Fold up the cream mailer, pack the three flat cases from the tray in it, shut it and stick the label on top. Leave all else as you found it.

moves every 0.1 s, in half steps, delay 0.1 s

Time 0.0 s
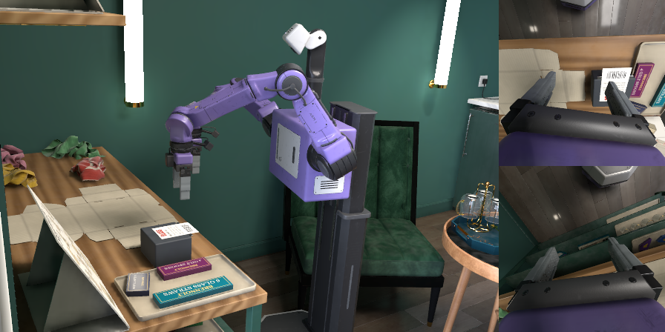C517 R453657732500600500532500405094e495590804 L456640622500600500532500405094e533552622

hold
R500494500 L500494500
R500482500e500482500 L500482500e500482500
R500464500e500464500 L500464500e500464500
R500446500e500448500 L500446500e500448500
R502434499e502442499 L502436499e504444501
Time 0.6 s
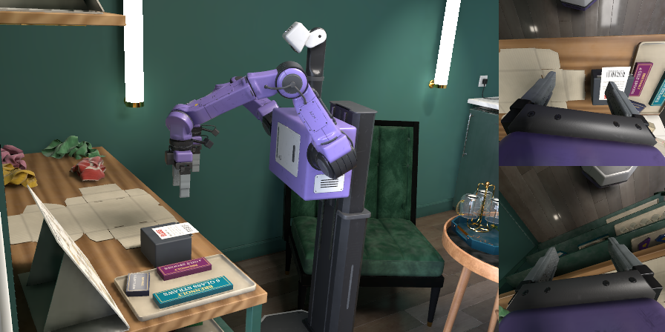C517 R453652733500600500532500405094e495585804 L456635622500600500532500405094e533547622

R502438499e502444499 L502438499e503446501
R500444500e500448500 L500444500e502448499
R500452500e500450500 L500450500e500450500
R500452500e500450500 L498452501e499450498
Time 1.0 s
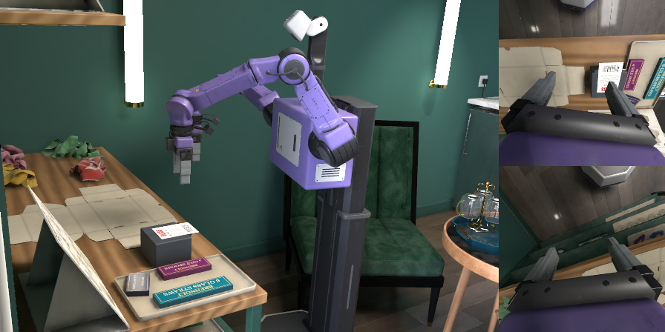C517 R453643732500600500532500405094e495575804 L456626622500600500532500405094e534537622

R500456500e498452501 L500458500e497450499
R500470500e498460501 L500470500e496458499
R500486500
hold
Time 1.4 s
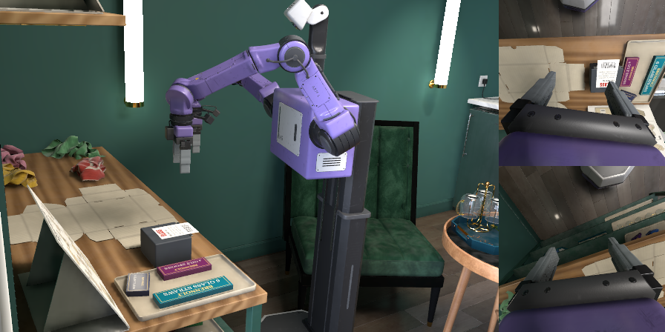C517 R453636733500600500532500405094e495568804 L456619622500600500532500405094e533530622

L500500500
hold
hold
hold
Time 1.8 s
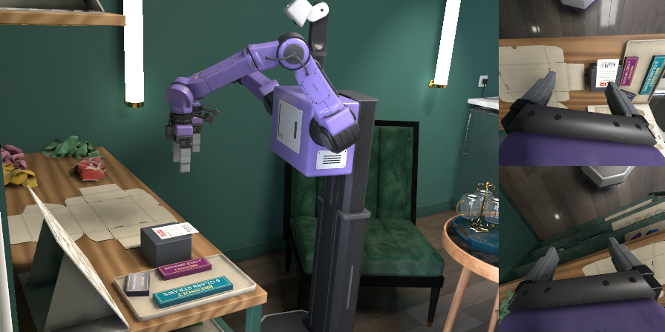C517 R453636733500600500532500405094e495568804 L456619622500600500532500405094e533530622

L504504501501500497500
L516514503502502493500e497506480
L532530506506504487500e496512459
L549544508508506480500e496518434
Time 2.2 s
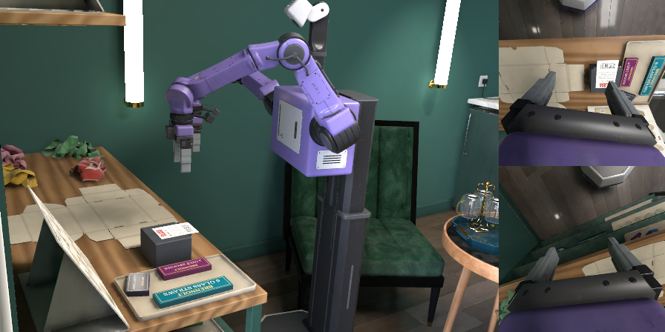C517 R453636733500600500532500405094e495568804 L458621623503600501531500405094e533531619

L563554510509508476500e495530413
L571556509509510476500e497542393
L574552506509512478500e505554380
L570544499507512485500e515566372
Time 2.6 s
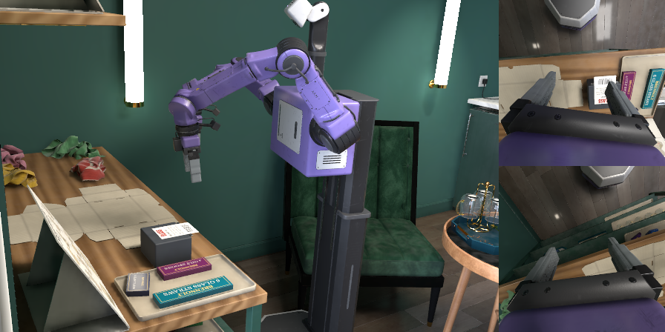C517 R453636733500600500532500405094e495568804 L468629624516599505527501404094e532537603

L560534490504510492500e523578371
L545524478501506502500e535586376
L530516464498500511500e545590385
L516508454496494518500e553588401
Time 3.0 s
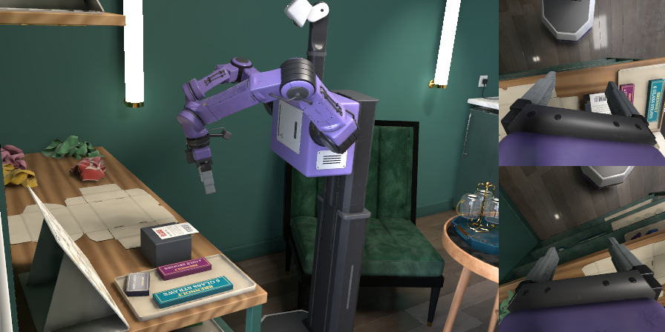C517 R453636732500600500532500405094e495568804 L478635622520598507522502402094e538551581

L506502445493490522500e558582416
L501498442491486522500e556572434
L500496445490486520500e551558451
L499496456491488518500e539542467
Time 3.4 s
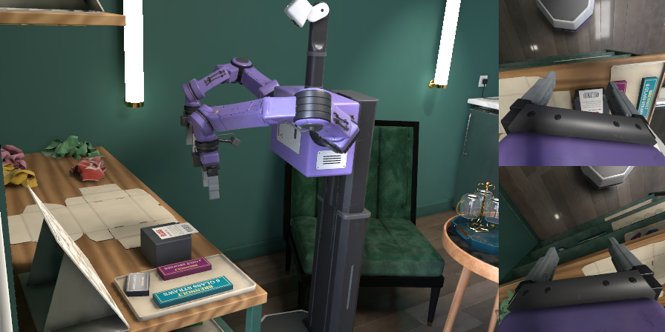C517 R453636732500600500532500405094e495568804 L480635612507600503528501404094e547564568

L498496471493492511500e525526481
hold
hold
L500500500500500500500
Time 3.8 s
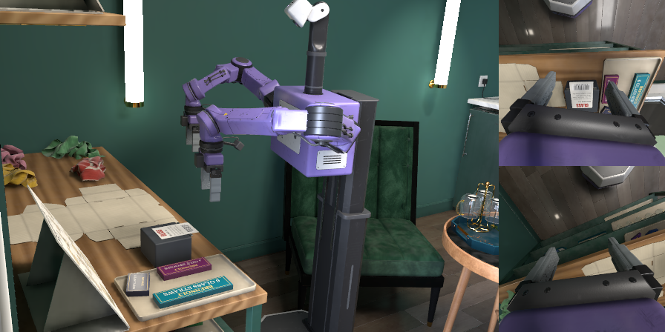C517 R453636732500600500532500405094e495568804 L479635608500600500532500405094e551568565

hold
hold
hold
B500500493
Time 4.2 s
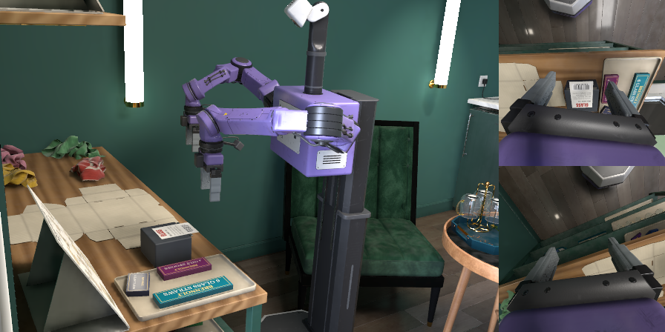C517 R453636732500600500532500405094e495568804 L479635608500600500532500405094e551568565

B500500482
R501500502 L499500503 B500500467
B499500454
R501500504 B499500442
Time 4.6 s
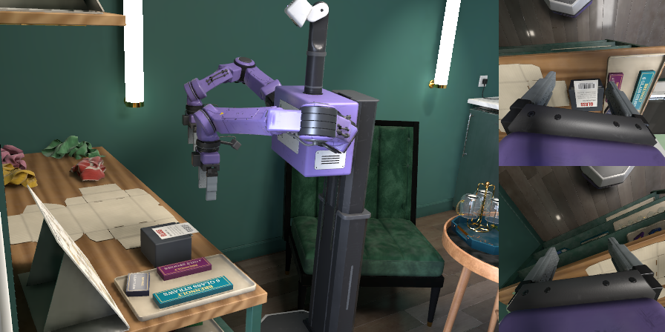C517 R457636741500600500525500403094e504568810 L473635615500600500525500403094e541568567

R501500504 B499500433
L501500502 B499500425
R501500502 L499500503 B499500420
B499500417
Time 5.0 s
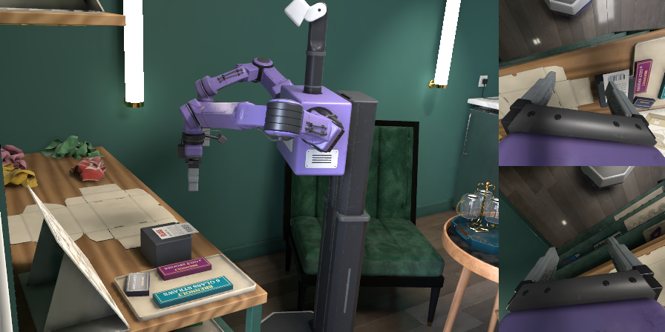C517 R467636761500600500508500400094e529568821 L461635633500600500508500400094e516568576

B499500418
B499500420
B499500425
B499500432
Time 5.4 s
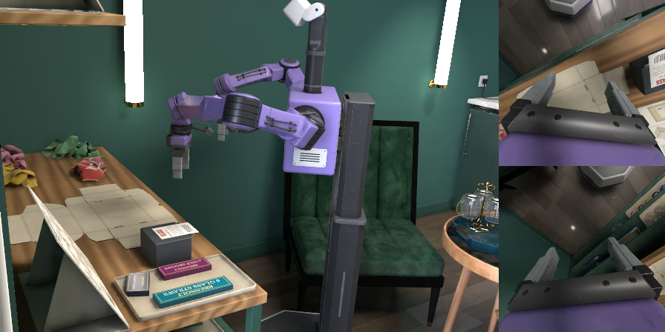C517 R487636785500600500482500402094e559569828 L449635663500600500483500402094e491568592

L501500497 B499500441
B499500452
R499500498 B500500465
B500500479
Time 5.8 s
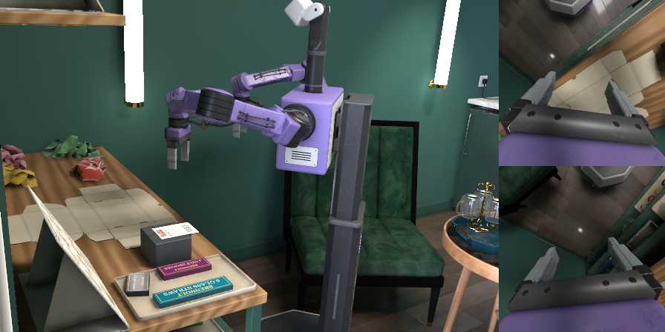C517 R500636795500600500470500405094e578569828 L447635680500600500470500405094e478568604

R497500497 L499500496 B502500491
L498500494 B510500496
R497498497 B524500496
B540500492
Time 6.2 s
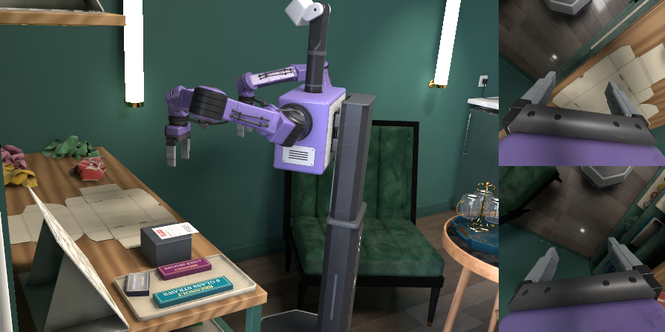C517 R502635797499600500467500406094e577568829 L445634683500600500467500406094e472568607

B552500489
B560499487
B563499486
R502500499 B561499487
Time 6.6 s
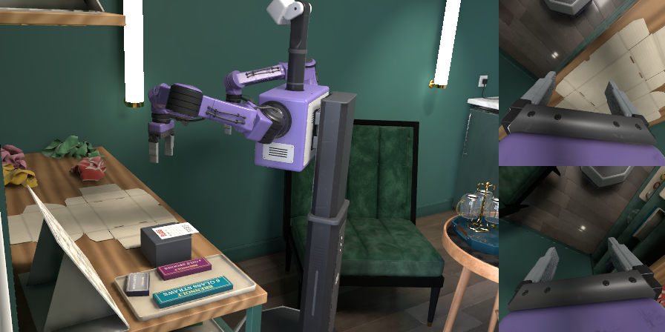C517 R484636807500600500464500407094e560568837 L424635695500600500464500407094e448568618

B554500490
B543500492
B529500494
B513500496
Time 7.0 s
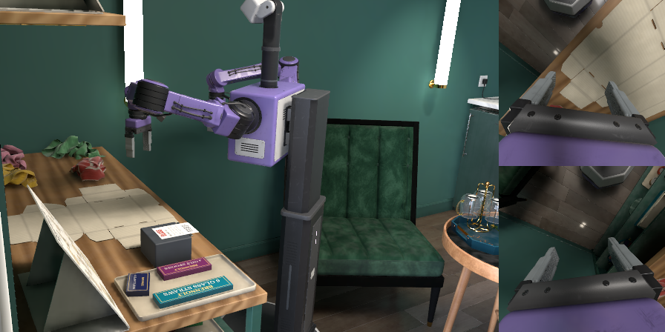C517 R467636816500600500461500408094e546568843 L404635706500600500462500408094e429568627

B503500504
B500500514
B502500527
B504500538
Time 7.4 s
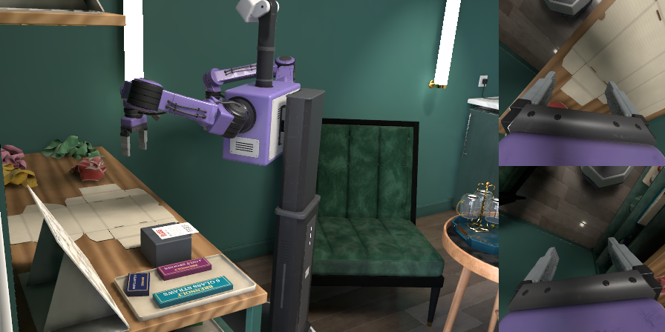C517 R464635815499600500464500407094e541568844 L404634703500600500464500407094e431568625

R492502501 L493504498 B506500548
B507500557
R499498498 B508500565
B508500572
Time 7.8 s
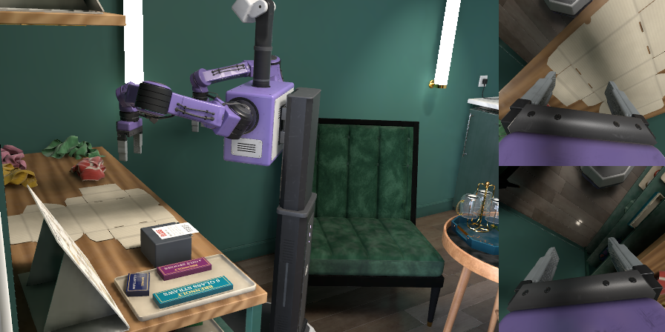C517 R448636807500600500476500403094e518568845 L403635687500600500476500403094e443568611

R499500496 L501500497 B509501577
B509501582
B510501585
B510501587
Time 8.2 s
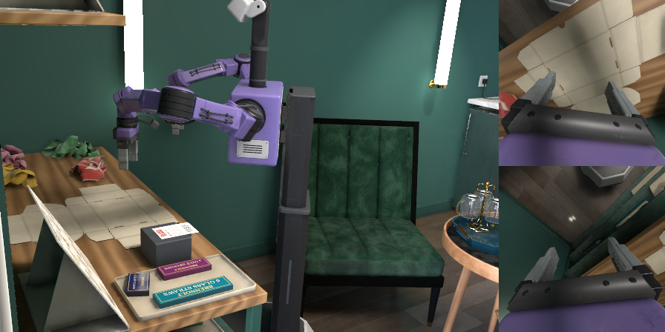C517 R426636788500600500498500400094e485567840 L408635661500600500498500400094e464568595

B510501587
B510501586
B510501582
B509501578
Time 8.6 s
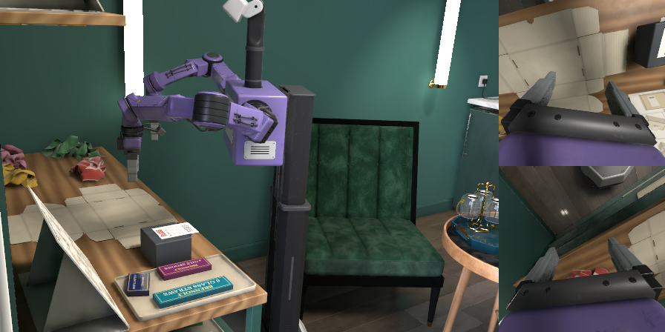C517 R405636758500600500525500403094e451567827 L421635632500600500525500403094e489568584

B508501572
B507500566
B507500558
B506500549
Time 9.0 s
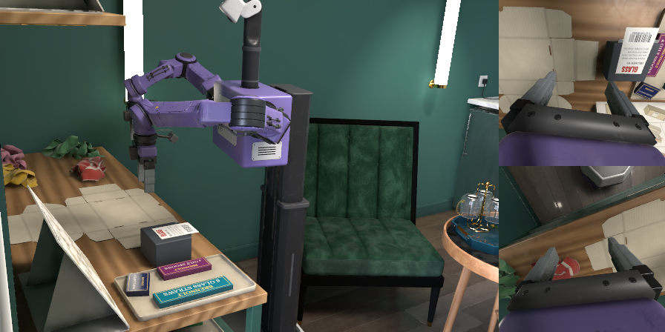C517 R396636737500600500541500409094e428567811 L434635615500600500541500409094e511568580

R501500502 L499500503 B505500539
B503500528
R501500504 B502500517
R502498506 L499498503
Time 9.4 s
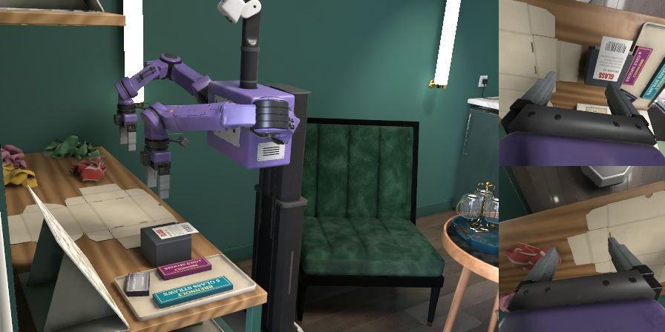C517 R392636724500600500550500413094e418568802 L442635607500600500550500413094e521568579

hold
R499500503
hold
hold
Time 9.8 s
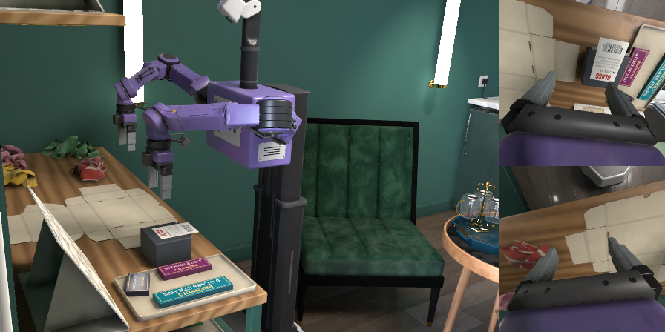C517 R392636724500600500550500414094e418568802 L442635607500600500550500414094e521568579

hold
R487516475500500500476 L477516525500500500477
R475532452500500500460 L453532552500500500460
R461546429500498500460 L429550577500498500460e399498526
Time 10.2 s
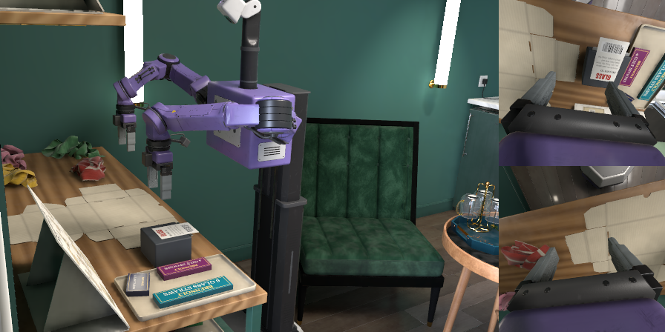C517 R391637722500600500550500413071e416565798 L441636609500600500550500414094e516567580

R456552422500498500465 L421556583500498500460e391506534
R457556420 L420560587e390518538
R462564420498498501486 L423564588
R466580427 L431580581501498502460
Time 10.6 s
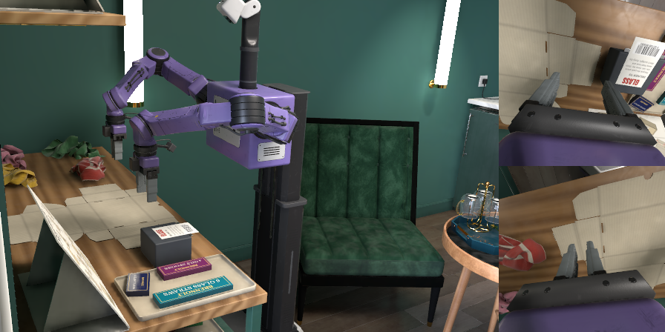C517 R384646709500600501551501414006e407561781 L427646623501600500551499414054e496569587

R468596437498498501495e458536415 L441596567501498502460e413548543
R477600457e465544436 L460602543501498502475e438556530
R487590475e475544458 L479594524
R497558491 L493562511
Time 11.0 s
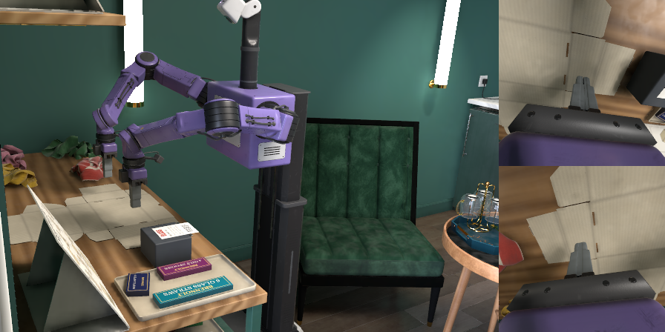C517 R378664699501600501552500414000e401567768 L417664634501600500552499415000e484577594

hold
hold
hold
hold
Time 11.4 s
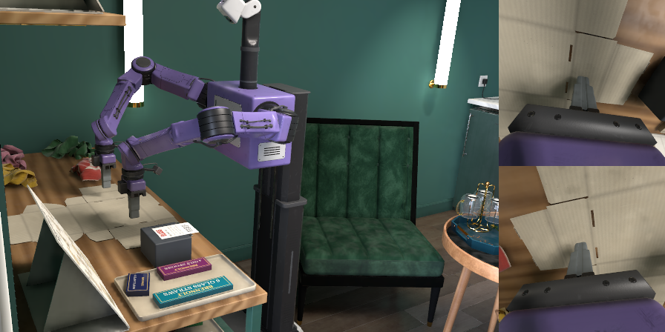C517 R379667698500600500552500414000e400569767 L418667634500600500552500415000e483579594

R500522500 L500522500
R503540501 L502540499
R503550503 L503550501
R501542502 L502542499
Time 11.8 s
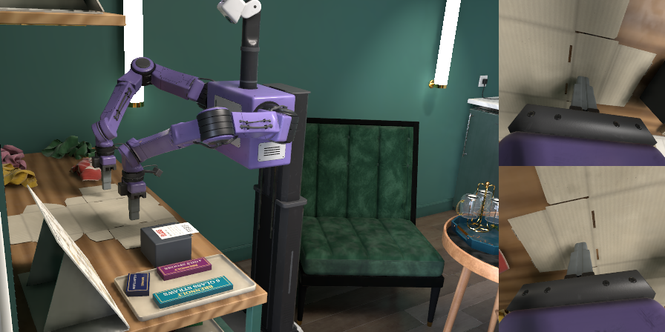C517 R379671699500600500552500414000e399571765 L418671634500600500552500415000e482581594

R500532500 L500530500
R502522499 L503522501
R502512499 L501514502
R501504502 L499506503
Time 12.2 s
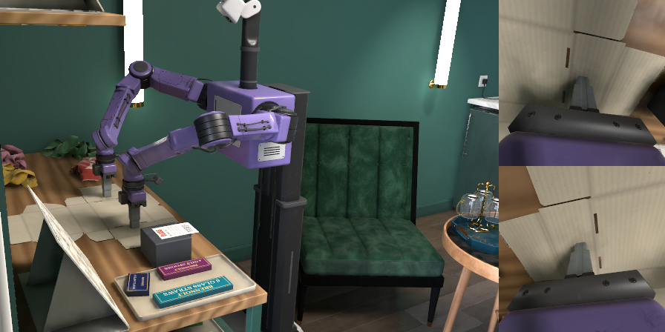C517 R379677699500600500552500414000e398573764 L418677634500600500552500415000e481583595

R496504514 L496504514500502500500
R493502530500502500500e504506530 L490504527e486510509
R491502541 L486504539500504500500
R490502546 L485504541
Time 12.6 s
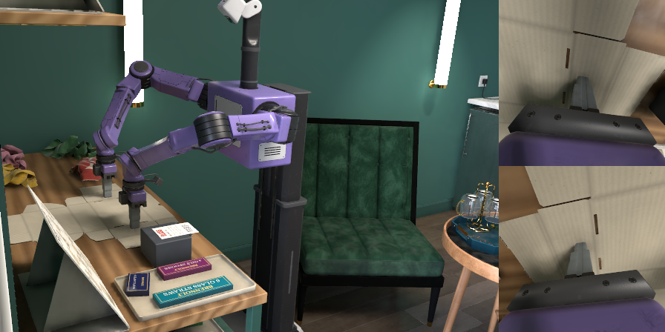C517 R379677701500600500551500414000e399573768 L417677636500600500551500414000e479584597

R492502532500502500500 L490504533
hold
L498504505
hold
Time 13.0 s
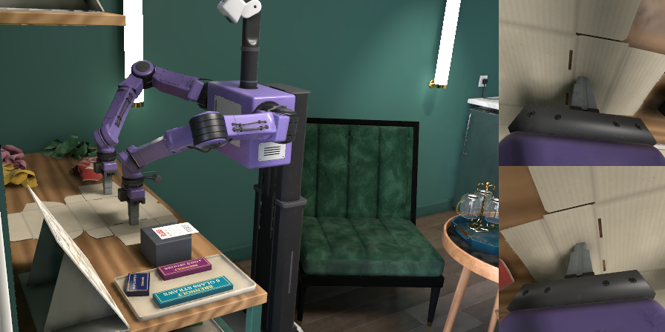C517 R378677706500600500550500414000e400573771 L416677641500600499550499413000e477584599

hold
R496478506 L504472492
R491454516 L510440480
R478438535 L524416454503500501500e551452459
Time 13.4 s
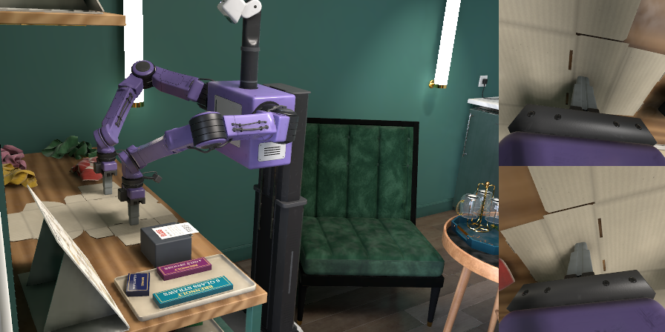C517 R377674707500600500550500413000e400572773 L416673640500600500550500414000e478582598

R469442557 L540416433e570460446
R460456573499500498500e526506574 L552428417e587468438
R452470580e527516573 L556440406e592472443
R449484585499500498500 L557452402e596480448
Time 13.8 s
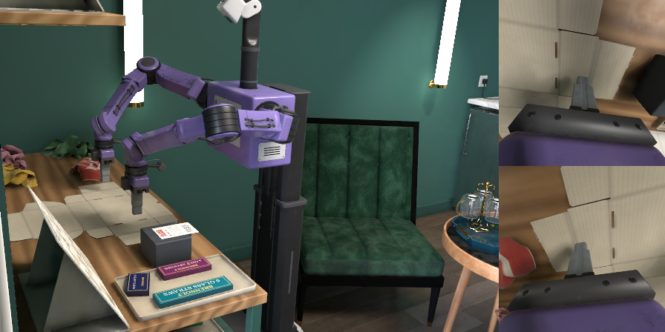C517 R371665718500600499550499413000e405571785 L424660627499600501550501413000e492575588

R448490588 L557466402502500499500e594490455
R451496585 L551504410e578512462
R453504580500500500500 L545546427e554526473
R464520561 L527574455e522540484
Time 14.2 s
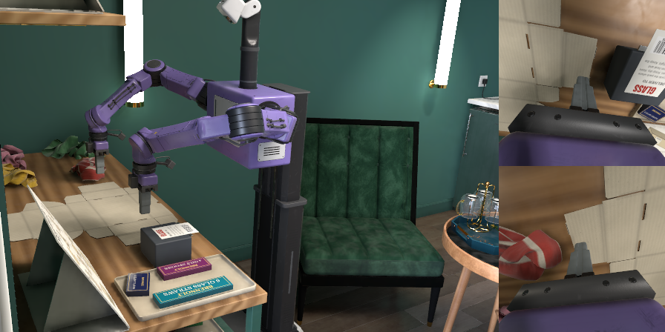C517 R362664733501600499550498414000e409575794 L433658612499600502550502413000e506576581

R474532541 L512576479
R486528522 L502552495
L500526500
hold
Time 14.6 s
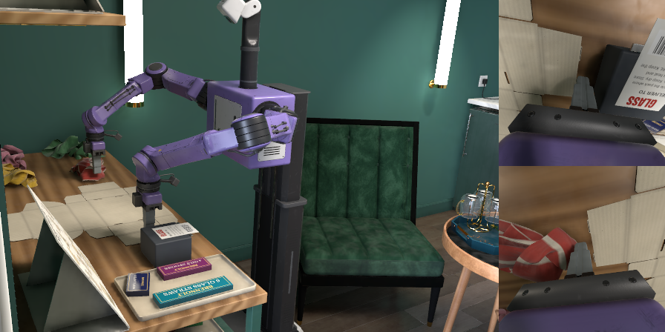C517 R358669739501600499550498414000e410577795 L434669609500600502550502413000e506580580

hold
hold
R495522485500496500500 L504522499500496500500
R491544474500494500500 L506544498500494500500
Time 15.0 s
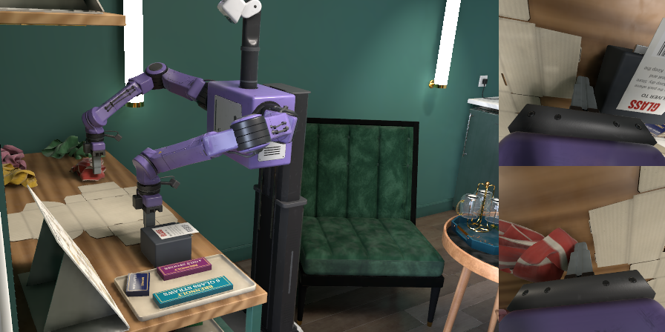C517 R359669738501600499550499414000e409577795 L434669609499600502550502414000e506581580

R492556471 L508556499
R495548480 L502548499
R501528489 L499528504
R504512492 L496512508
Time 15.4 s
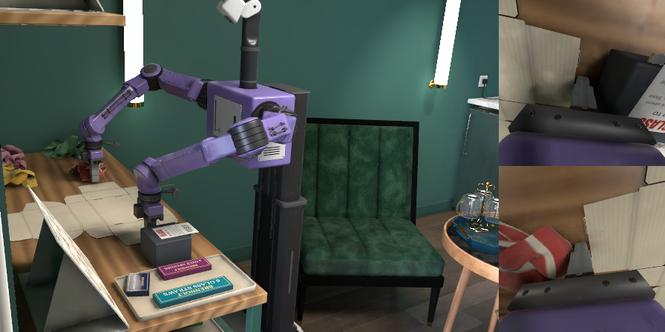C517 R357677734501600499552499415000e405578788 L435677609500600502552502415000e504584580

R507502491 L496504512
R507502489 L493506515
Le494506502
R501502496
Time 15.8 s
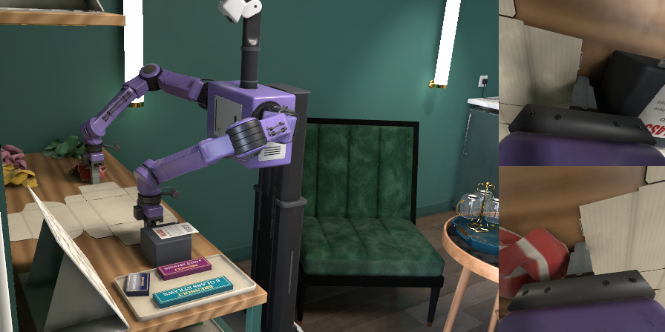C517 R359678733500600499553499415000e405578787 L435677610500600500552501415000e503583581

R501502496
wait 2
L495504510
R501498496 L493500511
R501492496 L493496511
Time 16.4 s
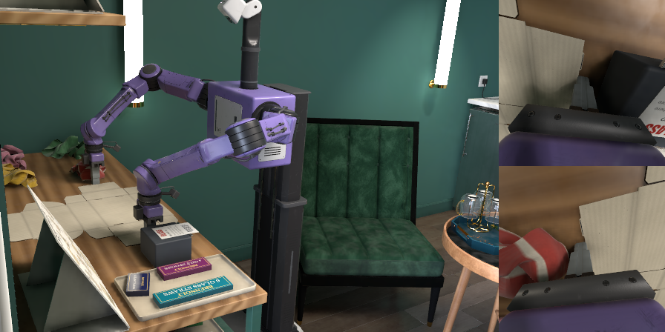C517 R359678733500600500552499415000e405578787 L435677610500600500553500415000e503584581

R502486495 L493488511
R504476492 L495476510
R507468491 L495466510
R509462489 L496460512e509490497
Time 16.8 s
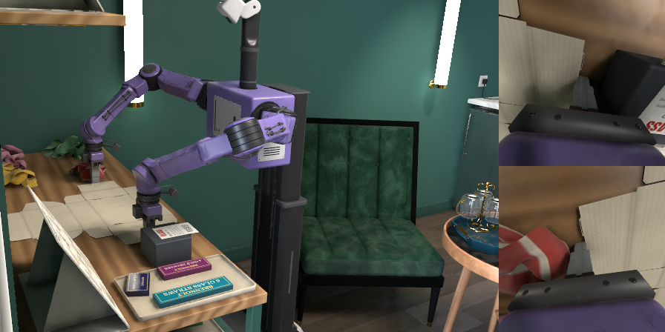C517 R358675733500600500552500415000e405577788 L434675610500600500552500415000e503582581

R508460487e508492512 L494458513e508488497
R509458484 L493458515
R509458482495500498500 L491458516503500503500
R512456481492500496500 L488456521506500504500
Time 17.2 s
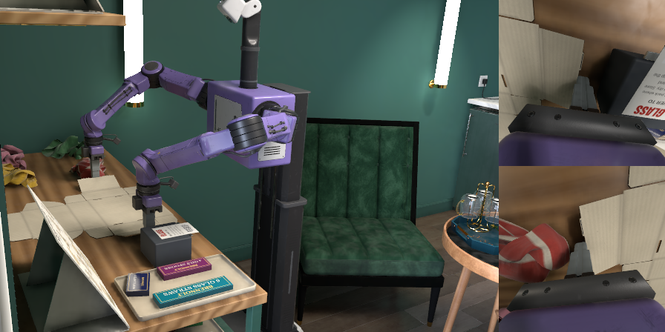C517 R359668732500600500552500415000e407575790 L433668612500600501552501415000e504579581

R514456478489500493500 L485454524511500507500
R517456475487500492500 L484454527513500508500
R516456473483498489500 L482454527517500511500
R518458473481500488500 L483458529519500512500
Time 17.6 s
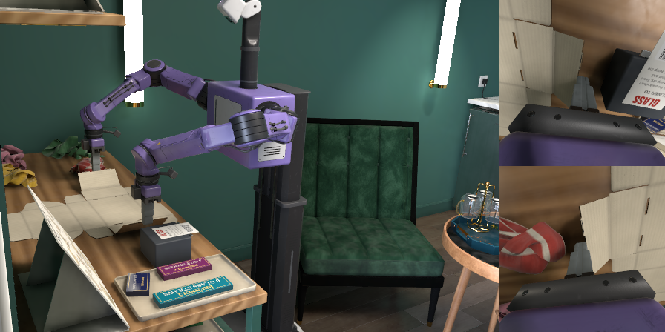C517 R361661728504600494552493415000e408574792 L431661615496600506553507415000e506577581

R517460471481500488500 L481460532521500512500e519504493
R520464468482500489500 L480464532519500512500e514510493
R520468468484500491500 L480466532517500511500
R518474473487500492500 L484474527513500508500
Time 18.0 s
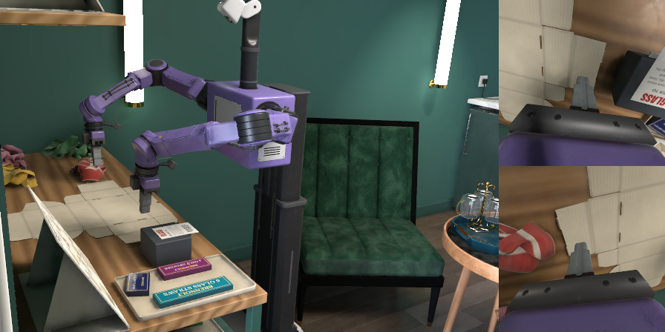C517 R365653722511598482551479417000e410573794 L427653621488598518552522417000e508578580

R514482478492500494500 L488482521
L492490513
R502494495497500499500
L498498501501500502500
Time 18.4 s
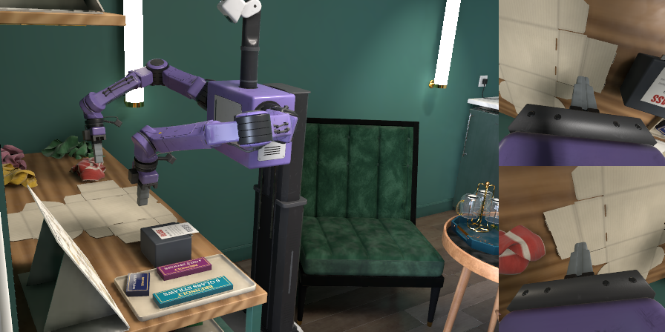C517 R367651720513597478551475418000e410573794 L426651624487597522551525418000e508577580

hold
L502500499
R501502502 L502502499
R494510508 L506510492
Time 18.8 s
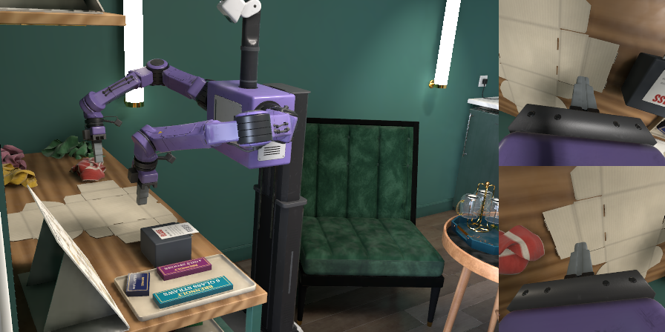C517 R367651719513597478551474418000e410573794 L426651624486597522551526418000e508577580

R489522517e499514504 L511520483
R481536530503500501500e500520506 L519536470497500497500
R474546541508500504500 L526548459494500494500
R470552553513500508500 L533552448489500491500
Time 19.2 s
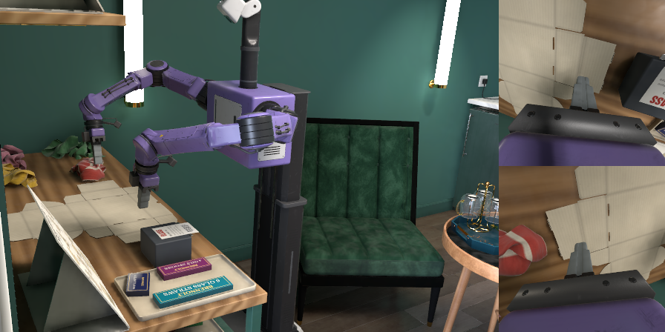C517 R365655723513597479551475418000e410576795 L428655621487597521551525418000e510579579

R465548550518500511500 L532548445482500489500
R466532518525500517500 L501530460474500486500
R464512476530500519500 L463512479468500481500e418486531
R456500428525500517500e456468399 L415500493476500485500
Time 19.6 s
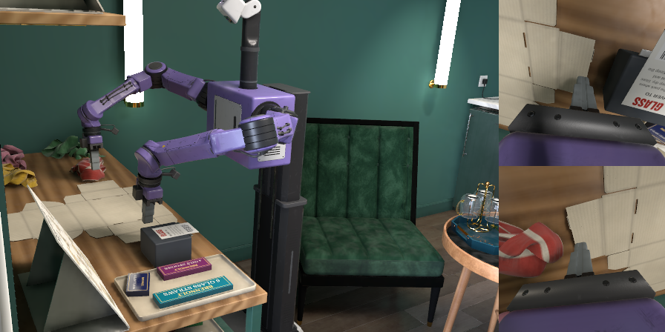C517 R358662728505600492552491415000e407574790 L430662612495600507552509415000e506579580

R446500398e451486377 L386500499
R442508382 L368508499
R445516384 L372518502
R458536411 L401536501
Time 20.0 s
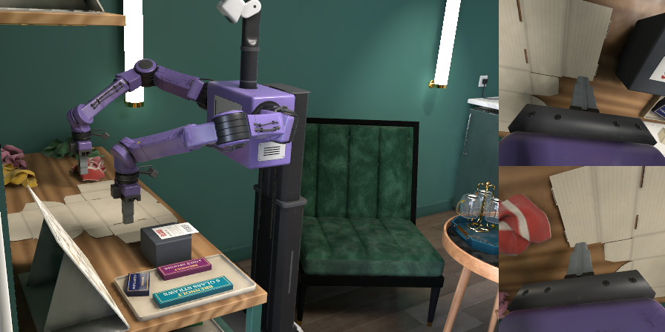C517 R348663710501600499552499415000e399573768 L409663612500600502553502415000e486581591

R473552441 L435552501
R488546472 L470544500
L489524499
R499504498
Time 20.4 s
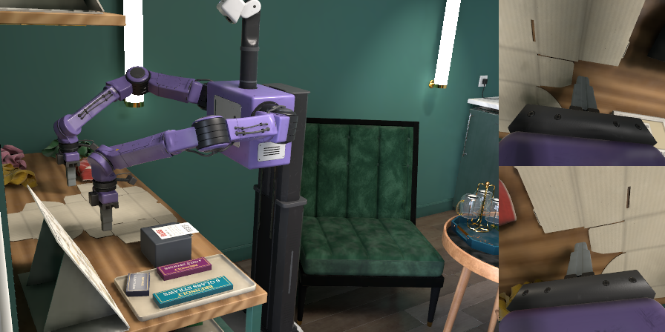C517 R345670703501600499552499415000e397579758 L401670612500600502553502415000e479587597

hold
hold
R510496535 L535496496e531492472
R522494571497500499500e510486579 L573494492e561480451
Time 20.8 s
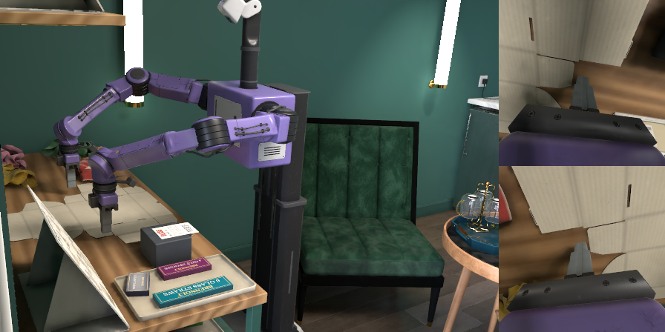C517 R345670703501600499553498415000e397578759 L402671612499600502553502415000e480587596

R537490608e521482616 L611490489503500501500e593470432
R546486620497498497500e531488627 L628488490e606472434
R545488624497498497500e542494627 L634488490504500501500e614478437
R541498619e548506619 L628496490504500501500e613486446
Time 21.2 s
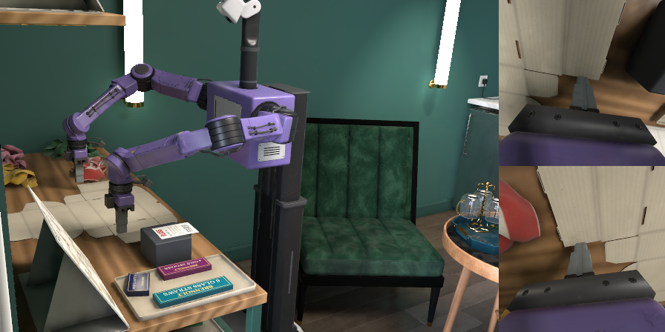C517 R352668723502600496553496415000e402576780 L422669610497600503553504415000e497582584

R533522588 L597522492e581500466
R523546555499500498500 L561546498e541514484
R512556523e500518506 L528556501e509524495
R503550508 L507550502
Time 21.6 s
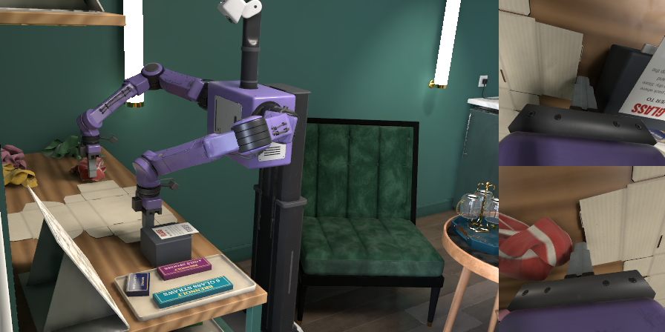C517 R357673735502600495553495415000e406579791 L435673609497600504553505415000e507583579

R500530500 L500530500
hold
hold
hold
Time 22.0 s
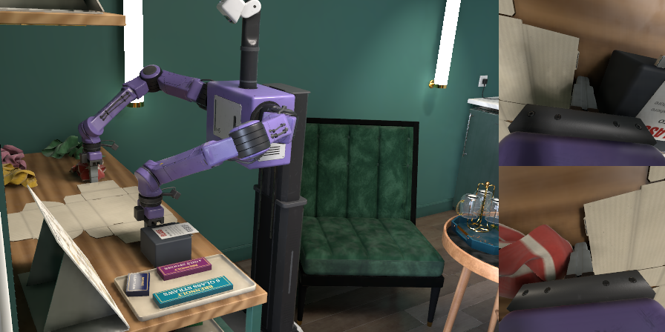C517 R357678735502600495553495415000e405579789 L435677609497600504553505415000e506585580

hold
R503502497499500498500 L500504506503500501500
R506500492497500497500 L495502510505500502500
R509498489495500498500 L494502515
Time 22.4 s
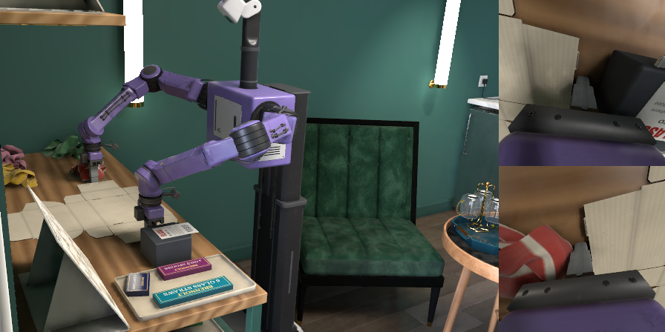C517 R357678735503600495553494415000e405580789 L435677609497600505553506415000e506585579

R508498487494500496500 L493500515508500504500
R506490492492500494500 L492492513510500505500
R504480492489500491500 L493482511513500508500
R505470490484500491500 L491470511514500510500
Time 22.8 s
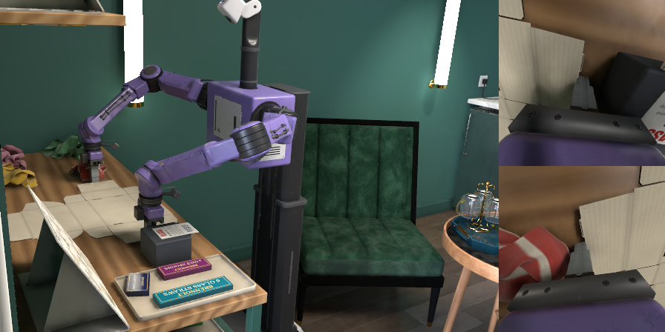C517 R358676733506599491553489416000e406580790 L434676611495599509552511415000e507585579

R508462487484500491500 L492462513514500510500
R509460484487500492500 L491460518514500510500
R511462483489500493500 L489460518513500508500
R512462479490500495500 L486460522511500507500e512494498
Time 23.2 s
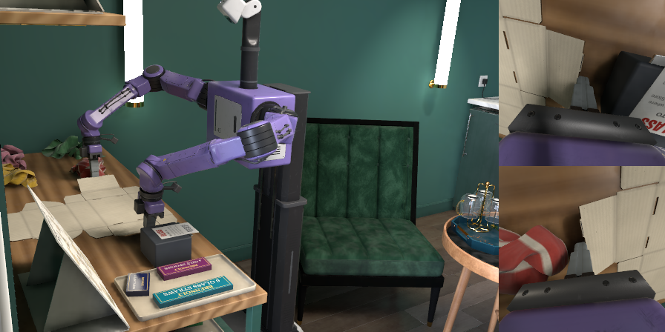C517 R359670731510598483552480417000e408579793 L433670613489598517552520417000e512584578

R515460476492500494500 L485458524508500506500e504498499
R516458473492500496500e507496508 L484458527508500504500e497496499
R517458471494498496500 L483458529
R519464470494500496500 L483462529505502502500
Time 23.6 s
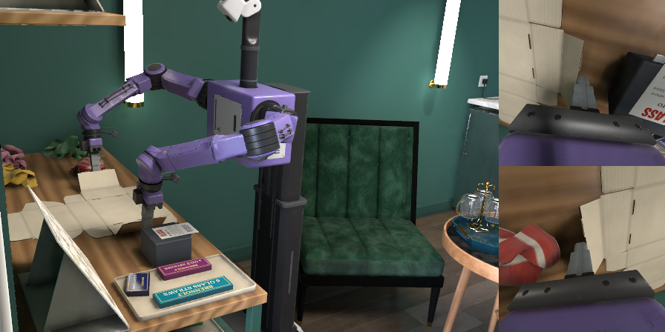C517 R361663727513597479551475418000e409578795 L430663617487597521551525418000e512583578

R519462468494500496500 L480460532506502504500
R520462468 L480460532
R522462467 L480462532
R518468473 L483470529
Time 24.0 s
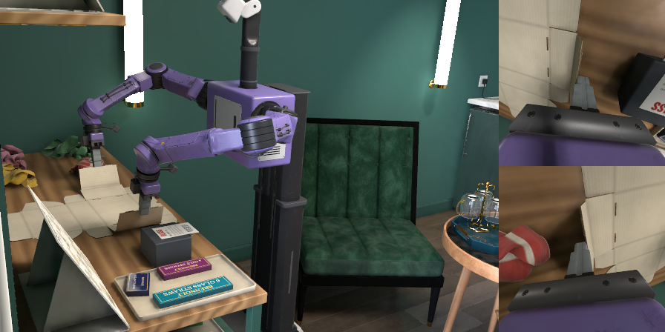C517 R365656722514596477551473418000e409576795 L427656622485596523550527418000e509580579

R514478478 L486478522
R508488487 L492488513
hold
hold
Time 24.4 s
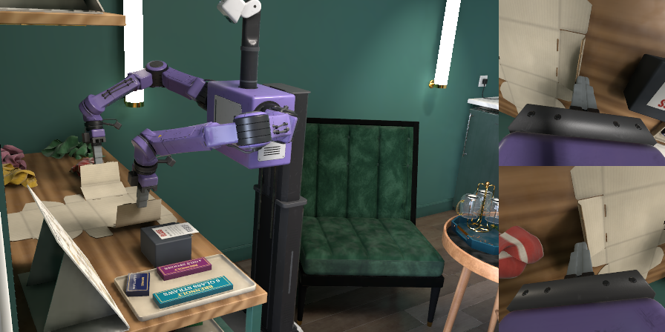C517 R366653719514596477551473418000e409575794 L425653625485596523550527418000e507578580

hold
hold
R493500511503500501500 L505500490499500498500
R486502522 L514502478497500497500
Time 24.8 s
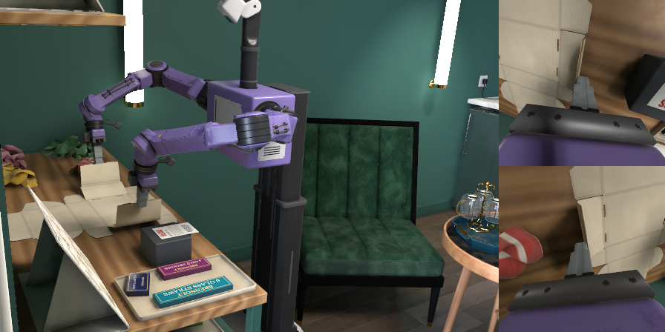C517 R366653720514596477551473418000e409575794 L426653624486596523550527418000e507578580

R478518535506500504500 L522518465494500496500
R473536543508500506500 L529536456492500494500e524518490
R468550554513500508500 L533550448487500492500
R463550551518500511500e494512494 L530548445482500489500
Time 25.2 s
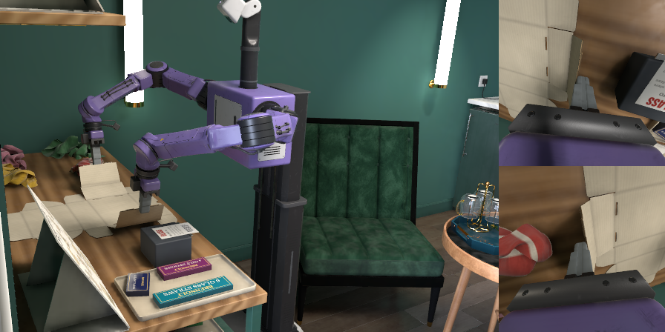C517 R361659728511598483552480417000e409576795 L431659616490598518551520417000e511580579

R464532519525500517500 L501532460474500486500
R464512476530500519500 L463512479470500481500
R456498428525500517500 L415498493476500485500
R448500398 L385500498
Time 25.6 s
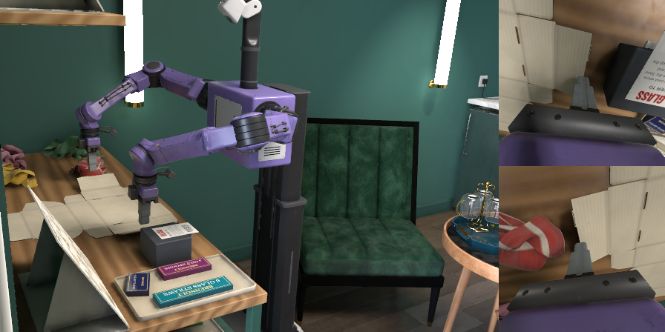C517 R356662726502600497553496415000e405573785 L426662613498600503552504415000e500578583

R442508382 L368508499e390524561
R445518384 L373518500e400538564
R458536409 L401538502e422546557
R473552441 L437552501e445548542
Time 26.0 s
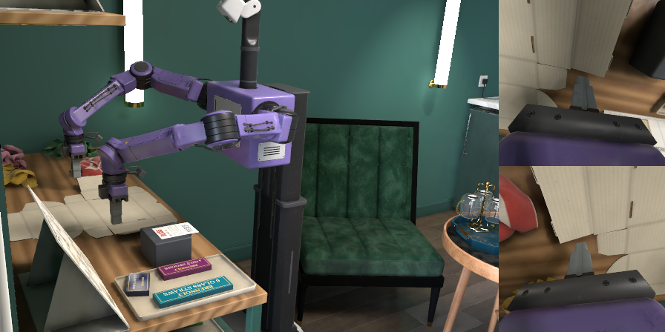C517 R346665706501600499553499415000e398575763 L404665612500600502553502415000e482583594

R486544473 L468544500
R495524491 L489524499
hold
hold
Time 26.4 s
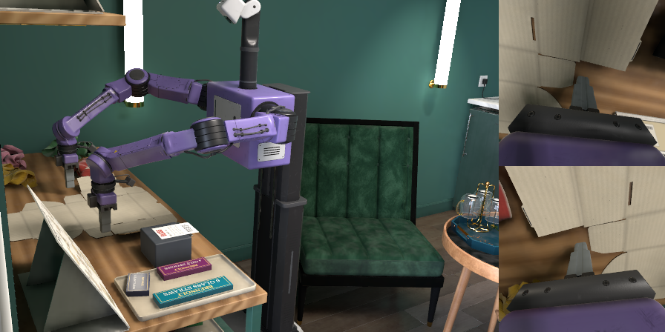C517 R344671703501600499553499415000e397579758 L401670612499600502553502415000e479587597

hold
R502516499 L498516501
R503532497 L497532503
R505542496 L498542505
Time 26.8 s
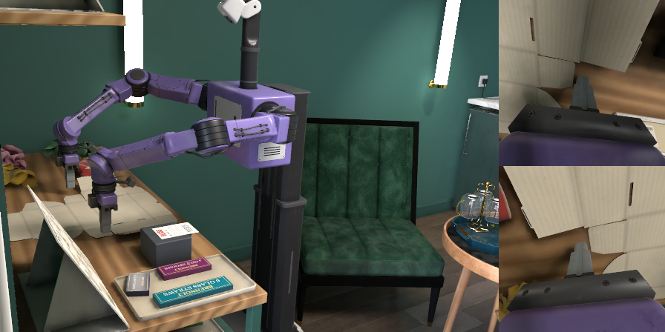C517 R345673703501600499553499415000e396580757 L400673612499600502553502415000e478588597

R503536497 L498536505
R502522495 L498522505
R504510492 L496510508
R505502490 L495502510
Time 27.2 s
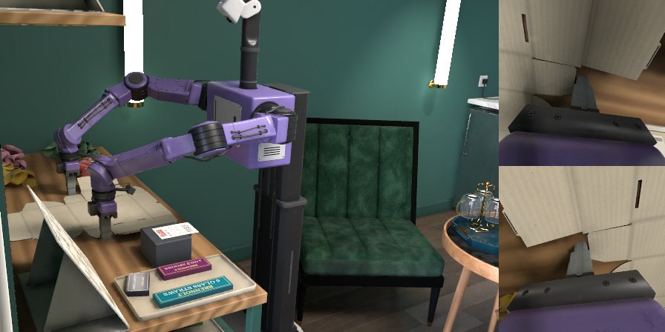C517 R345678701501600499553499415000e396583755 L400677614499600502553502415000e477591599

R507498489 L493500511
R506496492 L496498508
R504490492 L496492506
R506486492497500499500 L496486508503500501500
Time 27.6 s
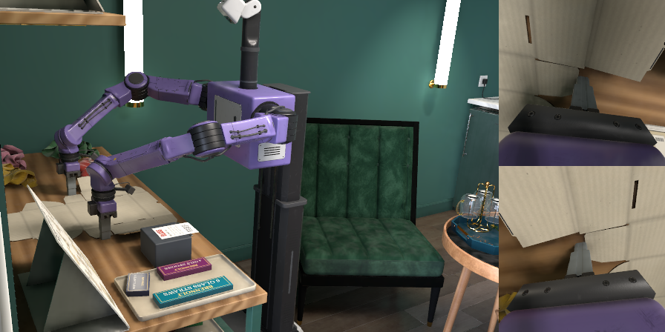C517 R345677701500600499553499415000e396582755 L399677614500600501553501415000e476591599

R506480492494500496500e501500516 L496480508506500504500
R507474491487500492500e500502525 L496474512513500508500e517498481
R509470489478500486500 L494468513519500512500e526500472
R511464483473500484500 L491462516527500516500e532502465
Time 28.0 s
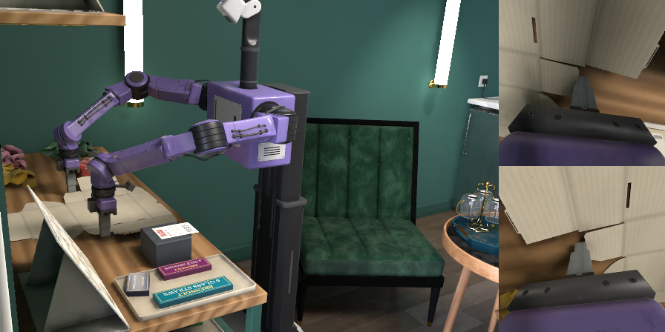C517 R346672700505600492552491415000e396582758 L399673615495600508553509415000e478590597

R512464481471498483500 L489462518529500517500e534502469
R511474483476498485500 L491472516524500515500e529506475
R506490492481498488500 L495490510519500512500
R496514506483500489500 L504512494517500511500
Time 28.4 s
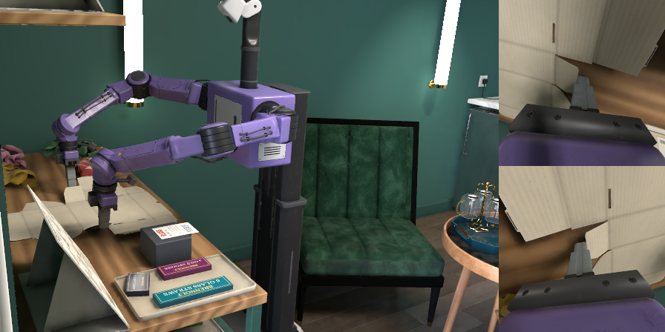C517 R347668699513597479551475418000e397583763 L398668616487597521551525418000e484590592

R488530519483500489500 L513530483518500511500
R485544524486500490500 L516542478515500507500
R486544522490500495500 L514546478510500505500
R498532505 L504532494
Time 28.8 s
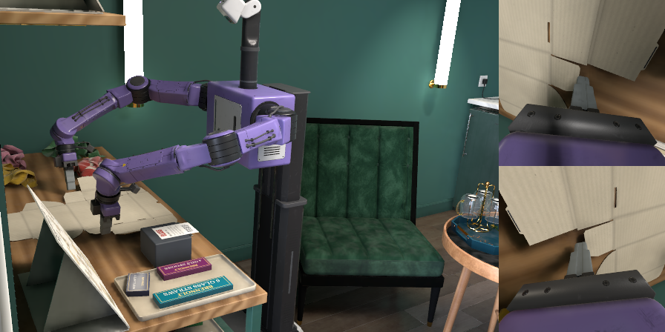C517 R345675702518594472550466420000e396589764 L400675613483594529550534420000e488595589

R507512489 L494512508
R514488478 L488488521
R515472476 L485472524
R518458473 L483458529
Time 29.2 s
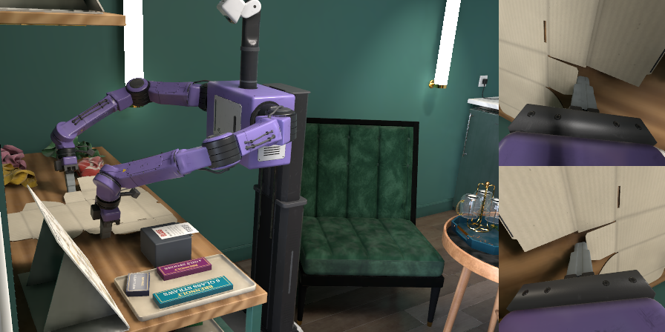C517 R346673700517594472550467420000e396588764 L399674615483594528550533420000e487595590

R525452462499500498500 L478452539e485482512
R533454448e501478496 L468452554e476486517
R540464438 L461462564
R537474436 L456472564
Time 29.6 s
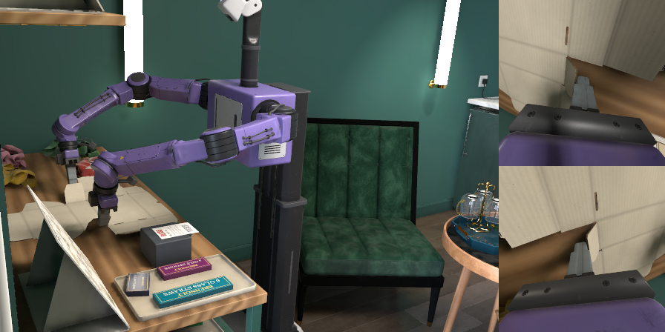C517 R352666691518594472550466420000e396584763 L393666624483594529550534420000e483592593

R539480436 L459480565
R542496437 L463498564
R540514439 L465512559501500502500
R534530446 L468528554e465526540
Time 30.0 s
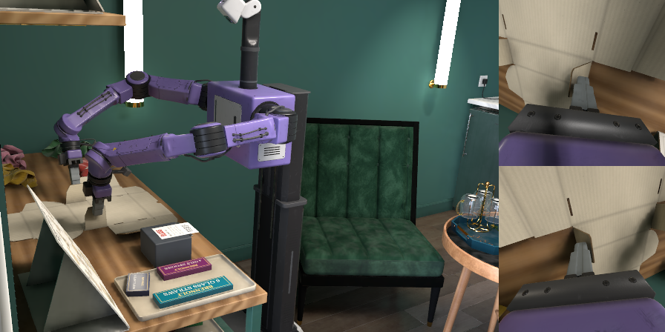C517 R358665681518594472550466420000e396582758 L388665634483594529550534420000e476591600

R529542454 L471540546
R522548467 L479548537
R517546475 L483548525
R510536486 L490538514
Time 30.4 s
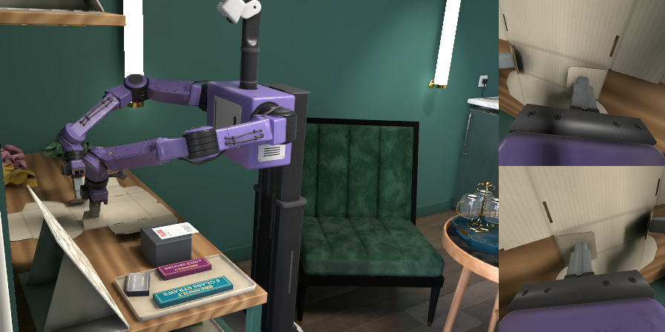C517 R362673675518594471550466420000e396585753 L383672640482594529550534420000e471597606

R504524492 L494526508
R501512497
L501506502
hold
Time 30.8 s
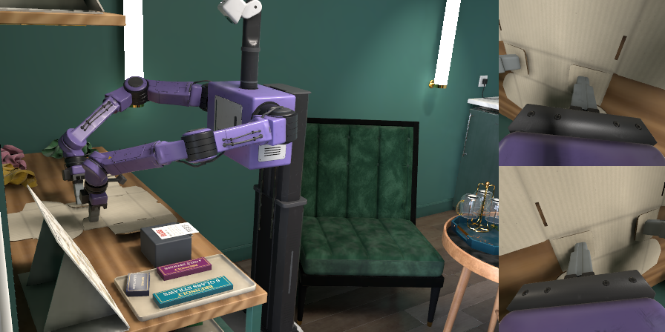C517 R362675674518594471550466420000e396586751 L383675641482594529550534420000e470598608

hold
hold
R498486505 L503488497
R492468513 L509470489
R481448530e501476534 L519448468
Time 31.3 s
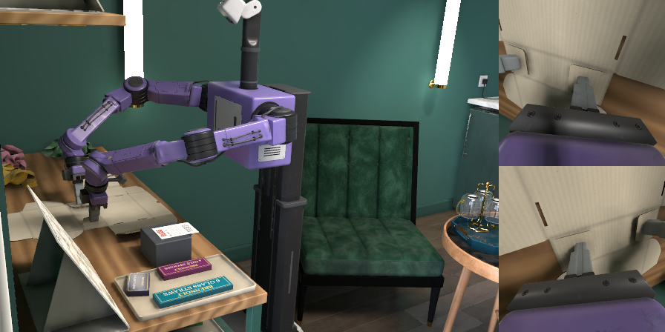C517 R362673674518594471550466420000e396585752 L383673641482594529549534420000e471597606

R470440548e502482548 L532440451e535466450
R461450564e502488550 L543450434e547474441
R452472576 L548472424
R449500579 L548500420
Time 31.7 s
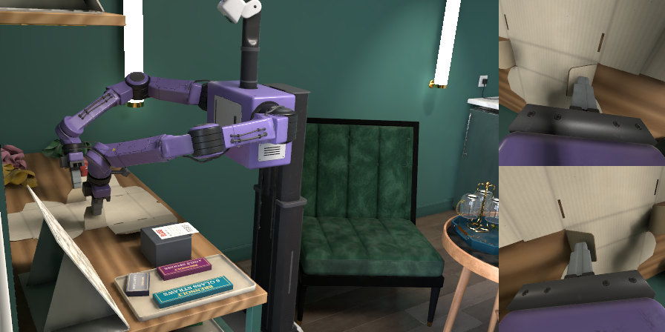C517 R356665684518594471550466420000e396582760 L389664631481594529550534420000e478592597

R451520578503500501500 L547520422497500497500
R455516573518500511500 L545518429483500487500
R464500567535500522500 L545500440464500476500e499468503
R488484570544500529500 L556484461456500471500
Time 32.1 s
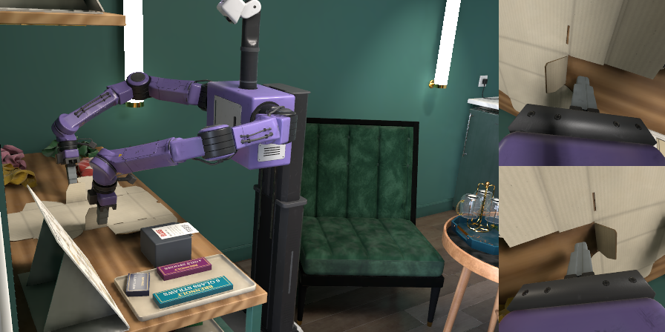C517 R347666699511598483552479417000e397582763 L398666617489598518552521417000e483589592

R518482576541500528500e512444530 L576482486457500475500
R557488578527500518500e522448564 L595488518471500483500
R585494574e528464586 L605494546
R605498570505500502500e534476598 L609498564
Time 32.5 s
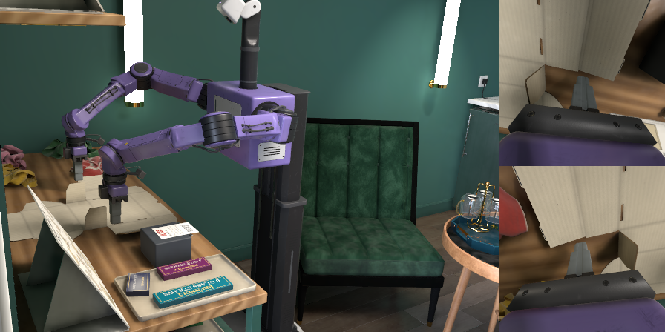C517 R355665710501600498553498415000e400573772 L412664619498600502553502415000e486580591

R610500568e539488601 L610500568
R610500568e547496604 L611498570
R610500568e551512603 L609500570
R610502568e557528603 L609502570
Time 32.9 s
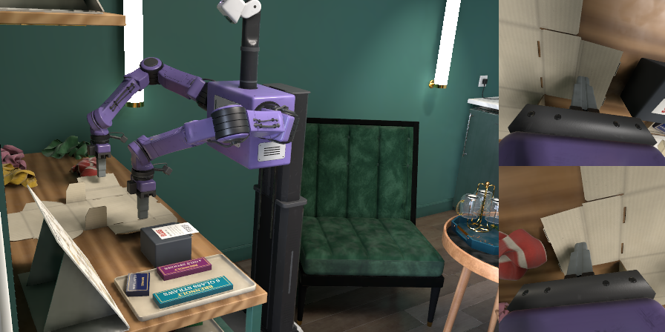C517 R376664724500600498553498415000e408572790 L433664632498600501553502415000e494575586

R606510563e559544598 L604510568
R587526548e546546571 L582526554
R564540531e526538540 L556540540
R535536515e509522514 L529534522
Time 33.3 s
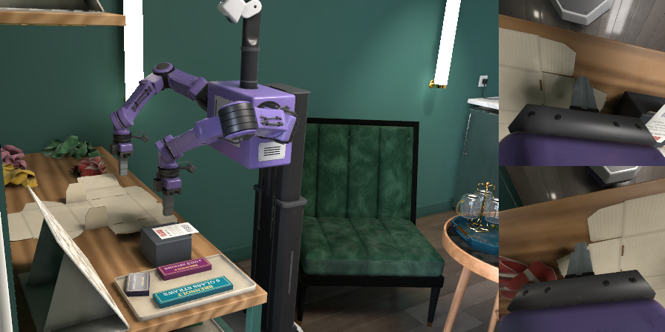C517 R390669732500600498553498415000e416579804 L447669641499600501553502415000e497574585

hold
L503504501
hold
hold
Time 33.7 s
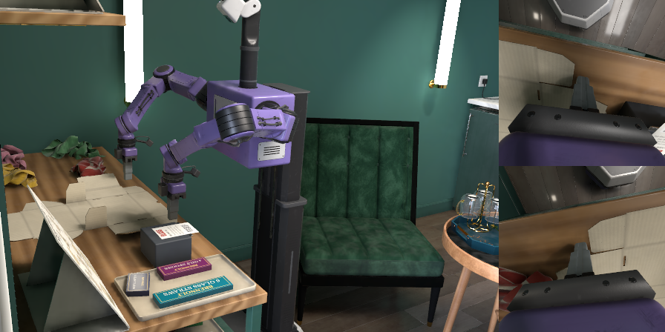C517 R391670732501600499553498415000e417580805 L447670642499600501553502415000e496575585

R501516497 L499518503
R501534497 L498534505e488524502
R501542497 L498542505
R501536497 L498536505
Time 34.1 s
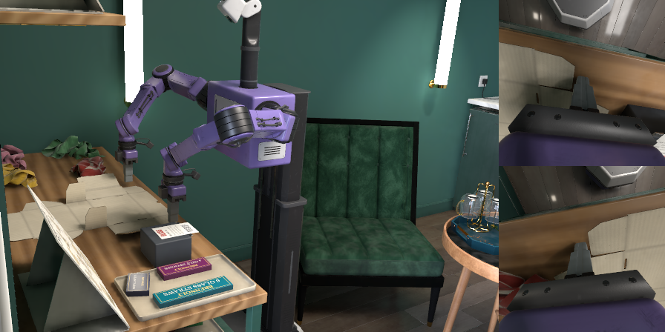C517 R391676732501600499553498415000e415580803 L447676642499600501553502415000e494578586

R504520494 L498520505
R506510492 L496510508
R507502491 L494502508
R507498489 L493500511
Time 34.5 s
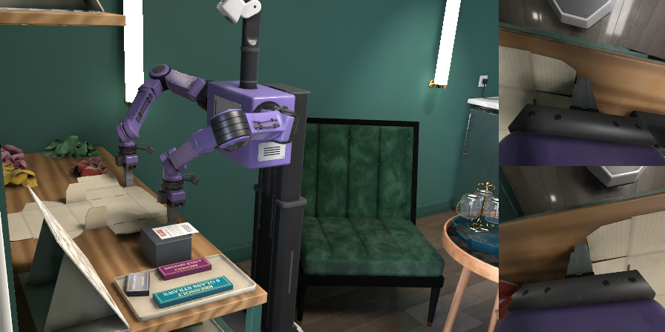C517 R392678731501600499553499415000e413579800 L446677643499600501553501415000e492579587

R506496492 L494496508
R502492495 L496492506
R504486494497500499500 L496486508503500501500
R506480494494500496500 L496480508506500504500
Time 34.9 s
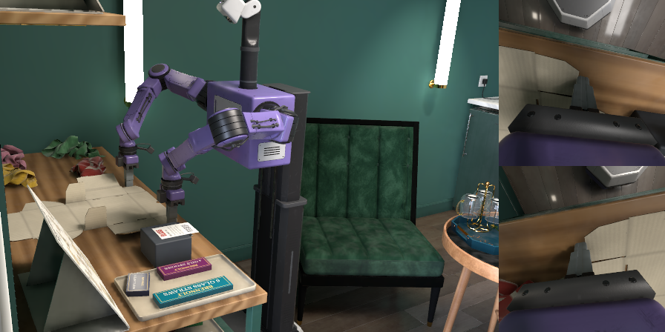C517 R392676730500600499553499415000e413579800 L446676644499600501553501415000e491579588

R507474491487500492500 L495474510513500508500
R509470489478500486500 L493468511521500512500
R511464483473500484500 L491464516527500516500e562512464
R513464483471500483500 L489462518529500517500
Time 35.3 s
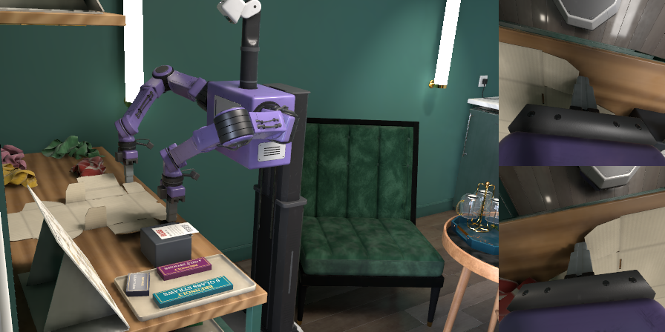C517 R393671729507599488552486416000e417582806 L445671645493599512552514416000e498578584

R510474486476500485500 L493474515525500517500
R506492492481500488500 L496490508519500512500
R496514508483500489500 L504512494517500511500
R488530519483500489500 L512528481518500511500
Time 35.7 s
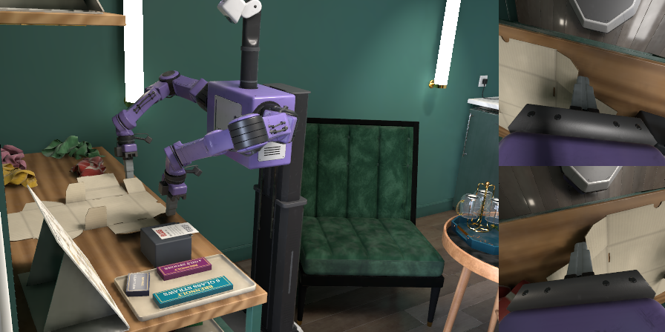C517 R393670729514596477551473418000e422587810 L445670646485596523551527418000e506581580

R485544524486500490500 L515542476516500509500
R488544521489500493500 L514544478510500505500
R498532505 L504532494505500502500
R505512490 L495512510
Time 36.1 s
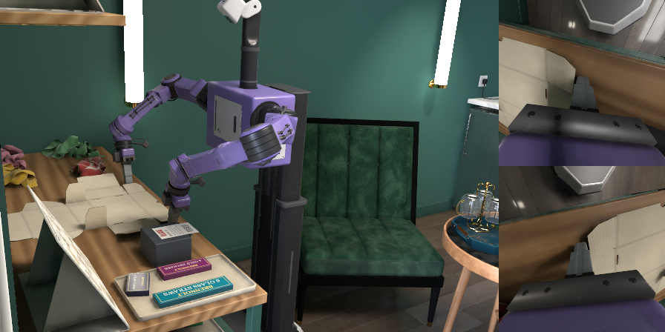C517 R391676732518594471550466420000e423590811 L447676643482594529550534420000e513587577

R512490479 L486488522e484502503
R515472476 L485472524e479492507
R518458473 L484460527e479484507
R526452464 L477452538e468474511
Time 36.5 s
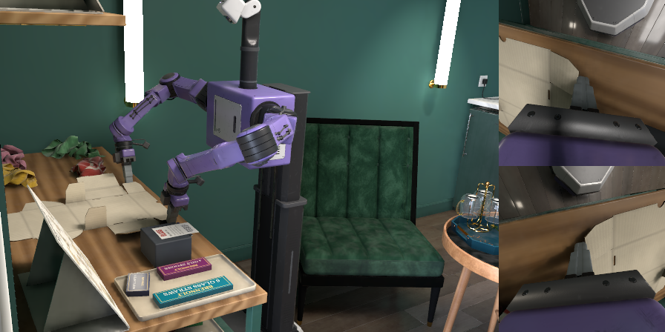C517 R393671728517594472550467420000e423589811 L445671646482594528550533420000e510586578

R535454450 L468452554e455478516
R540464438 L460462562
R539472436 L458472563
R539480436 L460480562
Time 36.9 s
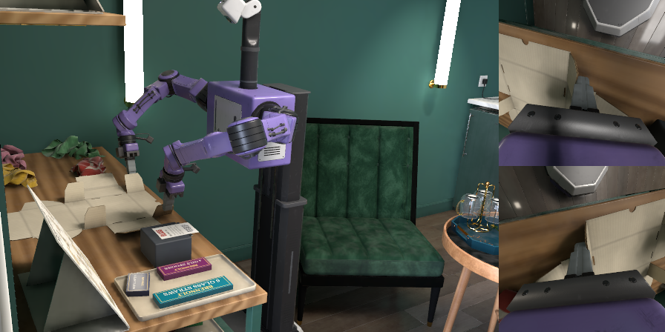C517 R400665718518594472550466420000e419583807 L438665656482594529550534420000e501582582

R540496439 L462498562
R539512442 L464512561e436508535
R533530448 L466530554e442522533
R528540452e459488438 L471542546
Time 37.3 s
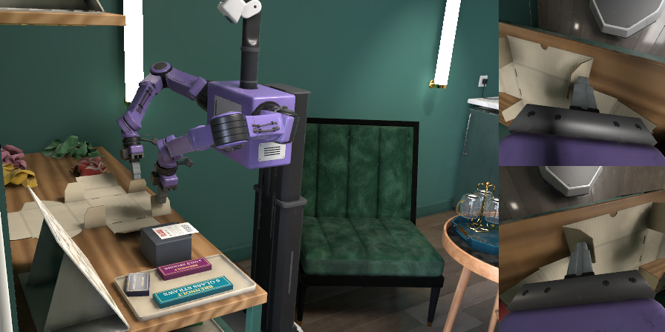C517 R406667709518594472550466420000e411576797 L433666666482594529550534420000e489582588

R522546465 L478548535
R517546475 L485548524
R510536486 L493536515
R506524492 L496524508
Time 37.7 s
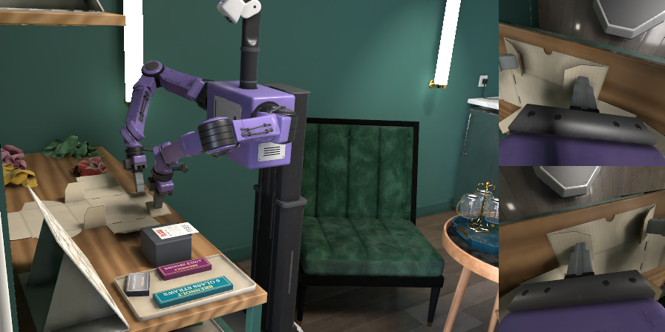C517 R409674704518594471550466420000e406575789 L429674671482594529550534420000e483587593

hold
hold
R502506499 L500504500
hold
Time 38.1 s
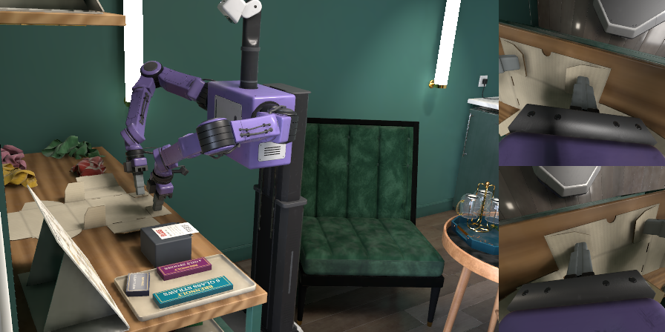C517 R409675703518594471550466420000e406575788 L429675671482594529550534420000e483587593

hold
R499488504 L502486495
R494470513 L508468487
R481448530 L519448468
R470440547e548514577 L530440453e556468461
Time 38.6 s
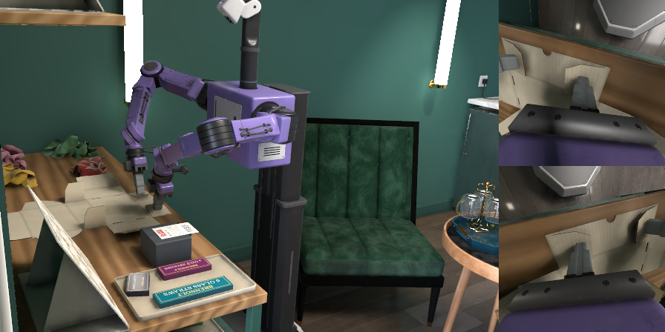C517 R408672704518594471550466420000e408575792 L430672670482594529550534420000e485584591

R459452565e557534586 L542452437e576476450
R454472575 L548472426e588490448
R452500580 L550500419e588504455
R454520575502496499500 L543516424498504501510e582512461
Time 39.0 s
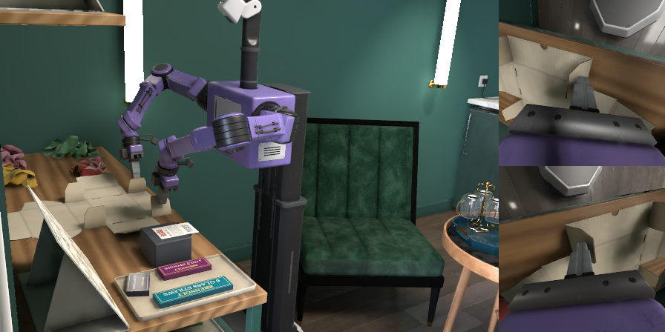C517 R400664717518594470550465420000e418582806 L438664657482594529550535420000e499581583

R476522559503482501500 L511504445494520506508
R501512540504466505500 L473476471486540513500
R519502525505454507500 L442454491481556517506
R526498521505448507500 L430450501479562520514e460486518
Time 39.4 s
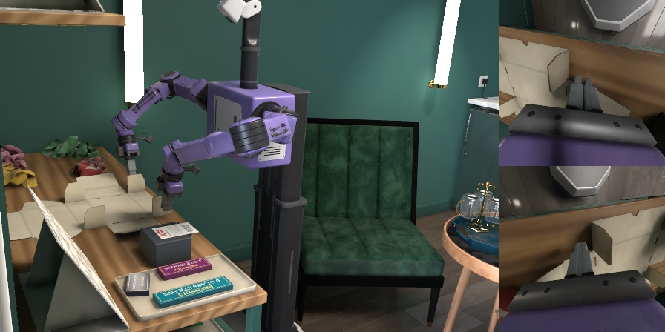C517 R398667725520594474559467427000e422588811 L438664650481594528536533413006e503581581

R526496519502448506500 L429454508482562521500
R527496518502448506500 L431462513485562524506
R527496516503448508500 L431472520488562525500
R527496518505448507500 L429480529490562527507
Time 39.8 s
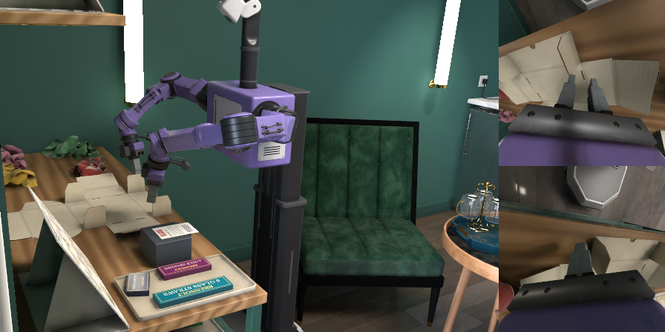C517 R403667728523596482580471448000e423588811 L425656651478594525497525403026e496580584

R525496517504448505500 L428490538492562526500e453526525
R524498515504448505500 L428498544492562526506e450538528
R524498509501448504500 L428504550495562527500
R523498505501448504500 L428508555497562527506
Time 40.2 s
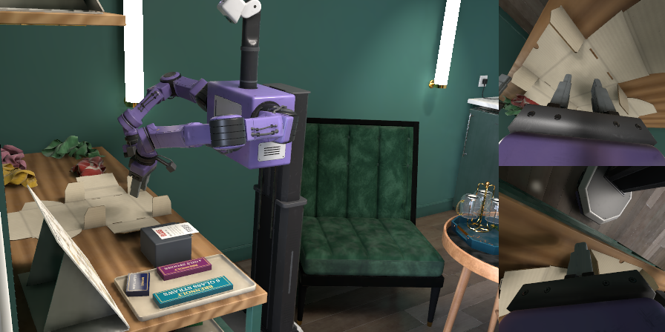C517 R407666731524597491594475476000e422587810 L413654658475592529458517411039e488585589

R523498498501450502500 L427514563499564528500
R521500493499450503500 L423520571498562526504e441556554
R520500485498448501500e469468466 L419530583500554523500e435558569
R519502481497448499500 L419536590498544520500e431558583
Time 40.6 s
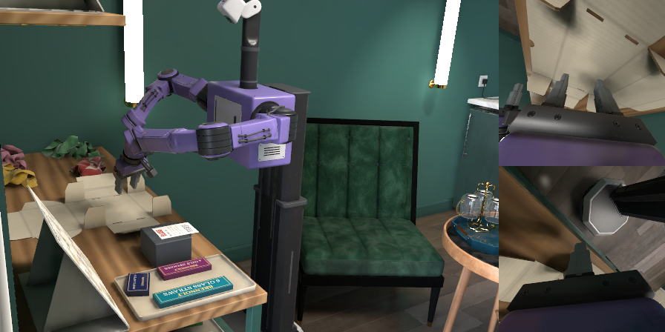C517 R411666731524597499597477506000e418582806 L400657669474589538426507433049e477594598

R519502476497448499500 L423544596499530515500e432552596
R516502473497450499500 L430546598e440544601
R518502473497448499500 L442544590
R516502473497452497500 L455538573501500502500
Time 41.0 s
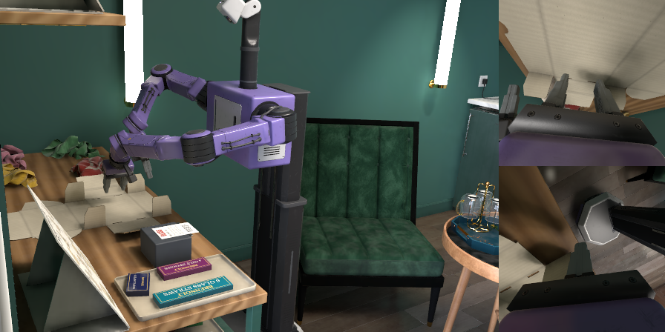C517 R414666726523597506589476539000e411577798 L386665688474587542415501447049e466602616

R512502481497466499500 L473524543
R507500489
R503500497500496500500 L498502505
R502498499
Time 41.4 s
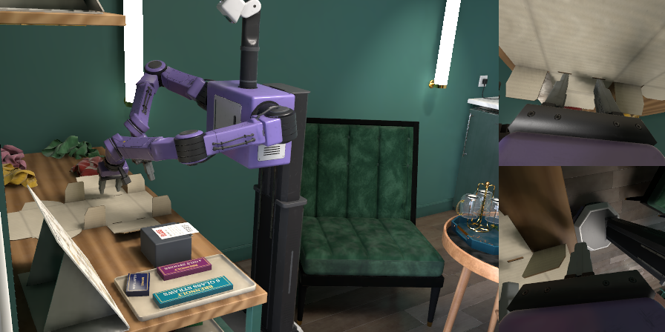C517 R416667723523597509582476553000e409575793 L382668693474587543415501447049e464603622

L500500500
hold
L499504498
R492500496 L503520501
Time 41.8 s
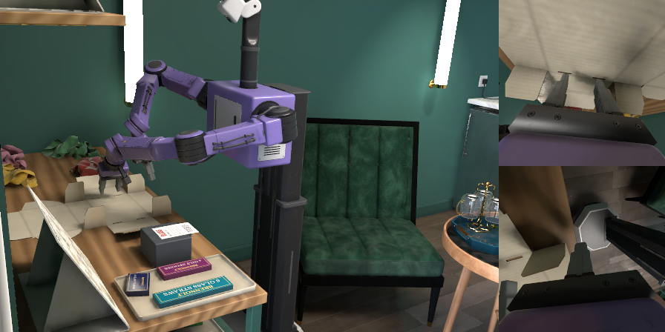C517 R416666723523597509582476553000e409575793 L382668693474587543415500447049e464603622

R487500492 L503540501
R483500489 L503548503
R483500489 L500540500
R483494487498500501500 L500524500
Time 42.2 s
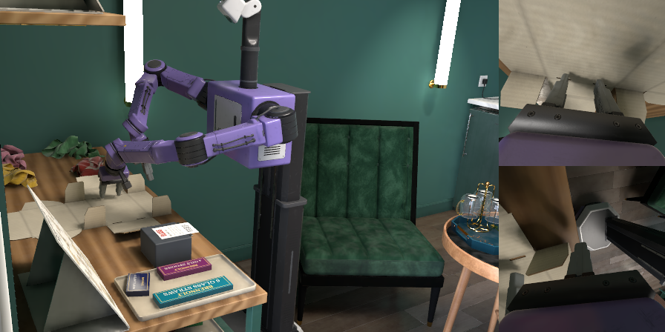C517 R413666722523597509582476552000e408574791 L382675693474587543415500447049e464607624

R480486486497500503500
R474478486496500506500
R471470483496500508500
R463466479495500510500
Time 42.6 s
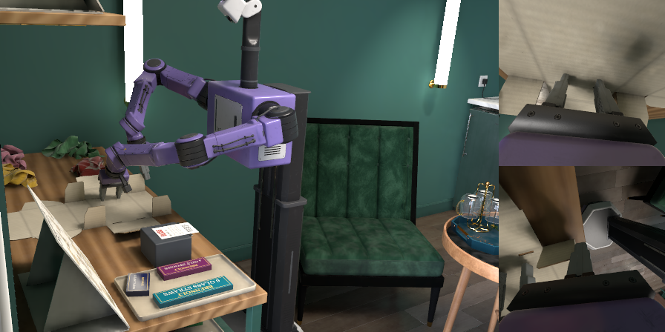C517 R410663720521598507582479553000e408572790 L382675693473586543415500447049e464607624

R454464471494502513500
R446468466492502513500e499490492
R438476460490502514500e496494489
R435488459490500514500e492498482
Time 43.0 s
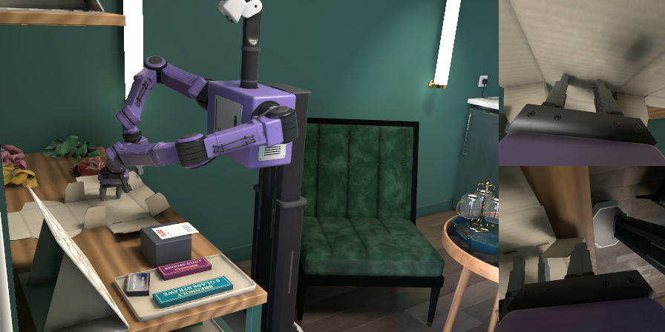C517 R404658716515599504584485553000e408570789 L382675693473586543415500447049e464607624

R436500461490500514500e488500479
R441510463492500513500
R446518468494502513500
R457522473493502511500
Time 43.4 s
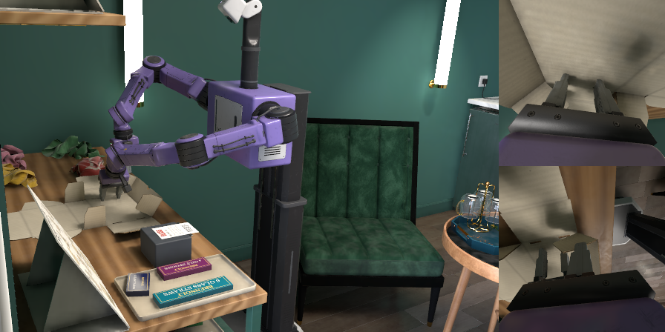C517 R392657708506600498584496553000e406569785 L382675693473586543415500447049e464607624

R466524480 L502504499
R480520490497500503500 L505478496e504492486
L508444493e502474476
L511406490e503452465
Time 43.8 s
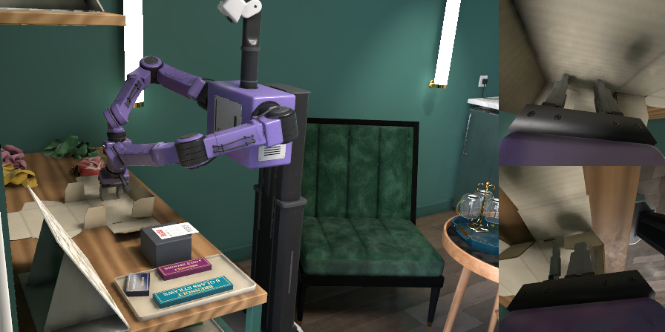C517 R388659706503600496585500553000e404570783 L383674693474587543415500447049e464606622

R501510504500500500500 L518390490e507438459
L536394494e513436453
L557410499499500503500e522442446
R503510501 L583440507
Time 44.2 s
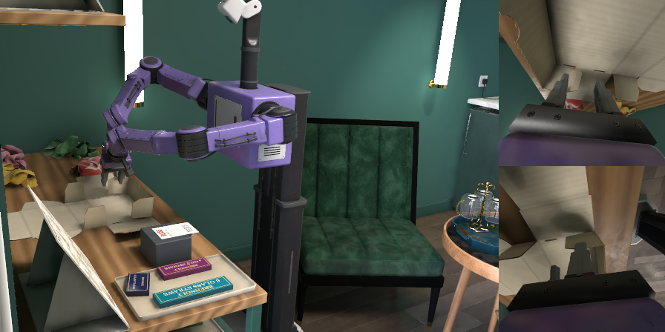C517 R388659706502600495585501553000e405570783 L388654692473586542415499447049e466595614

L599476512497500503500
L586526517e520490468
L562568519498502501500e510520486
L529594517e499546504
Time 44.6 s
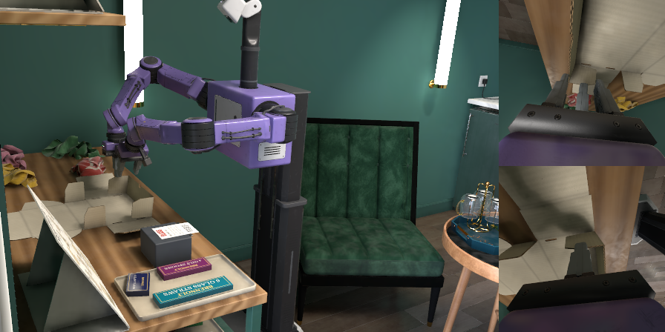C517 R388659705502600495585501553000e405570783 L403655694471587541415497447049e470591607

L507594514500502500500e494550515
L497566510
hold
L498508501
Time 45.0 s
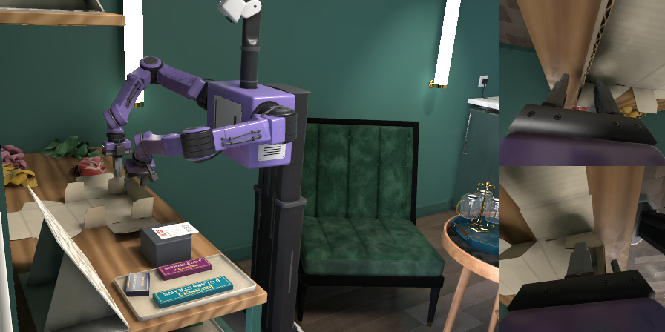C517 R388659705502600495585501553000e404570783 L404667696471587541415497447049e469598609

L502502499500500500461
hold
L500500500
hold
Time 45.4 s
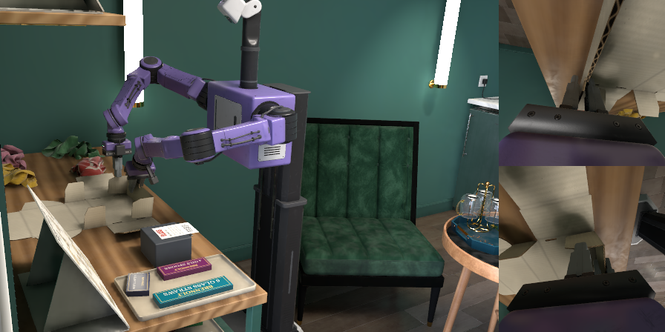C517 R388659705502600495585501553000e404570783 L404667696471586541415497447010e469598609

L497500499500500500490
hold
hold
L500500500
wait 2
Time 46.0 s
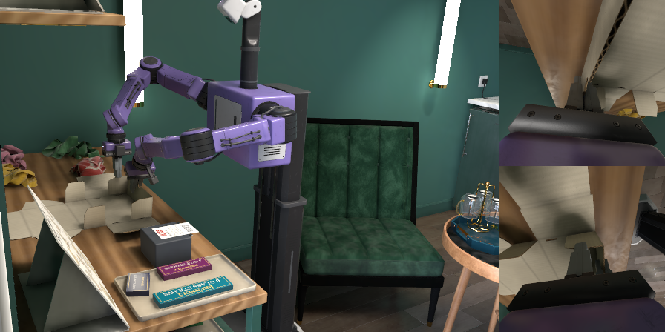C517 R388659705502600495585500553000e404570783 L404667696471586541415496447007e469598609

R479482501500500500500
R452462496
R417458480498500505500
R399474465498500505500e483500457
R389492454496500508500
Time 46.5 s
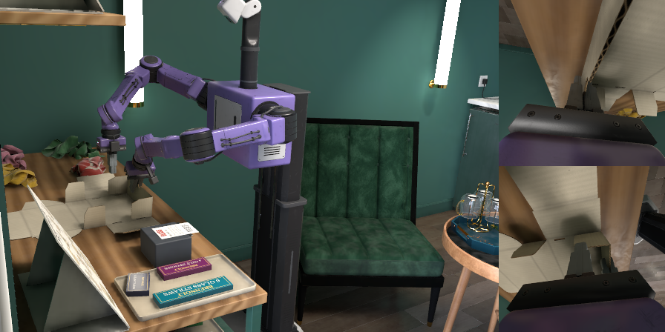C517 R376653703501600494585502553000e404569779 L404667696471586541415496447007e469598609

R385502449496500508500
R382506448494500508500
R384508447494502508500
R387516442493502511500e478540419
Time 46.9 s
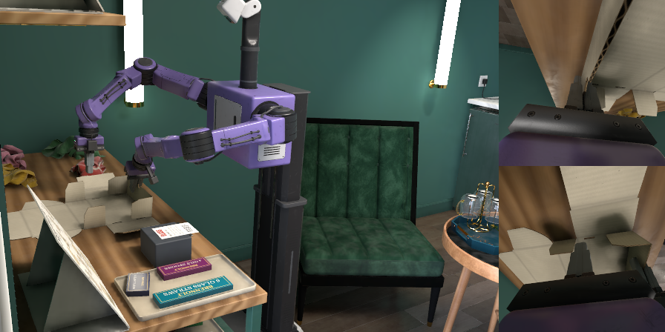C517 R359654695498600492585506553000e399571766 L404667696471586541415496447007e469598609

R394526437493502511500
R408544430492500513500
R431558429492500513500
R482558443493500511500
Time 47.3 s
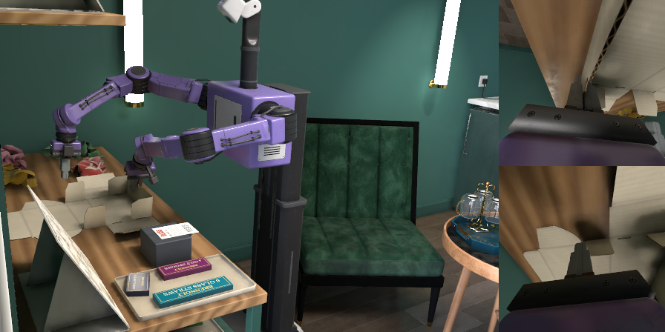C517 R341659685492599489584513552000e396580751 L404667696471586541415496447007e469598609

R526548466
R547524490498500505500
R542500506
R533480516498502505500
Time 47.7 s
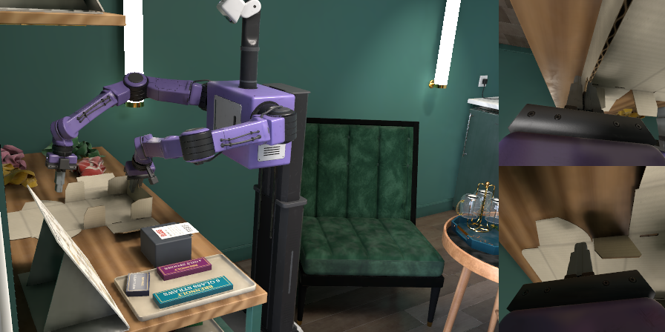C517 R344666679488598486584517552000e396580750 L404667696471586541415496447007e469598609

R530468519496502506500
R536464524496500508500e506466555
R543462527494500508500
R554466532494500508500
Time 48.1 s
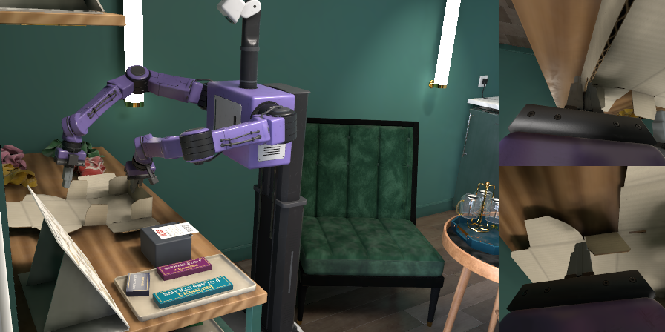C517 R350660683483597484583523551000e398574759 L405667696472586542414497448007e469598609

R559474537494500508500
R562484538496500508500
R562496538496500506500
R557504535496500506500e515496556
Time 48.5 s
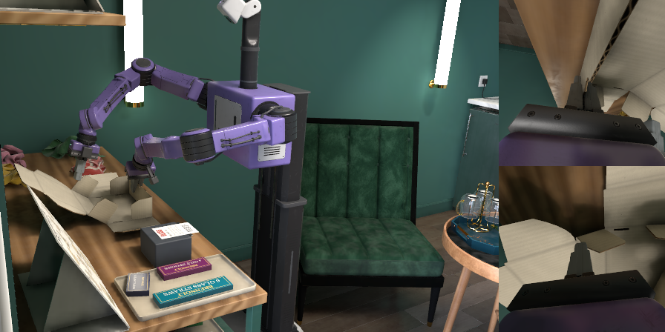C517 R359656688477595481582530550000e401568771 L405667696472586542414497448007e469598609

R551512531495500504500
R540518524497500503500 L494500496498496501500
R530520519502500499518
R527522518512500487500
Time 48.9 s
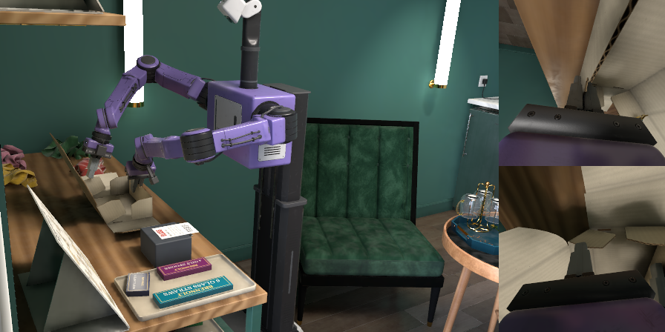C517 R368657693474594477580534548011e403568778 L405667696472586542415497448007e469598609

R530522519522500473528
R532516519528498465500
R529508517526498464520
R529504515519498470500
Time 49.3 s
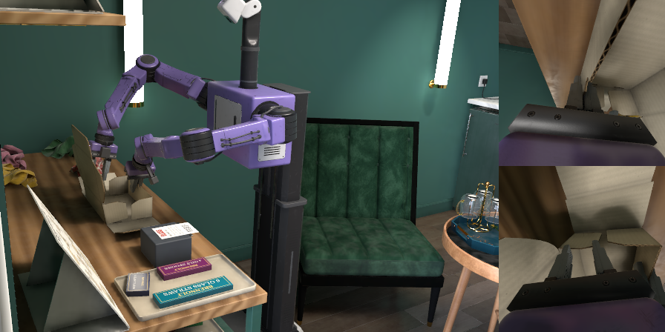C517 R372659696488599489584517552054e402567773 L404667696471586541415497447007e469598609

R527502516513498476516 L500500500
R525502517509500484500
R522504516
R517508511504500494500e500506506
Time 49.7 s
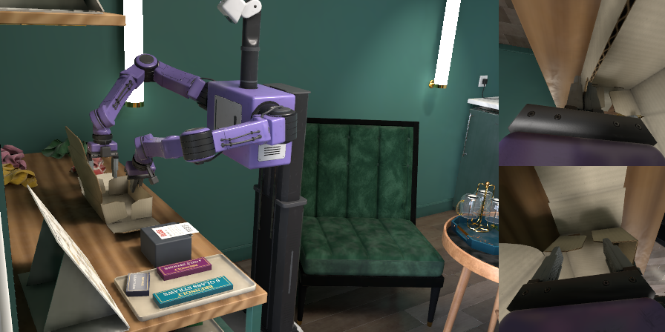C517 R377659699501600496585501553076e402567772 L404667696471586541415496447007e469598609

R508510506501500497491
R503512503
R503510503
hold
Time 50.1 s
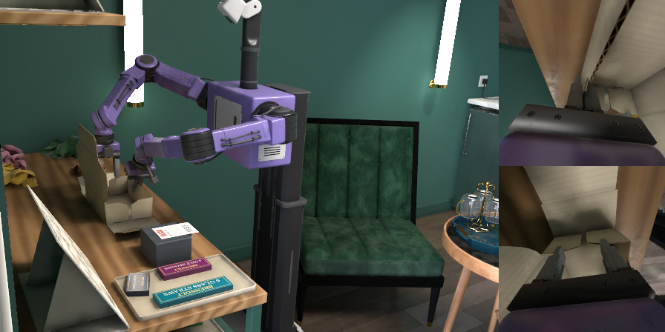C517 R378659699501600496585501553067e402567773 L404667696471587541415496447007e469598609

hold
hold
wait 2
L497500499500498500523
hold
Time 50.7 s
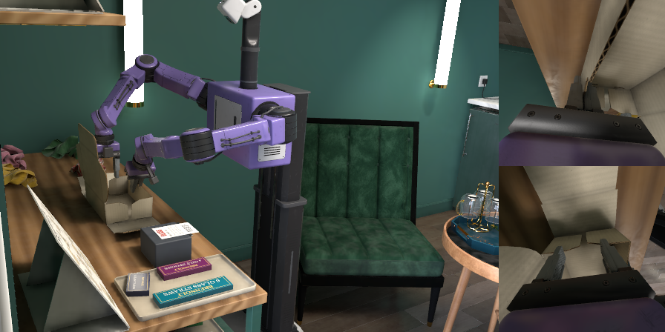C517 R378659699501600496585501553067e402567773 L404667696471586541415496447015e469598609

hold
hold
L507484491500500500503
L518452473
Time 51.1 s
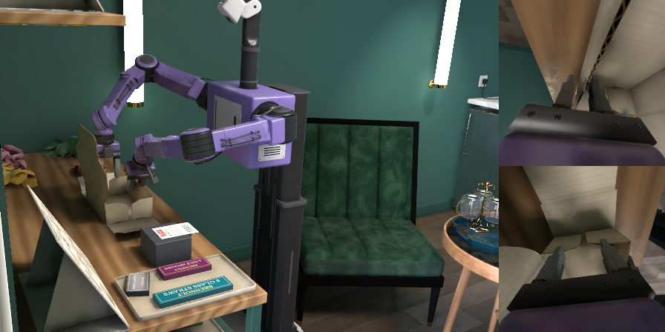C517 R378659700502600496585500553067e402567773 L405666695471586541415496447033e469598609

L527426448499494496500
L529416431499480492500e542438443
L524430424499464485503e541438452
L517456426497448480500e528448471
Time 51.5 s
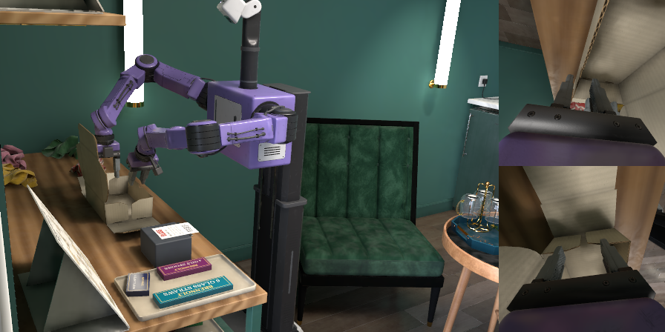C517 R378659700502600497585500553067e402567773 L409654685470588538421499439036e476588600

L508484432496438476500e515454488
L501498436495434474500e506456500
L500504439495434474500e503460503
L500504439495434474500e502462506
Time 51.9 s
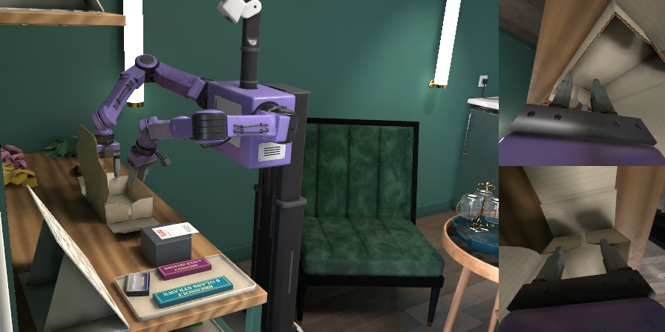C517 R378659700502600497585500553067e402567773 L410652674471593524450507414036e478580599

L502504438495432474503e499468509
L501504441495432474500
L503504442495432474500
L503504442495434474500
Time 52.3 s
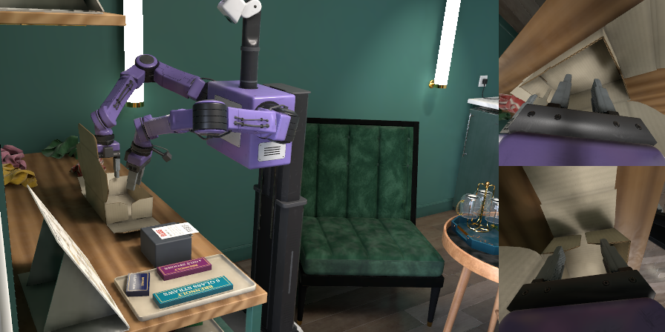C517 R378659700502600497585500553067e402567773 L410653662480597510495509401039e478574600

L503502442495434474500e496474514
L503504442495434474500e496482512
L503504442495434474500
L503502442496434476500
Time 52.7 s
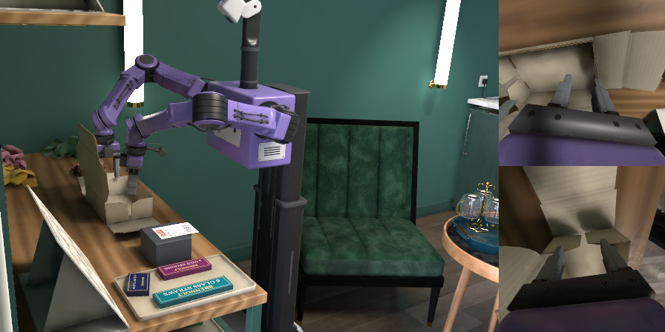C517 R378659700502600497585500553067e402567773 L411653653491600503530505405039e477570602

L505502454495446480500
L503500473498466488500
hold
hold
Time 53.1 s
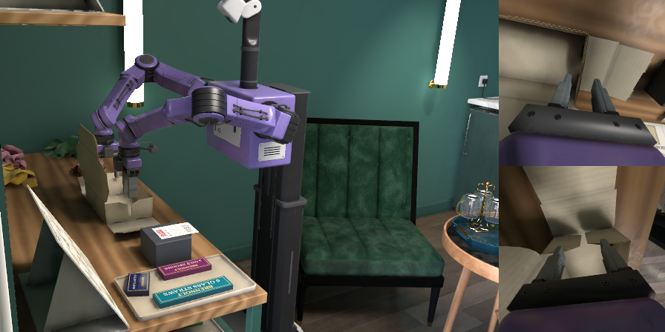C517 R378659700502600497585500553067e402567773 L412654647500600500553500415039e477568604

hold
R499510503502500499494 L501532502500502500500e493522498
L501566502500504500500e485540501
R498510501 L501596502e480554503
L498598501e479554507
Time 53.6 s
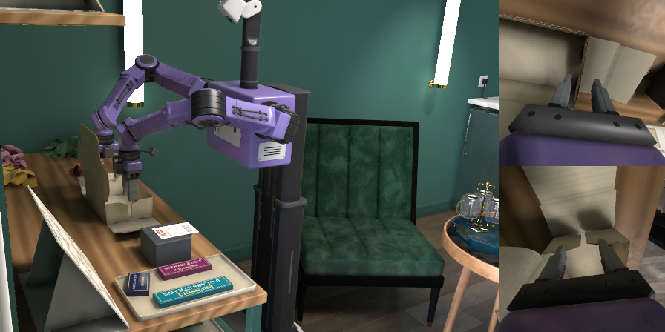C517 R379659700502600497585500553061e402567772 L412662647500600500552500415039e475573604

L499586503e482546508
L501570502500500500491e487538506
L498542501e491524505
L498522501500500500475e496516501
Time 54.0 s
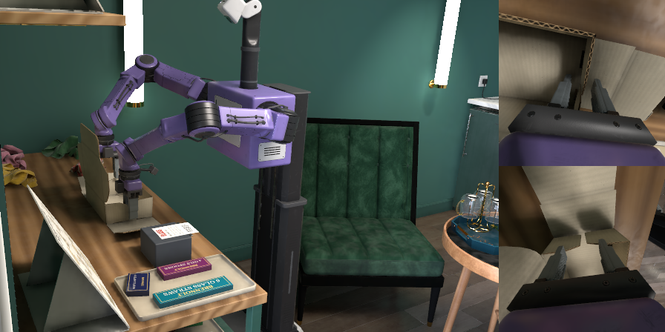C517 R379659700502600497585500553061e402567772 L412674648500600500552500415030e472580606

L496506501
L495502504500500500491
hold
R497504503500502500497 L497504503
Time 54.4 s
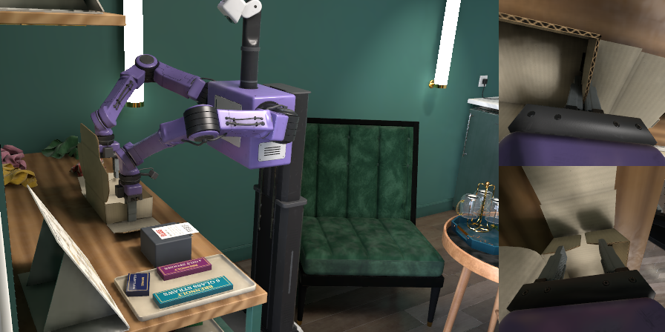C517 R379659700502600497585500553061e402567772 L412676648500600500552500415006e472581606

R491480511500510500500 L498510501
R483456525500522500491 L498514501
R474454541499542498500 L499516498
R469474551501558497492e516494541
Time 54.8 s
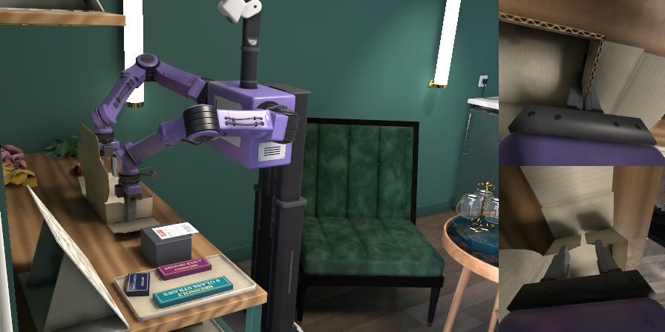C517 R377654703501600497590500543049e404565776 L411676649500600500552500415006e471581606

R465496557503570497500
R463504557503572497491
R463506557501572497500
R463506557501572497492
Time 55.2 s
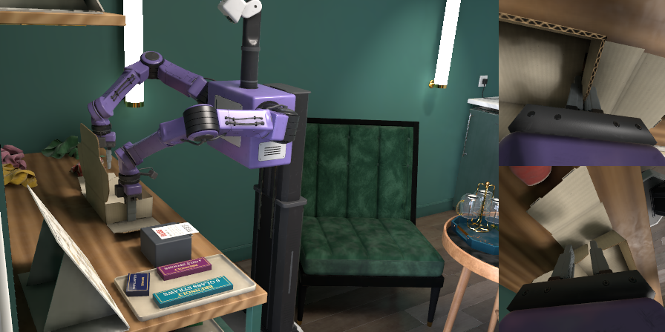C517 R372653712502600497600498507032e406565783 L411676649500600500552500415006e471581606

R463506557501572497500
R463506557503574497491e514502527
R463506559503572497500
R463508559503572497493
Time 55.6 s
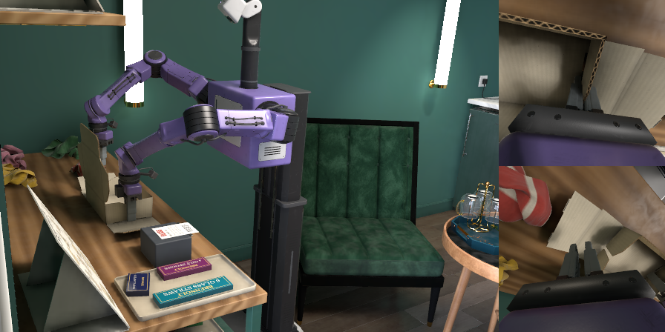C517 R366654723502600497593497464015e409565787 L411676649500600500552500415006e471581606

R463512557502572499500
R465522557502572499494
R469550551501566497500e498514505
R473576543501556497500e489524498
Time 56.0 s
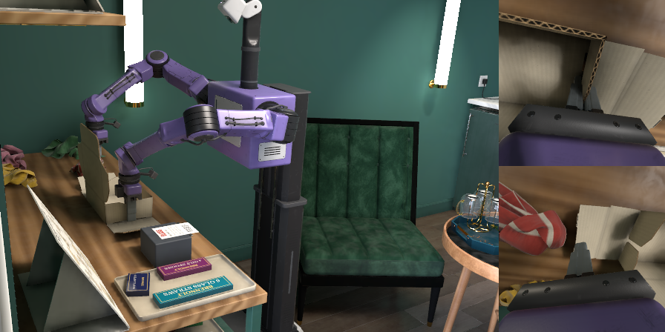C517 R360656733501600497569497428000e410565790 L411676649500600500552500415006e471581606

R482594527501536497500e478532484
R489590512502518499500e478528478 L499516498
R498562501e483522482
R499530496
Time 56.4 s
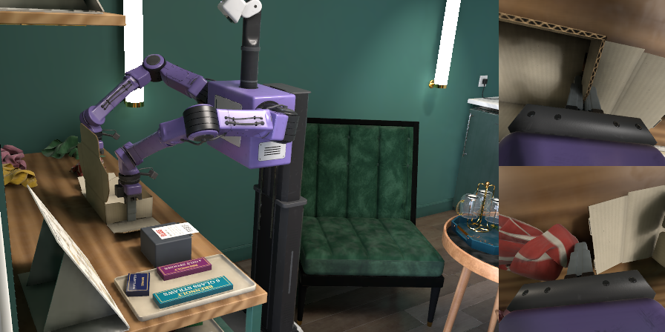C517 R357672738502600497552496414000e406570787 L411676649500600500552500415006e471581606

hold
hold
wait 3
R496504495
hold
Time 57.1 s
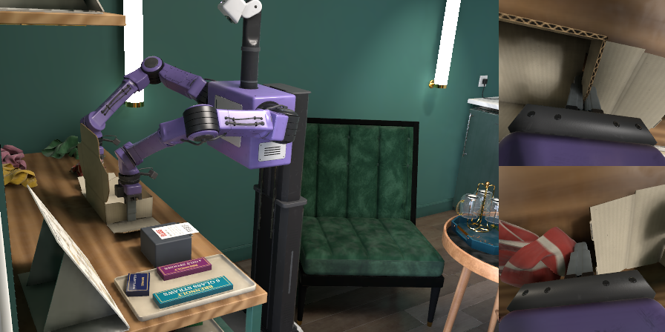C517 R357673738502600497552496415000e406571787 L411676649500600500552500415006e471581606

hold
hold
hold
R501504491
R506502481
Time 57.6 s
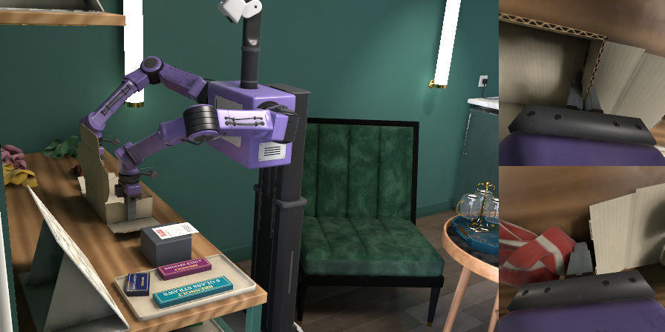C517 R357674737502600497552496415000e406571786 L411676649500600500552500415006e471581606

R510482473
R513456470497500499500
R515434465494500496500
R522426459492500494500
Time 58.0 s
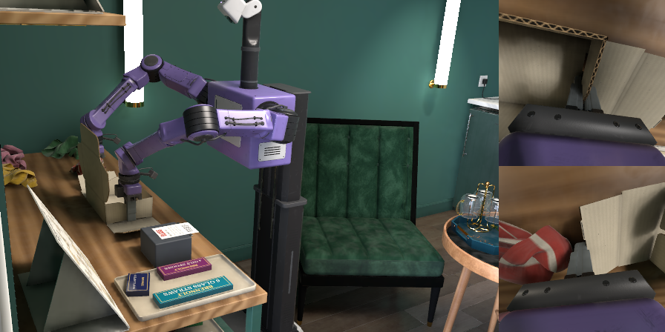C517 R360666732503600495552494415000e407567786 L411676649500600500552500415006e471581606

R526426453489500491500e517482518
R528430448486500490500
R532436440481500488500
R535444435478500486500
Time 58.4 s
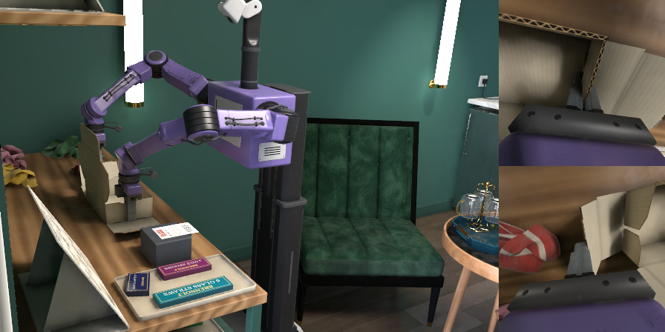C517 R366653723508599486551484416000e410564788 L411676649500600501552501415006e471582606

R540452427473500484500
R543462422473500482500
R546474419470500481500e494514502
R546484419470500481500e491520499
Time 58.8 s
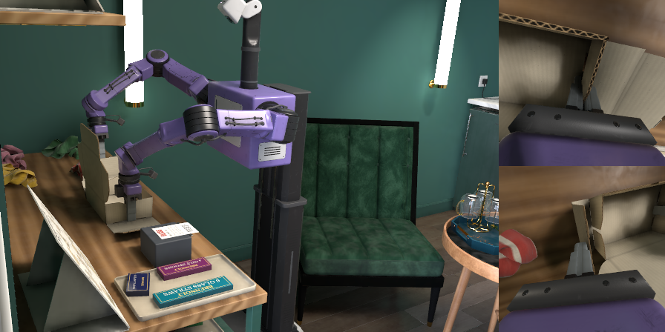C517 R372647712517595472549468419000e410564789 L411676649500600500552500415006e471581606

R545496421473500482500e489524498
R541506429475500483535
R528518448483500489500
R515530471490500495540
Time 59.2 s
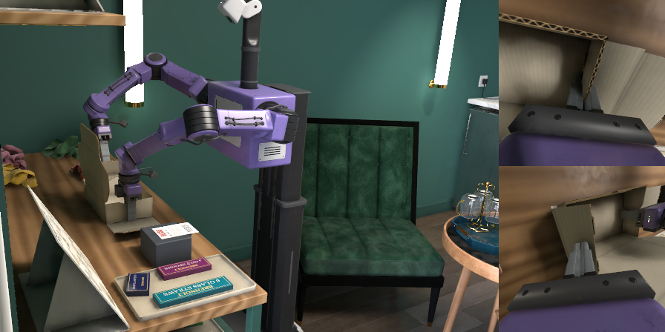C517 R380647700526587459545451425033e408568787 L411676649500600500552500415006e471581606

R504542488497500499529
R502554493
R500564494504500501500
R499568496508500506500
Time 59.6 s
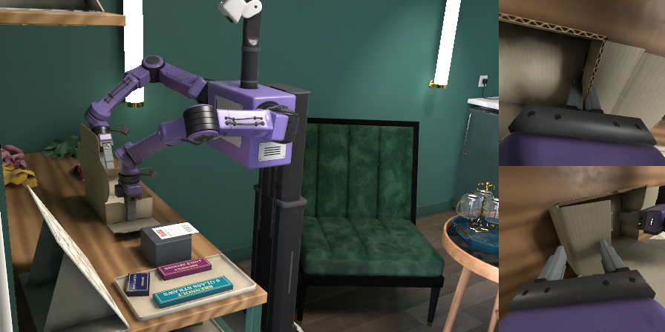C517 R381657698526587458545451426062e405570785 L411676649500600500552500415006e471581606

R497566499516500509500
R497560499524500515490
R500550494530500519500
R503540490532500520490e489460419
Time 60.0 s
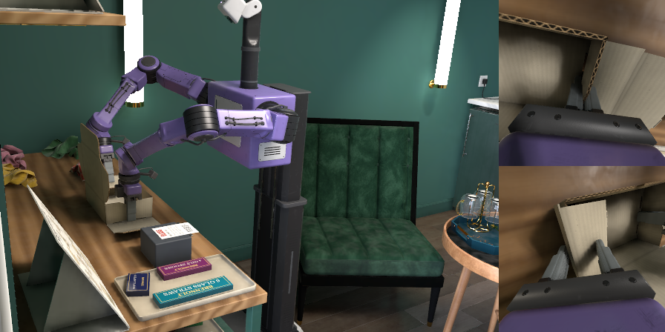C517 R381665698519593468548463421053e403568776 L411676649500600500552500415006e471581606

R502536493534500520500e495460417
R497532499532500519500
R496526501521500512500
hold
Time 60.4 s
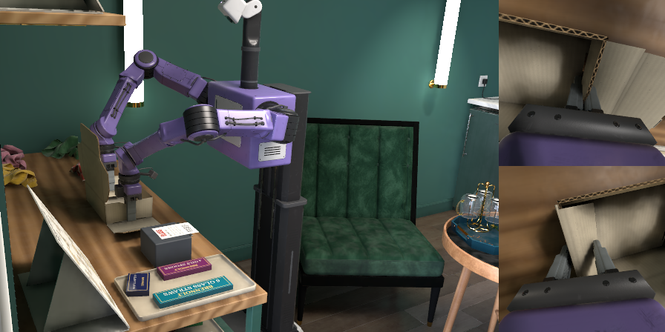C517 R381670697508599486551484416043e402562763 L411676649500600500552500415006e471581607

R496506501503500501500
hold
hold
hold
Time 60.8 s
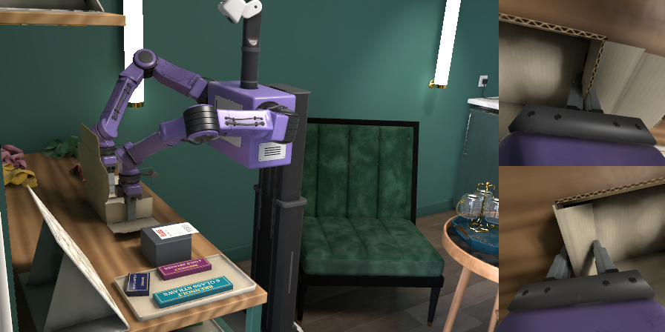C517 R381671697508599486551484415043e402561762 L411676649500600500552500415006e471581606

R492516501512500515490
R484528503519502531500
R477524502514502540500
R475512502497502539500e528448435
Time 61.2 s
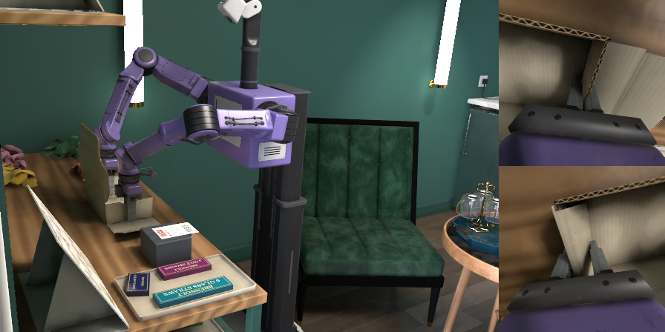C517 R379674698494600494552498414033e404556752 L411676649500600500552500415006e471581607

R475498507485500537500e535446450
R474494511480500534494e547442433
R481492513483500529500e544454443
R488492508486500526500e521476482
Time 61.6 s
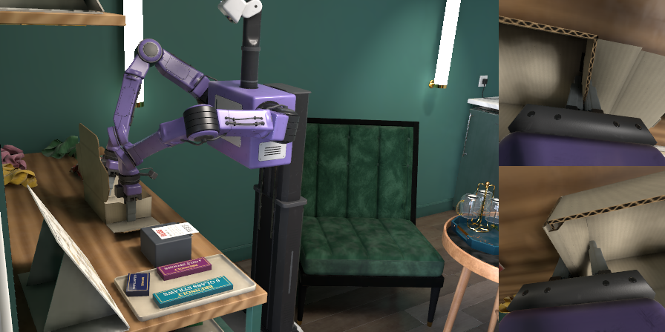C517 R376673699473595483552499414028e410547743 L411676649500600500552500415006e471582606

R495492504487500524500e490506544
R492492501487500524490
R490492497484500527490
R490492491481500532491
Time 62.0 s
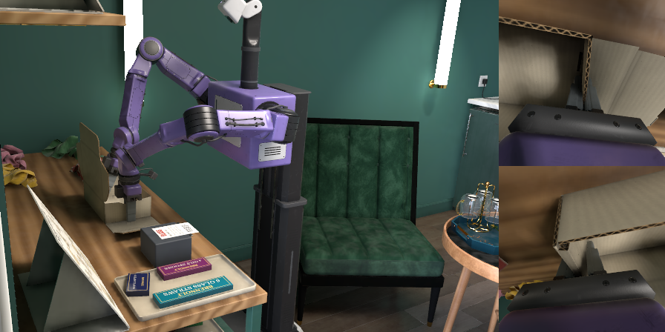C517 R375672700460588475552500415020e408550753 L411676649500600501552501415006e471582606

R492492490485502529500
R495494491489502518490
R497498492496502508492
R499500492499502503493
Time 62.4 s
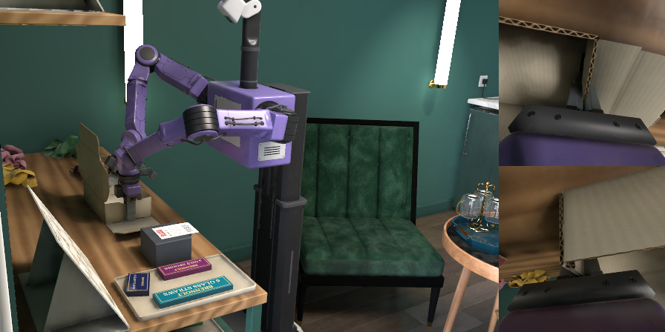C517 R374671699452582470552500415013e404557763 L411676649500600501552501415006e471582606

R501500491501500502493 L505514496
R500500494501502502494
R500504494498502501500
R501512496 L504514499
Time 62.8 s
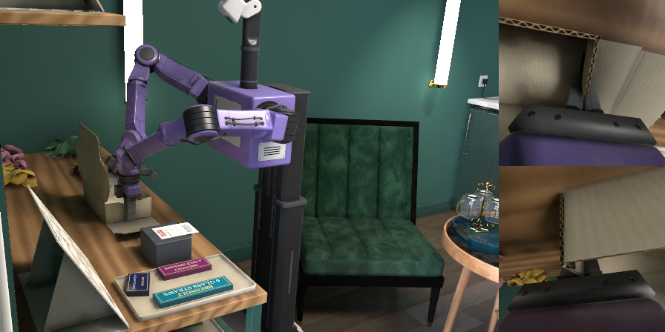C517 R374671699452582470553500415013e404557763 L411676648500600500552500415006e471581606

R501516496
R499520498
R499522498
R499522498500504500509
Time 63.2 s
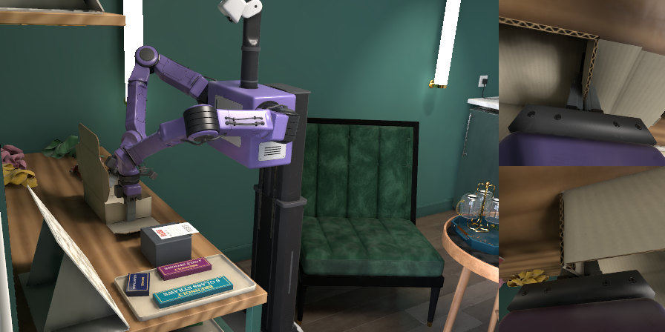C517 R374671699451582469553500415013e404558764 L411676648500600500552500415006e471582606

R499524498
R499524496
R499520496
R499522496
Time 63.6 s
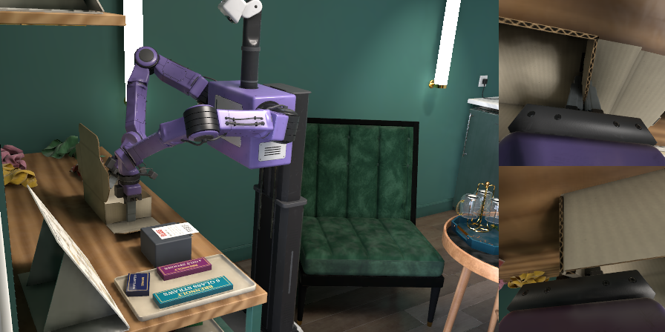C517 R375672699452582470552500415014e403559763 L411676648500600500552500415006e471582606

hold
R499522496
hold
hold
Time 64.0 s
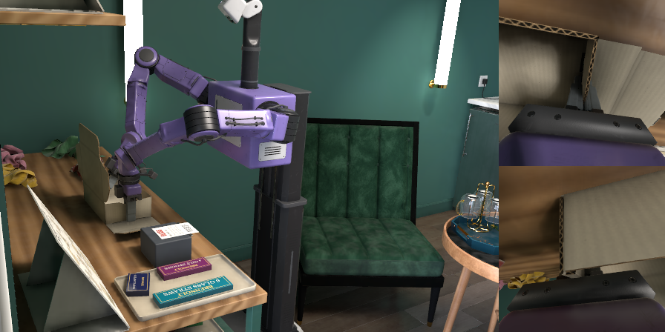C517 R375673699452583470552500415014e403559763 L411676648500600500552500415006e471582606

hold
R497516497499502503490
R497514497
hold
L502512499500500500516
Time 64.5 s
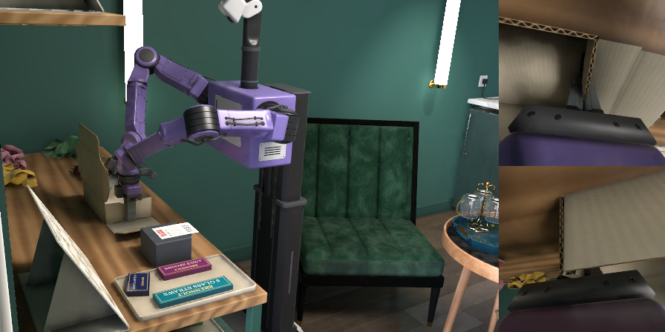C517 R375673699452583470552500415013e403559763 L411676648500600500552500415006e471582606

R499512496 L500504500
R497512497499502503500 L497488497
L497458497
L499424496e516456490
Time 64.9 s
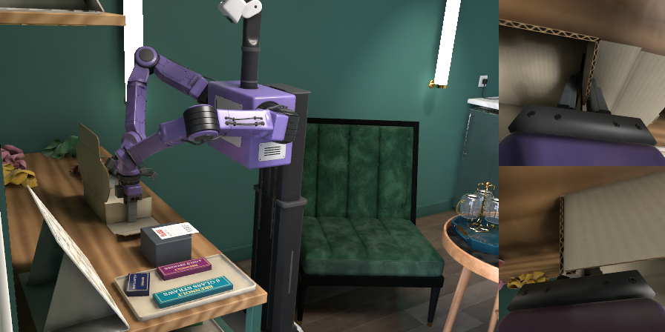C517 R375673699452583471553500415013e403558763 L411676648500600500552500415022e472580606

L499396496e521444488
L503388490499502498496e529440486
L513400470e540446474
L530428447502500499494e553458458
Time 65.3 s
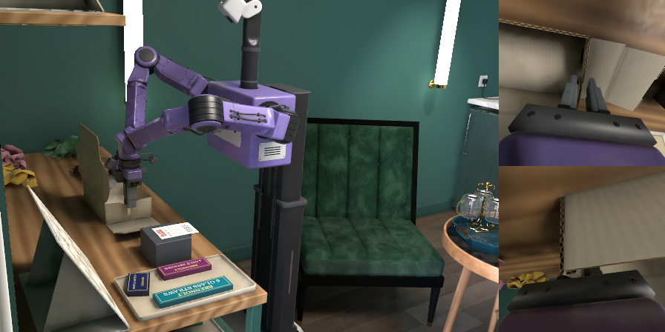C517 R375673699452583471553500415013e403558763 L412658647499600500552500414018e476570603

L546464419e569478438
L555494403503500501496e580496430
L561512394502500499500e584508431
L563520394502500499500e588514436
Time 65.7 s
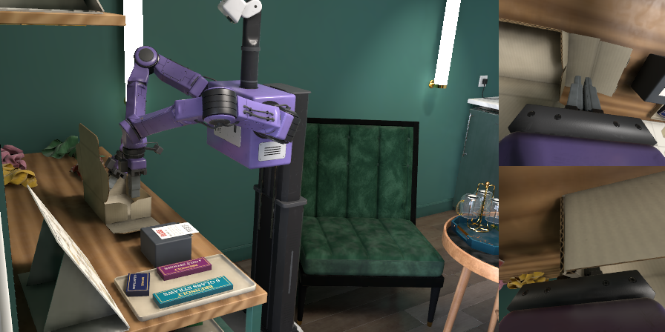C517 R375673699452583471553500415013e403558763 L421652632498600501552502414007e490568592

L561526394502500499500e588518442
L558538399503500501493e582526450
L547564420e557536463
L532588445e529548475
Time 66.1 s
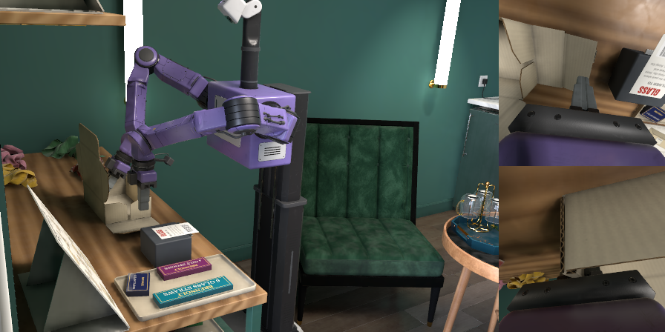C517 R375673698452583471553500415013e403558762 L431658614497600503552504415000e504572583

L516596473
L502586489
L497556499
hold
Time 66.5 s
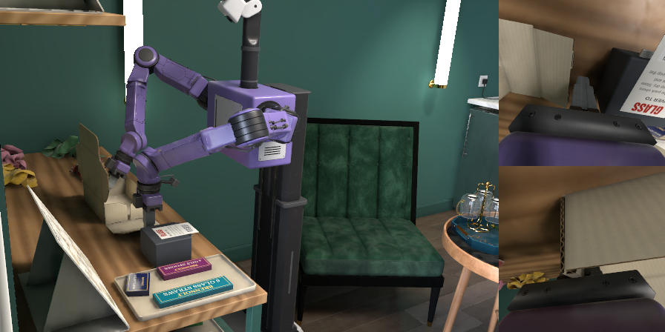C517 R375673698453583471552500415013e403558762 L433673611498600503552503415000e503579581

L498506501
hold
hold
hold
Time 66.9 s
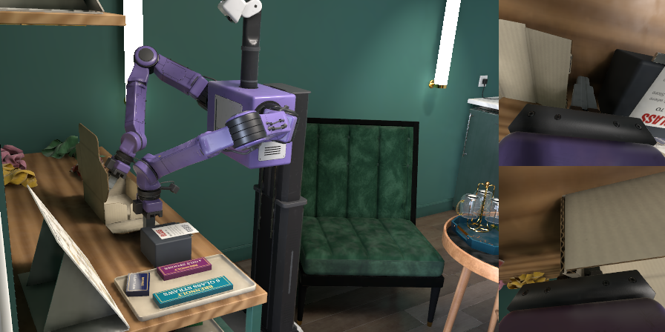C517 R375673698452583471552500415013e403558762 L434673611498600503552503415000e503579581

hold
hold
L496502499
hold
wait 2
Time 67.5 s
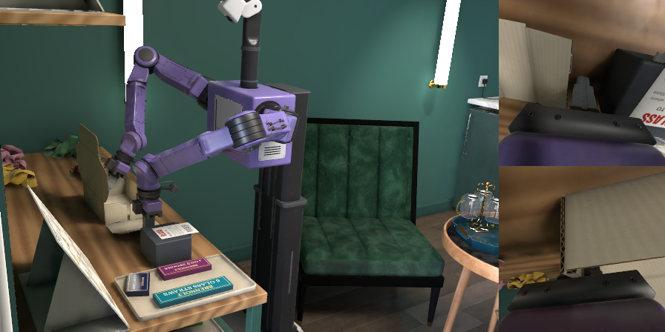C517 R375673698453583471552500415013e403558762 L433673611498600503552503415000e503579582

L490504508
L482500517502498499500
L477482525
L478456527503498501500
L477436531506500504500e503478503
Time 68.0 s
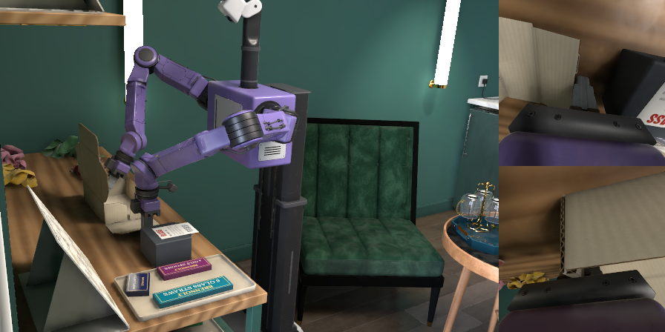C517 R375673698453583471552500415013e403558762 L430671614498600503553504415000e500577583

L475426538508500506500
L471426544513500506500
L466428550513500508500
L463436557518500511500
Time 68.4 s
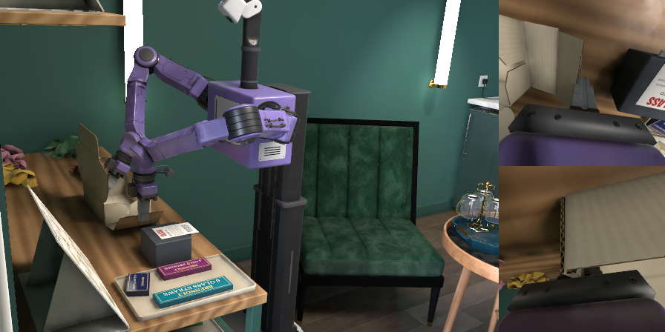C517 R375673698452583471552500415013e403558762 L426658621494599510552511416000e500573584

L458442563522500514500e495496504
L455452571527500516500e494510500
L450462575529500517500e488516502
L449474579529500517500e482518504
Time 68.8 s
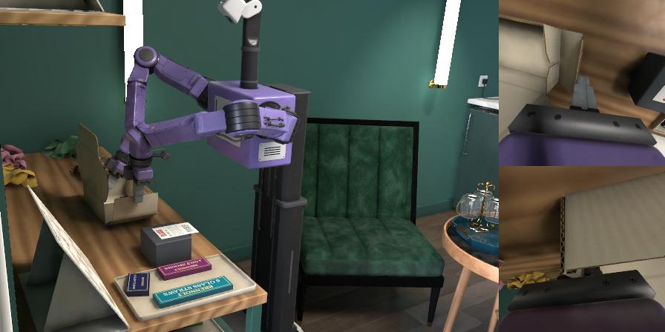C517 R375673698453583471552500415013e403558762 L419648633485596524551528418000e499573585

L449484579529500517500e479524505
L450494576527500518500e475530507
L455506571527500516535e475534507
L466518550e480534505
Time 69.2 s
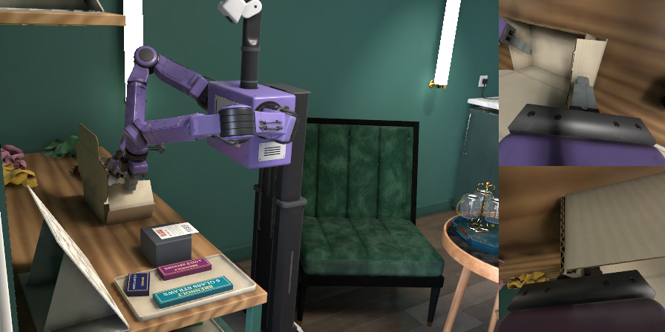C517 R375673698453583471552500415013e403558762 L410646646476589539547546424012e495577586

L482530527510500505540e483526506
R497512499 L491542510503500501527e487522505
L495556504e487526505
L497564503497500499500
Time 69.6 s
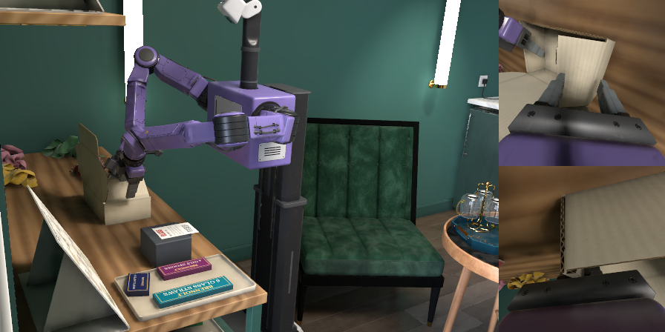C517 R375673698452583471552500415013e403558762 L408652650474587543546550427062e492582587

L496568501492500496500
L497566499484500491500
L497560499476500485490
L495550504470500481500
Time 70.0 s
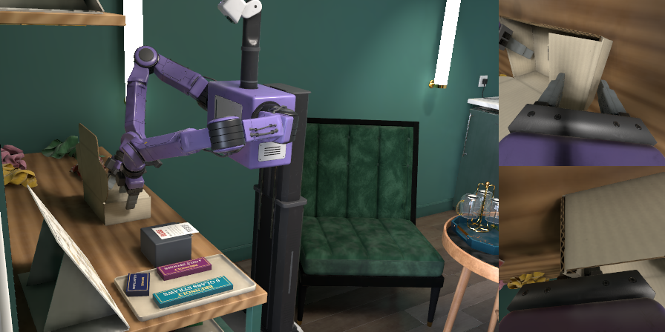C517 R375673698452583471552500415013e403558762 L408662651476589538547545424062e487584590

L493538509467500478488e436484558
L495534504467500478500
L499532498470500481500
L499528496479500488500
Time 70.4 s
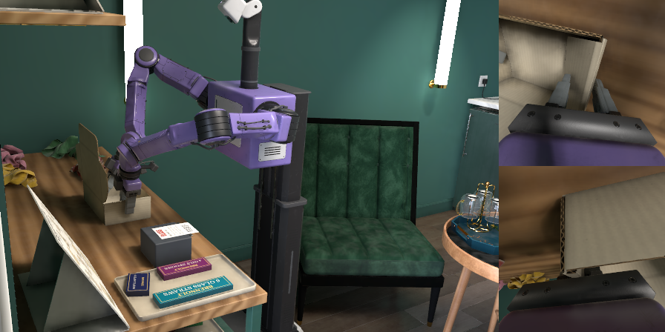C517 R375673698452583471552500415013e403558762 L408668651488597520552523418043e477580600

L499516496
hold
hold
hold
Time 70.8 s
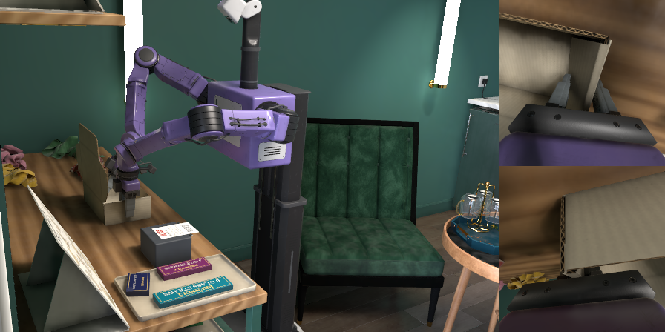C517 R375673698453583471552500415013e403558762 L408671651491599513552516416043e475580602

L497516492482500496490
L497528484465498495500
L494524483460498506500
L492512477465498521500e488466527
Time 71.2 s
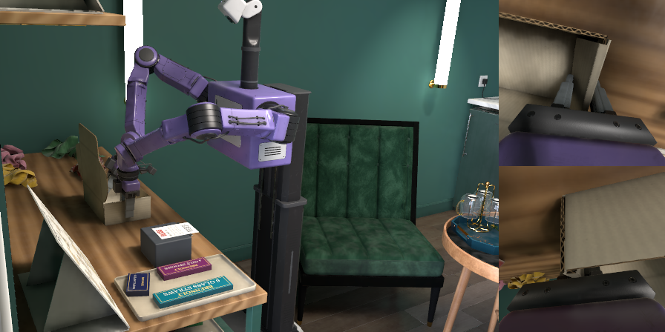C517 R375673698453583471552500415013e403558762 L407674649492600498553502415033e471577608

L495496474473500533500
L498492471475500538493
L500488475474500541500
L497488480472500541488e499456528
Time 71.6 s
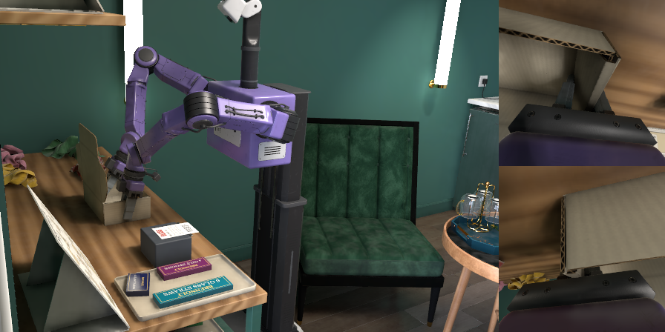C517 R375673698453583471551500414013e403558762 L407673647474596485553501415028e471570611

L494488487471500540500e492470532
L490490495474500534495
L490494495483500523500
L491498499491500511493
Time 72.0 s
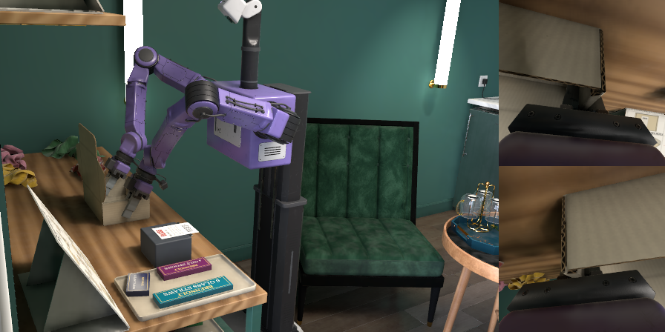C517 R375673698452583471551499414013e403559762 L406671645454584472553500415015e470566616

L496502501497500503493
L496502501498498501493
L496508501498498501493
L496514501498498501494
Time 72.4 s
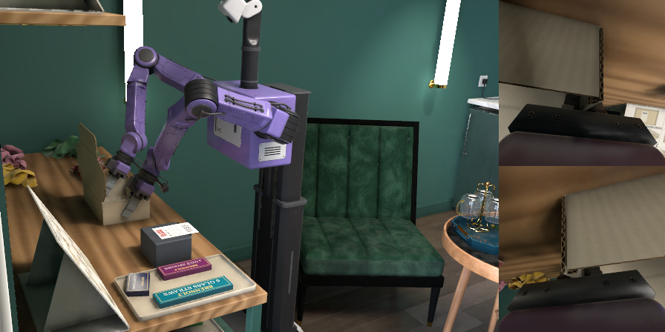C517 R375673698452583471551500414013e403559762 L406671644452582471552500415013e470566616

L496518501
L496520501
hold
L496522501499496503509
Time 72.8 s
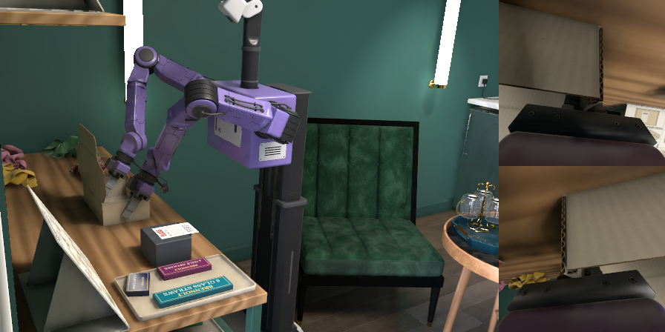C517 R375673698452583472551500414013e403559761 L406671644451582471552500414013e469566616

hold
L496520501
L496522501498498501500
L496524501
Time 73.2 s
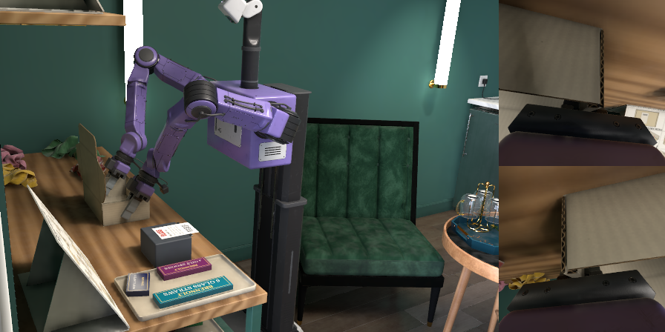C517 R375673698452583472551500414013e403559761 L406672645451582471552501415014e469567616

hold
hold
hold
hold
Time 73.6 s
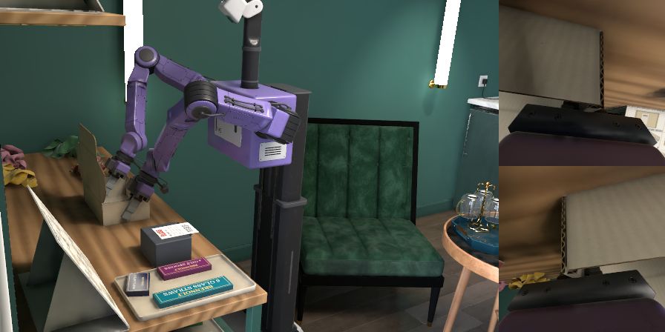C517 R375673698452583472551500414013e403559762 L406673645452583471552500415014e469567616

R495502504497498503511 L496506499497498503510
R495486504499498503500 L496488501
R503456508506496492500e536432481 L504456505
R511426509514496480500e575380436 L512426511
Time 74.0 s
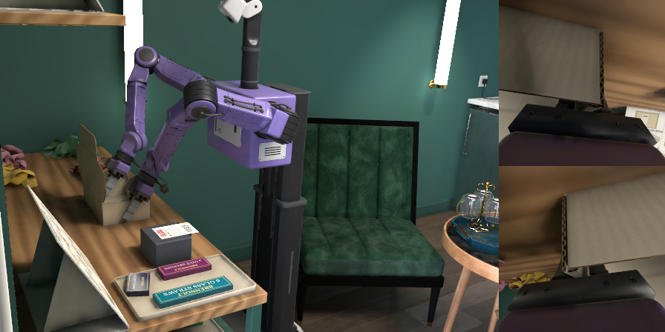C517 R375671699453584472551500414024e405556762 L406671645453583471553500415024e470565616

R515416507515498476500e594366412 L520420510
R518430504514500478500e596394403 L523436505
R509446501509502484500e586426413 L515452501
R498454501508502487500e547458477 L508460506
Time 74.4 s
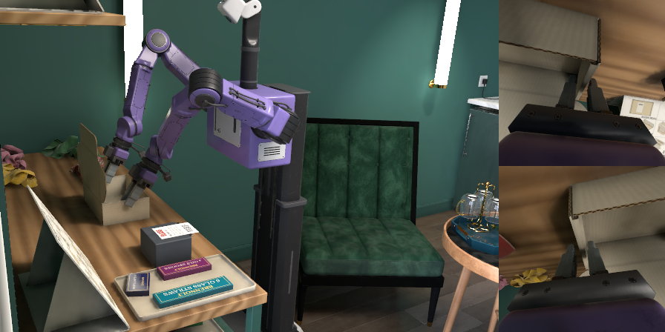C517 R378659700464591478552500415024e420536747 L409659646451582470553500415024e475556616

R496454501506502487500e507488551 L506462506
R506454504507502483503 L512460504500500500503
R508444512505512471500 L530456481501500496500e542472469
R506432513501524455500 L549452451506500492504
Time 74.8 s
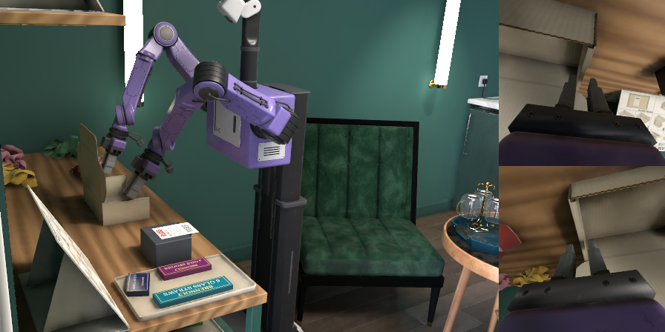C517 R378650701473595483550499413027e420535759 L412651647452582470553500415027e479551614

R501432510496536444500 L564464416508500487500
R498440507492542441503 L568482398509500484504e599492408
R494452508491546444500 L571500388511500482500
R490456508490548446500 L571504387511500482504
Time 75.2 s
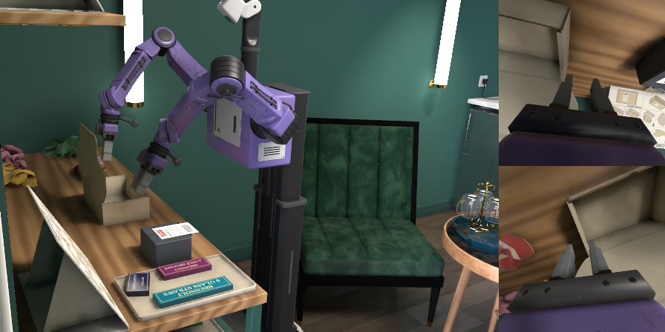C517 R378639702502598483526483405030e416542773 L423646631459587475552500415035e495549599

R488458508488548447500 L571506387511500482500e615522424
R488458508489548449504 L573504386509500484504e617530434
R487456506489550449500 L573504386509500484500e618538442
R489456504489550449500 L573502386509500482504e616542451
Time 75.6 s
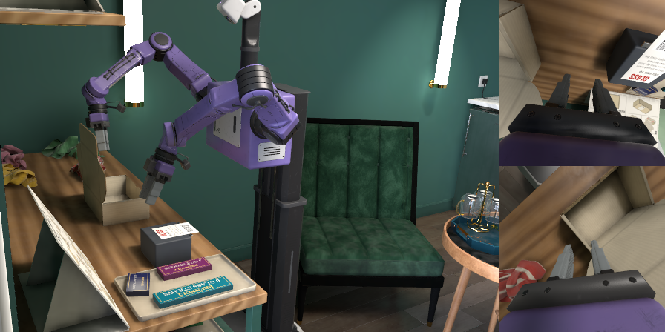C517 R375631704525592472490473404034e414547776 L435647611467592480552500415043e516553587

R487456505488550447500 L573504386511500482500e611548461
R485454505488548447503 L573504386511498482504e604554470
R483454506488548447500 L571504387511498482500e597552479
R482452504489548449500 L571504388509500482504e586554487
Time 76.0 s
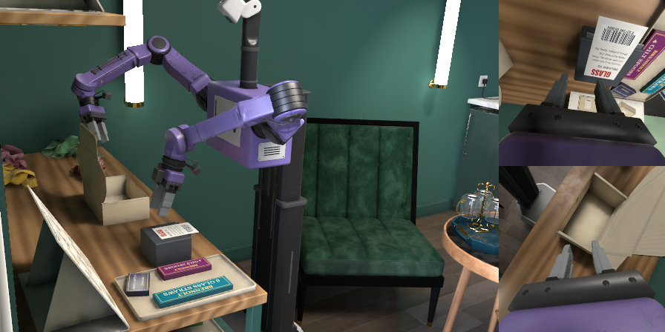C517 R373624705540581457458475413037e412551779 L445647594475596486552501415051e535562581

R479454501489548449500 L573504386509500482500e576552493
R472452497489548449503 L573504386509500482504e566550496
R454452489487548450500 L573502386511500482500e548544498
R437456477487546451500 L573502386510500480504e538538500
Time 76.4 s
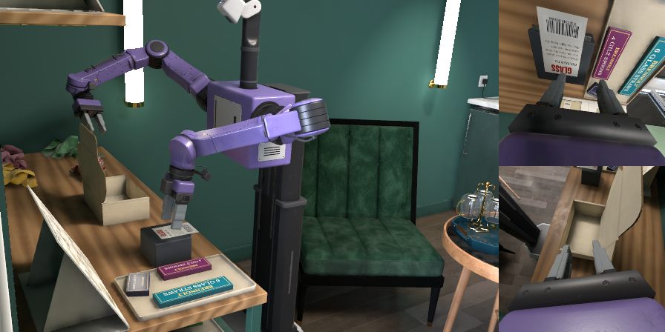C517 R369616705547563439429487431040e410556781 L458647575485599492552501414059e548571580

R425468467492534465500 L573506386508500480500e525530500
R425482460495520479500 L572510384509500482500
R446492468 L570528389507500485500
R472498480 L566548397506500487500
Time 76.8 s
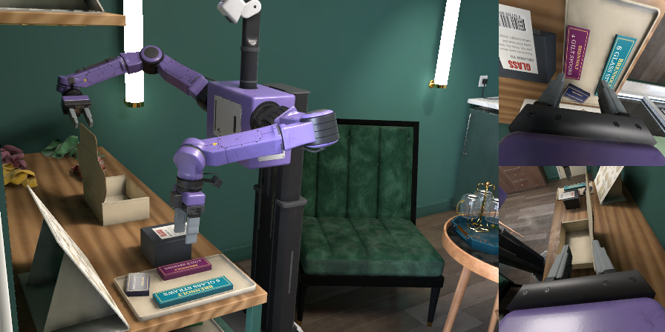C517 R356610699546550427415500447040e404561773 L471649553496600499551501414063e551576580

R494500494500502500500 L553562420
L539564442501500496503
L522546467
L511526483
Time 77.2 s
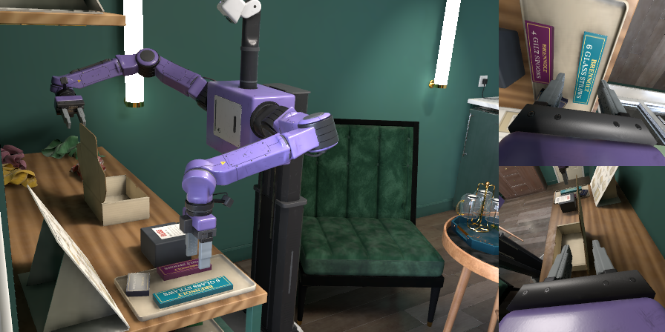C517 R355610698546550426415500447040e404561772 L478658542500600501551501414066e549577579

hold
R500500500
hold
hold
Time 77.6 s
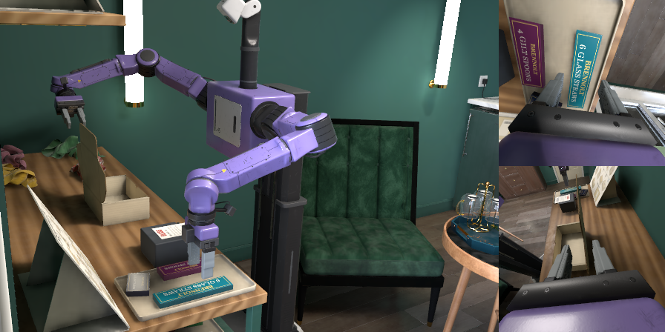C517 R355610698546550426415500447040e404561772 L479660541500600500551500414066e549578579

hold
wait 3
R503498501 L503498501
hold
hold
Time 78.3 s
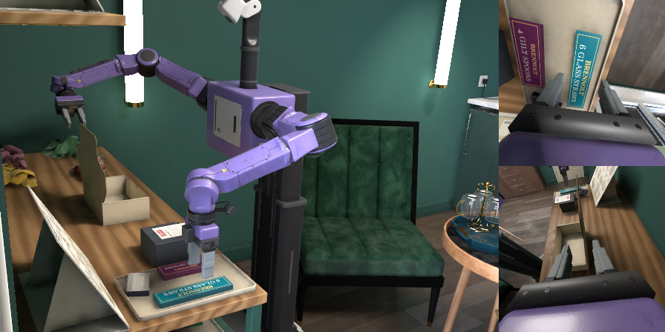C517 R355610698546550427415500447040e404561772 L479660541500600500551500414066e549578579

R501500502
hold
hold
L485524494500500500497
L471548489500500500497
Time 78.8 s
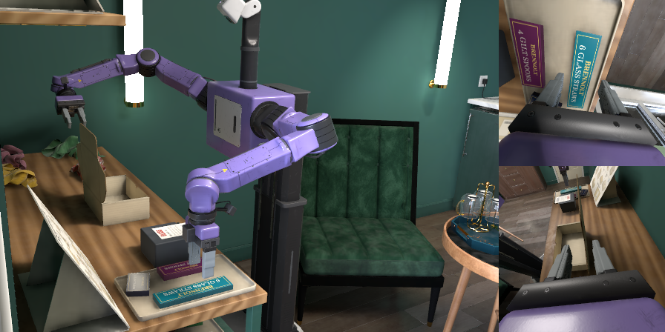C517 R355610698546550426415500447040e404561772 L478662541500600500551500414063e549578579

L469564490
L477560493
L489548498
L497536499e483514495
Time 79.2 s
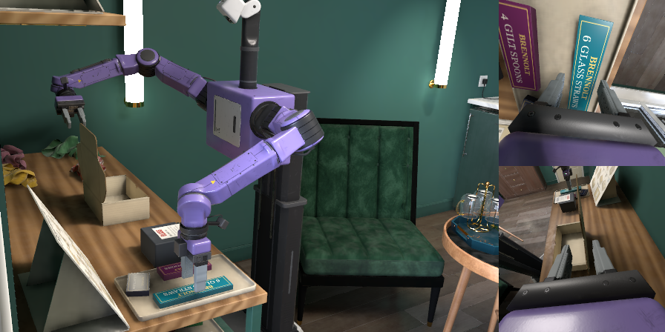C517 R355610698546550427415500447040e404561772 L474671540500600500551500414063e538576577

L500526500
L500520500
hold
L499504498500500500482
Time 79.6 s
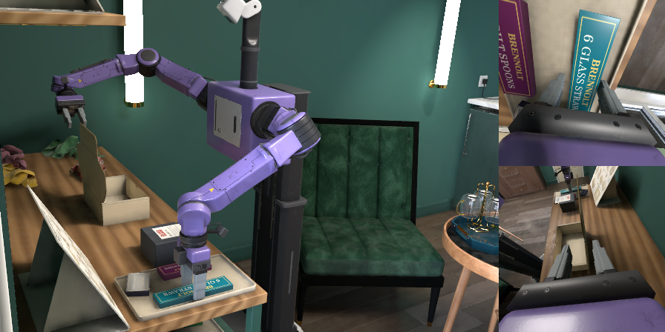C517 R355610698546550427415500447040e404561772 L474675540500600500551500414062e537578576

hold
L503500497
hold
hold
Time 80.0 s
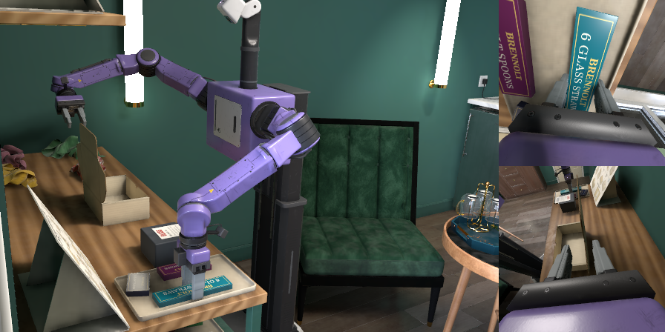C517 R355610698546550427415500447040e404561772 L475675539500600500551500414049e537578576

hold
L500472500
L501442502
L498404505500502500500
L494386515500506500500e539480510
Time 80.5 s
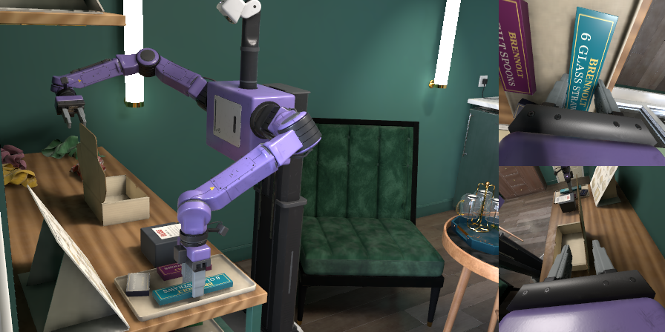C517 R355610698546550427415500447040e404561772 L475667539500600500551500414049e540576577

L481386536499520498500e533482510
L465404563499534498500e518478509
L449438592499550498500e496474506
L440468608502558499500e480474503
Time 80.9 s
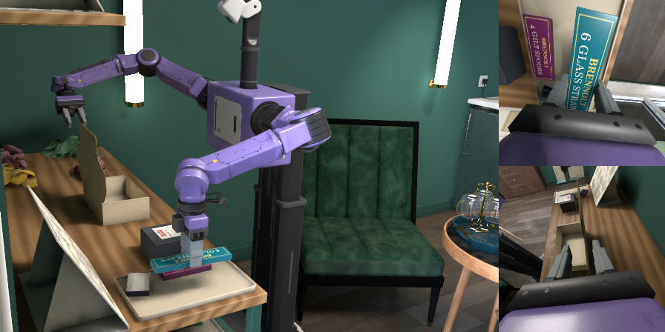C517 R355610698546550427415500447040e404561772 L471651546500600500540500408049e544572579

L435490618502562499500e466476501
L436498620502562499500e456476501
L436502620502564499500
L436502620503564501500
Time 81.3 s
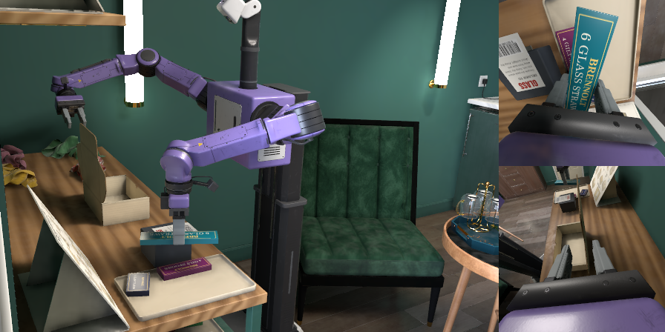C517 R355610698546550427415500447040e404561772 L459649568501600500499500400049e537568579

L434502620503564501500
L434502620501564502500e427476508
L434502620501564502500e419482511
L434502620501564502500e416488514
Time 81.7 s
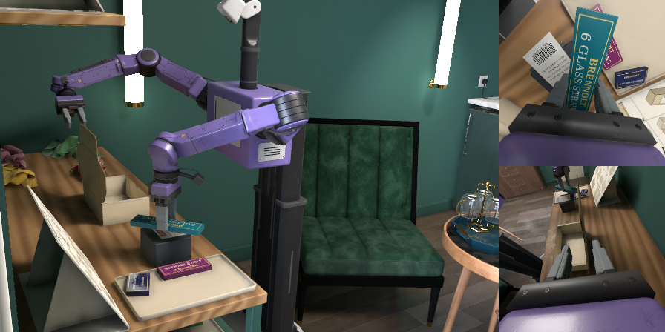C517 R355610698546550427415500447040e404561772 L449649586501600499466500406049e525563581

L434502620503564501500e411492518
L434500620502564499500e407494524
L434500620502560499500
L431502619501554502500
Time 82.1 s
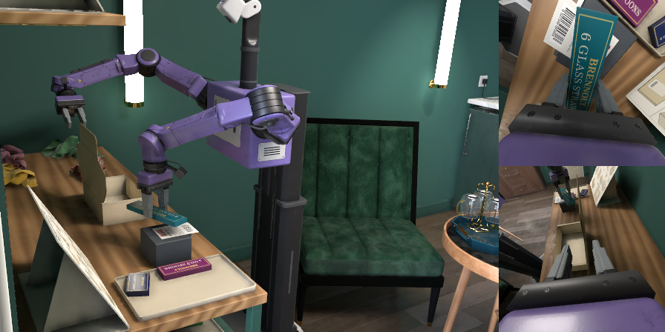C517 R355610698546550427415500447040e404561772 L436650609501600500430500428049e508561585

L429504618501544502500
L428504616501532502500e402502553
L425504615503520501500e402510559
L423504613503512501500e406514564
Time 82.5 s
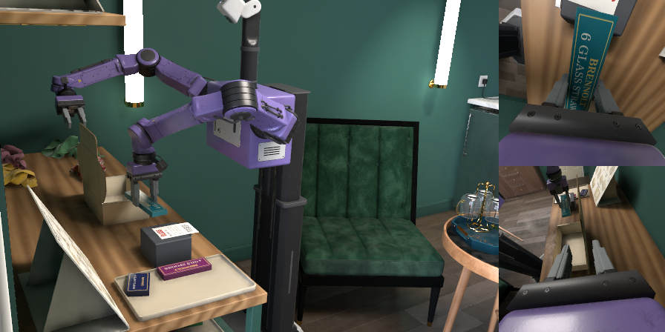C517 R355610698546550427415500447040e404561772 L424650629501600499416500445049e491561594

L420504612e407516574
L420504612e412518581
L420504612e418522588
L420504612e422528593
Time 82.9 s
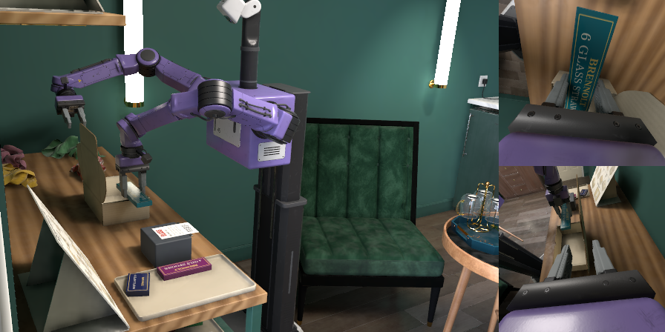C517 R355610698546550427415500447040e404561772 L411651648501600500415501448049e476564607

L420504612e428532599
L423504609e435540601
L432504598
L443504581
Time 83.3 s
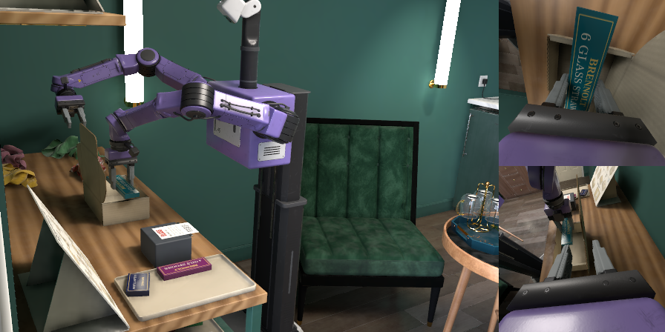C517 R355610698546550427415500447040e404561772 L399652665501600500415501448049e464570625

L465502550
hold
L495498504
hold
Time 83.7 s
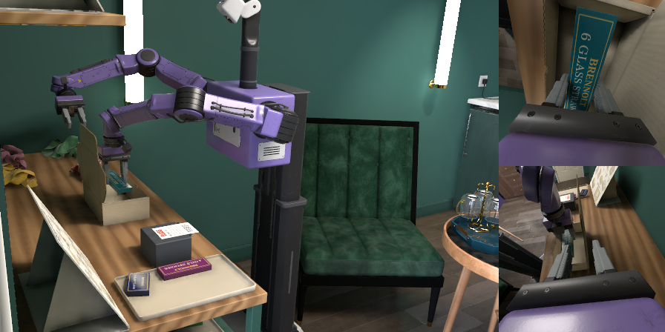C517 R355610698546550426415500447040e404561772 L393653674500600500415500448049e461573632

hold
hold
hold
L497536497500502500500
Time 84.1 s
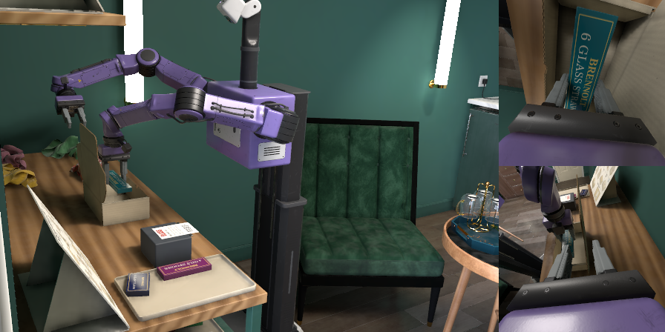C517 R355610698546550426415500447040e404561772 L393652674500600500415500447049e461573632

L494572494500504500500
L494600496
L495598498e488562513
L498582501e493554509
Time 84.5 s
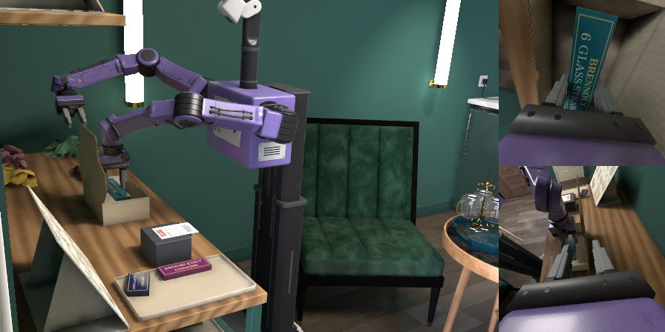C517 R355610698546550427415500447040e404561772 L392667673501600500414501449049e460582634

L500562500
L502538499
L502522499
L500510500
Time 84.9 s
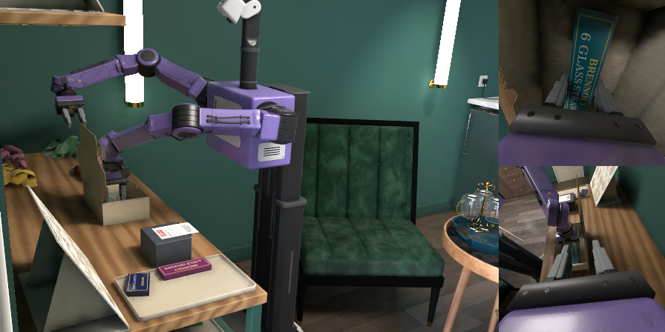C517 R355610698546550426415500447040e404561772 L392675673500600500414500449049e459587635

L501504502500502500515
hold
L500502500500500500500
hold
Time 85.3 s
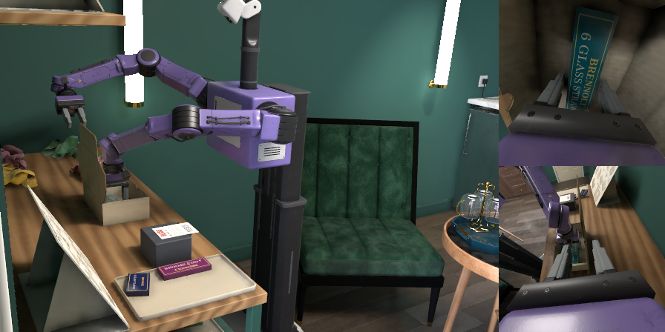C517 R355610698546550426415500447040e404561772 L392676673500600500414500450064e459588635

hold
hold
L505460502
L508422504
L510384505
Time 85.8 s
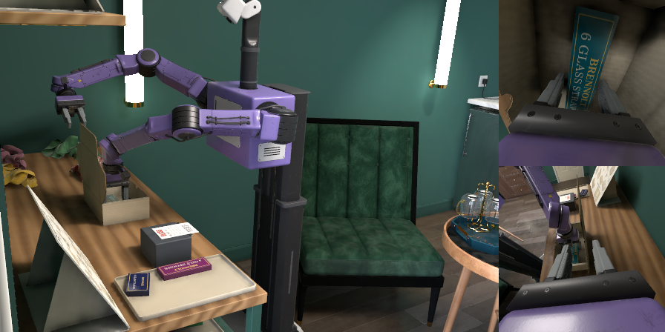C517 R355610698546550427415500447040e404562772 L392673673500600500414500449064e459584634

L516374503e517422477
L528382482e525426457
L540400457
L555440422
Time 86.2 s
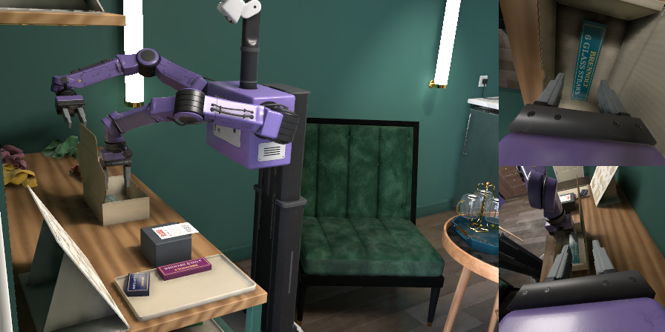C517 R355610698546550426415500447040e404561772 L395652672500600500414500449064e464570627

L565472399
L572498384e563470400
L573506381e569482400
L573508381499498498500e575488404
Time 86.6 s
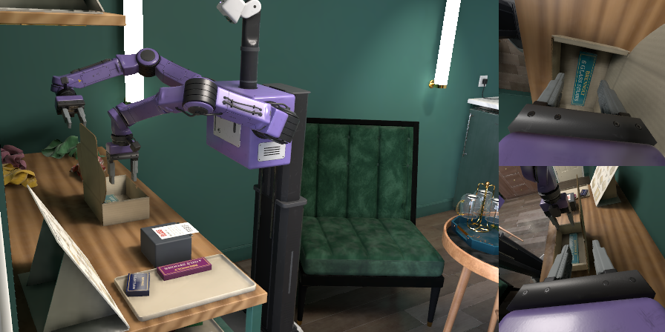C517 R355610698546550426415500447040e404561772 L408647653499600500414500449064e474563610

L574508383499494498500e580490413
L576506385499484498500e585488422
L579506386499470498500e590488429
L580502390499454498500e593484438
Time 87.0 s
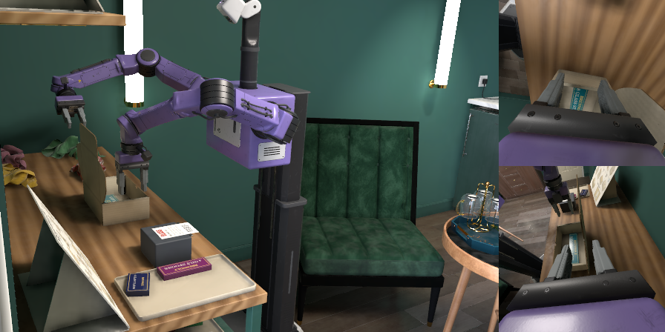C517 R355610698546550426415500447040e404561772 L419648635499600500417500445064e489561596

L582502393499442498500e594482448
L580500402499434498500e593484457
L578500407499430498500
L577500410499430498500
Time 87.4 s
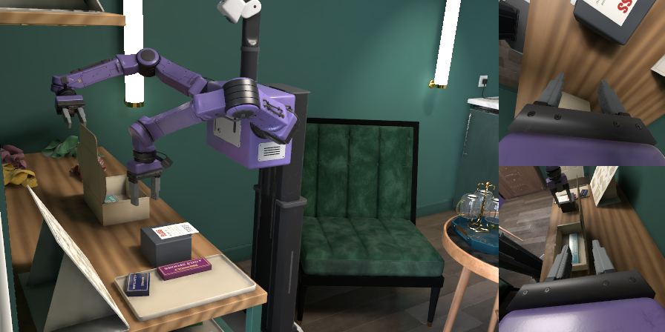C517 R355610698546550427415500447040e404561772 L432648618499600500440500420064e505558587

L575500411499430498500
L575500411499428498500e591500477
L576498412499428498500e593506481
L577500412499428498500e593512482
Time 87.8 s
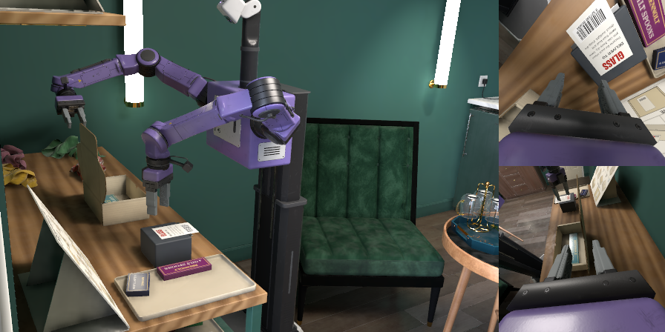C517 R355610698546550426415500447040e404561772 L446648600499600500484500401064e521558583

L577500412499428498500e592512489
L577502410499428498500e588518493
L576508408499430498500e587524495
L575526406499438498500e578536494
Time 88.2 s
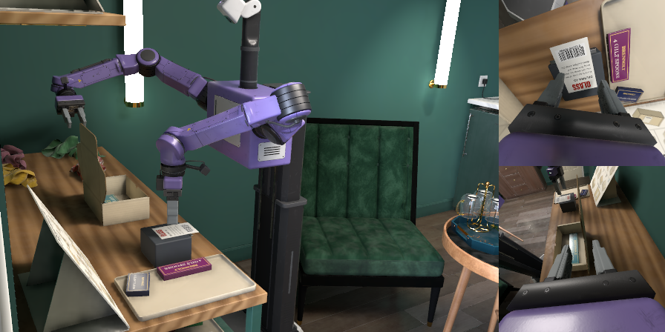C517 R355610698546550426415500447040e404561772 L458648587499600501521501402064e537561581

L570546410499446498500e565546492
L558564423499464498500
L541566441497480499500
L524548464
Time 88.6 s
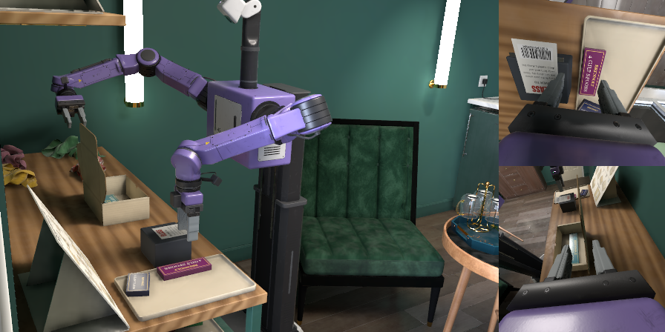C517 R355610698546550427415500447040e404561772 L469657571500600501549501413064e546569580

L512524485
hold
hold
hold
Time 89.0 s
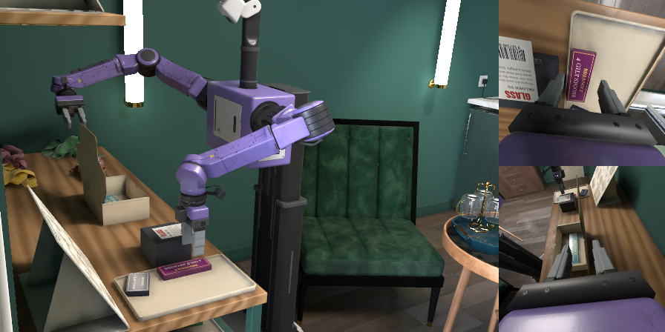C517 R355610698546550426415500447040e404561772 L471660570500600500550500413064e547570580

L484524491
L471548485500498500500
L469564485
L478560491
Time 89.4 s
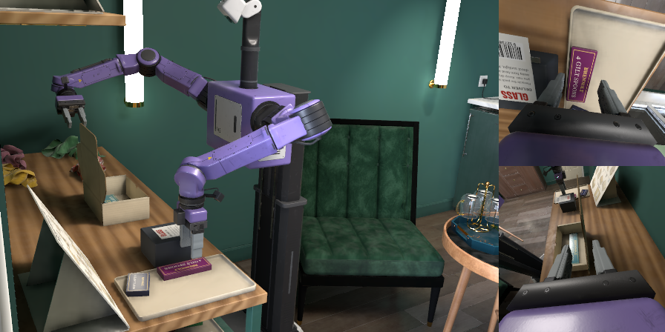C517 R355610698546550427415500447040e404561772 L467666568500600500550500414064e539569579

L490544495
L497528499
L503516497
L504508494e506510498
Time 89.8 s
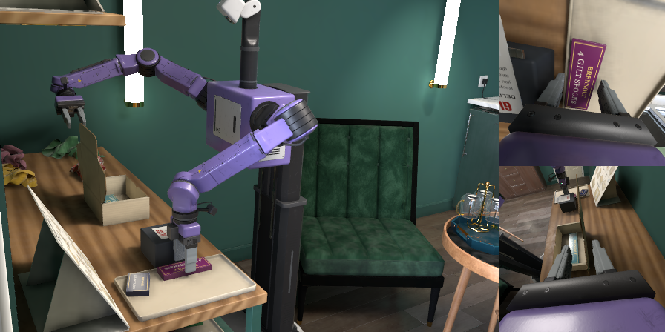C517 R355610698546550426415500447040e404561772 L466673567500600500550500414064e535570578

L509504484e512512498
L514502478e516512499
L512502481e515508499
L507504489
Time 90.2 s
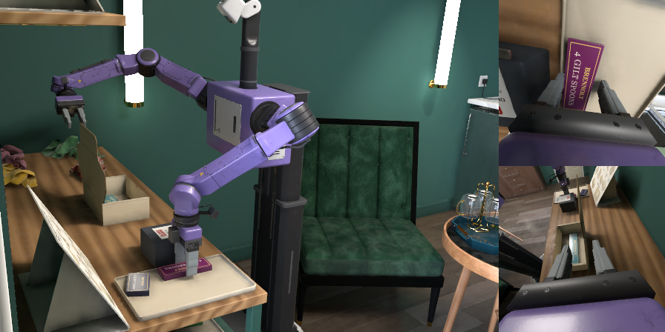C517 R355610698546550426415500447040e404561772 L468673565500600500550500414064e537572578

L502508495
L499512498
L500510500
L501506502500500500484
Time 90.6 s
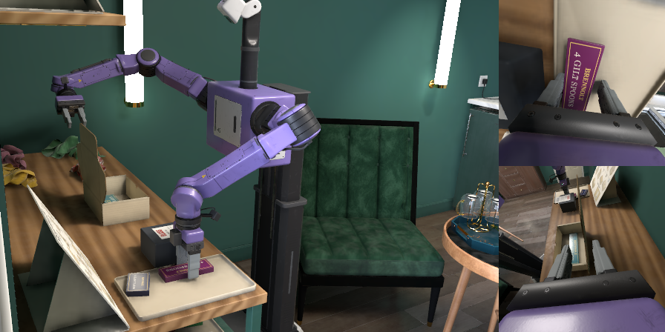C517 R355610698546550426415500447040e404561772 L468675564500600500551500414064e536573577

L498502505
L495500510
hold
hold
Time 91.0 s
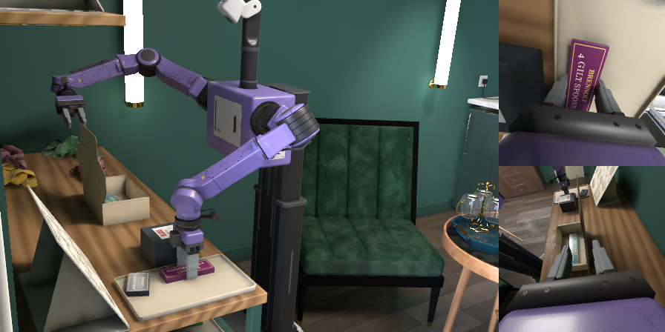C517 R355610698546550427415500447040e404561772 L468675565500600500551500414051e536572577

hold
hold
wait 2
L500472500
L500442500
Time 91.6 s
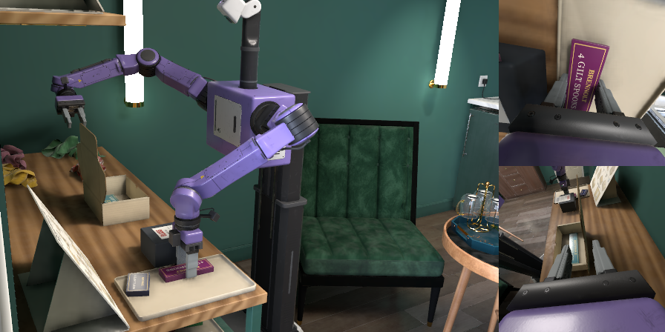C517 R355610698546550427415500447040e404561772 L468675565500600500551500414051e536572578

L497404503500504500500e537478510
L494388513501508497500e536474513
L477388531501526497500
L460406554501542497500
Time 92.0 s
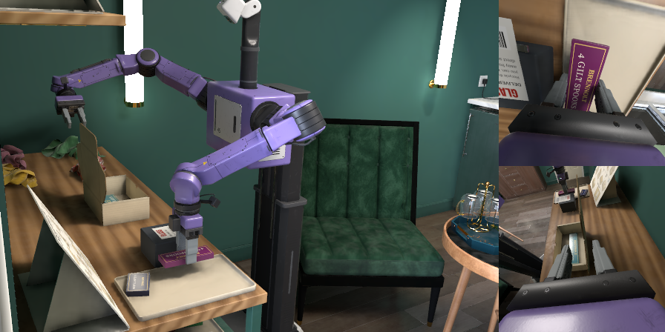C517 R355610698546550427415500447040e404561772 L467659566500600500548500412051e542568580

L445440574500558500500
L440470582500566500500
L439490587500568500500e439482502
L438498585502570499500e433488502
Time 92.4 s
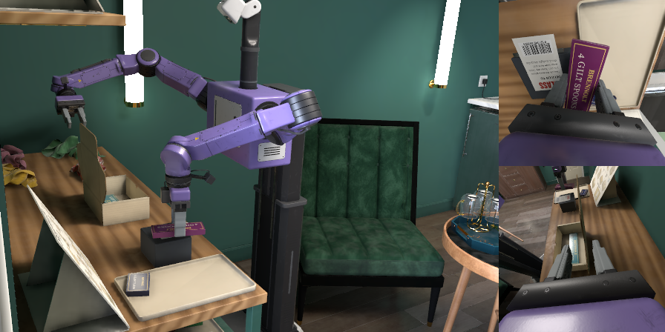C517 R355610698546550427415500447040e404561772 L458649578500600500516499401051e534562581

L437502587503568501500e429492503
L436502586503570501500e427492508
L437502587501568502500e425494511
L437502587501570502500e424498514
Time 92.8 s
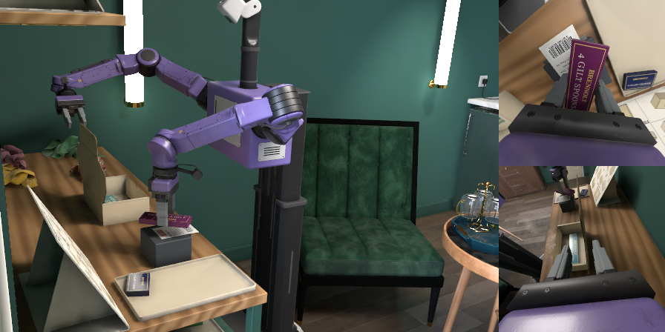C517 R355610698546550427415500447040e404561772 L447649593501600500474500403051e521560582

L437502587501568502500e423502516
L435502586503568501500e420504519
L432502591500568500500e416506525
L428502599500564500500
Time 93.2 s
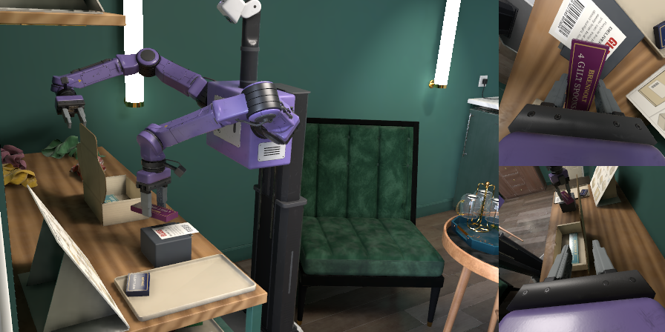C517 R355610698546550427415500447040e404561772 L435650610501600500433500425051e507560586

L426502604501554502500
L423502609501542502500
L423504609501528502500e408512557
L424504611e408516566
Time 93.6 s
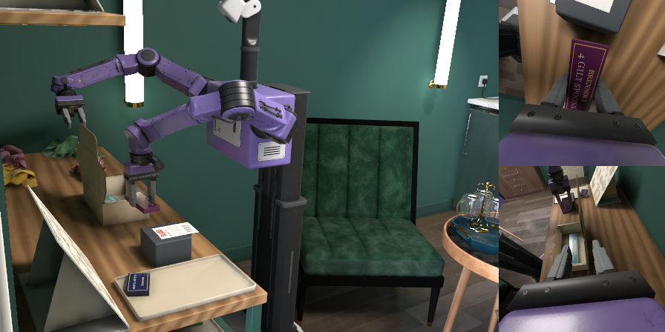C517 R355610698546550427415500447040e404561772 L423650626501600500416500446051e490561595

L423504609501506502500
L424504611
L424504611
L424504611e426528591
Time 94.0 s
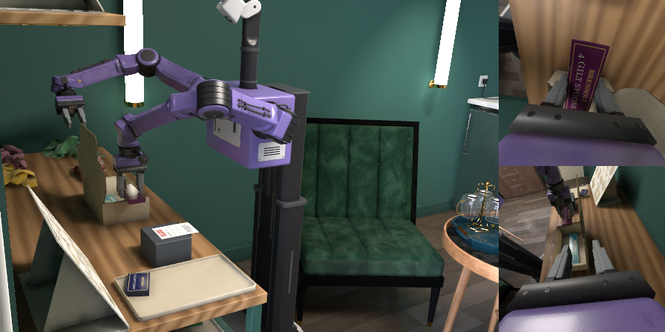C517 R355610698546550427415500447040e404561772 L410651645501600500413501450051e475564609

L423504609e433536593
L427504606e440542595
L435504594
L447502578501498502500
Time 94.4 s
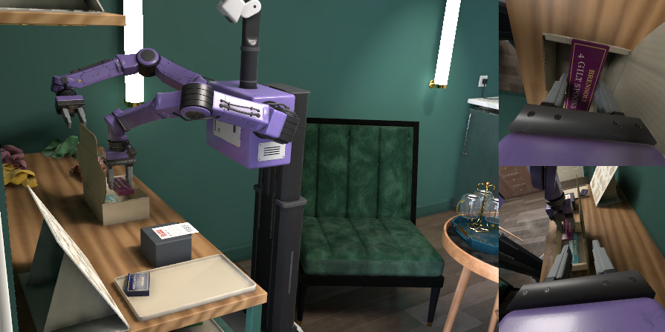C517 R355610698546550427415500447040e404561772 L398652665501600500413501450051e464571625

L466502548
L482500521
hold
hold
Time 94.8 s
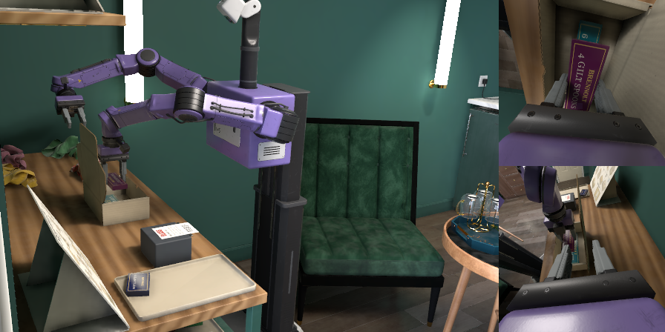C517 R355610698546550426415500447040e404561772 L392653673500600500414500450051e461574632

hold
hold
hold
L501530497
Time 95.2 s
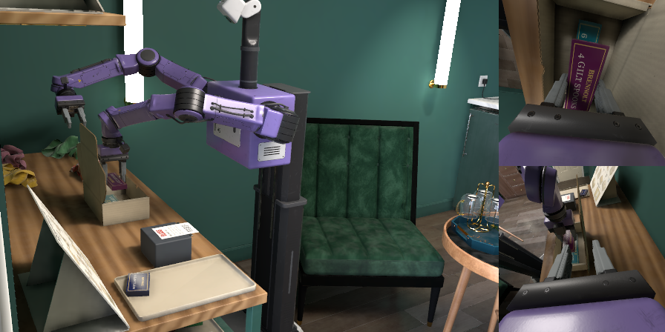C517 R355610698546550426415500447040e404561772 L392653673500600500414500449051e461574632

L501560496
L501582496
L499580498
L500566500
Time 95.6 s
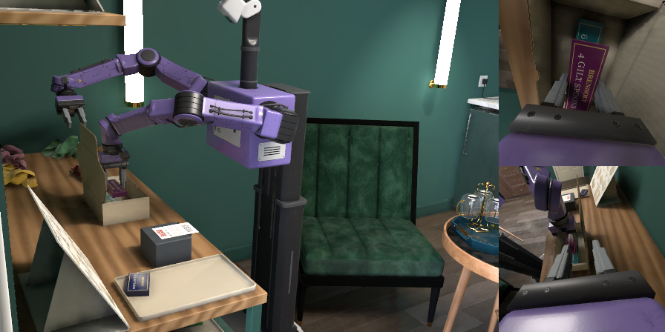C517 R355610698546550427415500447040e404561772 L392663672500600500414500449051e460580634

L500550500e497532503
L501532502e498526501
L503520501
L500508500
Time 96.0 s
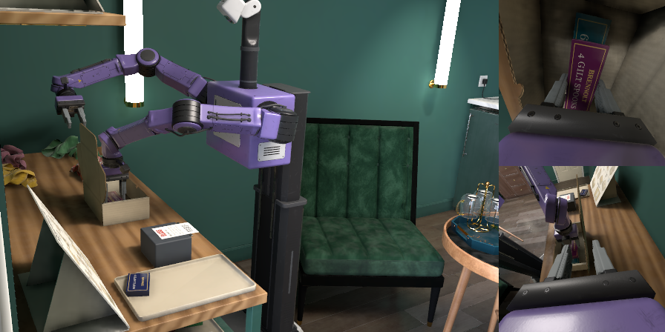C517 R355610698546550426415500447040e404561772 L392671672500600500414500449051e459585634

L500504500500500500515
hold
hold
hold
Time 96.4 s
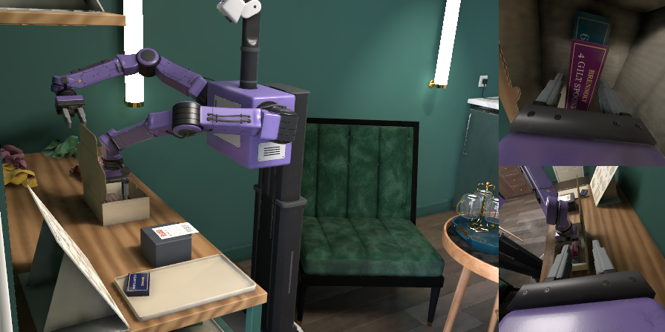C517 R355610698546550426415500447040e404561772 L392672672500600500414500449066e459585634

hold
hold
L505460502
L510422503
L514384504
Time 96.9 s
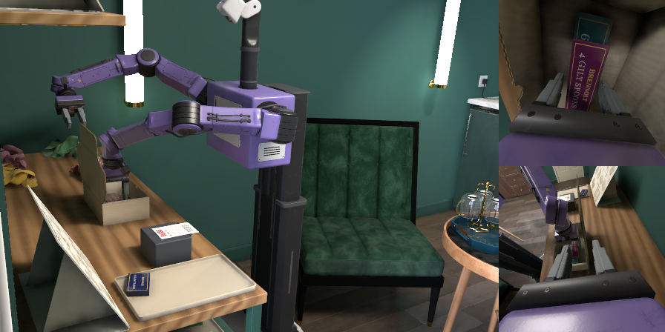C517 R355610698546550427415500447040e404561772 L392667673500600500414500449066e460581633

L520378497e522422473
L536396469e531428449
L551428434e545436423
L563464402e556448404
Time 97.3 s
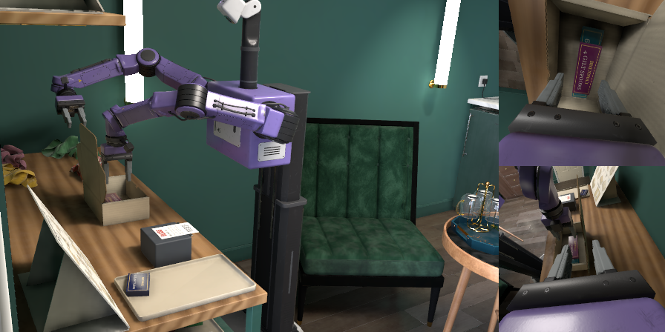C517 R355610699546550426415500447040e404561772 L399648667499600500414499449066e465568625

L571488387e562464398
L573502381e567476401
L573508381e573482405
L571508382e574490413
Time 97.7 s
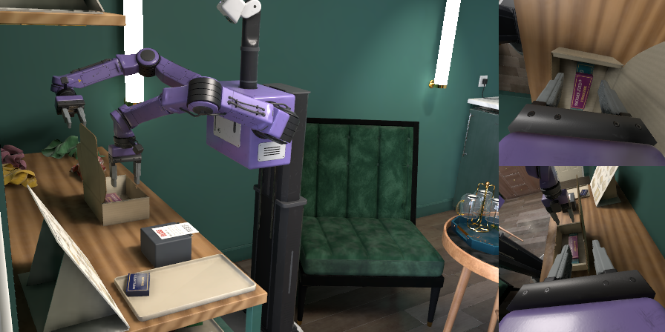C517 R355610698546550427415500447040e404561772 L411648647499600500414499449066e476562608

L566506378499502498500e579496416
L561506375499506498500e581504421
L552504370499508498500e581514428
L543504369499512498500
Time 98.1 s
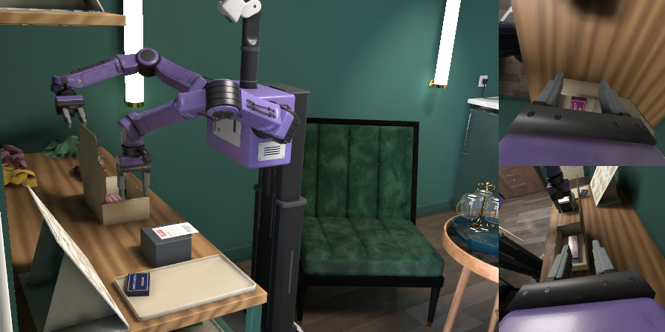C517 R355610698546550426415500447040e404561772 L420648628500600500412500452066e490562594

L536502367499514498500
L530500367499516498500
L528498366499516498500e563524461
L528498366500516500500e558528465
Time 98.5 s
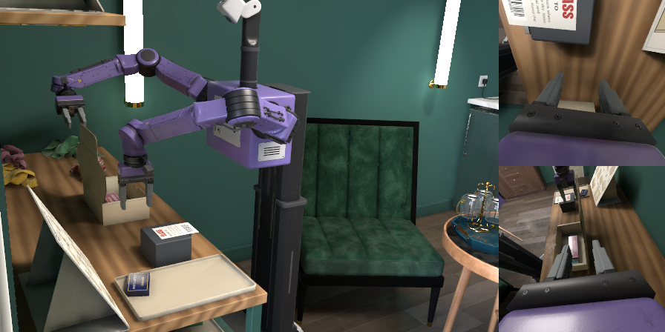C517 R355610698546550426415500447040e404561772 L426648602500600500408500461066e502566585

L528498366500516500500e553530469
L528498367498516501500e547526475
L526498368498516501500e538526481
L526498368497518499500e531526485
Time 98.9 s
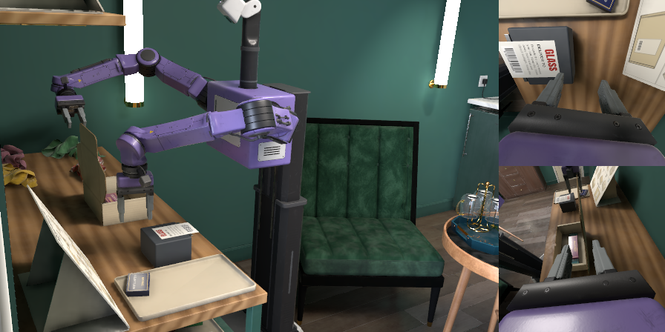C517 R355610698546550426415500447040e404561772 L430648582500600500405500469066e511571580

L526498366500518500500
L528500366500516500500
L528506367500516500500
L531524375498514501500
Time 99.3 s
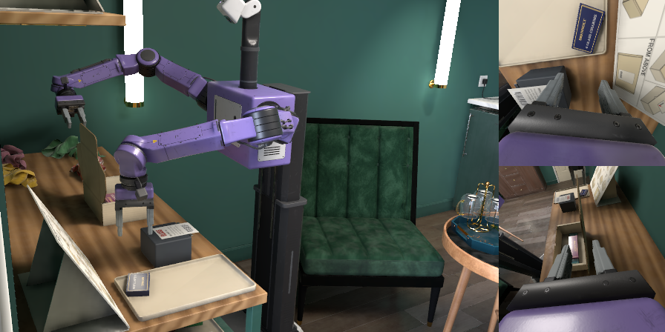C517 R355610698546550426415500447040e404561772 L436648555500600501402500480066e514575579

L533546387498512501500
L531562411
L525564436
L514546468
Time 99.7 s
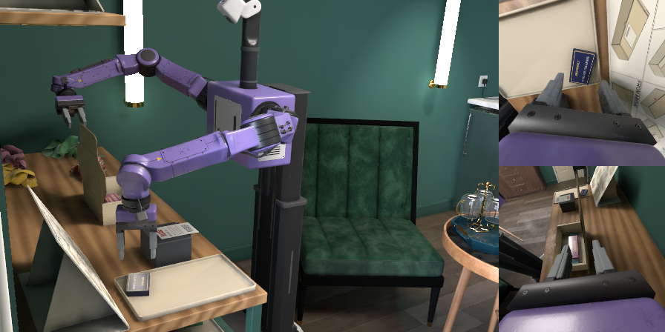C517 R355610698546550427415500447040e404561772 L440657541500600501401500484066e512581578

L506524487
hold
hold
hold
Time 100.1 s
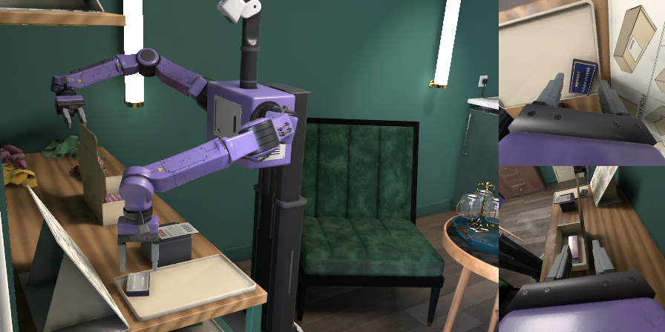C517 R355610698546550426415500447040e404561772 L441660540500600500401500484066e512582578

L498514518500500500503e506506498
L496530537e507512495
L494544549
L493544547
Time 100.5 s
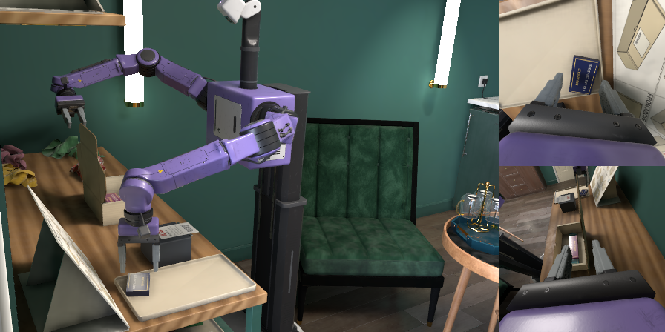C517 R355610698546550427415500447040e404561772 L440665545500600500401500484069e513584577

L494542532
L498538518
L500534506
L501530502
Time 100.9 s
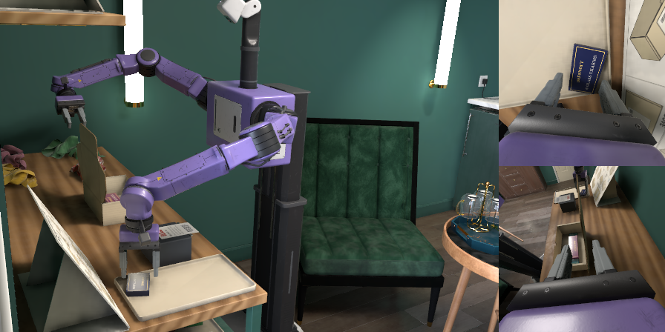C517 R355610698546550427415500447040e404561772 L440671548500600500401500484069e512586578

L500526500
L500518500
L502512499
L500506500500500500483
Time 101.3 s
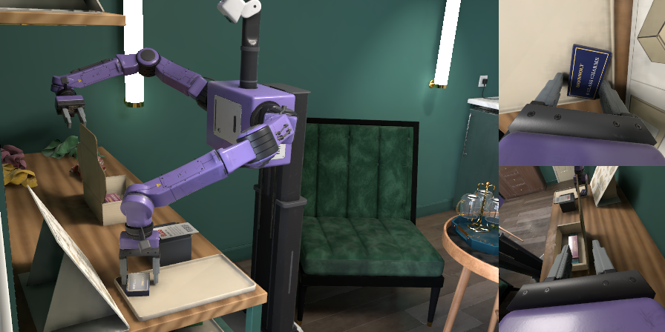C517 R355610698546550427415500447040e404561772 L440675548500600500401500484069e511587578

hold
L496500499
hold
hold
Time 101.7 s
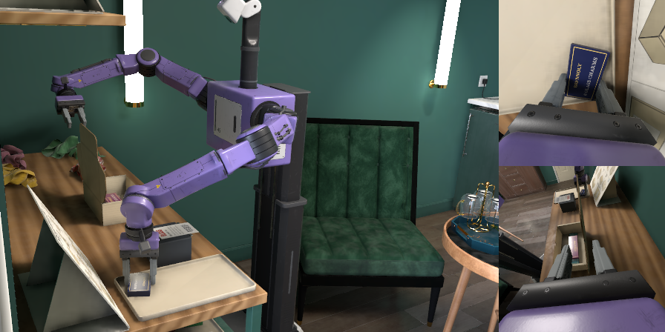C517 R355610698546550426415500447040e404561772 L439675548500600500401500484055e511587578

hold
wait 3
L500470500
L498438501
L498398505
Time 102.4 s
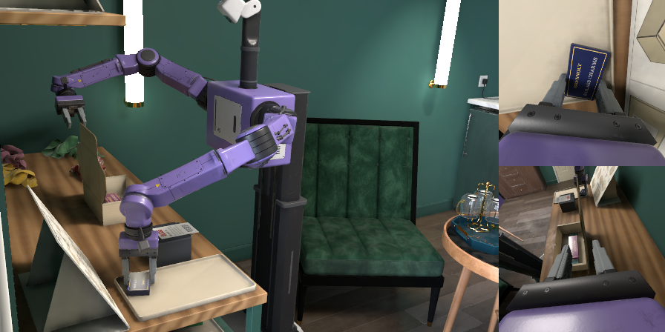C517 R355610698546550427415500447040e404561772 L439671548500600500401500484055e511585578

L498382518500496500500e527456497
L493386547500492500500
L485408579499488498500
L479444609499486498500
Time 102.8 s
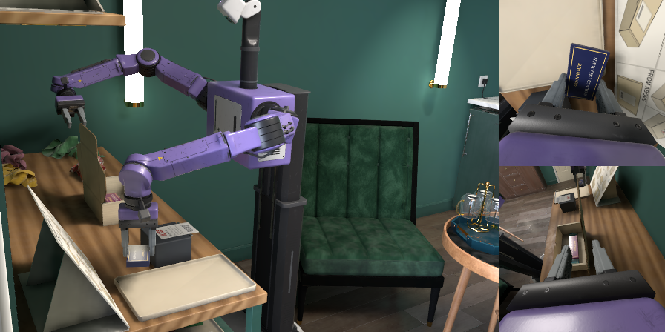C517 R355610698546550427415500447040e404561772 L438652555500600500402499481055e516577578

L474474627499482498500
L473494636502482499500
L474500638502480499500e476480510
L474502638502480499500
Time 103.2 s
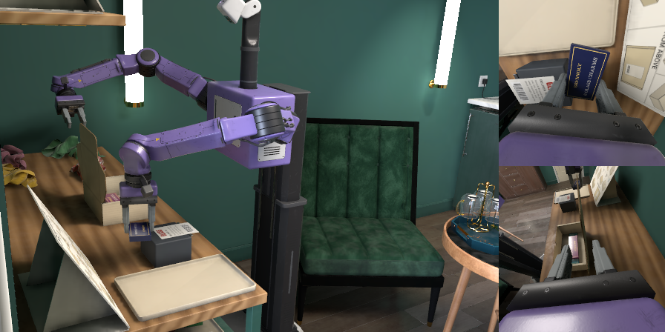C517 R355610698546550427415500447040e404561772 L433649577500600500404500471055e514571579

L476504638500480500500
L474504638500480500500
L474502638500482500500e444474528
L471502637502482499500
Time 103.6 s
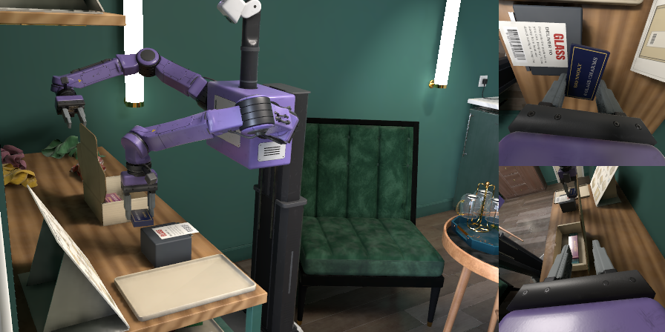C517 R355610698546550427415500447040e404561772 L428650604500600499409500458055e506567583

L469502636503484501500
L461504632503486501500
L453502628501488502500e418486558
L441504624500492500500e412498564
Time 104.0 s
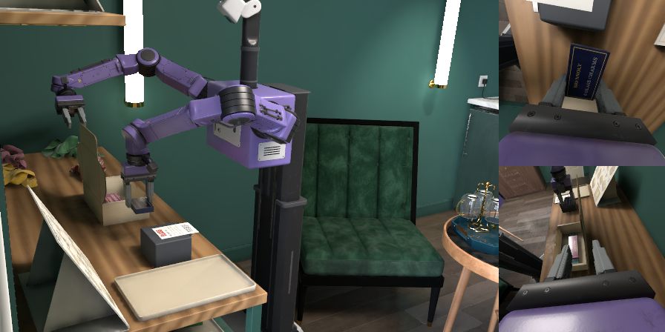C517 R355610698546550427415500447040e404561772 L423650624500600500413500451055e493563592

L434504620e410506571
L427504619e411512579
L424504615e416518586
L422506616e420524593
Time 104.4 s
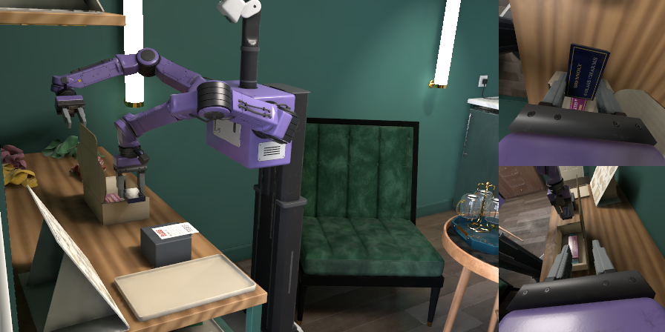C517 R355610698546550427415500447040e404561772 L411651645501600499414500449055e477565606

L421504614e426530598
L421504614e432536604
L424504611
L433504599
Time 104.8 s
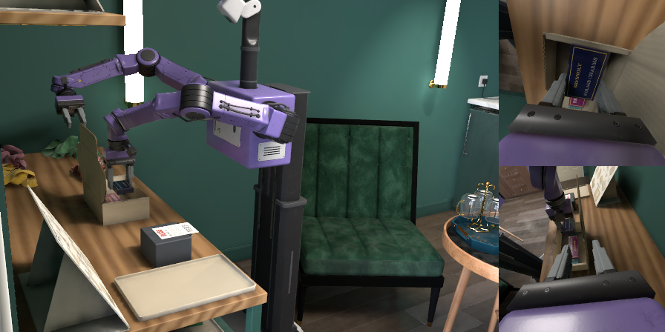C517 R355610698546550427415500447040e404561772 L397652665501600500414501449055e465571624

L443504581
L464500548
L482500521
hold
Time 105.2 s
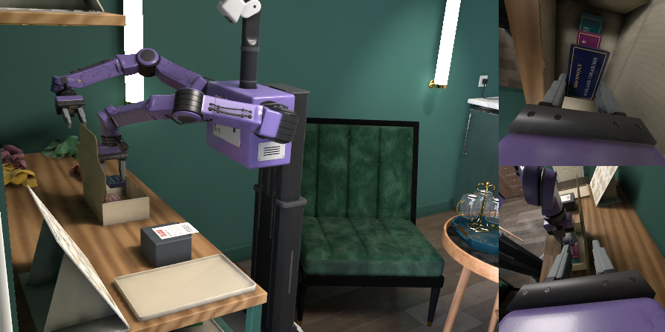C517 R355610698546550426415500447040e404561772 L390652676501600500414500449055e460576636

hold
hold
hold
hold
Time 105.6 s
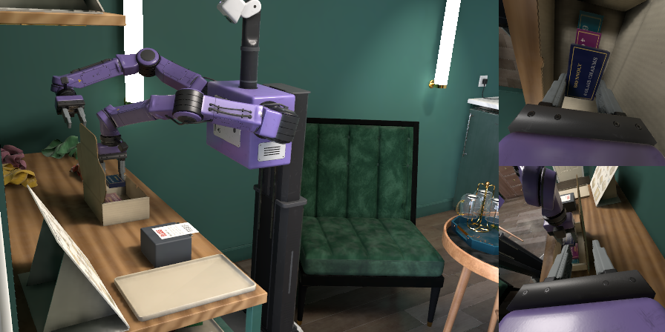C517 R355610698546550427415500447040e404561772 L390653676500600500414500449055e460576636

L500524500
L499548503
L501564502
L499560503e497536503
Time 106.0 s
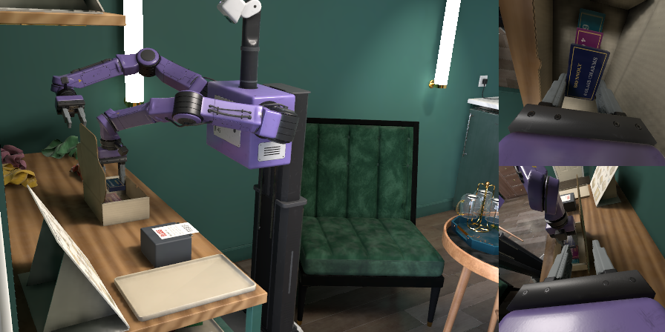C517 R355610698546550427415500447040e404561772 L390660676501600500414500449055e459579637

L500548500e496532501
L500538500
L499526498
L502518499
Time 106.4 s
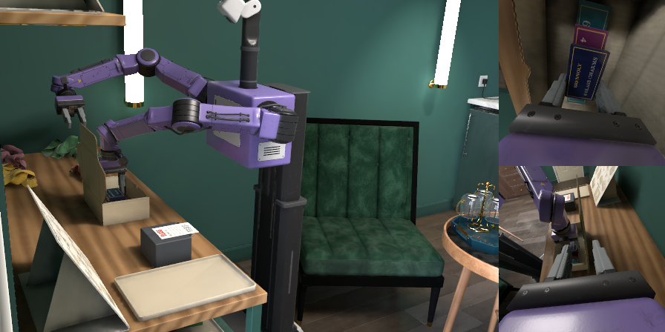C517 R355610698546550427415500447040e404561772 L390667676500600500414500449055e459584638

hold
L501504502500500500515
L500500500
hold
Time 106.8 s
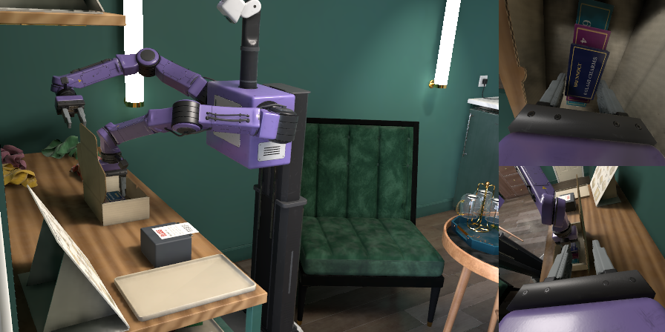C517 R355610698546550426415500447040e404561772 L390668676500600500414500449070e458585638

hold
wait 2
L500464500
L502426499
L507392491503498501500
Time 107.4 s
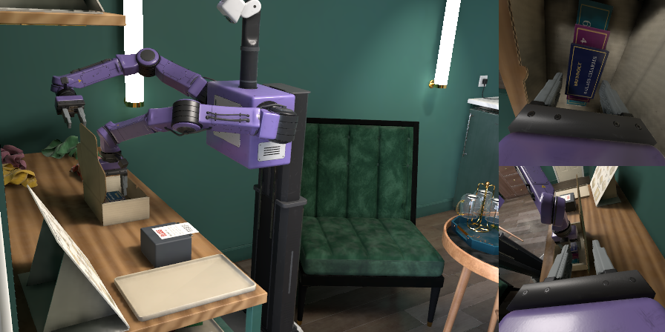C517 R355610698546550426415500447040e404561772 L390660676500600500414500449070e459581638

R503500497 L520388478504494501496e525426451
R509504482502502499500 L541410454508486504500e539426417
R515508465501502497500 L562442430512480504495
R518510454503504497500 L577470410515476506500
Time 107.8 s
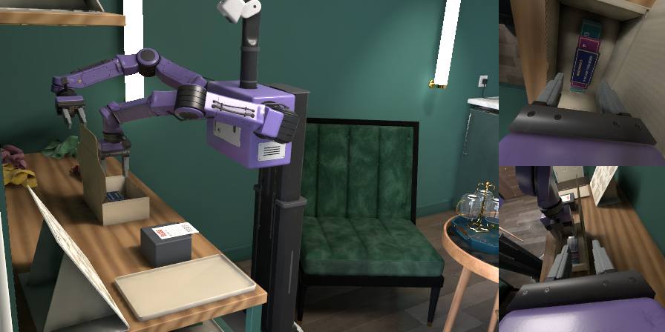C517 R356611696546550426415501448040e404561772 L395646670498600503417500444063e465568625

R517508456503504497500 L586484405517474505497
R511506471 L587490404517472507500e593466379
L582492414517474505500e595478391
L557496440511482502500
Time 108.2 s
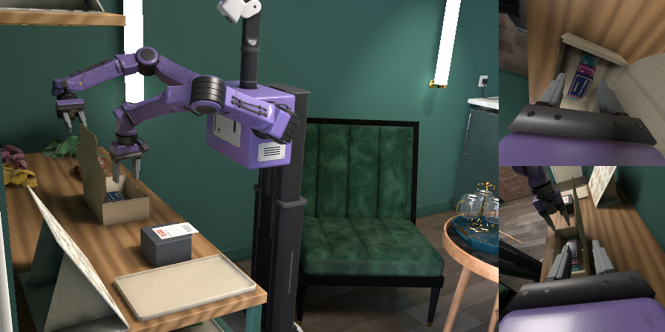C517 R358612690545551426414503449040e404560769 L411644652491599514428503430060e480561604

L530498471
hold
hold
hold
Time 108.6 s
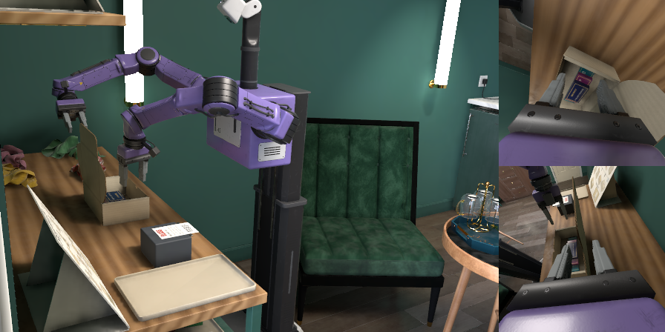C517 R358612690545550426414503449040e404560769 L413644650491599515430504429060e484560600

R514498480500500500495 L507498485508482497500
R531498460498500501490 L517496469514462493500
R540498444 L522494459522446490500
R536500445500502500470 L523494456524444490503e544504463
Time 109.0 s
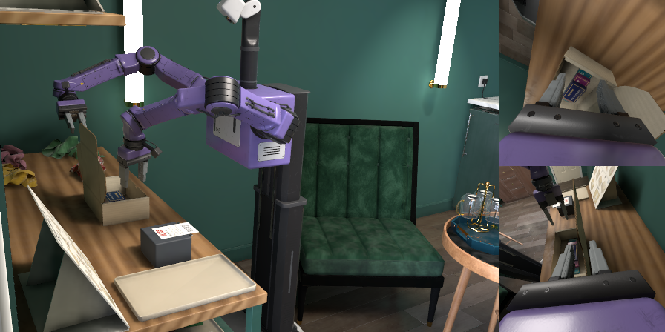C517 R362612685545550426414502449030e404558768 L415643647492598520443512418060e488560597

R524500464 L522496459524444490500e544506463
R511500483499500503500 L520496459521444488500e545506465
R508500499491500516500 L519494462521444488500
R515502507481500532500 L516494461521444488500
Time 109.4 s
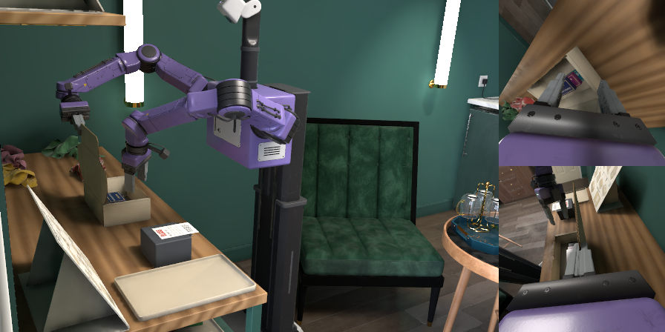C517 R365612681542550424414497450002e405556768 L419642639489594531479528406063e496560591

R524504515468500554500 L517494462523444486500
R532508520457500572500e539514620 L515494463523446486500
R535514522448500588500 L511494464524446483500
R535520522442500596500 L505494466524448483500
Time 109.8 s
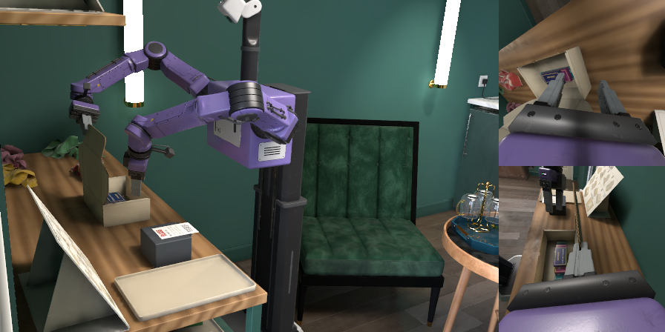C517 R370613683525546415422457454002e411557786 L421641633485591539509540409063e503561587

R534526520439498599500 L502496468525448481500
R533530516439498599500 L498496469524448479500e523512486
R526530514442498594500 L497496472524452479500
R521530512446500589500 L497496473523456479500
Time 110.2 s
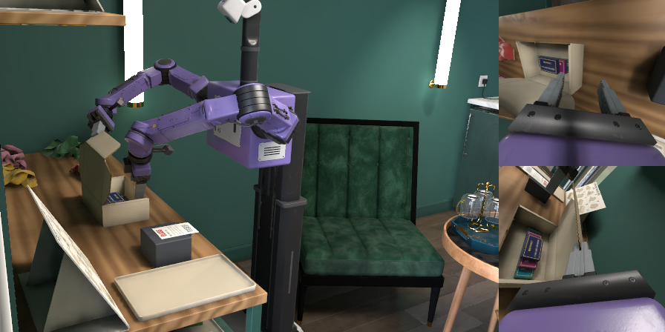C517 R376618687505521402463410478002e418580806 L421640628483586547541550424063e507563585

R515530512449500585500 L496496476523458481500
R511532509449502585500 L495496479523458479500
R507532508448502588500 L491496480524458479497
R501532504448502588500 L487496481528458476500
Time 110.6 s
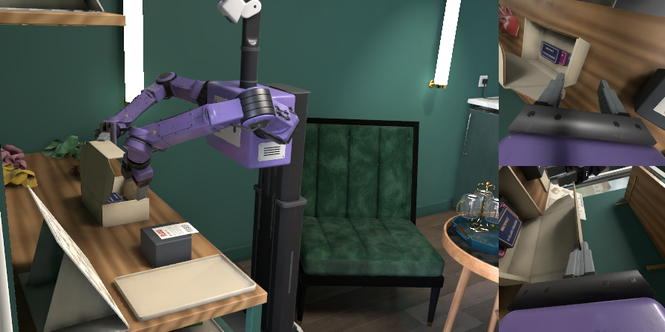C517 R378624688502489401519403512002e417589806 L420639623480581555567552448060e509564584

R499528503452502582500 L483496481529456475497
R497524499462502566500 L479496482531456472500
R500516500474502547500 L478496484531456472500
R502506499489500523500 L476496487533456472500
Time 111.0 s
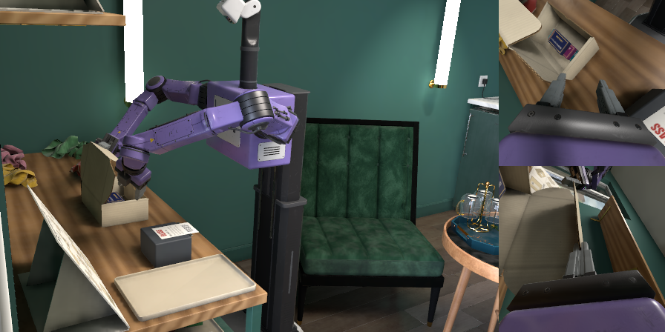C517 R378628688509469405552421531002e409592797 L416639620477573564586546478059e507566583

R502496499506500494500 L476496487533456474496
R504484501526498459500 L476496485533458472500e490526495
R502474499542498432500 L474494486533458472500e490526495
R502466499553498414500 L472494486534458471500e490522497
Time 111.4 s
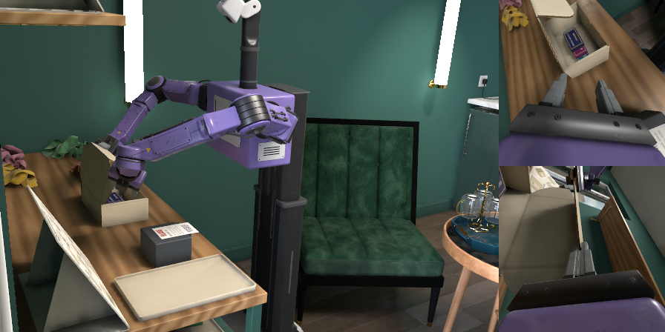C517 R378625688504483402530406518002e413590801 L412638618471564571594532509055e505570583

R496462495557498408510 L473494488535458473497
R487462492555500409506 L474496486533460474500
R475464488551502415527 L474498486531462474500
R468472492543502428500 L473498484531462474500
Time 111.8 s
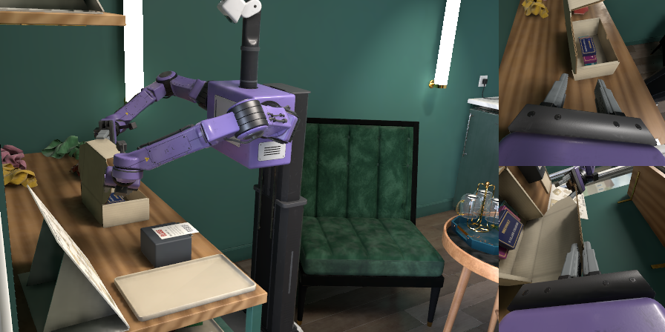C517 R376619687502510401482402489010e419585807 L408637616465556575593514534052e503572583

R465478497533502444500 L472498486529462475500
R475488502522502465500 L480498490521472482500
L490496495509486490497
L497498499503496497497
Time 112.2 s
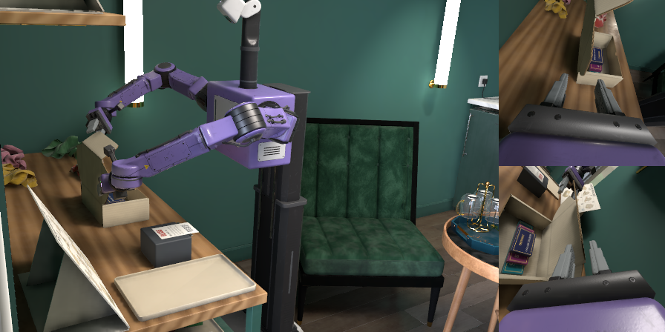C517 R372616687506525403457413475030e417577804 L404637614458550575586497551052e503574583

L501498502500500500497
L501500502501500502497
R500500500 L500500500501500502497
L500500500500500500500
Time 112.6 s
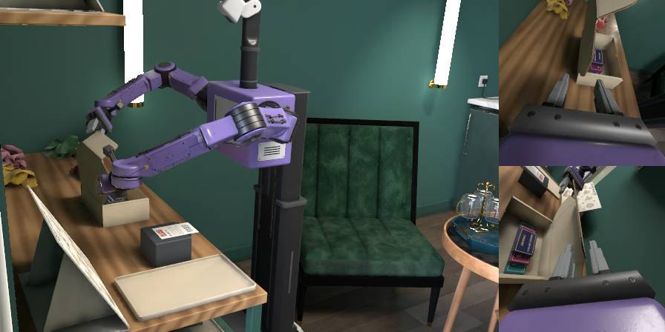C517 R372616687506525403457413475030e417577804 L404637614457550576586497551049e503574583

hold
hold
hold
hold
R481498530501498496505
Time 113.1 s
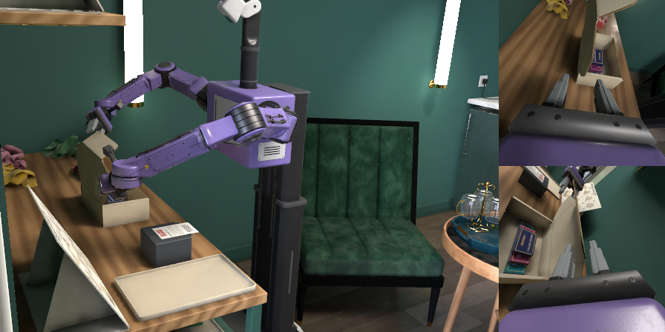C517 R372616687506525403458413475030e417577804 L404637614457550575586497551049e503574583

R461498560505498490510
R442504584514500478500
R438512585520500466503
R443522566529500454500
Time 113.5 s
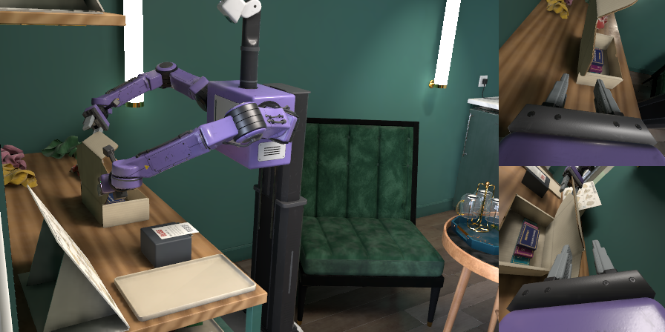C517 R365617697508528404451418472043e418576805 L404637614457550575586497551049e503574583

R451528547532500446500
R459532529535500443500
R464534523535500441504 L501500497
R465532521535500441500
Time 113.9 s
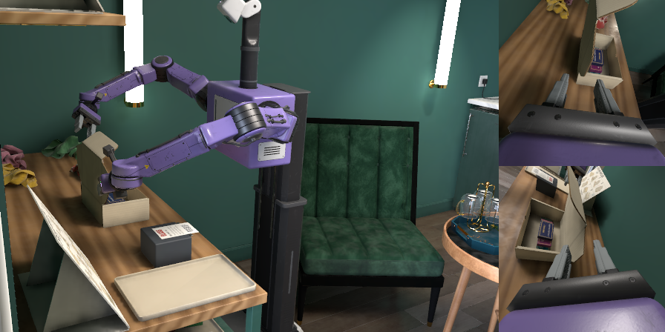C517 R357621705519541411429443458047e412568794 L404637614457550575586497551049e503574583

R465530521535500441500
R465534521535500443500
R469544519534500446503
R476556515527500457500
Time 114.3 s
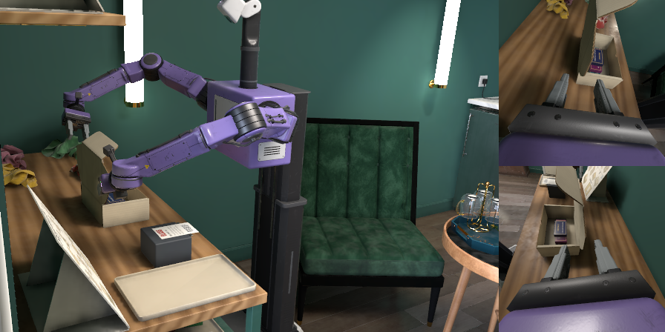C517 R350628710538549422415486450050e403569778 L404637614457550575586497551049e503574583

R482564510519500468500
R491548505
R497526503504500492500
hold
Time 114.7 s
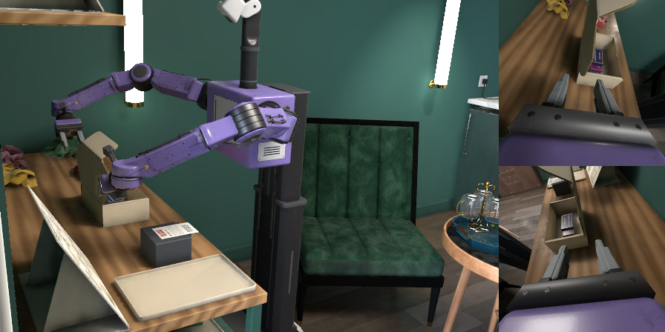C517 R347637711545550426414502449050e398577770 L404637614457550575586497551049e503574583

hold
hold
R508500474496498508490 L498500520496492508489
R520500447494494513484 L495500540492486513484
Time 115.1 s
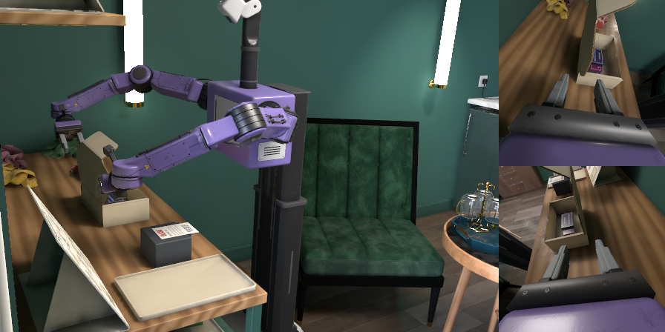C517 R348637711545550426414503449050e398577770 L404637614457550575586497551047e503574582

R536498422494494513500 L482500559492486513500
R547496416496496508496 L471500563494492508497
R547498422 L461500560499498503500
R540502433498500501470 L463500553500500500470
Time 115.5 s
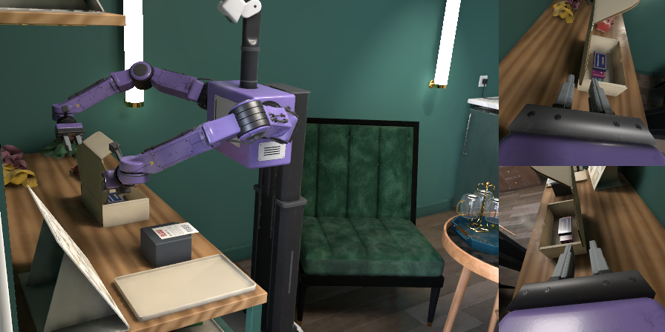C517 R355636696544550426415496447030e399572768 L400637625449550570583505556030e502572583

R528502459 L476500536
R522500478 L492500526500498500500
R524502479500508500500 L498500530500494500500
R527502480499518498500 L500500532500484500500
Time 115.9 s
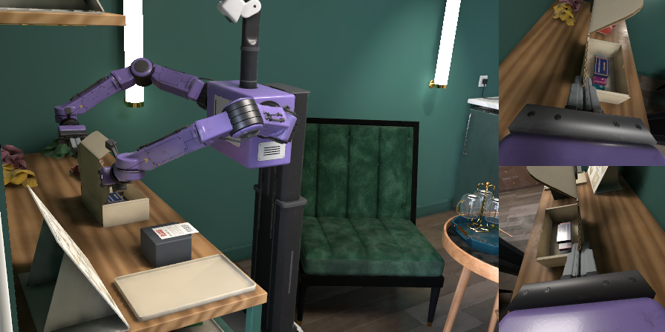C517 R357637694543550425415495448006e400570769 L398637627448550569582505558006e502571584

R533502484497534499500 L502500535502470499500
R538502489497548499500 L506500540503456501500
R545502491497566497500 L509502545503442501500
R551502493495578498500 L511502551503432501500
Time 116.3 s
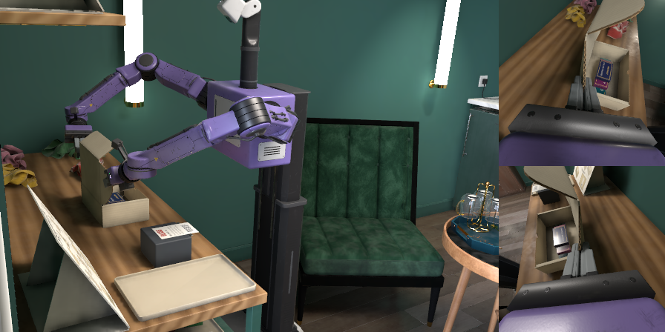C517 R360637695518550415403495477006e407563782 L400637629430549552562505578006e509569581

R554502492494584496500 L512502553504426501500e516542484
R552502492492582496500 L511502551505426502500e487550492
R551504489492578494500 L510504547505428502500e451536506
R549504487492572494500e543660595 L506502542505432502500e418512526
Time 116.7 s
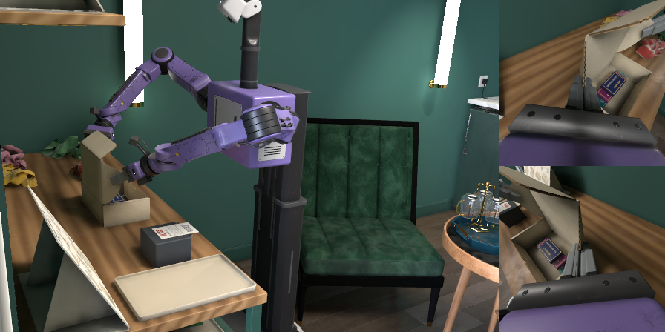C517 R367637695470548418405495532006e419569804 L403637635413547514518504598006e510577579

R537502491492552496500e529632558 L504502535504452501500e425500528
R522500497495522498500e514564521
R509502495499482498500 L496502508503516497500
R499502496500452500500 L496502495501546496500
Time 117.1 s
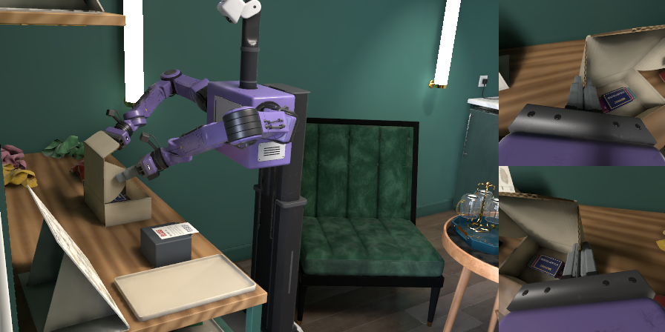C517 R371637695453547426415497552006e423585811 L404637639411546495496503600006e501577583

R490502501500432500500 L498502488499570496500
R485500505500420500500 L498502488499582496500
R485500505502420499517 L499502485499580498517
R489502510504434499500 L507502483499564498500
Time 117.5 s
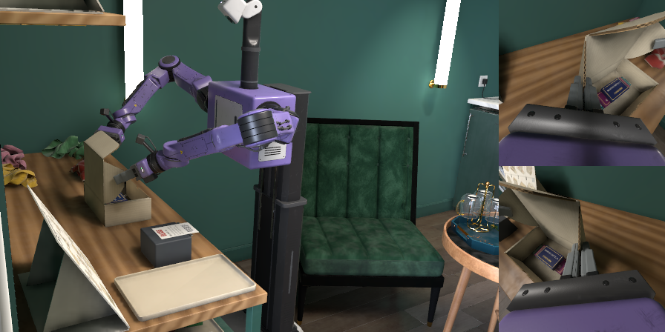C517 R368637697479546414402496521007e418561798 L404637635416548525531504595007e513574579

R488504532506450498506 L522500473500546500509
R496502561504460501500 L548498467497538499500
R496498575503460501512 L563498461497538499512
R490498575503456501500 L561498451497544499500
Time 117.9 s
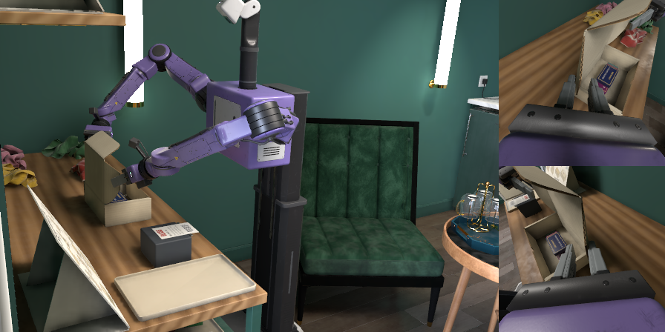C517 R367637702507548413401496490038e414558791 L408637631427548549558504582039e518569580

R470500555503454501520 L532500446499548498520
R448502516503454501500 L488502447499548498500e458506506
R437500484503458501513 L455502454499542498513e424516512
R438500467502464499500 L443500463499536498500e414524515
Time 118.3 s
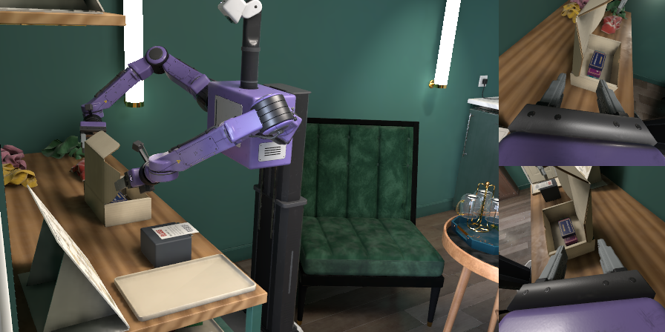C517 R362637710529550418407495464071e407563782 L413637623443549566578505563071e514568581

R456500471500474500500 L453498474499526498500
R477498483 L476496487498516501500
R494496496499494503500 L492496496
hold
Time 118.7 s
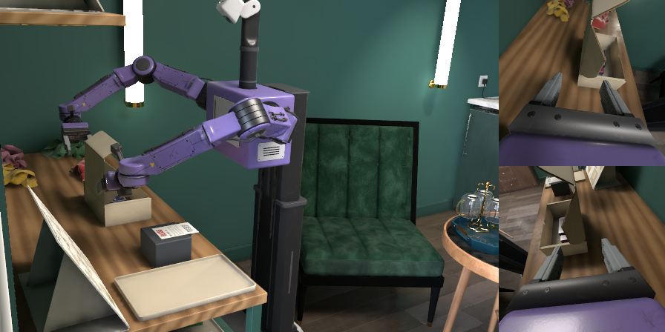C517 R354637706542550424414496450072e401569772 L405637618454550574586504550072e505571583

L503500501500500500500
hold
R497502499
L500500500
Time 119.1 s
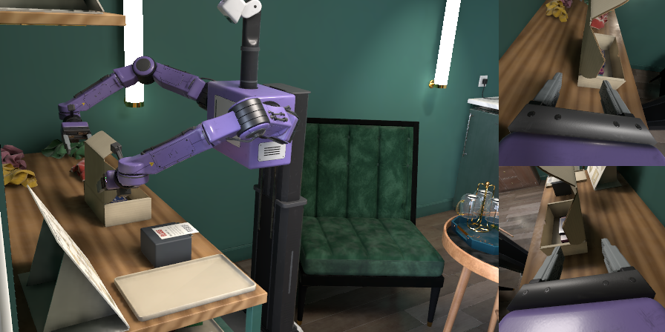C517 R354637706542550424414495449072e401569773 L405637618454550574586505550072e504571583

hold
hold
R497500484501498497500 L487500506500498500500
R491500469 L473500514501496497500
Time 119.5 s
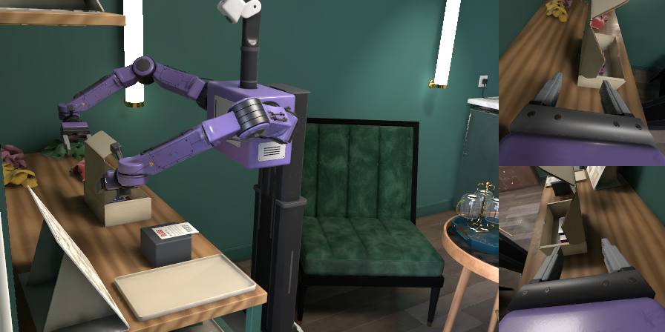C517 R354637706542550424414495449072e401569772 L405637619454550574586505550072e504571583

R495500461 L469500521
R503502467500498500500 L476502521
R514500478500498500500 L489500523500500500500
R523498486500494500500 L498498526499504503500
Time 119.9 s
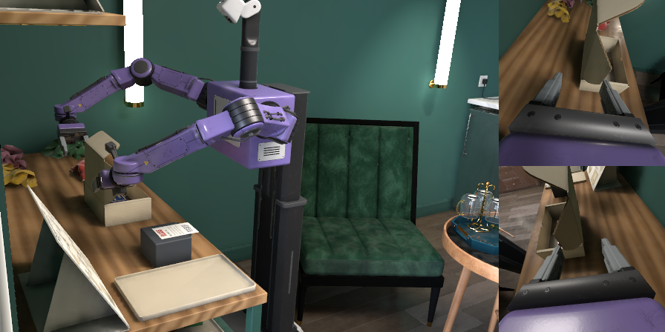C517 R354637700543550425415496448072e400570768 L400637622454550573586503552072e500571585

R528498490500492500500 L504498530499506503500
R532500489501490502500 L506500536500510500500
R535502486501490502500 L504500543500510500500
R540502482500488500500 L502502548500512500500
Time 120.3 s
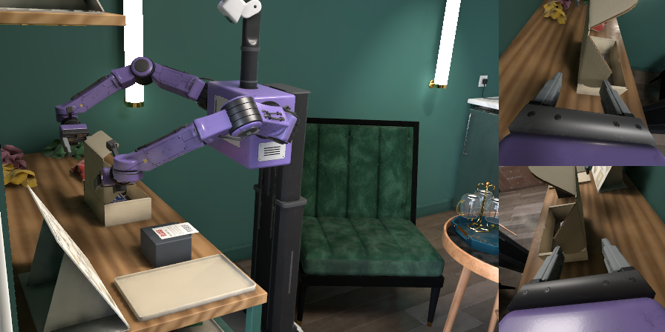C517 R359637698547551428417496444072e400568768 L401637628457550575588504547072e499570585

R542500475500486500500 L497500552500514500500
R544500468500484500500 L491502554499516498500
R540500457500480500500 L481500555499520498500
R536500452500476500486 L472500554500522500486
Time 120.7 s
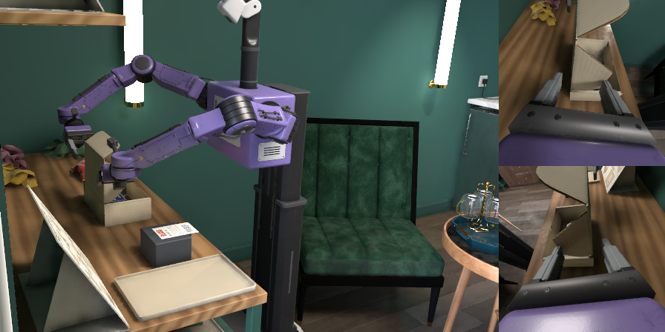C517 R367637693553551432423496436072e400567765 L400637637465551579592504538072e493570588

R526500453500478500500 L469500545500522500500
R517500458500486500489 L472500535500514500488
R508500463500502500500 L472500524500498500500
R503498467500516500485 L472498518500484500486
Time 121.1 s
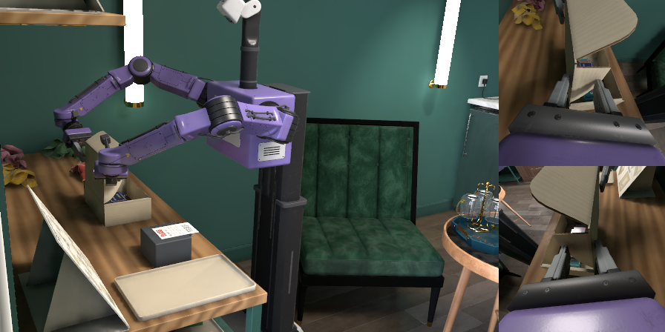C517 R370637685560551438430496429046e399568758 L395637644473551582595503530046e485573594

R498498471500528500500 L472498512501472502500
R496498476500532500490 L475498507501468502480
R492500482500532500490 L481500500501468502500
R492498490498526501478 L489500498500474500494
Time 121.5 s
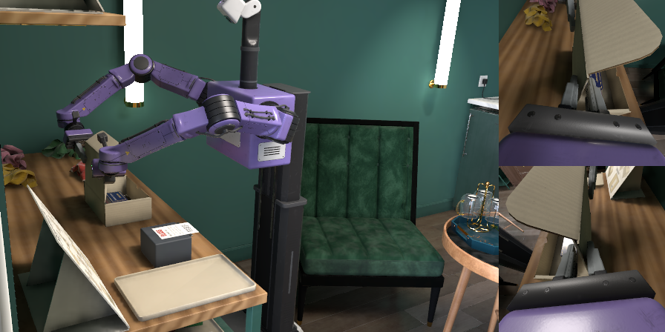C517 R369637680549551429419496442022e401564761 L390637645459550576589504545012e487571593

R497500497497516499500 L497500499500482500494
R503500501 L500500500
L502500499501496502495
L500500500503496501495
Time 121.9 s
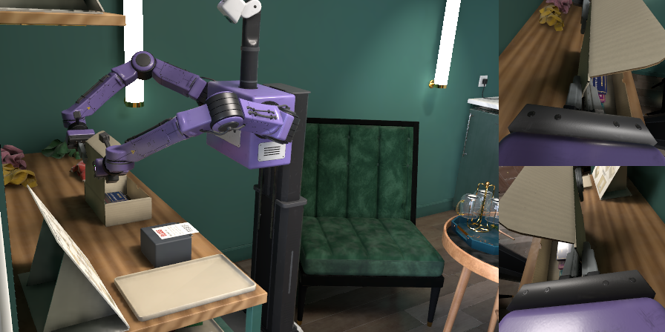C517 R369637680545551426416496446008e401563762 L390637645455550574586504550009e488570592

hold
L497500499502494499500
hold
hold
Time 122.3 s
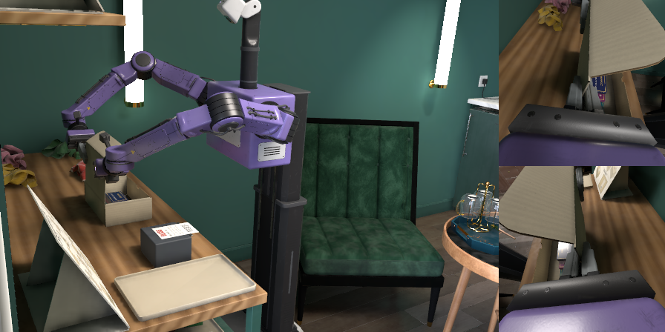C517 R369637680545551427416496445008e401563762 L390637645456550574587504549008e488570592

hold
R500500506500508500532 L504500499501494502532
R503500514499508498540 L513500495501494502540
R502500531498506501540 L528500490501494502540
R499498547498504501526 L542500479500496500523
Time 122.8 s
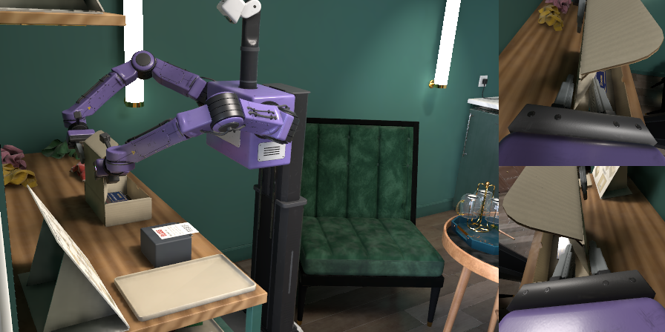C517 R370637682544550426415496447053e402562765 L392637645454550573586504551057e490569591

R484500569 L555500456
R467496583 L561502430500500500484
R455476571510500503500 L548510420502500499500
R454446544518500509497 L526522421502502499467
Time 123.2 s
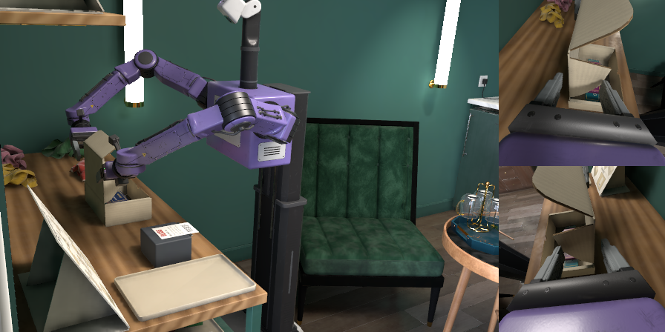C517 R366637694543550425414496449070e403563772 L401637637453550573585505552055e500568586

R470414506531500515500 L496542440504506499500e491542493
R493394479538500517497 L475562453504508499481e461562503
R508382463541500520500 L462574469505510496500e441576514
R518382456541500520500 L456578477506508498490e438576523
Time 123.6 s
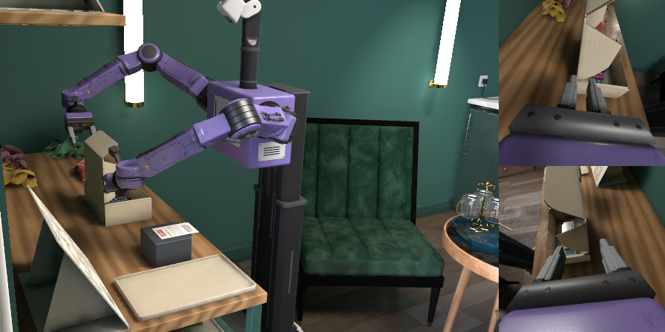C517 R362622695538566435414498448065e410549766 L400645626456549575587503549017e495577585

R530400439534500518500 L451576494506508498500e435580533
R544426419528500514500 L448572514504506499495e430572543
R558462399e530468452 L447558542502504499500e438560547
R568488390e528474433 L448544563
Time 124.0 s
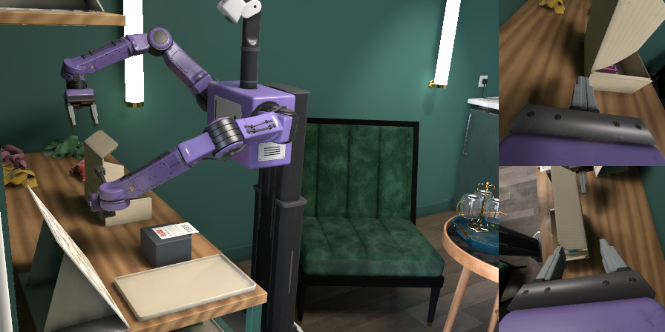C517 R367606684530581450414500448065e418537755 L392658625461547579590500545000e484590592

R570504385e524484435 L452530576
R571508387500500500500e525486426 L456522581
R564510397 L465516569
R553508416 L473512556
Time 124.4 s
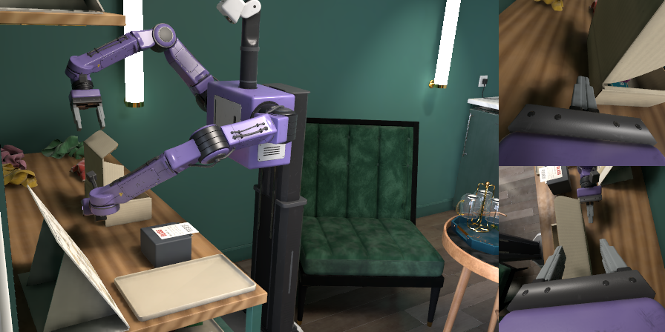C517 R381606662530582451414500448065e422535743 L383664640461547579590500544000e476595600

R533506448 L482506534
L491504518500500500500
hold
L500500500
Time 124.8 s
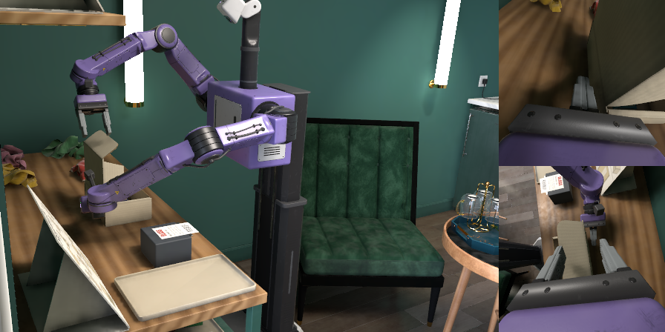C517 R385607655530582451414500448065e423535740 L381665644461547579590500544000e474596602

hold
hold
hold
hold
hold
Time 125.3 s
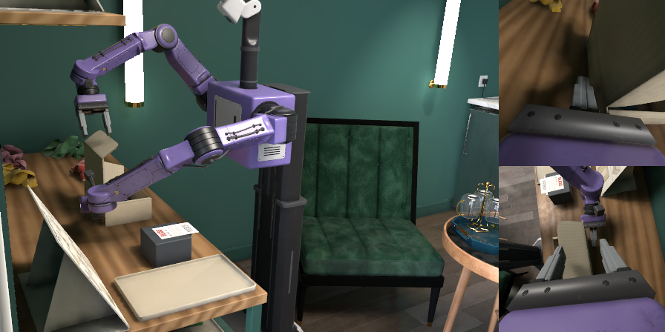C517 R385607655530582451414500448065e423535740 L381665644461547579590500544000e474596602

hold
R492512494 L507500502
R485524488 L515500506
R485536488 L520500510
R496536495 L518500511500502500500
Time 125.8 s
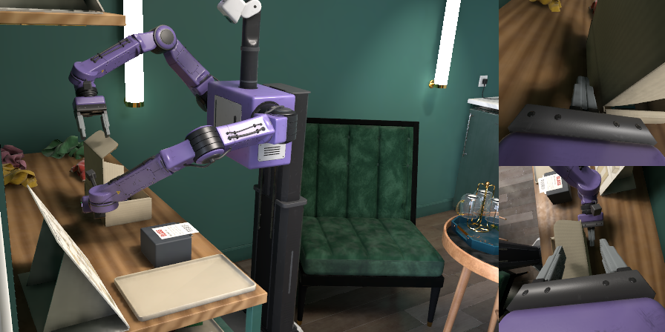C517 R383610654530582451414500448065e421537738 L383665645461547579590500544000e475595600

R524532513497500503500 L513498508
R552526533496500508500 L508498504
R573528547493500511500
R583534550494500513500
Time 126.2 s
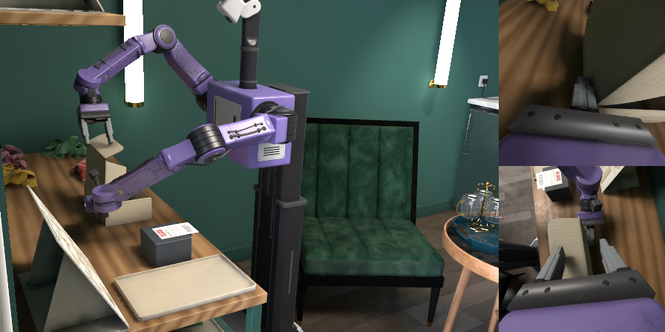C517 R391616659526582449414495449065e424533742 L384665645461547579590500544000e476594599

R580546548493500511500
R573554545493500511500
R559558537492500513500
R546560529489500518500
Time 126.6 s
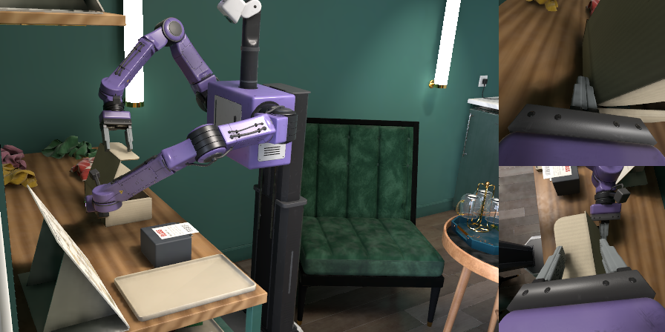C517 R402624665521581445415487449065e428529751 L384665645462547579590500544000e476594600

R529556517488500521500
R516552509487500524500
R503546503487500524500
R497544499487500524500
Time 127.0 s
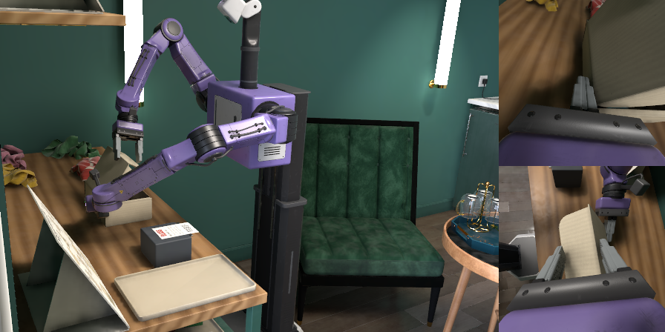C517 R406633668510579439418472451065e425532757 L384665646461547579590500544000e476594600

R497542499486500522500
R500542500489500518500
R503544501493500511500
R505546502498500505497
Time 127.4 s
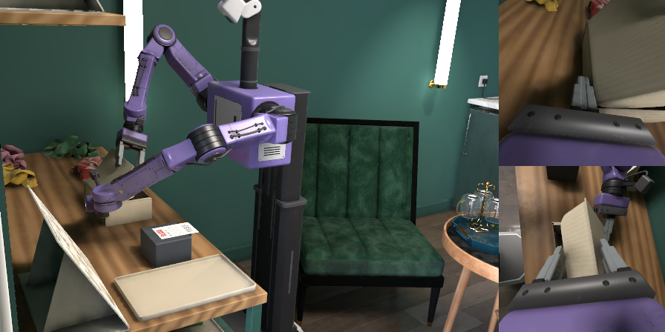C517 R406640668501575434422460453066e417539762 L384665646461547579590500544000e476594600

R505546502498500501508
R505544502
R503542503
R503538501503500497500
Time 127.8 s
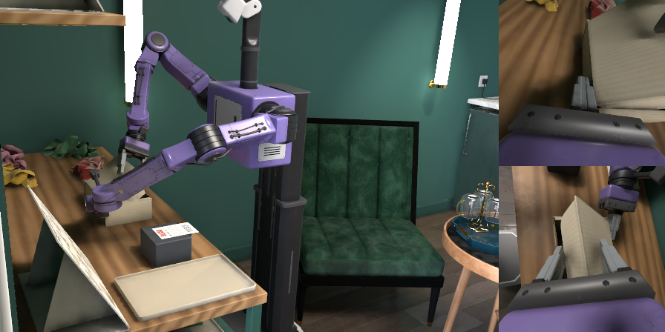C517 R408647668501574433422459453066e411546763 L384665646461547579590500544000e476594600

R501532502510500486500
R503524501518502473510
R506520504523502462505
R513516506524500460505
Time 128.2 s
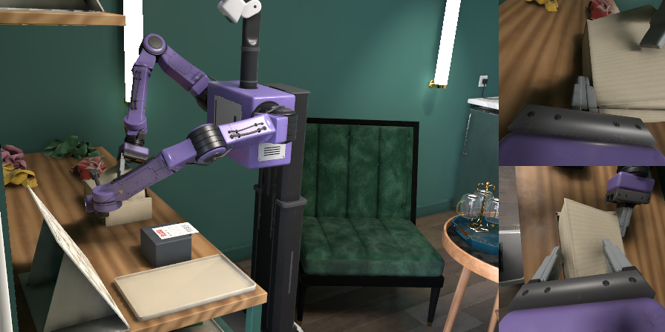C517 R409652669512579440417475450070e411545757 L384665646462547579590500544000e476594600

R516516509523500462500
R513512508520500468508
R508514506517500475500
R505516502512500481500
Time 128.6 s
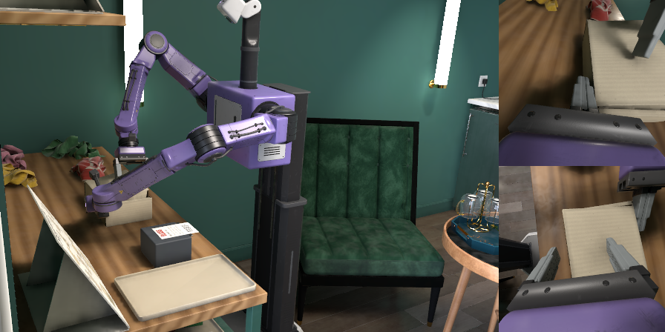C517 R410654670526582448414494448088e414543747 L384665646462547579590500544000e476594600

R503516501
hold
R500500500
R500488500
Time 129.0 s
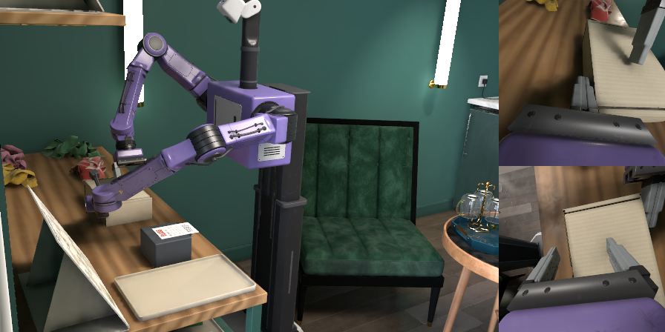C517 R411656670529582451414500448088e413544745 L384665645462547579590500544000e476594600

R500470500
R500456500
R500462500
hold
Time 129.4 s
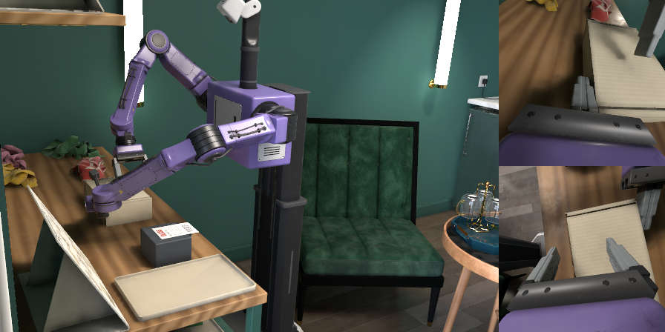C517 R411650670529582451414500449088e416540746 L384665645462547579590500544000e476594600

hold
hold
hold
hold
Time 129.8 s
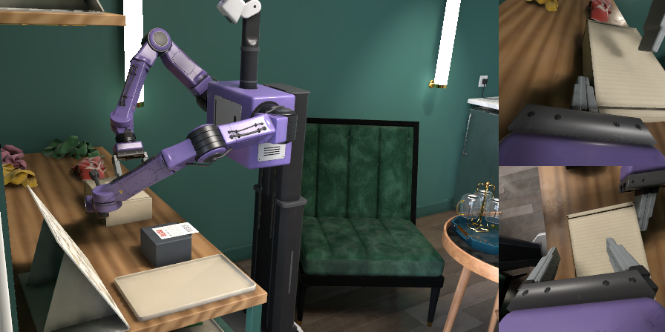C517 R411650670529582451414500448088e417539746 L384665646462547579590500544000e476594600

R499480503501498502500 L514484461
R494460506501494504493 L528468421
R486450515501484508500 L541452386
R479456524503472514494 L550448383504498499510
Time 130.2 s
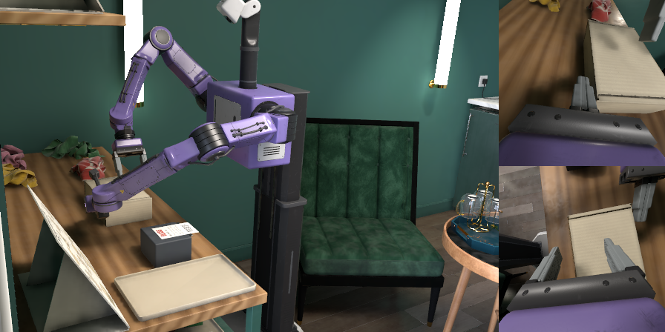C517 R409643672530583453417498444074e420536747 L389659632461547579590500544000e481591595

R473470531504466518500 L565448395512492492506
R468482535505462520494 L582452412523486481506
R466488535505462520500 L599454432535478473500
R468490535505462520494 L613454446543474466505
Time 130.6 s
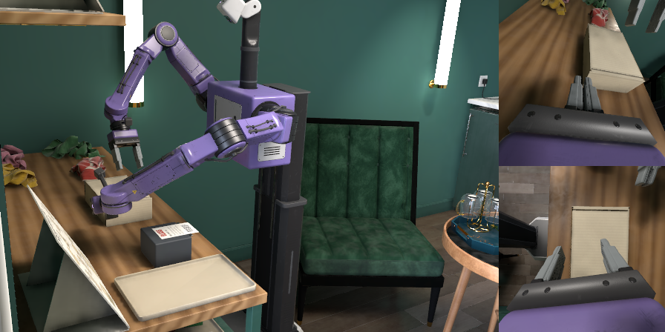C517 R404640678529588462433491427062e423533748 L403651617458540581584484551012e494585585

R467490533505464520500 L621454458548470462500
R468490535505464520494 L624456461550470461504
R466490535505462520500 L622458462552468461500e639492467
R466490535505462520494 L622460460552470461504
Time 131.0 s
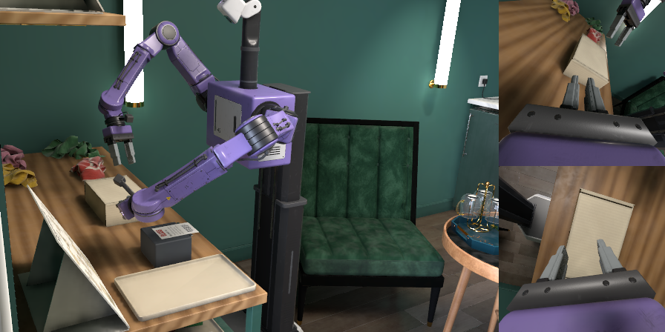C517 R399638683527591469449486415056e424532748 L421644611451528583569455556016e516581577

R467490533503462520500 L622466460552470461500
R467490533503464520493 L622476460550470461505
R466490535505462520500 L621490458550468461500
R466490535505464520494 L621502458550468461504
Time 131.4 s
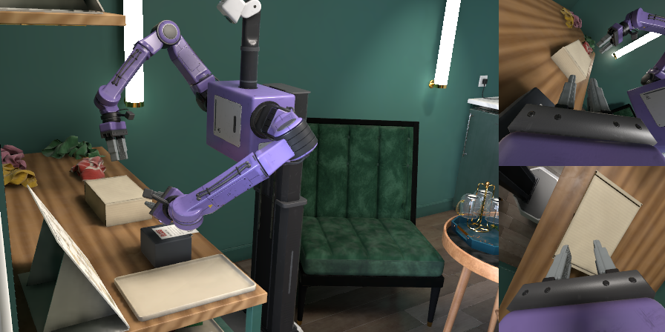C517 R392637690521595478475483405037e425532750 L445640602439515577541422548029e542583576

R465490533505462520500 L621516458553470463500
R464490531505464520494 L620526461553470463504e664624581
R464490531505462520500 L618532461553470463500
R465490533505464520495 L619536459550470461503e614562592
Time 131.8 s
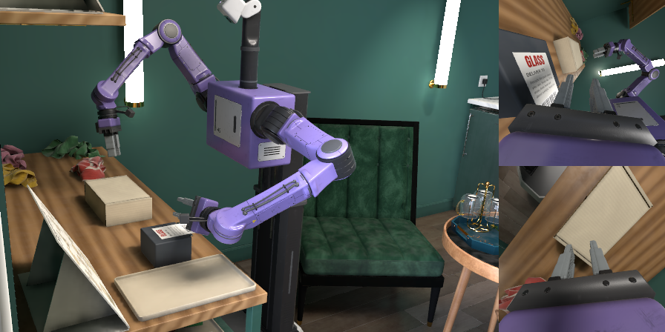C517 R386635695514598484499484401026e426531751 L465644595427507568515404525036e571601588

R465490533505464520500 L607532461544472463500e581510569
R466492531504468518500 L588526467536478470500e550480542
R477494521502476512500 L554516479523486481500e529474522
hold
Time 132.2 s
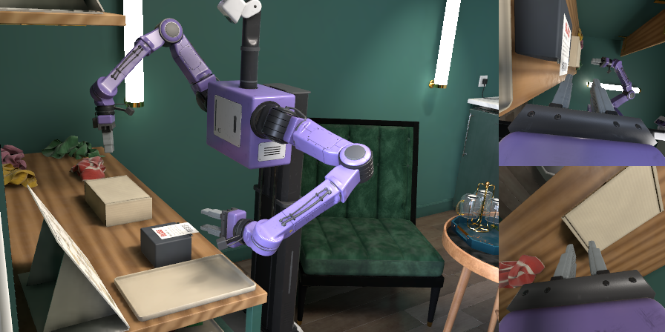C517 R381633700508599488517487402026e426530754 L479648590420506560497400507036e582602598

hold
L500500500
hold
R500500500
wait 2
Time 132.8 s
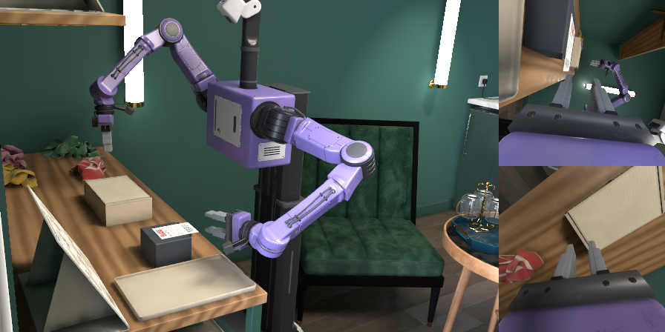C517 R381633700507599488519487403026e426530754 L480648590420506560496400506036e582601598

L501500502
hold
L501500502
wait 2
L491528505e479490477
L479552514500500500496e463486462
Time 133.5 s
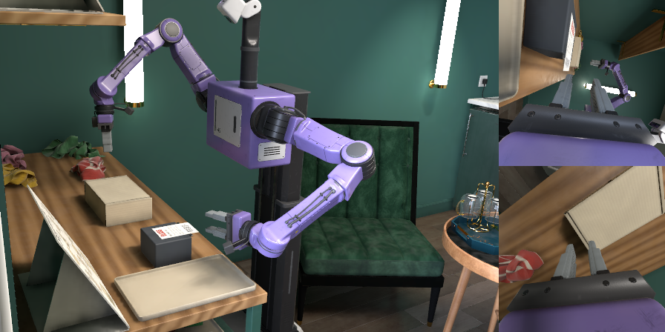C517 R381633700507599488519487403026e426530754 L480649590420506560496400506036e582601598

L464560525e446486449
L452544533e451492458
L451524536
L459510533
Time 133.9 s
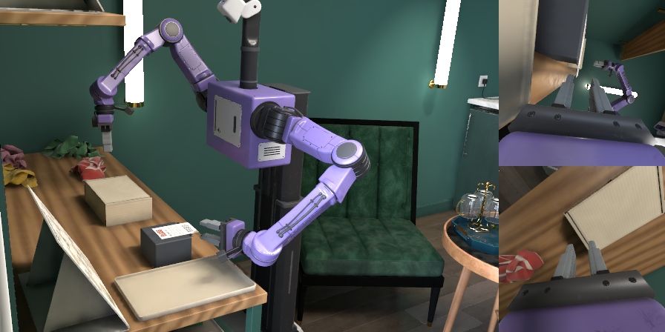C517 R381633700507599488519487403026e427531754 L473657594420506560497400506032e573599590

L475502519
L488500508500500500497
L498500501500500500497
hold
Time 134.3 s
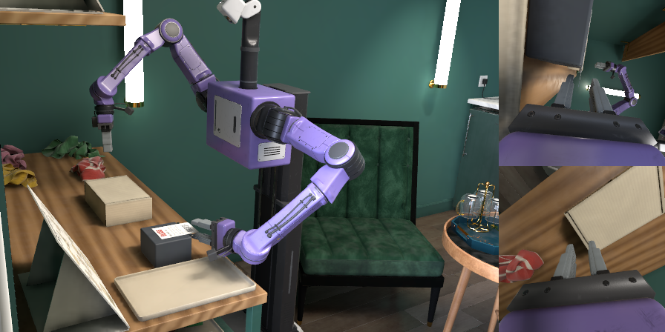C517 R381633700507599488519487403026e427531754 L469658597420506560497400506029e571598588

hold
L500500500499500498471
L500500500
hold
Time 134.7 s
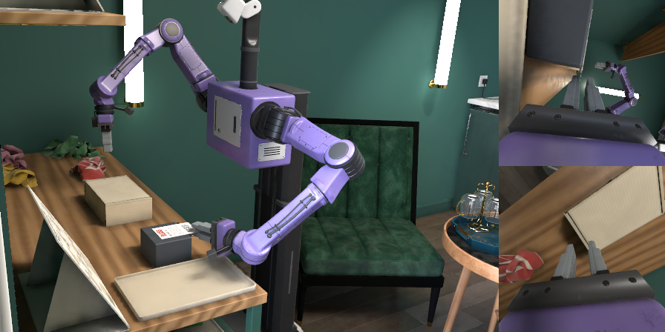C517 R381633700507599488519487403026e427531754 L469658597420507560496400506000e571598588

hold
hold
hold
L498486501
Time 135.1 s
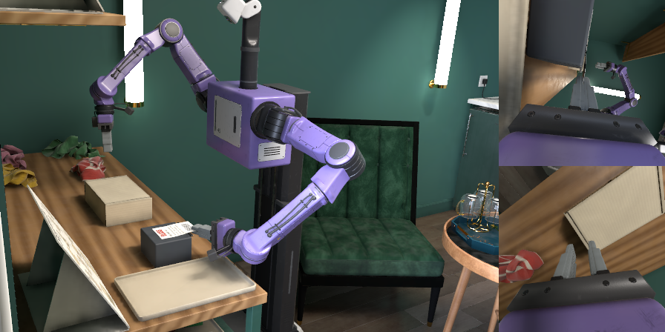C517 R381633700507599488519487403026e427531754 L469658597420507560496400506000e571598588

L499468503
L496442506
L492424513
L477416531
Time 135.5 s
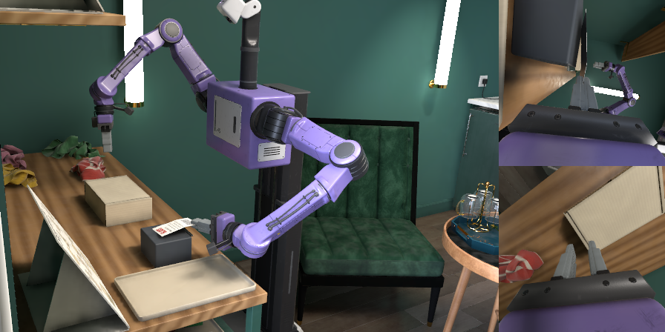C517 R381633700507599488519487403026e426531754 L468648599420507560496400506000e577599592

L458422550502500499500
L438446572504500499500
L426472585506500498500
L420492593506500498500
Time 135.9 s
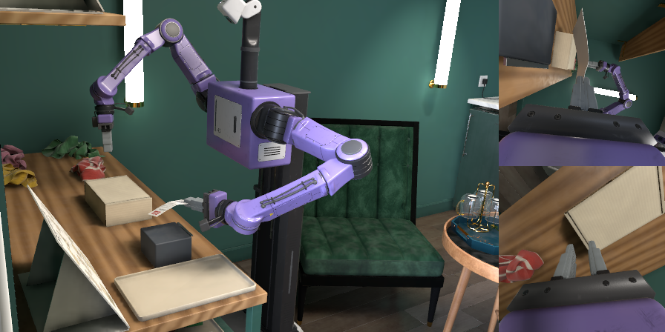C517 R381633700507599488519487403026e427531754 L458639611420507560495400504000e577598592

L418498594506498498500
L420500593
L420502593503498497500
L420504593503500497500
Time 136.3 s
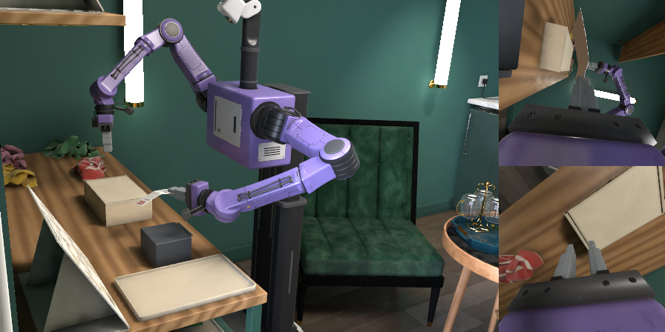C517 R381633700507599488519487403026e427531754 L445638625420505560494400501000e562594582

L418506594504500494500
L418506594
L419504596505498496500
L421502595505498496500
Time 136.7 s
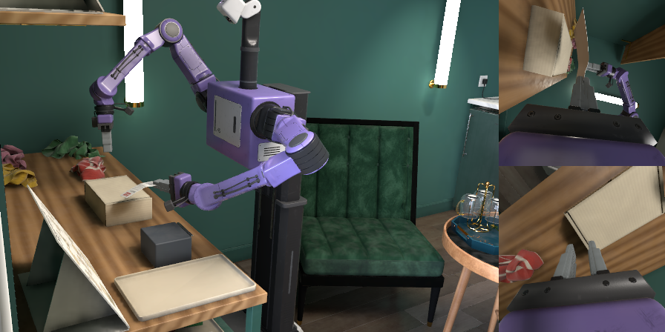C517 R381633700507599488519487403026e427531754 L429639644420506560492400498000e538592576

L421502595
L418502594503498497500
L418502594504498499500
L418502594506498498500
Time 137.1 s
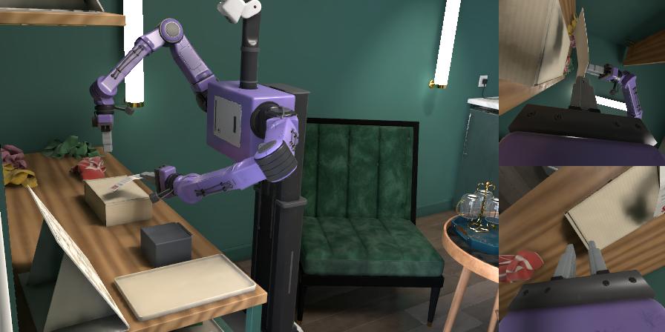C517 R381633700507599488519487403026e427531754 L416639660420505560490401495000e519599577

L419502591505498496500
L425502583
L436502571503498497500
L458502544
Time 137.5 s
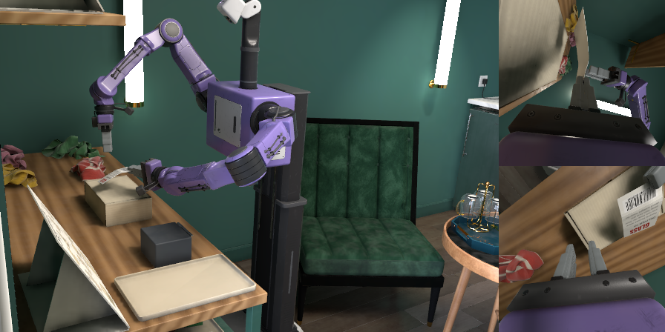C517 R381633700507599488519487403026e427531754 L404639673420505560488401493000e500604583

L479502520
hold
L499500498
hold
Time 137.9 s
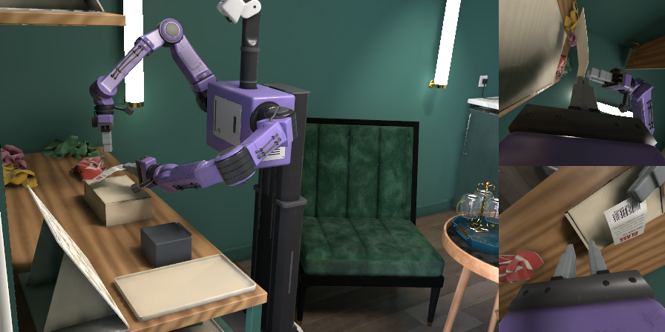C517 R381633700507599488519487403026e427531754 L402639676420505560488401492000e497604585

hold
hold
hold
L499500498
hold
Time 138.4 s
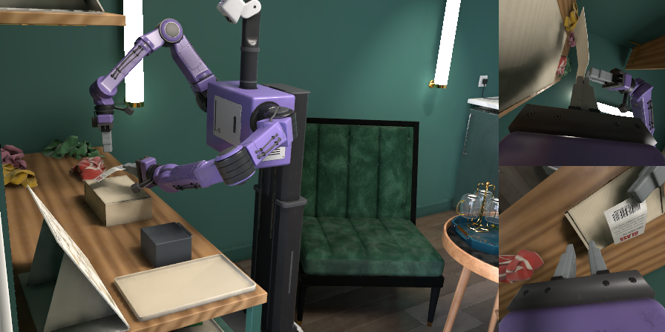C517 R381633700507599488519487403026e427531754 L402639676420505560488401492000e497604585

hold
hold
R501508472503500501500 L501518502508500487500
R501514442506500504500 L503536501517500471500
R503522410508500506500 L505542502525500457500
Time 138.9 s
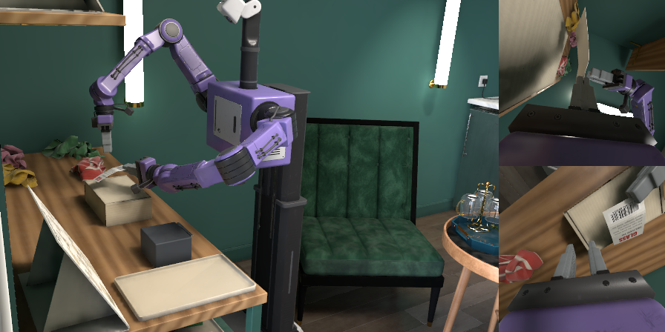C517 R381634697507599489519488403026e426531750 L402642676420508560481402489000e497605585

R503526398508500506500 L504534499529500454500
R507538398508498506500 L507526502530500453500
R508552408508498506500 L506522504530500452500
R512570426508498506500 L506522506530500452500
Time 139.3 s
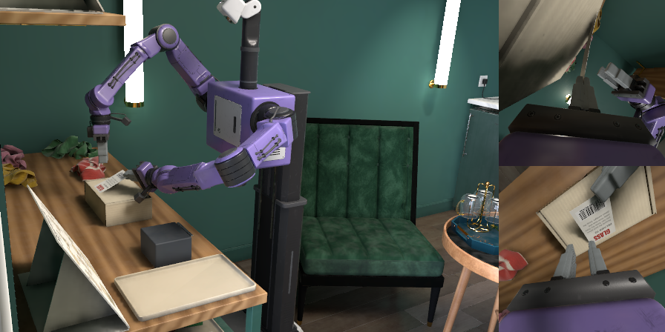C517 R381640679504600495520495402026e425536733 L403647676424519562455415472000e497605585

R515582444508500506500 L506518504527500455500
R516582461506500506500 L505514502519500468500
R512570475
R508550487501500504500e491526474
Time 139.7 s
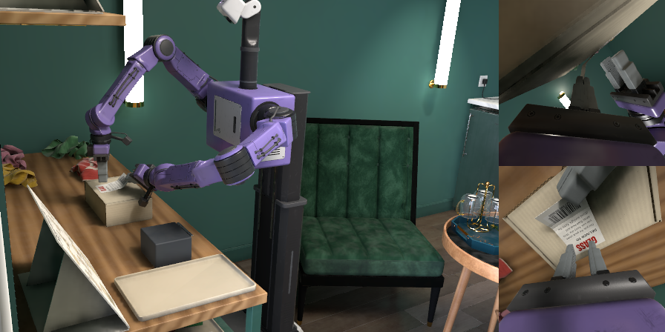C517 R384655671500600500520500402026e424544720 L403650677429527565439431462000e496604585

R505534496
R502518499
hold
hold
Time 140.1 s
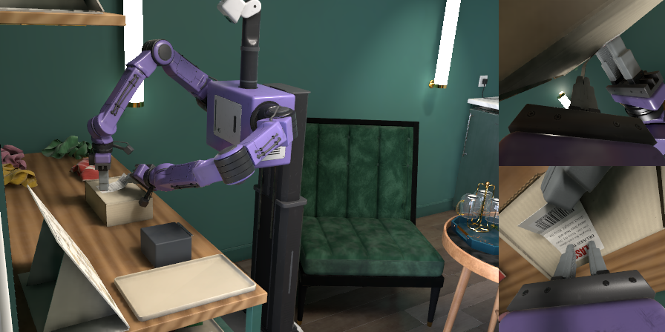C517 R384658670500600500520500402026e423546719 L403650677429527565439430462000e496604585

R501506502 L500500500500502500512
R501508502
hold
L502496495
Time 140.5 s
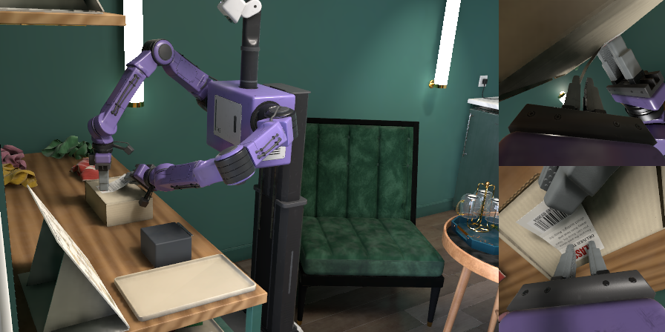C517 R384658670499600499520500402026e423546719 L404650677430527566439430463012e497604585

L523484475
L548470454496504506505
L555464445488514521500
R501506502 L549466451477524538505
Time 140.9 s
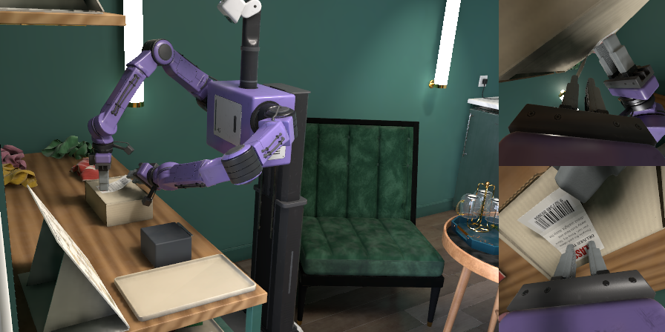C517 R384658670499600499520499402026e423546719 L410645671430526567440427466017e506604581

R503494503 L536476456470530548500
R509482507 L527480461466530554505
R533478522 L524484466467532556500
R552486535 L524482473467532556505
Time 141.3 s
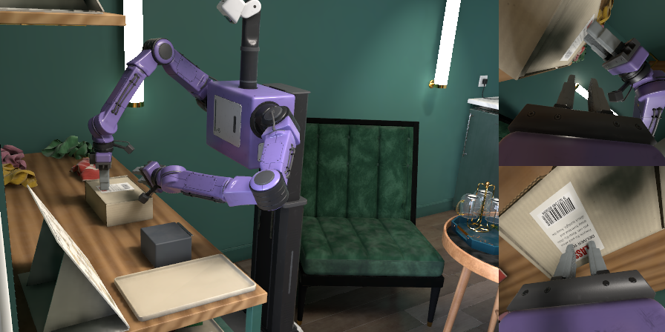C517 R387656672500600500520500402026e424544720 L416641664438519576465407494032e524622583

R552506533 L524482473468534554500
R532524520 L524482473466534554504
R511526507 L522484471466534554500
R501520502 L522486471466532554505
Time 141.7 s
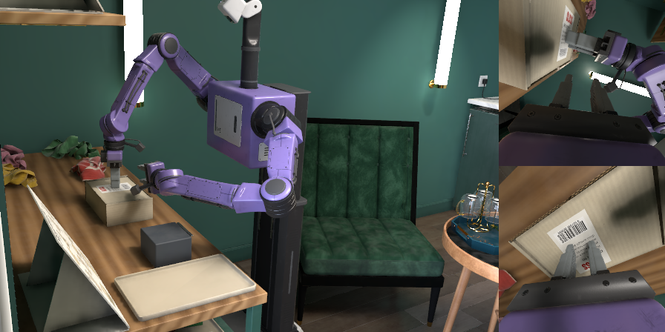C517 R393658676500600500520500402026e427541720 L420638659448517584498402518041e528626585

L522484473468532554500
R501506502 L524486473468534554505
R501494502 L522488473468534554500
R506482506 L521488469466534554505
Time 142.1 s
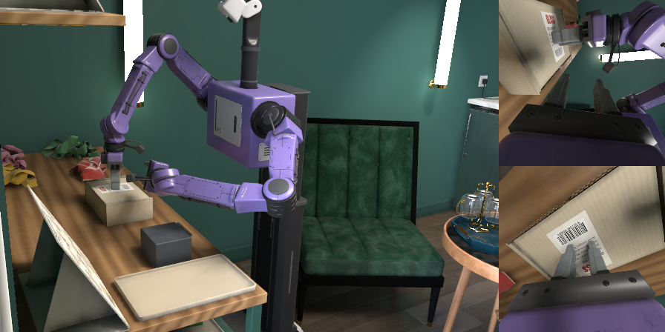C517 R393658676499600499520500402027e427541720 L424636655458518589529410532046e528625584

R530478519 L524486471466532554500
R552486533 L526484470466532554505
R551506531 L526486472466534554500
R532524519 L526488470467534552504
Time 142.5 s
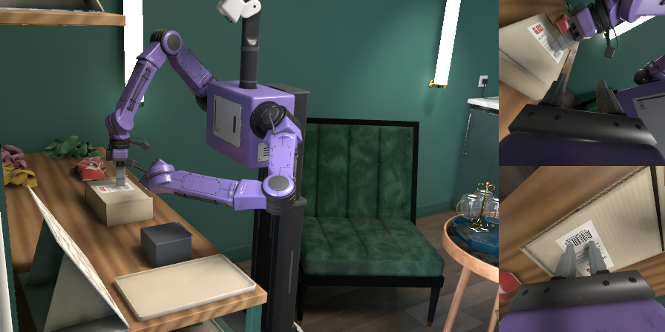C517 R400657680499600500520500402026e431536723 L429633649471526592566436539060e527622583

R511526507 L521490469467534552500
R501520502 L520492468467532552505
R500508500 L521490469466534554500
L523490469466534554505
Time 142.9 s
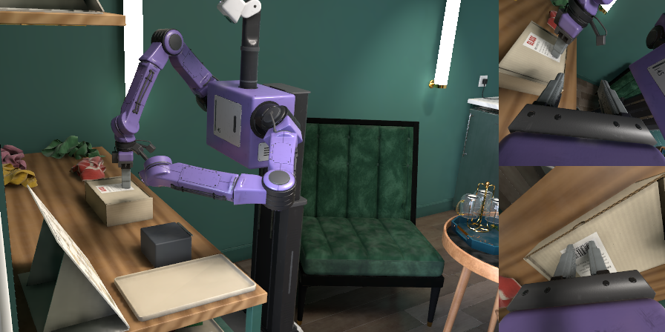C517 R401659681499600499520500402026e431537722 L433632644478535591587464535065e527618581

L520490468466534554500
L519492468468532549500
L511494477478522533500
hold
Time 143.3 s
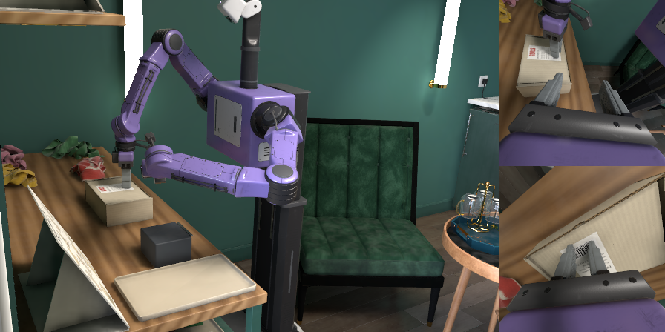C517 R401659680499600499520500402026e431537722 L436630638482547587598499520070e528613579

hold
L498500501500500500500
hold
R500502500
R500474500
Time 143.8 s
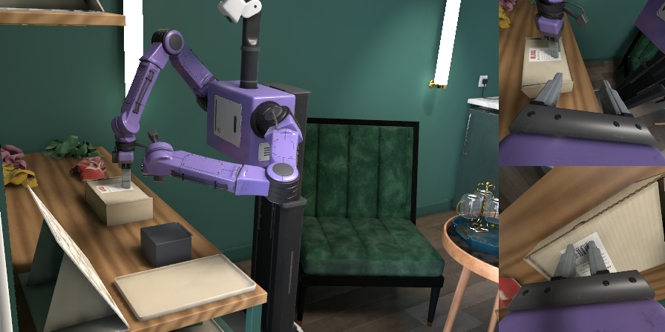C517 R401659681499600499520500402026e431537722 L436630638483547586598500520070e528613579

R499440503501500497503 L499500498
R492406513
R485396531497500499513
R470410555495500498500e507462593
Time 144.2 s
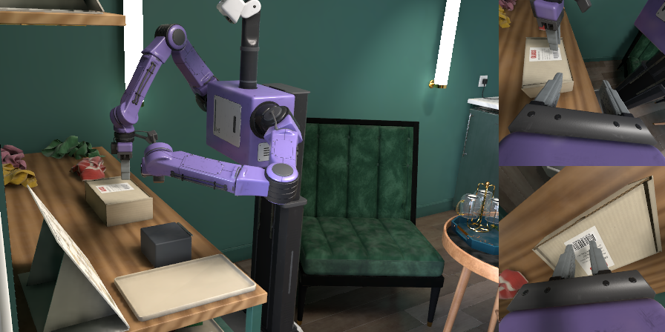C517 R400646682500600499520499402039e435530729 L436630638483547587598500520070e528613579

R454432575494500494511
R443452592493500492500
R439462597491500493510
R439466599492500494500
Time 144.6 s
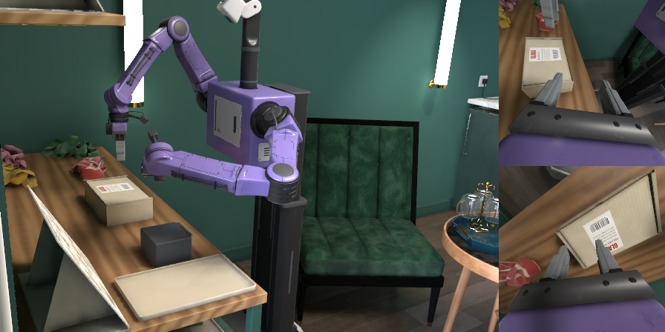C517 R391635697504600494520494402060e433527748 L436630638483547586598500520070e528613579

R444468600492500494510
R444468596492500496500
R448470588492500496500
R463480559
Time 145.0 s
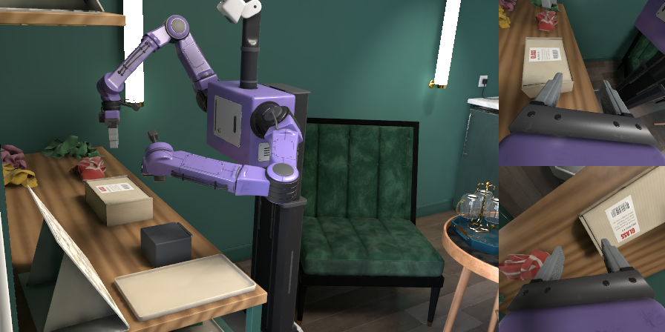C517 R382630713506599489520488403070e432528764 L436630638483547586598500520070e528613579

R481490530
hold
R499500498502500499500
hold
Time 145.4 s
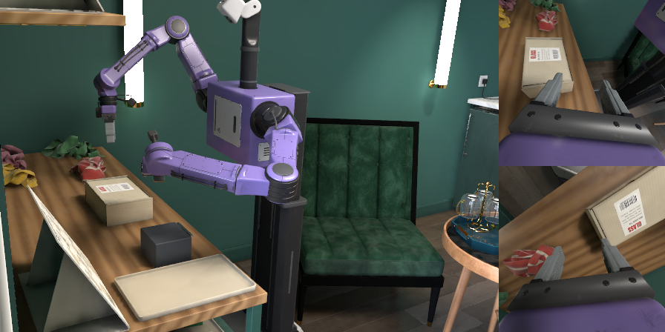C517 R379629717507599488520487403070e431528766 L436630638483547586598500520070e528613579

hold
hold
hold
hold
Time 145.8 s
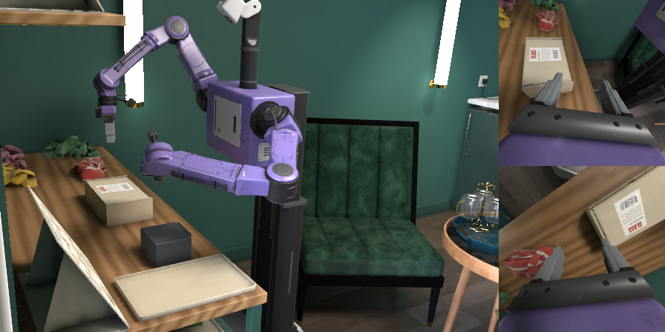C517 R379629717507599488520487403070e431528766 L436630638483547586598500520070e528613579

L503500501
hold
hold
hold
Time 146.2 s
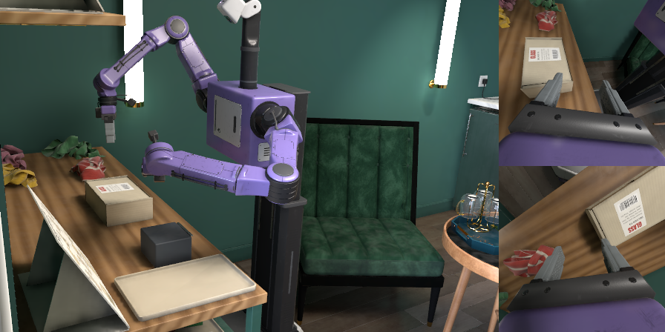C517 R379629717507599488520487403070e431528766 L436630639483547586598500520070e528613579

hold
hold
hold
hold
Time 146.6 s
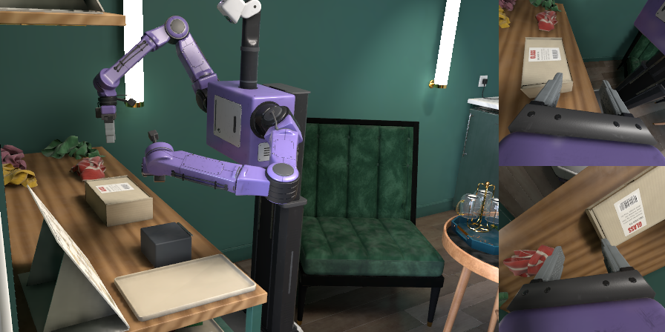C517 R379629717507599488520487403070e431528766 L436630638483547586598500520070e528613579

hold
hold
hold
hold
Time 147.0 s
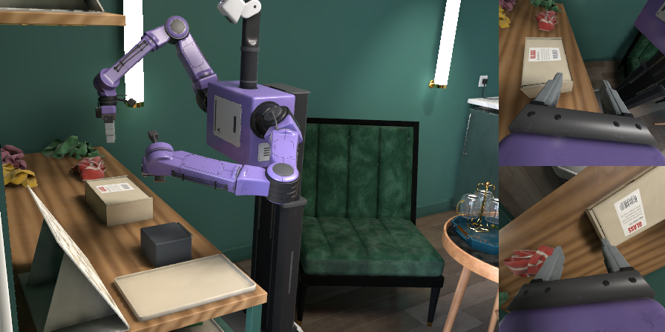C517 R379629717507599488520487403070e431528766 L436630638483547586598500520070e528613579

done
